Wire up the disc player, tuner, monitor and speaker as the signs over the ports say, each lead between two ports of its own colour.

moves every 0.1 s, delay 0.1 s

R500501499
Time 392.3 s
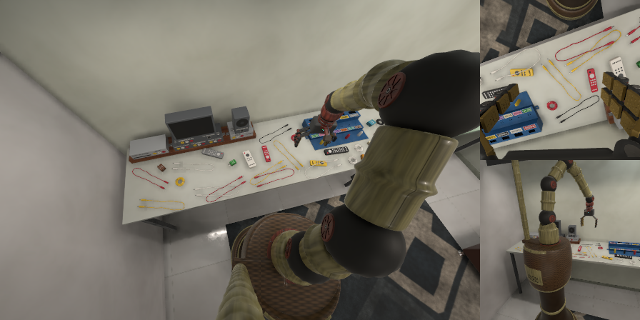C563 R584683367500600500400500503132e562544293

R500502499
R500507499e500506500
R500514499e499513500
R500521498e500520500
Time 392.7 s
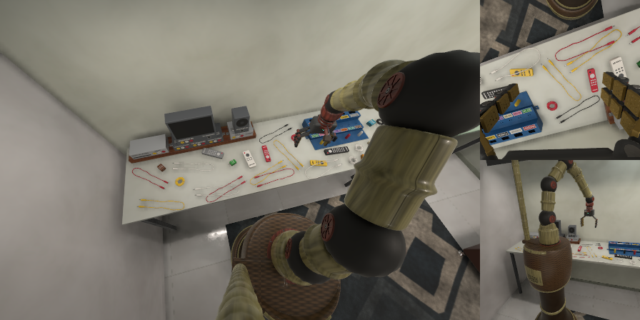C563 R584683367500600500400500503132e562544293

R500525499e500522501
R500528499e500524503
R500526499e500523502
R500523499e500522500
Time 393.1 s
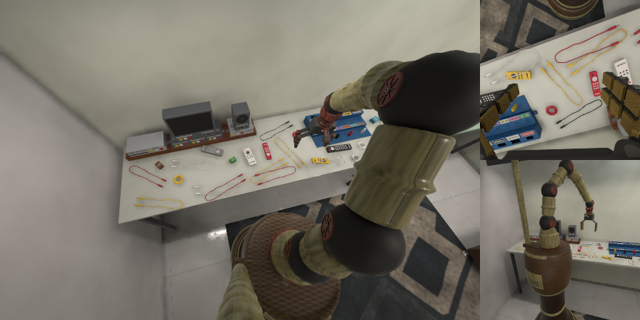C563 R584685367500600499400500503132e562544294

R500522498e499521499
R500522498e500521500
R500523499e500521501
R500521499e499521500
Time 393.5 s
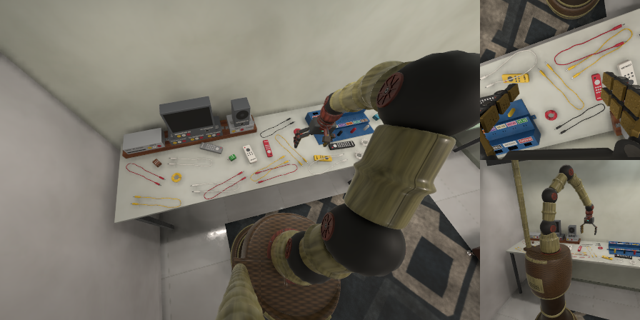C563 R584685367500600500400500503132e562544294

R500523499e499522500
R500523499e499522500
R500524499e500522501
R500521499e499521500
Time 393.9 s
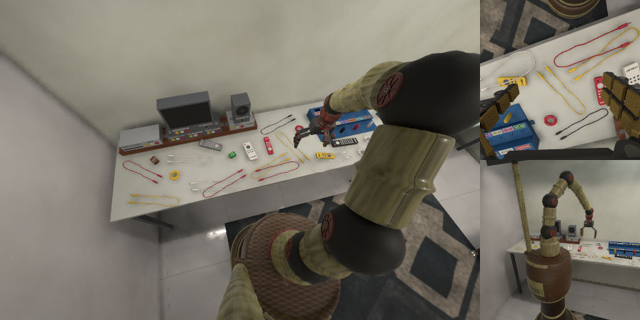C563 R584685367500600499400500503132e562544294

R500521499e499520500
R500520499e499519499
R499516499e499518498
R500510499e498513497
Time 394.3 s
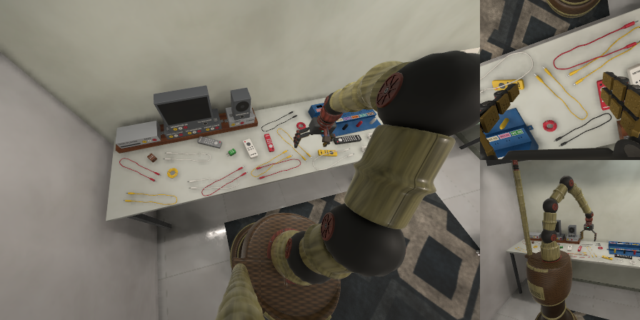C563 R584685367500600499400500503132e562544294

hold
R500501499
hold
hold
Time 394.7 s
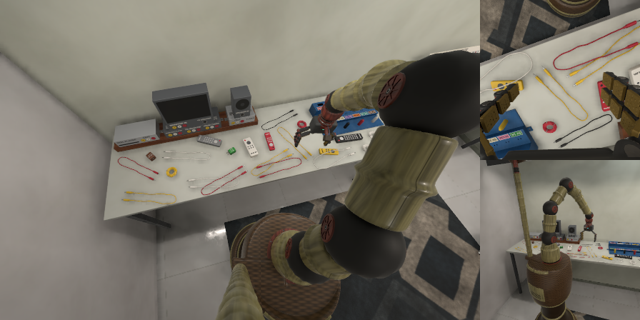C563 R584683367500600500400500503132e562545293

hold
R488501501501494500460
R474501503501487501460
R456501505502480501460
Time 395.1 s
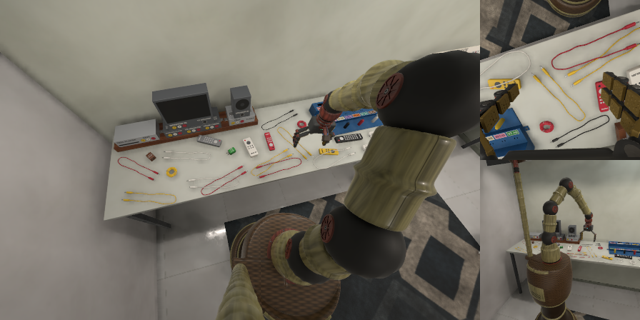C563 R581683367500600500400500498132e561545293

R445503507503475501500
R436504508503472502460
R433504509502472503460
R432503510502473503460
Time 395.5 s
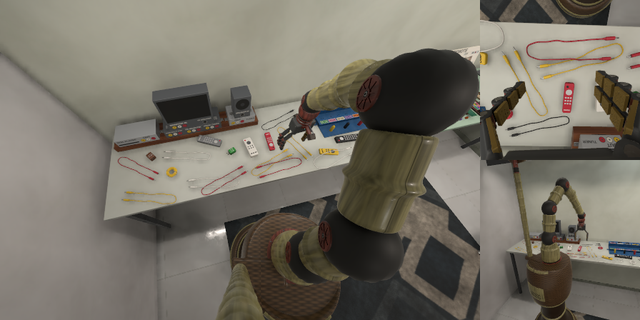C563 R556684371497600503409499459106e552544294

R432504511502473504460
R432504511502474504460
R432504510501476504460
R432503510501477504460
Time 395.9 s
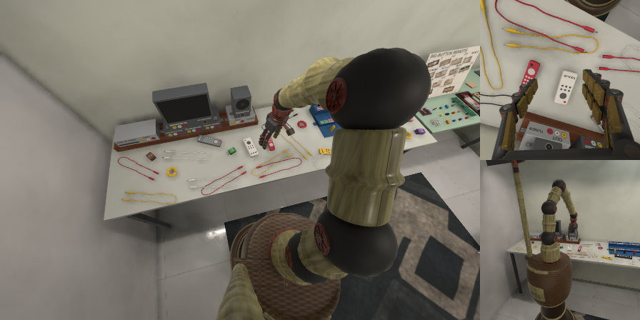C563 R532685374494600503427497432074e545545296

R432503510501478504460
R433504510501479504464
R433504510501481504500
R433504511501482503500
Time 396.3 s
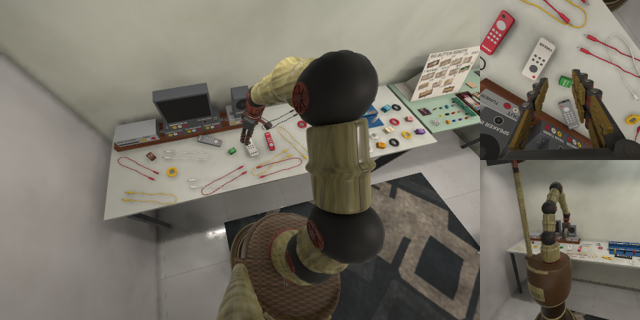C563 R505687378490599501451495413038e534549302

R432503510500483503500
R432503510500484503500
R433503510500485503500
R434503511500486503500
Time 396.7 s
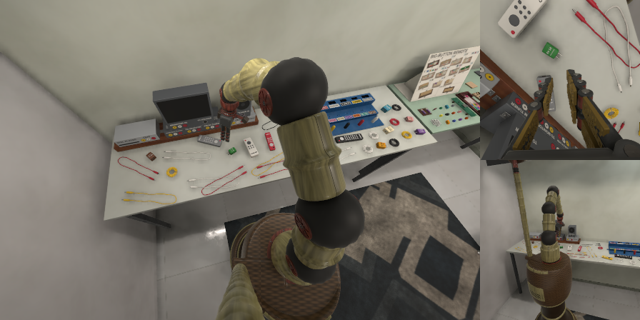C563 R477688382487599497472494404024e522556308

R435504510500488503500
R440503509500490503500
R448503507500492502500
R461501506501495502500
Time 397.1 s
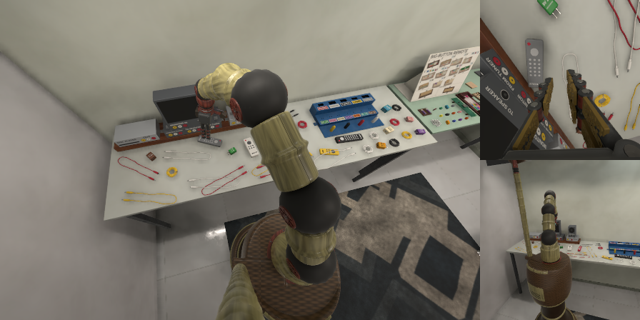C563 R452689386486599494489493401024e510564313

R474501504501497502500
R487500501
hold
hold
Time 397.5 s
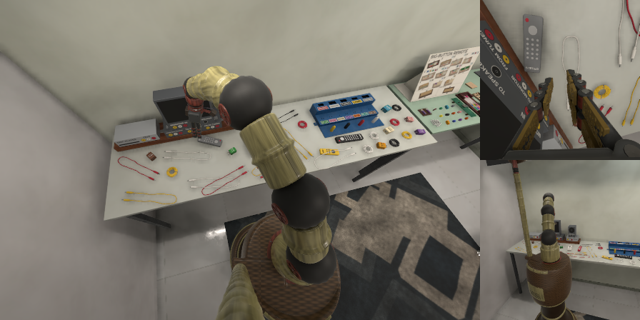C563 R442689388485599494493493401024e504569316

hold
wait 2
R502501499
hold
hold
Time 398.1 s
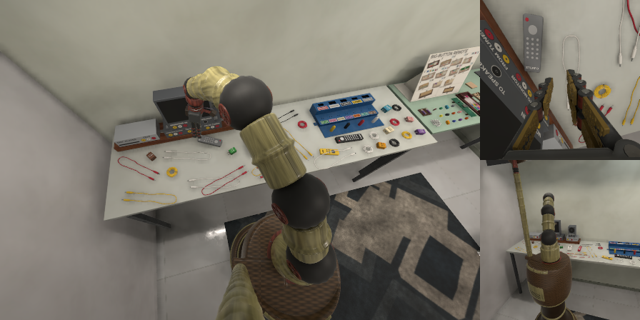C563 R442689388484599494493493401024e503569316

hold
hold
B499505500
B496513500
B493522499
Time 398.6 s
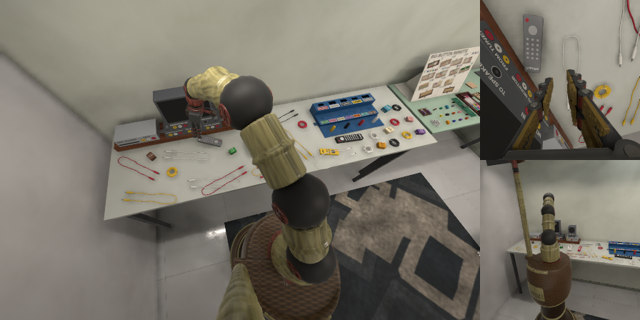C563 R442690388484599494493493401024e503570316

B491530499
B489538499
B488544500
B486547500
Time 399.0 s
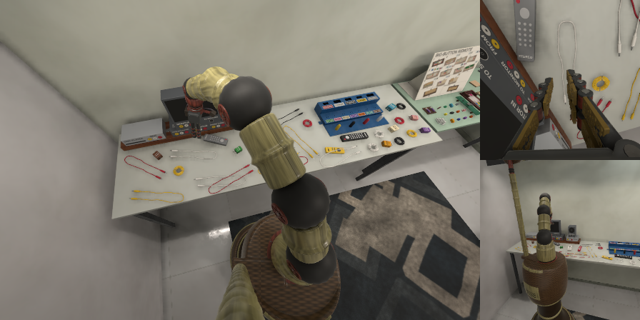C563 R441690387484599494493493401024e502570316

B486549499
B486549499
B487547499
B488542499
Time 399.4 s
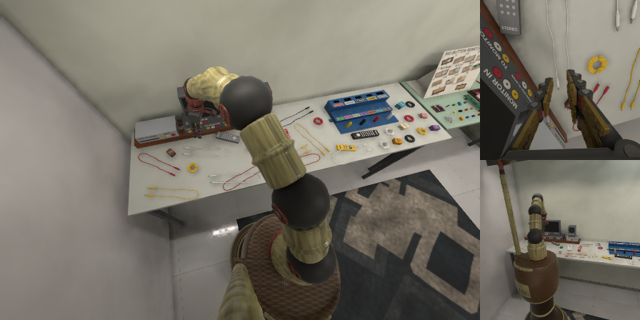C563 R442689388484599494493493401024e504569315

B490536499
B492528500
R514487491 B494519500
B496510500
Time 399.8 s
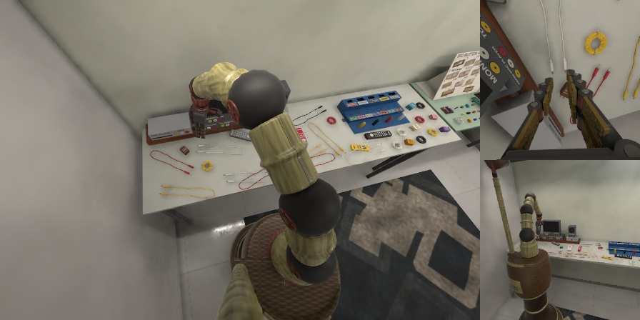C563 R454688381485599494492493401024e521560304

hold
hold
hold
hold
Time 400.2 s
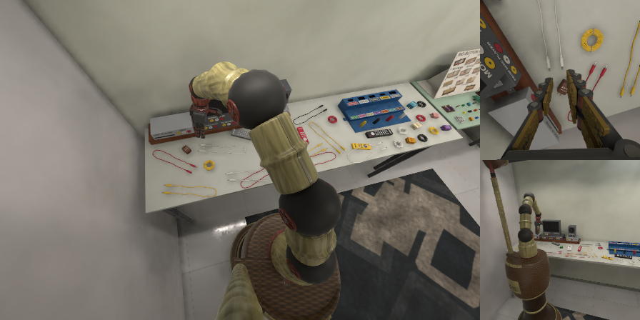C563 R452688382485599494492493401024e518561305

hold
hold
hold
hold
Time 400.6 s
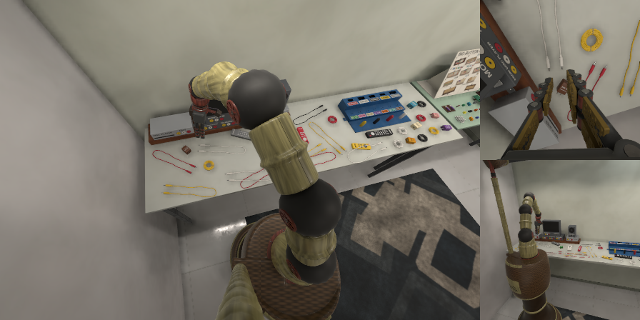C563 R452688382485599495492493401024e518561305

hold
hold
R498507500
R493514504
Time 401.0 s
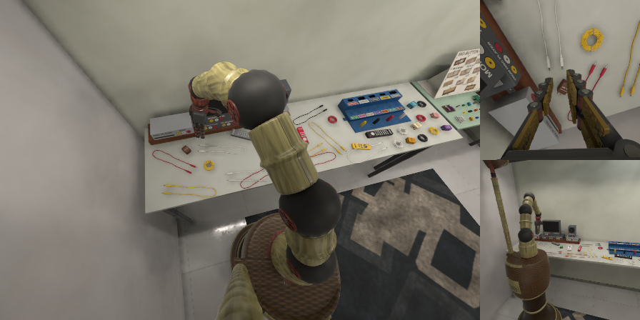C563 R452688382485599495492493401024e518561305

R487524510
R484529515
R486532513500499500500
R490529509
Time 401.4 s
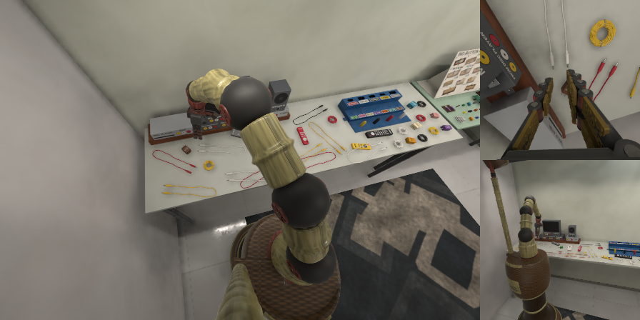C563 R446698386485599494493493401024e513569311

R495522504
R499516500
R501508499
hold
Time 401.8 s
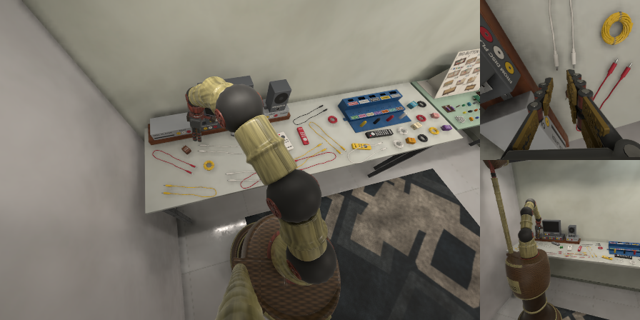C563 R444707388485599494493493400024e510576315

hold
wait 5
R509505498500499501500
R518512498500497501500
R522523499500497501500
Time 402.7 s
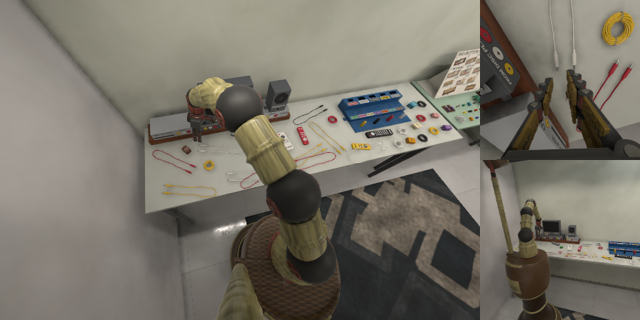C563 R445708388485599494494493400024e510577315

R518529500501497500500
R510530499500498500500
R502522499
R499510499
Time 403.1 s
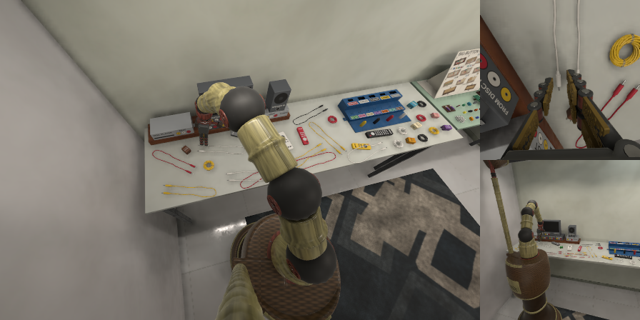C563 R451719388485599494498493400024e511581318

hold
hold
hold
hold
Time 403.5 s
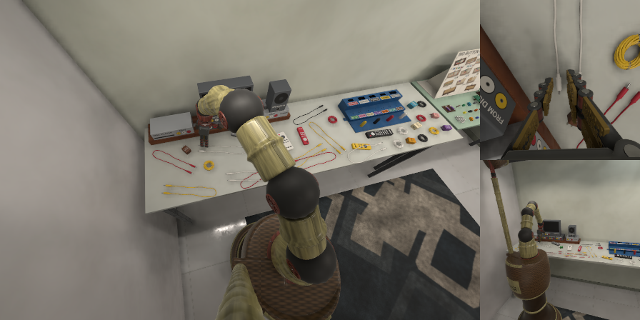C563 R451721388485599494498493400024e511583319

R500502500
R499504499
R499505499
R499504499
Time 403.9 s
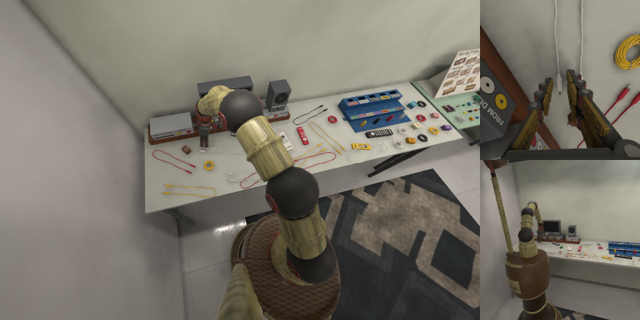C563 R451722388485599494498493400024e510584319

R499504499
R499504499
R499504499
R499504499
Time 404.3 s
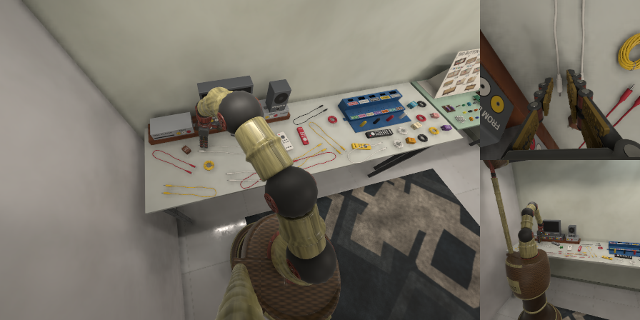C563 R450724388485599494498493400024e509586320

R499504499
R499504498
R499504499
R499505499
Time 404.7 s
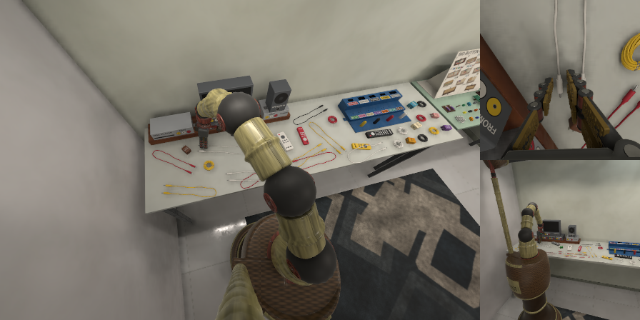C563 R449726388485599494498493400024e509587320

R499505499
R502499497
R501499497
hold
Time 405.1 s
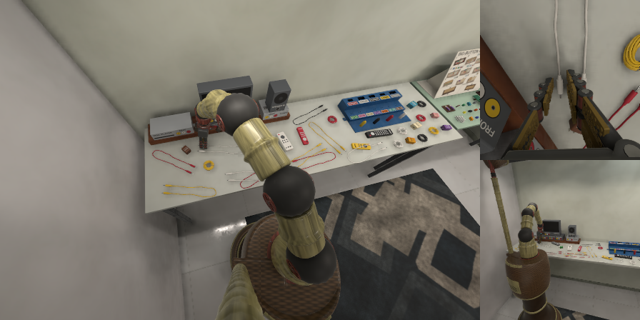C563 R449727388485599494498494400024e508587321

hold
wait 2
R501499500500499501500
R502499501500498501489
R502501500
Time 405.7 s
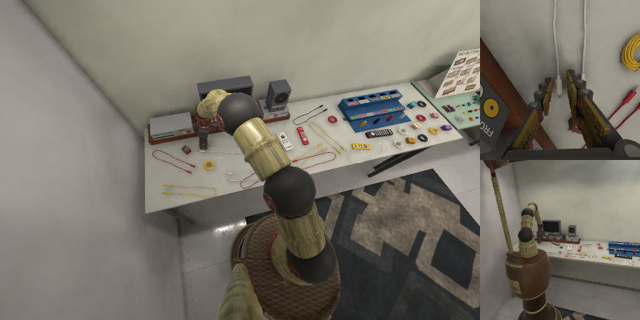C563 R449727388485599494498493400024e509587321

R502503499
R501503498500500500500
hold
hold
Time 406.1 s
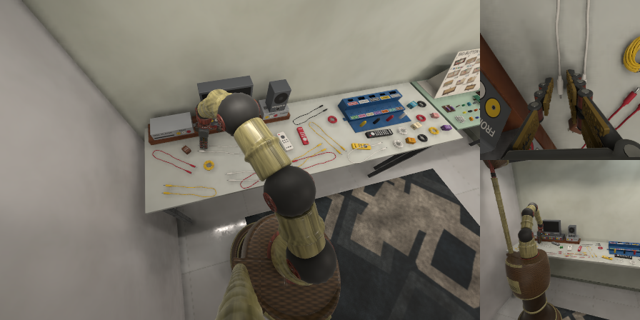C563 R449727389484599494499494400022e509587321

R501502500500500500483
hold
hold
hold
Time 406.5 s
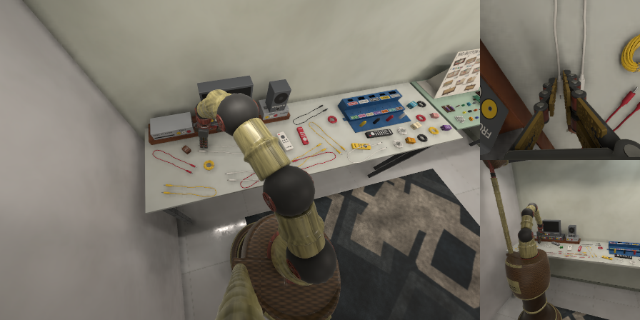C563 R449727389485599493499493400011e508588322

hold
hold
hold
hold
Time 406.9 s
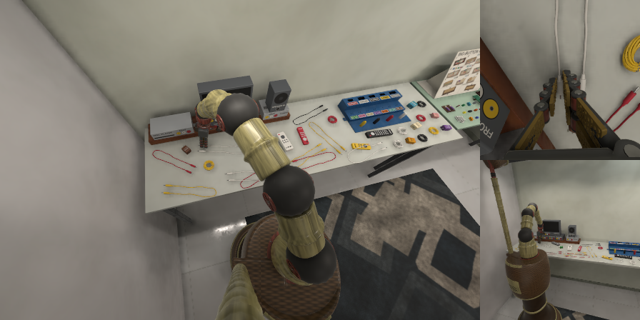C563 R449727389485599493499493400010e508588321

R501490500
R501477499
R502460496501505501500
R504453491500512501500
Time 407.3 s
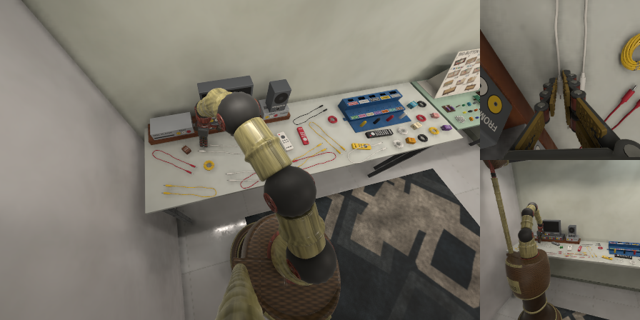C563 R449723388485599494499493400010e510585319

R505453486501522501500
R507460482501529500500
R509467477501533500500
R510470474501533500500
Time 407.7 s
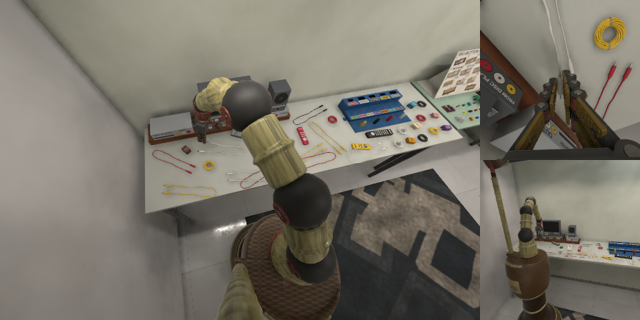C563 R451706384483599500472495404009e514569310

R513472472501533500500
R517473470501533500500
R525476471501532500500
R532479477501530500500
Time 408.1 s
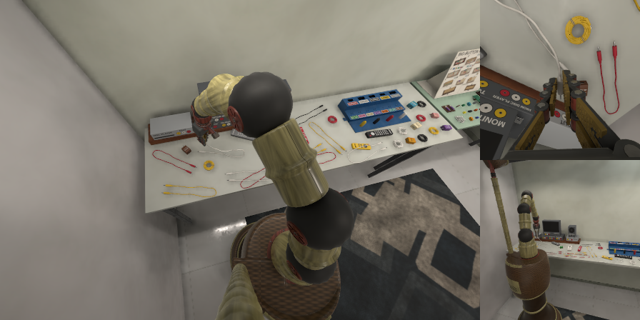C563 R456694373485598510431497427009e519555296

R538489490500526499500
R537502503500523499500
R521523521500520499500
R501538533500517499500
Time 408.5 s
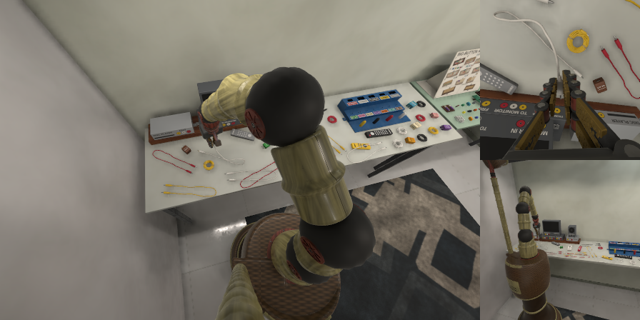C563 R469689369491598516409499458009e526549290

R491541536500511499500
R491533533
R495520524
R497511516
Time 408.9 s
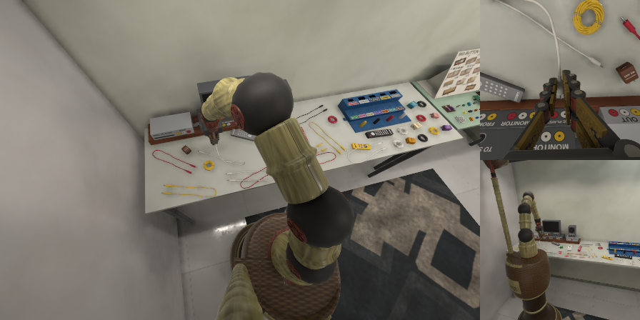C563 R468704381495599517403500474009e520560301

R499505508
hold
hold
hold
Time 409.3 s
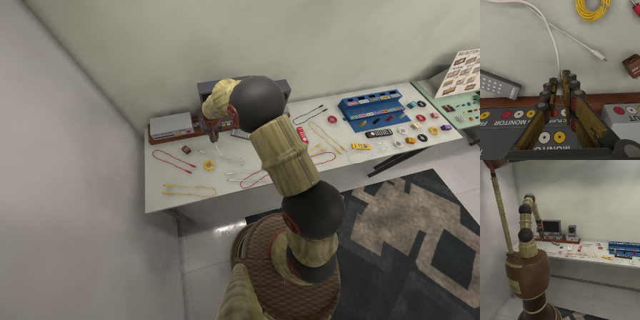C563 R467707387495598518403500474009e518564306

hold
R497502506500500500500
R493504513
R490508520
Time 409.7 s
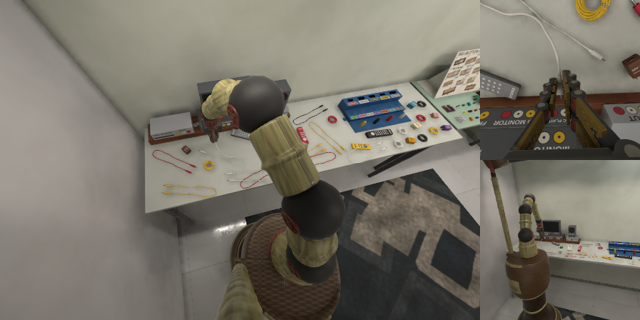C563 R466708389495598518403500474009e516566308

R490510522
R493509518501500500500
R497506512
R499502505
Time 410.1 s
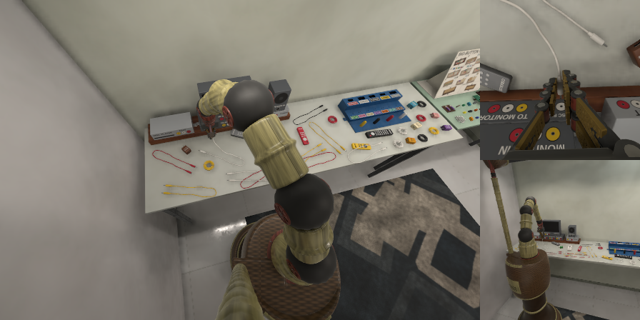C563 R462711396496598517403500474009e514571311

R501499502
hold
hold
R497501511
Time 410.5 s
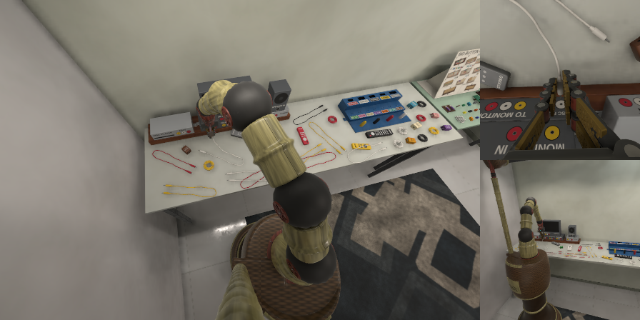C563 R462712397495598518403500474009e514573313

R495502520
R497503514
R501502501
R501498500
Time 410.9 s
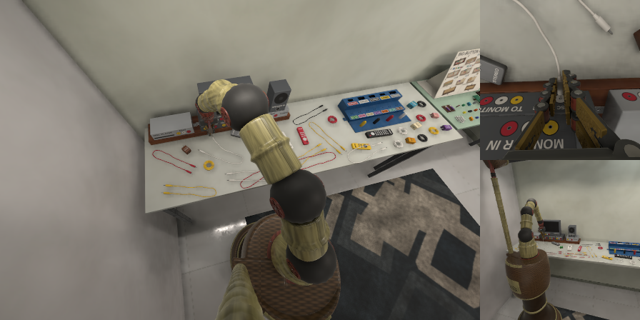C563 R460713402496598517403500474010e513576316

R500497502
R500497503
hold
hold
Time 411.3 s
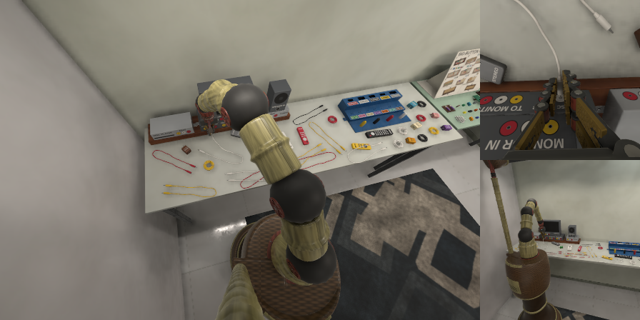C563 R460713403496598517403501474009e513577316

hold
R499497505
R499496508502500501500
R498496510503500501500
R498495510504500501500
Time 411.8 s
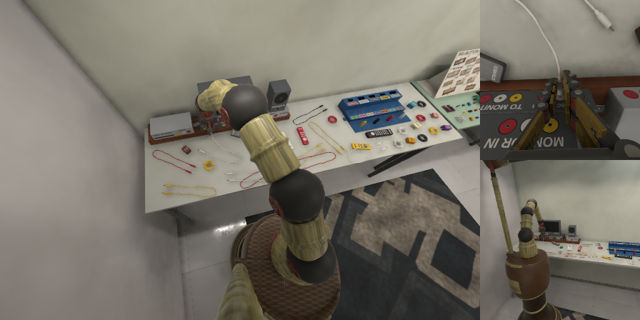C563 R460713404496598517403501474009e513577317

R498495511
R497494513504500502500
hold
R498495509
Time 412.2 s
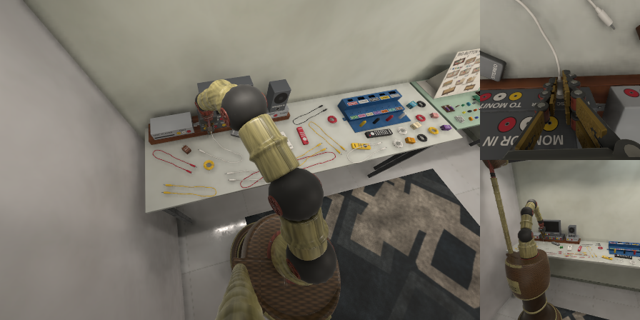C563 R459713406496598517403501474009e512579319

R500497503503500501500
R501498498501500501500
hold
R501498498
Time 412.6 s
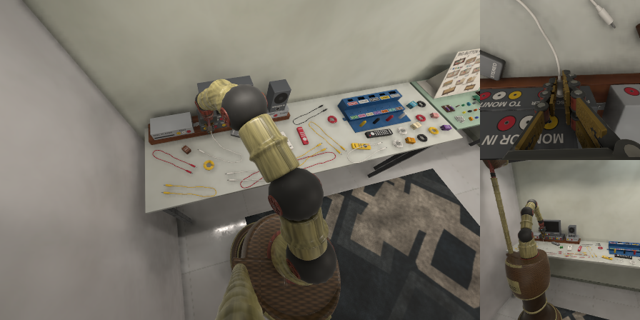C563 R459713406496598517403500474009e512578318

hold
hold
R501498498501500500510
R501498499501500500506
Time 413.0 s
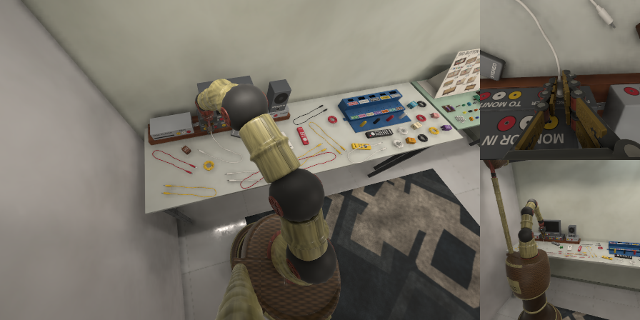C563 R459713405496598517403500474009e513578317

hold
hold
hold
hold
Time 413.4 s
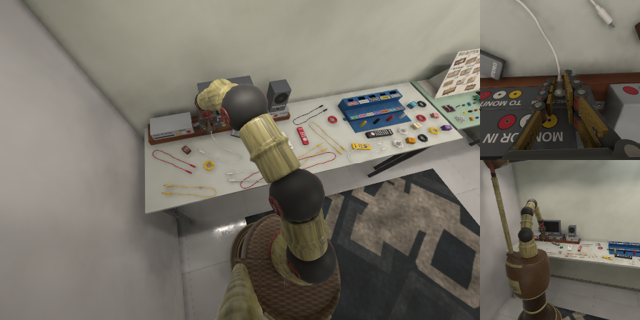C563 R459712405496598518403501474017e513577316

hold
hold
hold
R502491495
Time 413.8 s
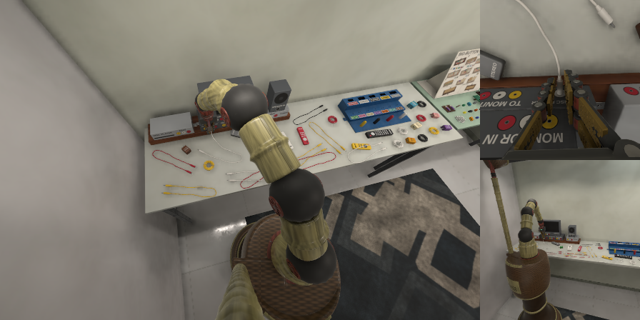C563 R459712405496598518403501474016e513577316

R503481490500499500509
R502473482500496501500
R501473474500491501500
R495482470499483501500
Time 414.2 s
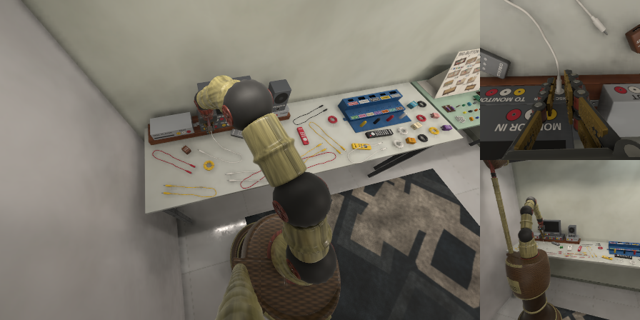C563 R460705400495598518404500471016e514572312

R489495470497475501500
R484506469496470501500
R481509470496468502500
R481510469497468502500
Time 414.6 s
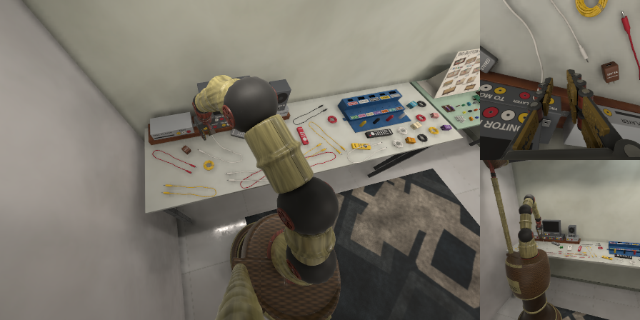C563 R455703388488599512420498440025e515566307

R484512471497470502500
R488519477497476501500
R492527485498483501500
R496529493499490500500
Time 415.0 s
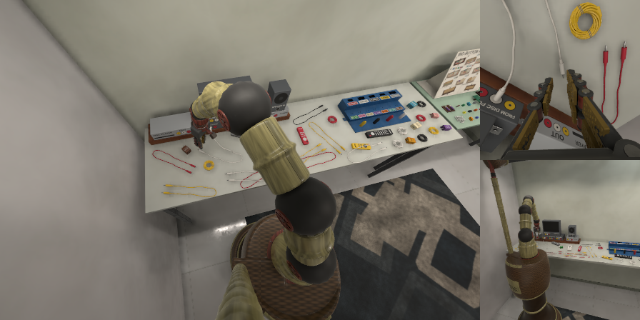C563 R448710378484599503448494415025e512568307

R499523497
R501511499500499501500
hold
hold
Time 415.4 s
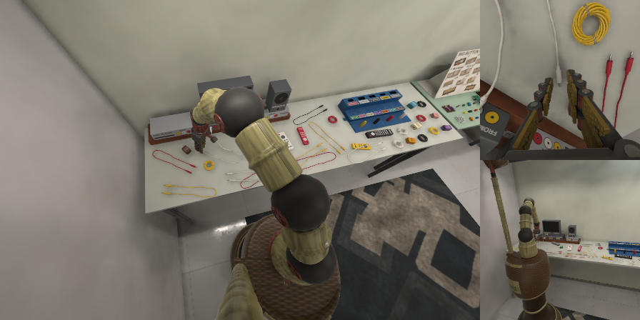C563 R448718377484599501454493412025e510574309

R501499498
hold
hold
R501504499500500500495
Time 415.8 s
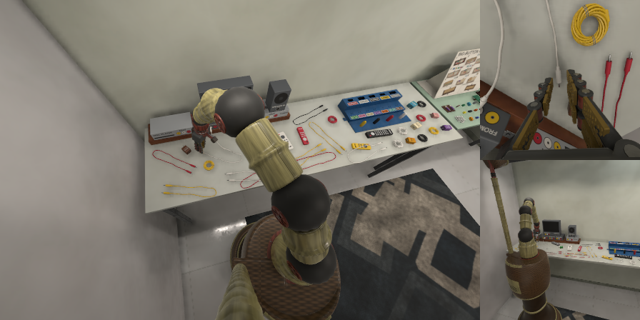C563 R448718377483599501453493412025e510574310

R502509499500499500500
R503514498
R502515499
R502513498
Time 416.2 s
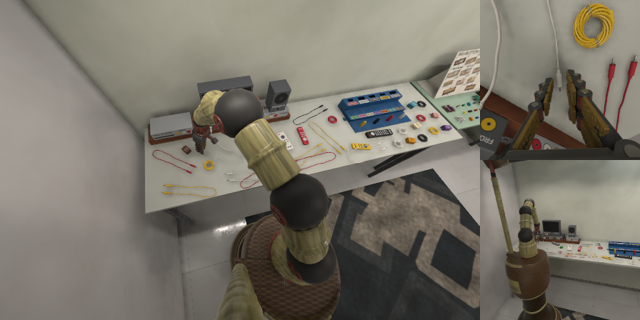C563 R448722377484599501454493411020e509576311

R501511498
R501508499500499501500
R501506499500499501494
R501504499
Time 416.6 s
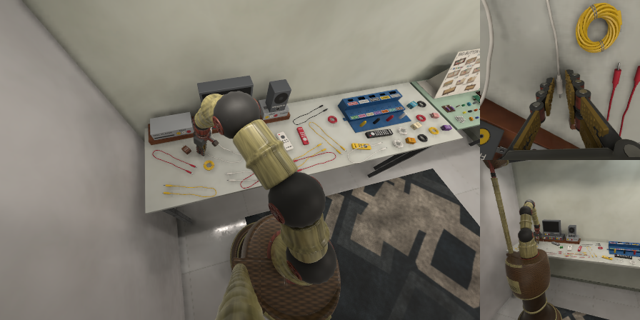C563 R448726377484599501455493411019e508579312

R501503498
R501502498500500500500
R501502498500500500487
hold
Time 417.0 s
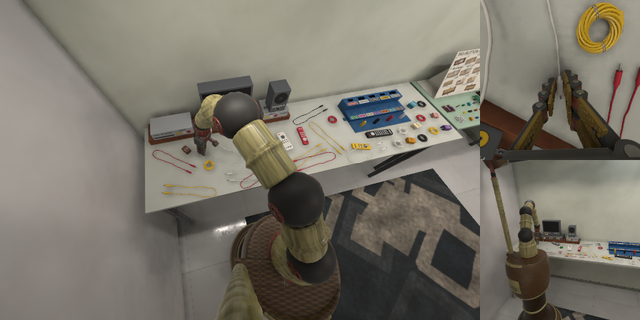C563 R448727377484599501455493411013e508580313

hold
hold
hold
hold
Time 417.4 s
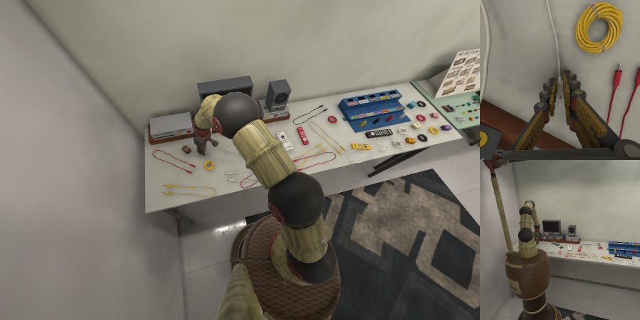C563 R448727377484599501455493411010e508580313

hold
hold
hold
hold
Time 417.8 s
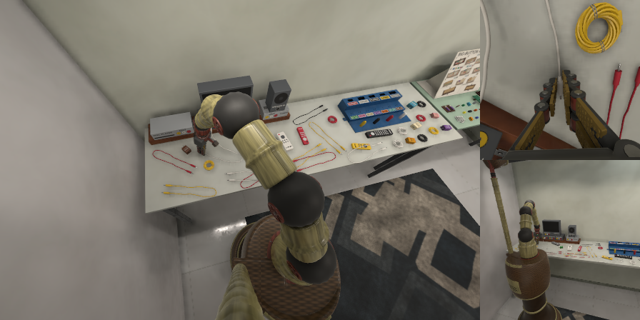C563 R448727377484599501454493411009e508580313

R501491499
R501478499500500500500
R500460499500503500500
R500451499500508500500
R497452499501514500500
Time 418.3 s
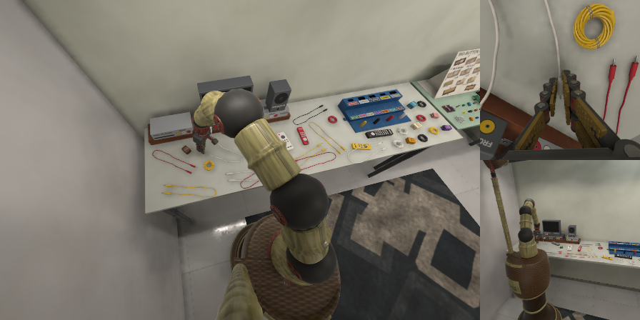C563 R448719376484599501453493412009e510574310

R492461499501519499500
R478474495501525499500
R465484492501530498500
R457492492502532498500
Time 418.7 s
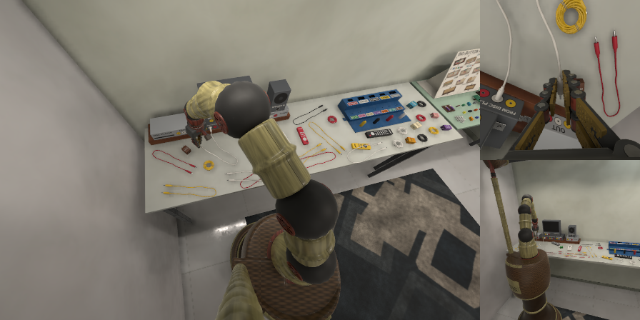C563 R444703376486599507432495427009e510565303

R457496498502532498500
R468506507501528499500
R480515517501522499500
R491523524501513500500
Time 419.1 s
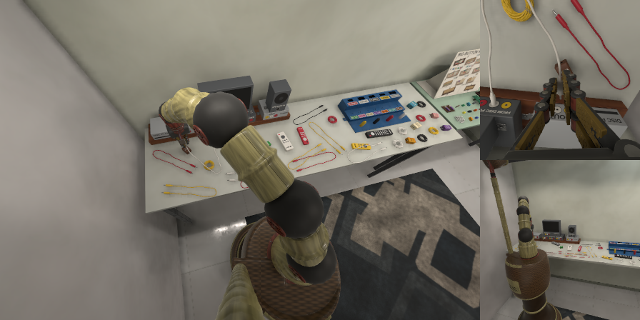C563 R428702376494599513408500461009e500570301

R494523527
R496518523
R497511517
R499504509
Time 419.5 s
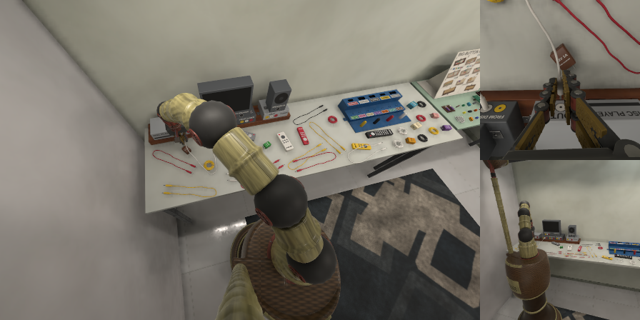C563 R424711385497599514404501472009e495582307

hold
hold
hold
R498500510
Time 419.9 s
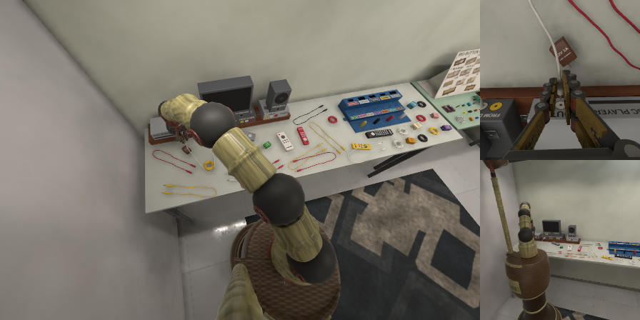C563 R423712388496599515404500472009e494584309

R495500518499501500500
hold
R500500501
R501498498
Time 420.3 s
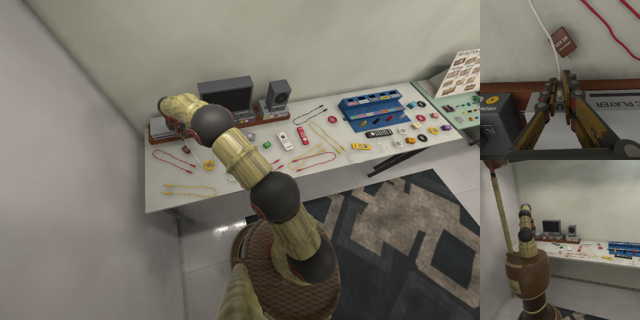C563 R422713393497599513404500473009e493588312

R501498501
hold
hold
hold
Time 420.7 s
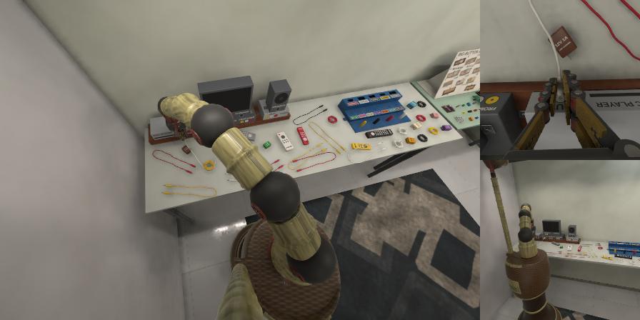C563 R422713393496599513404500473009e493588312

R499498505
R499497508502500501500
R498496510503500501500
R498496510
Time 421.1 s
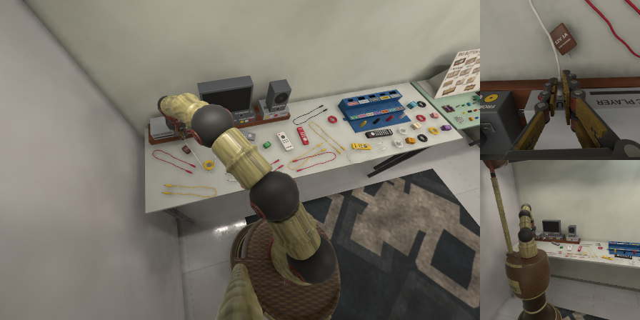C563 R421713394496599514404500473009e493589313

R498495512503500501500
R497494513504500502500
hold
R498494509
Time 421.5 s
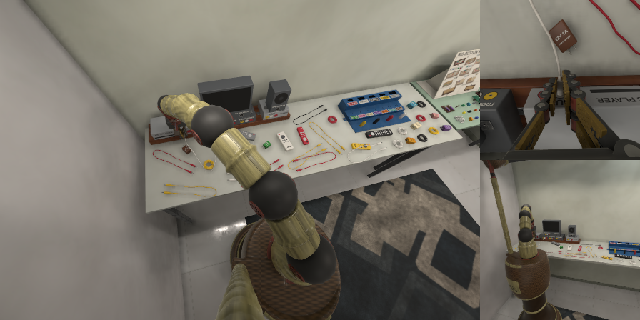C563 R421713396497599514404501473009e493591315

R500497503502500501500
R501499498501500501500
R501499497
hold
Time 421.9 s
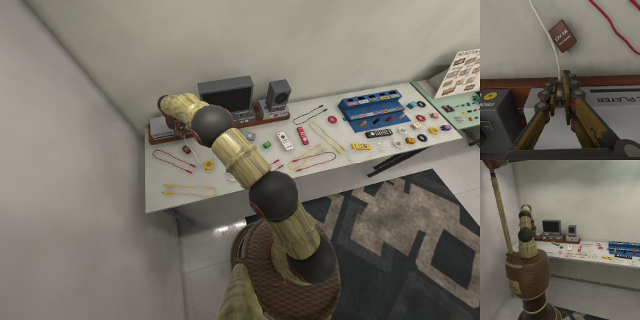C563 R421713395496599514404500473009e493590314

R502499498
hold
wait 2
R502499498500500500510
R501499499500500500506
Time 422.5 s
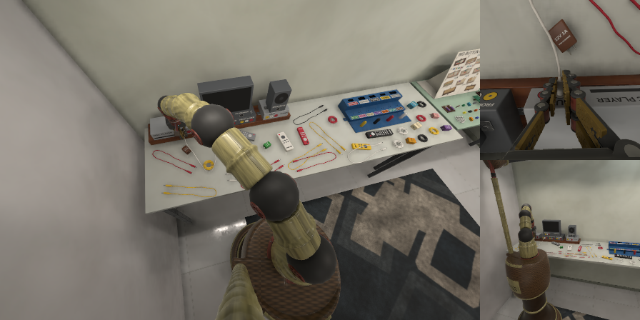C563 R421713395496599514404500473009e493589312

hold
hold
hold
hold
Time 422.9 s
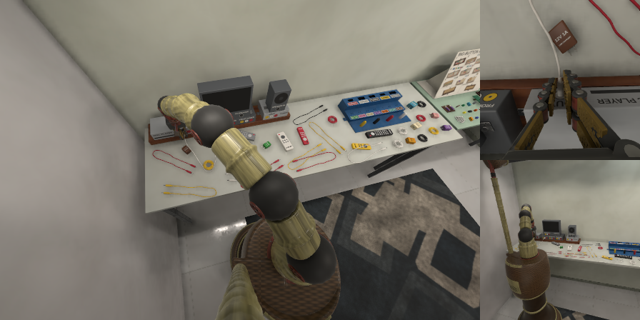C563 R421713395497599514404500473015e493590313

hold
R501494500
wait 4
R500494500
R500492500
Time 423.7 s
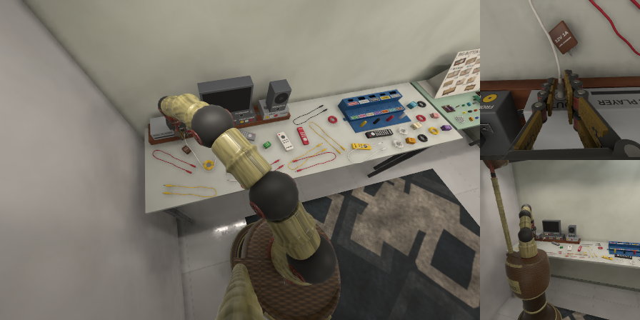C563 R422714395497599514404500473015e493590313

R499490501
hold
hold
hold
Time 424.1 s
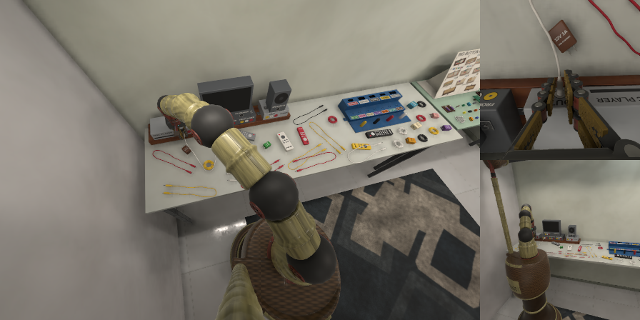C563 R421712395497599513404500473015e493590313

R501485496
R502475491500502500509
R503468486500508501500
R505470484500515501500
R505477488500524501500
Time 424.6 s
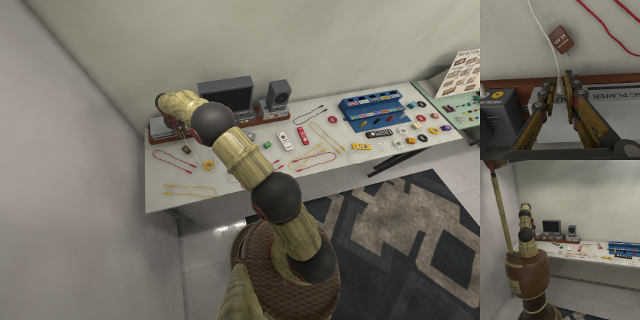C563 R422706392497599513403500478015e494584310

R503487493500530501500
R502497496500534501500
R502500497500534501500
R504503493500534501500
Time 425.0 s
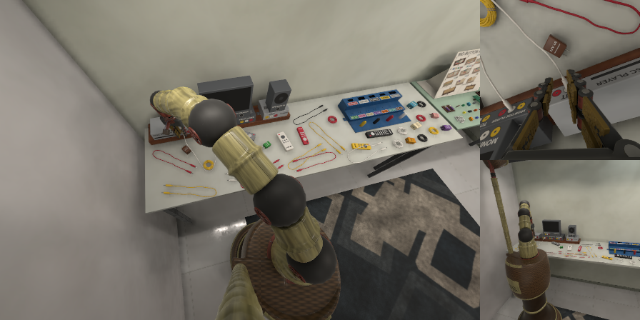C563 R423700389501599514401498516025e494580307

R505502491501534501500
R506502486501534501500
R506502484501534501500
R506501481501534501500
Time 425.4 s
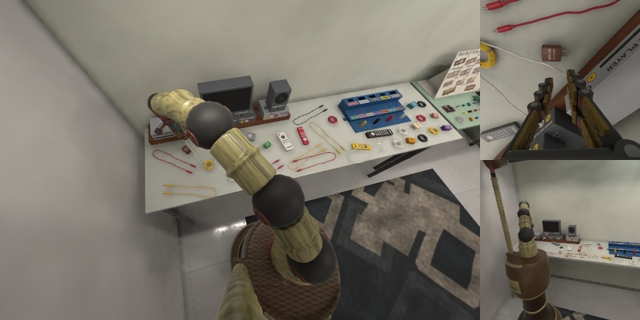C563 R425702385507599513420498560025e493580306

R507502479501535501500
R508502475501535500500
R509503472501534500500
R509503471501534500500
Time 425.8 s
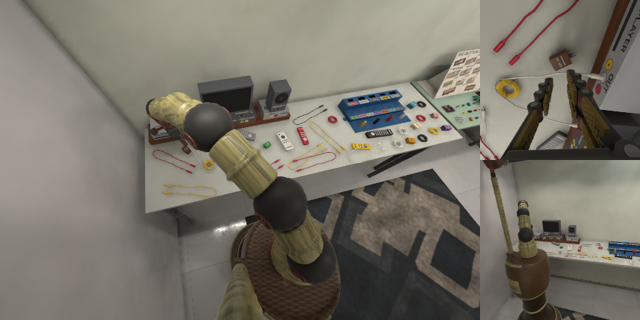C563 R427703377511599510458496591025e493578303

R510503470501534500500
R510506468501534500500
R509509468501533500500
R509517470501530500500
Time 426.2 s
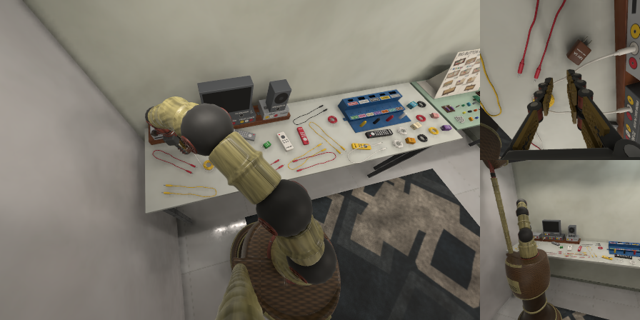C563 R431705365515599505504494600025e493575299

R508522476501525500500
R506525484500516500500
R503521492500508500500
R502513497
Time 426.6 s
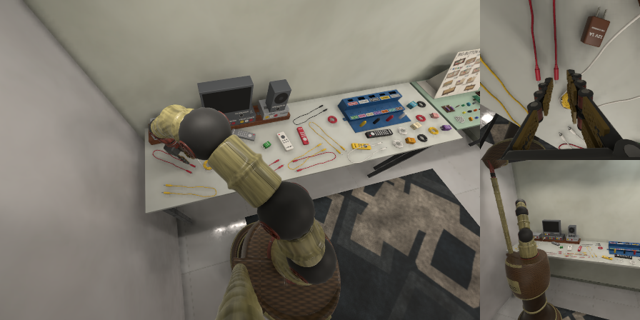C563 R434713355516599501538493592024e492576298

hold
hold
hold
hold
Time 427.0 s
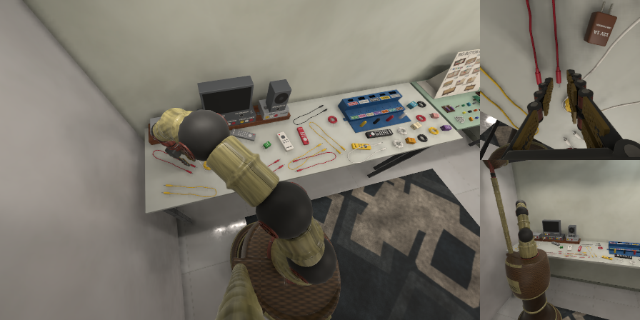C563 R434717355516599501540493591024e491578298

hold
R501500500
R501502499
R502503499
hold
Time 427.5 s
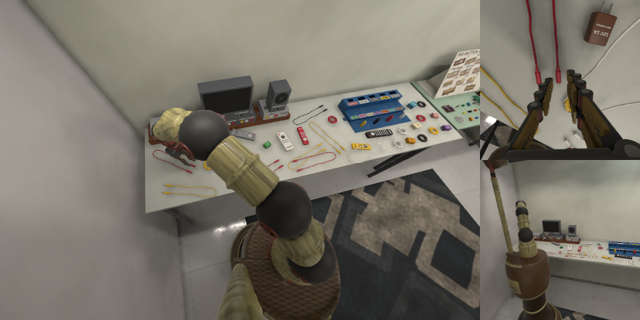C563 R434717355516599501540493591025e491578298

hold
hold
R500504499500500500495
R500509500
R500514500
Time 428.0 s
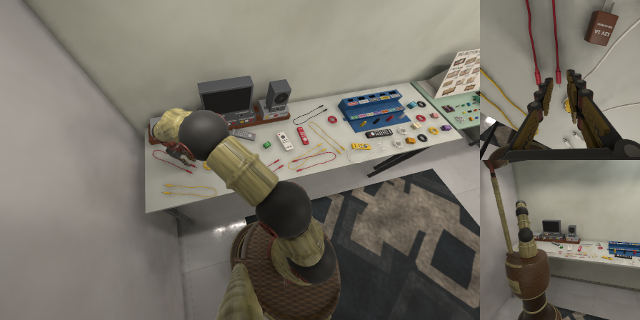C563 R434718355516599500540493591025e491579298

R500515500
R501513499
R501510499
R501507499
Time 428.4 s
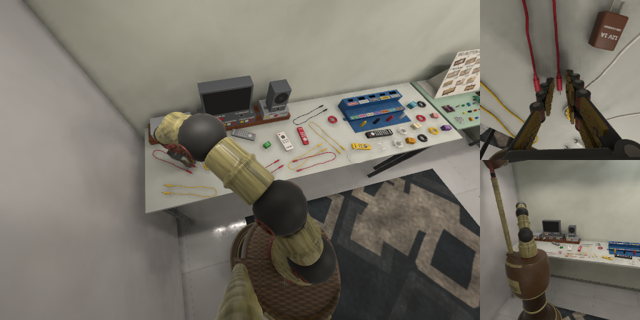C563 R434724355517599500540493591019e489583300

R501507499500500500494
R501505499
R502503499
R502502498500500501487
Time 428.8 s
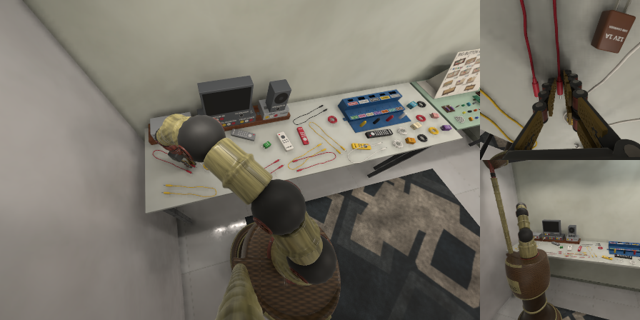C563 R434727355517599500540493591013e488585301

hold
R501502498
hold
hold
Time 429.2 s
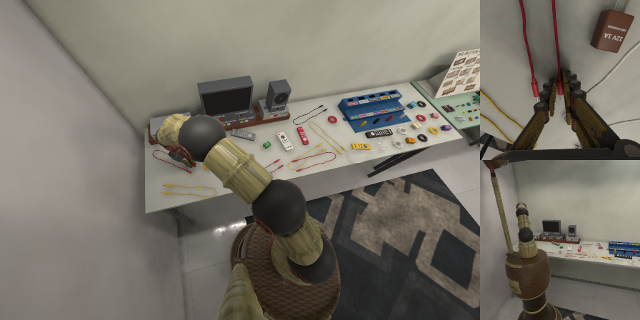C563 R434727355516599500541493591010e488585300

hold
hold
hold
hold
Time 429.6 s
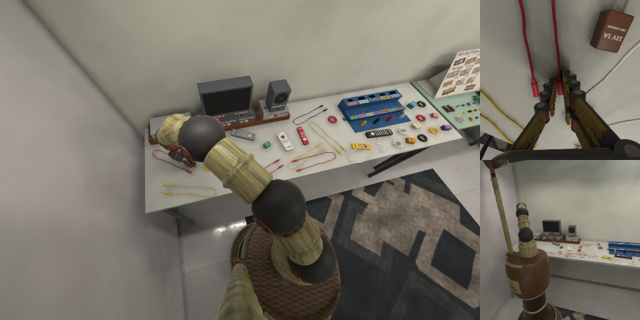C563 R434727355516599501541493591010e488585300

hold
R501489499500500500500
R501474500500499500500
R500458501500493501500
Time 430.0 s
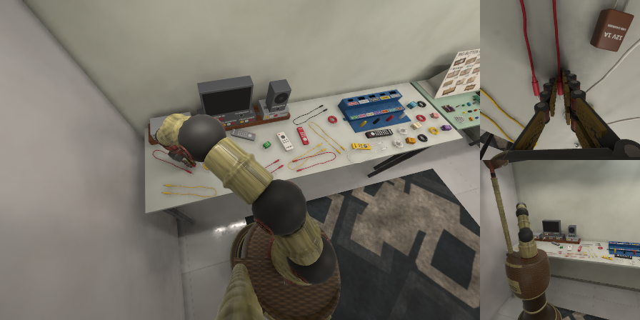C563 R434725355516599501541493591009e489584300

R501454499500485500500
R499457499499475500500
R497464499499468499500
R495469499499464499500
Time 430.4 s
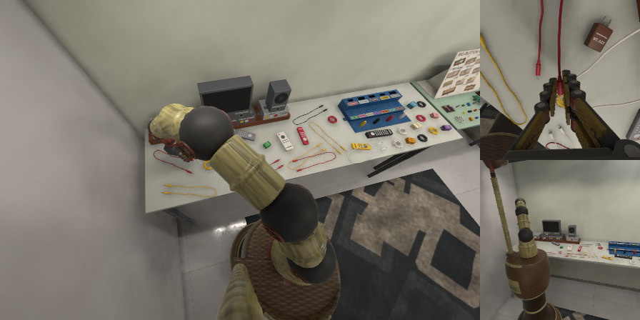C563 R433708355515599504516494598009e493573296

R496472500499463499500
R500474504499463500500
R505477508499464500500
R510482512499464499500
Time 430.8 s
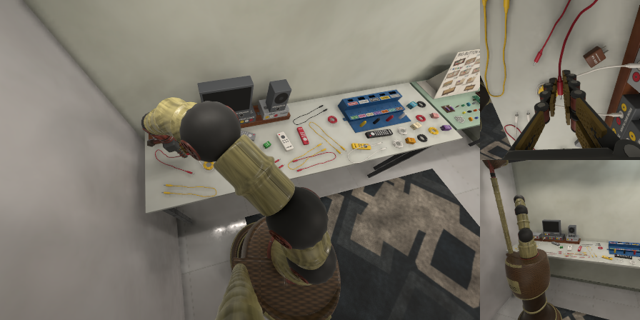C563 R432697356512599510465495594009e497565291

R513486515499464499500
R511491518499463499500
R506494521499463499500
R497499521500463498500
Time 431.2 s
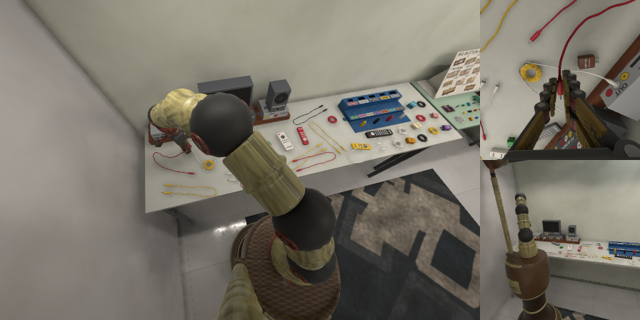C563 R436692363507599513424497564009e502561291

R491505520500464498500
R491512520500464499500
R495518521500463500500
R501524523501463500500
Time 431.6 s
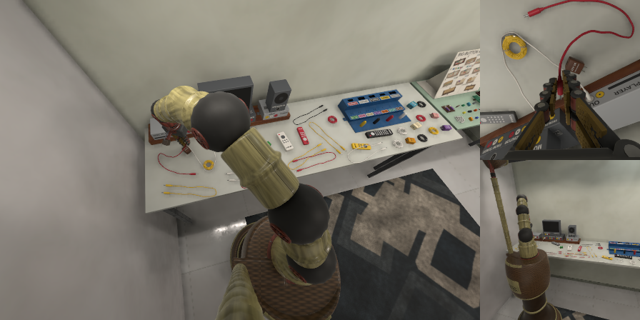C563 R433695372502599514402499519009e502564296

R502528526501465500500
R500531530501475499500
R496531532501487500500
R495524527501495500500
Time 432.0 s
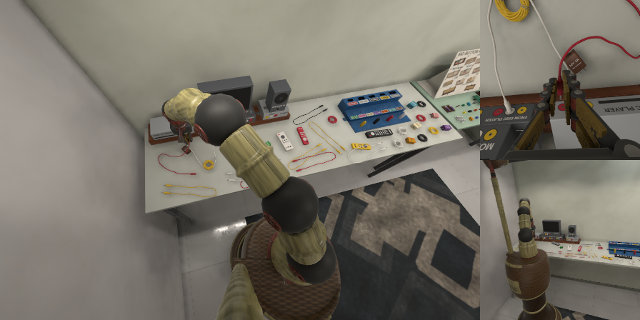C563 R431707384497599514403500478009e500573304

R497515520
R499505510
hold
hold
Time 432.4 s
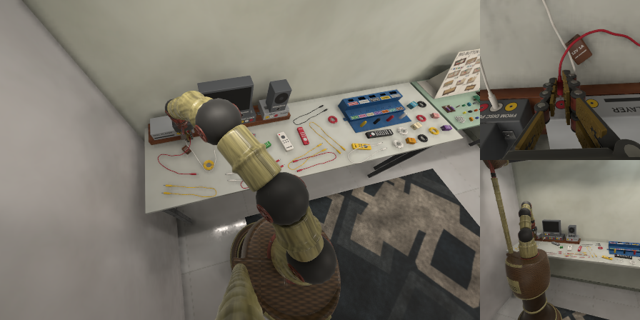C563 R430713390497599514403500475009e498582310

R498499507
R496500515
hold
R501500501
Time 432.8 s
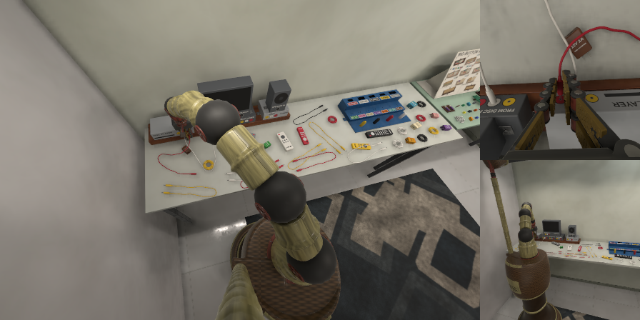C563 R429713394497599514403500475009e497585312

R502498498
R501498501
R500498503
R500498503500500500500
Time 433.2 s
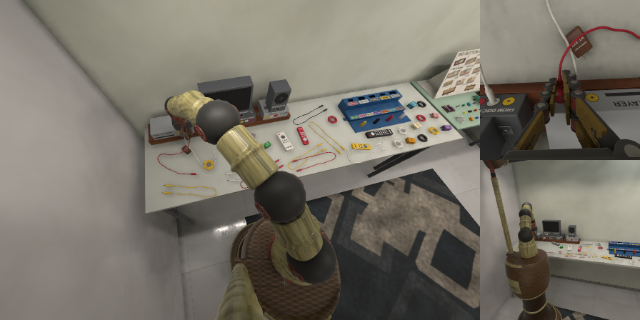C563 R429713394497599514403500475009e497585312

hold
R501498501
hold
R500498504501500501500
R499497508502500501500
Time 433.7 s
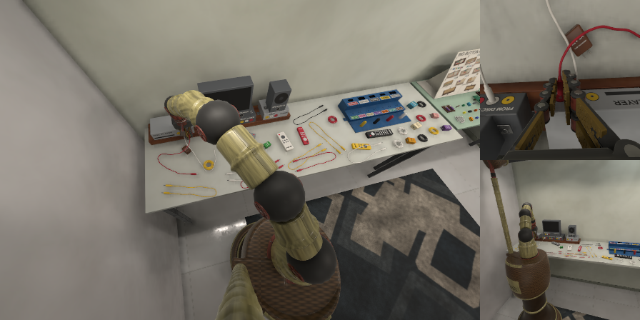C563 R429713395497599514403500475009e497586313

R499497510503500501500
R499496510
R498495510503500501500
R498495511
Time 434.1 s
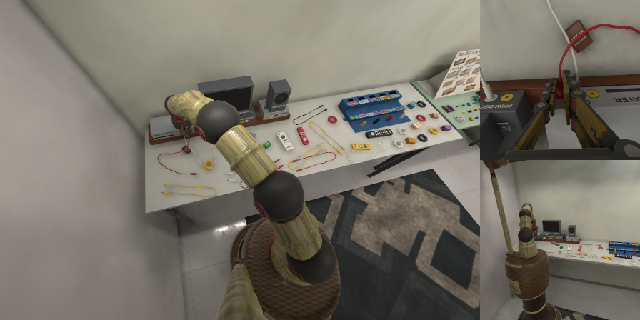C563 R428713398497599514403500475009e496588315

R499495509504500501500
hold
R500497503502500501500
R501498498500500501500
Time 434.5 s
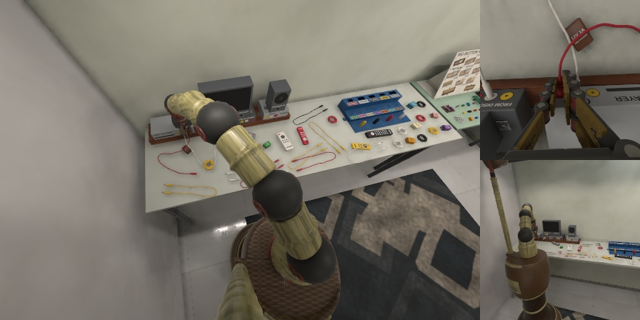C563 R428713398497599514403501475009e496588316

R502499497
R502499497
hold
hold
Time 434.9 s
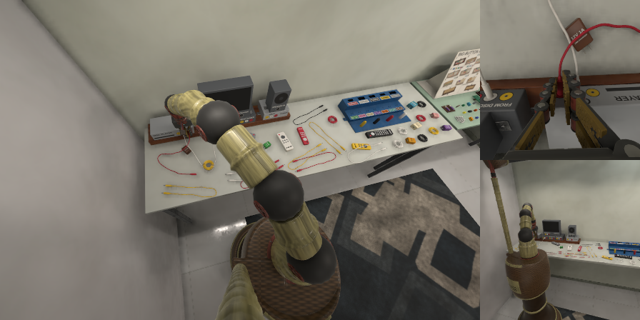C563 R428713397496599514403500475009e497587313

R502499498500500500510
R502499499500500500506
hold
hold
hold
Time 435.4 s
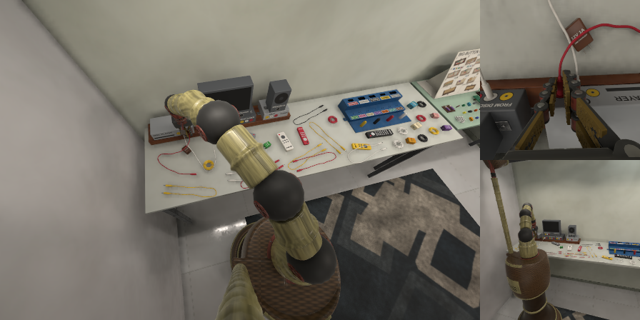C563 R428713397496599514403500475012e497587313

hold
hold
hold
R502489494
R504478486500501500509
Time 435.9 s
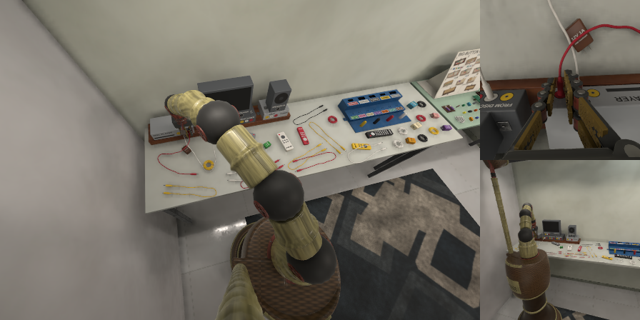C563 R428713397496599514403500475015e497587314

R507471470500507501500
R510474454500514501500
R511483442500523501500
R512492436500529501500
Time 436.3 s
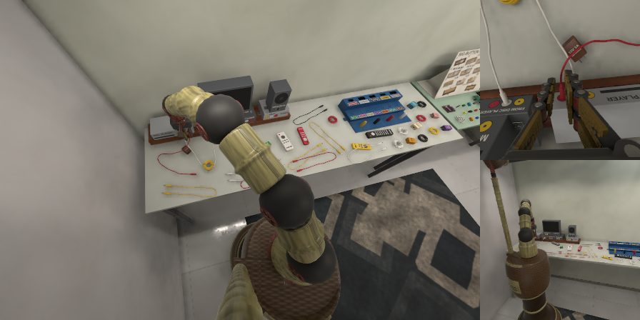C563 R431703383497599515401499488018e501571301

R512500435499534501500
R511502439499535501500
R510504445499536501500
R508504451500536501500
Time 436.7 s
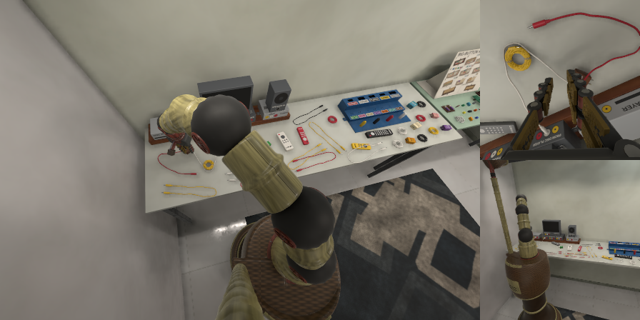C563 R436702361502599515404497528024e502564292

R506504459500536501500
R504504466500536501500
R502504476500537501500
R500504484501536501500
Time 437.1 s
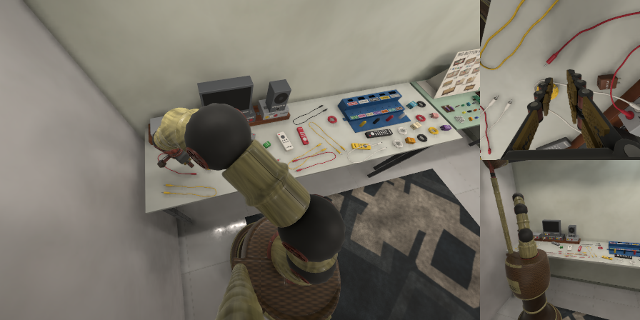C563 R438704343508599513434495575024e501561284

R499506492501536501500
R498510496501535500500
R498517500501532500500
R497523502501526500500
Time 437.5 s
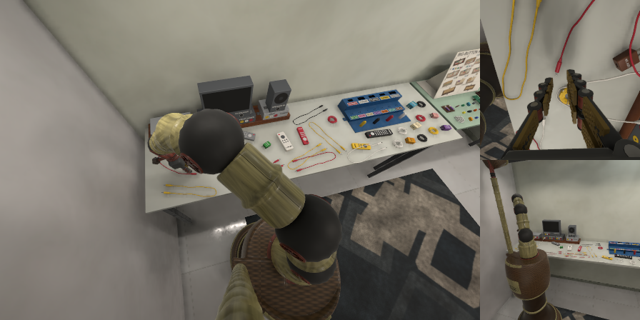C563 R438707340513599510473494596024e498564285

R499526502501517501500
R500523501500508501500
R501513499
R501504499
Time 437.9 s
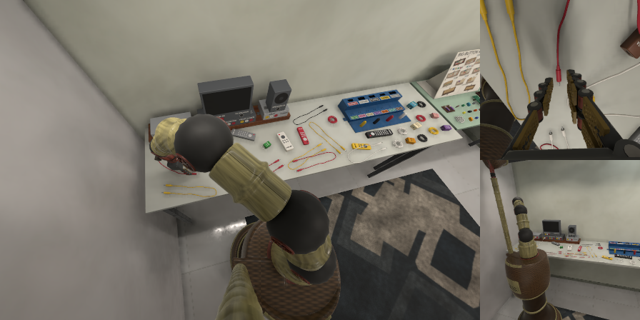C563 R437717341515599506500494600024e493572289

hold
R502499499501500500500
hold
hold
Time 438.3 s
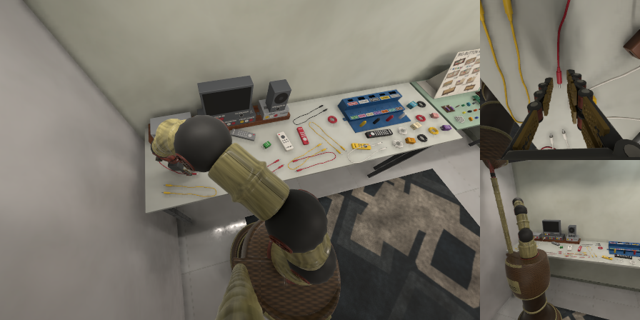C563 R437718341515599507500493600024e493572289

R500504499500500500495
R500509500
R501514500500499500500
R501515500
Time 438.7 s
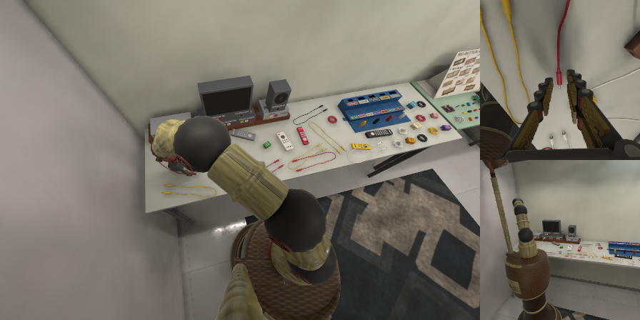C563 R436719341515599507500493600024e492573289

R501513499
R501511499
R501508499
R501507499500500501494
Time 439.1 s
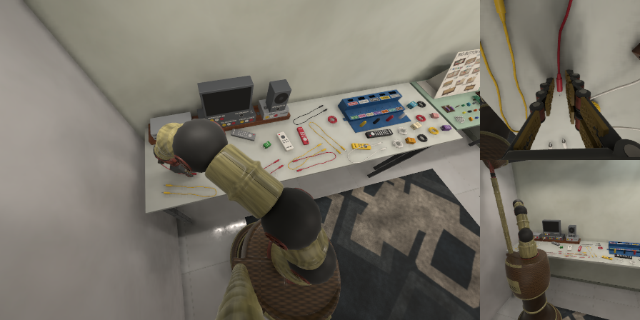C563 R436725341515599507499493600019e490576291

R502505499
R503504498
R502502498
hold
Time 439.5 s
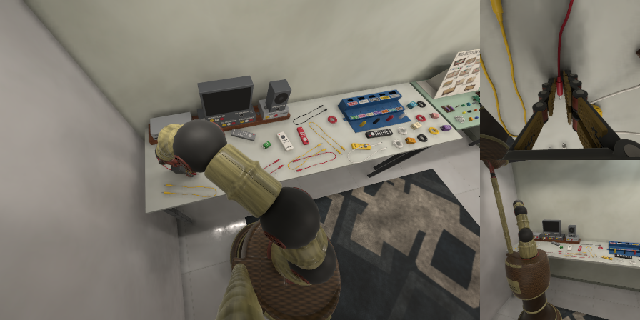C563 R436727341514599507499493600013e490578291

R502502499500500499493
R502502499500500499493
R502502498500500499489
hold
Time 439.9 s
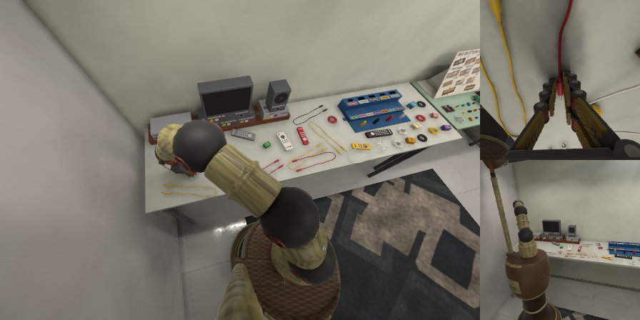C563 R436727341514599507499493600011e490578291

hold
hold
hold
hold
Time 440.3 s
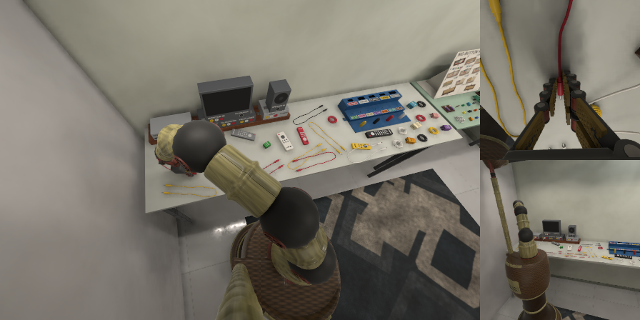C563 R436727341515599507499493600010e489578291

hold
hold
R501489498500500500500
R501475499500499500500
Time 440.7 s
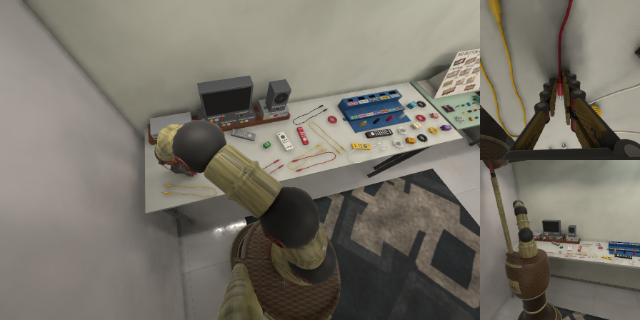C563 R436727341515599507499493600009e489578291

R501456502500495500500
R504445504500490500500
R510440512500480499500
R516443519499471499500
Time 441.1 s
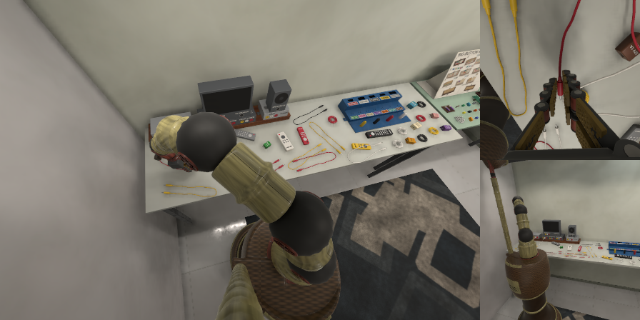C563 R438706343513599510484492598009e498564286

R525456524498466498500
R532469527499465498500
R537481526500465498500
R538487524500465498500
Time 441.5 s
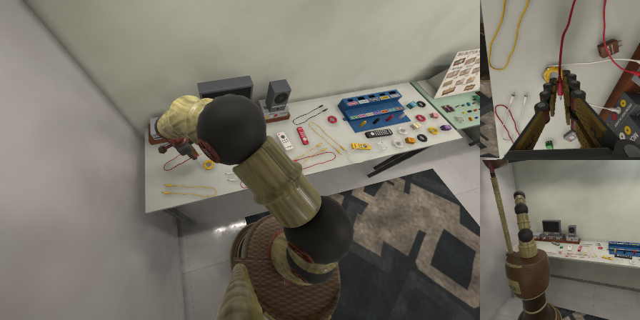C563 R447693353510599513445495583009e507557285

R536493525500465497500
R532499528500465497500
R527506533500464498500
R523512535501464498500
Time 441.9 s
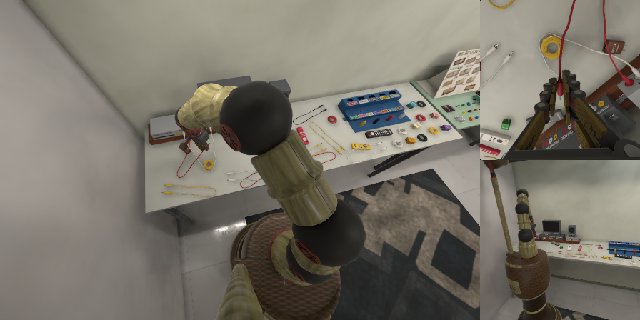C563 R461692366504599516409497542009e517553290

R520516537501465498500
R519520538501465498500
R517525543501465499500
R515530545502467499500
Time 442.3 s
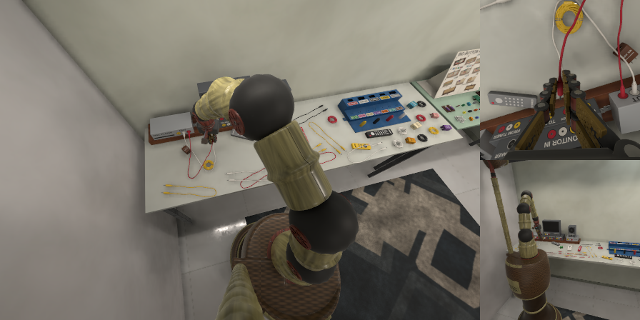C563 R467698379499599517400499500009e519557297

R508531543502478500500
R501528537501489500500
R497521528
R496513519
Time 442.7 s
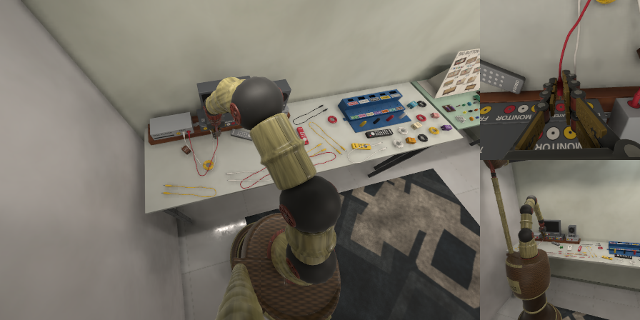C563 R469710396495599516403500474009e518569310

R498505508
R500500502
hold
R501500499
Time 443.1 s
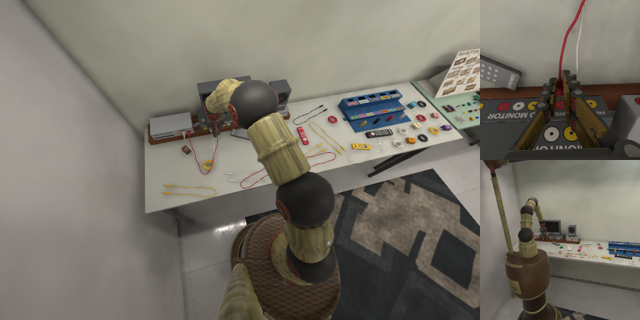C563 R468713400495598517404500474009e517573314

R500501501
R498500508500499500500
R497499514
R499499509
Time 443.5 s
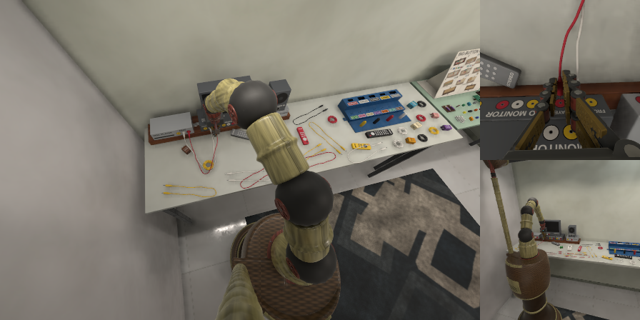C563 R468713402495598517404500473009e517574315

R501500500
R501499499
R500498501
R500498503
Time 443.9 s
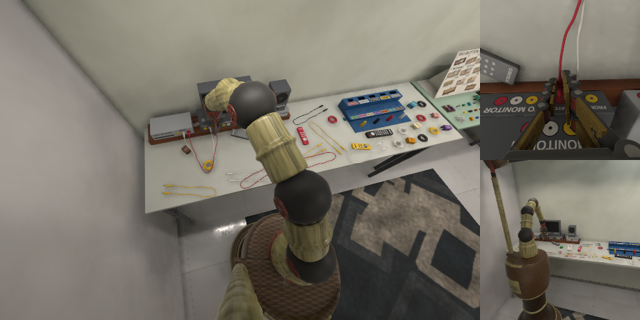C563 R467713404495598517404500473009e517576317

hold
hold
hold
R500498504
R499497508502499501500
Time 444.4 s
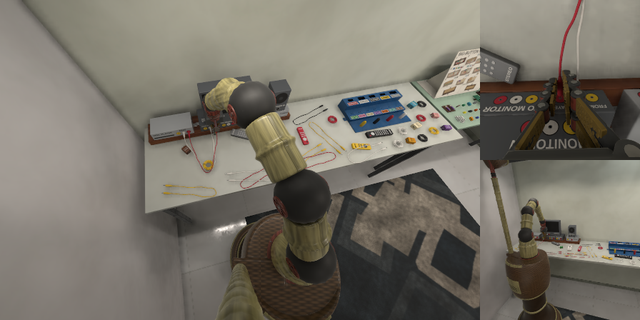C563 R467713404495598517404500473009e517576317

R498496510
R498496510
R498495511503500501500
R497495512
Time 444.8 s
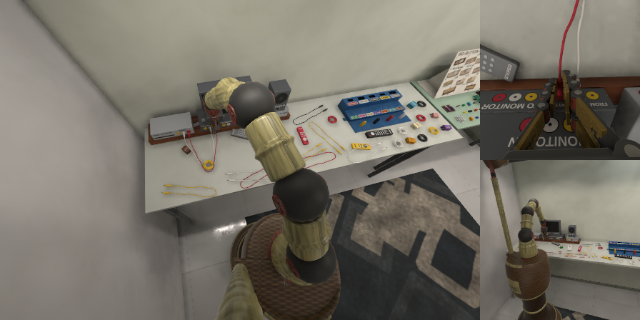C563 R467713406496599516404500473009e516577319

R498496509
R498496508
R500498503502500502500
R501500498501500501500
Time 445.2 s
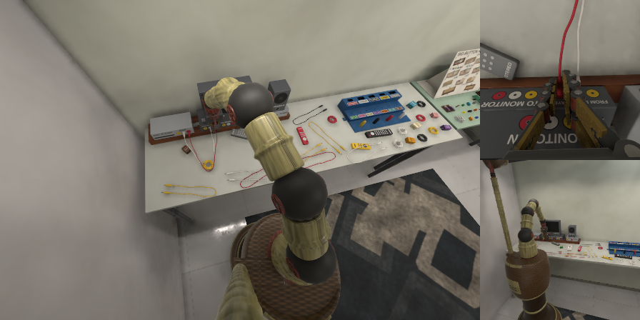C563 R466713408496599516404500473009e516578320

R501500496
hold
hold
R501500498500499500510
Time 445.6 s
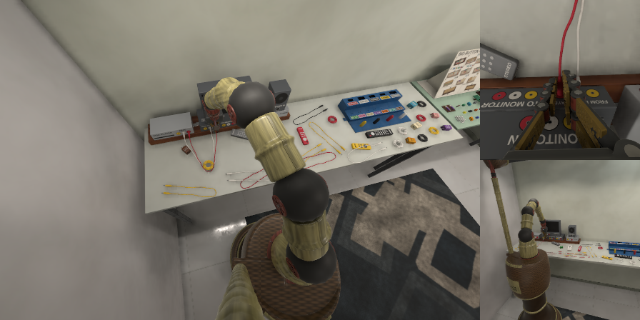C563 R467713406495598517404500473009e516577317

R501500498500499500506
hold
hold
hold
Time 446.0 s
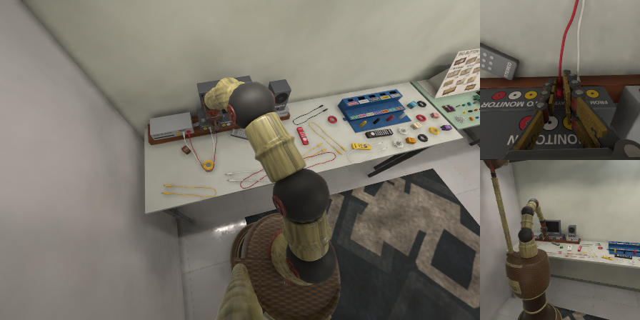C563 R466713406495598518404500473014e516577317

hold
R502499500
hold
hold
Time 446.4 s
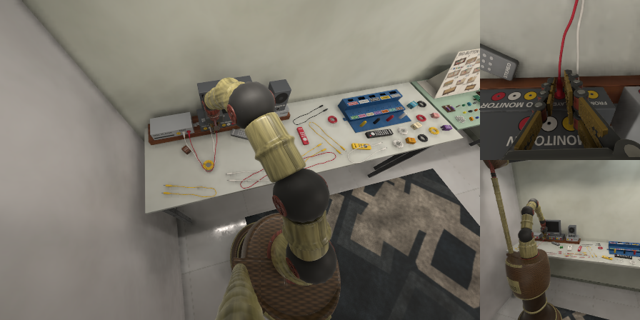C563 R467713406495598517404500472016e516577317

hold
R502490494
R506480488500501500509
R516472480500505501500
R528474473499511501500
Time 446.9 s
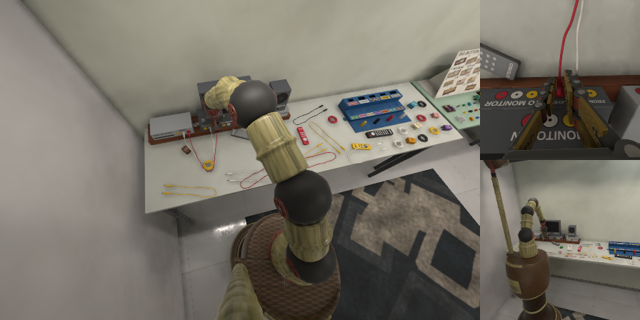C564 R468709404495598517404500473016e518573315

R544483469499518501500
R556493469499524501500
R563501471499526502500
R563503473499526502500
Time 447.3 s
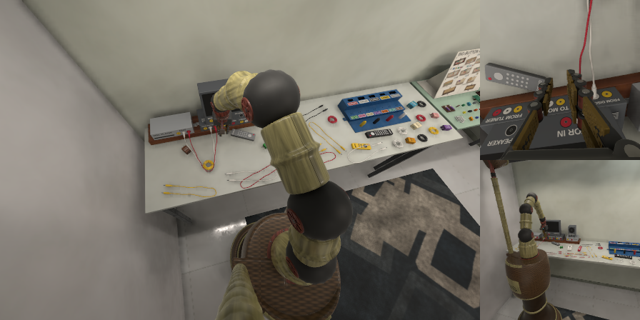C563 R483702393498598518400499495025e526561306

R564505473498526501500
R564504473499525501500
R564504473499525501500
R564504472499525501500
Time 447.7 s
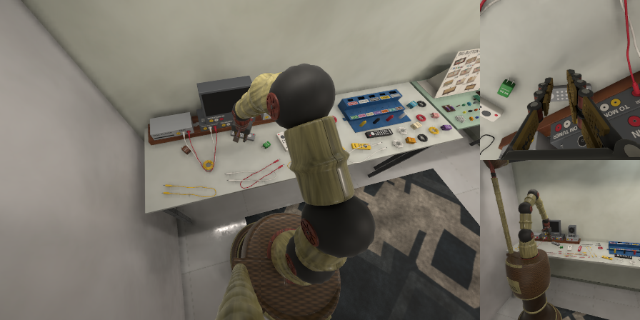C563 R508703383502598517405496531025e537555300

R564504473499525501500
R564506473500526501500
R564508474500526501500
R562511474500526501500
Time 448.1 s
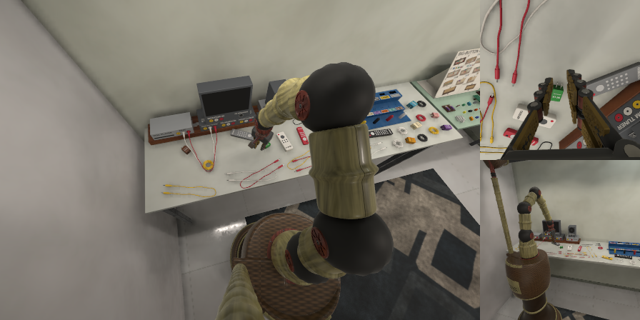C563 R533705372505599516422494563025e547552296

R553518478500523501500
R542525483500518501500
R526528489499511500500
R513524495499505500500
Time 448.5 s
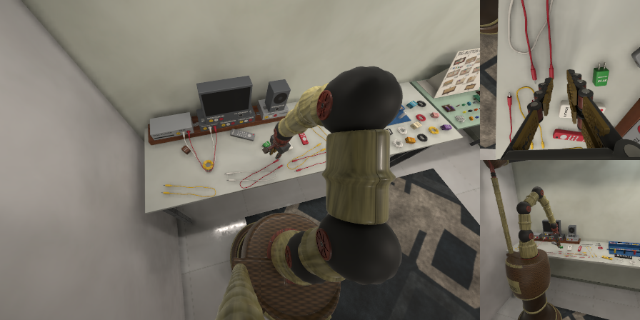C563 R553711364508599515446492584025e556553296

R504515498
hold
R502500498500500500500
hold
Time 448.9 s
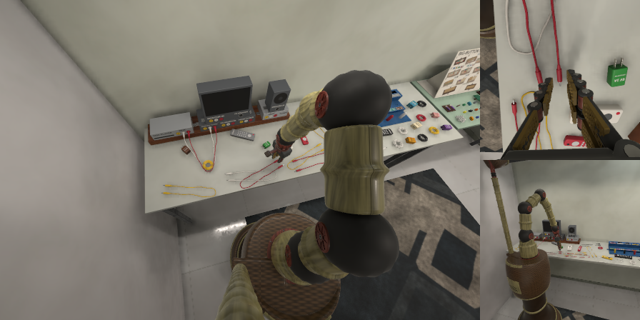C563 R556718362509599514450493586025e557557299

hold
R500506500500499500495
R498511500
R497515499500498500500
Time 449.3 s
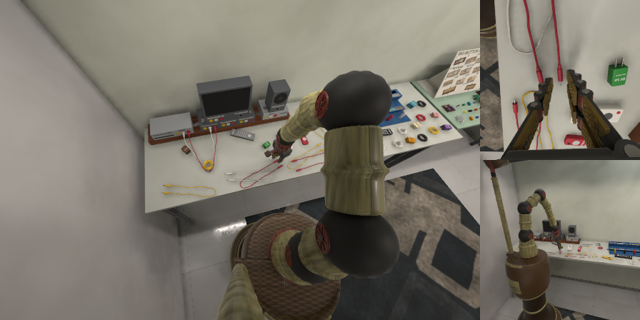C563 R556718362509599514450493586025e557557300

R498515500
R499514499500499501500
R501511499
R502509499
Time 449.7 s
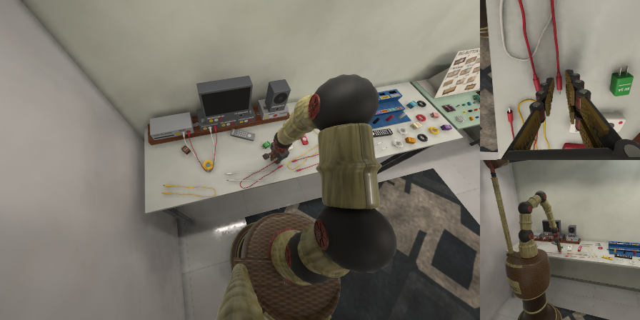C563 R555725362509599514448493585019e556562303

R502508500500500500494
R501506499
R501504499
hold
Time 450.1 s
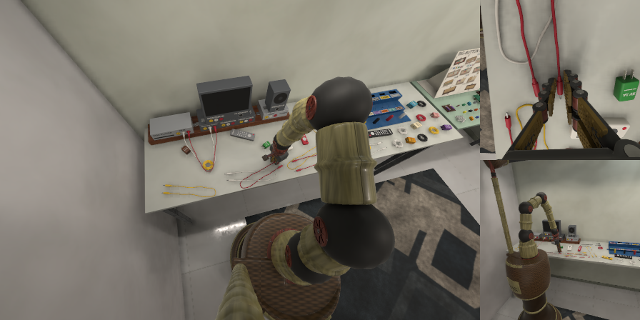C563 R555727362510599514448493585013e556564304

hold
R502503498500500501493
R502503498500500501493
R502503497499500500489
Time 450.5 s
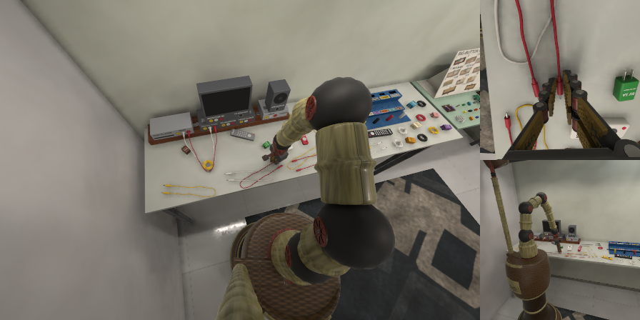C563 R555727363509599514449492585011e556564305

hold
hold
hold
hold
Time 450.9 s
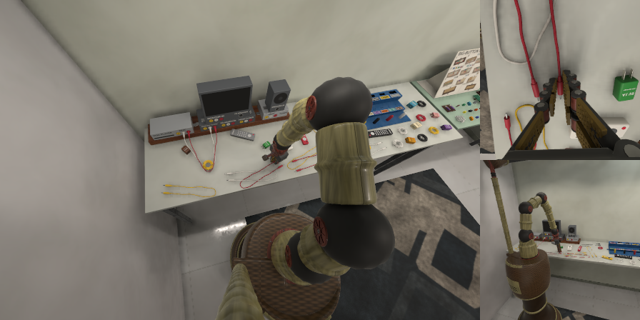C563 R555727362509599514449493586010e556564304

hold
hold
hold
R501490498500500500500
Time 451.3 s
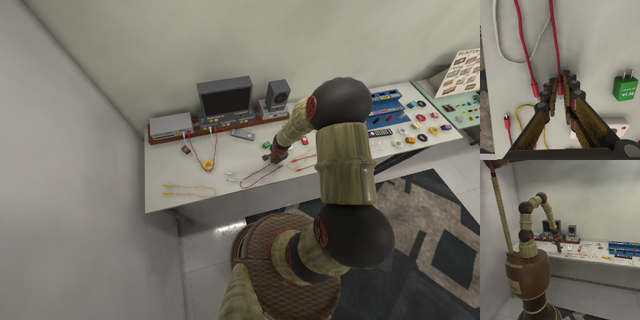C563 R555727363509599514449492586009e556564304

R500476500500499500500
R499456505501496500500
R497447508499491500500
R491445521499481500500
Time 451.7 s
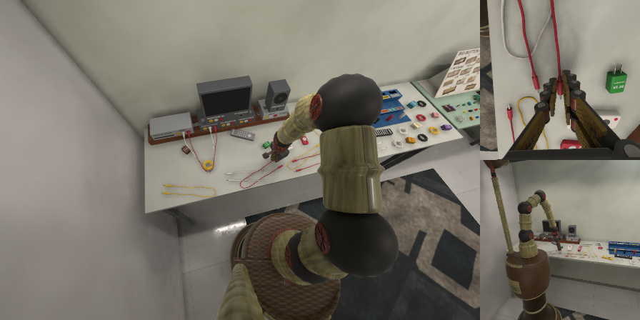C563 R554718363510598515447492584009e556558299

R484451533498472499500
R477462540498467498500
R472473540499465498500
R468482537500464499500
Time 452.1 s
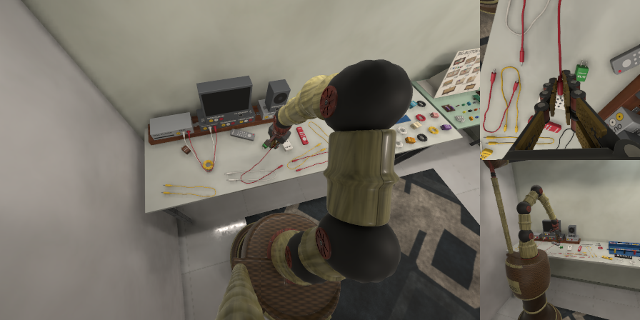C563 R547699375506598516422495562009e554548294

R467488534500464499500
R467498534500465498500
R469509537501465498500
R476526540501466499500
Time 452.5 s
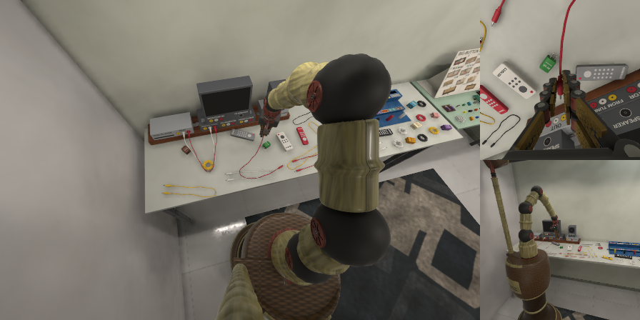C563 R534693389501599517401498517009e550550299

R484537542502469500500
R490541539502479500500
R493535535502490500500
R495524527
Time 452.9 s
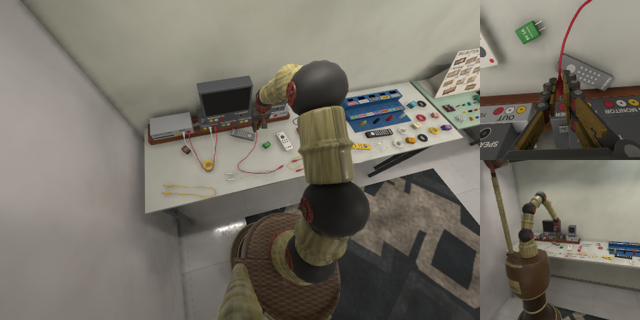C563 R525706406496599517403500476009e547564314

R497514518
R499506509
hold
hold
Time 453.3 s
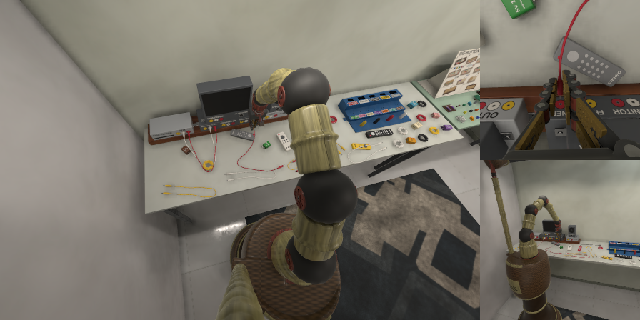C564 R523713414496598517404500474009e545571321

hold
R500501508
R497501515
R498501510
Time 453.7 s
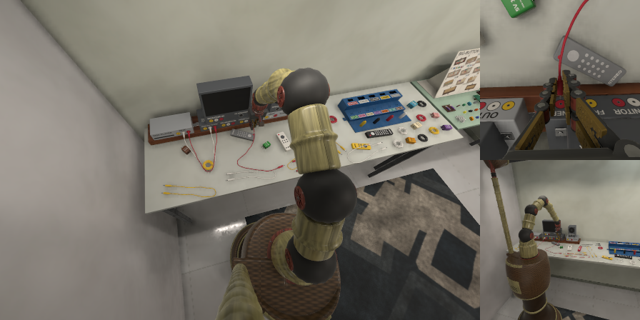C563 R522713417495598518403500474009e544573324

R501500500
R502499498
R501498501
R500499503
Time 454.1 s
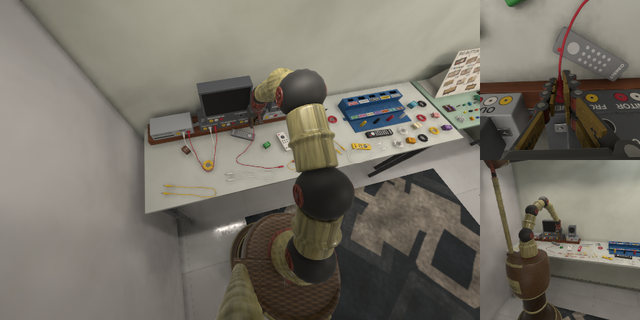C563 R522713418496598518403500474009e544574324

hold
hold
hold
R500498503
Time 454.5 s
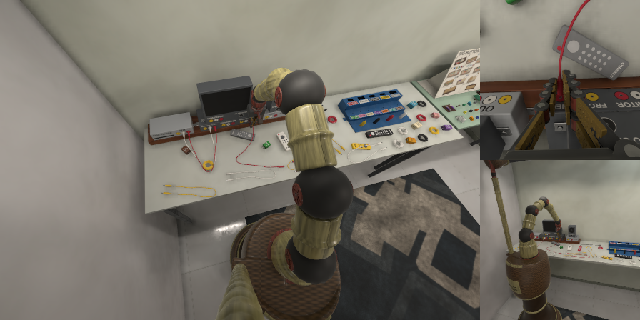C563 R521713419496598517403500474009e544574324

R500497507
R499497509502500501500
R499497509
R499496510504500501500
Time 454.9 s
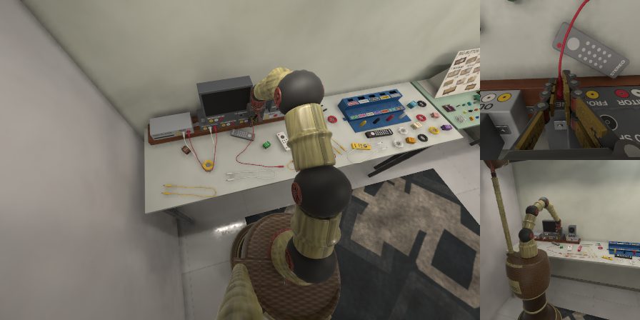C563 R521713420496599516403500474009e544575325

R498496512
hold
R499496508
R501498503503499501500
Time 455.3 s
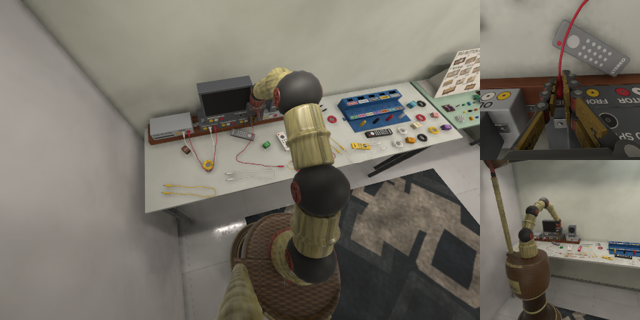C563 R520713422496599517403500474009e543576327

R502500497502499501500
R502500496501500501500
hold
hold
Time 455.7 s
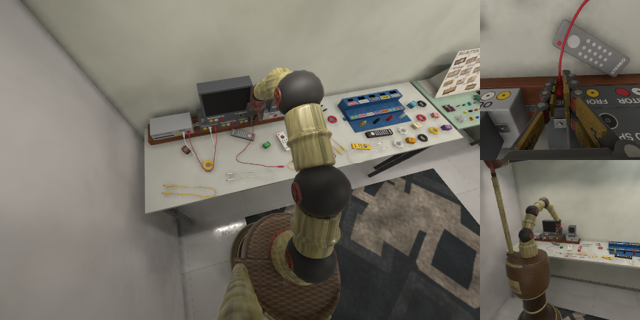C563 R521713421495598517404500473009e544575325

hold
hold
R502500497501500500510
R502500498501500500506
hold
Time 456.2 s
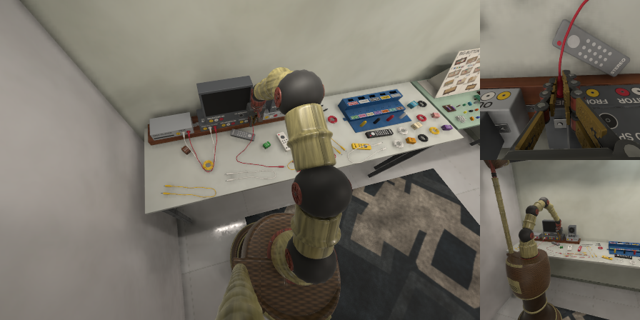C564 R521713420496598518404500474009e544575324

hold
hold
hold
hold
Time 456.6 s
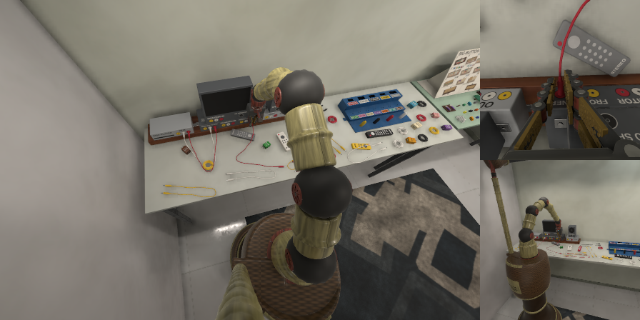C563 R521713421496598518403501474016e544575325

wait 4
R501500498
hold
R502500498
hold
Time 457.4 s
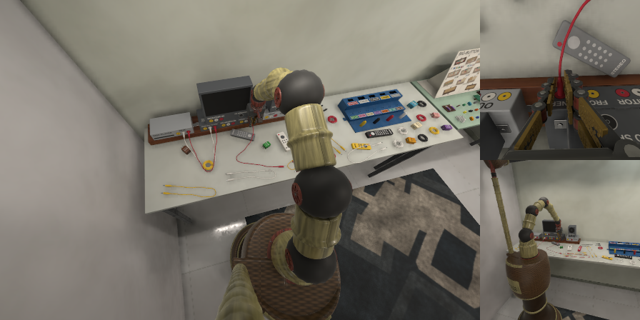C563 R521713420496598518403501474016e544575325

hold
hold
R502490494
R505480488500502501509
R511472476500508501500
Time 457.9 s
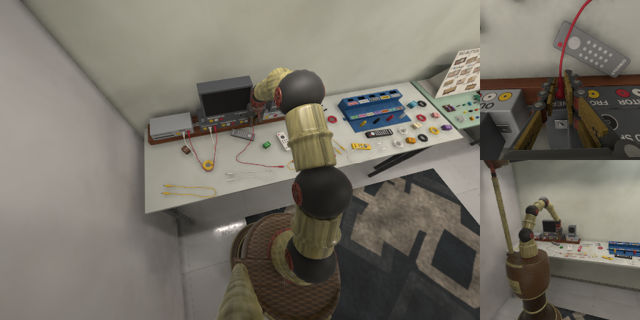C564 R521712419496598518403501474015e544574324

R517474465499515501500
R521483459499524501500
R524494458499531502500
R526502458498534502500
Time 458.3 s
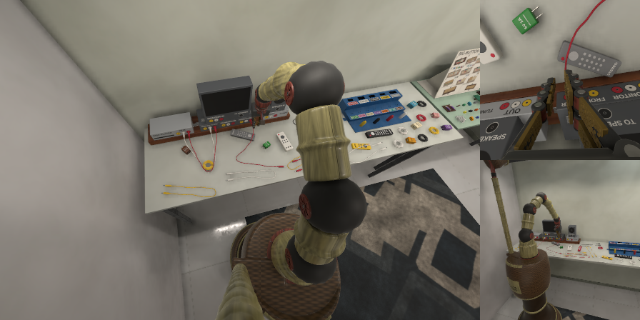C563 R527702408498598519400500494018e547562314

R527504459498535502500
R528504458499535502500
R529505456499535502500
R530504456500535502500
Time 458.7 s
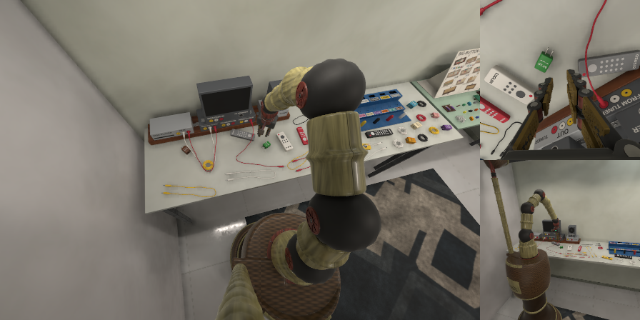C563 R539703389505598517412497547025e551555303

R530504456500535502500
R529505457500535502500
R528505458499535501500
R527507460499535501500
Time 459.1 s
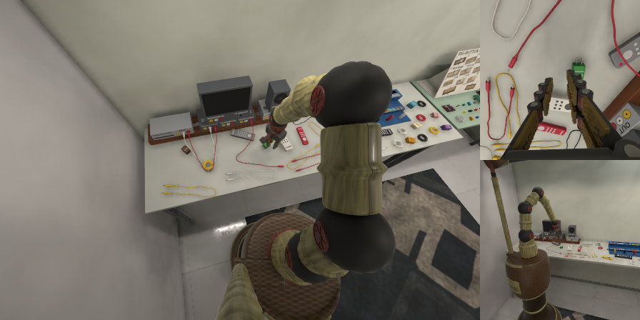C563 R549705374510598515439494579025e553552297

R526510462500533501500
R523518467501530501500
R519525474501524501500
R512527483500516501500
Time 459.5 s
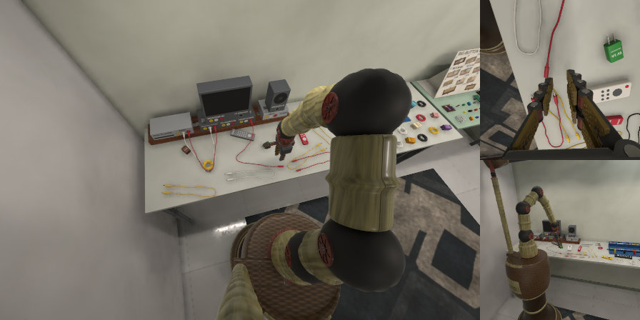C563 R558709360514599510481493598025e557552293

R506524492
R502514497499502500500
hold
hold
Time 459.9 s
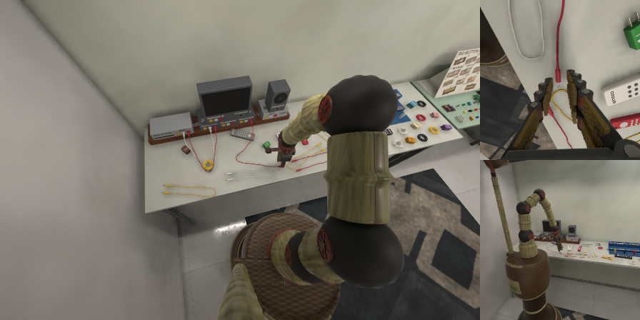C563 R561718355515599507496493600025e558557296

hold
hold
hold
R503501500
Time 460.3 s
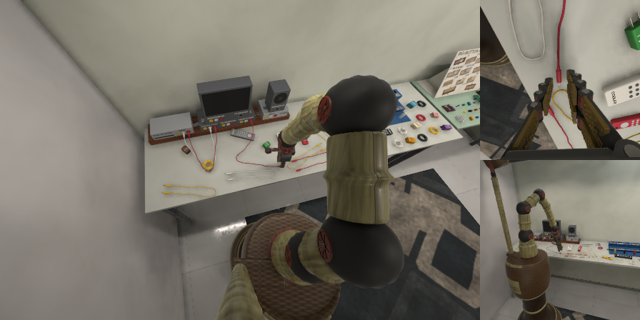C563 R561718355515599507496493600025e558557296

R503502500
hold
hold
R502500500
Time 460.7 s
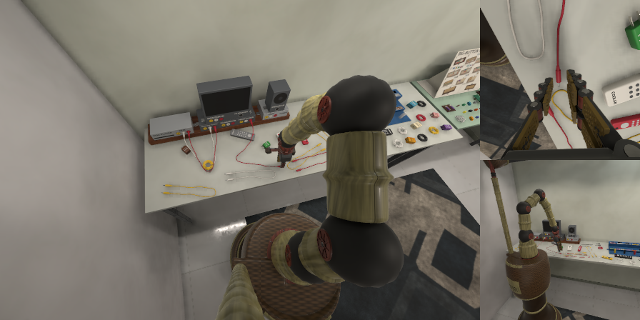C563 R561718355515599507496493600025e558557297

hold
R501503500500500500495
R501508499
R500513499
R500515499
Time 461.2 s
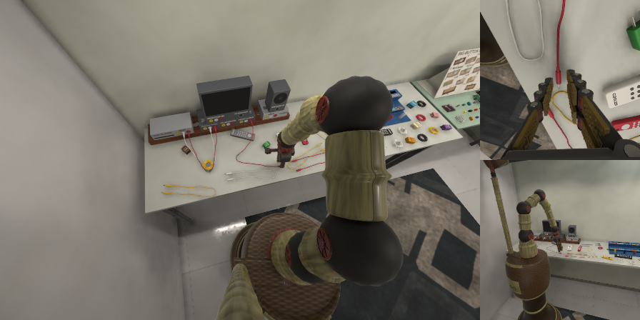C563 R561720355515599507496493600025e558558298

R500515499
R501513498
R501509499
R502508499
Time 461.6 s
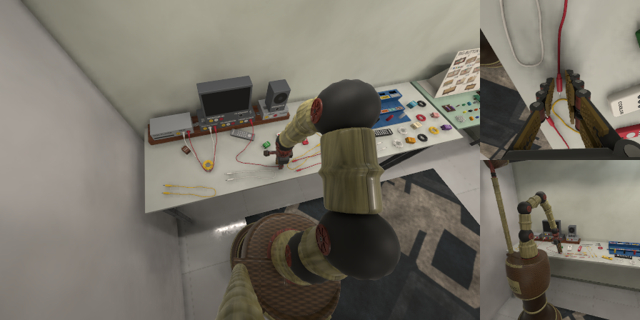C563 R561725355515599507496494600019e557562301

R502507499501500501494
R502506498
R502503498500500500500
R502503498500500500487
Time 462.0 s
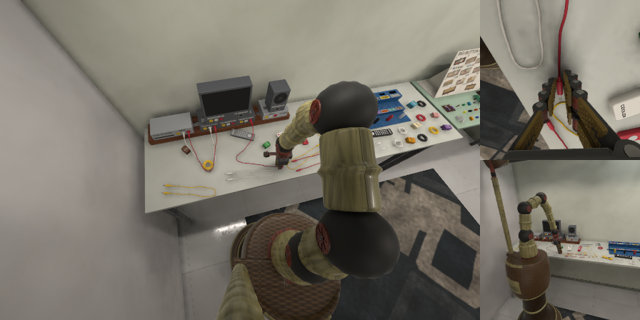C563 R560727355514599508496493600013e557564302

R502503499
hold
R502503498499500500500
hold
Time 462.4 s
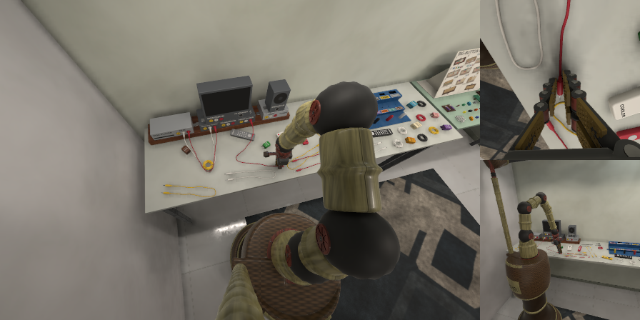C563 R560727355515599508496492600010e557564302

hold
hold
hold
hold
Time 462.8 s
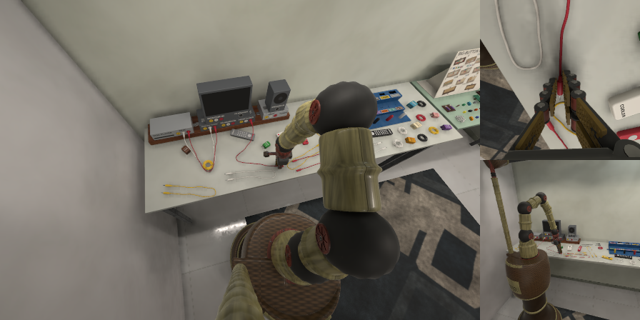C563 R560727355515599508497492600010e557564302

hold
R502490498
R502476500500499500500
R502458505500495500500
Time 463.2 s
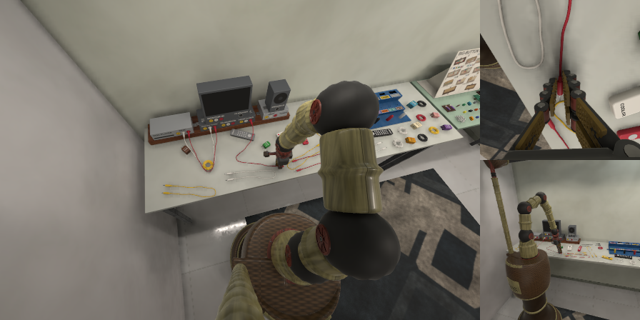C563 R560725355515599508496493600009e557563301

R503448509499490500500
R505447521499480500500
R506454532498471500500
R505466539498466499500
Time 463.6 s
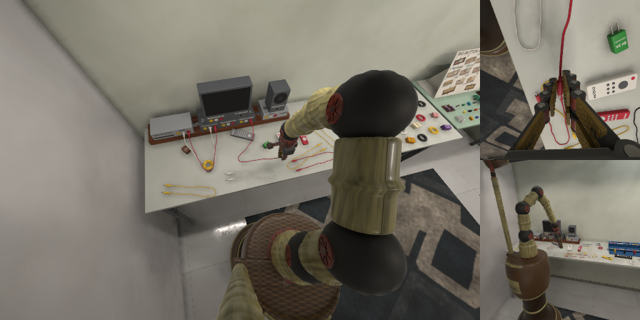C563 R561705362513598511477493597009e558551292

R504475541498465499500
R504484540499465499500
R506490539500465499500
R509500536500465499500
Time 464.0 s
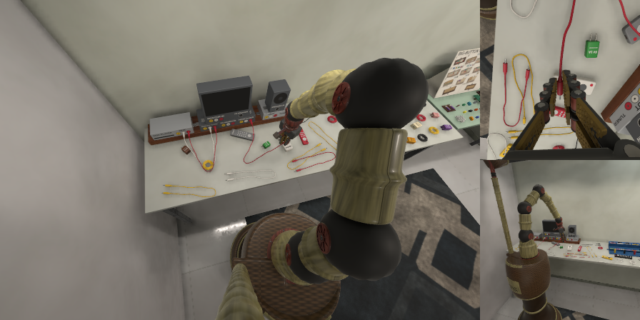C563 R562695380508599514430496571009e560549295

R512508534500464499500
R514515533500464499500
R513516533501464498500
R509514535502464498500
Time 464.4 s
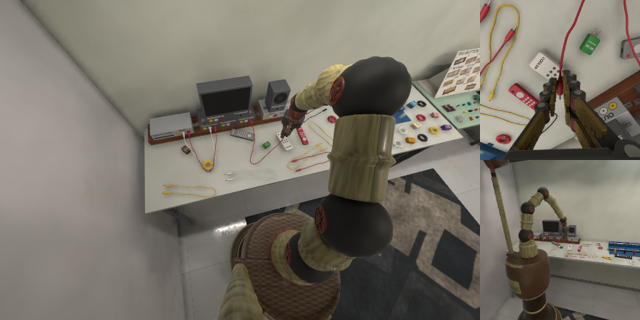C563 R566699392503599516406497535009e563554303

R504511538502465499500
R499512542501465499500
R496515546501467499500
R493521543501477499500
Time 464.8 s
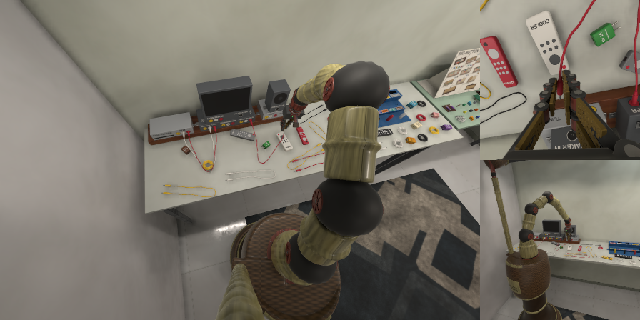C563 R566704409497599517401499486009e566563314

R492524538502489500500
R493520527
R496513518
R499505509
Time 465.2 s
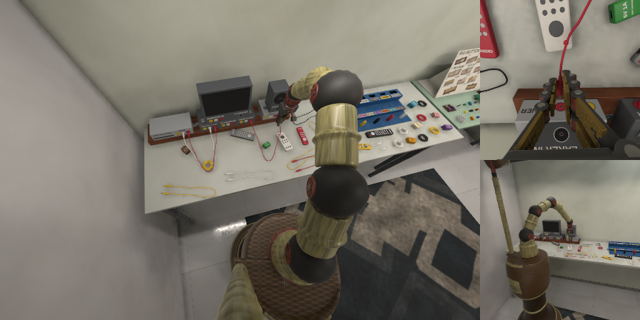C564 R563712423494598517404499471009e566575325

hold
R501501499500500500500
hold
hold
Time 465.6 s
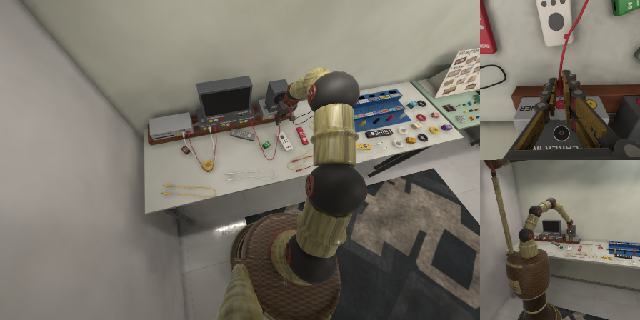C563 R562713425495598517404500471009e566577327

R499501508
R497501515
R497501510
R500501500
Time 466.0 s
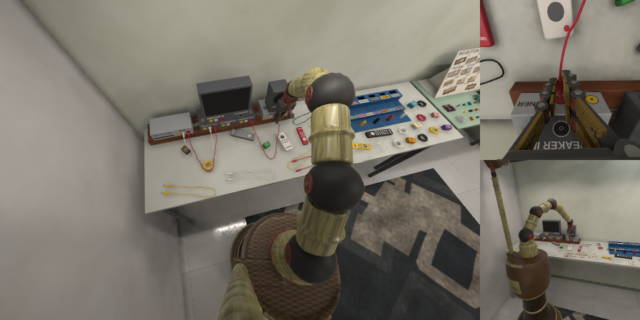C563 R561713429495598517404500471010e565580329

R502499498
R501498501
hold
hold
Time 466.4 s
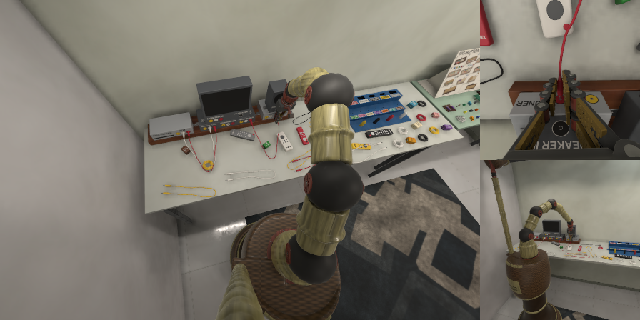C563 R561713429495598517404500471009e565580330

R501499501
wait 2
R500498504
R499497507
R499497510502500501500
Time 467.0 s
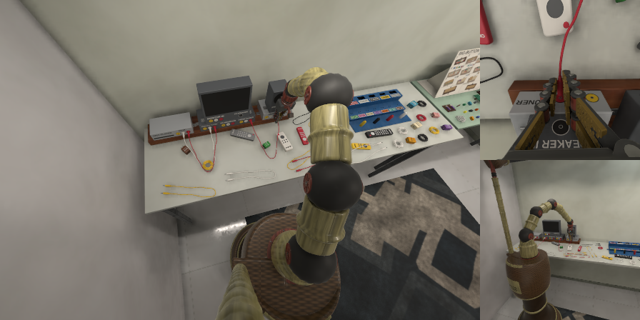C563 R561713430495599516404500471009e565581330

R499496510
R498496512
R498496513
hold
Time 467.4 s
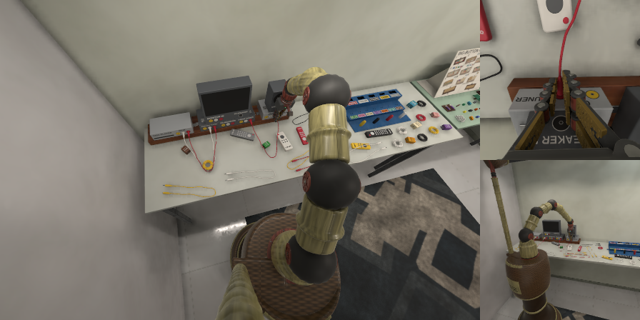C563 R560713433495599516404499472009e564583333

Re487511515
R501499503
R502501498503499500500
R502501496
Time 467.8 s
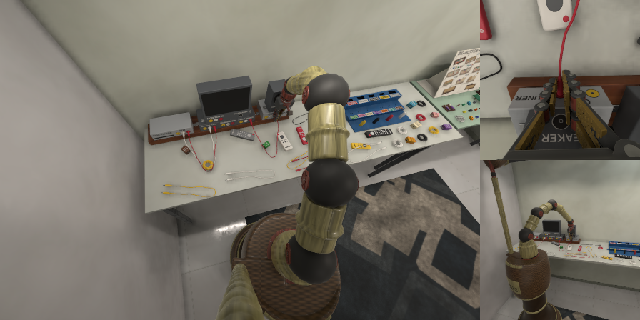C563 R560713433495599516404499472009e564582333

hold
hold
R501501498500500501510
R501501498500500501506
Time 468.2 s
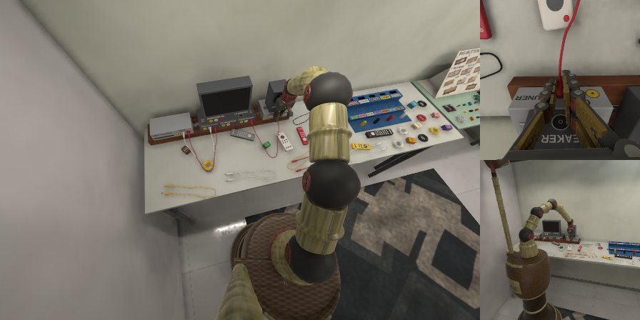C564 R561713431495598517404500471009e565581331

hold
hold
hold
hold
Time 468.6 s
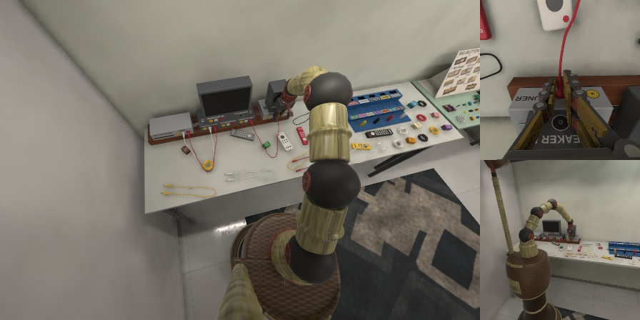C564 R560713431495598517404500472015e565581331

hold
hold
R503490494
R502481488500499500509
R497474476500495500500
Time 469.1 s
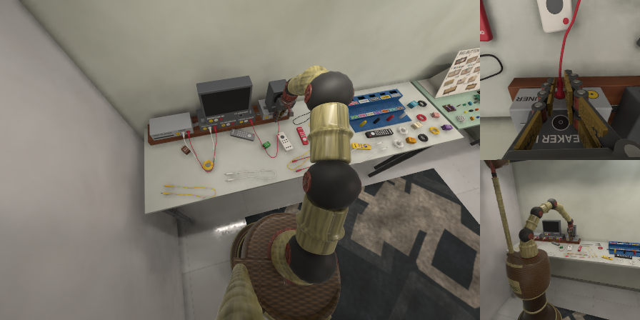C564 R561711430495598517404500472015e565580330

R489476464499489501500
R477483454499482501500
R467492450498477501500
R459500447498474501500
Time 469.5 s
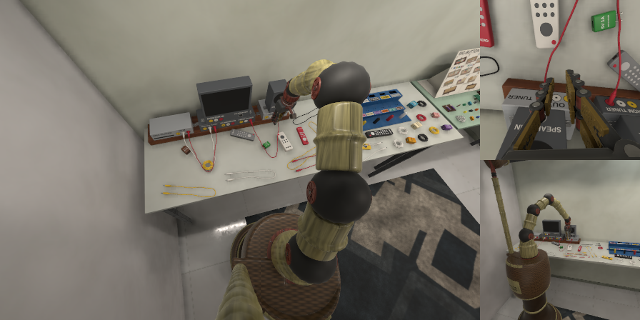C563 R554702415492598516411500455024e563567321

R457502449498474501500
R456504449498475502500
R456504450498476502500
R457504449498476501500
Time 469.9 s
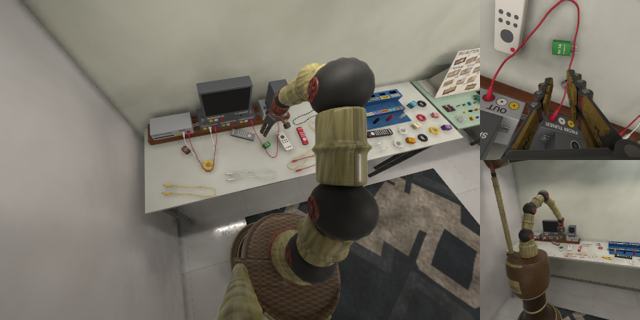C563 R537703395486599510432498427025e557559311

R456504449498476501500
R456503449498476501500
R456503450498476501500
R456504450498475501500
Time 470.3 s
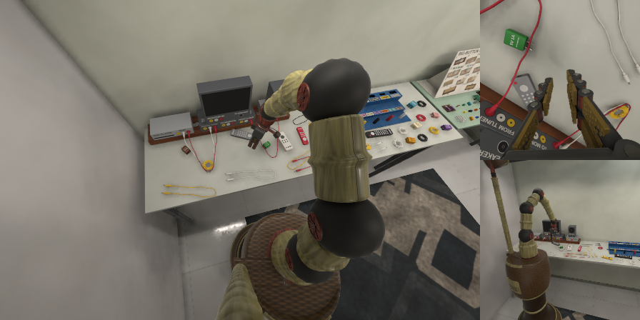C563 R519704375484599504459497409025e549555303

R456505450497474501500
R456507450497474501500
R458511452498475501500
R464517459499478501500
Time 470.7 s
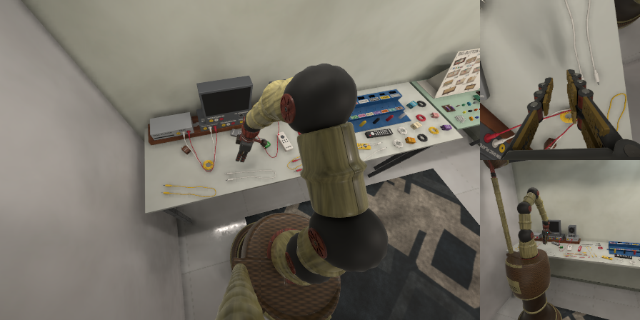C563 R502707355485599495493494400025e540552296

R473523467498483500500
R484525480499489501500
R492523491499495501500
R498514497
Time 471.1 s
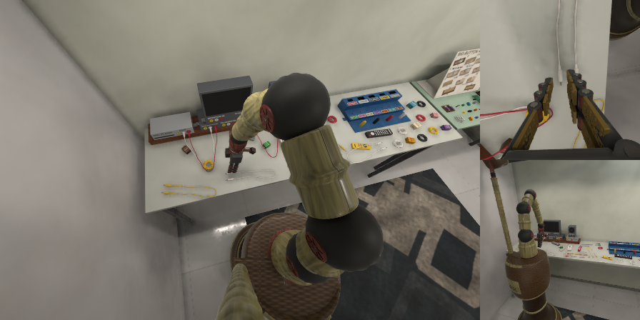C563 R492715344487599491515493401025e532556296

hold
hold
R502499498
R502501498500499501495
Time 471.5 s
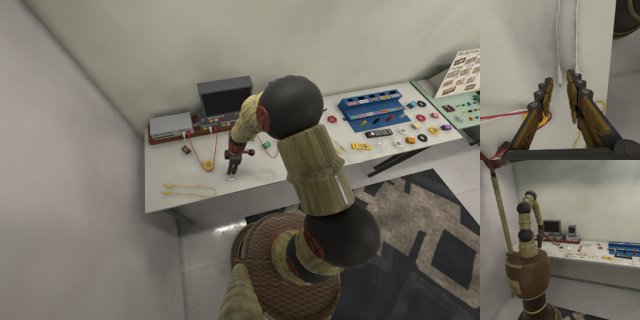C563 R491717344487599491515493401025e531558297

R502505499
R502510499500499500500
R502514498500499500500
R502516498500498500500
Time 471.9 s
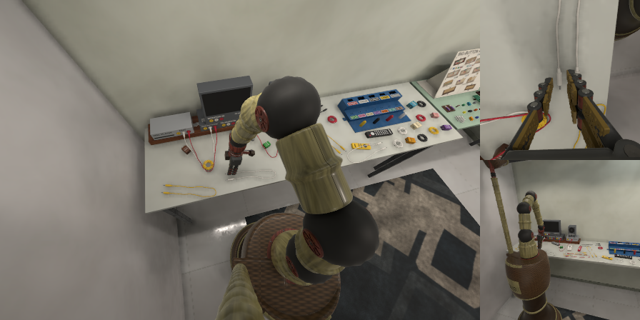C563 R492721344487599491516493402022e530560299

R502514498
R502511499
R502509498
R502508498500500501494
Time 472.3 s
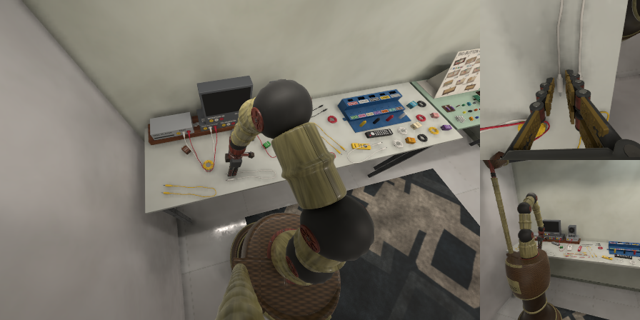C563 R492725343487599490517493402020e529563301

R502506498
hold
R502502498
R502502498500500500487
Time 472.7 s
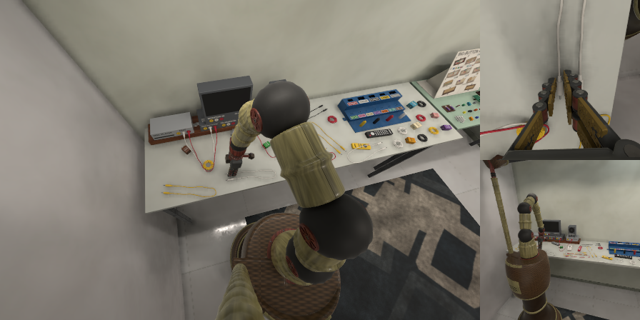C563 R492727343487599490517493402013e529564303

hold
hold
hold
hold
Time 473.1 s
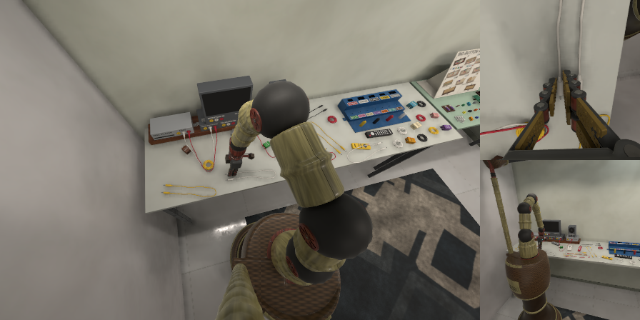C563 R492727343487599490517492402010e528565303

hold
hold
hold
hold
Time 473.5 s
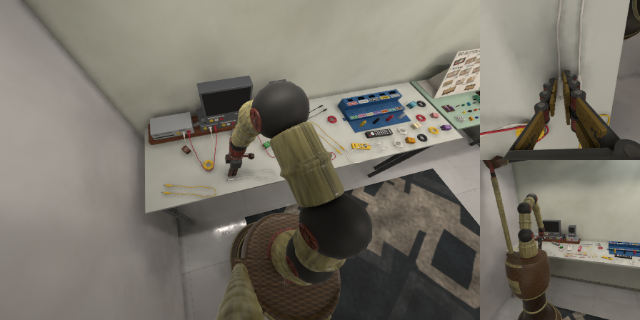C563 R492727343487599490517492402009e528565303

hold
R502490499
R502476499500501500500
R503458497500504501500
R504447494500509501500
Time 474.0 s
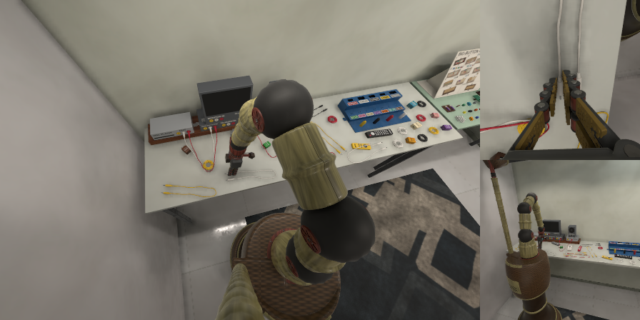C563 R492723343487599491517493402009e530561300

R506439490501519501500
R508438488500527501500
R508440495500532501500
R506445508500533501500
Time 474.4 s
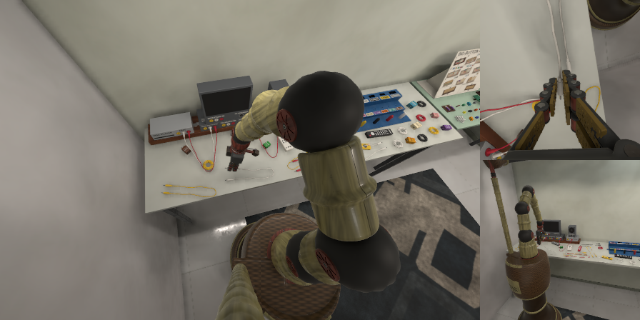C563 R494700340484599496493495400009e538546283

R502455527501534500500
R497467542501534500500
R492487553501534500500
R489506557502533500500
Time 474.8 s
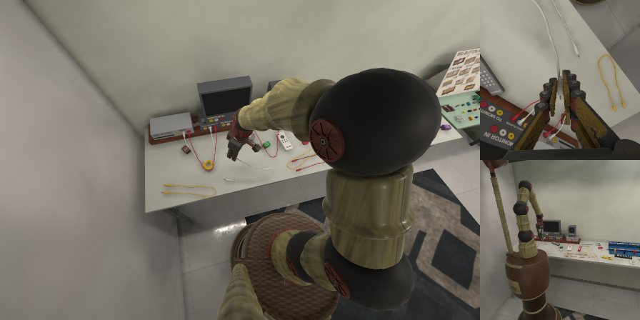C563 R494682350484599505448496414009e542538275

R487524556502531499500
R487533553503529499500
R492538550503526500500
R497539549503522500500
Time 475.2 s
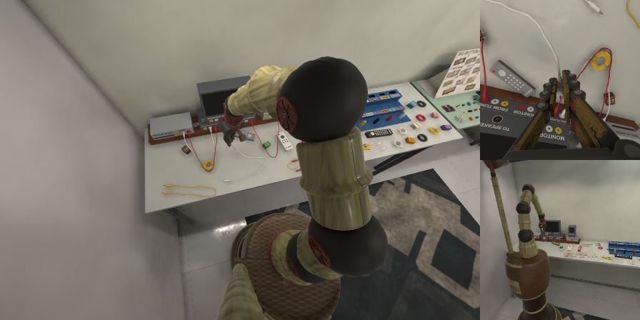C563 R488688372490599512417498445009e535546290

R507537550502518500500
R513536549502514500500
R511533543502509500500
R503529536
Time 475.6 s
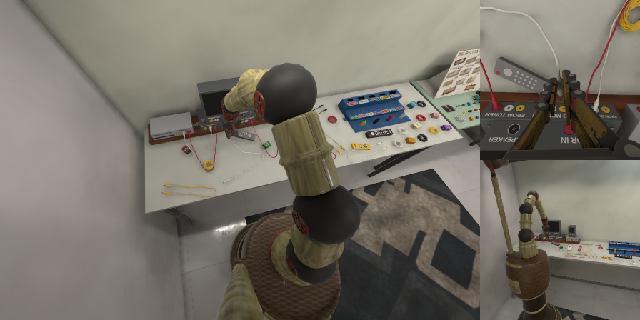C563 R489703392494599516405500469009e530560307

R498521526
R497514518
R499506509
R500502502
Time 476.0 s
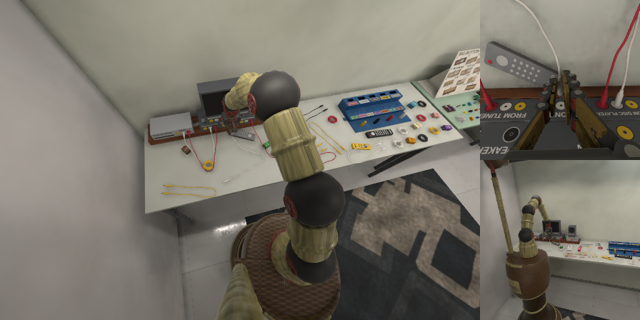C564 R489712404495598517404500472009e528570316

hold
hold
R499500509
R497501516
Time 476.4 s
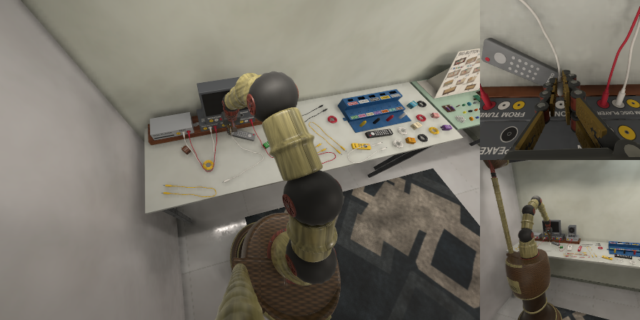C563 R489713405495598518404500472009e527571317

hold
R501501500
R502499499
R501498501
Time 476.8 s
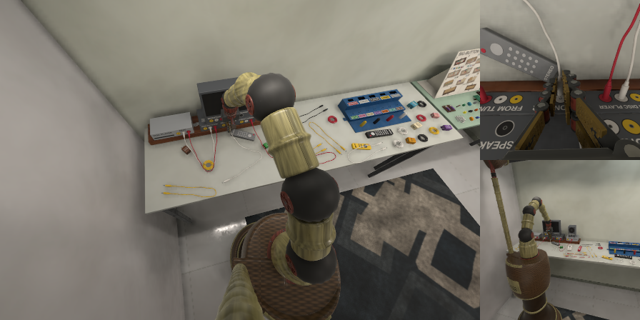C563 R488713409495598518404500472009e527573319

R500498503
hold
hold
hold
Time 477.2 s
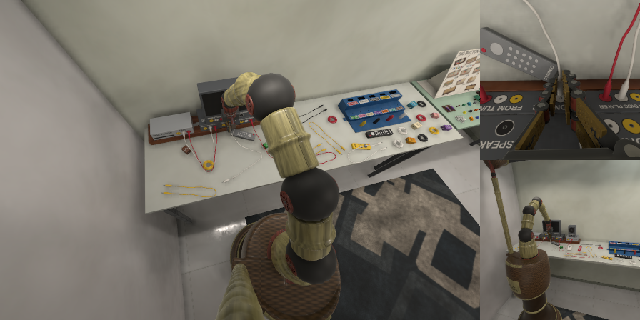C563 R488713410495598517404500472009e527573320

R500498504
R499497508502500501500
R499496511
R499496510
R498495512503500501500
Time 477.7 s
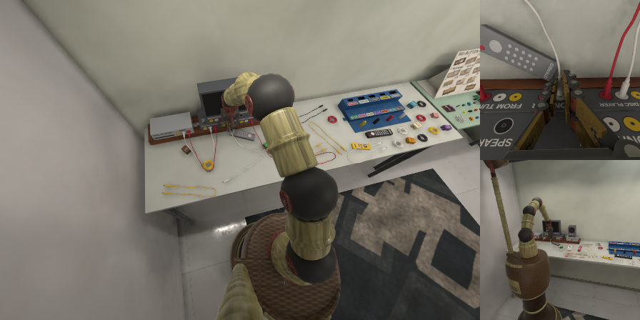C563 R487713411495598517404500472009e527574321

R498495513
hold
R499496510
R501498503504501501500
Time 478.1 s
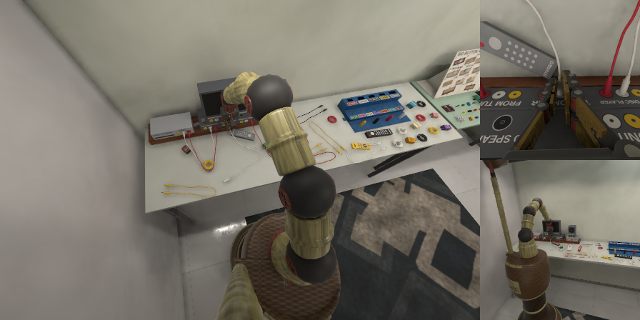C563 R487713413496599515404500472009e526576323

R502500498502501501500
R502500497
R502500497501500500500
hold
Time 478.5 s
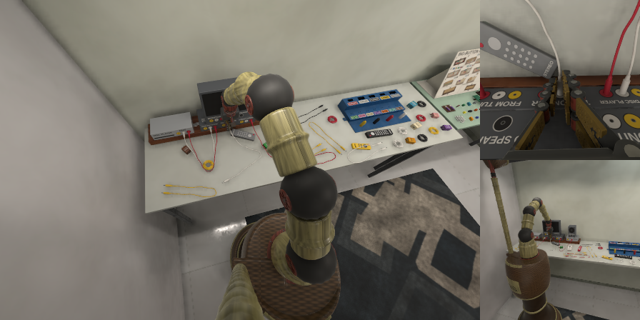C563 R487713412495598517404500472009e527575321

hold
R502500498501500501510
R502500498501500501506
hold
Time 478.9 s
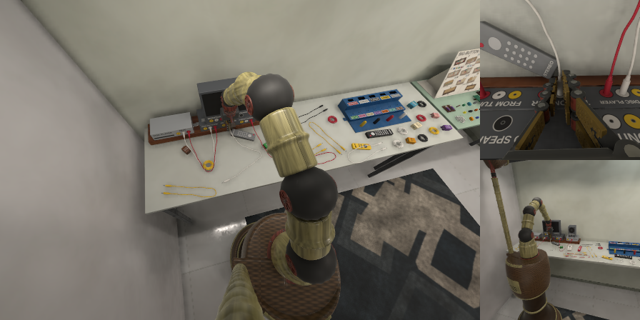C563 R487713412495598518404500472009e527574320

R502499498500500500500
hold
hold
hold
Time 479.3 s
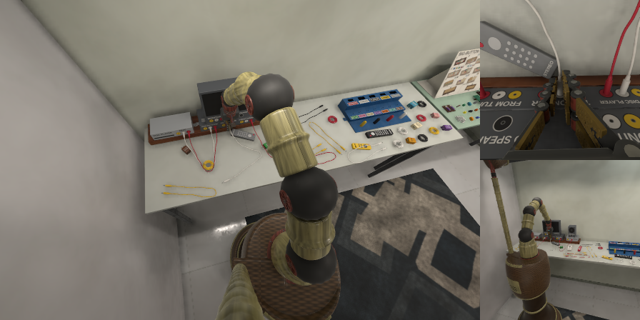C563 R487713412495598517404500472009e527574320

hold
R501500500
hold
hold
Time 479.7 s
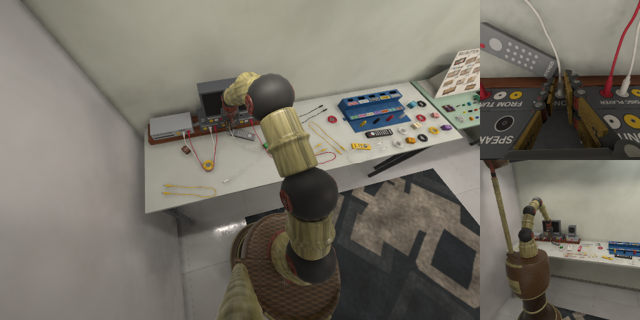C563 R487713412495598518404500472015e527574321

hold
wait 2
R501499498
R500499498
hold
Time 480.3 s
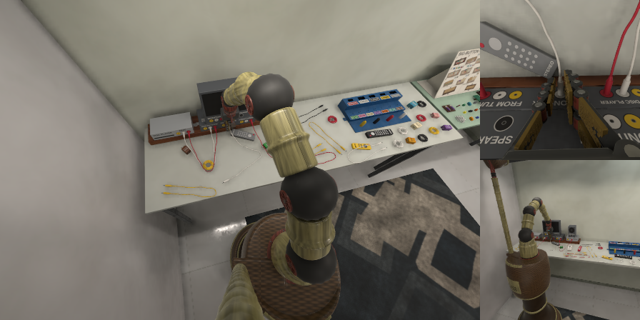C563 R487713412495598518404500472015e527574320

hold
hold
R503489493
R504478486500498500509
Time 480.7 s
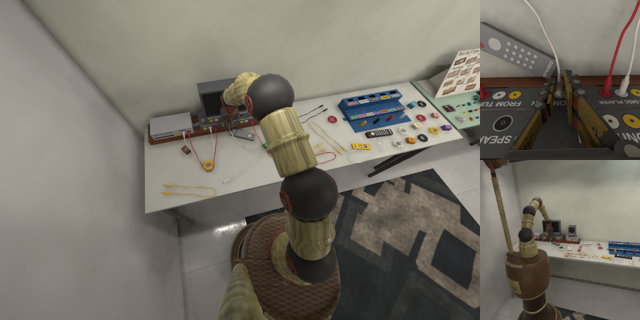C563 R487713411495598518404500472015e527574320

R505471471500491501500
R507474456499483501500
R507484447498474501500
R506494444498467501500
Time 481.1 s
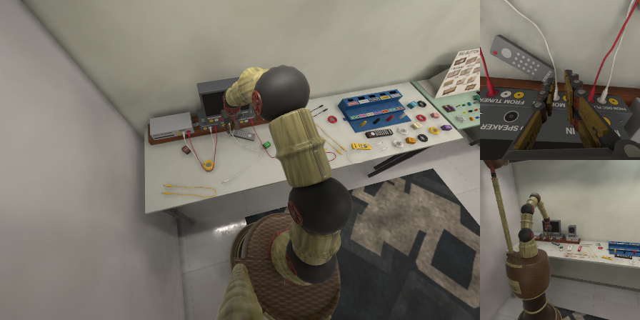C563 R489702398492598517409500457019e530563311

R505503442497464501500
R505505441497463501500
R505505439497463501500
R505505437498463501500
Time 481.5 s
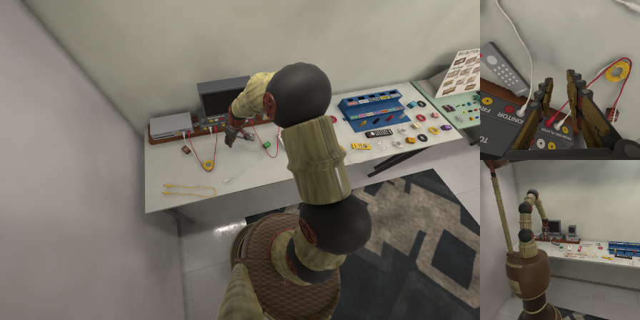C563 R491703375485599509441498419024e534555301

R504505437497463500500
R504506439497463500500
R504507442497463500500
R504510444497464500500
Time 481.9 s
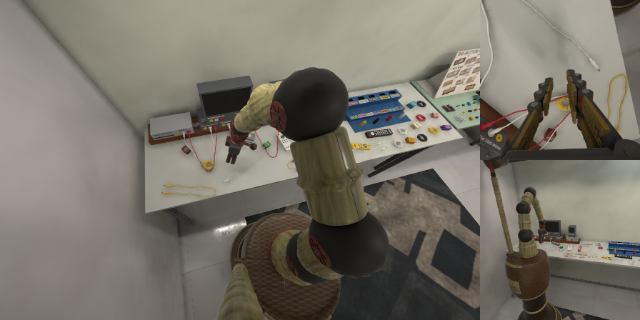C563 R492705351484599498488496401024e535551292

R503518452498468499500
R502525461498474499500
R502528475498484500500
R502524488499492500500
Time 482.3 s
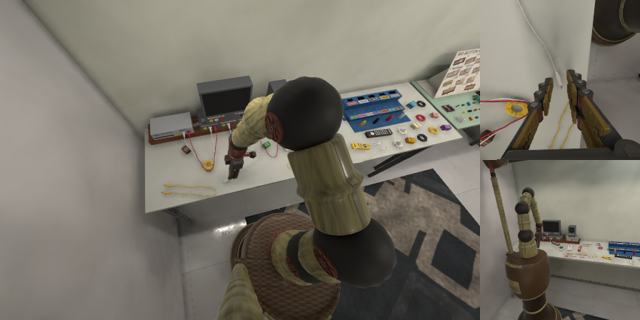C563 R493712333488599489529493405024e533552289

R502515496
hold
hold
R502499498500500501500
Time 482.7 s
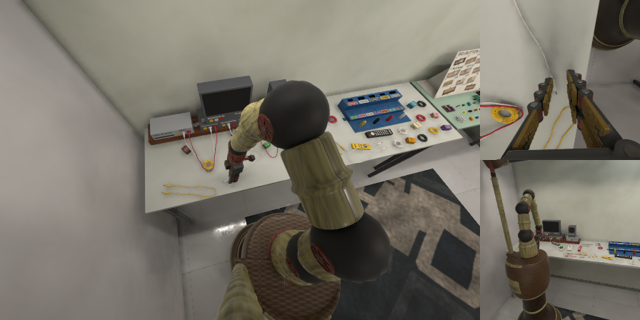C563 R493717332489599489533493406024e531556292

hold
hold
R495498501500495500500
R489496503500490500500
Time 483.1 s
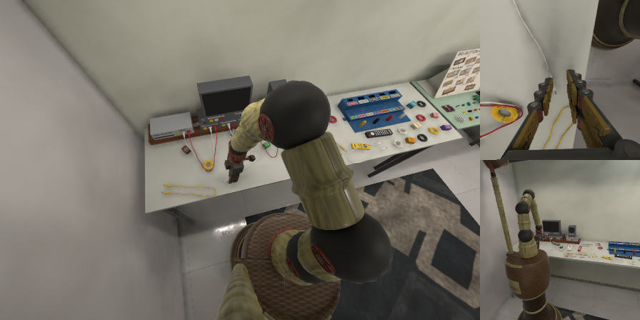C563 R493717332488599488533493406024e531556292

R486499504500488500500
R489503503500489501500
R495504501
Re477512524
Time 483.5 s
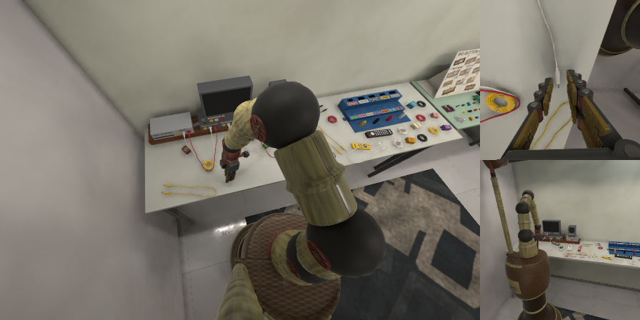C563 R488717333490599487548493412024e528557293

hold
hold
hold
R501505499500500500495
R501510499
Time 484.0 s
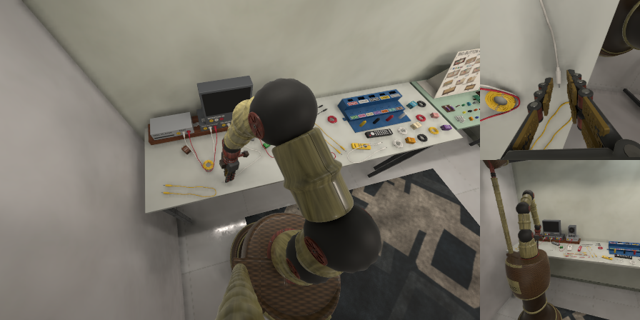C563 R488717333490599487548493412024e527556294

R502515499
R501515499500499501500
R501514499
R501511499
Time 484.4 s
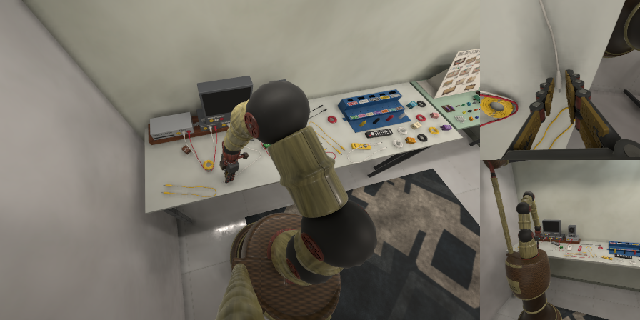C563 R488722333490599487548493413019e525560297

R502509499
R502507499500500500494
R502506498
R501504498
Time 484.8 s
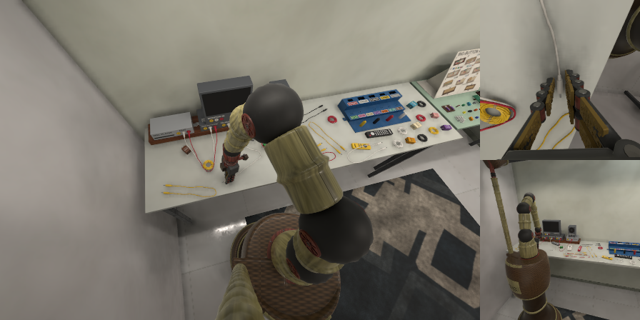C563 R488726333490599487548493413016e524563299

hold
R501502498
hold
R501502498500500501487
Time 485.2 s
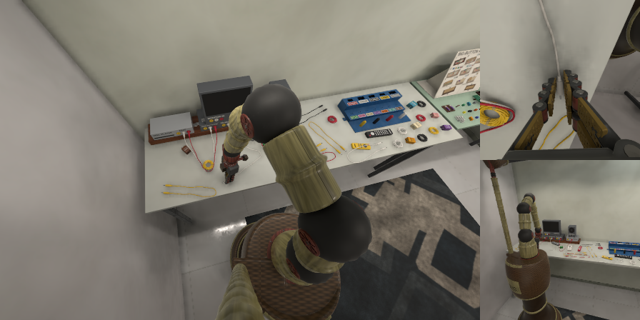C563 R488727333491599487548493413013e524563299

hold
hold
hold
hold
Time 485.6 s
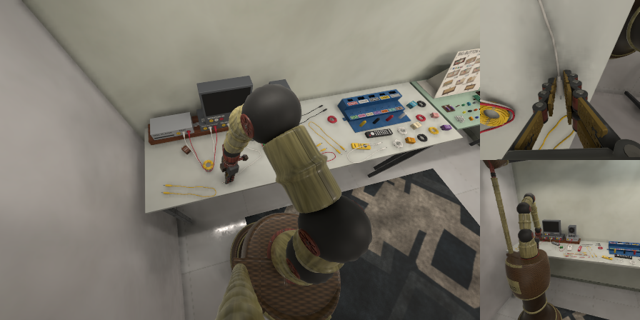C563 R487727333491599487548493413013e524563299

hold
hold
hold
hold
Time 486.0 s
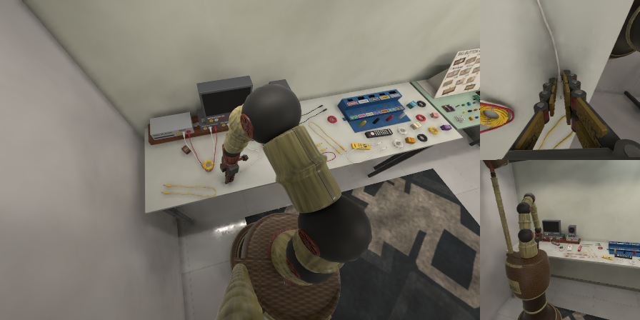C563 R488727333491599487548493413010e523563299

hold
hold
hold
R501489499
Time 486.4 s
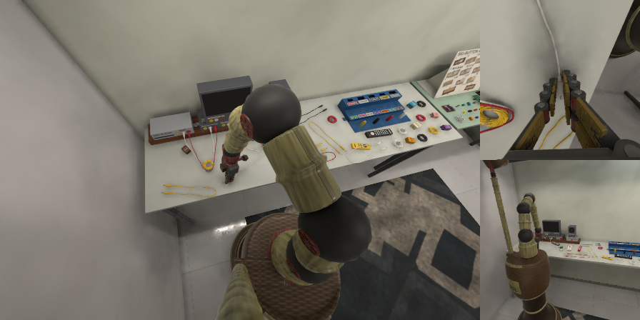C563 R488727333491599487548493413010e523563299

R501475500500501500500
R500458502500505500500
R499448506500510500500
R493445517500519501500
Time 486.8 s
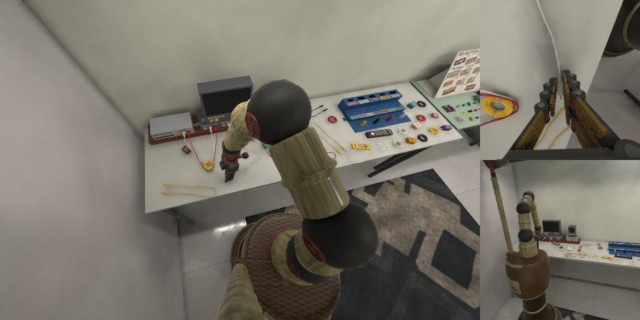C563 R488718333490599487546493411009e527557294

R488450528500528501500
R486460534500534501500
R487469536501535501500
R490478536502535502500
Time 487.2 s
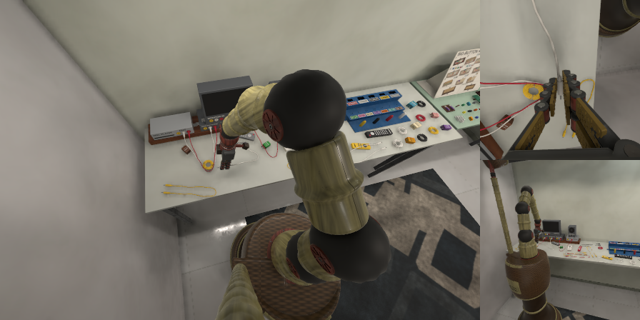C563 R483699344486599492513494401009e532548287

R494483536502535501500
R494487536502535501500
R493490535502534501500
R492493535502534500500
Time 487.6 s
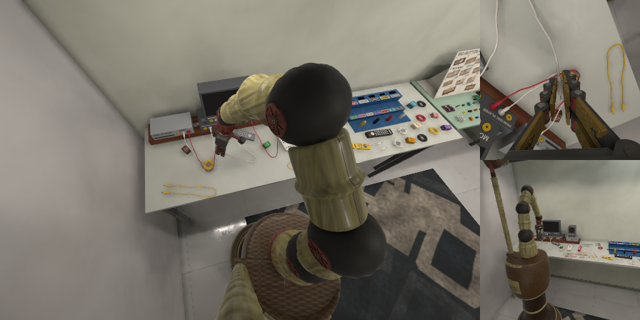C563 R479691358484599502464496407009e532546288

R493494536502535500500
R495494538502535500500
R498497540502535500500
R499503544502535500500
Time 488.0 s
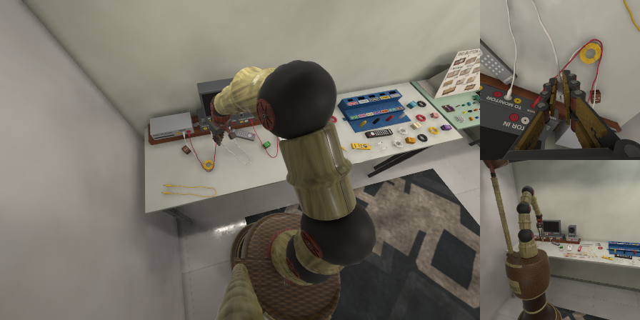C563 R475688373487599511425498434009e530548292

R498510547502532499500
R496518545502522499500
R495522539501510500500
R496520529501503501500
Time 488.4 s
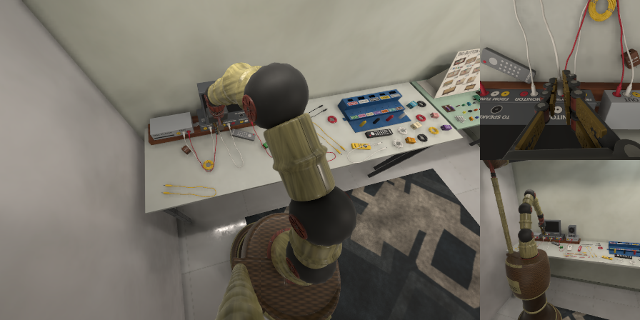C563 R473692392495598517404500471009e524557303

R498512519
R500506508
hold
hold
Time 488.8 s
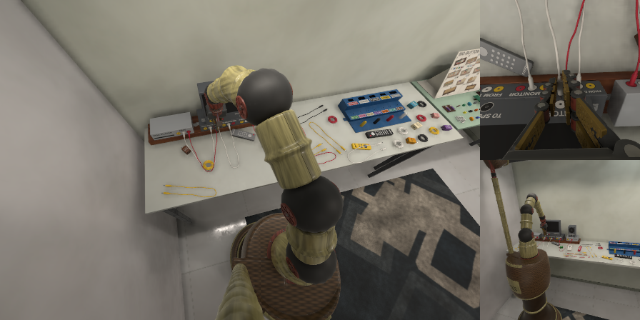C563 R472698401495598517403500474009e522564309

hold
R499500509500501500500
R497501516500502500500
hold
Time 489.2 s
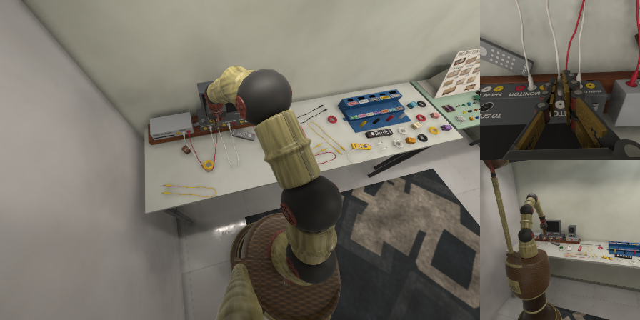C563 R471698402495598518403500474009e521565311

R501500501
R501498500
R501498501
R501498503
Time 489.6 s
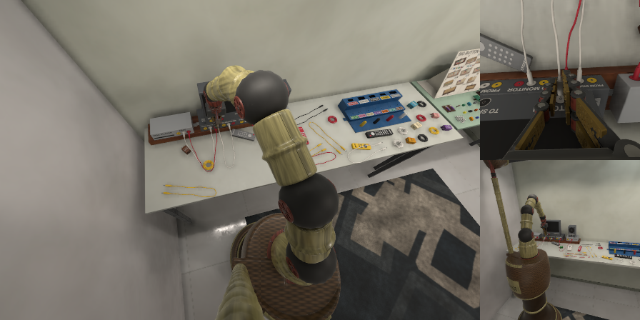C563 R471698405496598518403500476009e521566312

R501498502
hold
hold
R500498504501500501500
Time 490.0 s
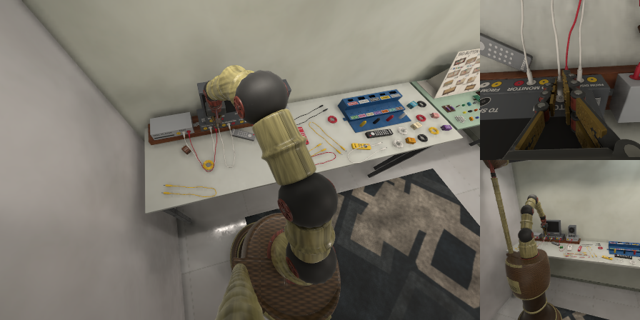C563 R471698406496598517403500476009e521567313

R499497508502500501500
R498496510
R498496510503500501500
R498495512
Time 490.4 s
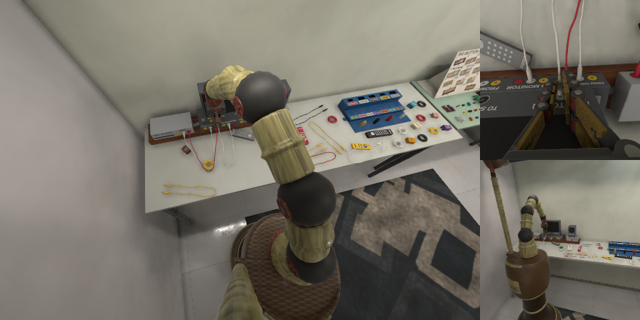C563 R470698407496599517403500476009e520568314

R498495513
R498495513
R499496508
R500498503503500501500
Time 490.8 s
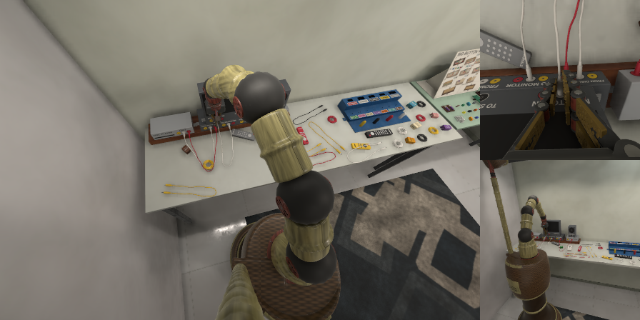C563 R470698409496599516403500476009e520569316

R501499498502500501500
R502500497
R502500497
hold
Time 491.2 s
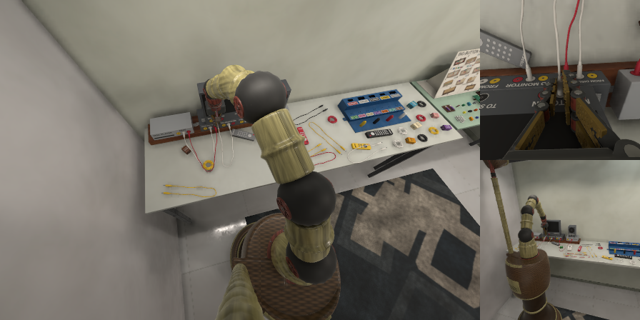C563 R470698408495598518403500476009e521568314

hold
R502499498500500500510
R502499498500500500506
hold
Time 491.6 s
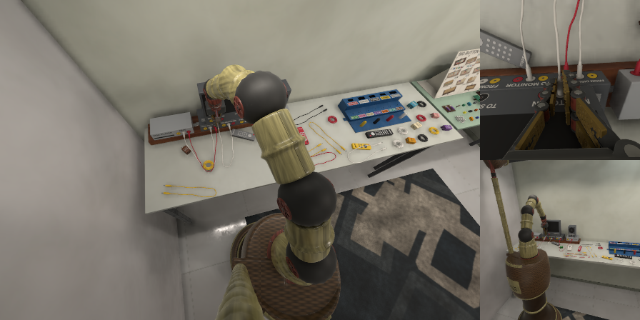C563 R470698407495598517403500476009e521568313

hold
hold
hold
hold
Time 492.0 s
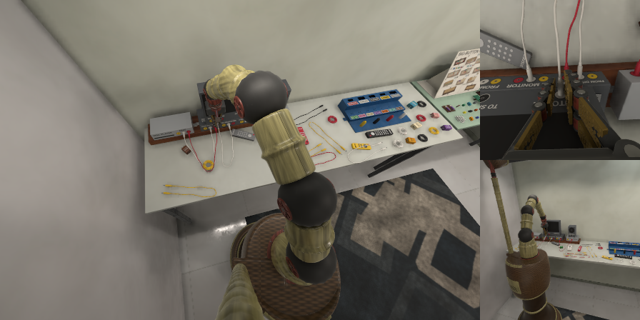C563 R470698407495598518403500476015e521567313

hold
R502489494
R502478486500499500509
R496473473500494501500
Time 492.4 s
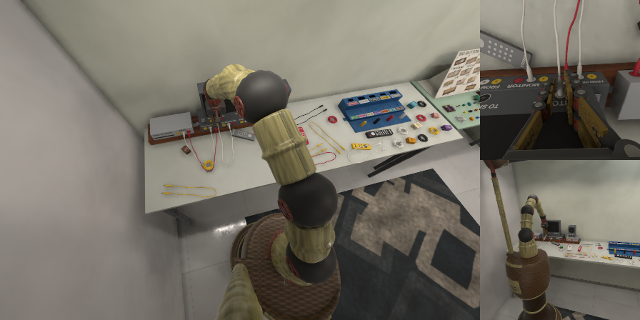C564 R471694405495598518403500475015e522564310

R488479460500488501500
R475491451499481501500
R464502446498476500500
R458511445498474500500
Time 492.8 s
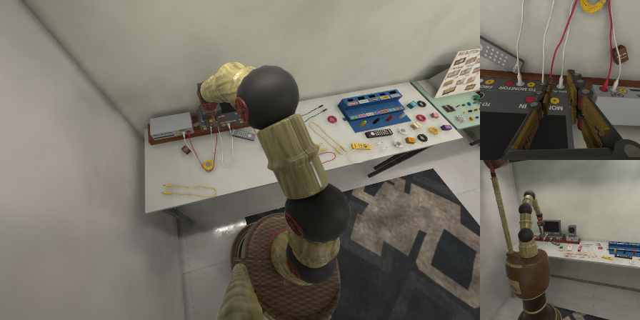C563 R463689390491598516410499457024e521557303

R456514445498474501500
R456514445498475501500
R456514445498476501500
R455514445498476501500
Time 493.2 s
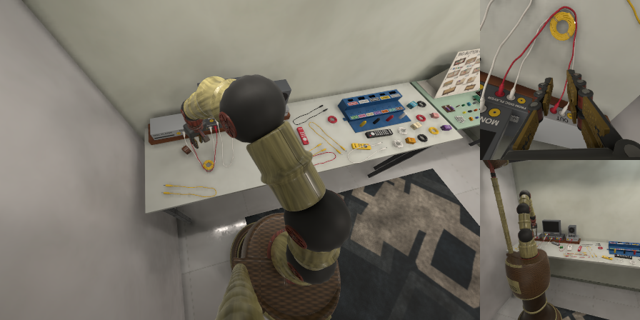C563 R446694368487599511430498429024e515556295

R456515445498476501500
R456515445497475501500
R456515446497475501500
R456517447498474501500
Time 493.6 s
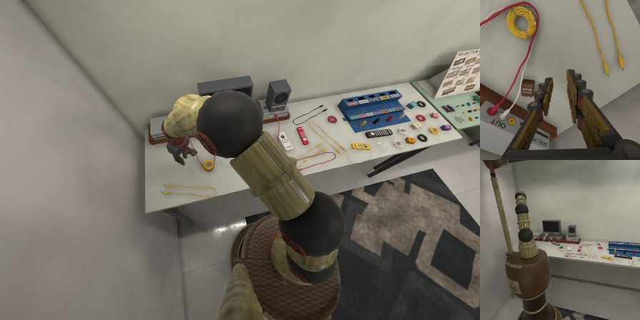C563 R428700347484599503458496409024e506558289

R457520448498474501500
R464526455498478500500
R471530465498483501500
R484530478499489501500
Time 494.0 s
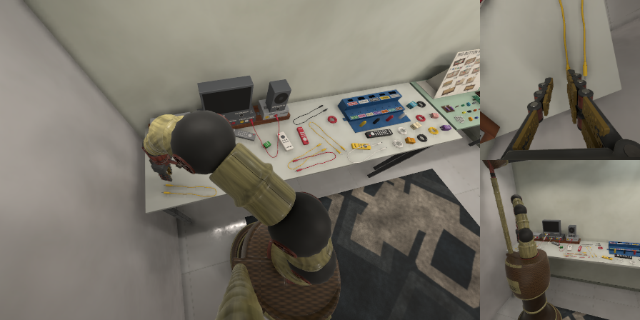C563 R413709328485599496489494401024e495564285

R493525489499494501500
R499515496
hold
hold
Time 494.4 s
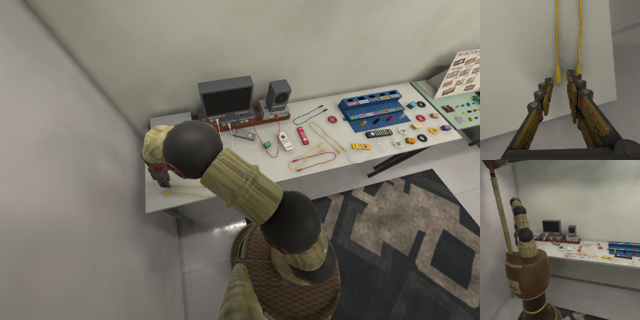C563 R410717324485599494497493400024e489571285

hold
R501505499500500500495
R502510499500501500500
R503514499
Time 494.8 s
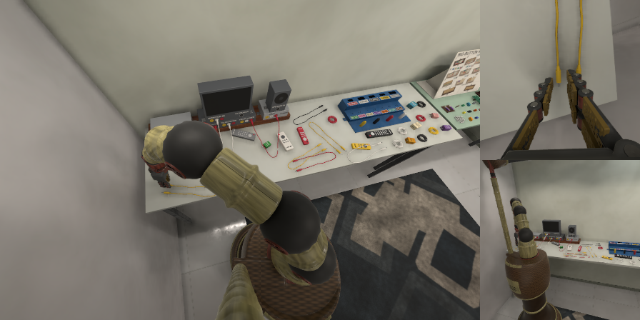C563 R409719324485599494497493400024e489571285

R503514499500501501500
R503513499
R502511498
R501508498
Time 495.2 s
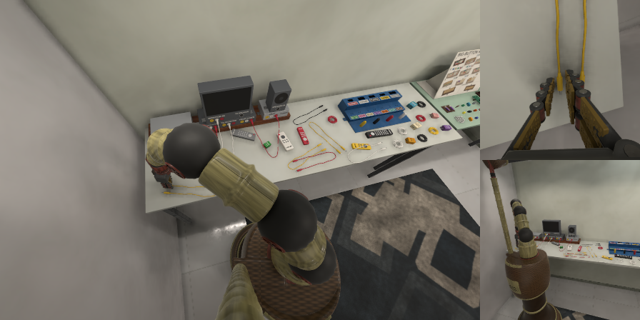C563 R410724324485599494495493400019e487575287

R500507498500500500494
R501505499
R501503498
R502502498
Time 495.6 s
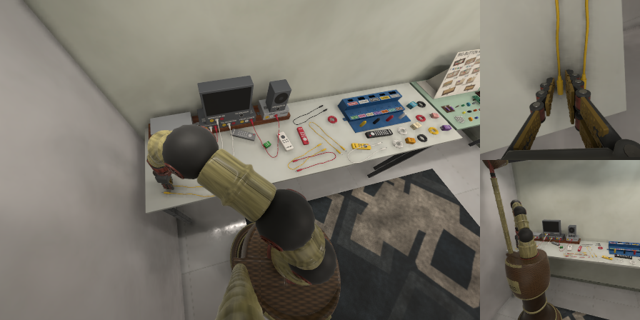C563 R410727324485599494495493400019e486577287

R502502498500500500492
hold
R501502500500500500489
hold
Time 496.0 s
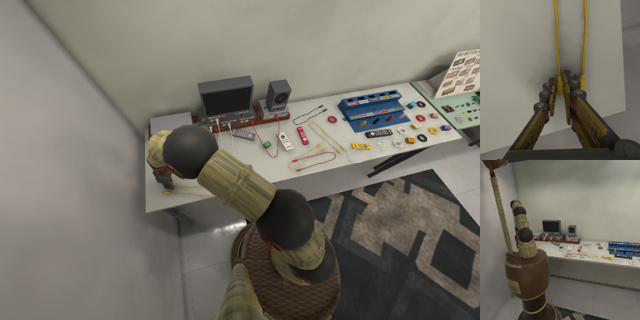C563 R410727324485599494495493400011e486577288

hold
Re480524512
hold
hold
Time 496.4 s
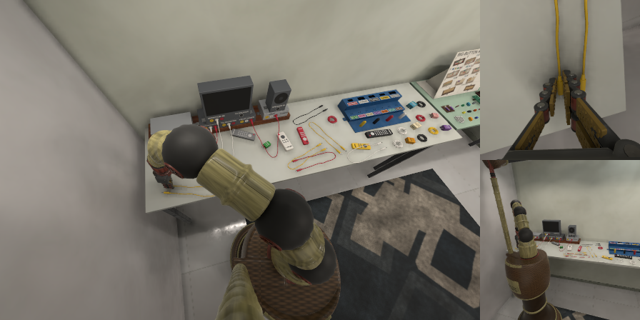C563 R410727324485599493495493400010e486577288

hold
hold
R502489499
R502475499
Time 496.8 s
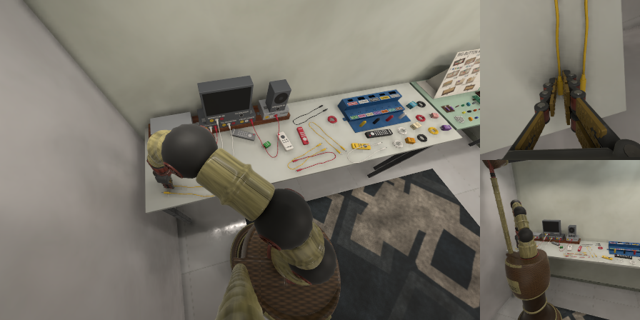C563 R410727324485599493495493400009e485577288

R504457502500501500500
R511447505500503500500
R523446514500507500500
R533452524500510500500
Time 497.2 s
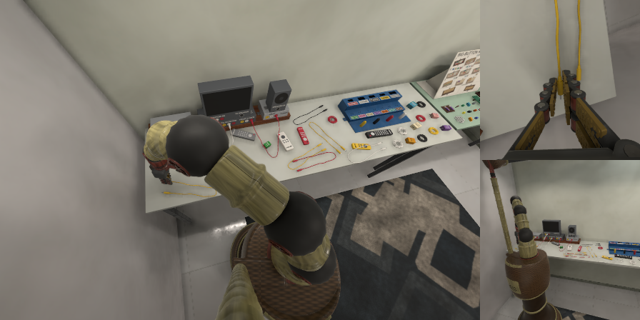C563 R414710326484599495492493401009e492567285

R540462535500513500500
R542469542500515500500
R540475548501518500500
R536478553502521499500
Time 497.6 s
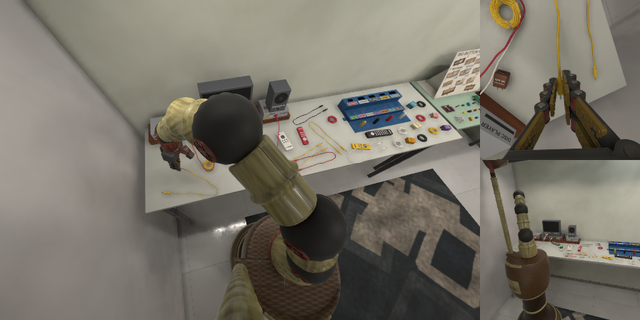C563 R428695340483598498474493404009e505556285

R533482557502525499500
R532487559502528499500
R536493557502532500500
R542499552503534499500
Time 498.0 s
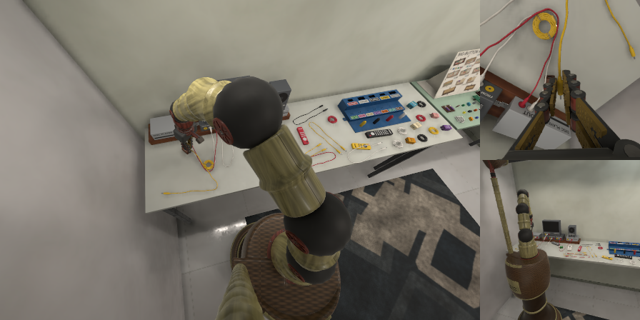C563 R443688366485599507437495423009e515554293

R549500546503535499500
R551501540503534499500
R547503536502531499500
R538507535502525498500
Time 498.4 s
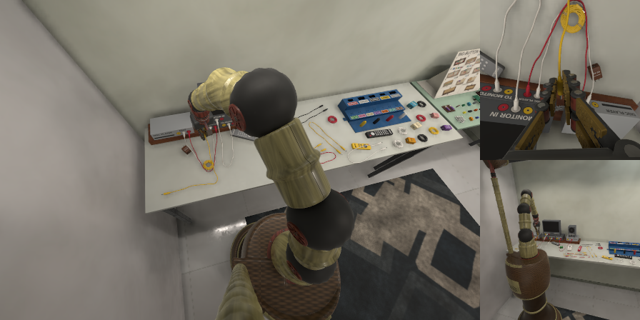C563 R459689381490598515411498455009e519554296

R521515537501516498500
R507523536501508499500
R499522529
R498516520
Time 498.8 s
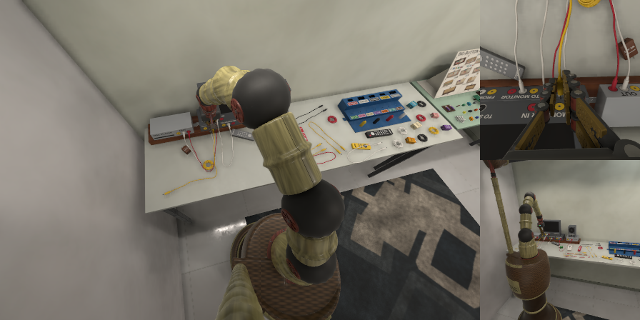C563 R465695396495598517404500473009e519561305

R500506509
R501501502
hold
R501500499
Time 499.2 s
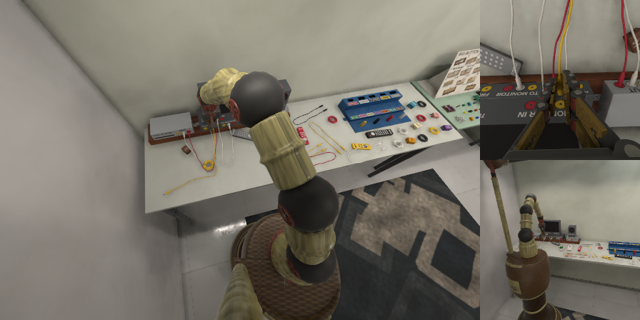C563 R465698399495598518404500473009e518565309

R501501500
R499501507
R498500514500501500500
R499500511
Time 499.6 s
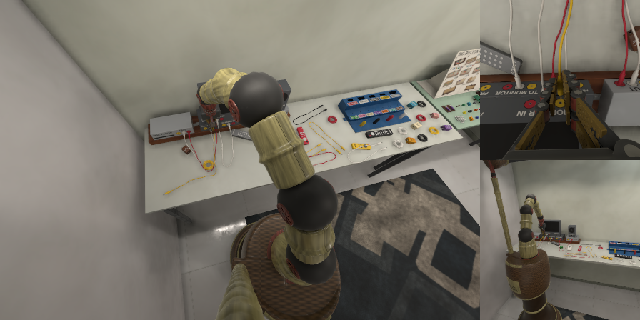C563 R464698402495598518404500474009e517567311

R501500502
R501499499
R501499501
R500498503
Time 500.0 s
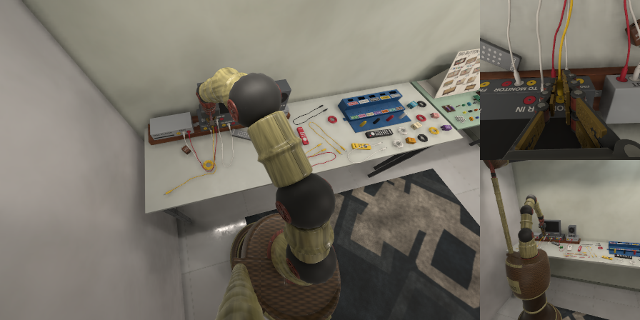C563 R464698403495598518403500474009e517567311

hold
R501499501
R501499500501500501500
hold
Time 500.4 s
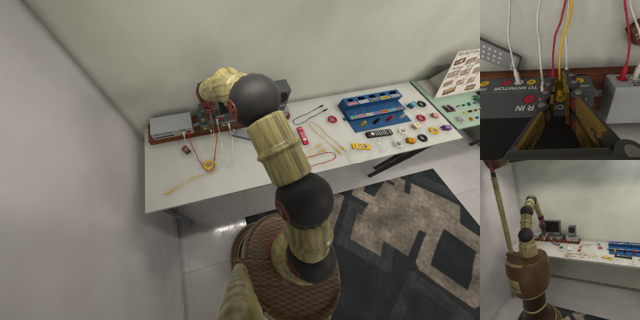C563 R464698404496598517403500474009e517568312

hold
R500498504
R499498508501500501500
R499497510502500501500
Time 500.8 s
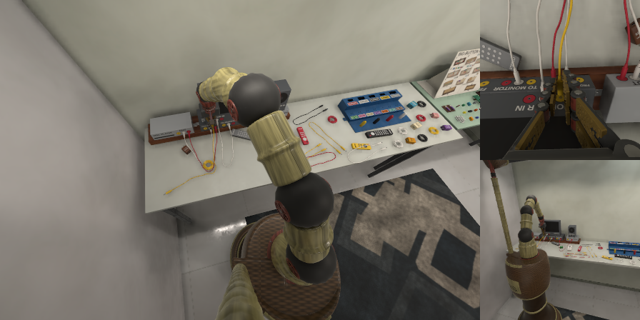C563 R463698404495598517403500474009e517568312

R499496510
R498496511
R498495512503500501500
R498496511
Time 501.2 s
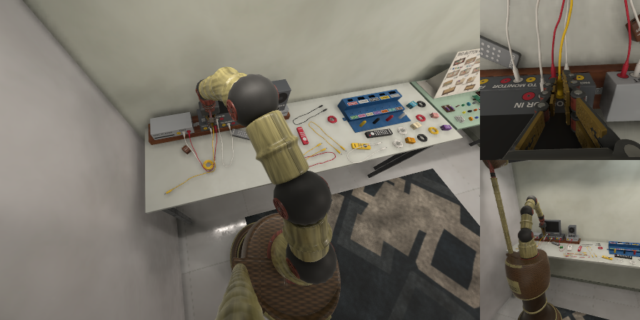C563 R463698407496599517403500475009e516570315

R499496508
R500498503503500501500
R502500498502500501500
R502500497
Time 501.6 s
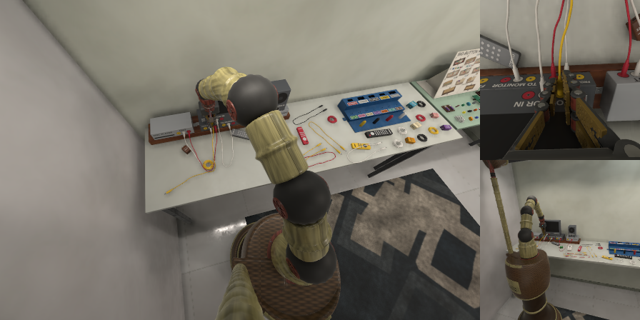C563 R463698407496598517403500475009e516570315

R502500497
hold
hold
R502500498500500500510
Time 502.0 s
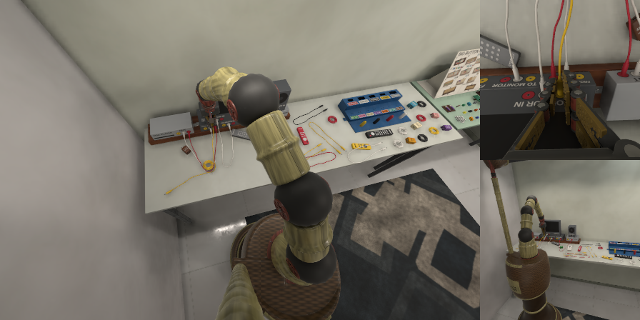C563 R463698406495598518403500475009e517569313

R502500498500500500506
hold
hold
hold
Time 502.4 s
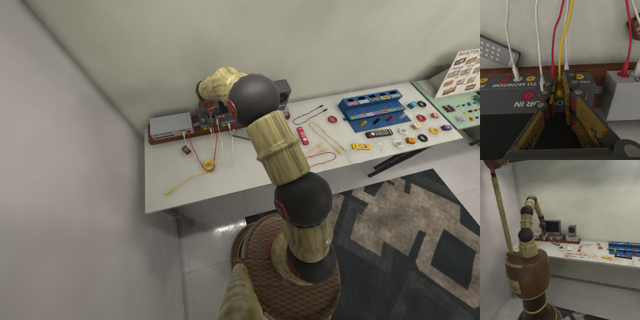C563 R463698405496598517403500475015e517569313

hold
hold
R501499500
hold
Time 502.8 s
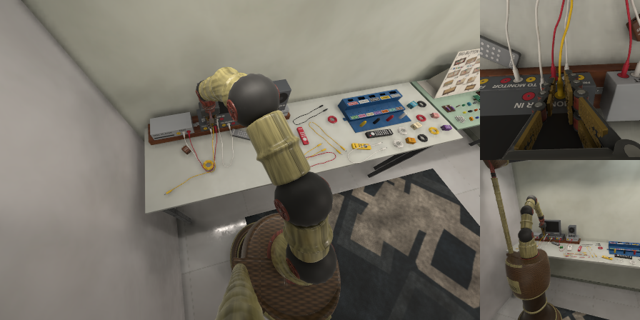C563 R463698405496598518403500475016e517569313

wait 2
R502490494
R502481488500498500509
R499474476500493500500
R494478464500487501500
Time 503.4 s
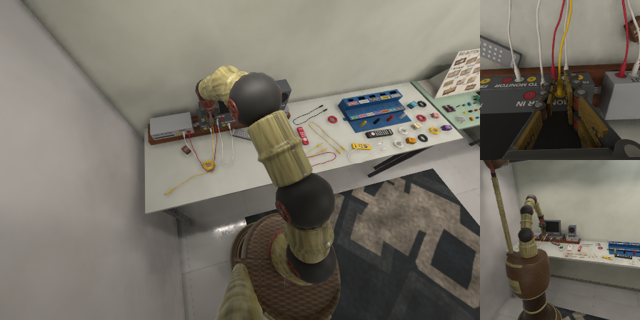C564 R463695403495598518403500474015e518566310

R484488455499478501500
R476498451499470501500
R471507450498466500500
R469511450498466500500
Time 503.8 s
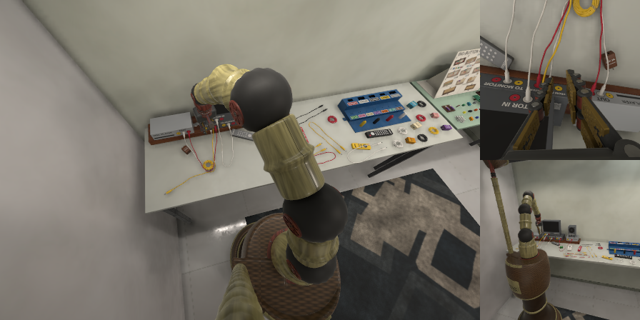C563 R456690385489598515418499443024e518557299

R467512448498466501500
R466512446498465501500
R465512445498465501500
R464513445498466500500
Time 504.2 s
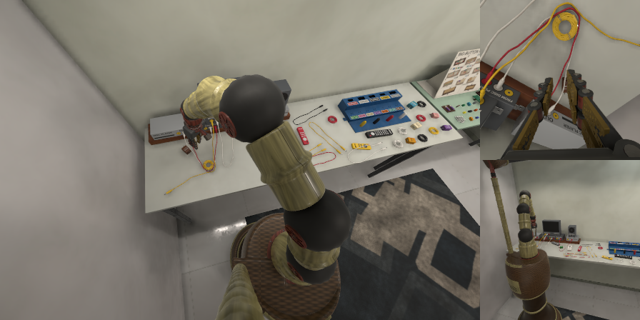C563 R445694367485599507448498415025e514556294

R464513445498466500500
R465514445498466500500
R466513447498466500500
R467513448498466500500
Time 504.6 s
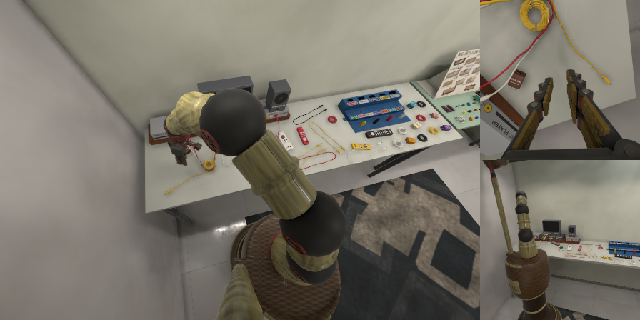C563 R430699345484599498493497400025e506558289

R467515450498466500500
R469519452498467500500
R474525460498472500500
R480529469499478500500
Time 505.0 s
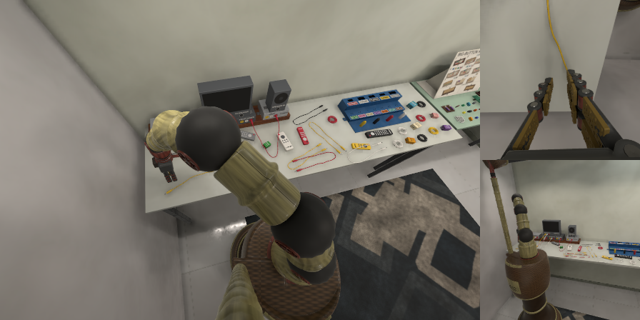C563 R417705325489599489539494408025e496563285

R489528481499487500500
R495522491500493501500
R500512497500498501500
hold
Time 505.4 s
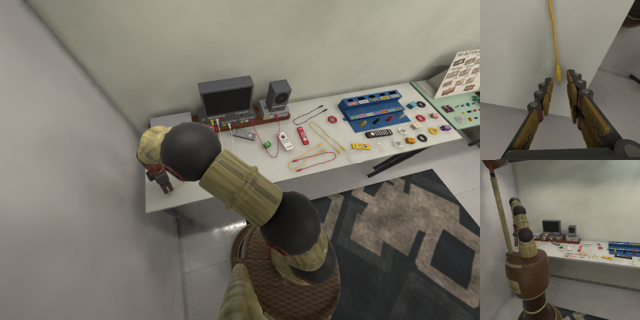C563 R412716317493599486559493419025e489571284

hold
R501504499500500500495
R501510500
R502515500
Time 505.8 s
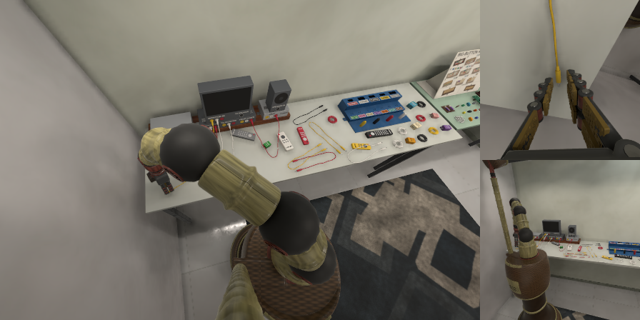C563 R412718317492599486559493419025e487572284

R501514500500499501500
R502513499
R501510499
R501508499
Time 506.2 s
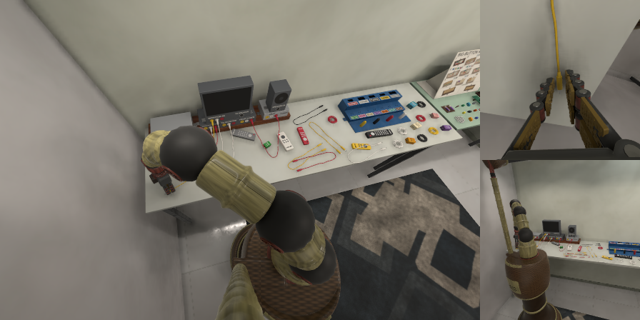C563 R412724317492599485560493420020e486576286

R501506499500500500494
R502505498
R501504498
R501502498
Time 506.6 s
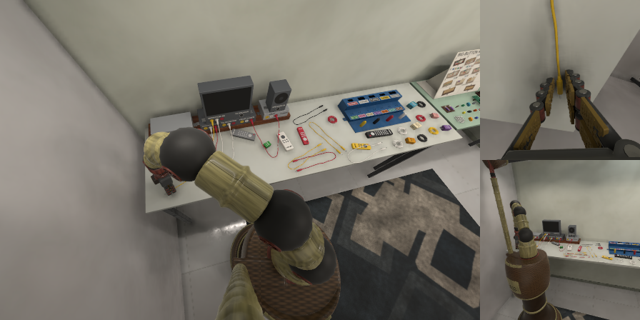C563 R412727317493599485560493420020e485578286

hold
Re480525513
R501501499500500501487
hold
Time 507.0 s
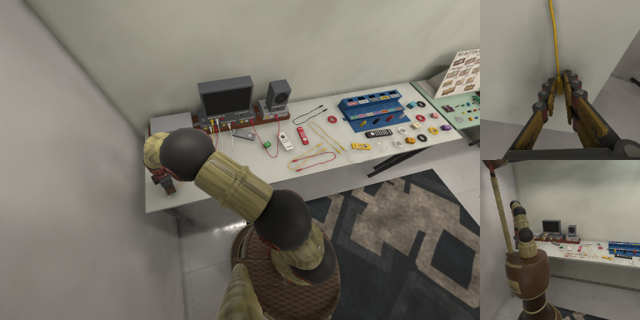C563 R412727317493599485560493420014e484578287

hold
hold
hold
hold
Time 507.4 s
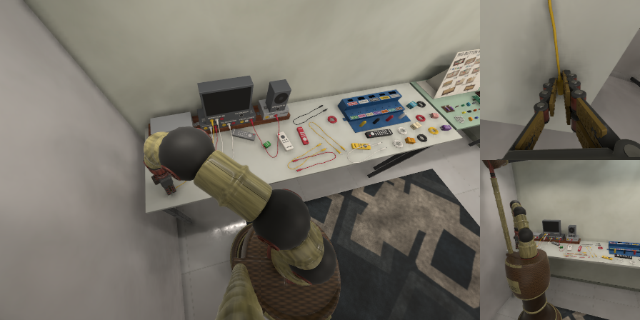C563 R412727317493599485559492420010e484578287

hold
hold
hold
hold
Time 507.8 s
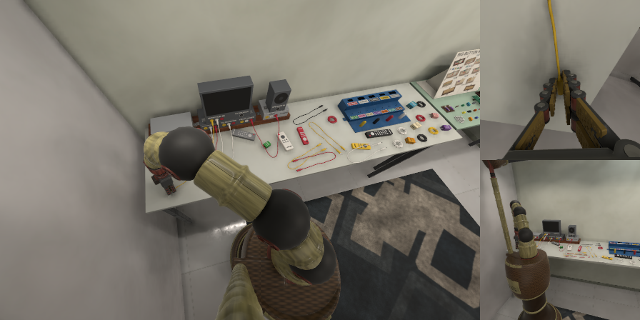C563 R412727317493599485559492420009e484578287

R500488500
R502473500500501500500
R506455503500504500500
R513448509500507500500
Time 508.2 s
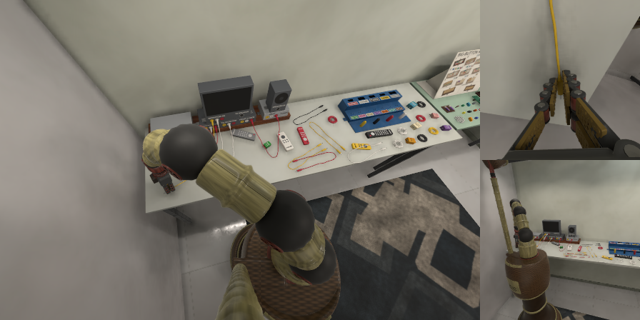C563 R414718317492599485558493419009e489571285

R524450523500514501500
R535459536500521500500
R543468544500527500500
R546474546501530500500
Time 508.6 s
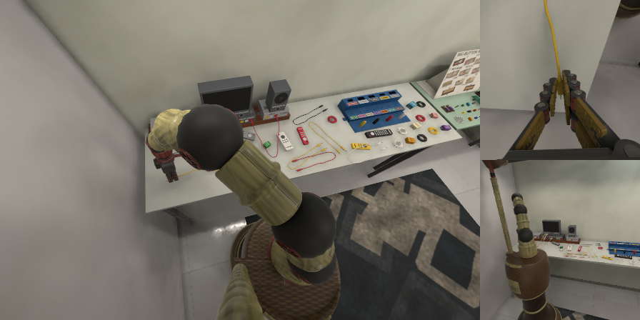C563 R423702328488599488539494408009e498561285

R548480544501533501500
R549485542501534500500
R549492541501536500500
R547497542502536500500
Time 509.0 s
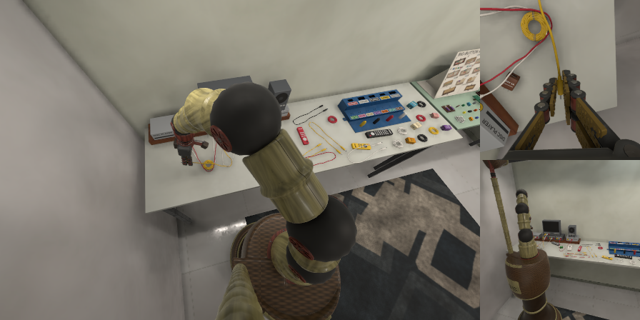C563 R442694346483598496494494400009e512554288

R545501542502537500500
R544502542502537499500
R545503542502537499500
R546504544502537499500
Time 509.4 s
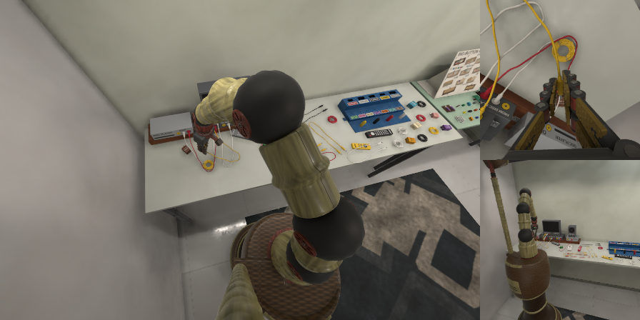C563 R459695363484599506445496416009e521552292

R547506546502536499500
R547510548502535499500
R541518549502532499500
R532527549502527499500
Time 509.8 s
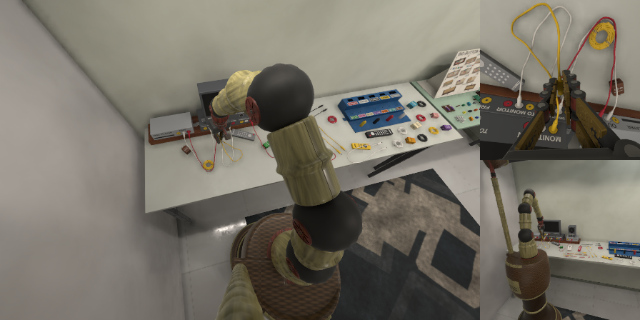C563 R477698382490598515412498453009e526554299

R517533545501518499500
R504533539501509499500
R497526529
R496516520
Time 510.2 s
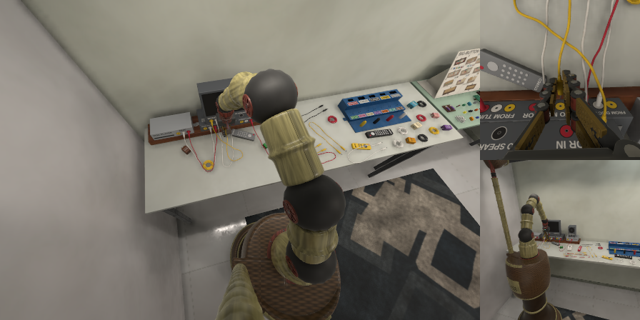C563 R482710399495599516404500474009e525566312

R498507510
hold
hold
hold
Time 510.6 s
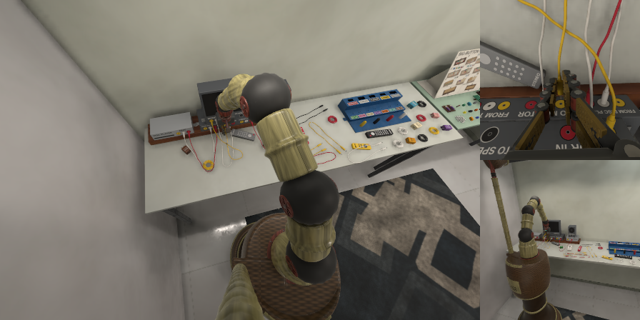C563 R481713404495598517404500473009e524571317

R498501509500501500500
R496501515
hold
R501500500
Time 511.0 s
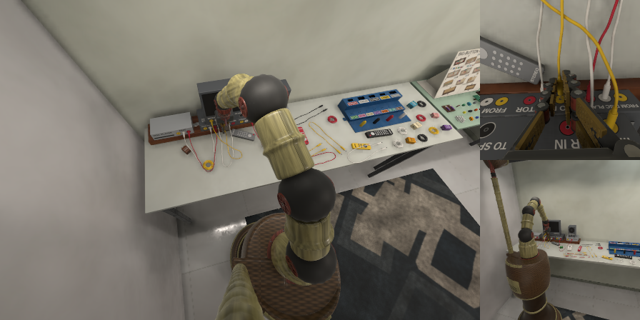C563 R480713407496599517403500475009e523574319

R501498500501500501500
R500498502
hold
hold
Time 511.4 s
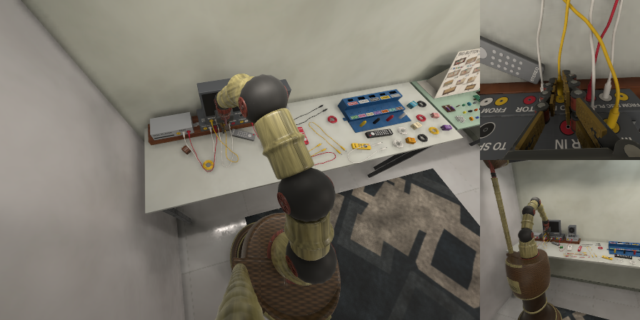C563 R480713408496598517403500475009e523574319

hold
hold
R500498504
R499497508
R498496510502500501500
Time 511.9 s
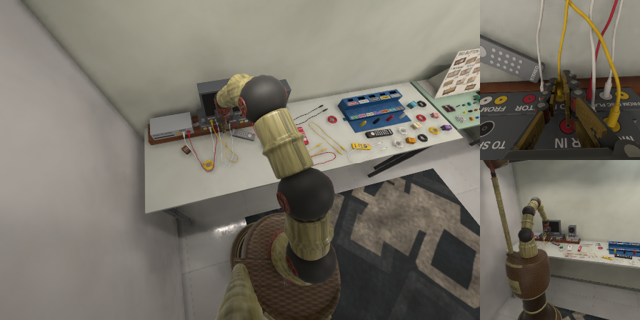C563 R480713409496598517403500475009e523574319

R498496509503500501500
R498495511
R497495513
hold
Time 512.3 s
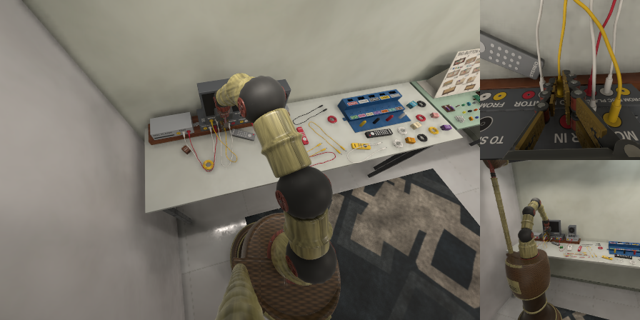C563 R479713411496599516403500475009e522576322

R498497508
R500498503
R501500498502500501500
R501500497
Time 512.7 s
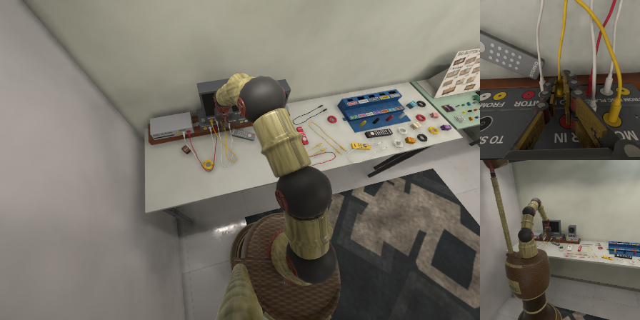C563 R479713411496598517403500475009e522576322

R501500497
hold
hold
R501500498500499500510
R501500498500499500506
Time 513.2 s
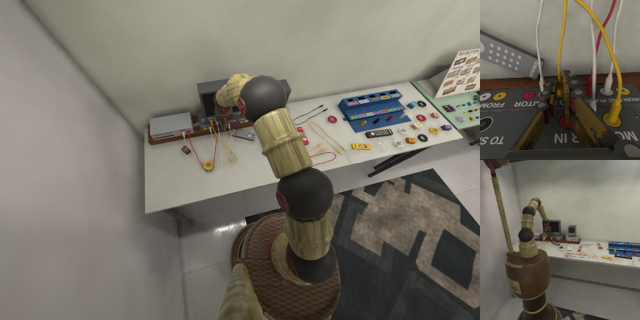C563 R479713410496598518403500475009e522575320

hold
hold
hold
hold
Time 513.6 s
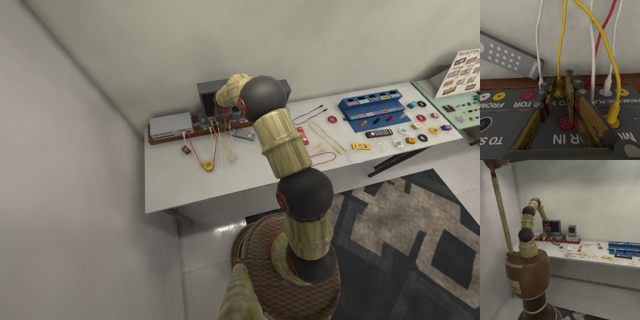C563 R479713410496598518403501475019e522575320

hold
hold
R503490495
R506479489500499500509
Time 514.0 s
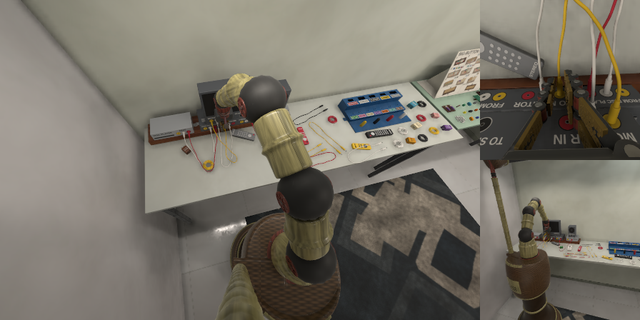C563 R479713410496598518403501475016e522575320

R515466481500495501500
R526461475499490501500
R539461474499483501500
R549465475499478500500
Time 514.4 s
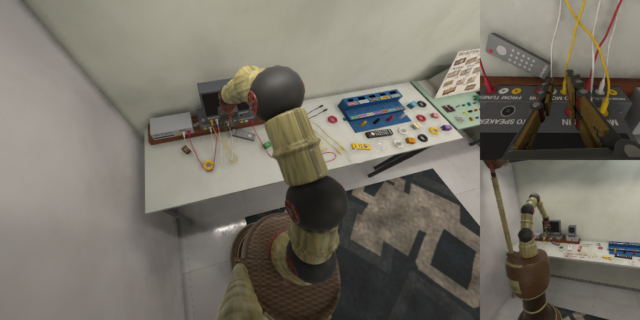C563 R489697401493598517407500462025e531560309

R556471477498475500500
R558475478497474501500
R561480477497473501500
R563485477498473500500
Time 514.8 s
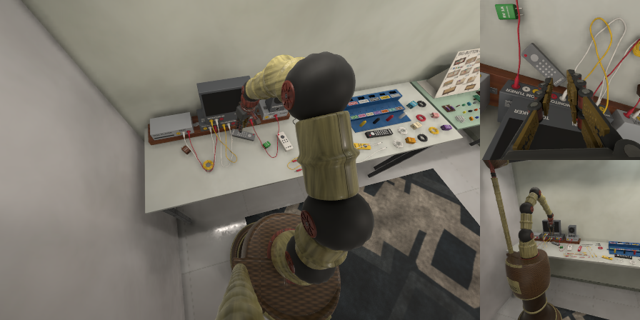C563 R508688393487598513423499436024e541552302

R565492476498473500500
R565498476498473500500
R565505476498474500500
R565510476498474499500
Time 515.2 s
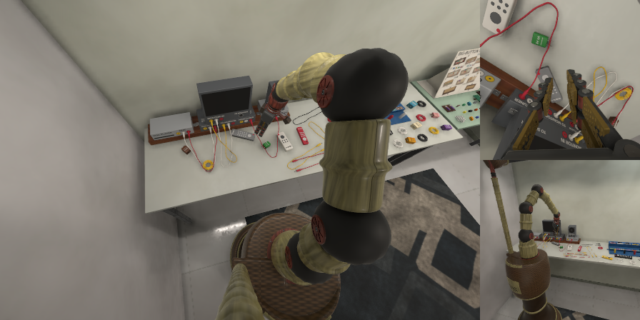C563 R532685384483598506452497412024e554547297

R565516476498473499500
R563521476498473499500
R562527477498473499500
R560531478498474498500
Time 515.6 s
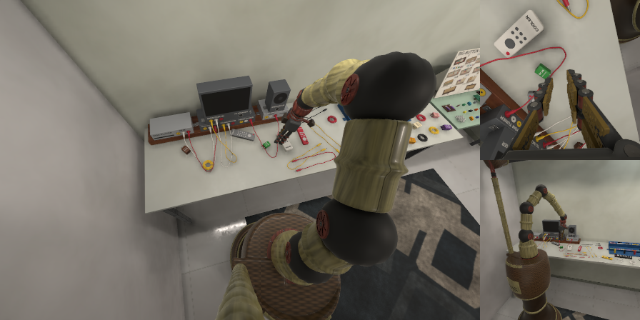C563 R560692374483598497491496400025e567550298

R557536479498474498500
R552540480498476498500
R542543483499480499500
R532541487499485499500
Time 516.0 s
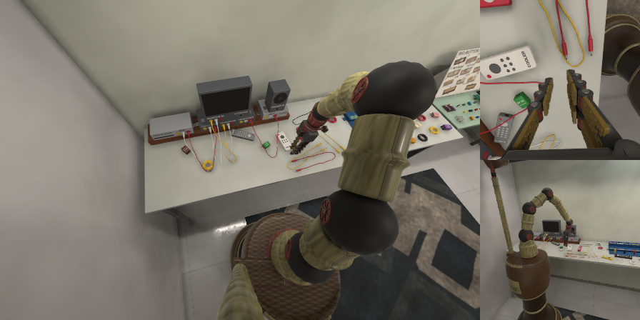C563 R579707367486598490524494403024e577558305

R520535492500490499500
R510527496
R504516498500498499500
hold
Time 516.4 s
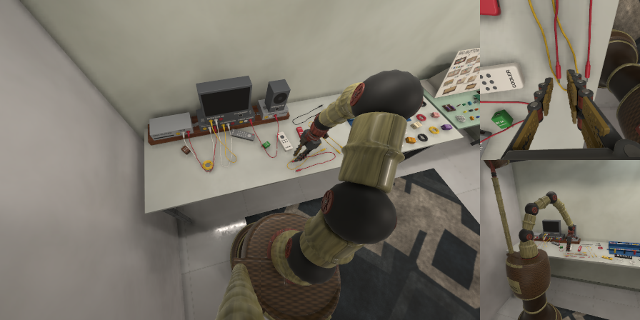C563 R584717365487599489532493405024e580564309

hold
hold
hold
hold
R502503500
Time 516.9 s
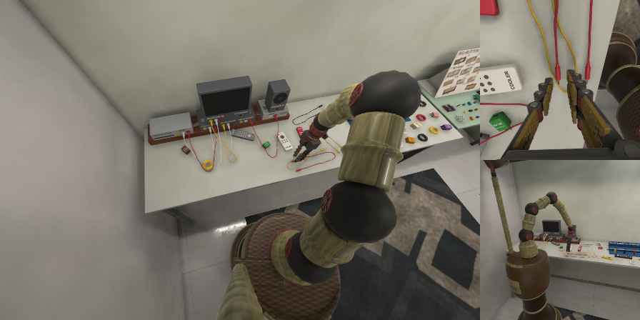C563 R584718365488599488532493406025e580565310

hold
Re489503516
hold
hold
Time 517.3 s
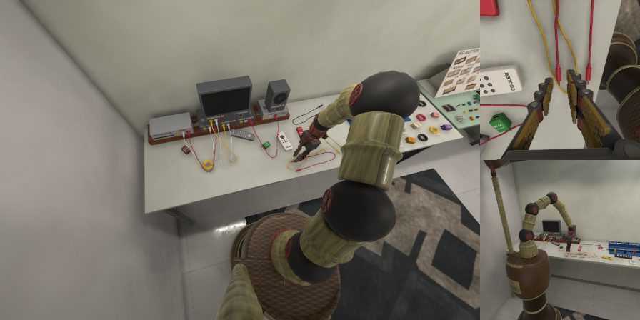C563 R584718365488599488532493406024e580565311

R501506499503500497491
R501511499506499494500
R500515498508499492500
R501514499508499492500
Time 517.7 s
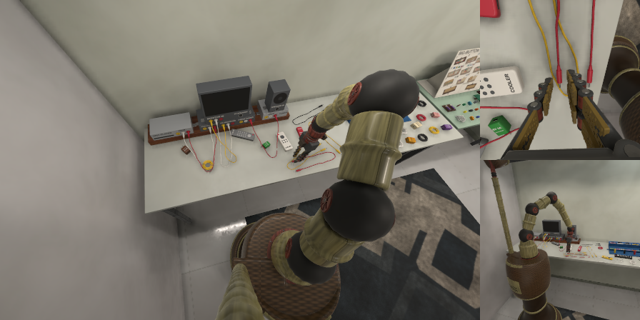C563 R584720365492599492533495406024e579565310

R501512498506500495500
R501507500
R502505499
R502505499
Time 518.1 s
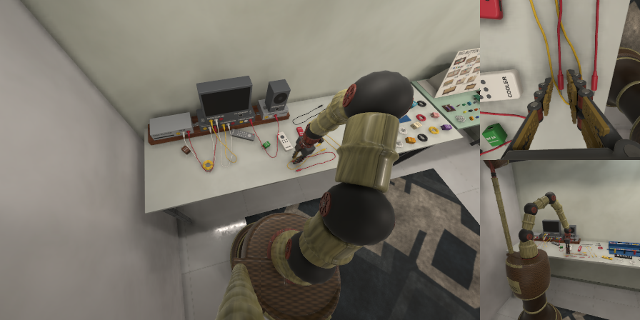C563 R584724365500600500533500406023e577565310

R502507498
R501507498
R501505498
R501503499
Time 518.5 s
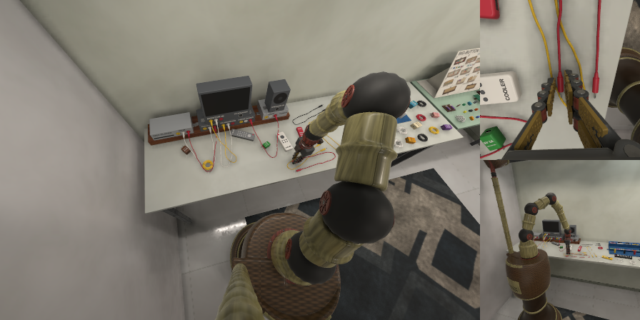C563 R584727365500600500533500406016e577567311

R501503499500500500485
hold
hold
hold
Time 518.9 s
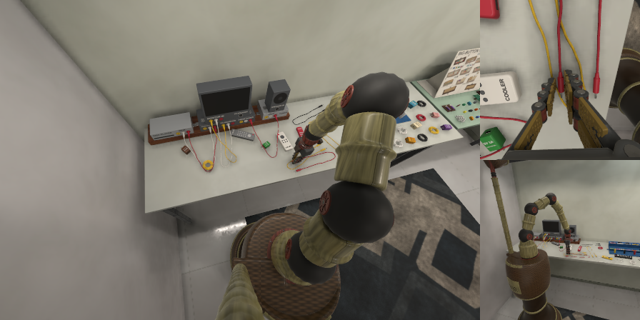C563 R584727365501600501533500405015e577567312

hold
hold
hold
hold
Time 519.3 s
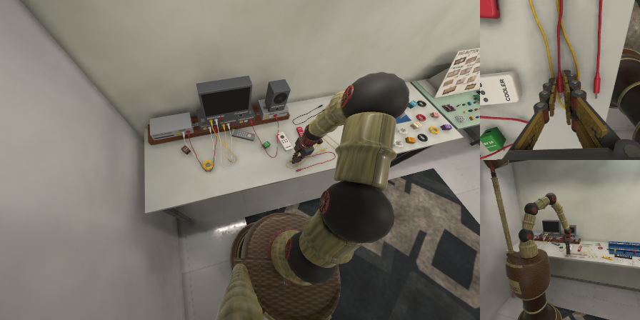C563 R584727365500600501533500405011e577567312

hold
hold
R502501497499499501500
R503498494499494501500
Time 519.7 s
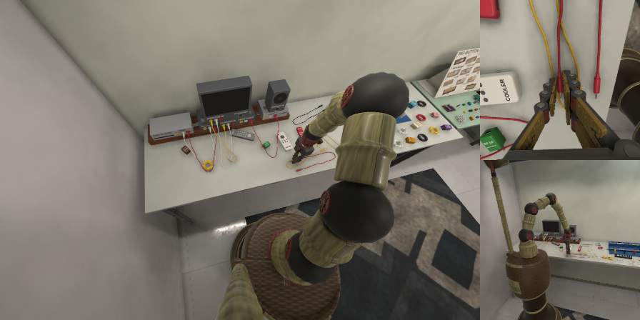C563 R584727365500600501533500405010e577567312

R504496492500489500500
R504499491500488500500
R503505493500489500510
R502506496500493501507
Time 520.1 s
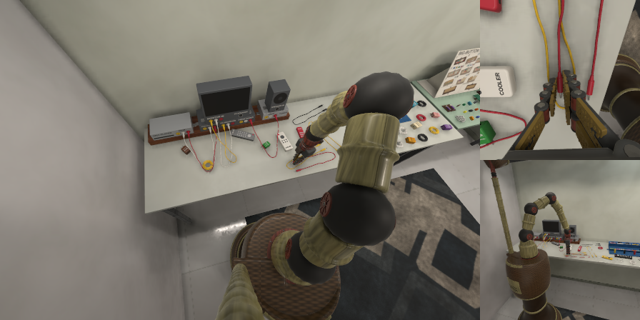C563 R585726363501600500543500410010e577565310

hold
R502502499
hold
hold
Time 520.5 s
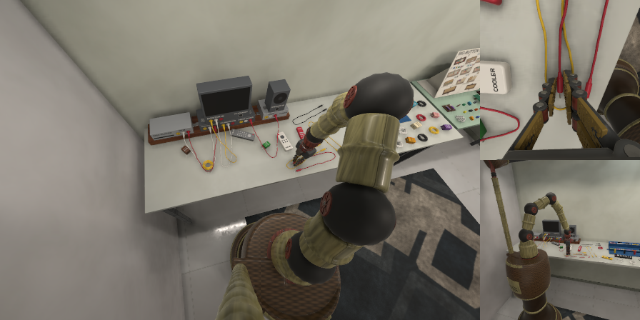C563 R585727362500600500549500413016e578566310

R501501499499500501500
R503500500496500503500
R505500501493500505500
R506500503491500507500
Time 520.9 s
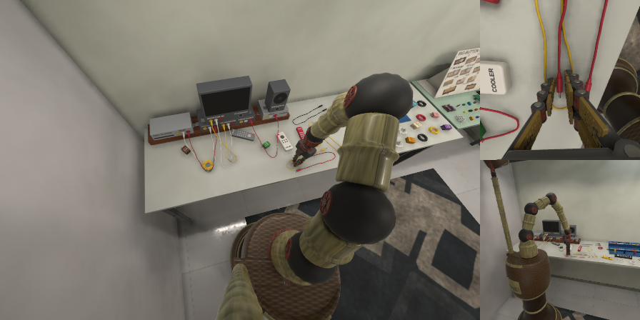C563 R586727362499600498549499413017e579567311

R505503501491501507496
R504503500494500505500
R501504498
hold
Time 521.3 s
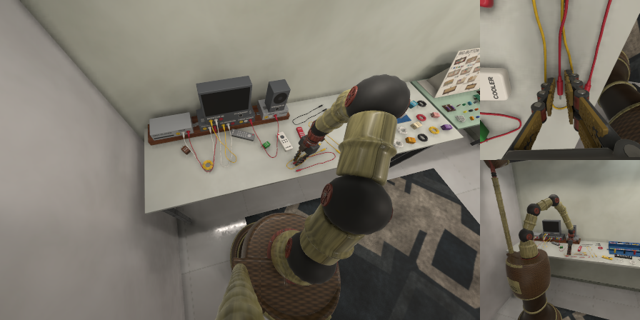C563 R587727363490599486549493413017e582571315

R501505497500500500490
R501504498500500500486
hold
hold
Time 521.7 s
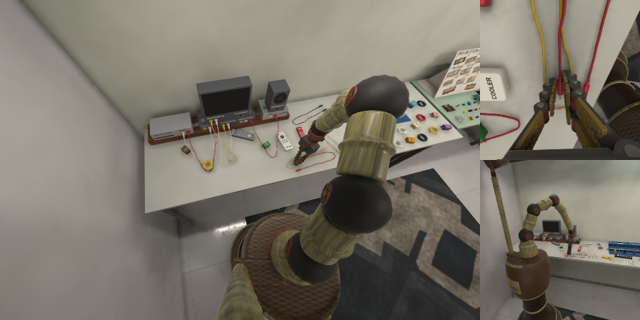C563 R587727363491599486549492413010e582571316

hold
hold
hold
R500504499501500501500
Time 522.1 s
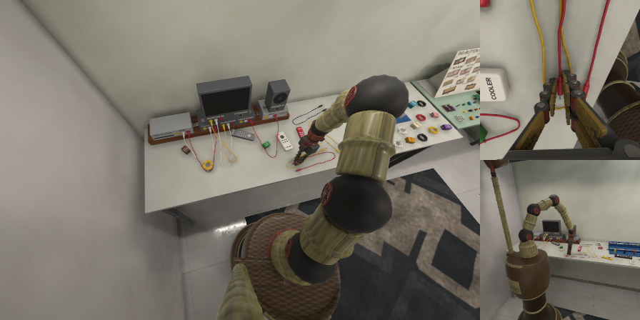C563 R587727363491599486549492413010e582571316

hold
hold
R501491499
R502476499500500500500
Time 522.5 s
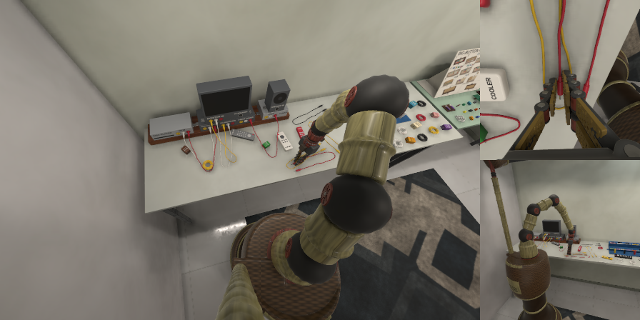C563 R587727363491599486548492413009e582570315

R507455498500501500500
R512443495
R519437492500502501500
R524436491499503501500
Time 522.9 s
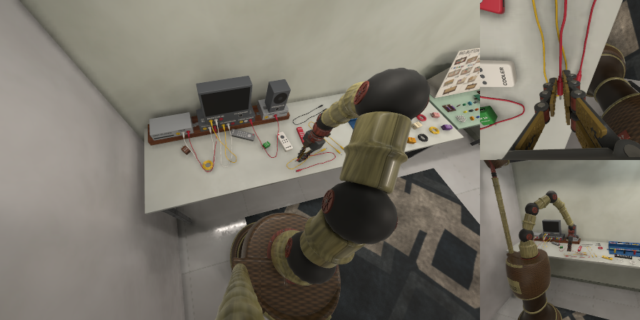C563 R589712362491599487548493412009e581561306

R528436490499504501500
R530436490499504500500
R530437488499505500500
R529436487499505500500
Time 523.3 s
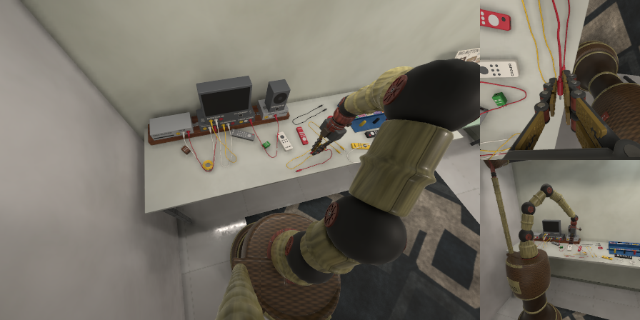C563 R599686359490599488543494410009e581548292

R527435488499505500500
R524435488499505501500
R518434487499506501500
R511433487499507501500
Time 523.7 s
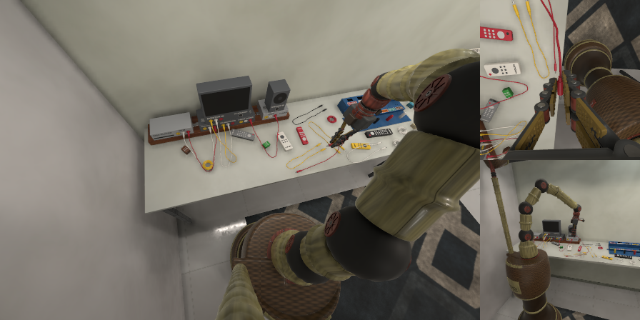C563 R608659355489599489537493407009e579539279

R499433488500507500500
R486437489500507500500
R470447490499507500500
R458459493499508501500
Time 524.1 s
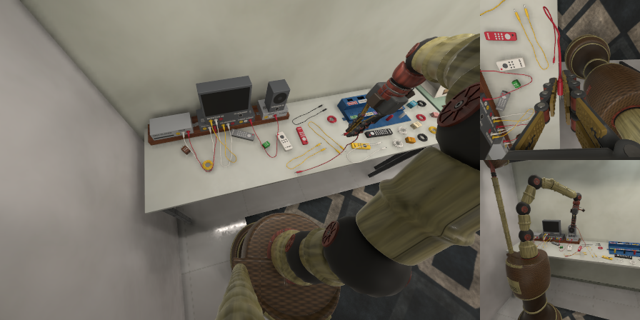C563 R607632350488599491528494404009e572532267

R451471496500508501500
R449479497500508502500
R448485498500508502500
R448489499500508502500
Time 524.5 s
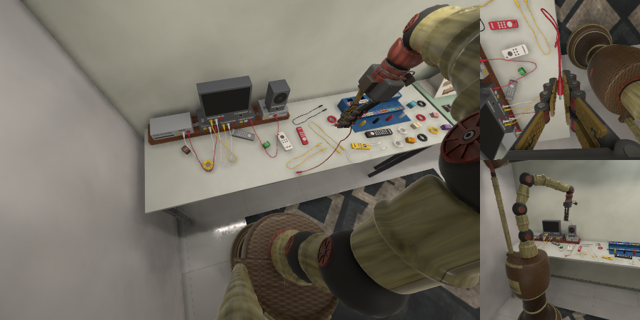C563 R589619349487599491517494402009e564528256

R448492500501508502500
R448494501501509502500
R448496502501509502500
R449498502500510501500
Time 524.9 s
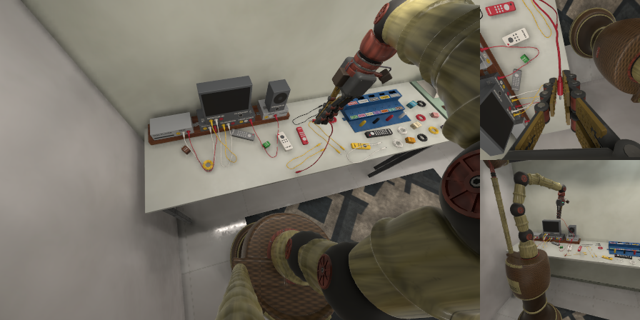C563 R567615349486599494505494400009e559527248

R449499503500510501500
R449500504501510502500
R448501505501510502500
R448502504501511502500
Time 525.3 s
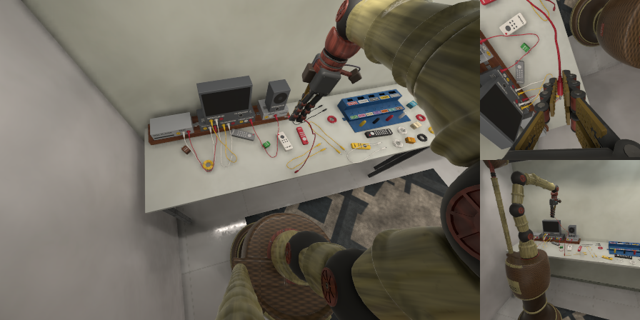C563 R546614350485599496492495400009e557527245

R448503506501512502500
R448504507501512502500
R448505510501513501500
R448507512501513501500
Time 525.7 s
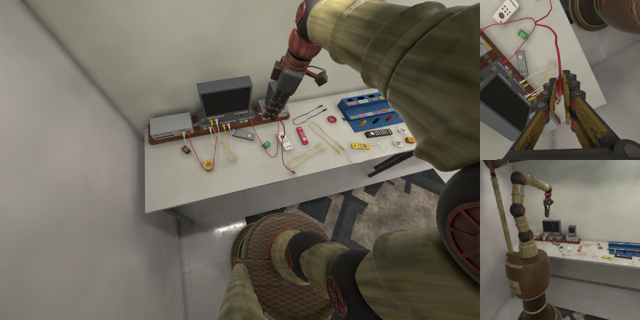C563 R524615352484599499476495403009e557527246

R448510514501514502500
R449514517502515502500
R452521520502516502500
R455529524501516501500
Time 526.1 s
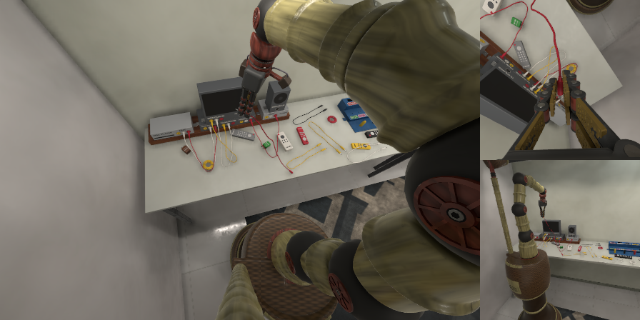C563 R503618358485599503458496409009e554528253

R461540528501518501500
R468550530502519501500
R478558529502520501500
R485562528502521501500
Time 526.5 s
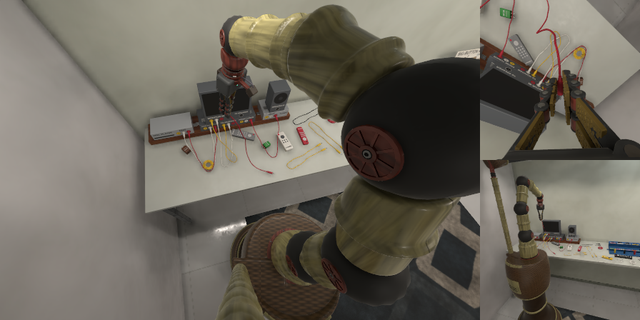C563 R486636370487599508435498424009e544533271

R492565527502521501500
R495567526502521500500
R498567526502521500500
R500567526502520500500
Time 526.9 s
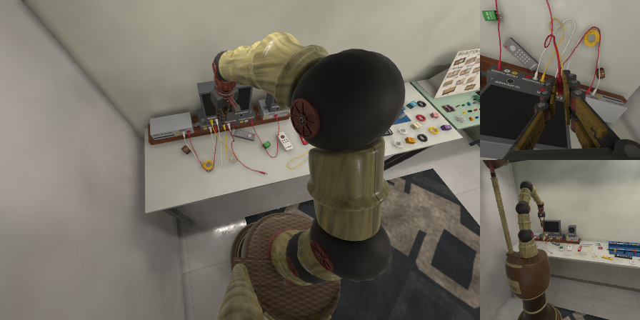C563 R482658380490599512417498444009e538539283

R501567527502519500500
R500564529502517500500
R498555530502511500500
R496545530502506501500
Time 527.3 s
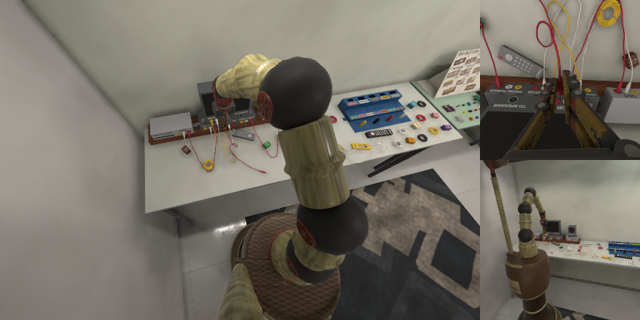C563 R481684391494599516406500467009e530552299

R496530526
R497518519
R499507510
R500502503
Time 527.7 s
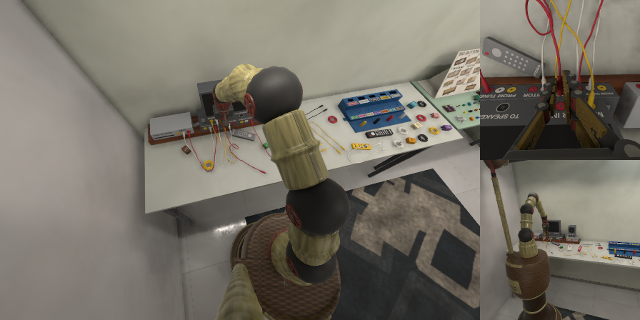C563 R479698402495598517404500472009e526563310

hold
R501500499
R501501501
R499501509
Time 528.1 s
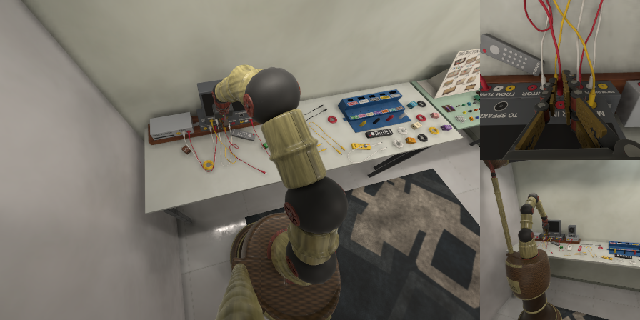C563 R479698403495598518404500472009e525564311

R497500515
R498500509
R501500499
R501499500
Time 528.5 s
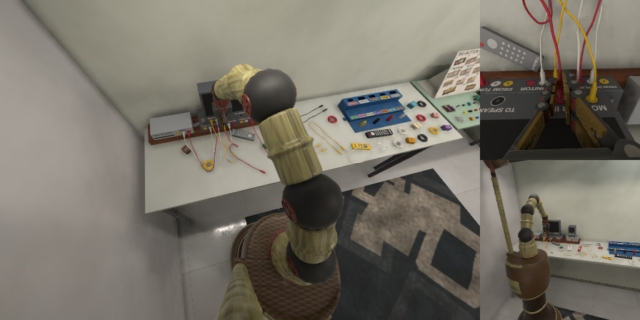C563 R478698407495598517404500472009e525566313

R501499502
R501499503
hold
R501499501
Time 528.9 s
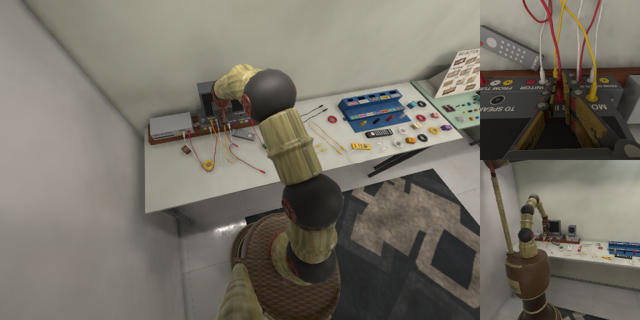C563 R478698407495598517404500472009e525566314

hold
R501499501
R500499504
R499498508
R499497510
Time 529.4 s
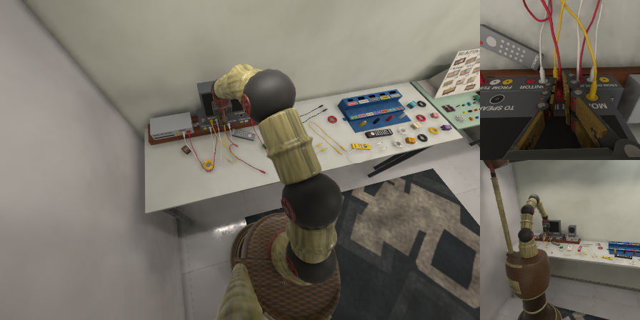C563 R478698408495598517404500472009e524567314

R499497510502500501500
R499497511503500501500
R498496512
R498496513
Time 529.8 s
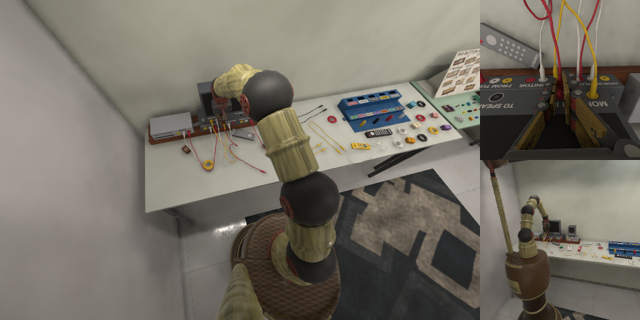C563 R477698411495599516404500472009e524569317

R499497508
R501499503
R502501498503500501500
R502501496
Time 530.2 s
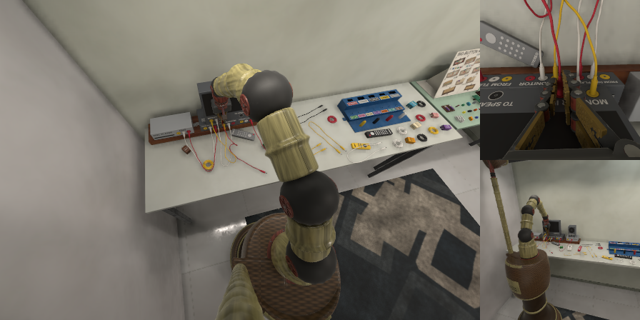C563 R477698411495598517404500472009e524569317

R502501497501500500500
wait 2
R502501498500500500510
R502501498500500500506
hold
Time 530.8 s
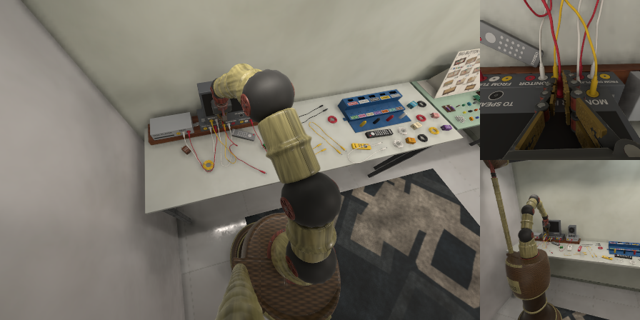C563 R477698410495598517404500472009e524567314

hold
hold
hold
hold
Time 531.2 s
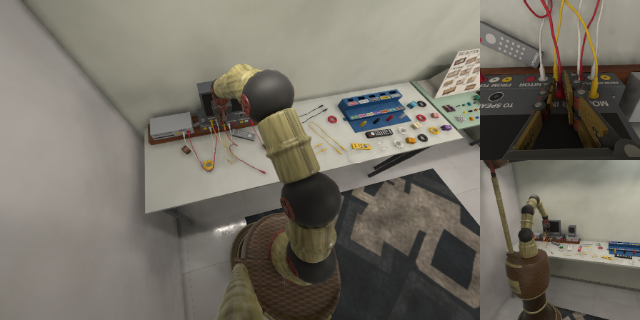C563 R477699409495598517404500473015e524567314

hold
R503490494
R506481488500502500509
R512472478500509500500
R518471469499517501500
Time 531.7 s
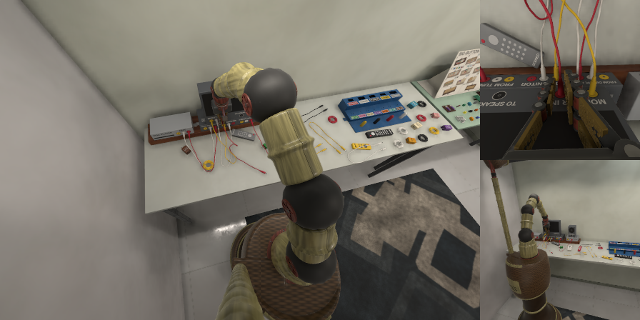C564 R478695407496598518404500473015e525564311

R524477466499525501500
R528486467499531501500
R529495469499535501500
R529498471499535501500
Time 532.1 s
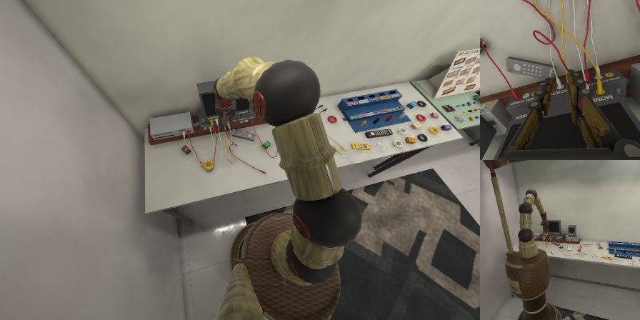C563 R486686395500598518400499505024e530554301

R530502470499535501500
R531504469499535501500
R533506468500535501500
R533508468500535501500
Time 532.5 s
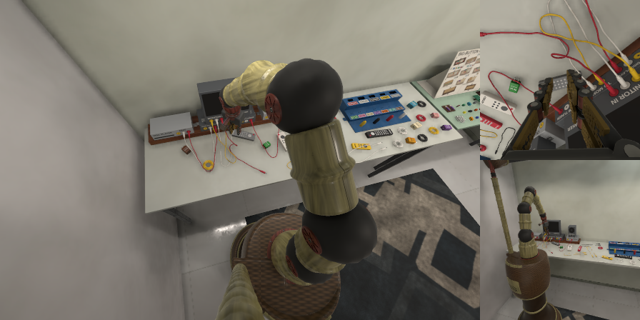C563 R498686383507598516415498552024e534549294

R533511467500535501500
R533514467500535501500
R533516468500535501500
R532517470500535501500
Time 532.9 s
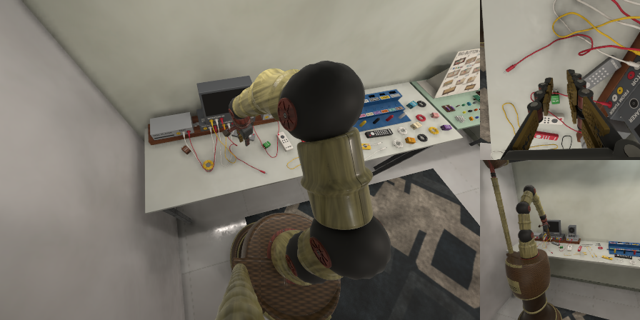C563 R511690370512599512449496586024e538547289

R531519470501535501500
R530522470501535501500
R530525471501534501500
R529529473500533500500
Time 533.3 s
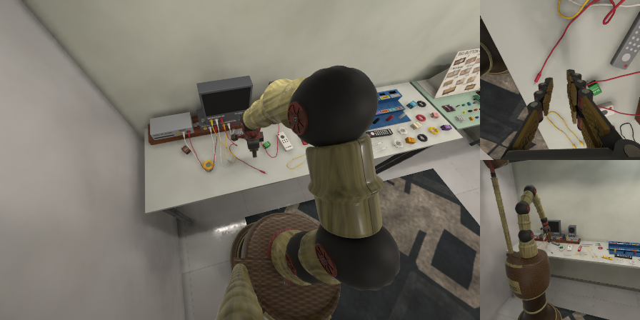C563 R523698358515599506497494600024e541547287

R525534477500529500500
R520536481501524500500
R513533487501515500500
R507525493501507500500
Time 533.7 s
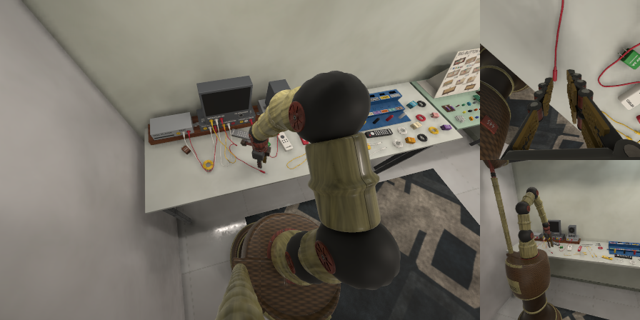C563 R532711349516599500537494593025e543553292

R503513498500502500500
hold
R502500499500500500500
hold
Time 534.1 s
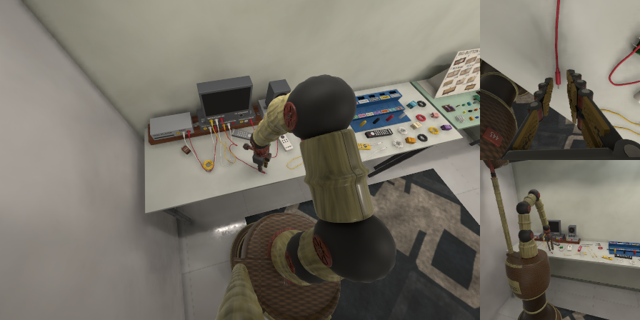C563 R534718348516599499543493590024e542557296

hold
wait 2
R502500500
R502499500
hold
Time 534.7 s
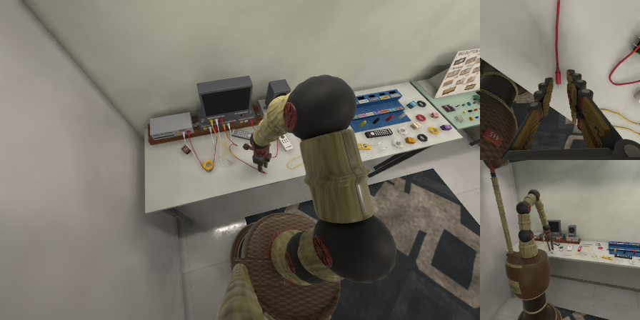C563 R534718348517599499543493590024e542557296

hold
hold
R502505499500500500495
R502510499
R502515498
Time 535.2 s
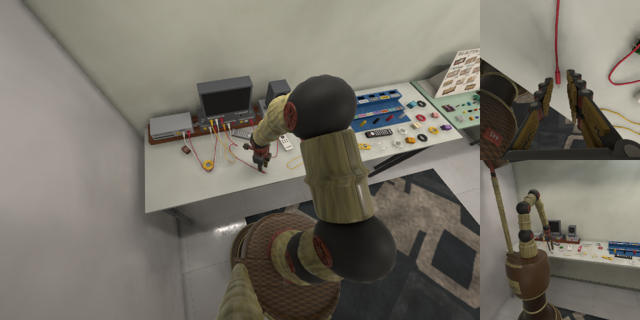C563 R534718348517599500544493590025e542557296

R502516498
R502515498
R501511500
R502509499
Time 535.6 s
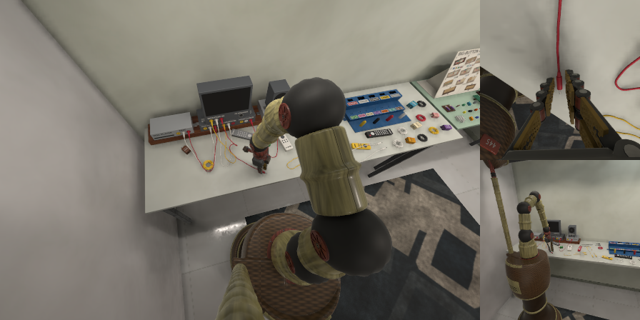C563 R534724347517599499544493590020e541561300

R502508499500500501494
R502506498
R502504499
hold
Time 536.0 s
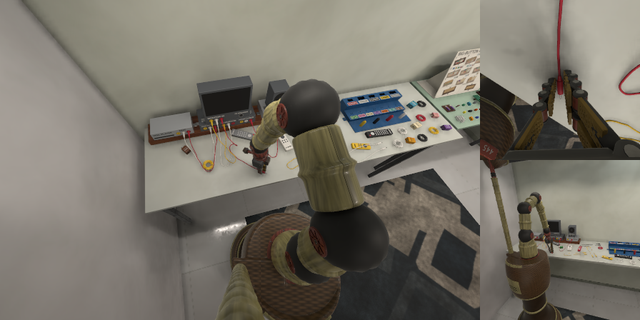C563 R534727347516599499544494590014e541563302

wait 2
R502502499500500500493
R502502499500500500493
R502502499500500500493
hold
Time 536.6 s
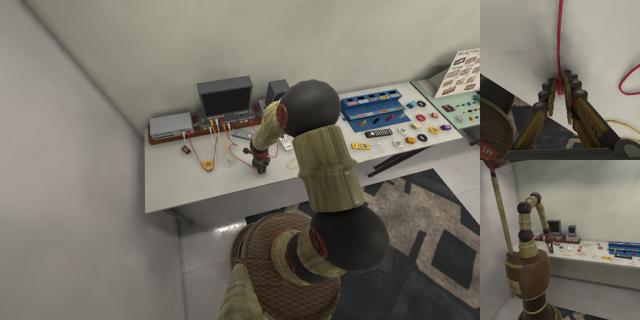C563 R534727347516599500544493590013e541563302

hold
R501502498500499500495
R501502498500499500495
R501502498499500500495
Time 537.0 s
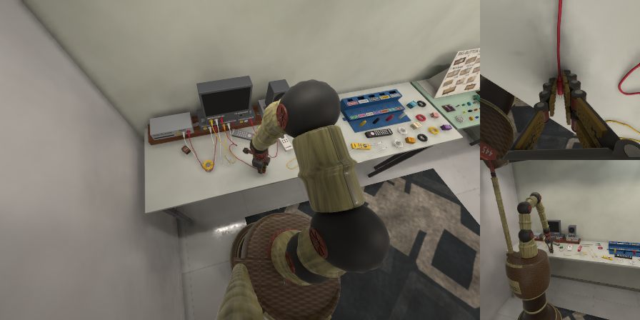C563 R534727347516599500544493590010e541563301

R502502498499500500500
hold
hold
hold
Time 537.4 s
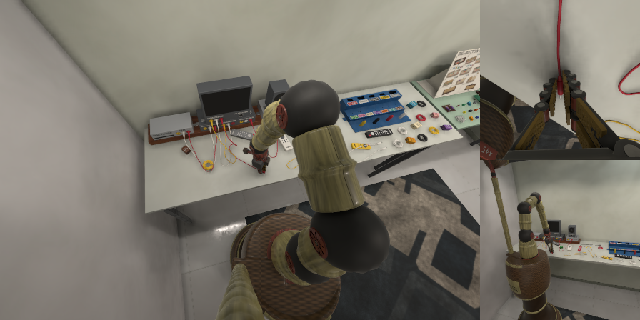C563 R534727347516599500544493590010e541563301

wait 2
R502489499
R502474500500499500500
R501455502501496500500
R501444502500492500500
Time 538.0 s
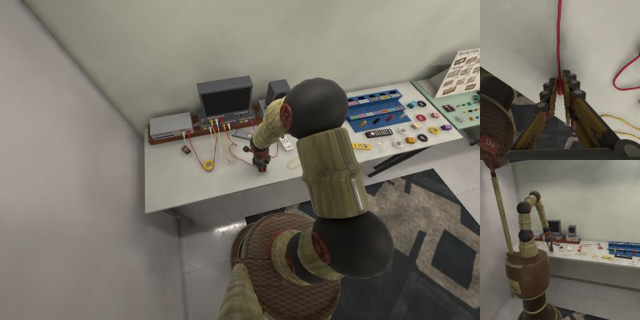C563 R534721347516599501543492590009e542560298

R499436505499484500500
R496433509498477500500
R493435515498470500500
R490440522498466499500
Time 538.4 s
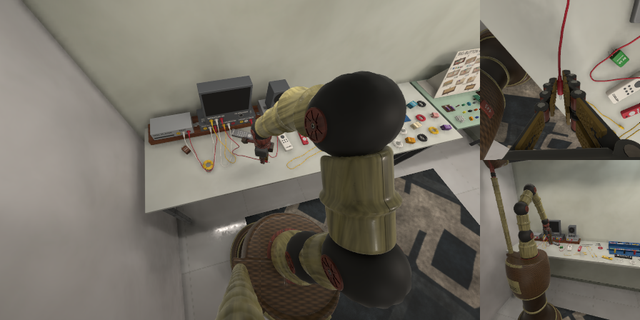C563 R532695350516599505519492598009e546546283

R485457531498465499500
R482474539498465499500
R480493542498464499500
R480503543499463499500
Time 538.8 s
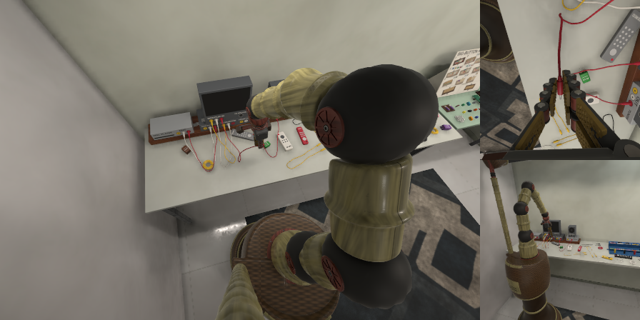C563 R525680364514599509471495596009e546540278

R480510539500464499500
R480511536501464500500
R480511534501464500500
R479509534501463500500
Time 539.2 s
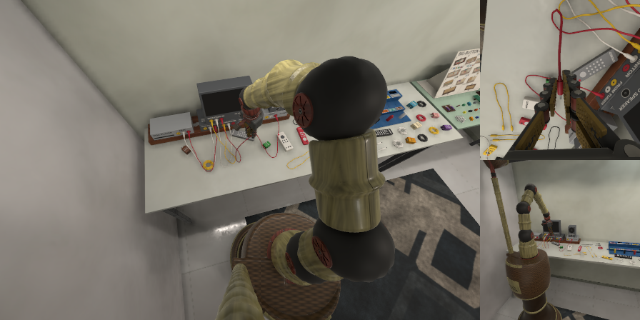C563 R516683379510599514428497569009e542545288

R476508534500463499500
R474509532501464499500
R474515526501465499500
R476522520501466500500
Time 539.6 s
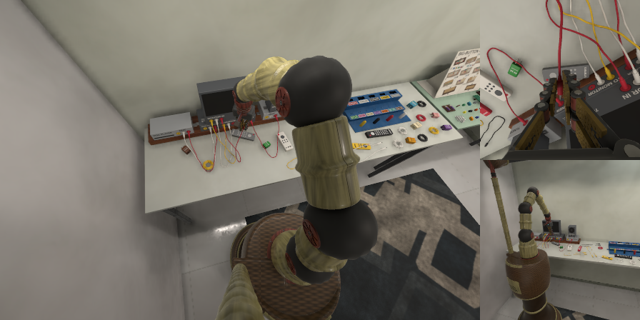C563 R506687393503599517403499525009e538551298

R482536512501466500500
R487547509501468500500
R492549514501477500500
R493541522501488500500
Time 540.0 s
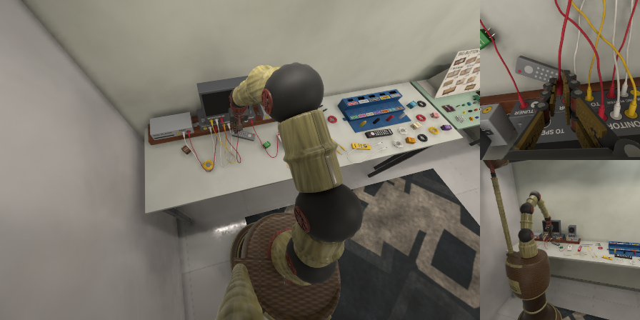C563 R498704400496598517402500478009e533563311

R495528523
R496517518501499501500
R499506510
hold
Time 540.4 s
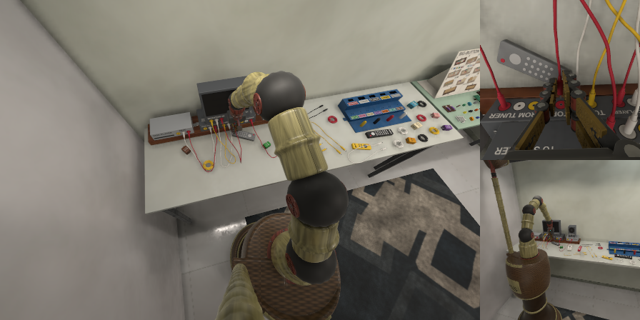C564 R496713407496598517403500474009e531571317

hold
hold
hold
R498500508500499500500
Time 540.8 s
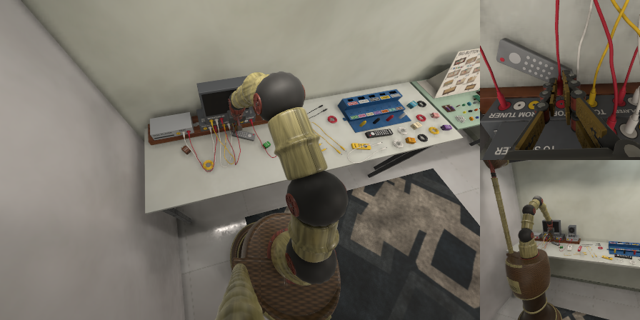C563 R496713408495598518403500474009e531571318

R497500514
hold
R501501500500499501500
R502499499
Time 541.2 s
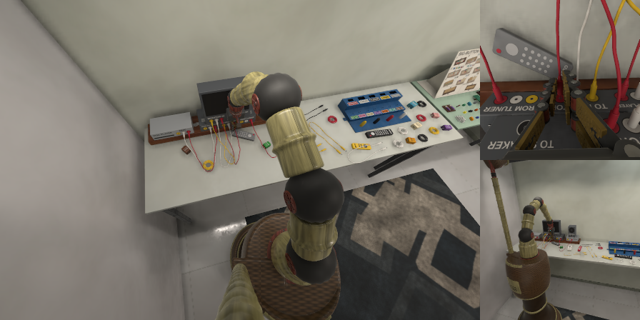C563 R495713411496598517404500473010e531574320

R501498501
hold
R500498502
hold
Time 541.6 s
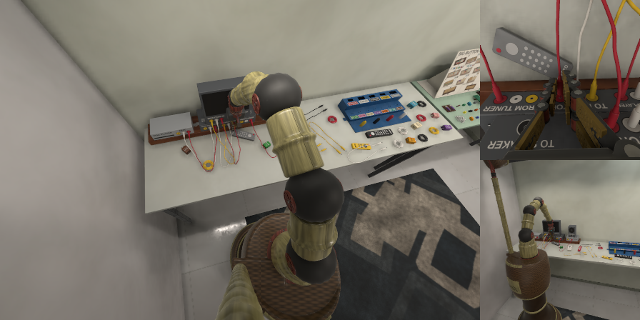C563 R494713412495598517404500473009e531574320

hold
R500498504
R499497508502500501500
R499497510
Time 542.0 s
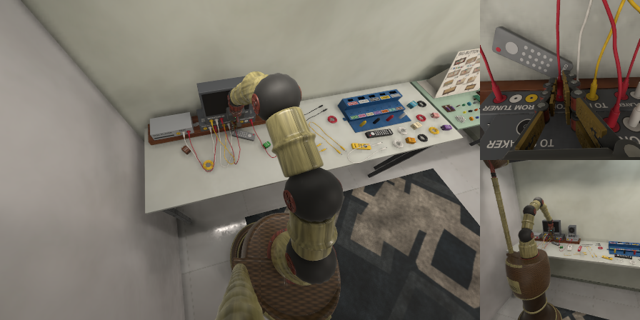C563 R494713413495598517404500473009e530575321

R499496509
R498496511503500501500
R498495512
hold
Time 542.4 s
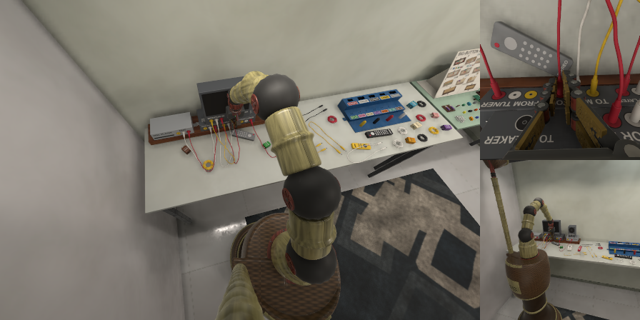C563 R494713415495599516404500473009e530576323

R499496509
R500498503503500501500
R502499498502500501500
R502500497
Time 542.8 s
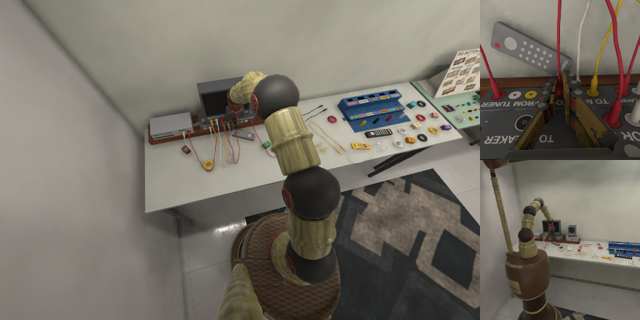C563 R494713415495599517404500473009e530576323

hold
hold
R502500498500500500510
R501499498500500500506
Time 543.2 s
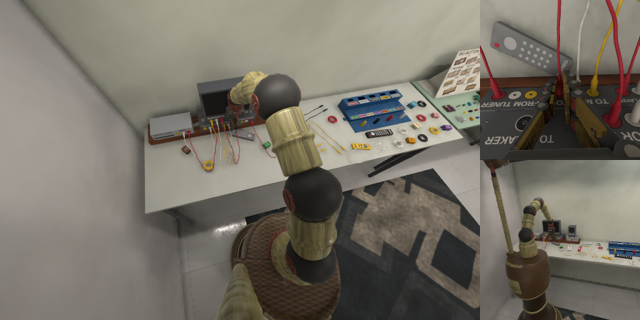C563 R494713414495598517404500473009e531575321

hold
hold
R502500499
hold
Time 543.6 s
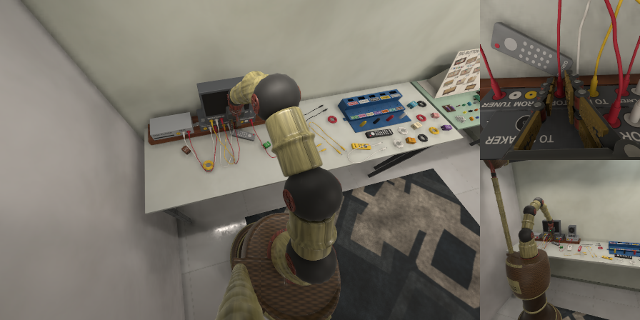C563 R494713414495598517404500473019e530575321

hold
R501500499
hold
hold
R503489494
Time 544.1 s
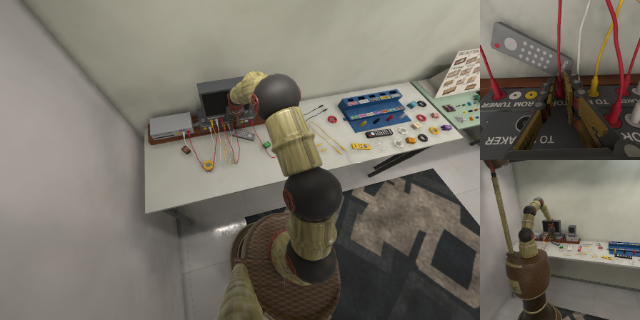C563 R494713414495598517404500473016e530575321

R508479489500501500509
R521472484500505500500
R536475479499509501500
R552484481499514501500
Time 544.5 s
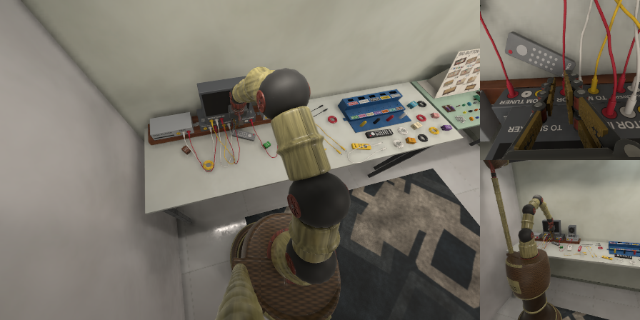C563 R499705409496598518403500478016e533568317

R564493485499518501500
R570501488499519501500
R570502490499519502500
R570504489499519501500
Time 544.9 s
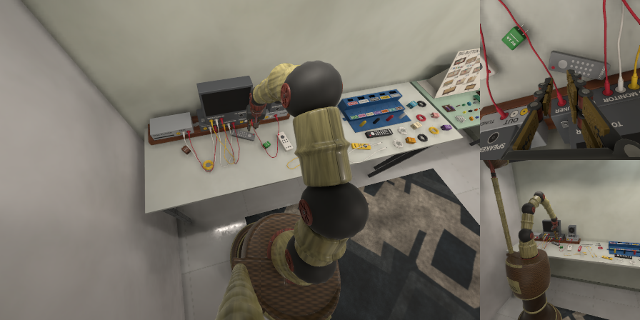C563 R524702404499598518400498502025e544561312

R571503490499519501500
R571503490499518501500
R571503491499517501500
R571505490499517500500
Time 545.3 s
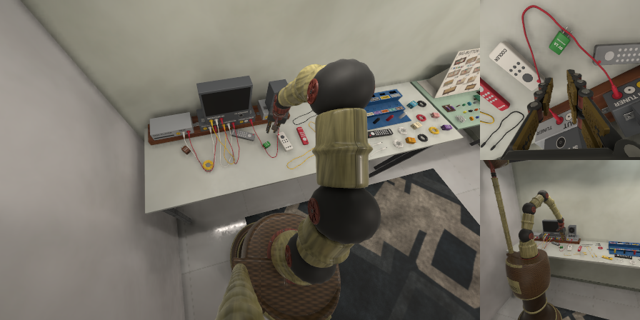C563 R552703400501599517404496528025e556559310

R571505491500517500500
R570505490500518501500
R570504490500518501500
R571504490500519501500
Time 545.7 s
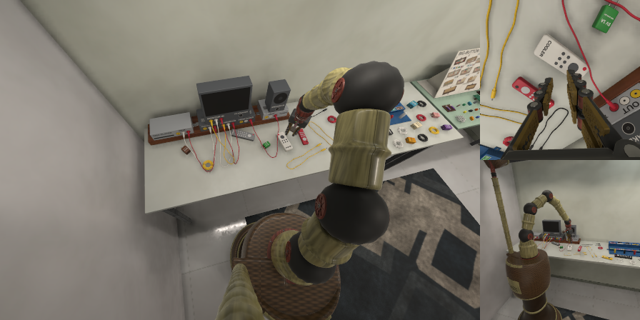C563 R579704397503599516414495550025e569560310

R571505491500519500500
R570508491500519500500
R568512491500519501500
R559519491500517501500
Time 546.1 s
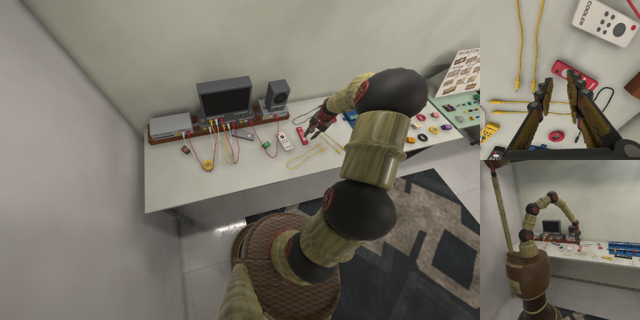C563 R607707394507599515430494571025e582563310

R548524493500514500500
R530526496500508499500
R515523498500504499500
R504515499
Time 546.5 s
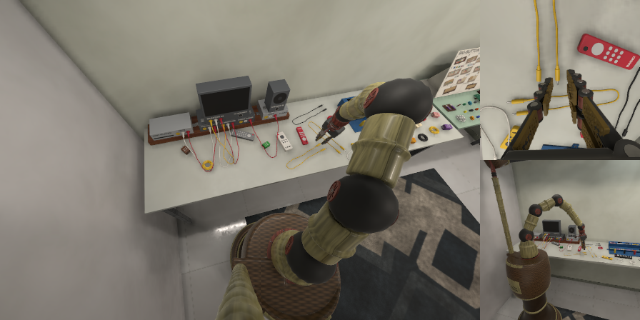C563 R623715392508599514443493582025e592571312

hold
R501501499
hold
hold
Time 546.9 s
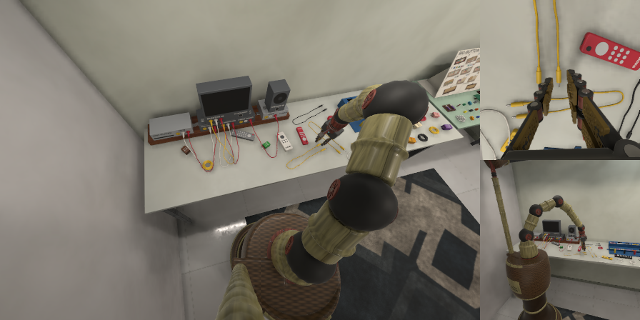C563 R624718392509599514444493583025e593573314

R501501499500500501500
R501503499500500501495
R501508499500501500500
R500513499
R500516499500501501500
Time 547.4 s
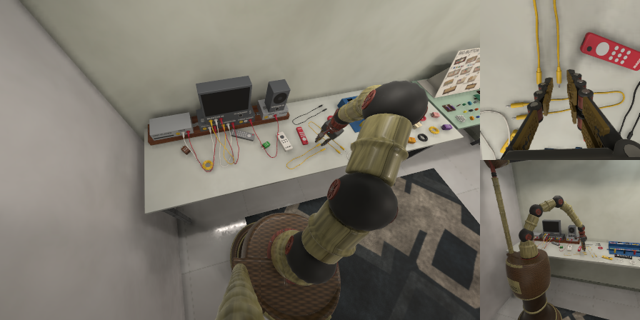C563 R624719392509599514444493583025e593574314

R500516499500501501500
R501514499
R501511499
R501509499
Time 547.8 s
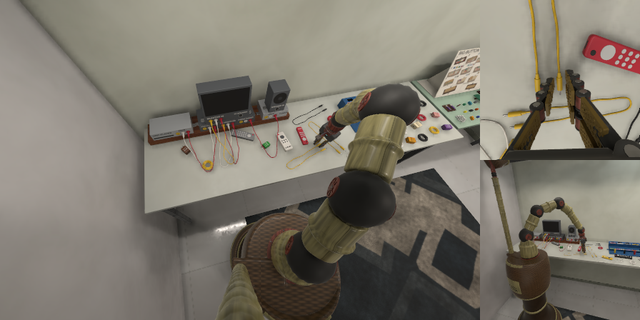C563 R623725392509599513446494584020e594578316

R501508498500500500494
R501506498
hold
R500504498500500501490
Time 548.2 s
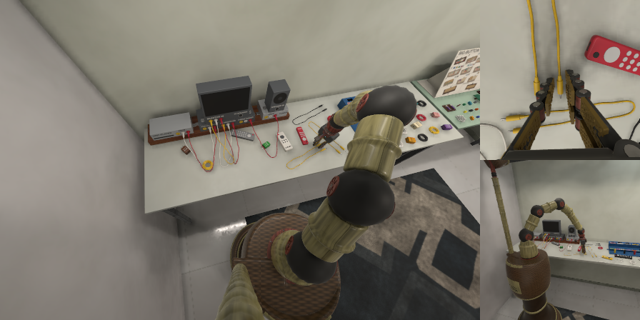C563 R624727392509599514446494584019e594579318

R501504498500500501496
R502503497500500500489
hold
hold
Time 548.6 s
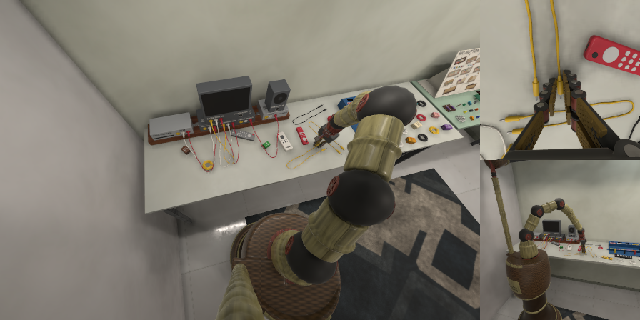C563 R624727392509599514446493584011e595579317

hold
hold
hold
hold
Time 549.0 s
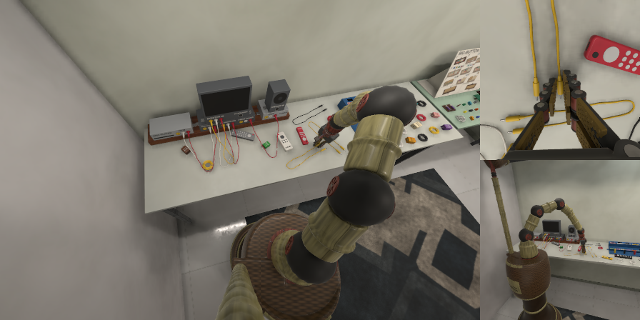C563 R624727392509599514446493584010e595579317

hold
hold
hold
R501490498
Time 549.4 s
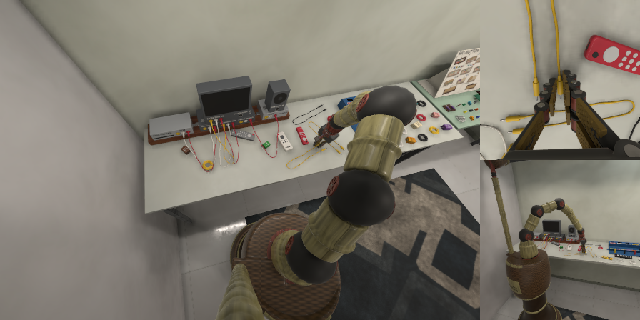C563 R624727392509599514446493584010e595579317

R499476499
R490460500
R477454496500499501500
R460457494500498501500
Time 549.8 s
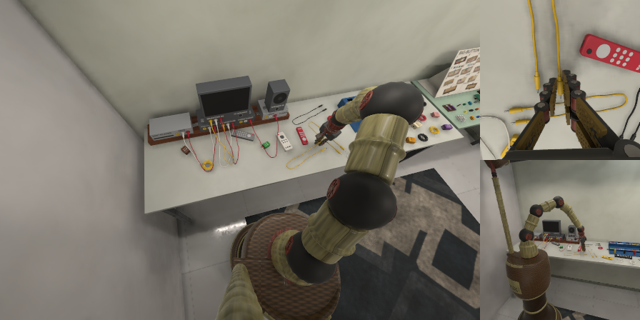C563 R621719392510599514446493584010e591573314

R448465492500497501500
R439474491499497501500
R437478491499496501500
R436481489499496501500
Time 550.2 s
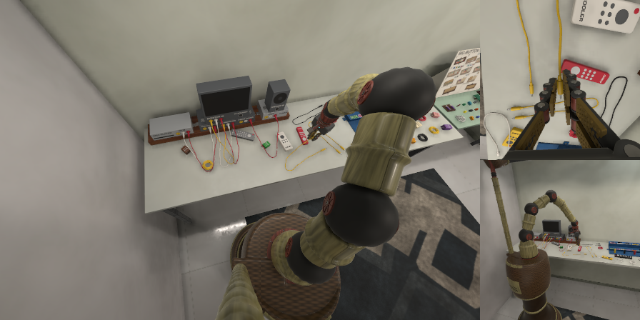C563 R602703390510598515443493582010e579560306

R437483487500496501500
R436484485500495501500
R436485484499495501500
R436485483499495502500
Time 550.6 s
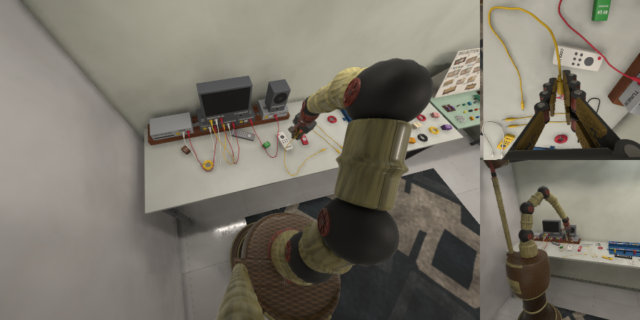C563 R576696385510598516439493579010e566551298

R436486482499494502500
R436486480499494501500
R437486478499494501500
R438486476499494501500
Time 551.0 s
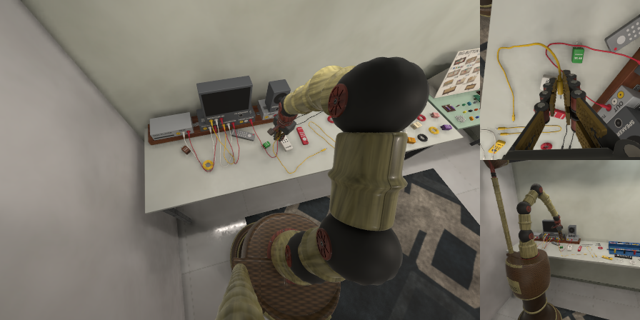C563 R550690377509598515433494574010e555546289

R438487474499493502500
R439487473500493501500
R439487472499492501500
R439486471499492501500
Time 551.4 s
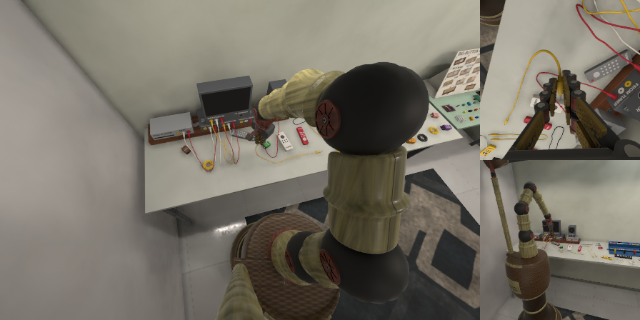C563 R525684367508598516427495568010e547542280

R439487470499492501500
R440487469499491501500
R440487469499491501500
R439487469499491501500
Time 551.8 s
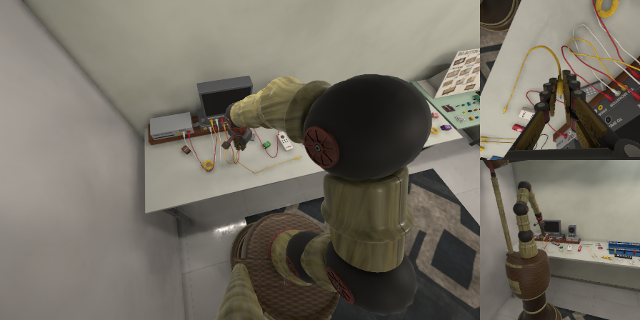C563 R501679356507598516419496559010e541539272

R439487469499490501500
R439487469499490501500
R439487470499490501500
R438487471499490501500
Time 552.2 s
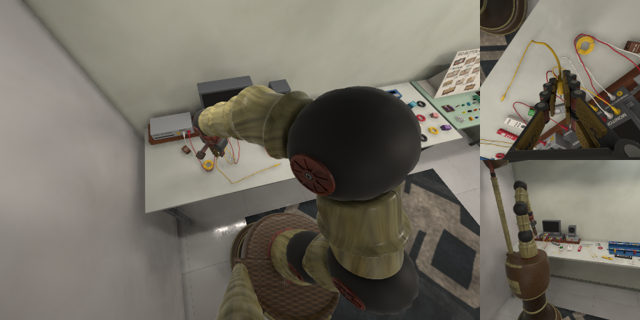C563 R474673342505598517411496546010e533538266

R437487473499489501500
R436487475499489500500
R435486479499488500500
R434487487499488500500
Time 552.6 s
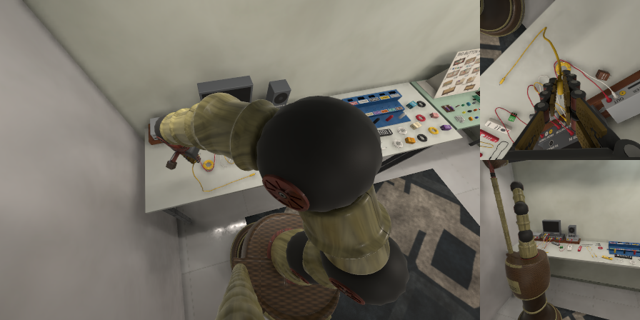C563 R452668333503599517406497535010e526539265

R434487498499488501500
R439489515500488501500
R445490531500488501500
R457495546500488500500
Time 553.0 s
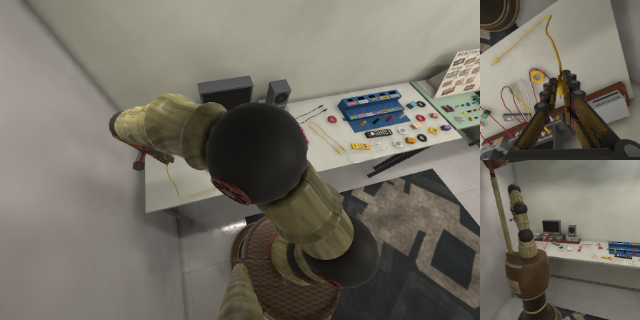C563 R426663332501599516402498519010e513544269

R469501557500488500500
R483509564501488501500
R492516564501488501500
R501528558501489500500
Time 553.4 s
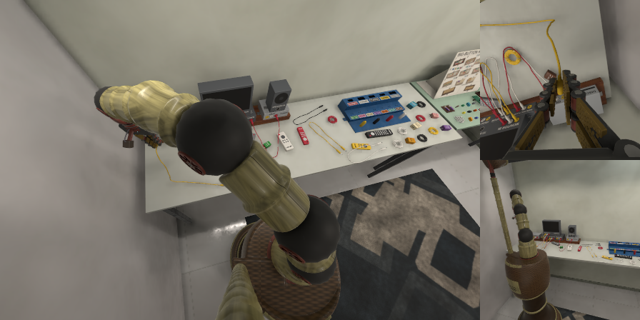C563 R411663353500599515400499502010e501555281

R507541550501489500500
R513555535502489500500
R517562522502490500500
R517566512501491500500
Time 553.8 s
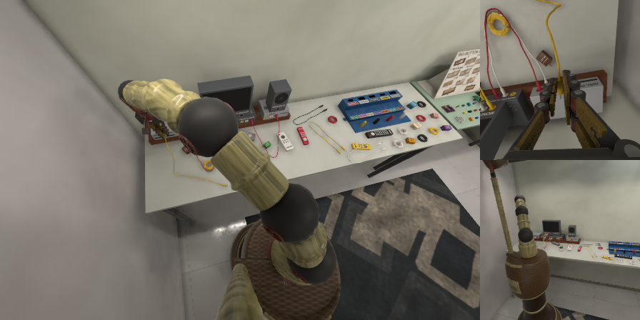C563 R412678373498599515401500487010e496567294

R515564511501492501500
R509557517501494501500
R503545524
R499530524500499500500
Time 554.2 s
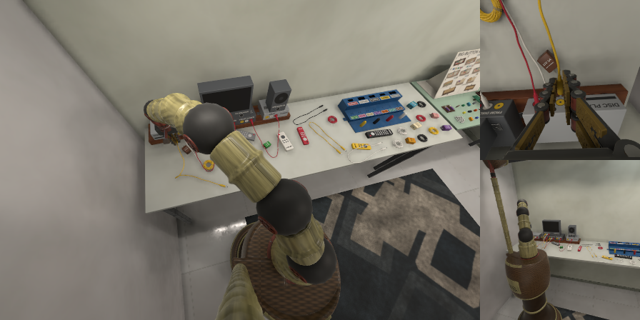C563 R417703379496599515403500476010e493578302

R498518518
R499506510
R501500503
hold
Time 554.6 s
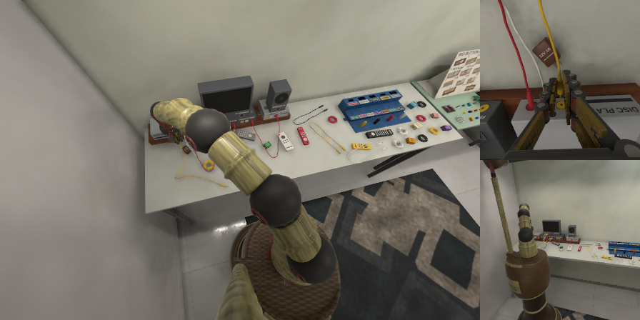C563 R416712386496599515403500475010e491587307

hold
hold
R496495512500499500500
R493495519
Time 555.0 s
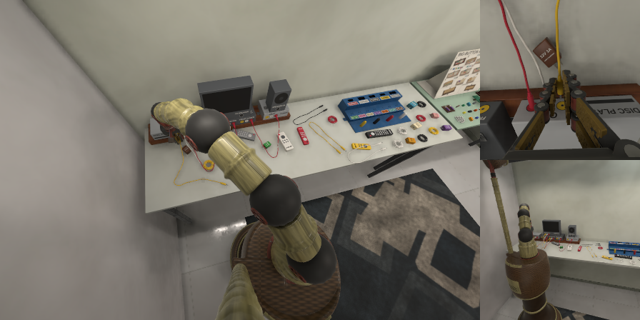C563 R416713387496599515403500475010e490589309

R495496513
R498494501
R499494503
R497489506
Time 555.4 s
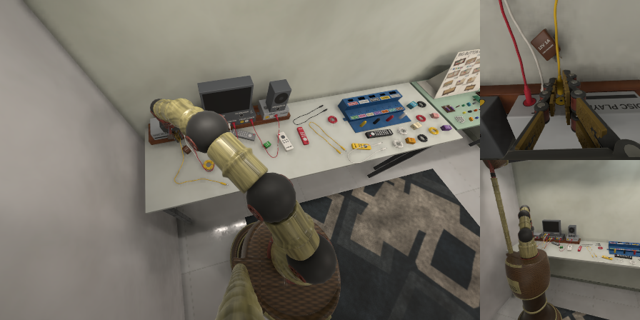C563 R415714390497599514403501475010e490592311

Re480542517
hold
hold
hold
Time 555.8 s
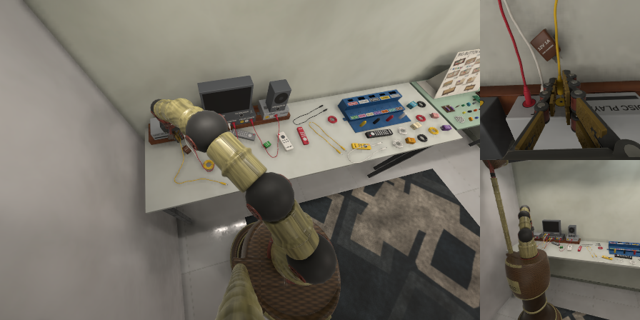C563 R415714391498599512403501475010e489592312

R498490503
R499491500
R500491497
R501491495
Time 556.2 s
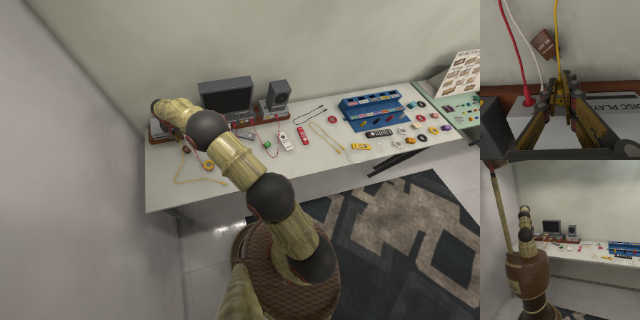C563 R415714391497599514403501475010e489591311

R501493492
R501493493
R501494495
hold
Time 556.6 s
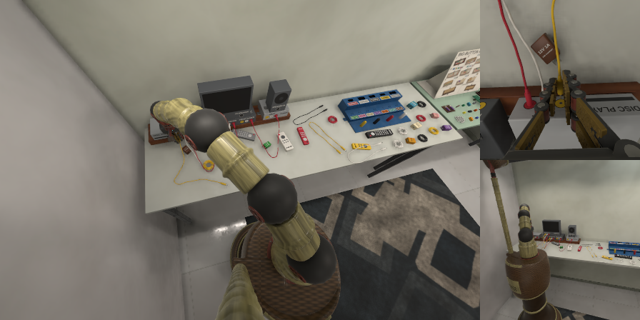C563 R415713388497599515403500475010e490589309

hold
hold
hold
R498495508
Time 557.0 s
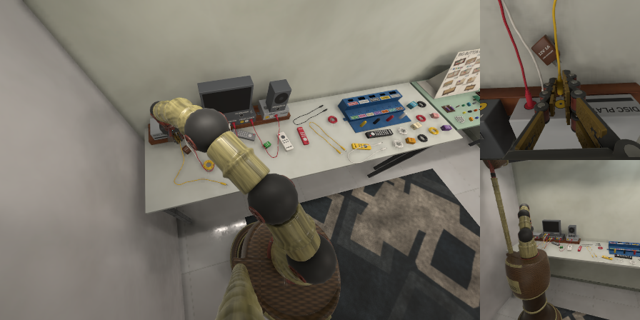C563 R416713387497599515403500475010e490588309

R497495513
hold
R500495502501500500500
R500494502
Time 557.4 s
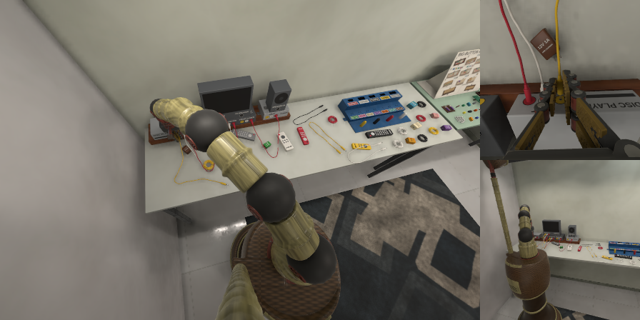C563 R414713391497599515403501475010e489592311

R499493504
R499492505
hold
hold
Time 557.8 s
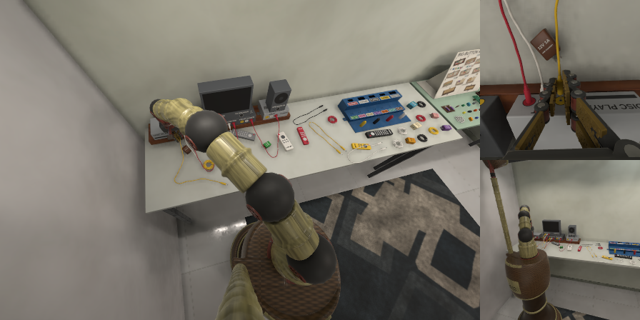C563 R415714391498599514403502475010e489592312

R499492502
R500492500
R500492497
R501492495
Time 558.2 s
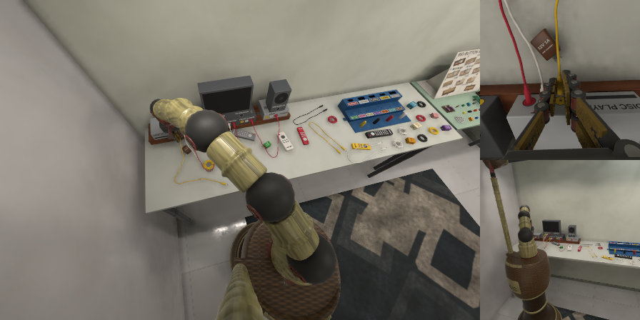C563 R415713391498599514403501475010e489591311

R502493492
R502493492
hold
hold
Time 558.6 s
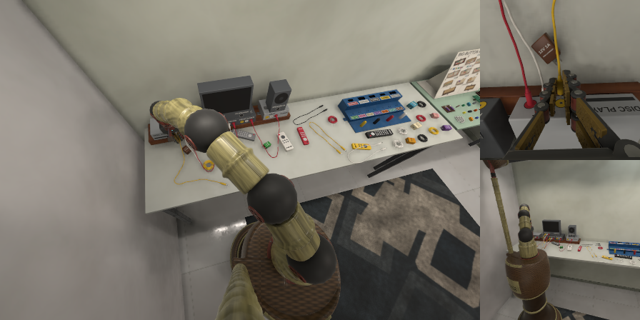C563 R416713387497599515403501475010e490588309

hold
hold
R500495500
hold
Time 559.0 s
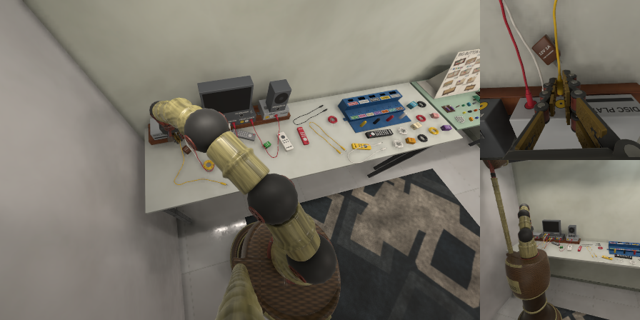C563 R416713387497599515403501475010e490588309

R499495502
R499494504
R499494506
R499495505
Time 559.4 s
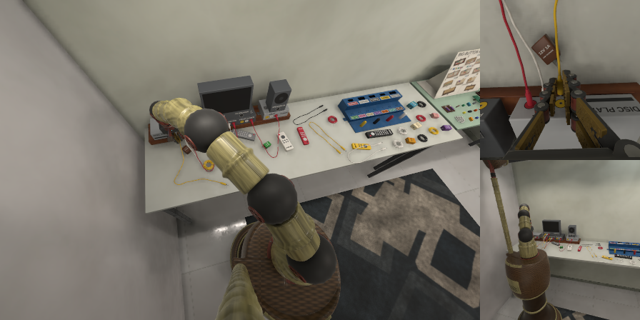C563 R415712388497599515403501475010e490589309

R499496503501499502500
R499494501
R500493500501500501500
hold
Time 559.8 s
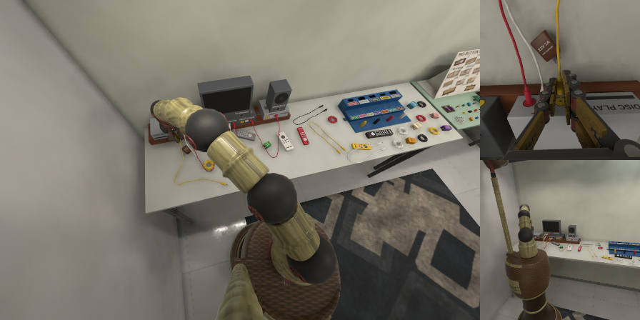C563 R415713389496599515403500474010e490589309

hold
R499492501
R499491502
hold
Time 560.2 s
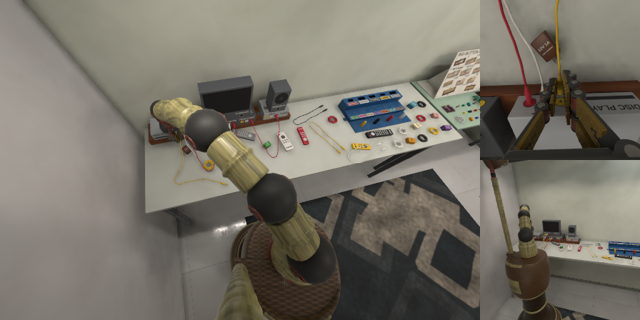C563 R415713389497599515403501474010e490590310

hold
hold
R500492500
R500491501
R500490504
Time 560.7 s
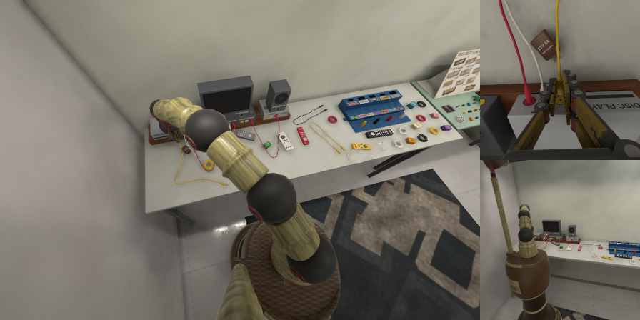C563 R415713390497599515403501474010e490590310

R500490506
hold
R499491504501500501500
R499491503
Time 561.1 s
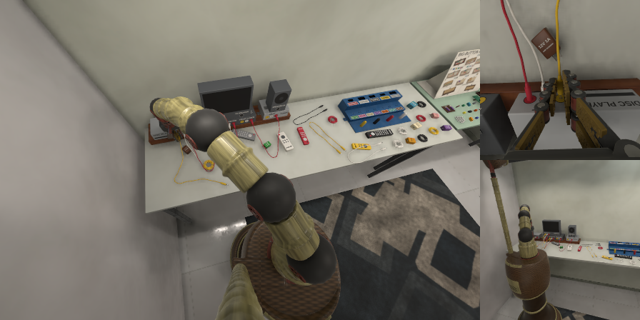C563 R415712391497599514403501474010e490591311

hold
hold
hold
hold
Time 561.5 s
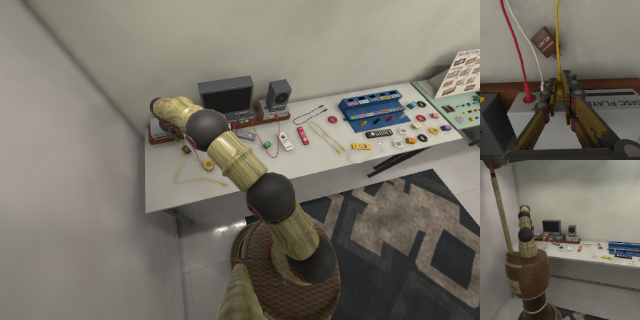C563 R415712391497599513403501474010e490591311

hold
R499490505502500501500
R498489508503500501500
R498488509503500501500
R498487509504500502500
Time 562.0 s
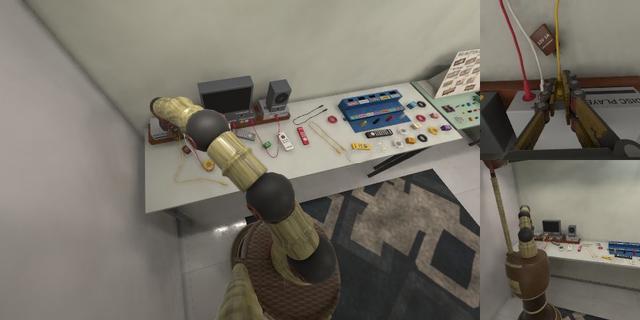C563 R414712392497599514403501474010e490592311

R498486510
R498485510504500502500
R498485508
R498485507
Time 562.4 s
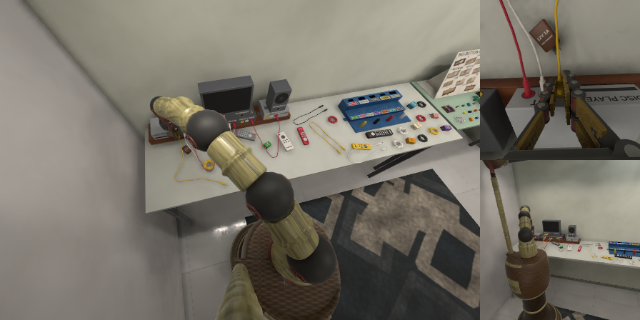C563 R414712394497599514403501474010e490593312

R499488502503500502500
R501490497501500501500
R501490496
hold
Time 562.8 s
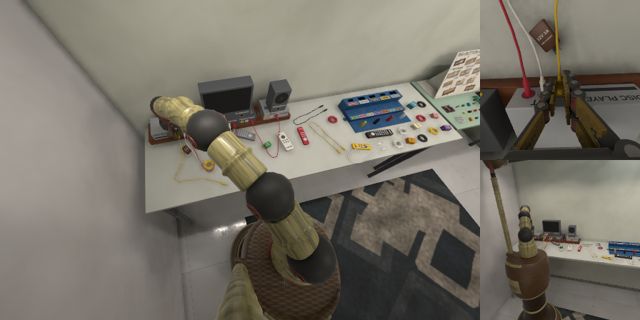C563 R414712393497599515403500475010e490592312

R502490496500500500500
hold
hold
R502489497500500500510
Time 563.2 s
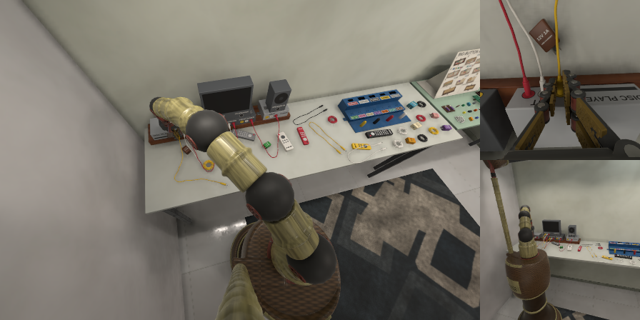C563 R414712393497599515403501475010e489592311

R502489497500499500506
hold
R501489497499500501500
hold
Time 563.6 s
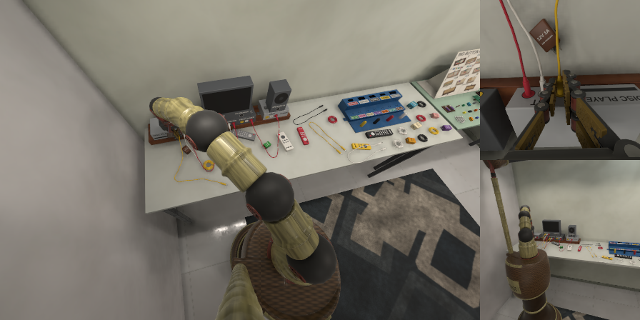C563 R414712393497599516403501474010e489592311

hold
R502487499
hold
hold
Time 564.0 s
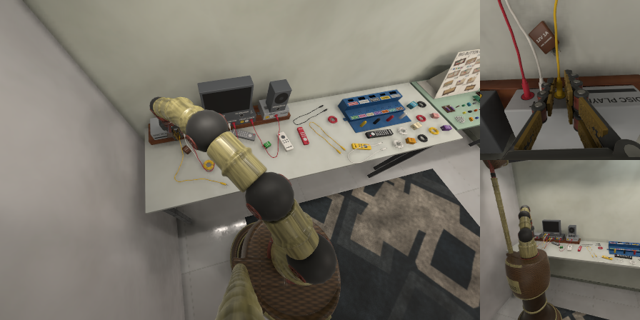C563 R414713393497599514403500474016e489593312

hold
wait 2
R501487499
R500485500
R499484500
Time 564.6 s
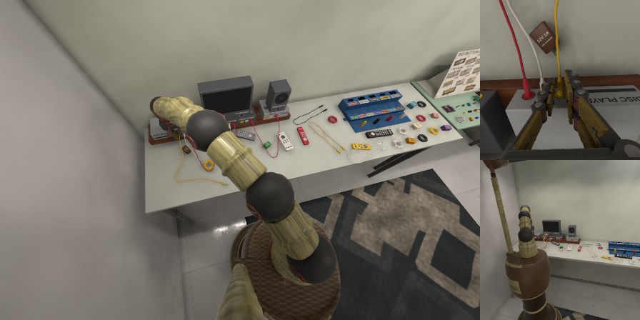C563 R414712393497599514403500474016e489592312

R499483499
R500484499
hold
R501487499
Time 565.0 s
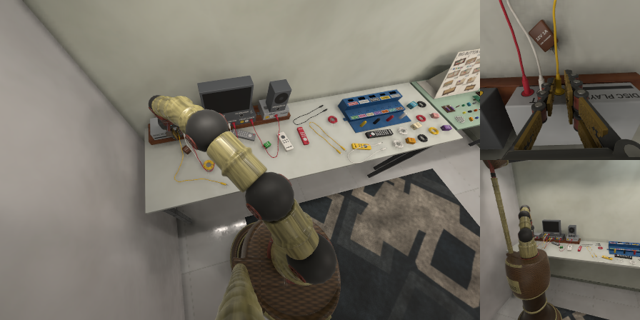C563 R413711393497599514403500474016e489592311

hold
hold
R503478494
R505469487501502501508
R511464477501509501500
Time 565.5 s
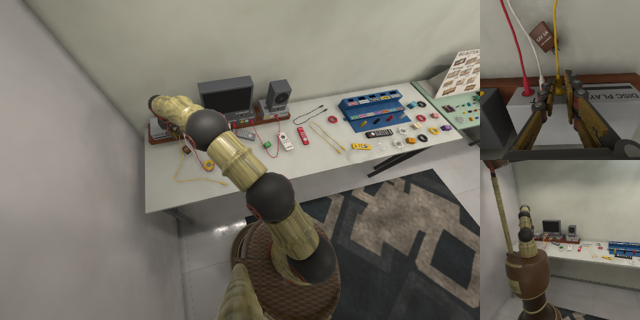C563 R414709392497599514403500475016e490591311

R521466467501518501500
R529475463501527502500
R534486463500533502500
R536498465499536502500
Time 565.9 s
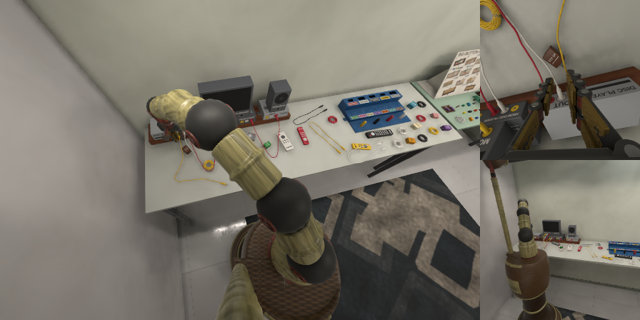C563 R423699379499599516400498503024e495575302

R537505466499537501500
R538506466500537501500
R539505464500537501500
R540504462500537501500
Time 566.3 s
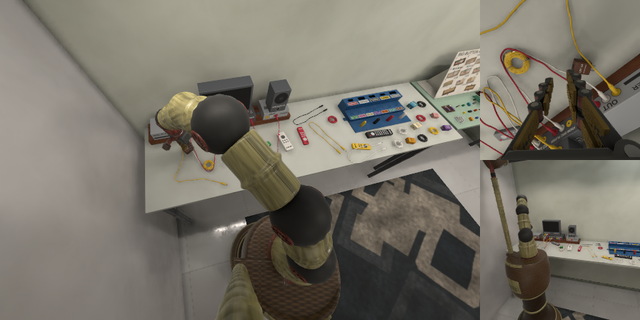C563 R437700366504599515414496552024e502565295

R541505462500537501500
R541505463500536501500
R541505463500536500500
R539505464500537500500
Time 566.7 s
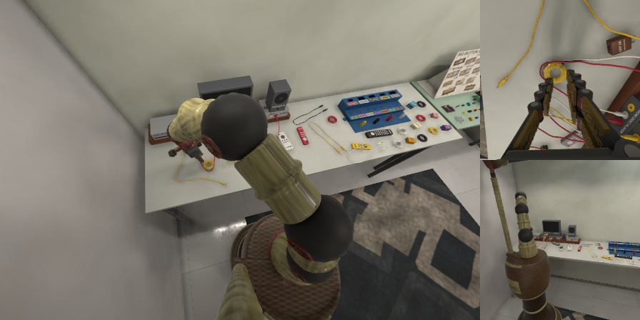C563 R453702351509599512451494587024e508558288

R538506465500537500500
R538508466500536500500
R536511468501535500500
R532518472501532500500
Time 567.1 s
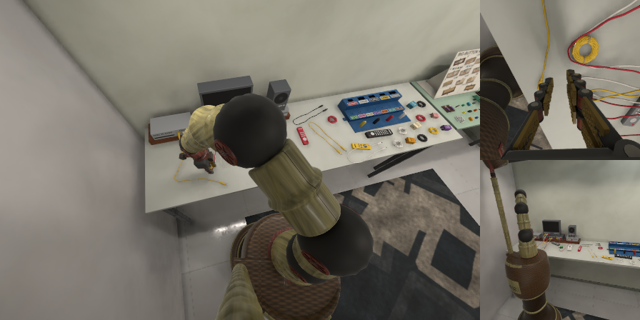C563 R469705337514599507500493600024e514554283

R527524476500527500500
R518526485500518500500
R509523493500509500500
R504514497500503500500
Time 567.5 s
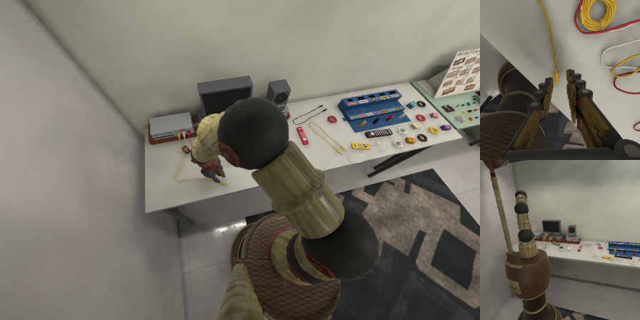C563 R477715330515599503532492594024e515556283

hold
hold
hold
R502505499500498500495
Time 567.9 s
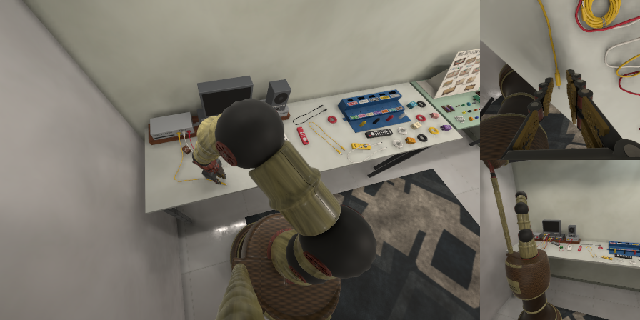C563 R478717329515599503534492594024e514558284

R502510499501497500500
R503515498501496500500
R502516498500497500500
R503515498500498500500
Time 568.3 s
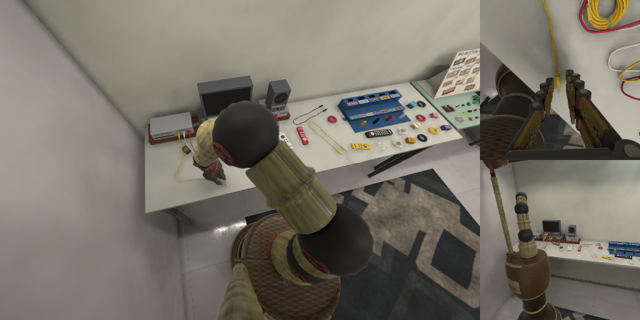C563 R478721329516599504530492595019e512560285

R502512499
R502509499
R501507499500500500494
R502505499
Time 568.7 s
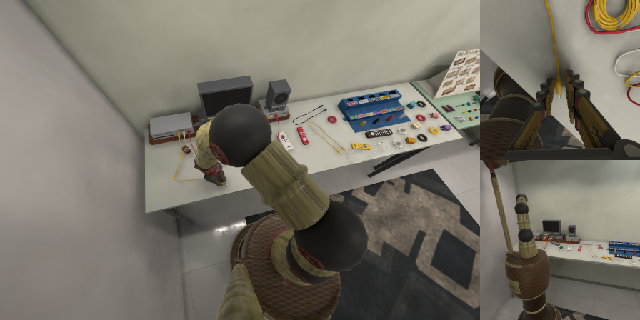C563 R478726329516599504529492595018e510563288

R502504499
R502502499
hold
R502501499500500500488
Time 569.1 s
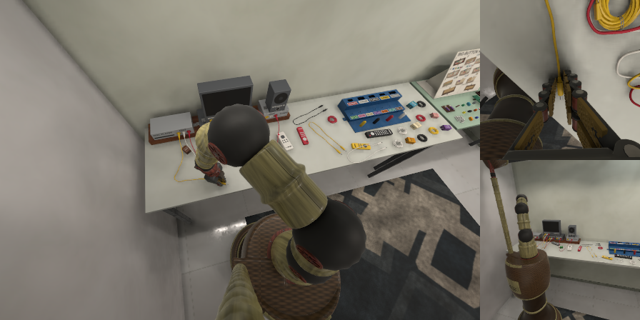C563 R478727329516599503529492595013e509565288

hold
hold
hold
hold
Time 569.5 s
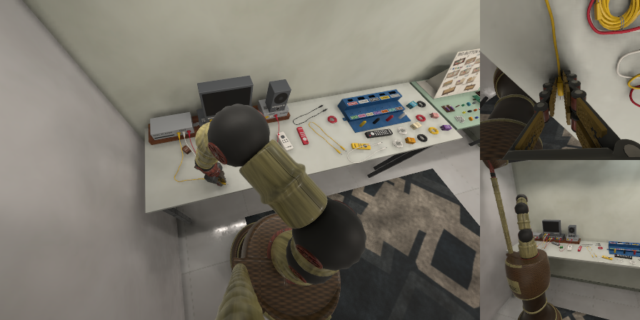C563 R478727329516599503529492595010e509565289

hold
hold
hold
hold
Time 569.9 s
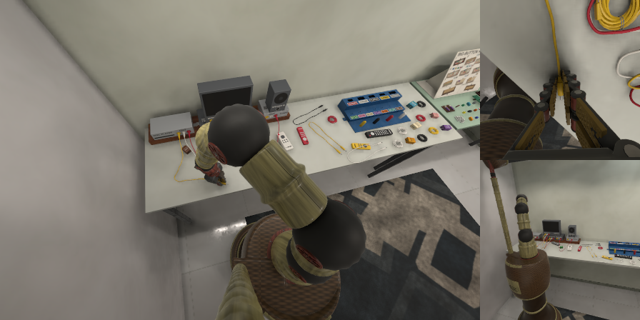C563 R478727329516599503529492595009e509565289

hold
R501488500501500501500
R500473501501499501500
R500453501501493501500
R502442501500486499500
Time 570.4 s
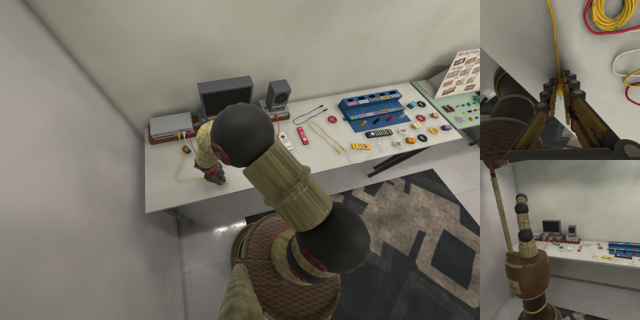C563 R478722329515599504528492596009e512561286

R502436504500476499500
R502438508499468498500
R498444515498463498500
R493452522498462497500
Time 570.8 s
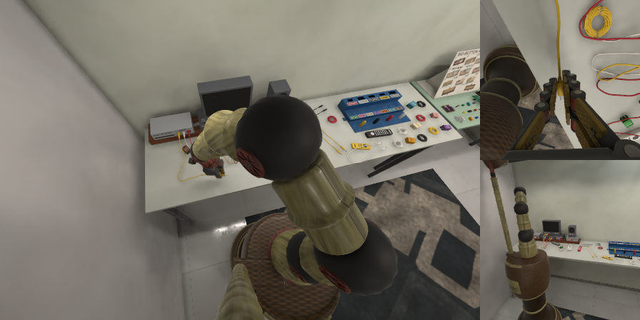C563 R478699331513599509498491600009e523547275

R488463530499463497500
R485473537500463498500
R486481542500463498500
R488486545500463498500
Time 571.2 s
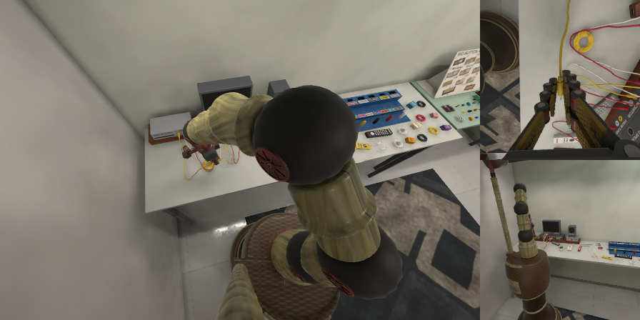C563 R472682344510599513443495582009e527542275

R490490547501463498500
R491494550501463499500
R490499553501463499500
R489505554501463498500
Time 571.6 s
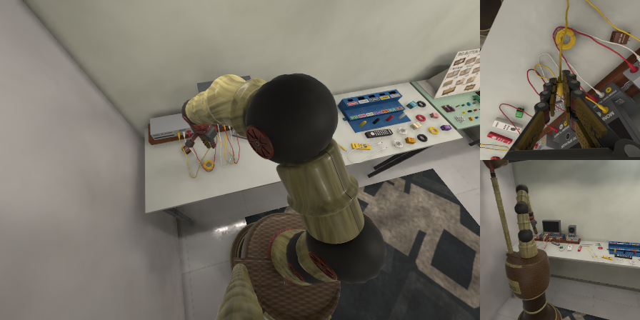C563 R468679361505598517413497549009e525545281

R487520549502465498500
R484535540502467499500
R483551528502470499500
R483559520502474500500
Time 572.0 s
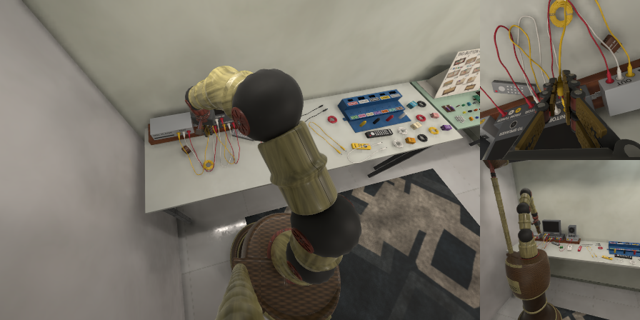C563 R462686381499598518400499502009e519554295

R486556520502483500500
R489545524502491501500
R492529524
R495517518
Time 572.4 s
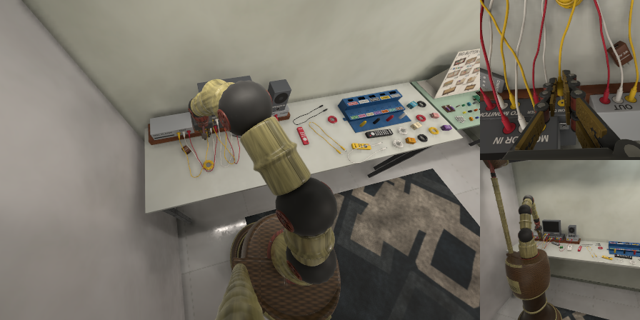C563 R456707391495598518403500476009e512569308

R498506509
Re478530521
R501500498500500500500
hold
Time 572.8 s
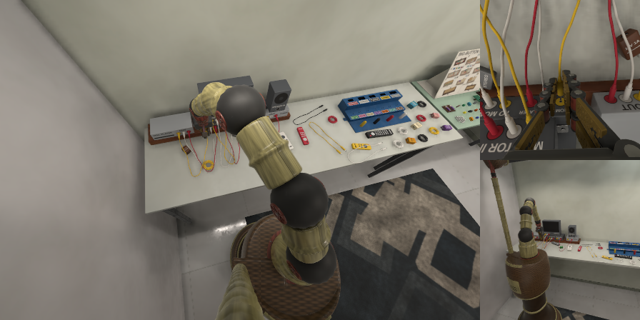C563 R454711396494598519403499476009e510574311

hold
R501502500
R502504499
R502504499
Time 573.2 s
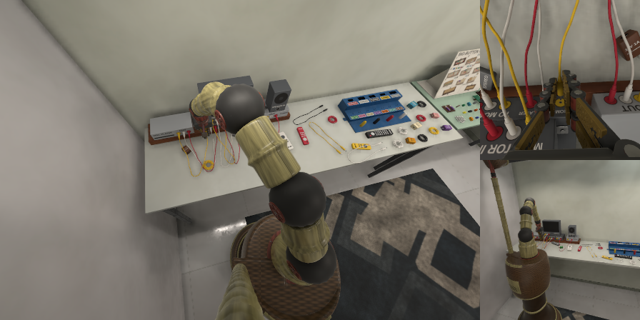C563 R454712396495598519403500476009e510574312

hold
hold
hold
R499499507500499501500
R498499514500498501500
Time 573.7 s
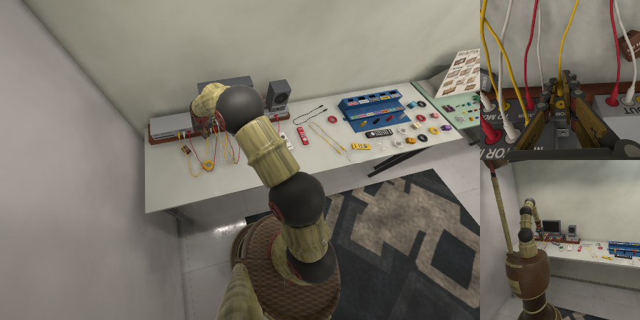C563 R454713397495598519403500475009e510575313

R499499510
R501499501
R501498499
R500498502
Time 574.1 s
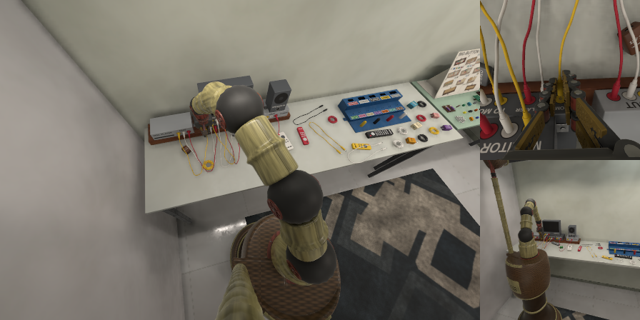C563 R453713399494598518403499474009e510576314

hold
R500498503
hold
hold
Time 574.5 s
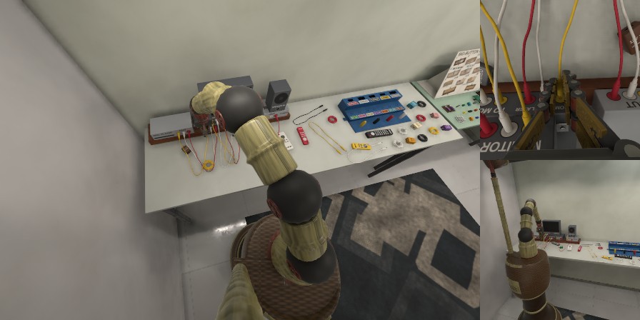C563 R453713401494598518403499474009e510577315

R499497504
R499496508
R498496511
R498495510
R498495511
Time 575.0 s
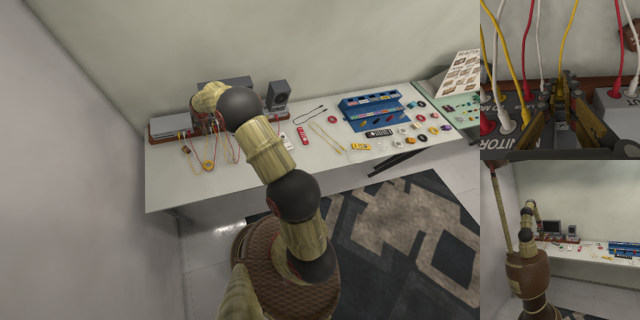C563 R453713402495598517403499474009e509578316

R497494512503500501500
hold
R498495508
R499497503
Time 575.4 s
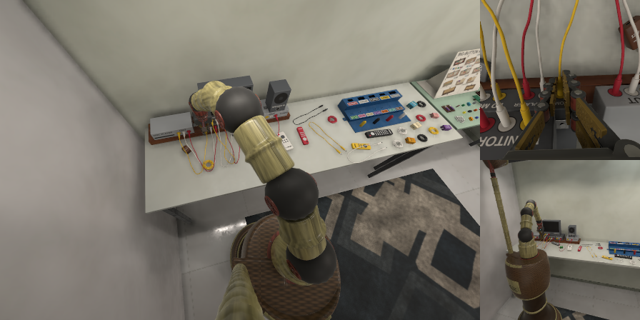C563 R452713404496599516403500474009e509580318

R501499498503500502500
R501499497
hold
hold
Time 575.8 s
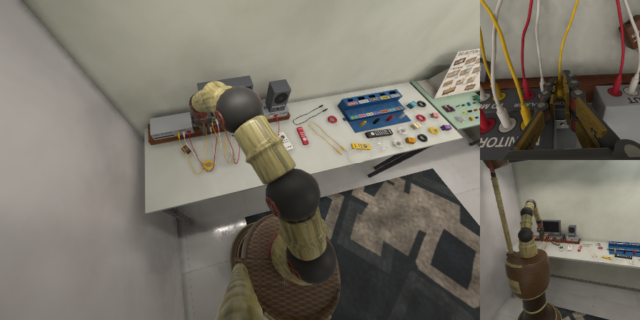C563 R452713403494598518403499474009e509578316

hold
R501499498500500500510
R501499498500500500506
hold
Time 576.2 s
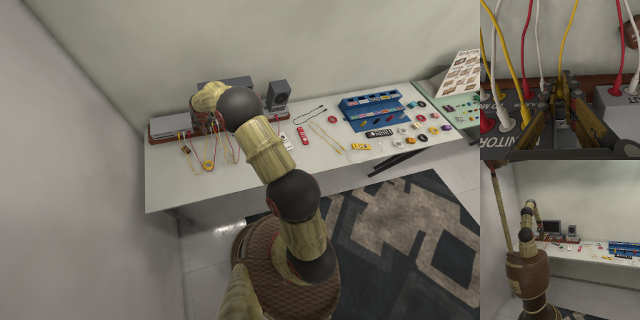C563 R452713402495598518403499474009e509578315

hold
hold
hold
hold
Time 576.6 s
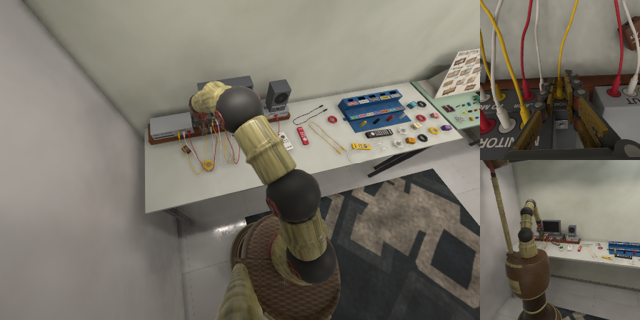C563 R452713402494598518403499474015e509578316

hold
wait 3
R502500499
R502502499
R503503498
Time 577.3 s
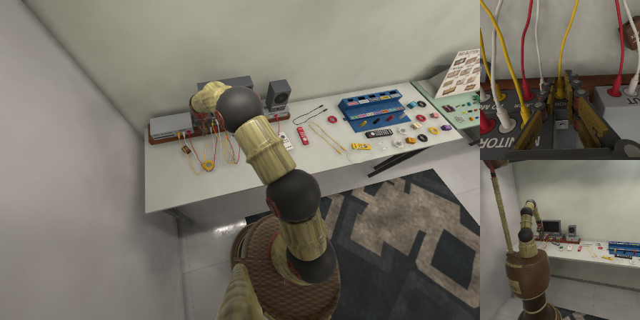C563 R453713402494598518403499474016e509578315

R503504498
hold
hold
hold
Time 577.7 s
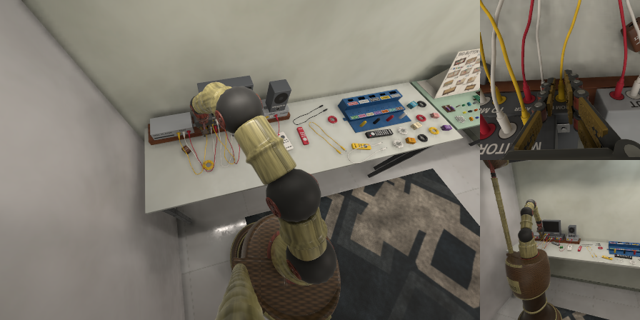C563 R453714402494598518403499474016e509578316

R503490494501500501500
R507479488501502501509
R516469476500510501500
R527467467499520501500
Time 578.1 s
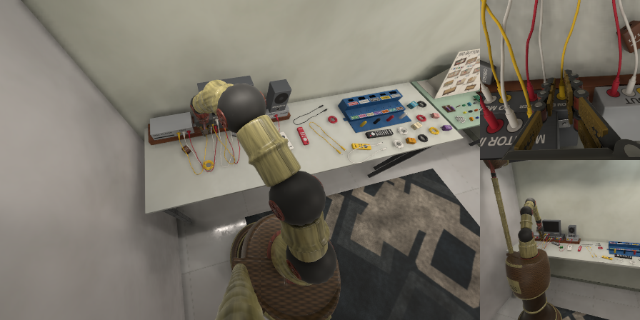C563 R455709399494598519403499476016e511574313

R536471463499528501500
R541476464499533501500
R544482466499536501500
R545483469499537501500
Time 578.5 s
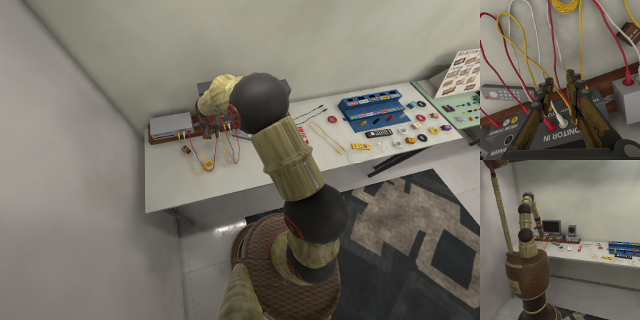C563 R469698385500598520401496516025e518560302

R546485470498537501500
R547485470498536501500
R548486471499536501500
R549486472499537500500
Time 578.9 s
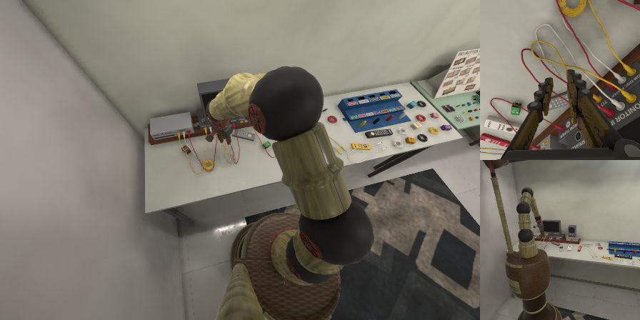C563 R487692373507598517422495562025e527551292

R551487473499537500500
R553487475499536501500
R555488475499536501500
R557488476499537501500
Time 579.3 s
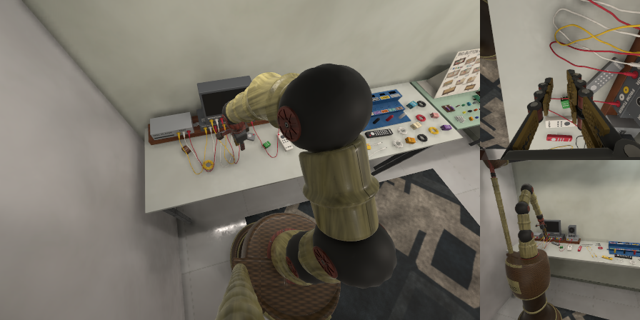C563 R506687363512599512462494592024e536544284

R559488477500537500500
R562489479500536500500
R566490480500536500500
R569492483500535500500
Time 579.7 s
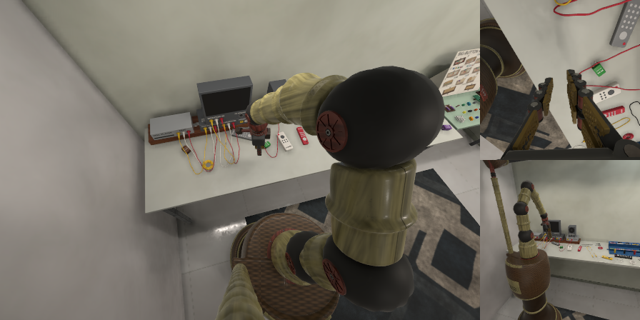C563 R529682354515599505511493599025e546539276

R571493486500533500500
R572494490499531500500
R573496494499528500500
R572498497500525499500
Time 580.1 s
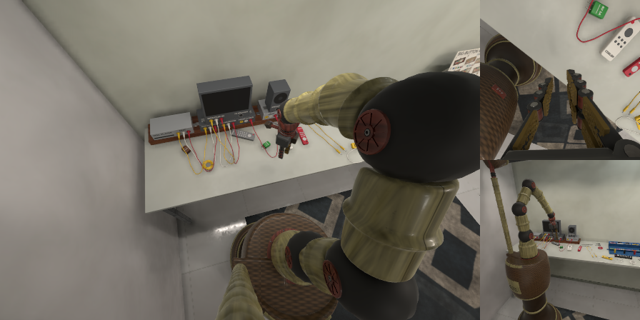C563 R556679349514599498554494584025e555537271

R567500500500521499500
R560501502500517499500
R548501503500513499500
R536502503500509499500
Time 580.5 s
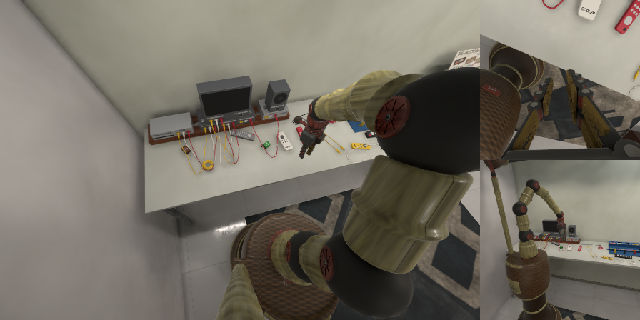C563 R581679350513599495575494566025e563538274

R521501502
R509502500499501499500
Re493500520
hold
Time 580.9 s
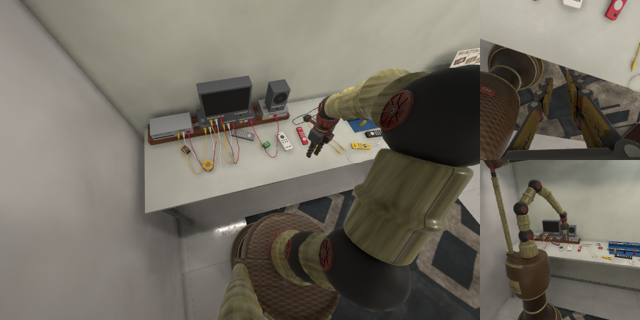C563 R587679351514599493579493562025e566539276

hold
hold
B503495500
B508485500
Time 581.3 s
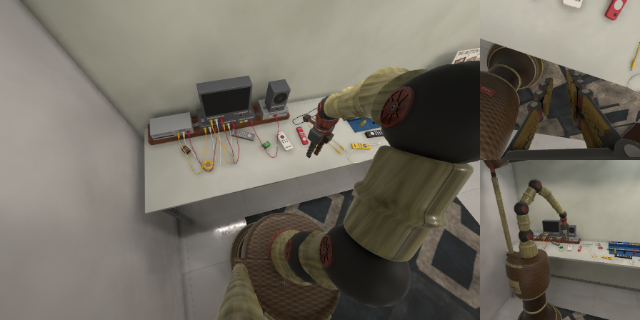C563 R587679351514599493578493562025e566539277

B515474500
B521464500
B526456500
B530448499
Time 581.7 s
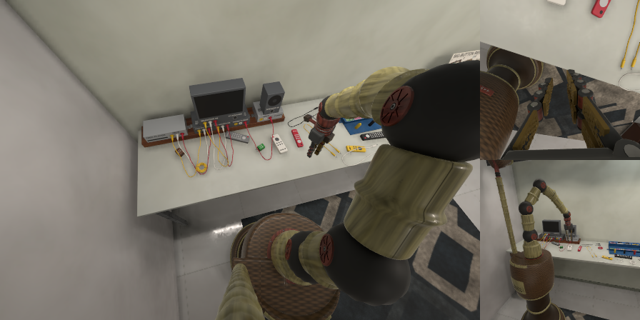C563 R589679351514599493578493562025e566539277

B533441497
B536434496
B535438500
B534443501
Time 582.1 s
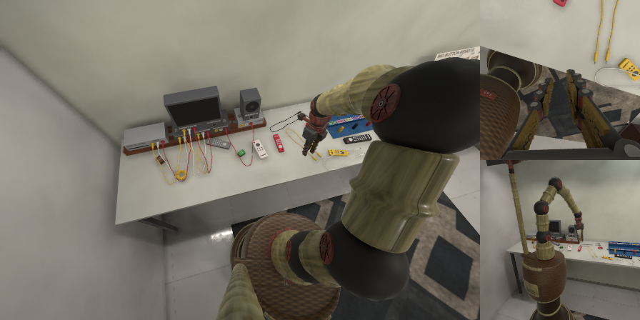C562 R578681358513599494578494562025e550543287

B531447501
B528453500
B523459500
B519468500
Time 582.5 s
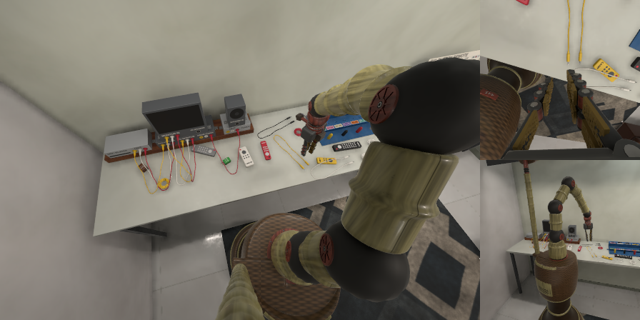C563 R577681356514599493578493562025e552542285

B513478500
B507489500
hold
hold
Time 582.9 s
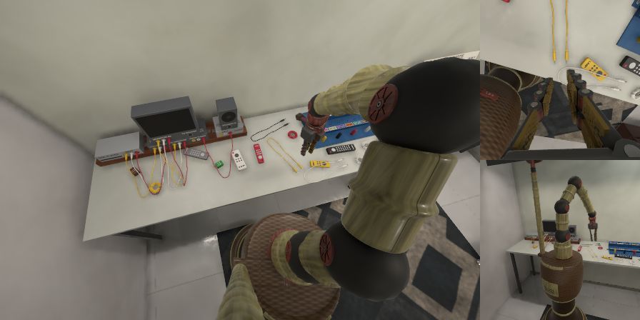C563 R577681356513599493578494562025e553542285

hold
hold
hold
hold
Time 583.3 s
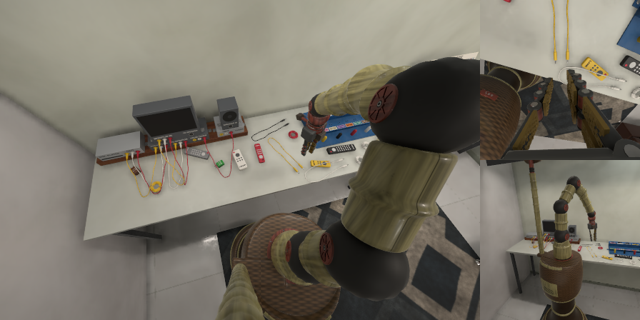C563 R578681357514599493578493562025e555542287

hold
hold
R500510498
R499522499
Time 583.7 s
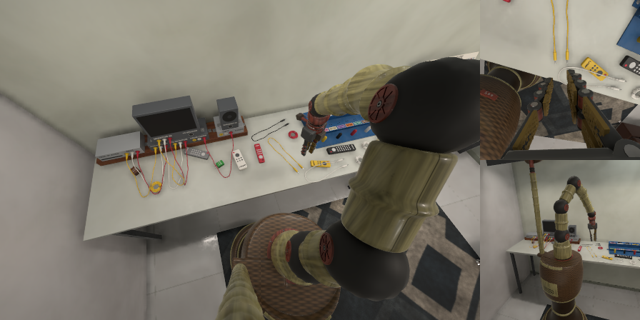C563 R578681357514599493578493562025e555542287

R499537499
R498546499
R498554497
R498557497
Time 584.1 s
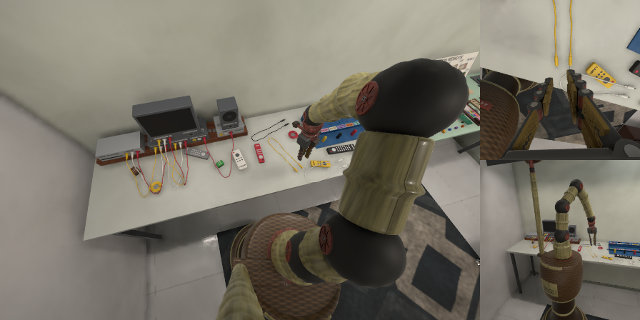C563 R577696356514599492578494562024e556548295

R498552498
R498543498
R499531498501500499500
R499521498
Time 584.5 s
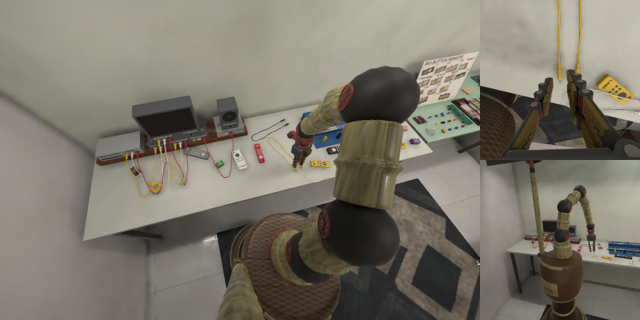C563 R576716356514599492578494562024e558559307

R499511499
hold
hold
hold
hold
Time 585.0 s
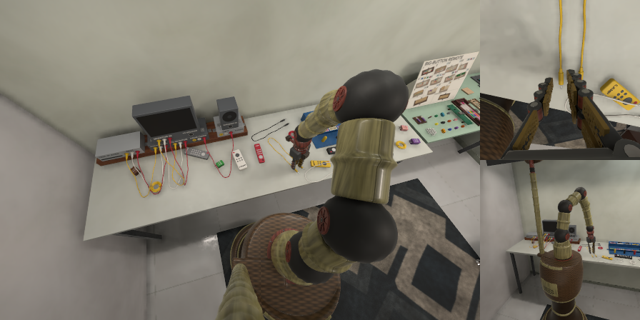C563 R576720356515599493578493562025e558562310

hold
R500502499
hold
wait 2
R502505499500500500495
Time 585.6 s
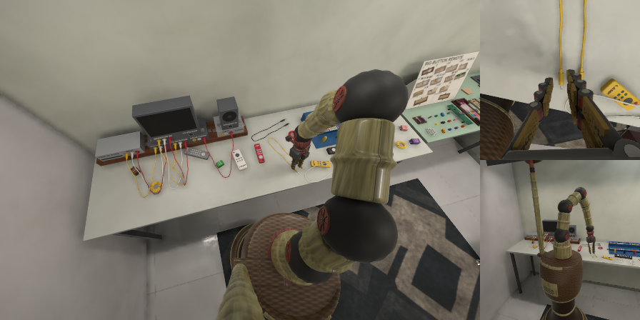C563 R576720356515599493578493562025e558562310

R503511499500501500500
R504516499
R504516500500502500500
R503514499
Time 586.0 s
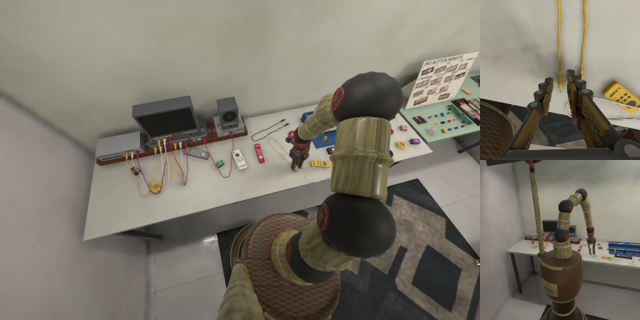C563 R577724356514599492579493561024e559565313

R502511499
R501508499
R500507499500500500494
R500506498
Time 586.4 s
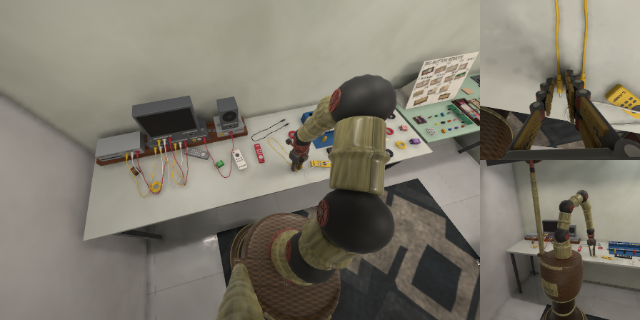C563 R578728356514599492580493560019e560568315

R500505498
hold
hold
R500503498500500500493
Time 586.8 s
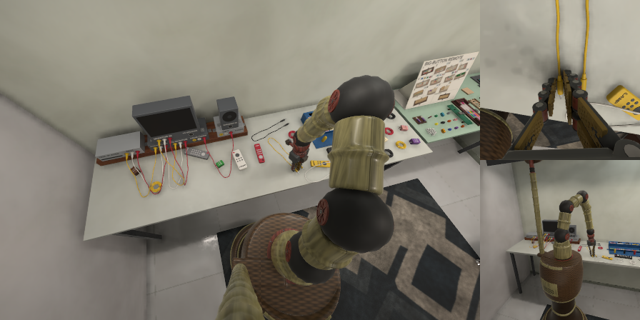C563 R578729356514599492580493560013e560569316

R500503498500500500493
R499503498500500500489
hold
hold
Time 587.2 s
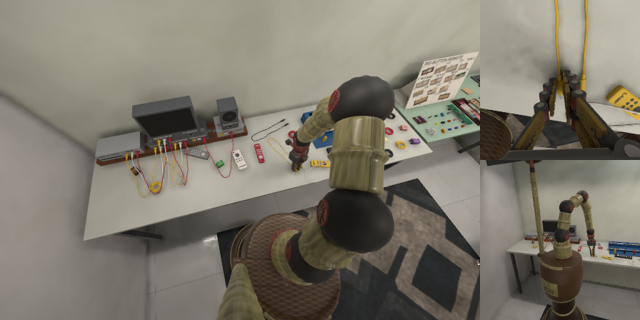C563 R578729356515599493580492560010e560569316

hold
hold
hold
hold
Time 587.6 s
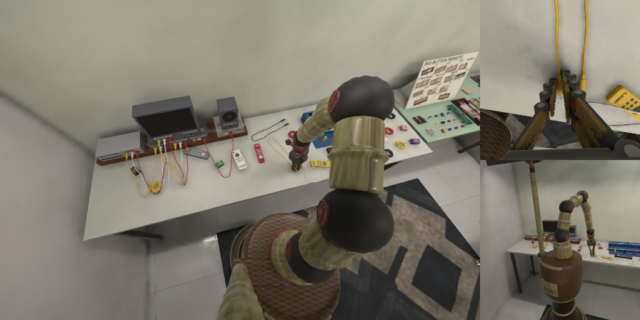C563 R578729356515599493580492560010e560569316

hold
R500491499
R500476500500499500500
R502457504501497500500
R504446506500495500500
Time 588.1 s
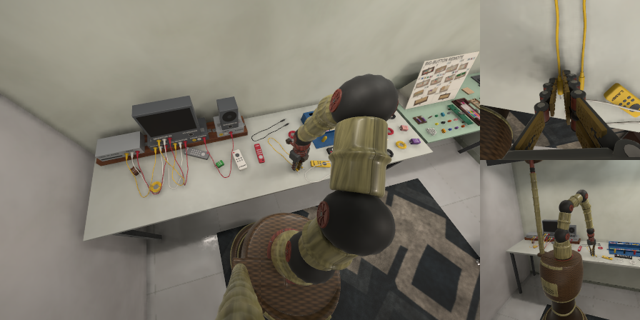C563 R578725356515599493580492560010e560566313

R507439512499490500500
R509437518499486500500
R509436522499483500500
R508436524499481500500
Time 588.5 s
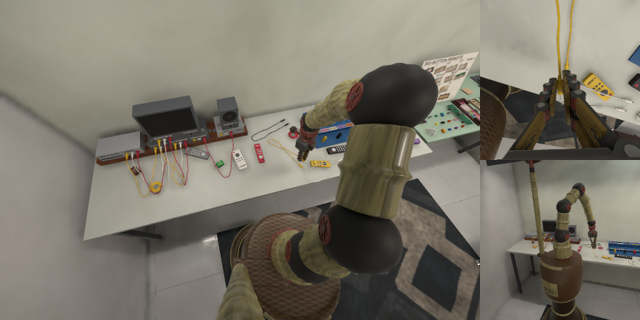C563 R580702361515599495571492570010e558553301

R501437523498479500500
R493437520499477500500
R477442513499476500500
R463448504499476500500
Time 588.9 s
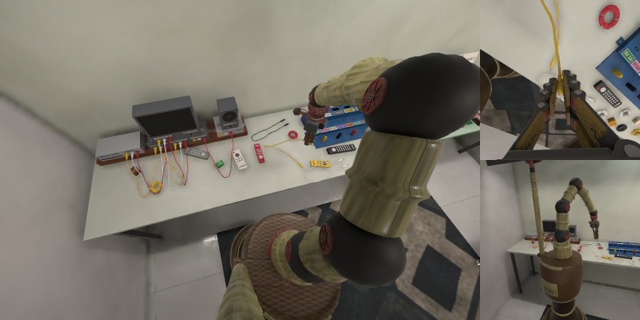C563 R580676370516599499548493587010e555544291

R448462494499475500500
R440473487499474500500
R436485481498473500500
R436491479498473500500
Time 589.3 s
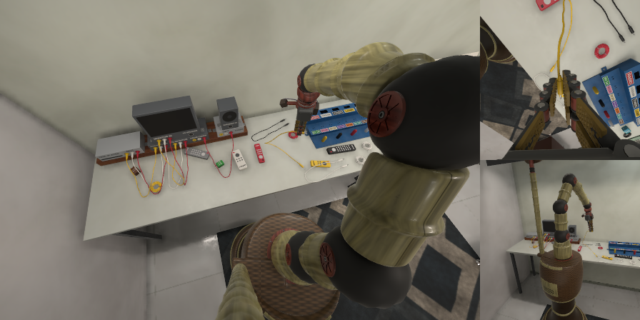C563 R562659369517598504515494599010e548537278

R436496477499473501500
R436498477499473501500
R435500476499472501500
R435502476498472501500
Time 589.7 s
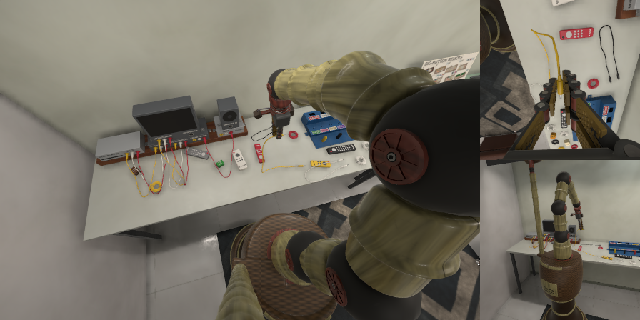C563 R536655361516598509477495597010e543534267

R435504476498472501500
R435506477499473501500
R435506478499473500500
R434507479499473500500
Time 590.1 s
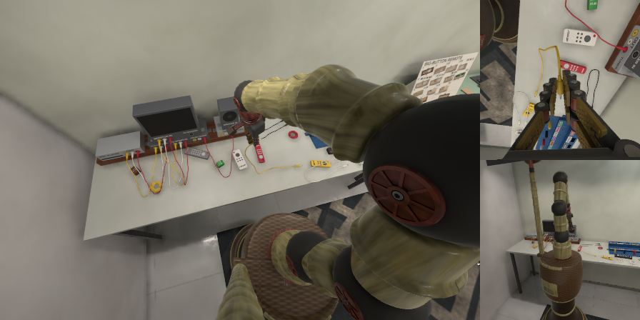C563 R510656352513598513442497581010e540534263

R434508481499473501500
R433509484499474501500
R433510488499475501500
R433512493499476501500
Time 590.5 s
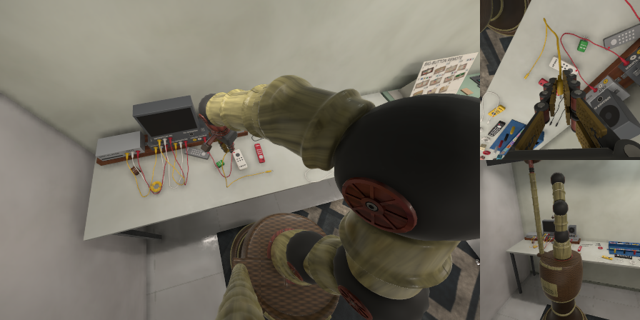C563 R484658344509598516416499554010e533535265

R434517499500477501500
R436522506500478501500
R442530515500478500500
R450538524500479501500
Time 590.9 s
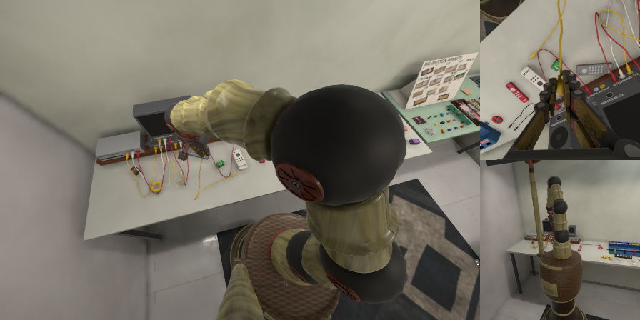C563 R458664344504598517403500525010e519540273

R462547531500481501500
R474552535501482501500
R483556537501484501500
R488557537502485501500
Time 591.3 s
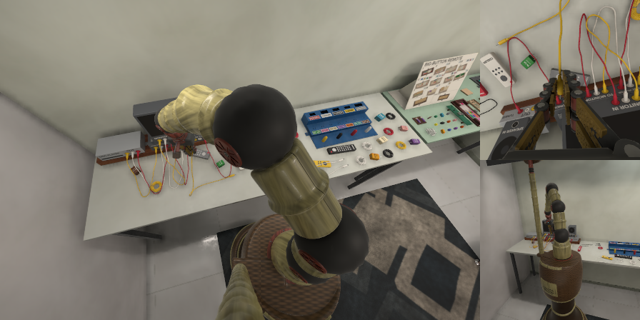C563 R441681355500599517400501497010e504551287

R492556539502486501500
R493554539501488501500
R494548538501493501500
R494539534501497501500
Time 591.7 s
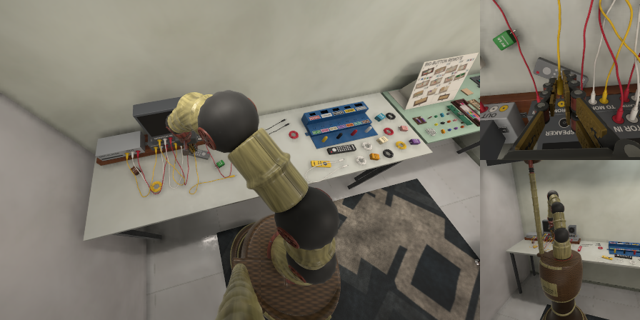C563 R436703370497599517402500478010e495567302

R495526527
R496516520
R499508511
R501504503501500500500
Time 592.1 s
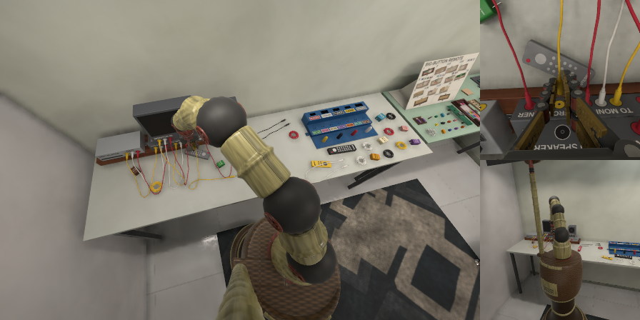C563 R434714381496598517403500475010e491578311

hold
R501501499
hold
R501501504
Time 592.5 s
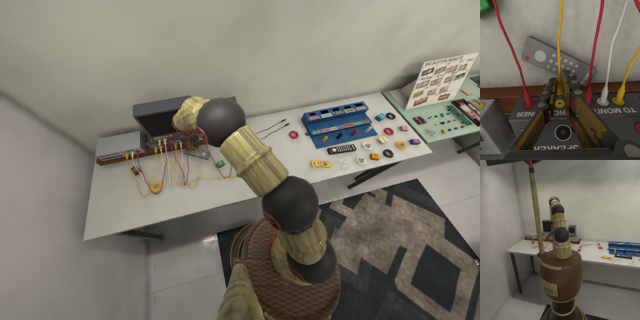C563 R433715383496598518403500475010e490579312

R500500511500499500500
R500500510
R501500503
R501500499
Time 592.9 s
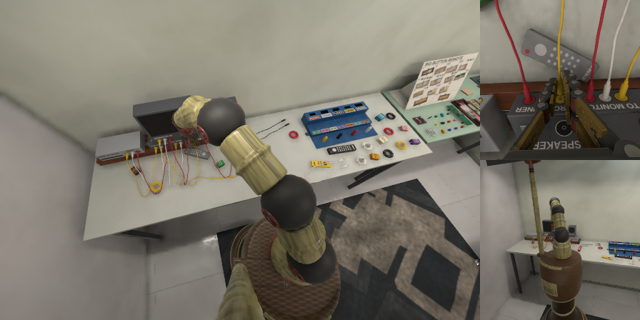C563 R433715386496598517403500474010e490581314

R500499502
R499499503
hold
hold
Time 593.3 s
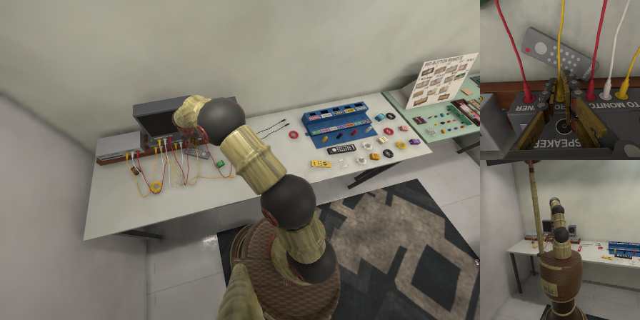C563 R433715387496598517403500474010e490581314

R500500501
R500499504
R499499508501500501500
R498498510502500501500
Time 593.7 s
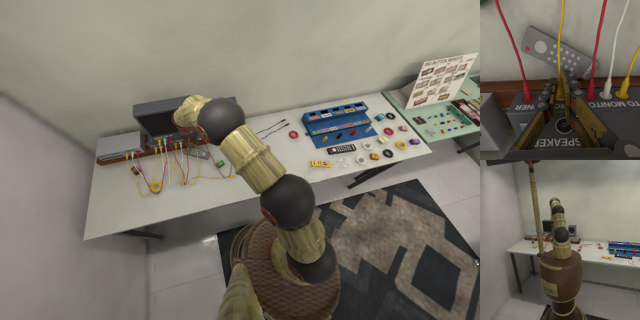C563 R433715388496598517403500474010e490582315

R498497509
R497497510
R497497512503500501500
R498497510
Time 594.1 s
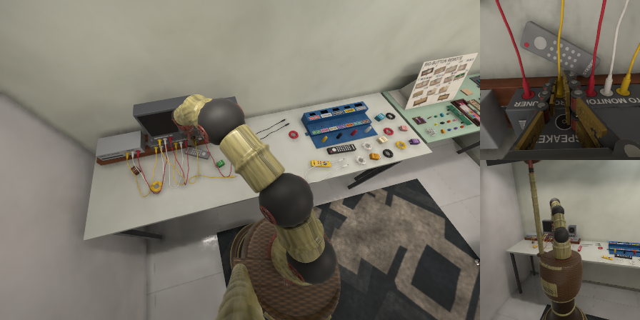C563 R432715390496599517403501474010e489583317

R498497508
R499499503502500501500
R501501497
R501501496
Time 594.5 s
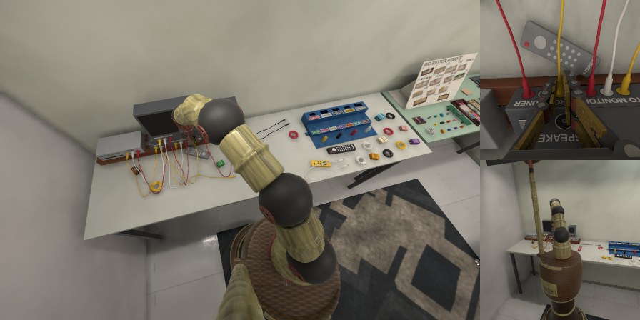C563 R432715390496598517403501474010e489583316

hold
hold
R501501498500500500510
R501501498500500500506
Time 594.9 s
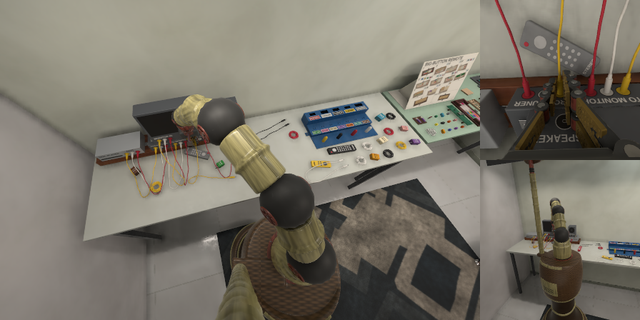C563 R432715389496598517403500474010e490582315

hold
R501501498
hold
hold
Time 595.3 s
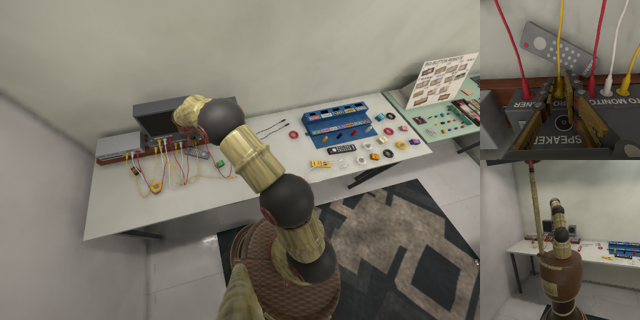C563 R432715389496598517403501474016e490583315

hold
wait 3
R502499499
hold
hold
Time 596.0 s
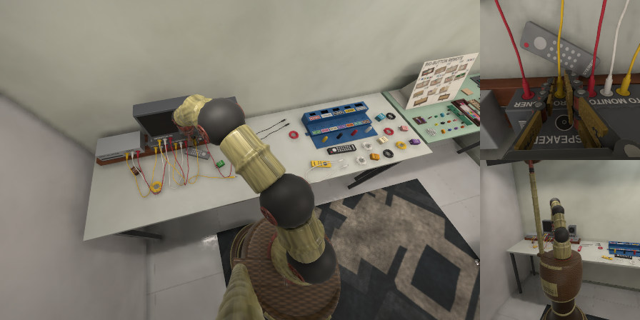C563 R433715389496598517403500474016e490582315

R501500498
hold
R501499498
R502490495
R505481489500501500508
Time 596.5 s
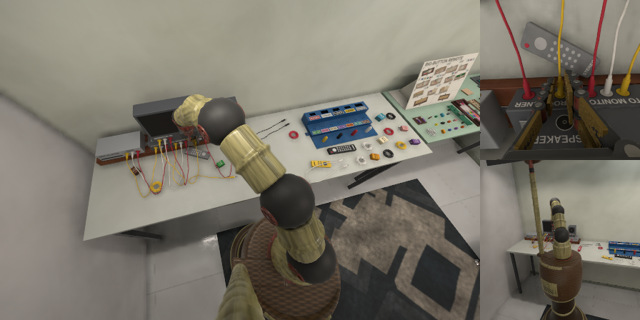C563 R433715388496598517403500474016e490582315

R511474476500507500500
R519475463500514501500
R527482455500523501500
R535492452499530501500
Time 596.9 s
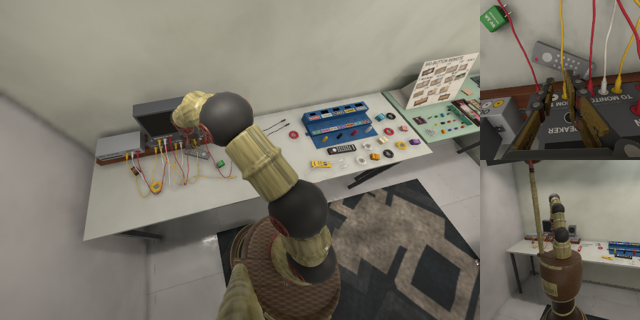C563 R440704375498598518400499492024e496568305

R538501454499534501500
R538504457499534501500
R538505461499534502500
R538505464499535502500
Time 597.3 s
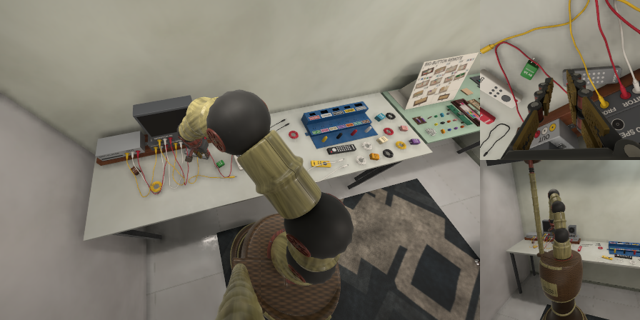C563 R453705360503598518405497532024e500562298

R538505468499535501500
R537505472500534501500
R534505477500534501500
R533505481500535501500
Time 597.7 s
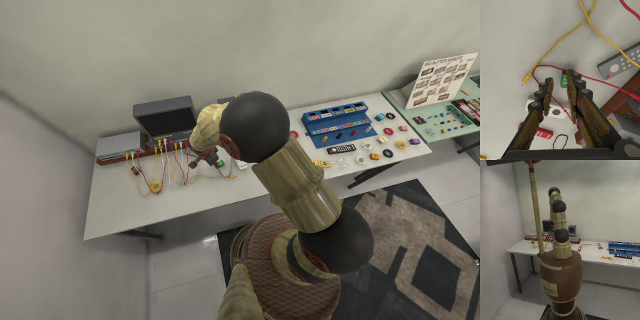C563 R468706348508599515432495573024e506558292

R531507485500535501500
R528511488501533501500
R525519490501529500500
R519524494501524500500
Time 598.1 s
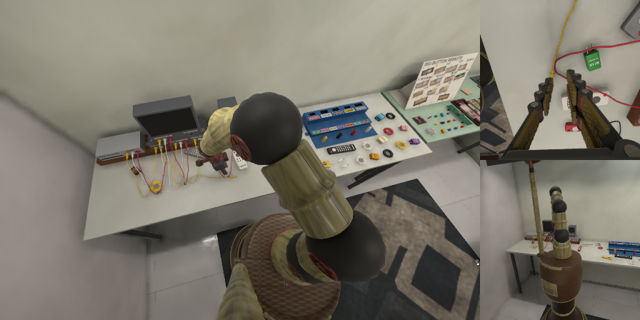C563 R480711343513599510477493597024e510558291

R512527496500515500500
R506523498500507500500
R503514498
hold
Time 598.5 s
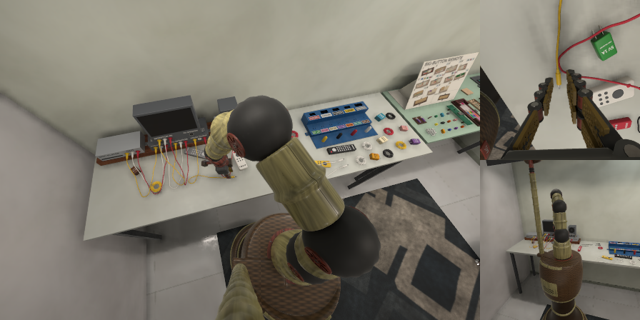C563 R484720341515599508492494599024e508563295

R500500499501500501500
hold
hold
R501500500
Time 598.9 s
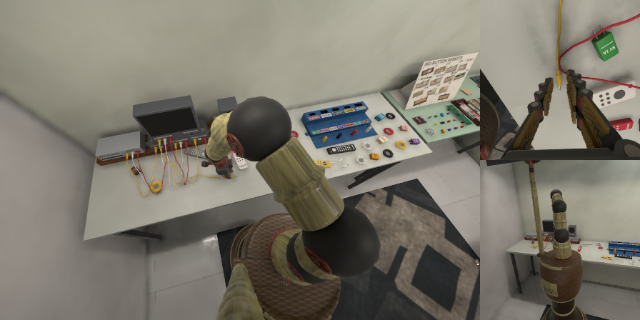C563 R484720342514599508492493599024e508563295

hold
hold
R501501500
hold
hold
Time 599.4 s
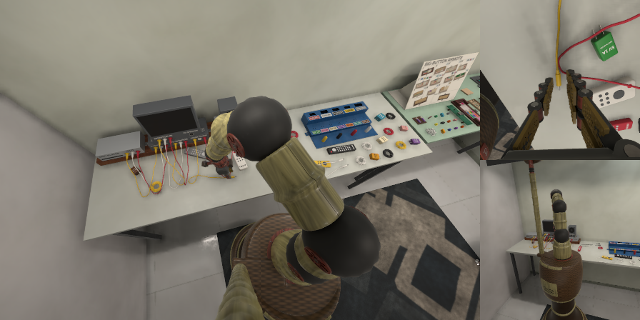C563 R484720342514599508492493599024e508563295

hold
R511500499500499500492
R521501500500498500500
R523510500500498500500
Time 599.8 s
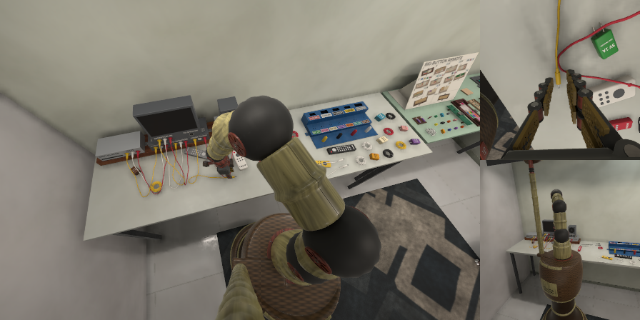C563 R486720342514599508491493599024e509563295

R516520500
R507524499
R502520498
R501512492
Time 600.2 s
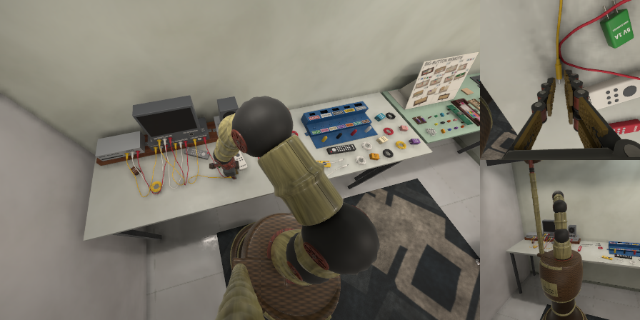C563 R491728342514599508489493599016e509568299

R503504486
R503500483
R501500485
R494501492
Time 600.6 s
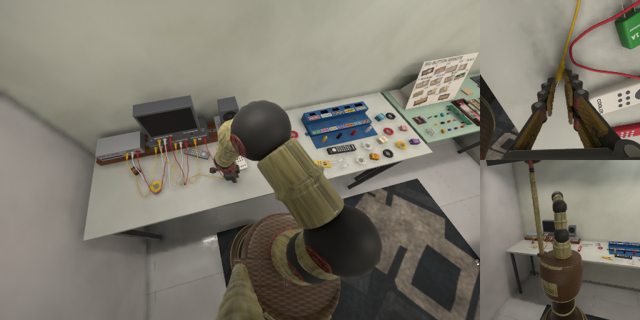C563 R492729337514599509489493599016e509567298

R488501498
R485501500
R486501498500499500496
R492502497500499500497
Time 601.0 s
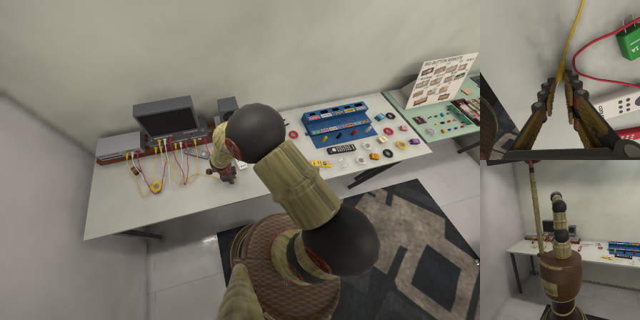C563 R486729336514599509489493599016e506568296

R498503498
R502503499500501501496
R502503499500501501490e495497505
R502503498500500500494
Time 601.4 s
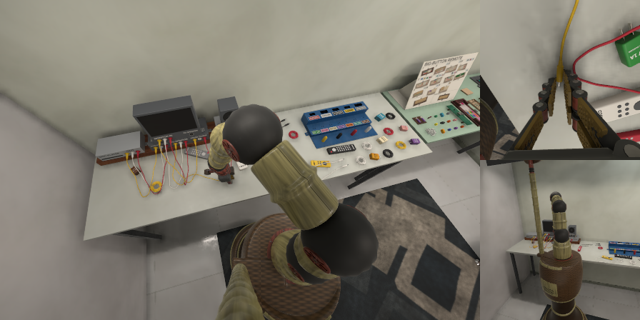C563 R485729336514599509489493599013e506568296

R501503498500499499494
R501503498500500499489
hold
hold
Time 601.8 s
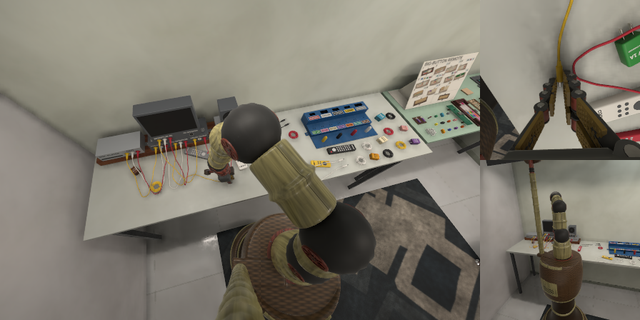C563 R485729336514599509489492599010e505568297

hold
hold
hold
hold
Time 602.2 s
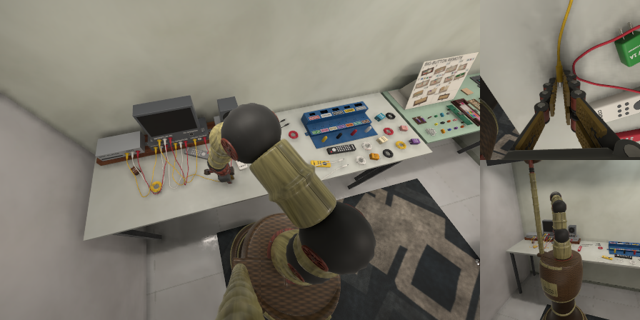C563 R485729336514599509489492599009e505568297

R501501499500500500500
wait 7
R501500499500500500510
R501500499500500500509
hold
hold
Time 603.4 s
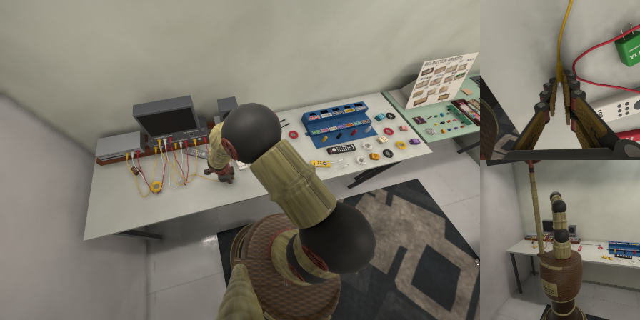C563 R486729336514599509489493599009e505568297

hold
hold
R500501499
R494499499
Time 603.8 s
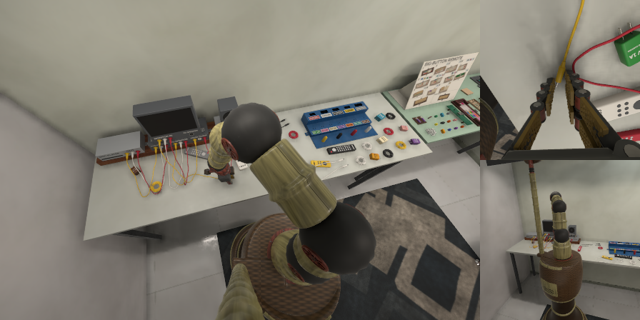C563 R485729336514599509489493599018e505568297

R488498499500499500500
R483499498
R484501498500499500492
R490503499
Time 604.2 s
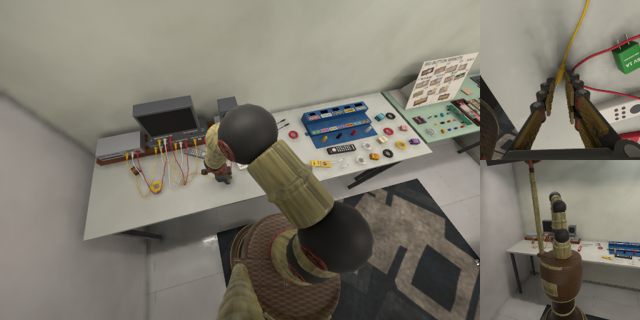C563 R480728336515599509489493599018e502569296

R497505499
hold
hold
R501503500500500500492
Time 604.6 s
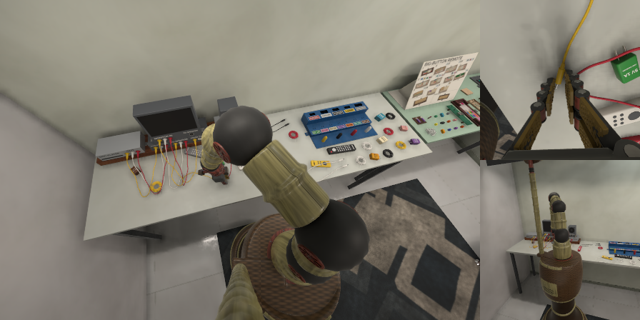C563 R478729336514599509488493599012e501569296

R501503498500500500489
hold
hold
hold
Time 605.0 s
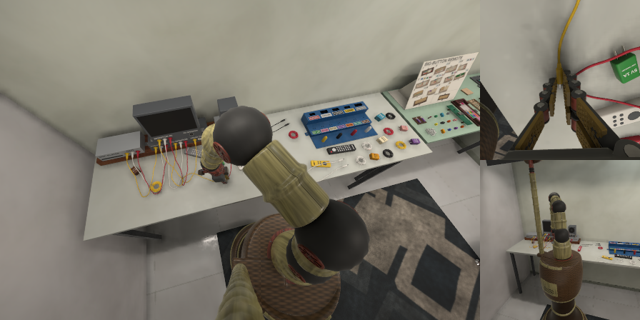C563 R478729336514599509488493599010e501569296

hold
hold
R501500499500500500500
hold
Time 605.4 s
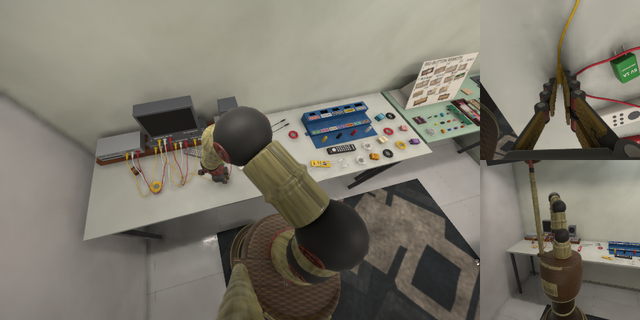C563 R478729336514599509488492599009e501569296

hold
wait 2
R501501499500500500510
R501501499500500500507
hold
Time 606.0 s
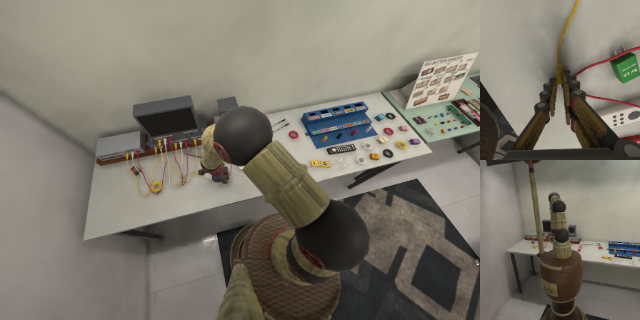C563 R479729336514599509488493599009e501569296

hold
hold
hold
R501501500
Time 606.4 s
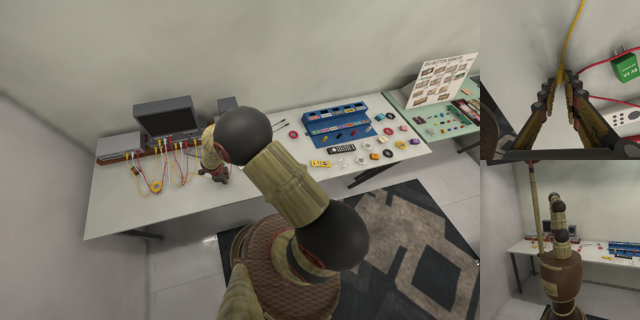C563 R478729336514599509488493599016e501569296

R503499500
R504499500
R504502500
R502504499
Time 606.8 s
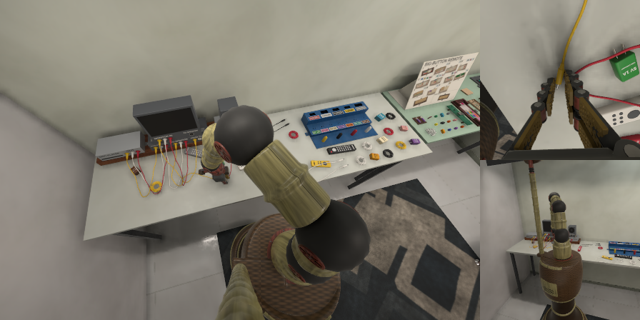C563 R479729336514599509488493599016e502569296

hold
R500503499500500500492
R500503499500500500492
R501503499500500500492
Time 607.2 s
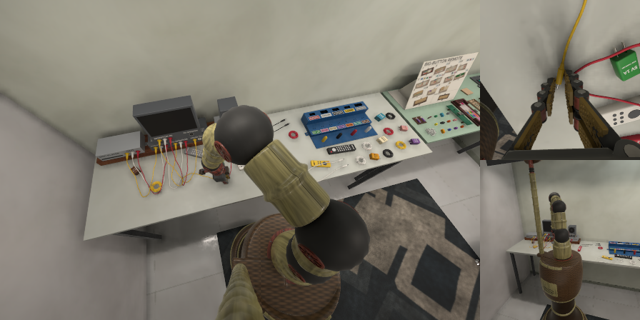C563 R479729337514599509488493599016e502569297

hold
R501502498500500500487
hold
hold
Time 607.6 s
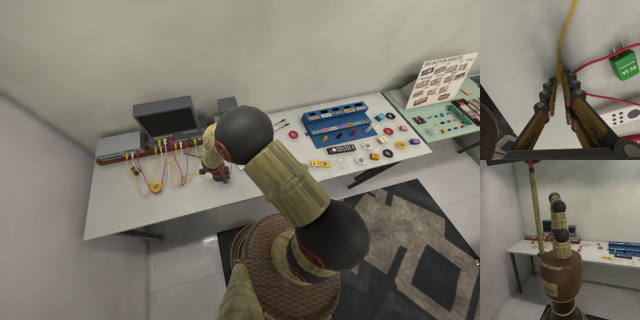C563 R479729337514599509489493599010e502569296

hold
hold
hold
hold
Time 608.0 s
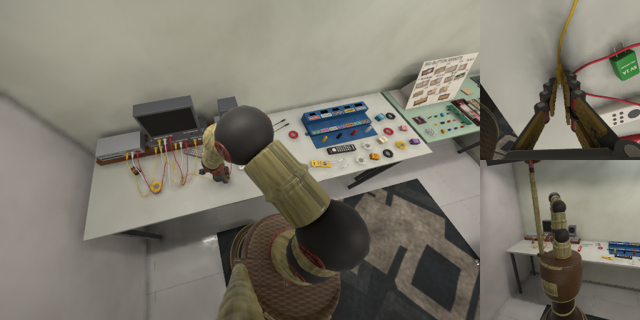C563 R479729337514599509489493599010e502569296

R501502498
hold
hold
R501500499500500500500
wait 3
R500501500500500500510
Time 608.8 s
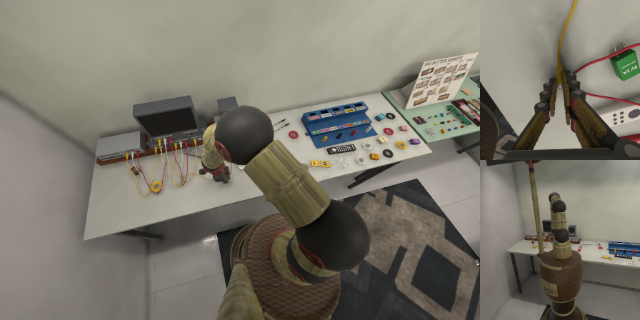C563 R480729337514599509489493599009e502569296

R500501499500500500507
hold
hold
hold
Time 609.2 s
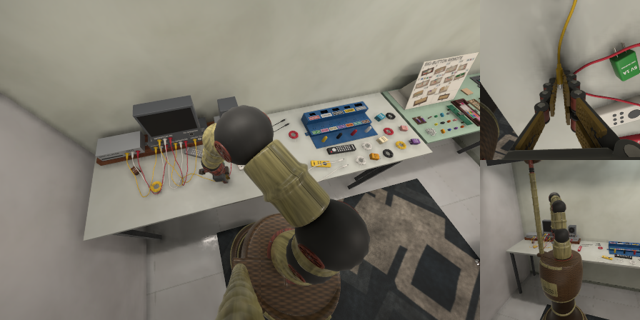C563 R479729337515599509489493599010e502569296

hold
R502501500
R504500500
R505499500
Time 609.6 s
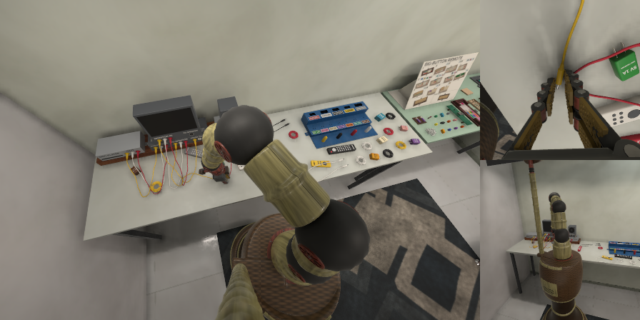C563 R480729337515599509489493599017e502569297

R504501500
R502503500
hold
R501503499500500500484
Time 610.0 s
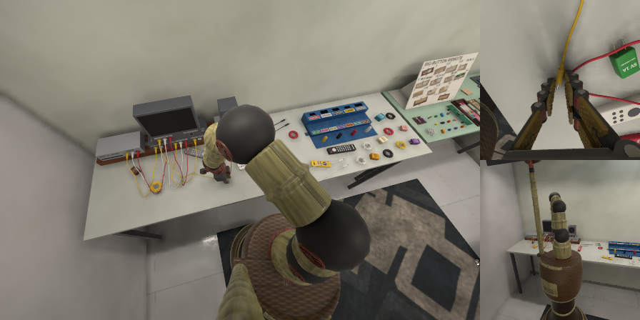C563 R480729337514599509489493599016e503569297

hold
hold
hold
hold
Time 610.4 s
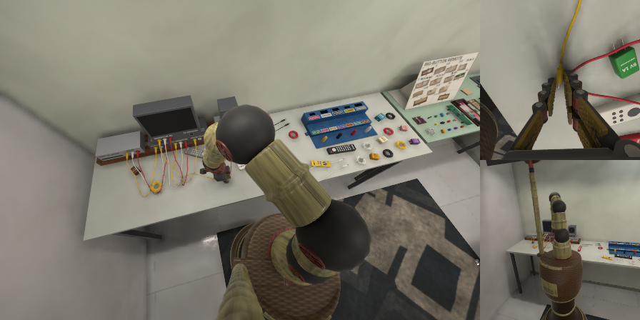C563 R480729337514599509489493599012e502569297

hold
hold
hold
hold
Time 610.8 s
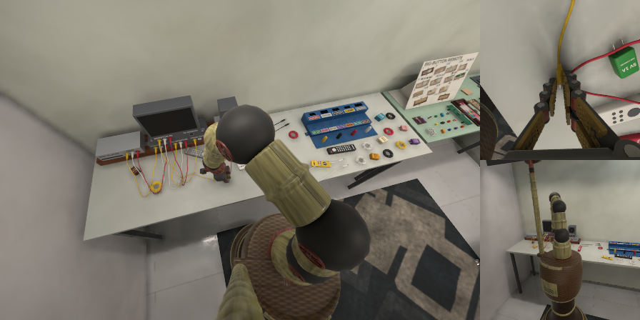C563 R480729337514599509489492599010e502569297

hold
hold
hold
R507498494
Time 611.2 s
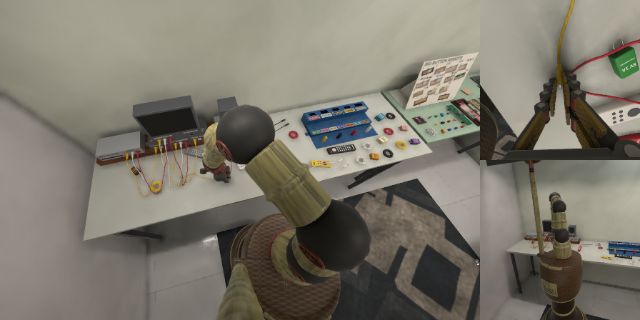C563 R480729337514599509489492599009e502569297

R514495491500500500500
R521494489
R525498489
R523504490
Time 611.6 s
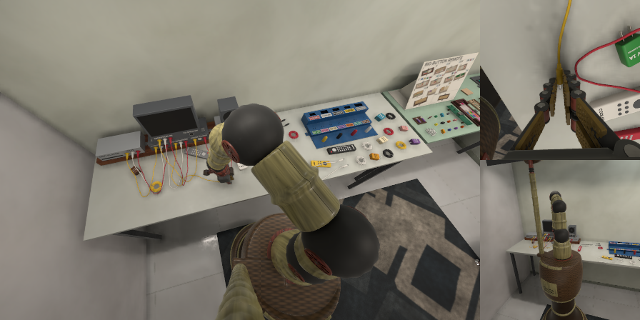C563 R486727334514599509489492599009e506567295

R515506494500500500515
R508505496
hold
hold
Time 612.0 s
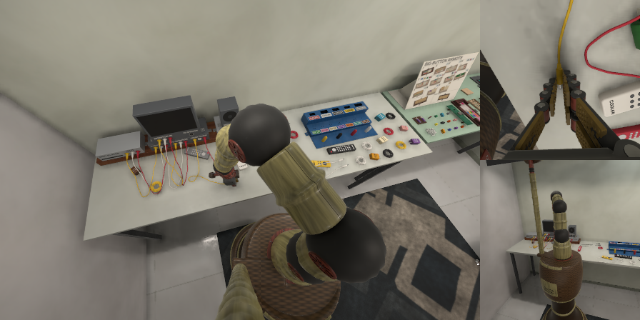C563 R491729332514599509489493599010e508567295

hold
hold
R501500499
R501494500
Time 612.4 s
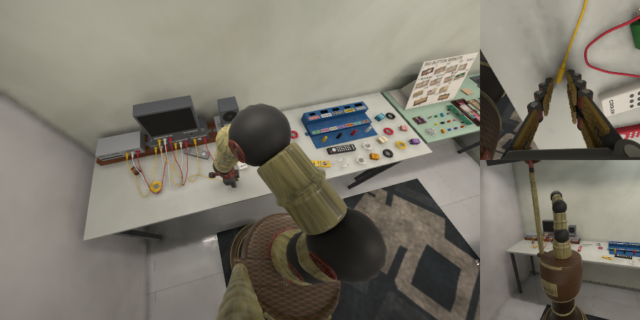C563 R491729332514599509489493599024e509566295

R500488500
R496485499
R493487497
R489490498
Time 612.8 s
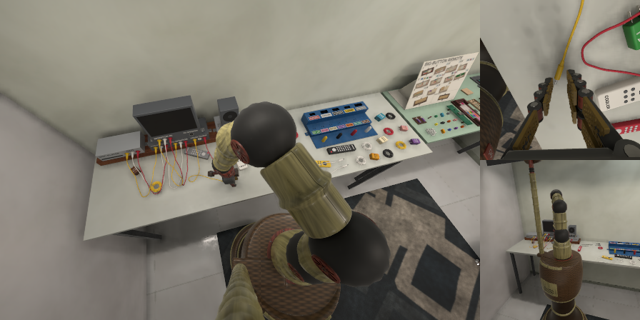C563 R490724332514599509489492599024e510564293

R487494498
R492498498
hold
R501500499
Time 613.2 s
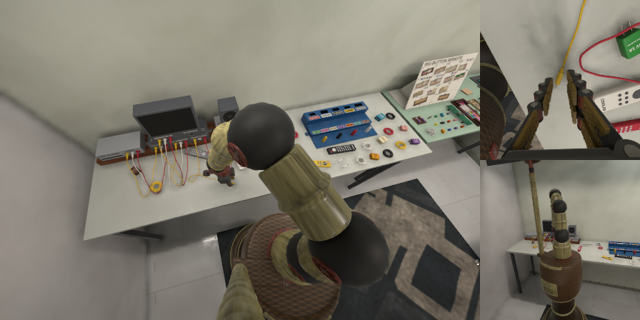C563 R486722332514599509489492599024e509562291

hold
hold
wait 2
R500502499
hold
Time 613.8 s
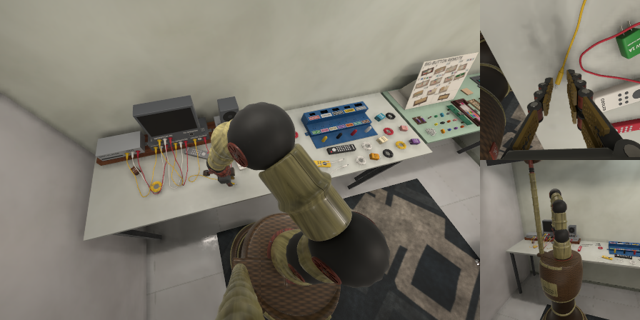C563 R486722332514599509489493599025e509562291

hold
hold
R501504500500510500500
R500509501500519500500
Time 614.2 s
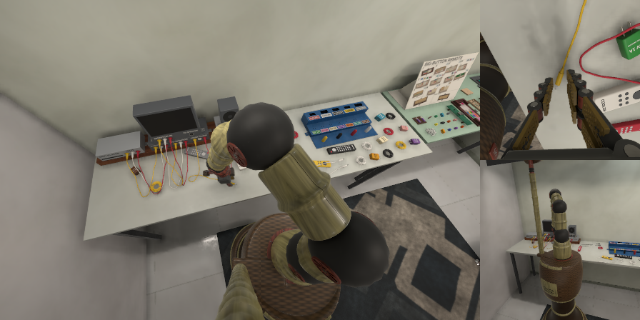C563 R486722332514599509489493599025e508562291

R499515502500524500500
R500517502500523500500
R500514501500515500500
R501510499500506501489
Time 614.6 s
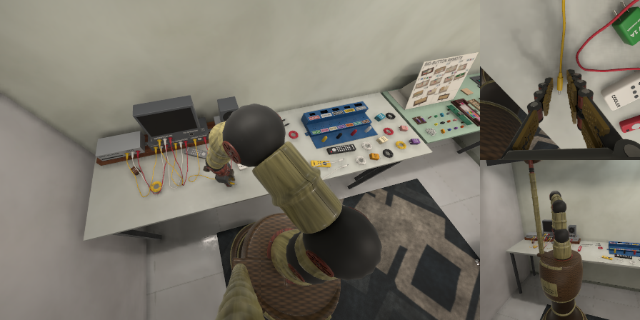C563 R486727333516599504519493598025e506567295

R501506498
R502504497500500500476
hold
hold
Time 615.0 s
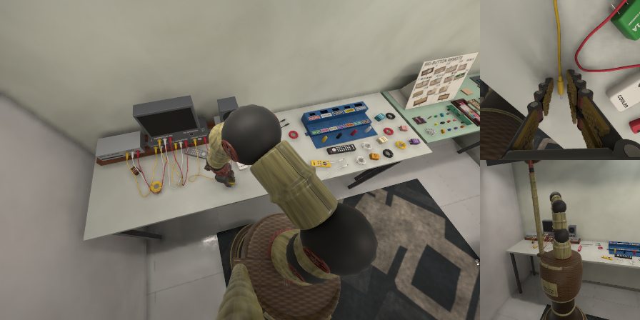C563 R485729333516599503524493597024e505569296

R502504499
hold
hold
hold
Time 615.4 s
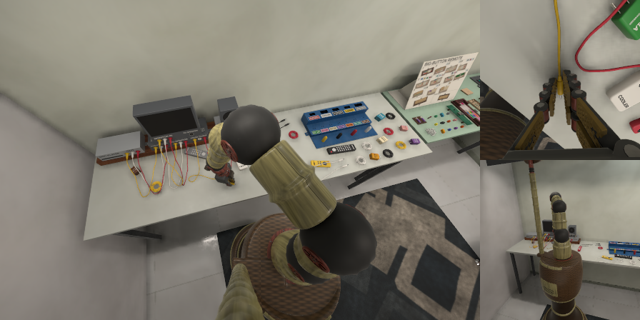C563 R485729333516599503524493597010e505569296

R502503498500499500500
hold
hold
hold
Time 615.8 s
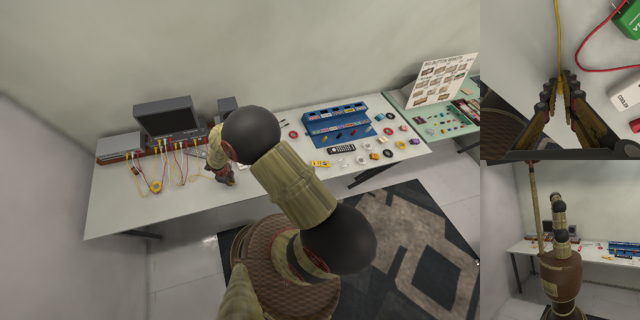C563 R485729333516599503524493597010e505569296

hold
R501491498500500500500
R500477499500499500500
R499459503500494500500
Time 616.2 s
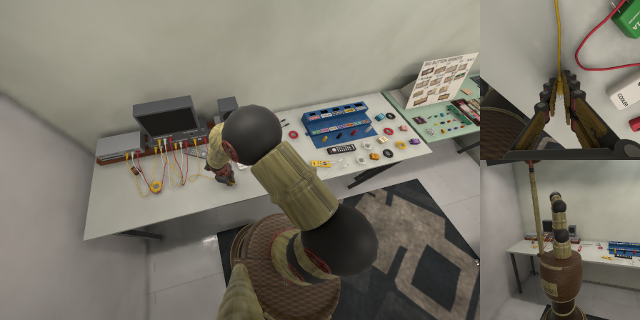C563 R486727332516599503524493597009e506568295

R499450506500488500500
R498451515499479499500
R496459523499470499500
R494469530498466499500
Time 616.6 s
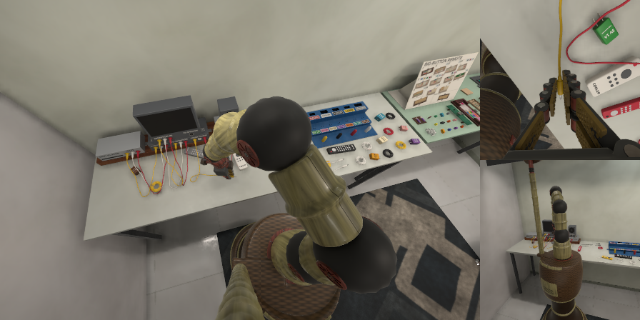C562 R484706339515599507497493600009e513555288

R493477531499465499500
R493481530499465498500
R493483527500465498500
R493485527500466499500
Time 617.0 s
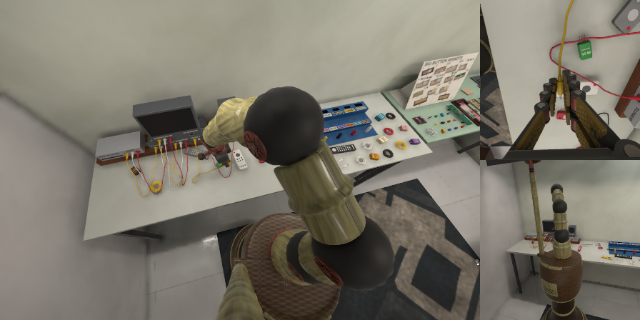C563 R481698350512599512450496586009e515552288

R493489527500466499500
R493494528500465499500
R493497530500465499500
R495501530500465499500
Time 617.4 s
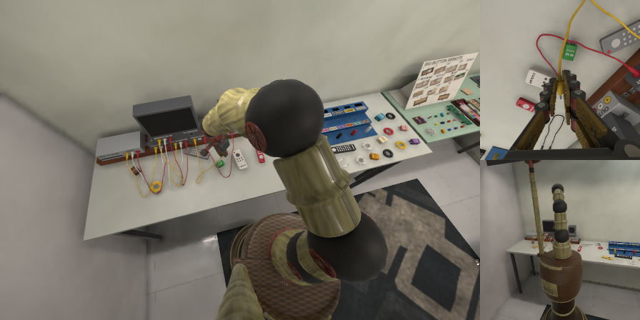C563 R478694361507599515419497558009e516552291

R495504531501465499500
R498510530501465499500
R500517530501465499500
R502527530501466499500
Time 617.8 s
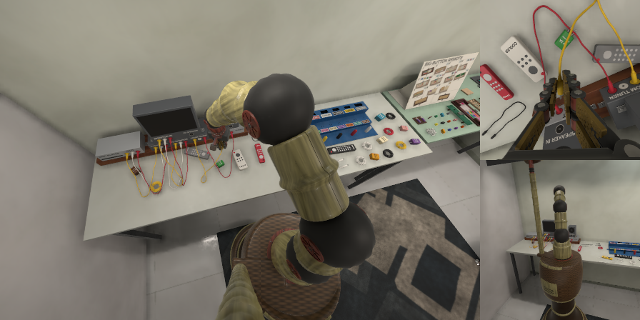C563 R476697374501599517401499513009e515555298

R501533530502468499500
R499535530502478499500
R496531530501489500500
R496523525
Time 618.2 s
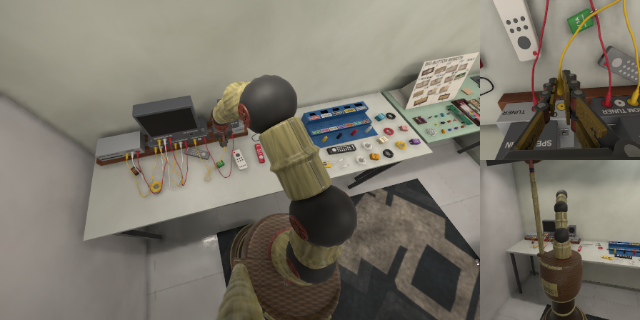C563 R475710386496598517403500476009e513565310

R496514518
R498506509
hold
R501500499
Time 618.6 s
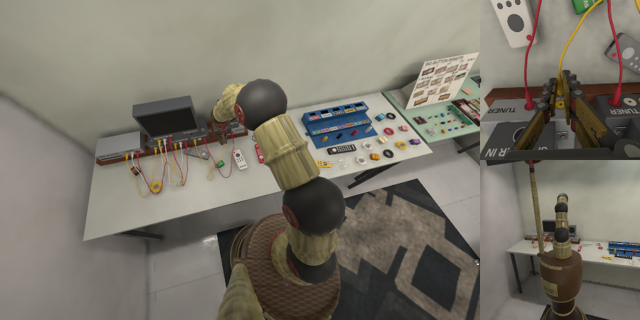C563 R474715393495598517403500474009e511572317

hold
hold
hold
R499500508
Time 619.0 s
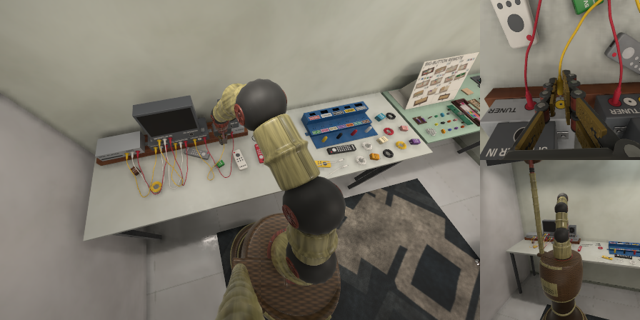C563 R474715393495598517403500474009e511572317

R497500514500499500500
R498500510
R501501500
R501500499
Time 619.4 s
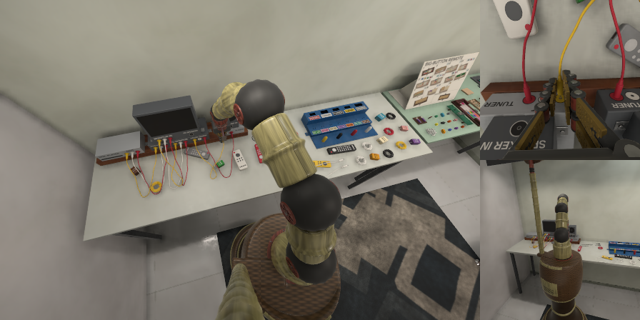C563 R473715396495598517404500474009e511574319

R500499501
R500499502
hold
hold
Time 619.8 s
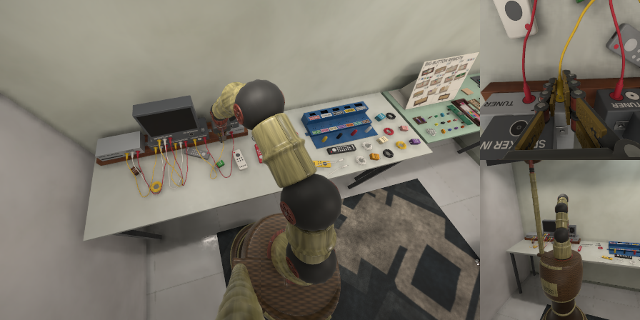C563 R473715397495598517404500474009e511574320

R500499505
R499498508
R498498510502500501500
R498497510
R497497511
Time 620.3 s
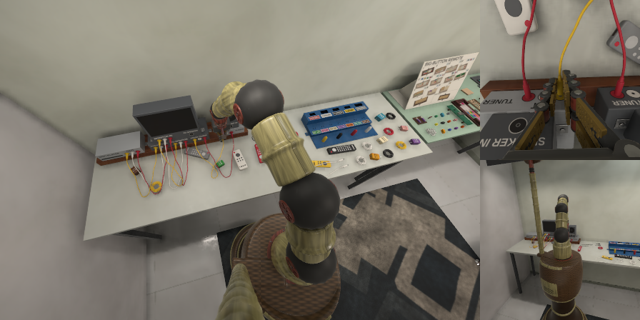C563 R472715399495599516404500473009e510575321

R497496513
hold
R498497509
R499498503
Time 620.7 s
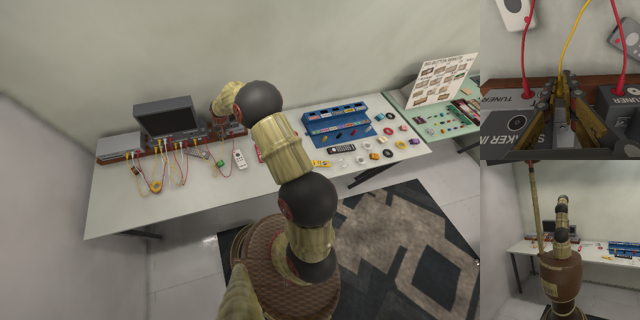C562 R472715401495599517404500473009e510576323

R501500497502500501500
R501501496
hold
hold
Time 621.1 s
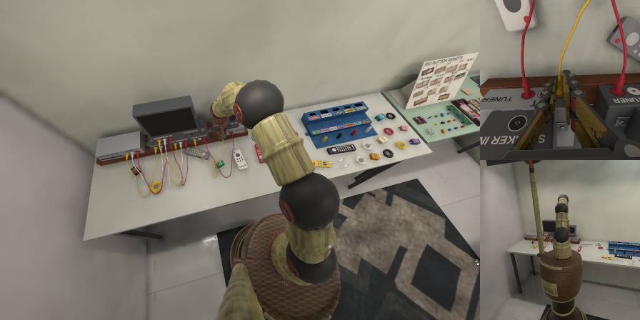C563 R472715399495598517404500473009e511575321

R501500497500500500510
R501500498500500500506
hold
hold
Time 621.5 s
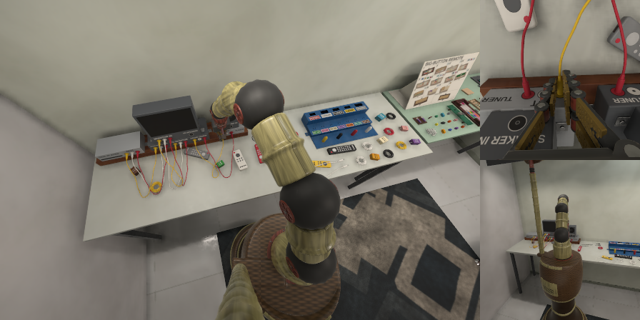C563 R472715399495598517404500473009e511575320

hold
hold
hold
hold
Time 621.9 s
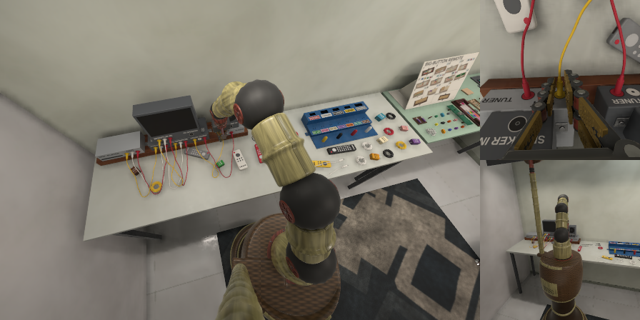C563 R472715399495598517404500473016e511575320

R503490494
R508480488500500500509
R522473482500501500500
R539476478500503500500
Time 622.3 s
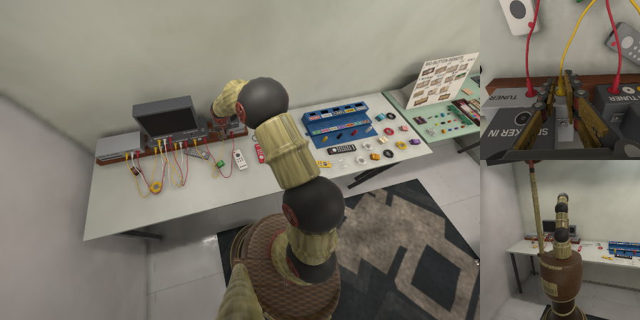C563 R474710396495598517404500473016e512572317

R555484480500505500500
R565493484499506500500
R569500487499507500500
R569501489499508500500
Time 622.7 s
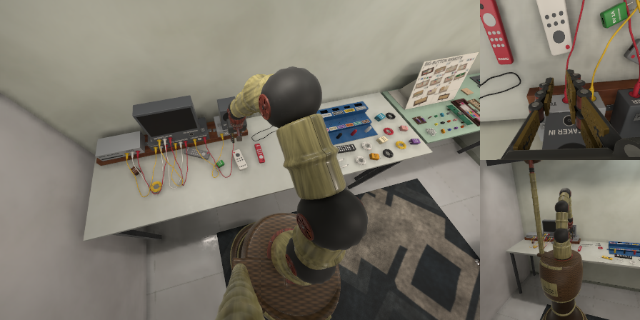C563 R496704390495598518402499480025e523561311

R570502489499509500500
R570502489500510500500
R571503489500511499500
R571503489499513499500
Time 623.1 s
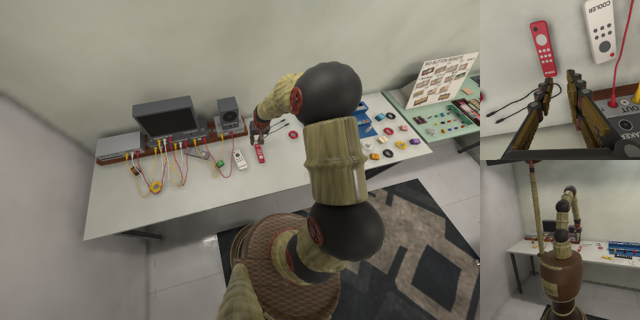C563 R523705385496598518400498493025e536557308

R571503491499514500500
R571503491500515500500
R571503490500516500500
R571503489499518500500
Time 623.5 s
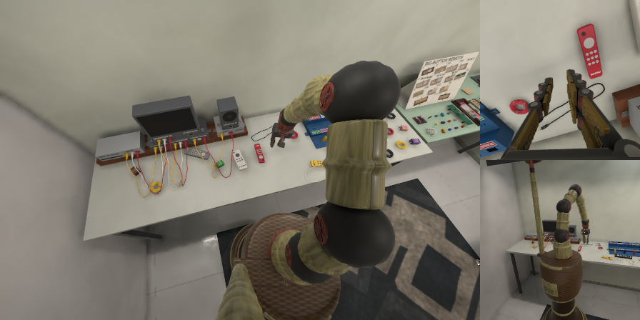C563 R551705382499598518401497512025e549556306

R571503490499519500500
R571504490500520500500
R571504491500521499500
R571504490500522500500
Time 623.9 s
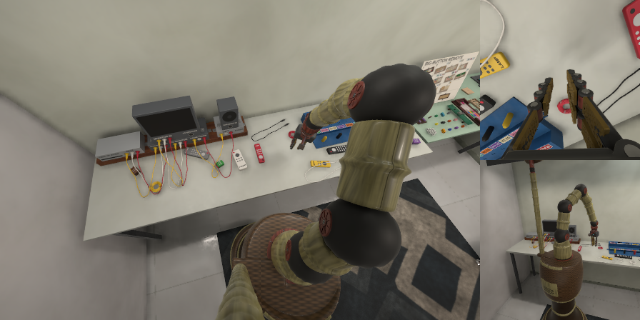C563 R579706378502599517408495538025e561556305

R571503490500523500500
R572503490500524500500
R571504491500525500500
R570505491500526500500
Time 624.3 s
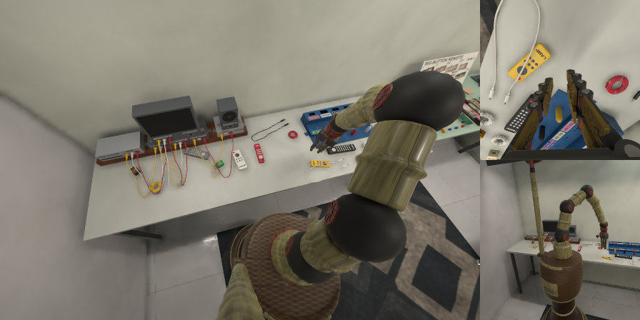C563 R607707375506599515425494565025e574559305

R570508490500527500500
R568511491500527500500
R560517491501524499500
R549521494501520499500
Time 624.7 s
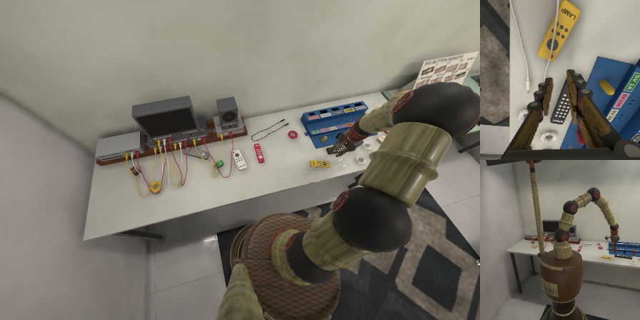C563 R635711372509599512453493588025e587565306

R531524495500513499500
R516521498500507499500
R504514499500503499500
R501505500
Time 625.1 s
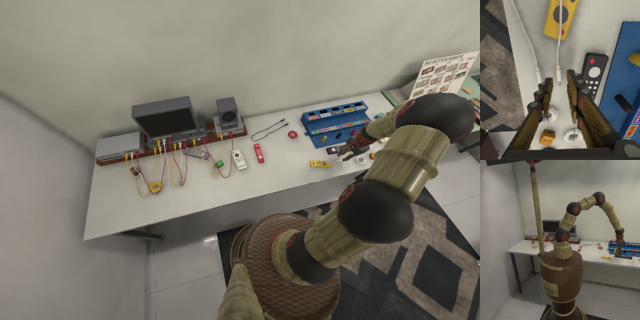C563 R646720370511599511468493594025e596573308

hold
hold
hold
hold
R498500500
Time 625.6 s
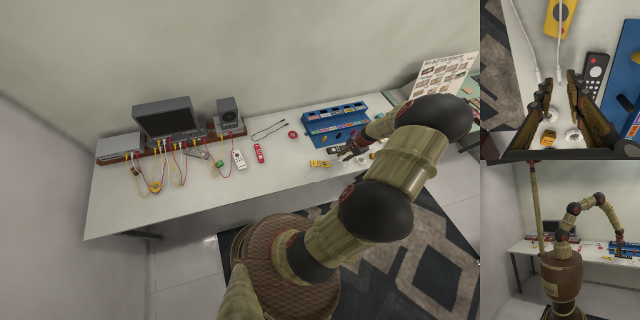C563 R646720370512599511468493595025e597574309

R497500500
hold
hold
hold
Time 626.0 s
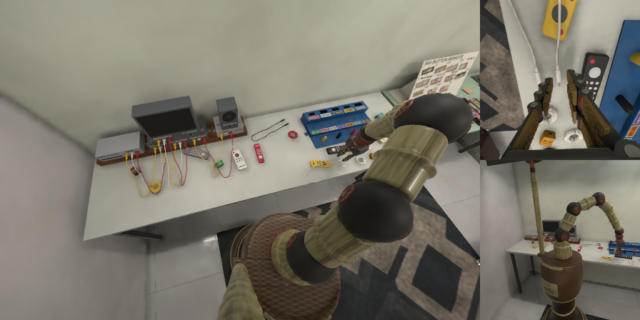C563 R646720370512599511468493595025e596574309

R499505499500499500495
R497510498500497500500
R496515498500496500500
R497515498501496500500
R498514498501497499500
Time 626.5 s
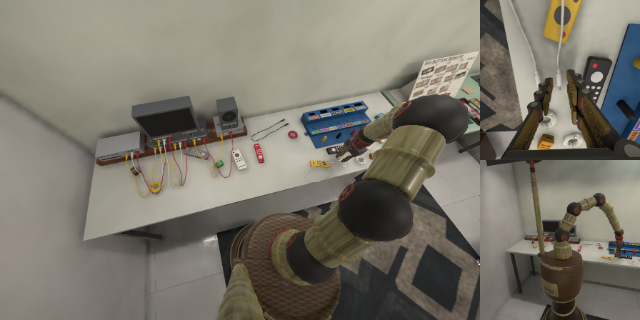C563 R645723370511599511465493594025e597576310

R498511498
R498509499
R499507500500500500494
R499506499
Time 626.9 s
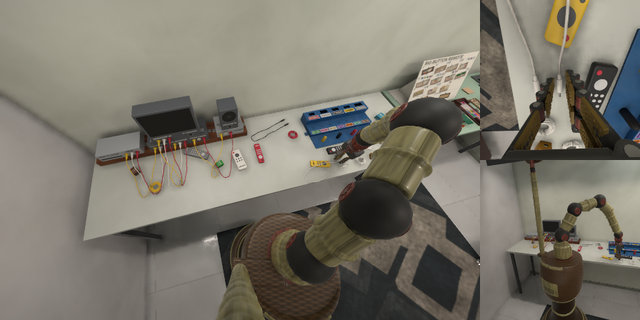C563 R645728370512599512463493593020e598578311

R499504498
hold
hold
hold
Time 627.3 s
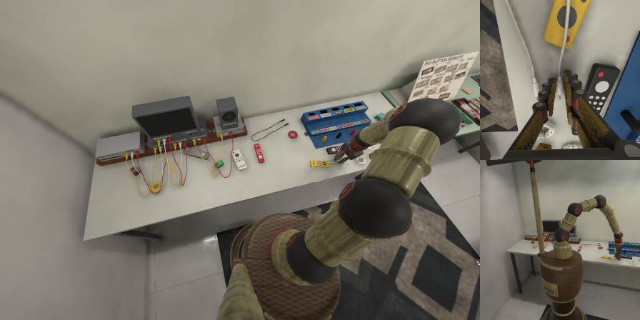C563 R645729370511599512463493593014e599579312

R499503498500500500487
hold
hold
hold
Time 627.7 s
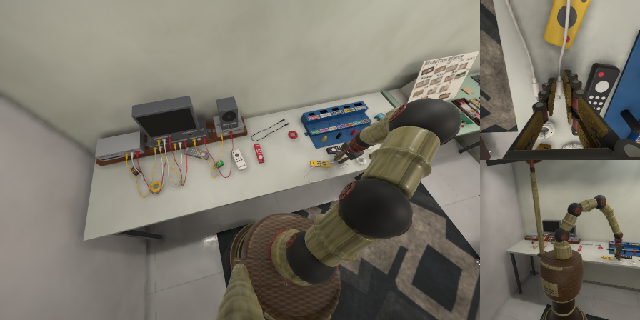C563 R645729370511599513463492593013e599579312

hold
hold
hold
hold
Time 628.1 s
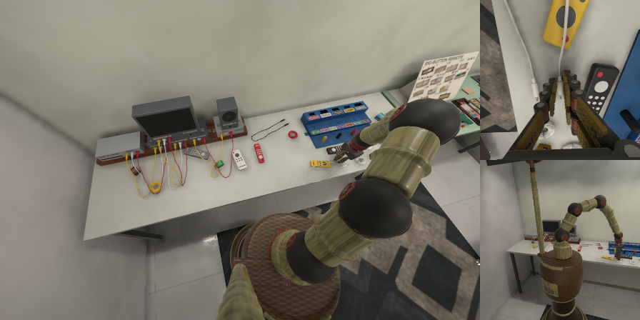C563 R645729370511599513463492593010e599579311

hold
hold
hold
hold
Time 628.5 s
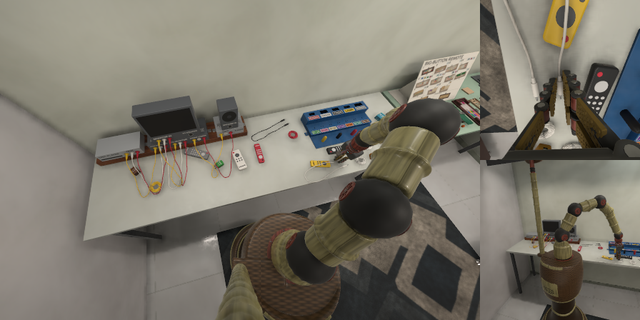C563 R645729370511599513463492593010e599579311

R499489498
R498474500500500500500
R494455503501499500500
R485448503500498500500
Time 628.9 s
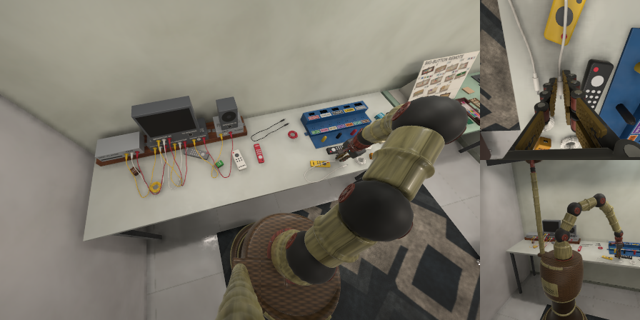C563 R644723370511599513463492593009e597576309

R468451507500496500500
R452460511499495500500
R440470512499494500500
R434476510499493500500
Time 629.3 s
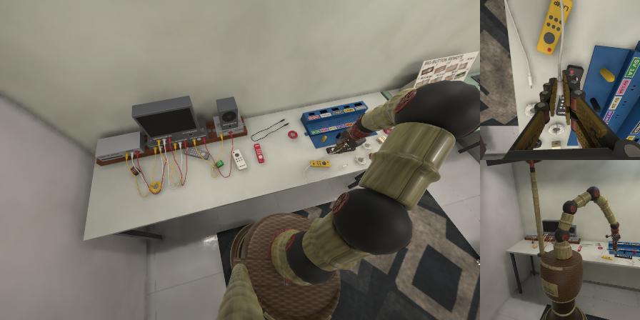C563 R631704374511598514458492590009e586563304

R431480506500492501500
R430480502500491501500
R431480498500489501500
R431481493499488500500
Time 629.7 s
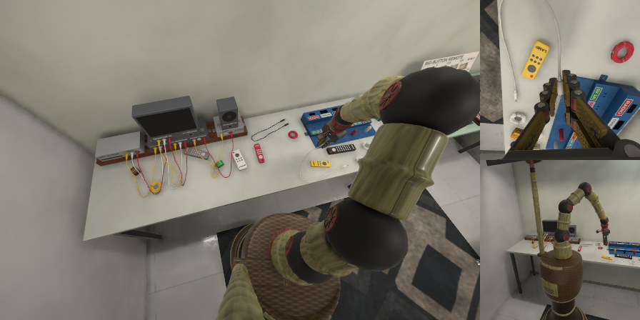C563 R604696375510598514448493585009e571554300

R431483487499488500500
R432484480499487501500
R435488471499486501500
R439491463499485501500e476481467
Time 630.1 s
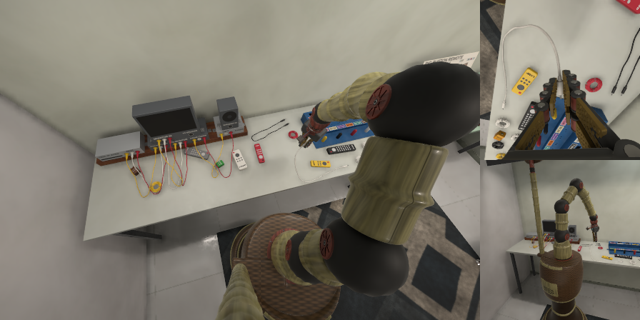C563 R577688370509598515433494574009e558546291

R442496457499484500500
R443498457499483500500
R441505461499482500500
R438508469499481500500
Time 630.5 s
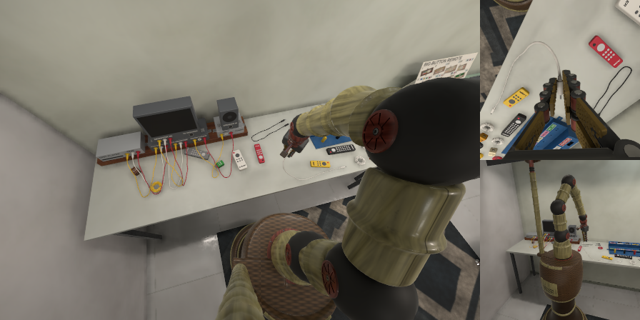C563 R554687354507598517418496558009e549541277

R434513486499480500500
R433516503499479501500
R435518519499478501500
R438518529499477501500
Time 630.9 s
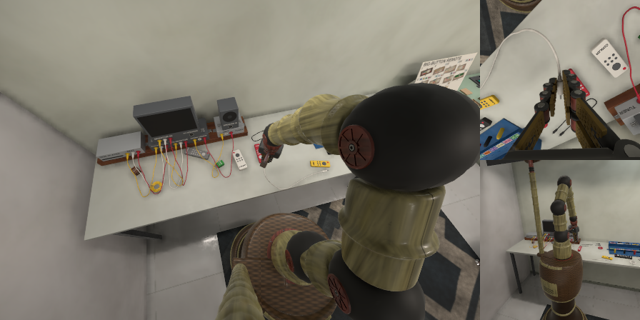C562 R528692350504598517406498533009e542542276

R441518536500477500500
R444519540501477500500
R447520542501478500500
R449520544501479500500
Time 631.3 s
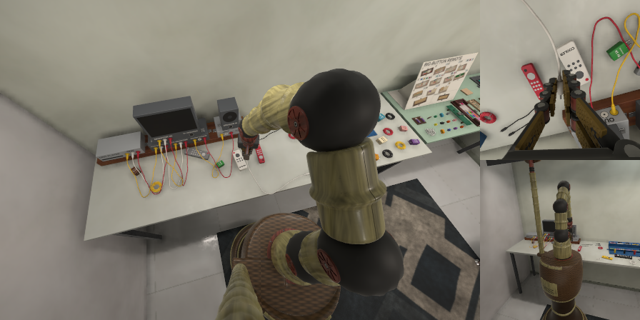C563 R505699364500599517400500502009e531549291

R452523547502480501500
R456526548502482501500
R466527545502488501500
R475525540501494501500
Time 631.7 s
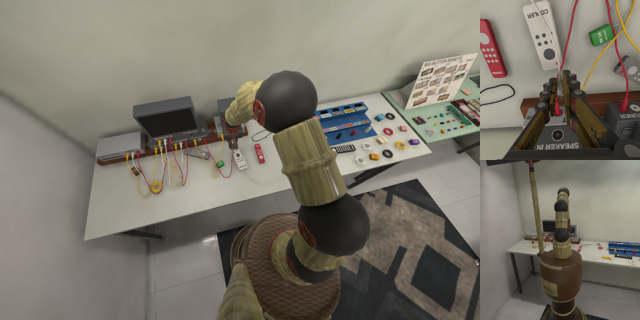C563 R486708383496599517403500476009e520561307

R485521530
R492514522
R497507511
hold
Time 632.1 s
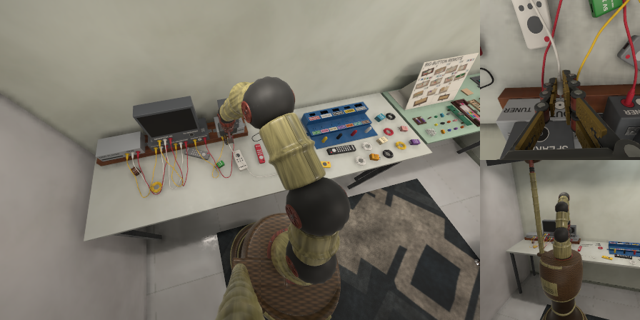C563 R481716394495598517404500473009e515572318

hold
R501501499
hold
hold
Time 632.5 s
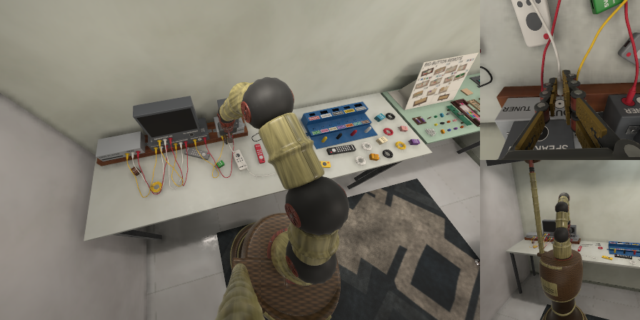C563 R480716395495598517404500473009e515572318

R502501499
hold
hold
R501500499
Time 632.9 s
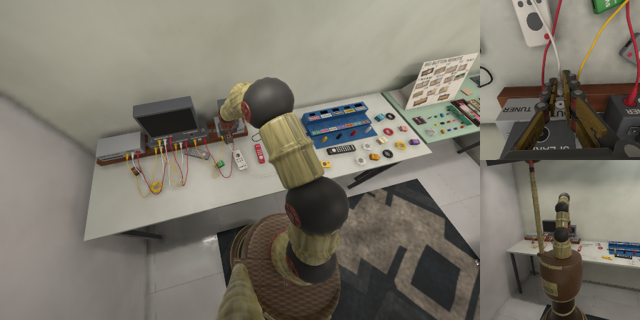C563 R481716395495598517404500473009e515572318

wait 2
R499500508
R497500515
hold
R500500501
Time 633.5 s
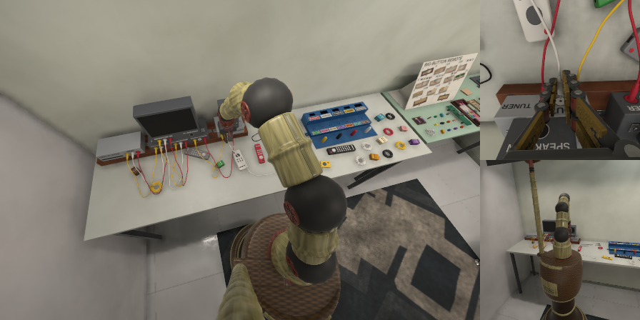C563 R480716398495599517404500473009e514574321

R500500501
R500500502
R500500503
hold
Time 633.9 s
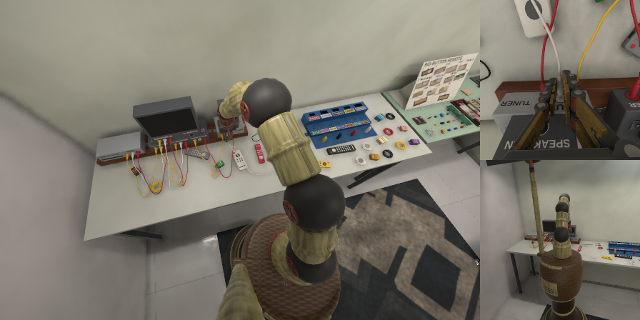C563 R480716399495598517404500473009e514574321

R500500501501500500500
hold
hold
R500499504
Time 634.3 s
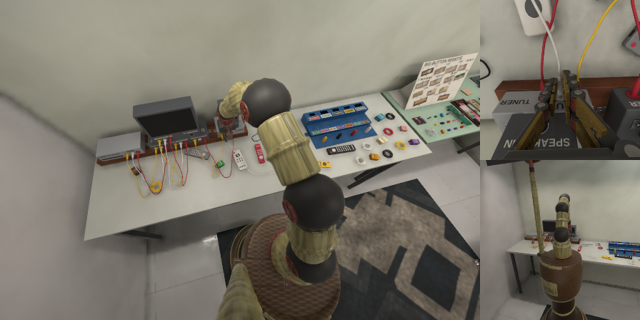C563 R479716399495598517404500473009e514575321

R499499507501500501500
R498498509
R498497510502500501500
R498497512
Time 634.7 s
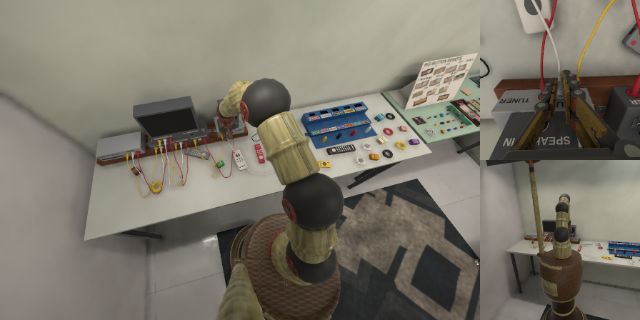C563 R479716401495599516404500473009e514576323

R497497513504500501500
hold
hold
R499499504503500501500
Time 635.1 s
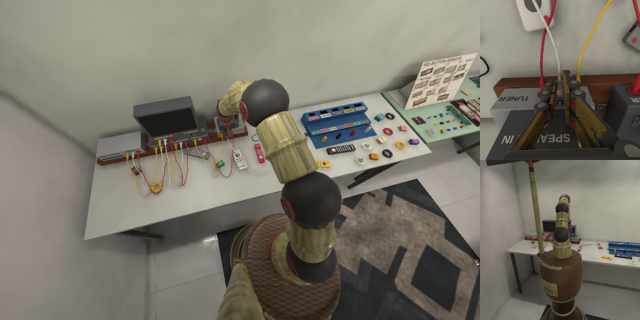C562 R479716403496599516404500473009e513576324

R501501499502500501500
R501501497
hold
R501501498501500500500
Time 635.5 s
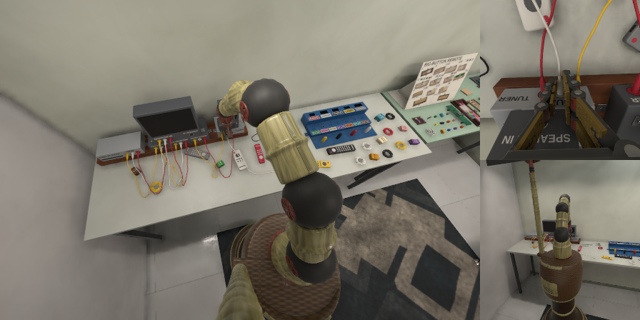C563 R479716401495598517404500473009e514576322

hold
hold
R501501498501500500510
R501501499501500500506
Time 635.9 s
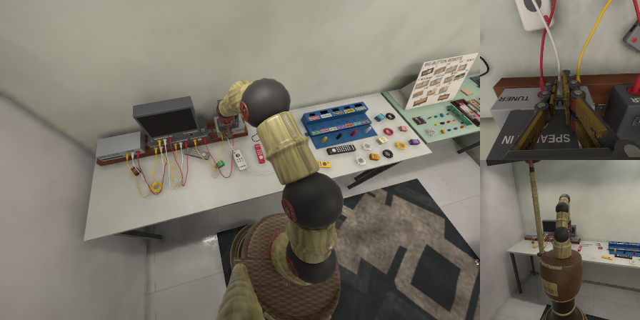C563 R479716401495598517404500473009e514575322

hold
hold
hold
hold
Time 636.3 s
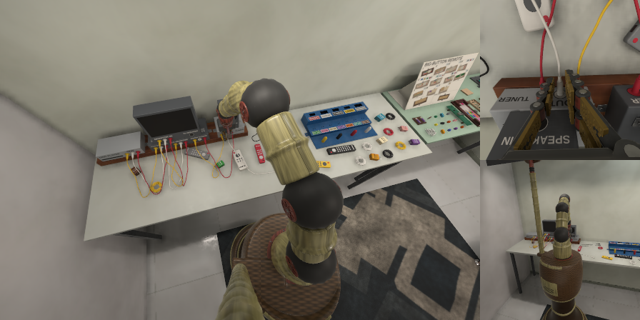C563 R479716401496598517404500473020e514575322

hold
hold
hold
hold
hold
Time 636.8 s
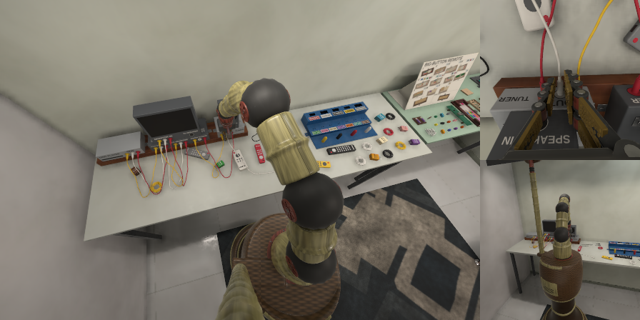C563 R479716401495598518404500473016e514575321

hold
hold
R501499498
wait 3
R503490494
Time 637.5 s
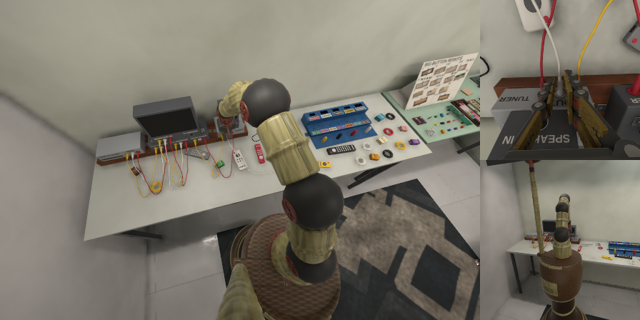C563 R479716401495598518404500473016e514575321

R506479488500502500509
R518472478500509500500
R531475469500517500500
R545484467500526501500
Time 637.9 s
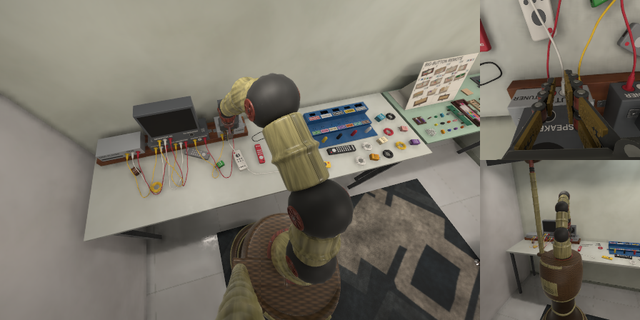C563 R484708395497598518402500481016e517568316

R553493469499533502500
R558502471498536502500
R559504472499537501500
R561504471499537500500
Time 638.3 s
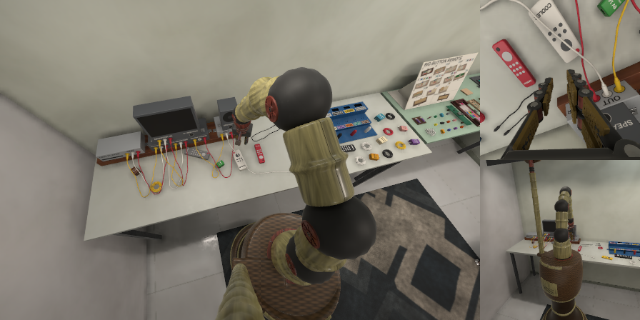C563 R504705383502598518403497526025e525559308

R563504470500537500500
R565504470500536501500
R566505470500536501500
R566504471500536501500
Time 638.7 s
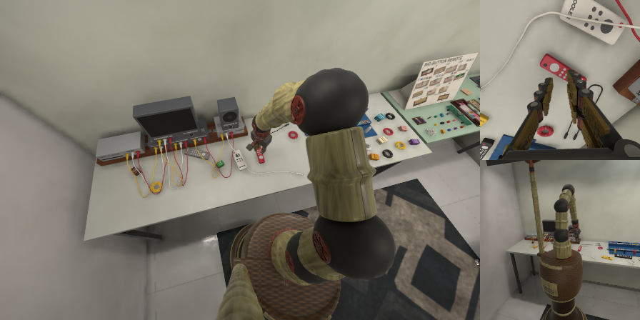C563 R530706372509599515428496570025e535556302

R565504471500536500500
R563504471500536500500
R562505471501537500500
R560508473501537500500
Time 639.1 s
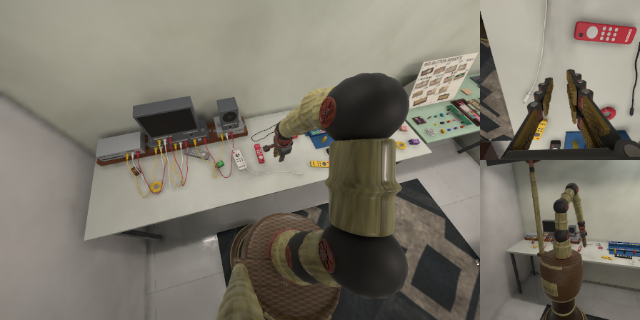C563 R558708359513599509477494597025e548554296

R558511474501536500500
R551518478500532499500
R542523482500526499500
R527527488500517499500
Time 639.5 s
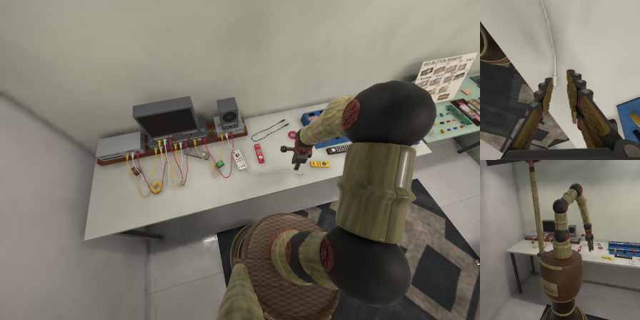C563 R576713351515599504518494598025e555556296

R514524494501509499500
R505515498
hold
R500500500
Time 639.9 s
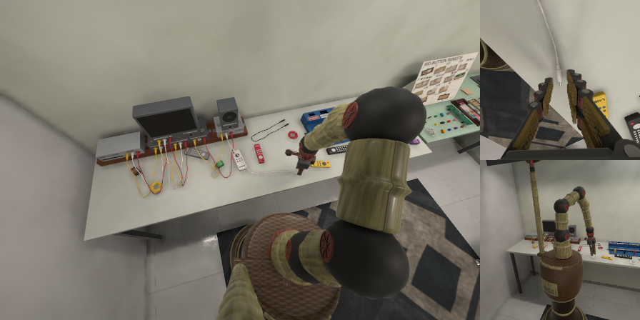C563 R581721349516599502529493595025e560562299

hold
hold
hold
R500502500
hold
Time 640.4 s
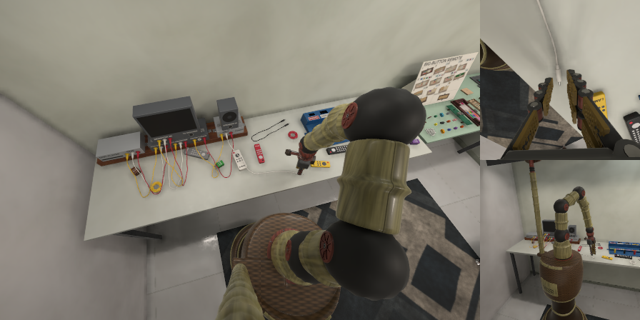C563 R581721349516599502529493595025e560562299

hold
hold
R499506499500499500495
R498511499500497500500
R497515499500496500500
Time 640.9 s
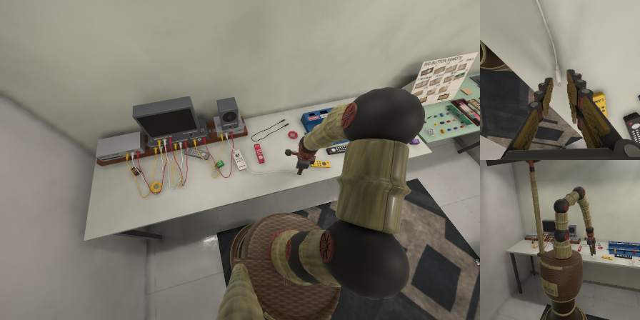C563 R581722349516599502528493596025e560564301

R497516500500496500500
R498514499
R500512499
R501509499
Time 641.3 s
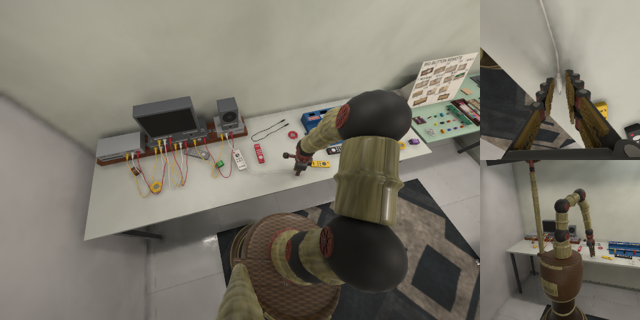C563 R580727349516599503524494597020e560567303

R500508499500500500494
R500506499
R500505498
R500503498
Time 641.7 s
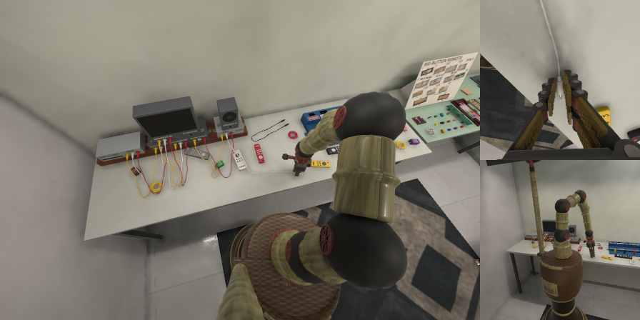C563 R580730349516599503524494597014e560569304

hold
R500503498500500500493
R500503498500500500493
R500503497500500500489
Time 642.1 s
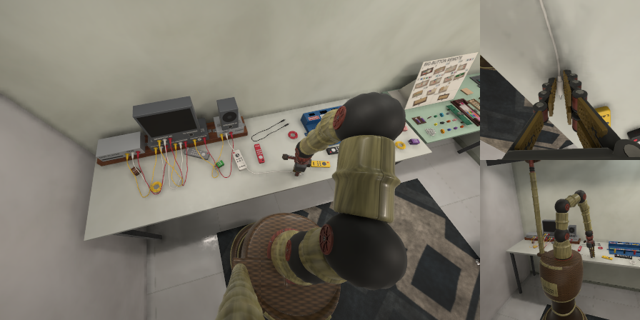C563 R580730349516599503524493597011e560569304

hold
hold
hold
hold
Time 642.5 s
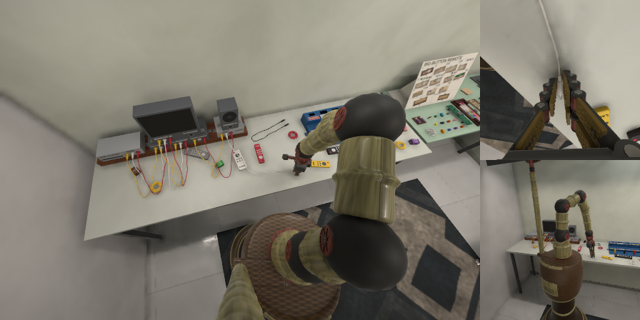C563 R580730349516599504524492597010e560569304

hold
hold
hold
R499490498
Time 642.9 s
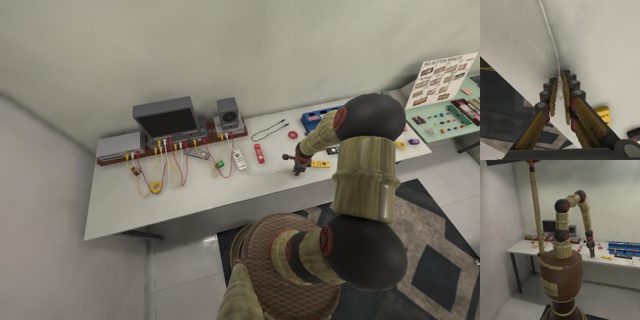C563 R580730349516599504524492597009e560569304

R497476499500499500500
R489458503501495500500
R478452502500489500500
R461454504499479500500
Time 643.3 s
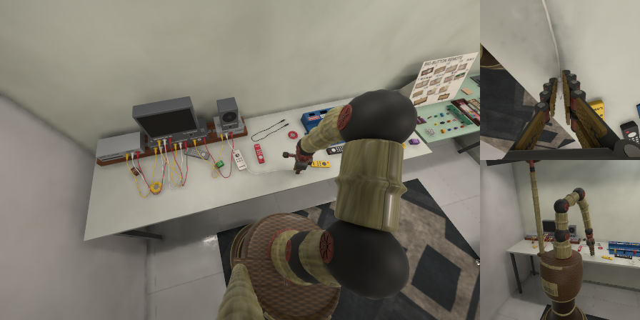C563 R578721349516599505522492597009e558562298

R447462505498471500500
R439470507498466499500
R437475508498464500500
R437480507498463500500
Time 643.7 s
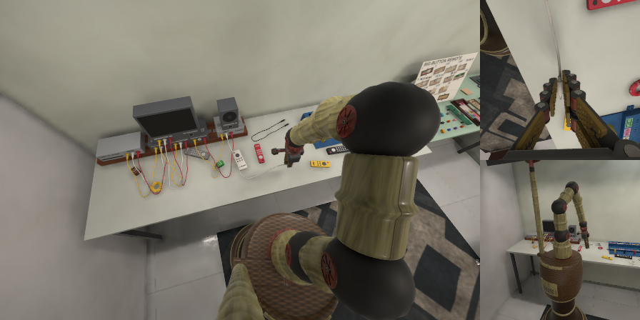C563 R560705352515598509486493599009e548551289

R437482508498463500500
R436484508499463500500
R435486510499463500500
R433489512499463500500
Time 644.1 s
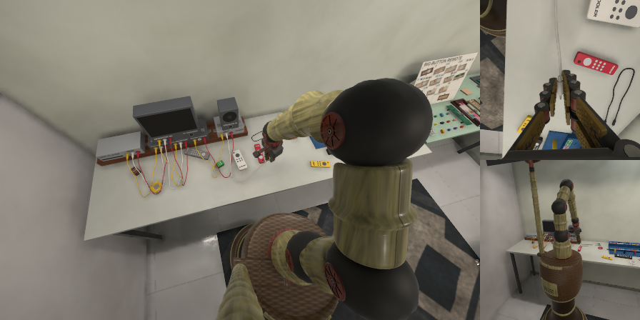C563 R531696355511598514434496575009e538546284

R432492515499464500500
R432497518500466500500
R432501519500469500500
R431501516500471500500
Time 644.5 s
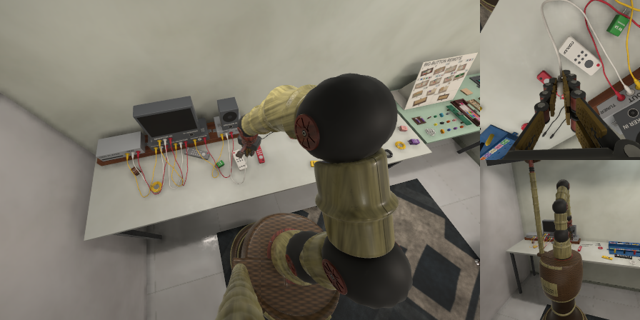C563 R508693361506598517409499541009e531547287

R431500510500473500500
R431501505501476501500
R431505502501478501500
R432514506501480501500
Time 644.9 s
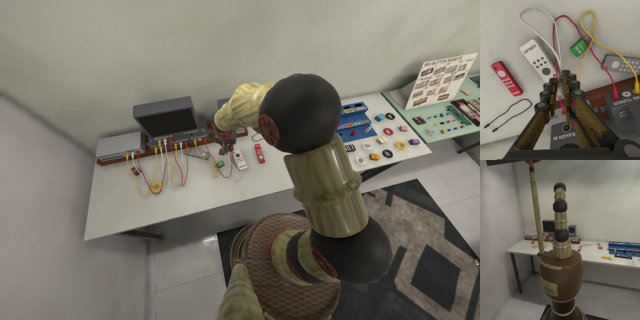C563 R477693365500598518400500501009e516553293

R435524512500482500500
R441533519500485501500
R448537525501488501500
R461536528501492501500
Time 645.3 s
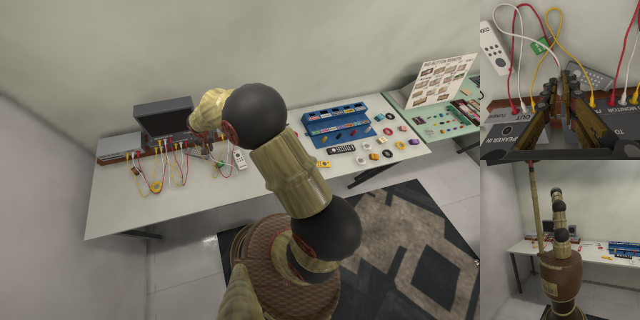C563 R454701370498599517402501480009e504562301

R474533529501496501500
R486524526
R494516520
R498507512
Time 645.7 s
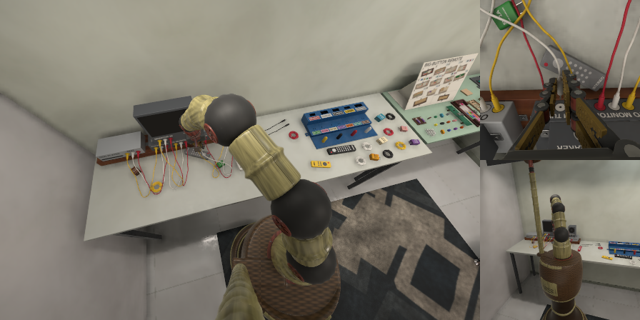C563 R442714381496599517404501473009e495576310

hold
hold
hold
hold
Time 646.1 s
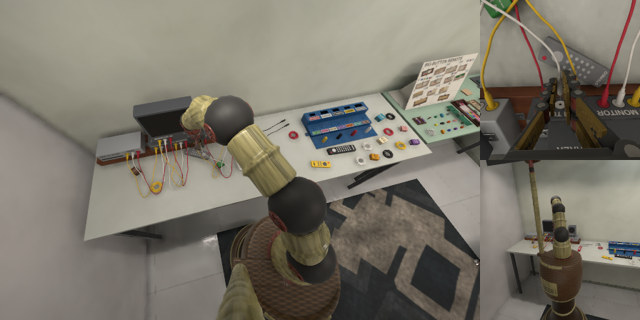C563 R441716384495598518404500473009e494578312

R498501509
R497500516
hold
R501500500
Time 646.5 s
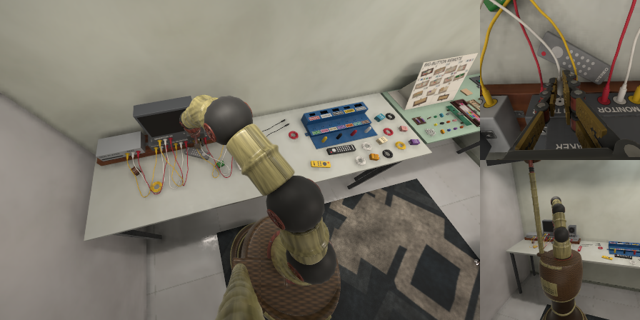C563 R440716388496598517404500473009e494580314

R500500500
R500499502
hold
R500499502
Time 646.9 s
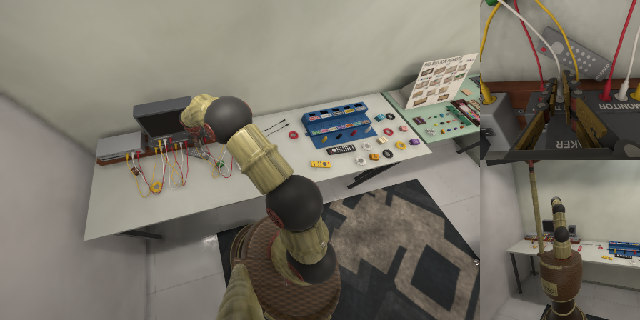C563 R440716388496598517404501473009e494581315

hold
hold
R499499504
R498498508502500501500
R497497510
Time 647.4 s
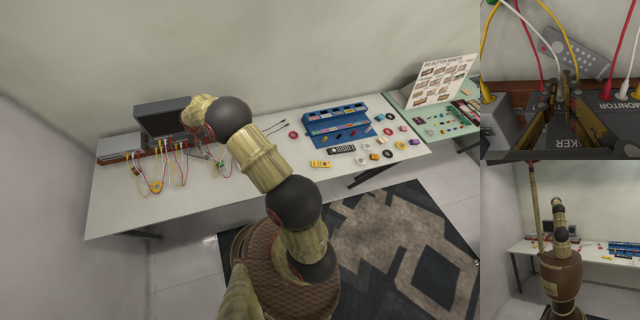C563 R440716390496598517404501473009e493582316

R497497511
R497496513503500501500
R496496514
hold
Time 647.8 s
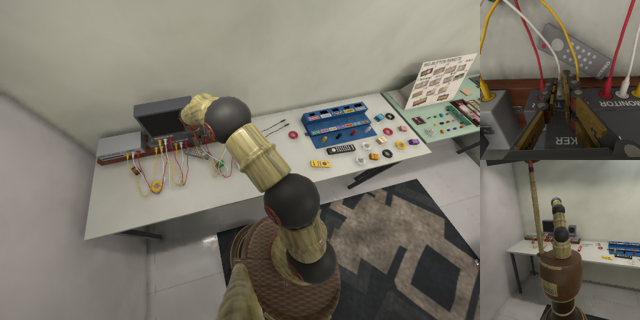C562 R440716391496599516404501473009e493583318

hold
R499499504503500502500
R500501498502500501500
R501501497
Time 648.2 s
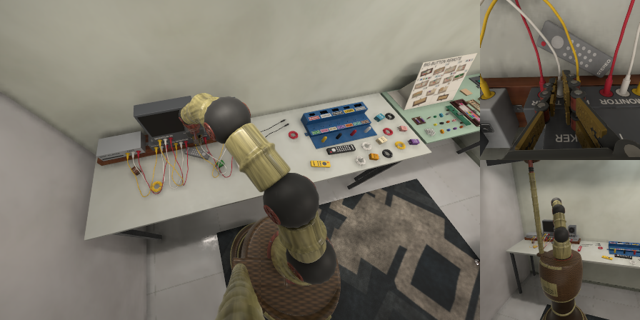C562 R439716392496599516404501473009e493583318

hold
hold
R501501499501500501510
R501501499501500501506
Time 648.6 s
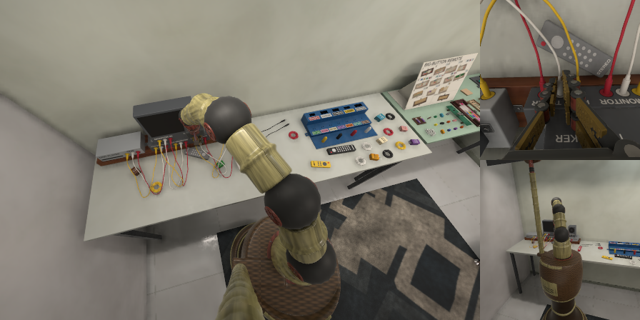C563 R440716391496598517404501473009e493582316

hold
hold
hold
hold
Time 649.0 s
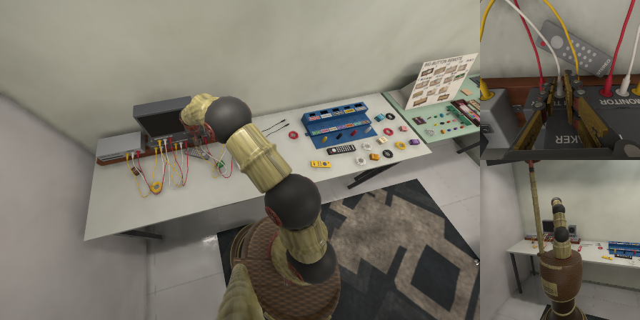C563 R440716391495598518404500473015e494582316

hold
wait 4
R501499498
hold
hold
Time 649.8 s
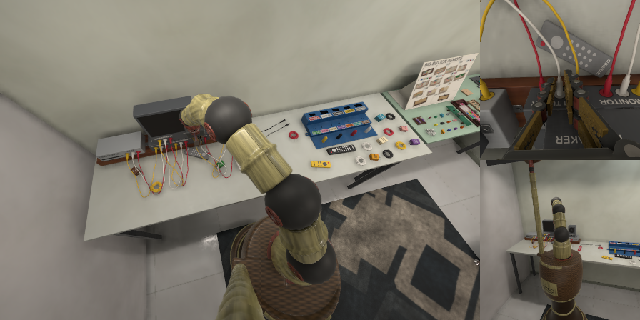C563 R440716390495598518404500473015e494582315

hold
R503490494
R508479488500502500509
R522472484500508500500
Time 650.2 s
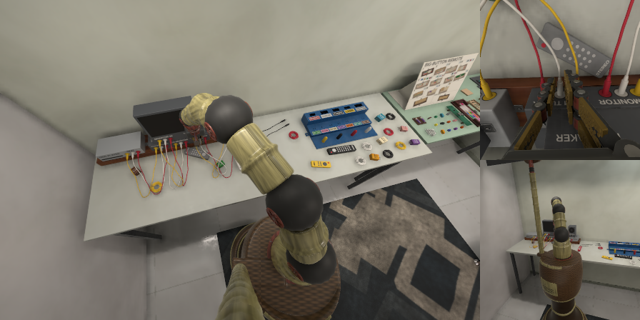C563 R441712388495598518404500474015e496578312

R539476482500514501500
R556485487499521501500
R566493493499526501500
R571500500498528501500
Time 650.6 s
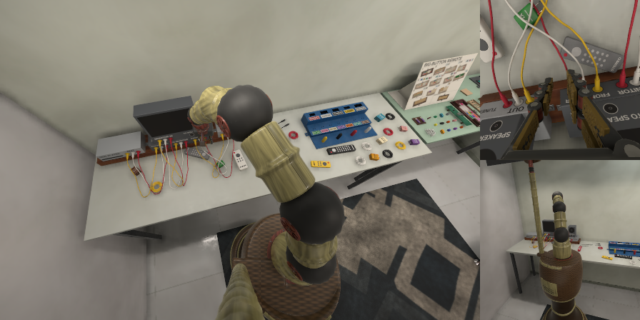C563 R457705384498598519400499495025e503569309

R572502505499528501500
R572503511499527501500
R571503515500525501500
R569504519500523501500
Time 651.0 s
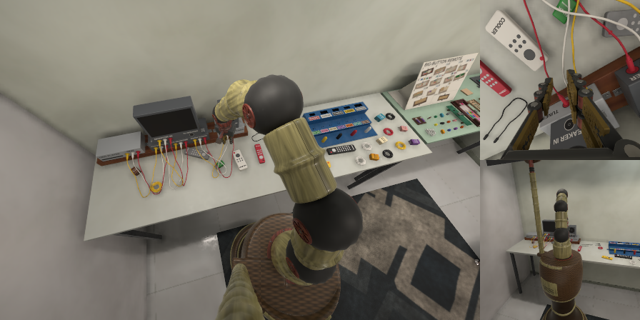C563 R485705387502599517406496533024e515564309

R568504523500522501500
R567503528500520501500
R566503531500518500500
R563503535500516500500
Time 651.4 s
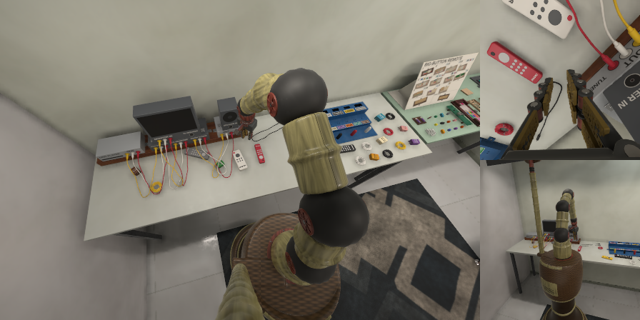C563 R515707399505599515421495561024e530566316

R561504537501515500500
R560503541501513500500
R558503543501512500500
R556504545501510500500
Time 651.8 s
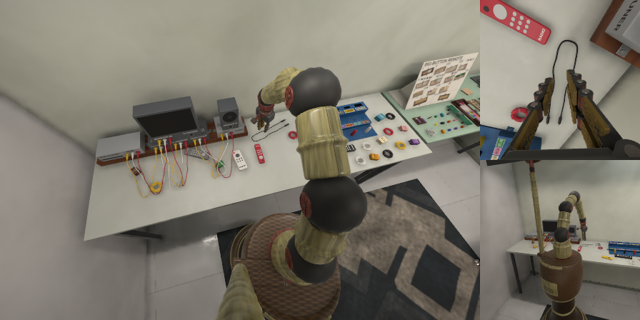C563 R535708413507599514432494573024e538570323

R554506546501509499500
R553508547501508499500
R551511547501507500500
R544516543502506500500
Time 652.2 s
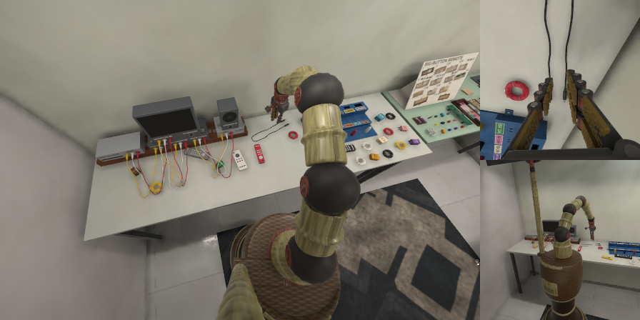C563 R556710431508599513442494582024e548581334

R536521536502505500500
R523524523
R512522512
R504514503
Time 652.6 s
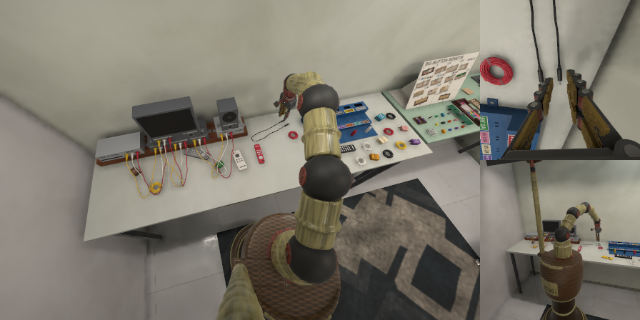C563 R568718444508599513447494585024e556597343

R501505501
hold
hold
hold
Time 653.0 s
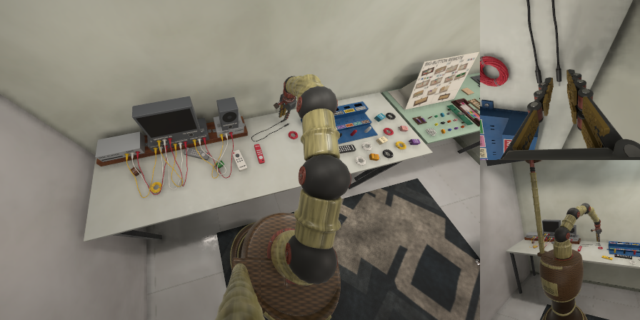C563 R569720445509599514447493584024e556600345

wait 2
R500500499
hold
R500501499
hold
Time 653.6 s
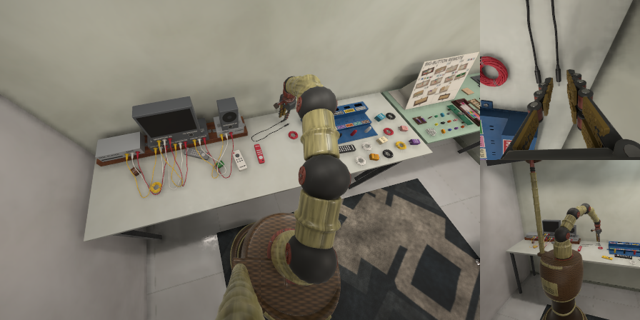C563 R569721445509599514447493584024e556600345

hold
R499505498500500500495
R499510497
R498515497
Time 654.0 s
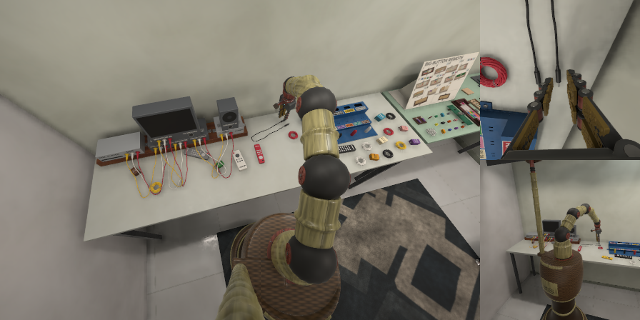C563 R569722445509599514447493584024e556600345

R499515498500499500500
R499514498
R500512498
R500509498
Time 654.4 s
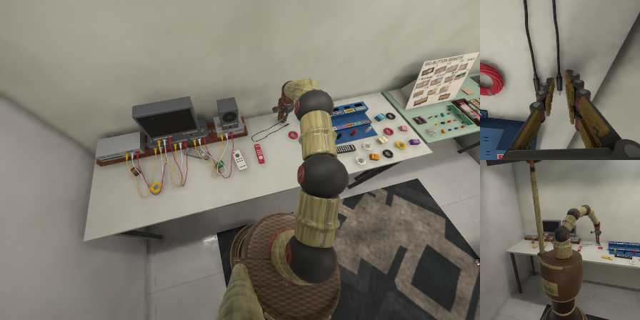C563 R568728444509599513446493584019e556604346

R500507498501500500494
R500506498
R500504498
hold
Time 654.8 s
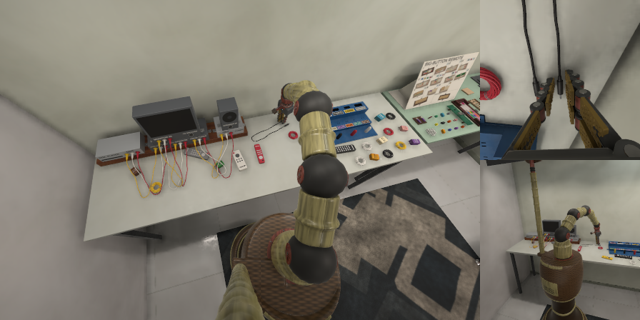C563 R568730444509599514446493584014e556605347

R500503499500500500497
R501503498499500500487
hold
hold
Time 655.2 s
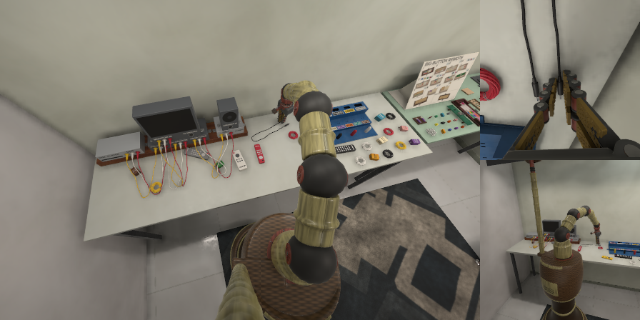C563 R568730445509599514446493584011e556605347

hold
R501503497500500500500
hold
hold
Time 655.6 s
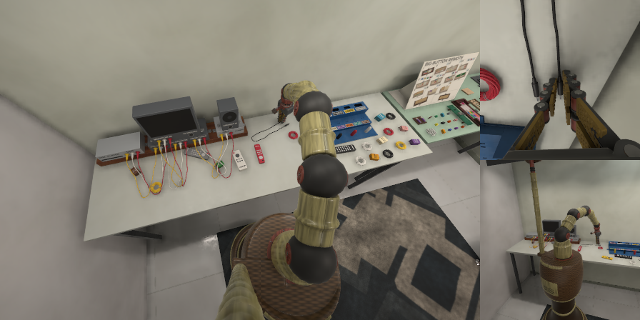C563 R568730444509599514446493584010e556605347

hold
R501490498
R501476498
R501455501501498500500
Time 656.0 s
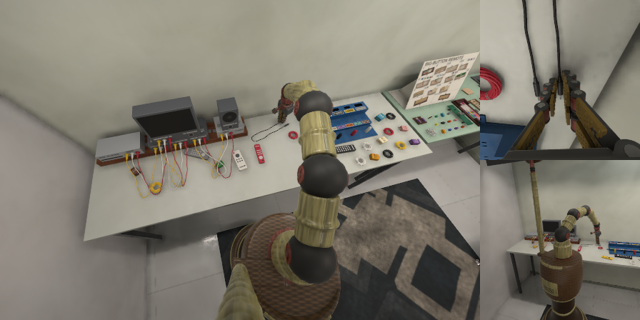C563 R568728444509599514446493584009e556605346

R501445499500496500500
R503440497500492500500
R502443492499489499500
R494452479499487499500
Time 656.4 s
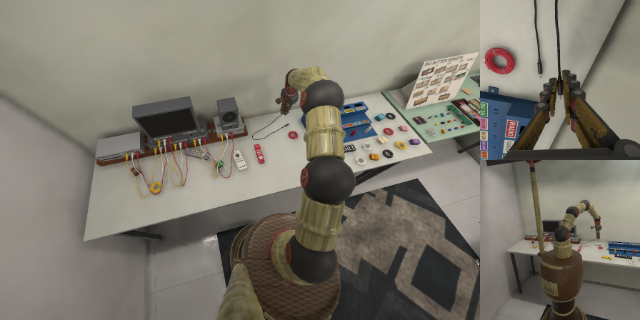C563 R569706444508598516440492579009e556591341

R482461464499485499500
R471470453499483499500
R464473451499480499500
R457476454498478499500
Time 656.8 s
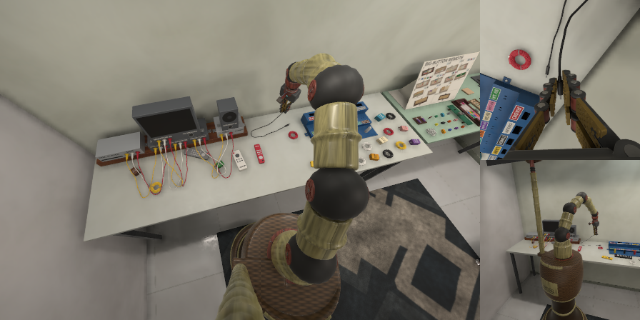C563 R559689427506598517421494561009e551568325

R453476460498477499500
R447474470498477499500
R443474477498476499500
R439480480499475499500
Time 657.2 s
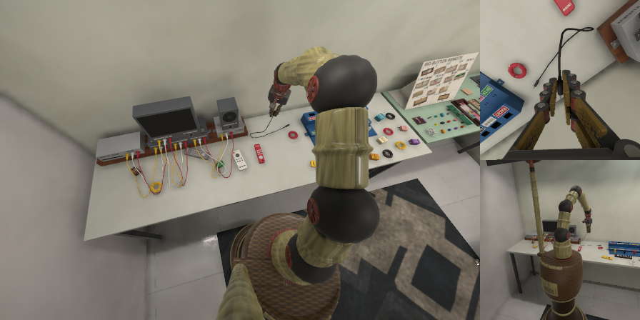C563 R541680415503598518407496537009e545559315

R438489478500475499500
R439502472500476499500
R443512467500477499500
R447521463500478500500
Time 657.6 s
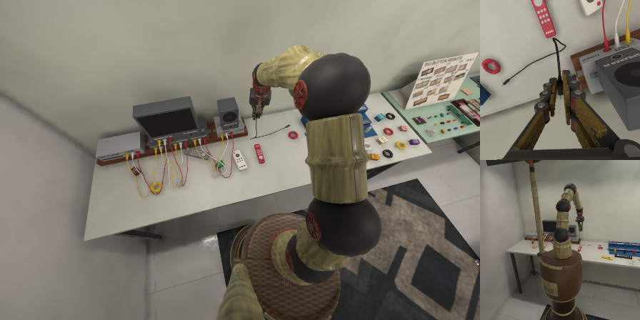C563 R517677405500598518400499504009e537554307

R450527463500479500500
R453533468500482500500
R456537475500486500500
R465537492500491501500
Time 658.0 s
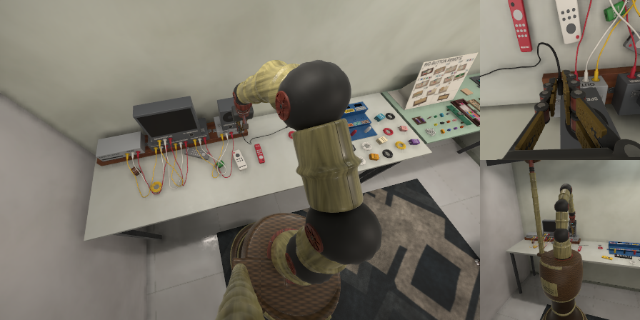C563 R497688392496598518403501477009e529554304

R476534508500496501500
R487525517
R493516517
R498506510
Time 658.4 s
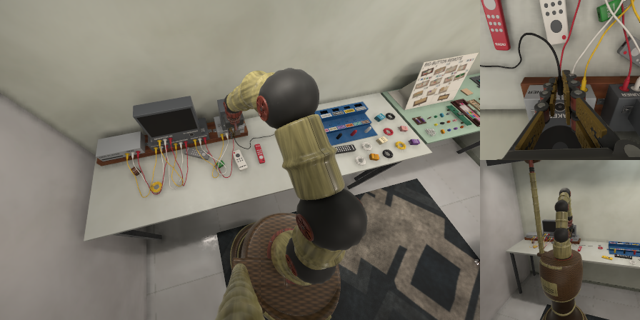C563 R488700394495598517404500471009e522562310

hold
R501500499
hold
R500501501
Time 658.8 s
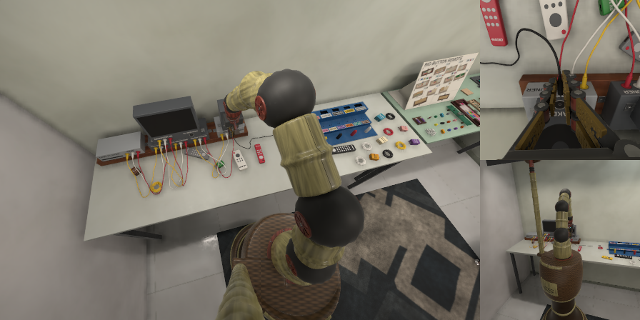C563 R488701396495598517404500471009e521564313

R499501509
R497501515
R499501509
R501500500
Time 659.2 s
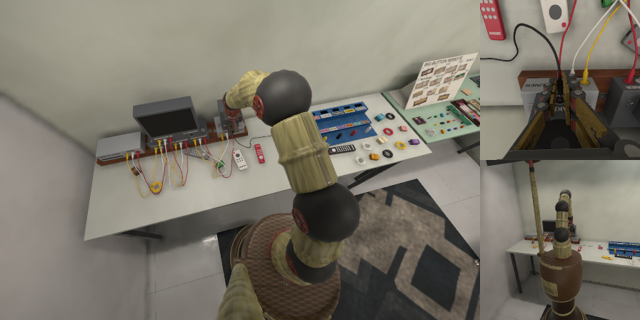C563 R487701400495599516404500471009e521566315

R500498501
R499499502
R499499503
hold
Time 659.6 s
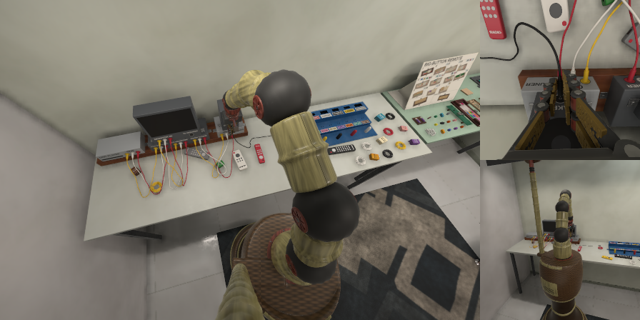C563 R487701401495598517404500472009e520566315

hold
hold
R499499503
R498498507
R497498509
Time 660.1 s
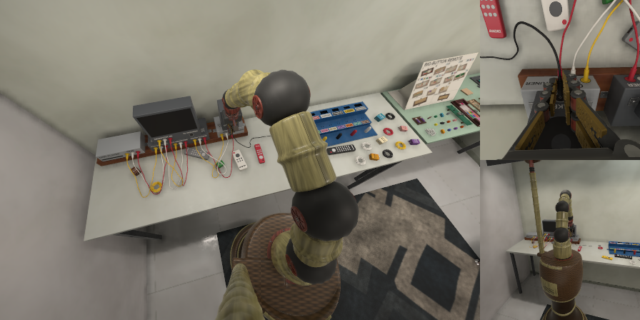C563 R486701402495598517404500472009e520567316

R498497509
R497497510503500501500
R497496511
hold
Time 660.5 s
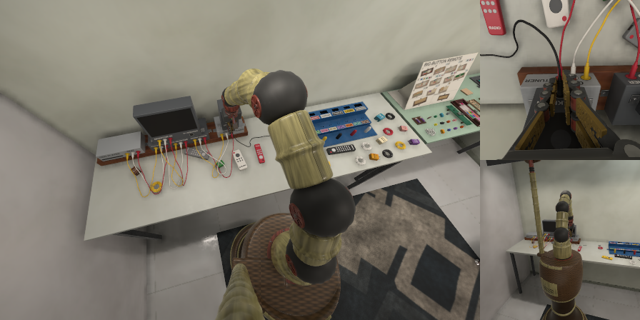C563 R486701404496599516404500472009e520568318

R498497508
R499499502503499501500
R500501497
R501501496
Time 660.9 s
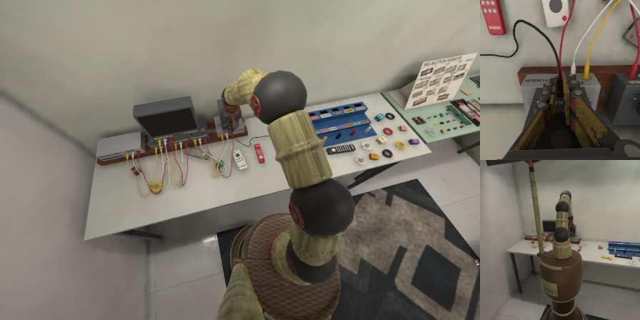C563 R486701404496599516404500472009e519568319

hold
hold
R501501497500500500510
R500501498500500500506
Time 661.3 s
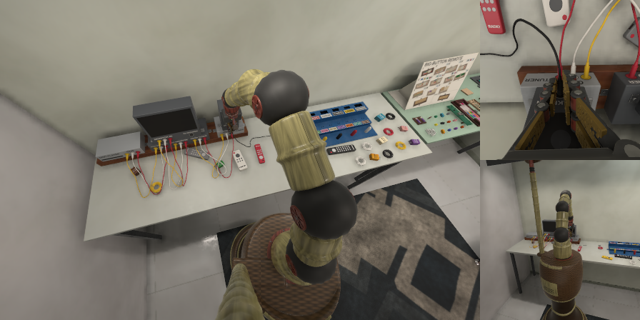C563 R486701403495598517404500471009e520567316

hold
hold
R501501498
hold
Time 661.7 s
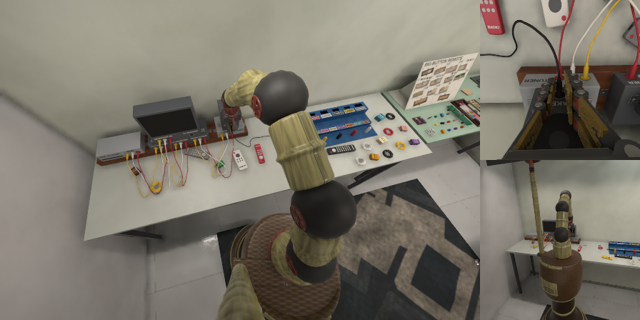C563 R486701403495598517404501471016e520567316

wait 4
R501500499
hold
R502499499
hold
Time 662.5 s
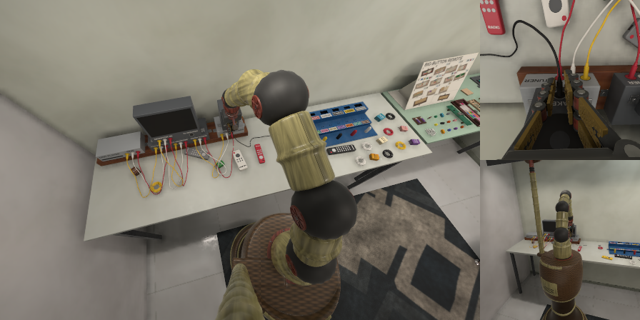C563 R486701403495598517404500471016e520567316

hold
hold
R503490494
R506480490500501500509
R515474488500505500500
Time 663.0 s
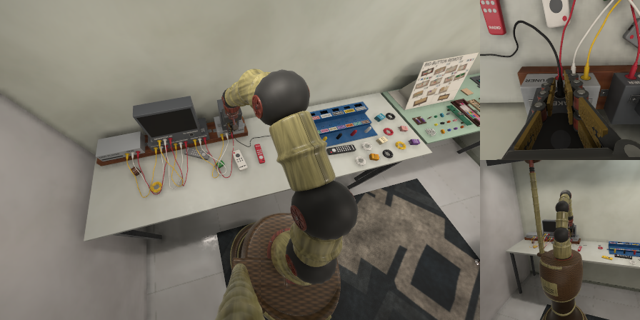C563 R487700402495598517404500471015e521566315

R527479491500511500500
R543491502500519501500
R556503514499526502500
R563512522499529502500
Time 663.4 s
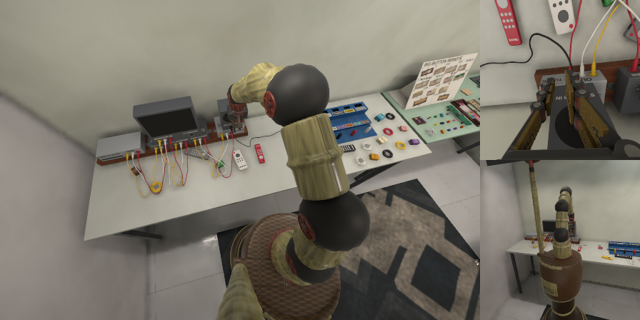C563 R497691400497598518401500486021e526559311

R564514525499529501500
R563515524500527501500
R562514523500526501500
R562514523500526501500
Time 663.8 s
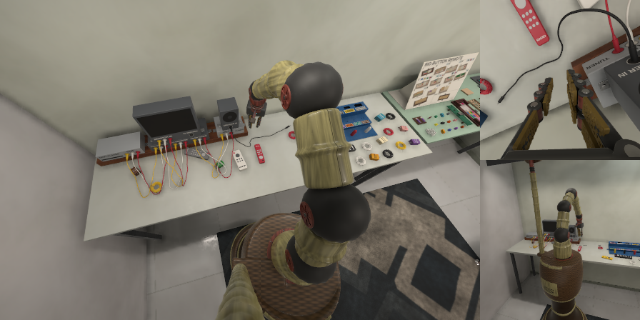C563 R521697409501599516403497525025e535564317

R563514524501526501500
R563516525501527501500
R563516524501527501500
R561518524501528500500
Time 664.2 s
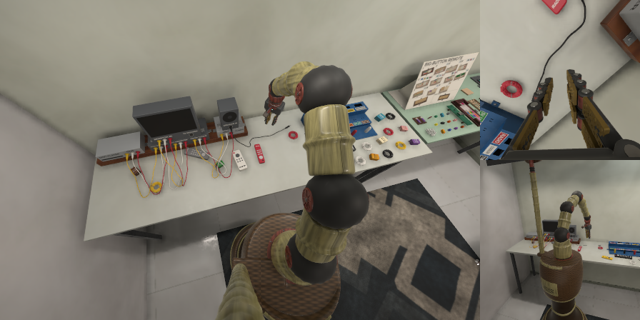C563 R546702420505599515419495559025e546571326

R559521523502527500500
R549526519502523500500
R538530514502518500500
R522529508501511500500
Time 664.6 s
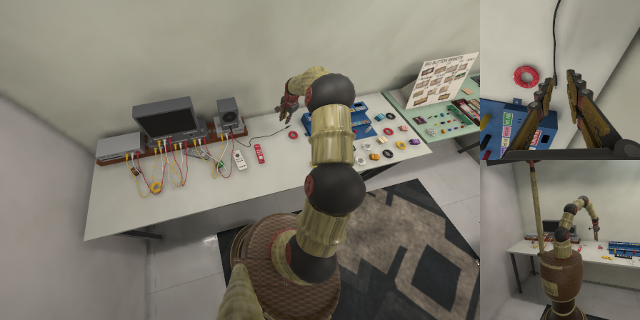C563 R570712430509599513448494585025e557586336

R510524504501505500500
R502513501
R500505499501500499500
R499500499
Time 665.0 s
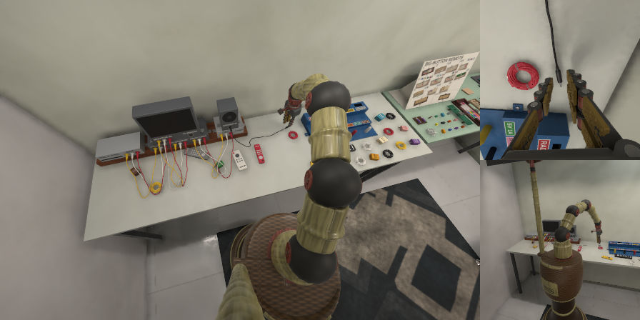C563 R575721431510599512455493589025e559591338

hold
hold
hold
hold
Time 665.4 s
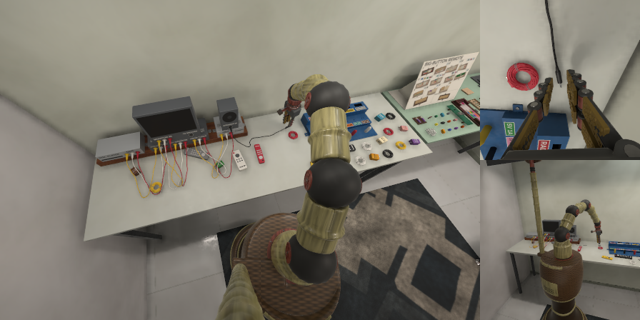C563 R574721431510599513455493589025e558591339

R500500500
hold
hold
R500501498
hold
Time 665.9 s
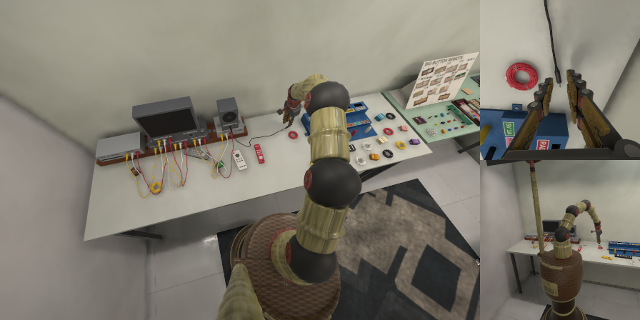C563 R574720432510599513455493589025e558591339

R500503499500498500495
R500507499500495500500
R501512498500492500500
R501516498500491500500
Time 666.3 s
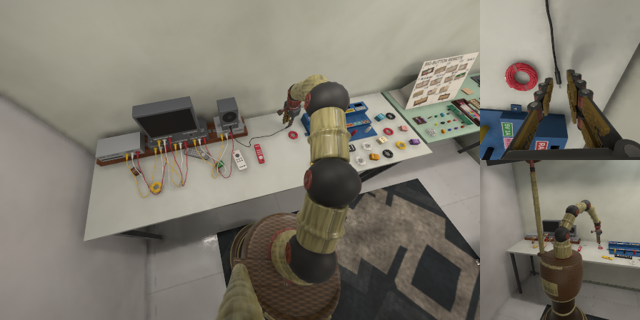C563 R574722432510599513452493587025e559591339

R501516498500492500500
R500514498
R500510499
R500508499
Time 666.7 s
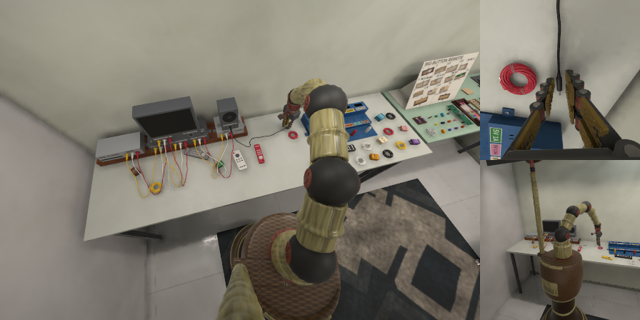C563 R574728431509599513443494582019e559595340

R500507498501500500494
R500505498
R500503498
hold
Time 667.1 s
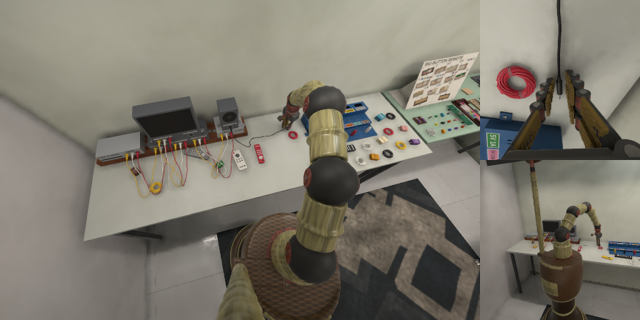C563 R574730431509599514443493582019e559596341

hold
R501503497
R501503497499500500487
hold
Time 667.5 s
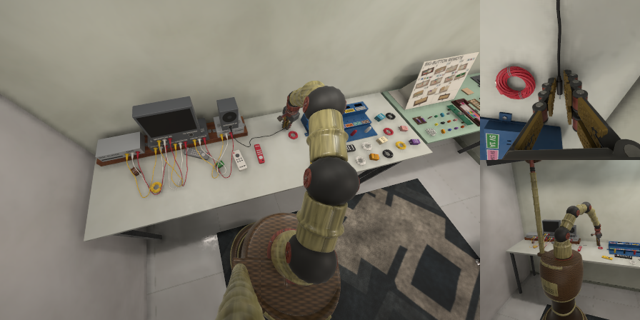C563 R574730432509599515443493582014e559596341

hold
R501503497500500500500
hold
hold
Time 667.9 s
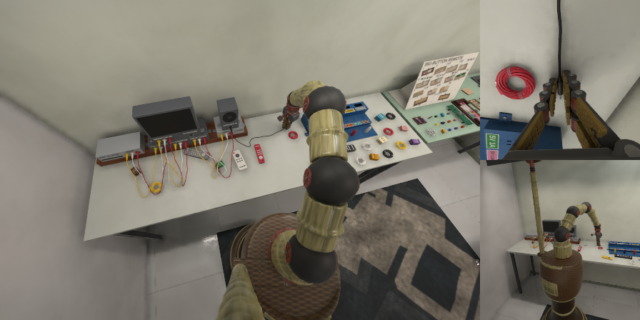C563 R574730431508599515443493582010e560596341

hold
hold
hold
hold
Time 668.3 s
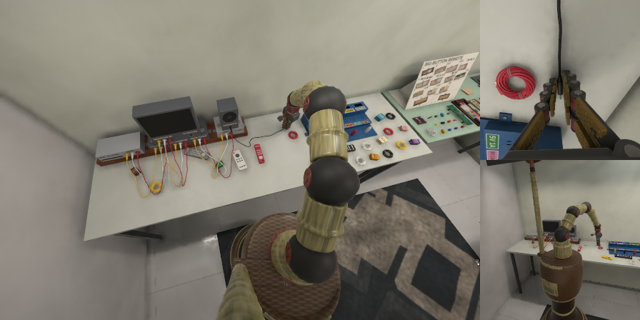C563 R574730431508599515443493582009e560596341

R500490498
R499476498500500500500
R494460497501499500500
R487455492500498500500
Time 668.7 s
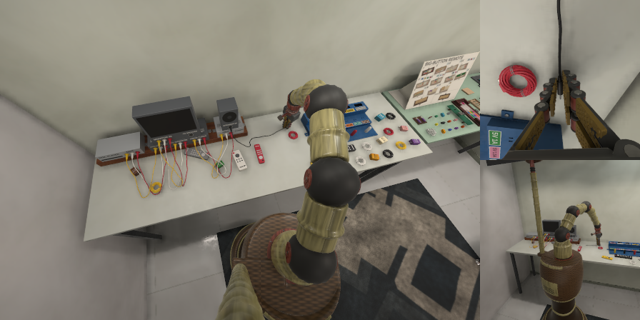C563 R574726431508599515443493582009e559593339

R472462484499495500500
R457473477499493500500
R446483471499491499500
R442485470499490499500
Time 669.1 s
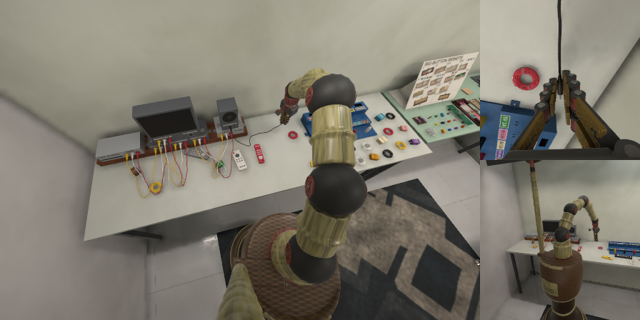C563 R564711426508599515438493578009e553580332

R441483472499489500500
R442478475499488500500
R445470478499486500500
R447464481499485500500
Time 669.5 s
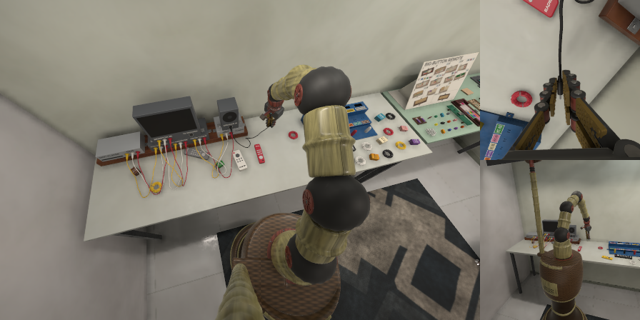C563 R541704414507598516427494568009e542569323

R448460483499485500500
R449459483499484500500
R449460482499483499500
R448462480499483499500
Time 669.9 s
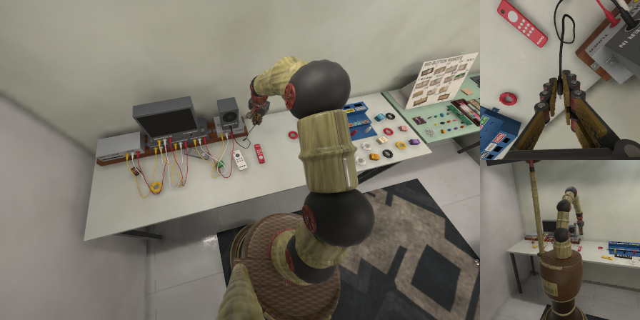C563 R519688407505598517414495551009e534559312

R446467476499482500500
R445473473499482500500
R444481470500482500500
R442488468500482499500
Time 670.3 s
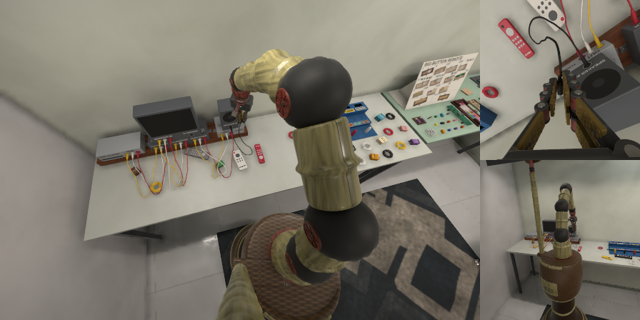C563 R498675398502598517404497529009e528552302

R441497468500482499500
R440504469500482500500
R441513471499483500500
R442520473499483500500
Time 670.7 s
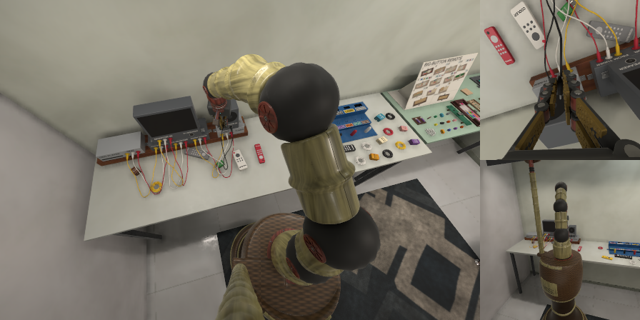C563 R474672385500598518400499504009e520550296

R442526476500484500500
R443531480500485501500
R446537486500487501500
R451541494501489501500
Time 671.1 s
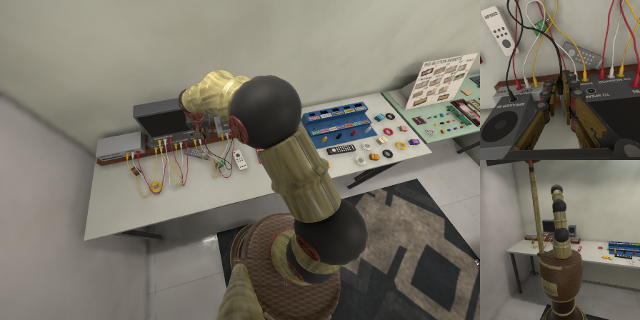C563 R451681375497598517402500482009e508556296

R462541507501493501500
R474535518
R486525522
R494516519
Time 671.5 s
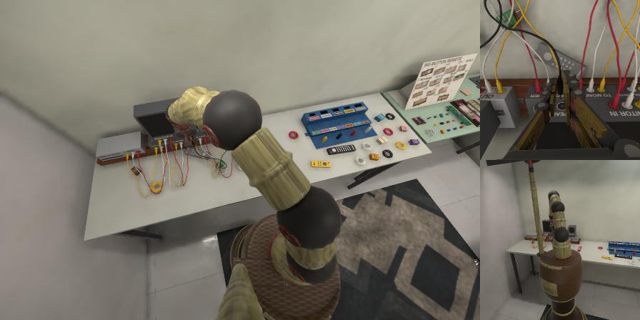C563 R435697377496598517404501471009e497568303

R499507510
hold
hold
hold
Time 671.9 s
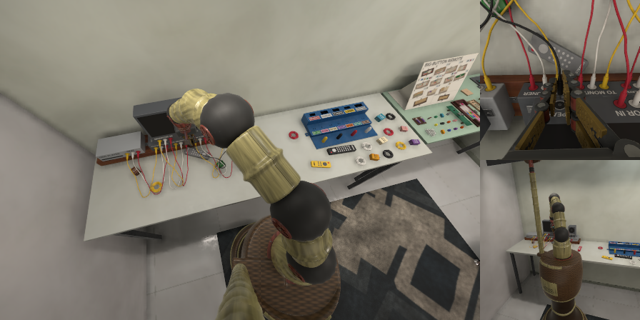C563 R433701381495598517404500471009e494572307

R498501510
R497501517
hold
R501501500
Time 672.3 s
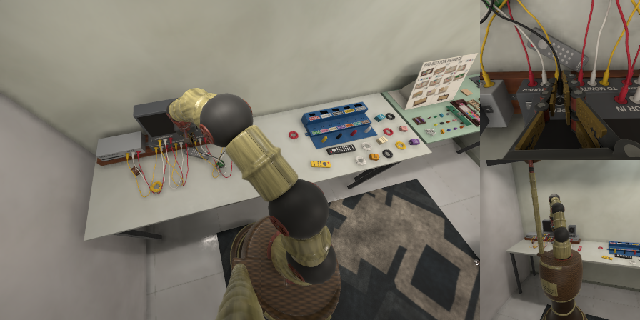C563 R432701386495598517404500471009e493574309

R500500500
R500499501
R500499502
hold
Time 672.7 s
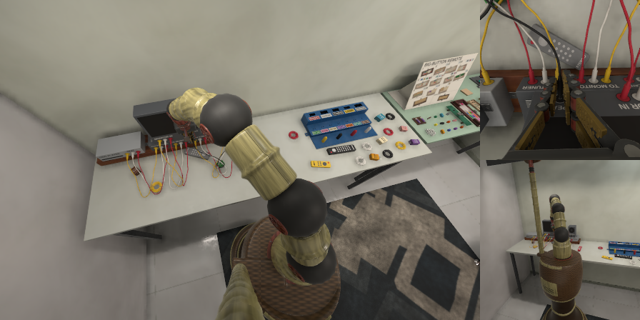C563 R432701386495598517404500471009e493575310

hold
hold
R499499505
R498498508
R497497510502500501500
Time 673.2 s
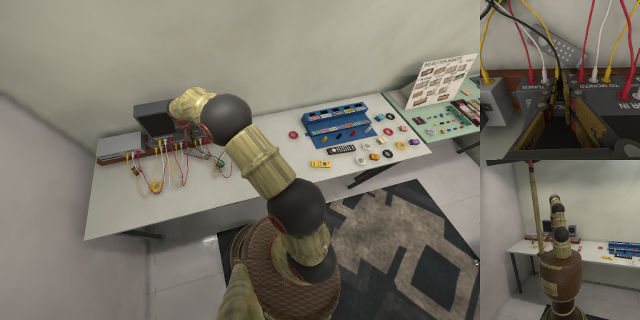C563 R432701387495598517404500472009e493575310

R497497511
R497496512
R496496514
hold
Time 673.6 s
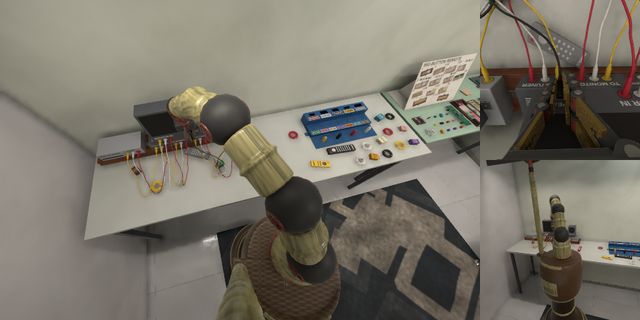C562 R431701390496599516404500472009e492577313

hold
R499499503
R500501498503500501500
R500501497502500501500
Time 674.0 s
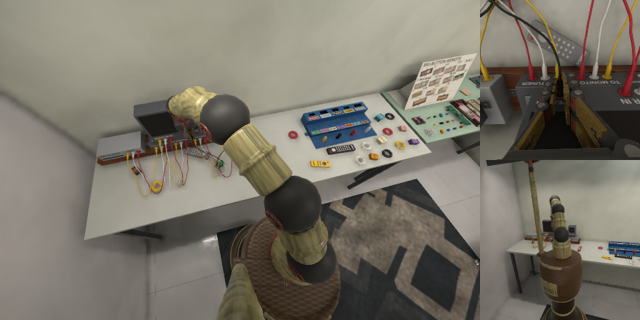C562 R431701390496599516404500472009e492577314

R501501497
hold
hold
R501501498501499500510
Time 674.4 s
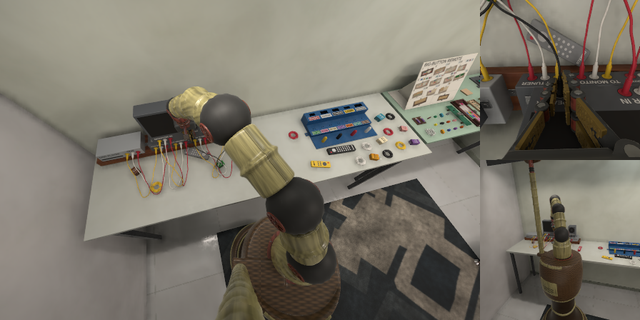C563 R431701388495598517404500472009e493576311

R501501499501499500506
hold
hold
hold
hold
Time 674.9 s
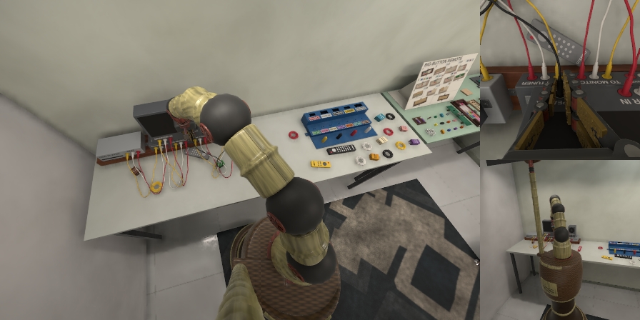C563 R431701389495598517404500471014e493576311

hold
R501499498
hold
hold
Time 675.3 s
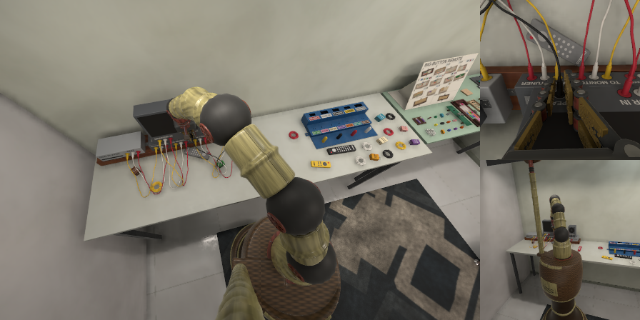C563 R431701388495598518404500471015e493576310

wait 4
R502499499
hold
hold
hold
R502491494
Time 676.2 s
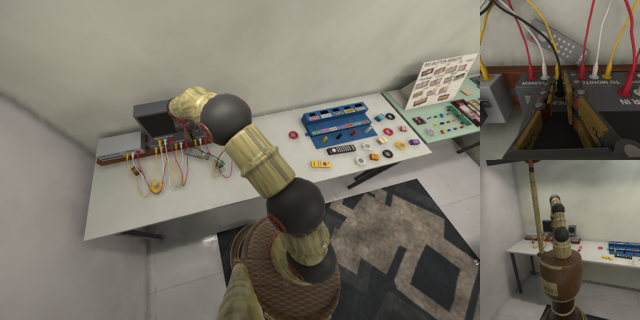C563 R432701388495598518404500471016e493575310

R503480489500500500525
R506468478
R509464467
R512464456
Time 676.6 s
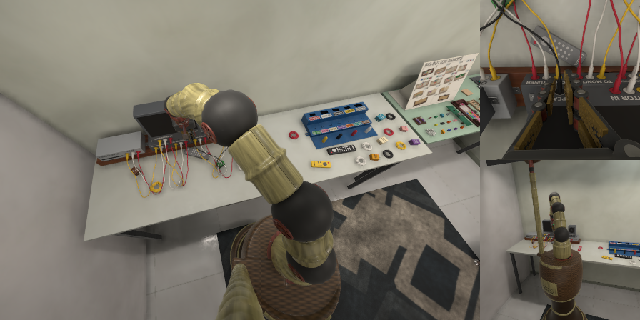C563 R433692382495598518404500471016e496570306

R513467450
R513473452
R511478460
R509486470
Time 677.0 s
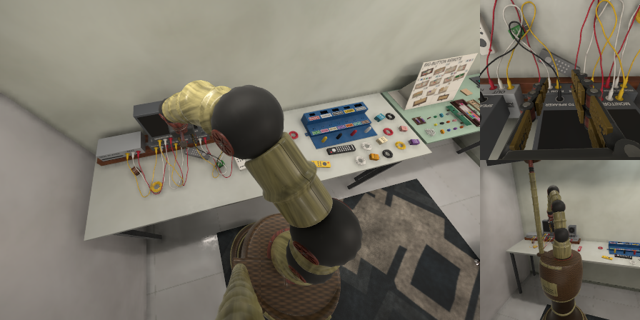C563 R438679365494598518404500471040e503555292

R506491479
R503496489
R502498495
hold
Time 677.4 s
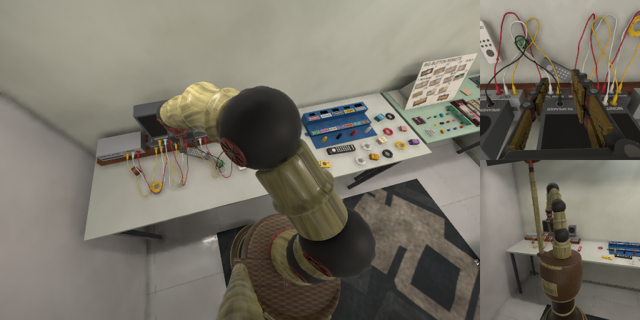C563 R439675358495598518404500471041e507551286

R501500499
hold
hold
hold
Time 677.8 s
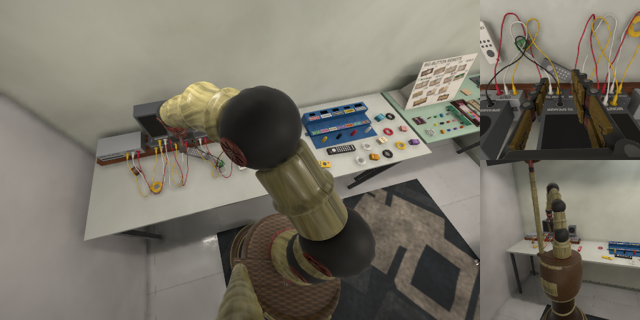C563 R440675357495598517404500471041e507551286

hold
hold
hold
hold
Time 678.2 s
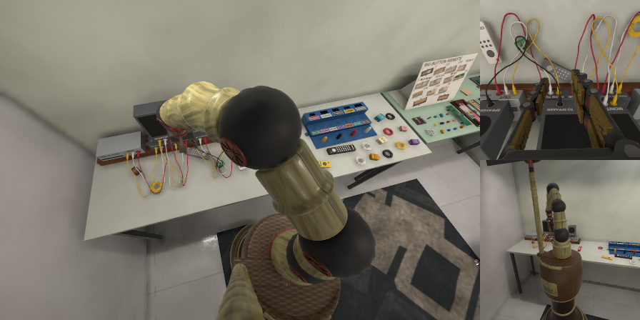C563 R440675357495598517404500471041e507551286

hold
hold
hold
hold
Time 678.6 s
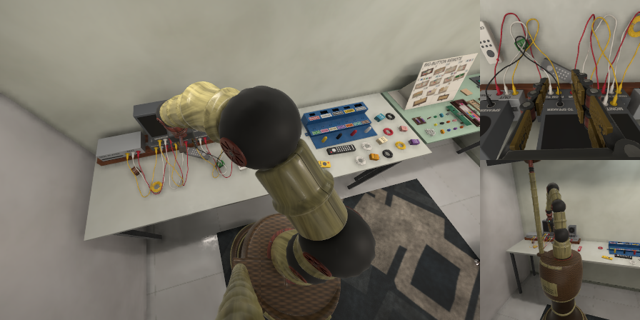C563 R440675357495598517404500471041e507551286

done
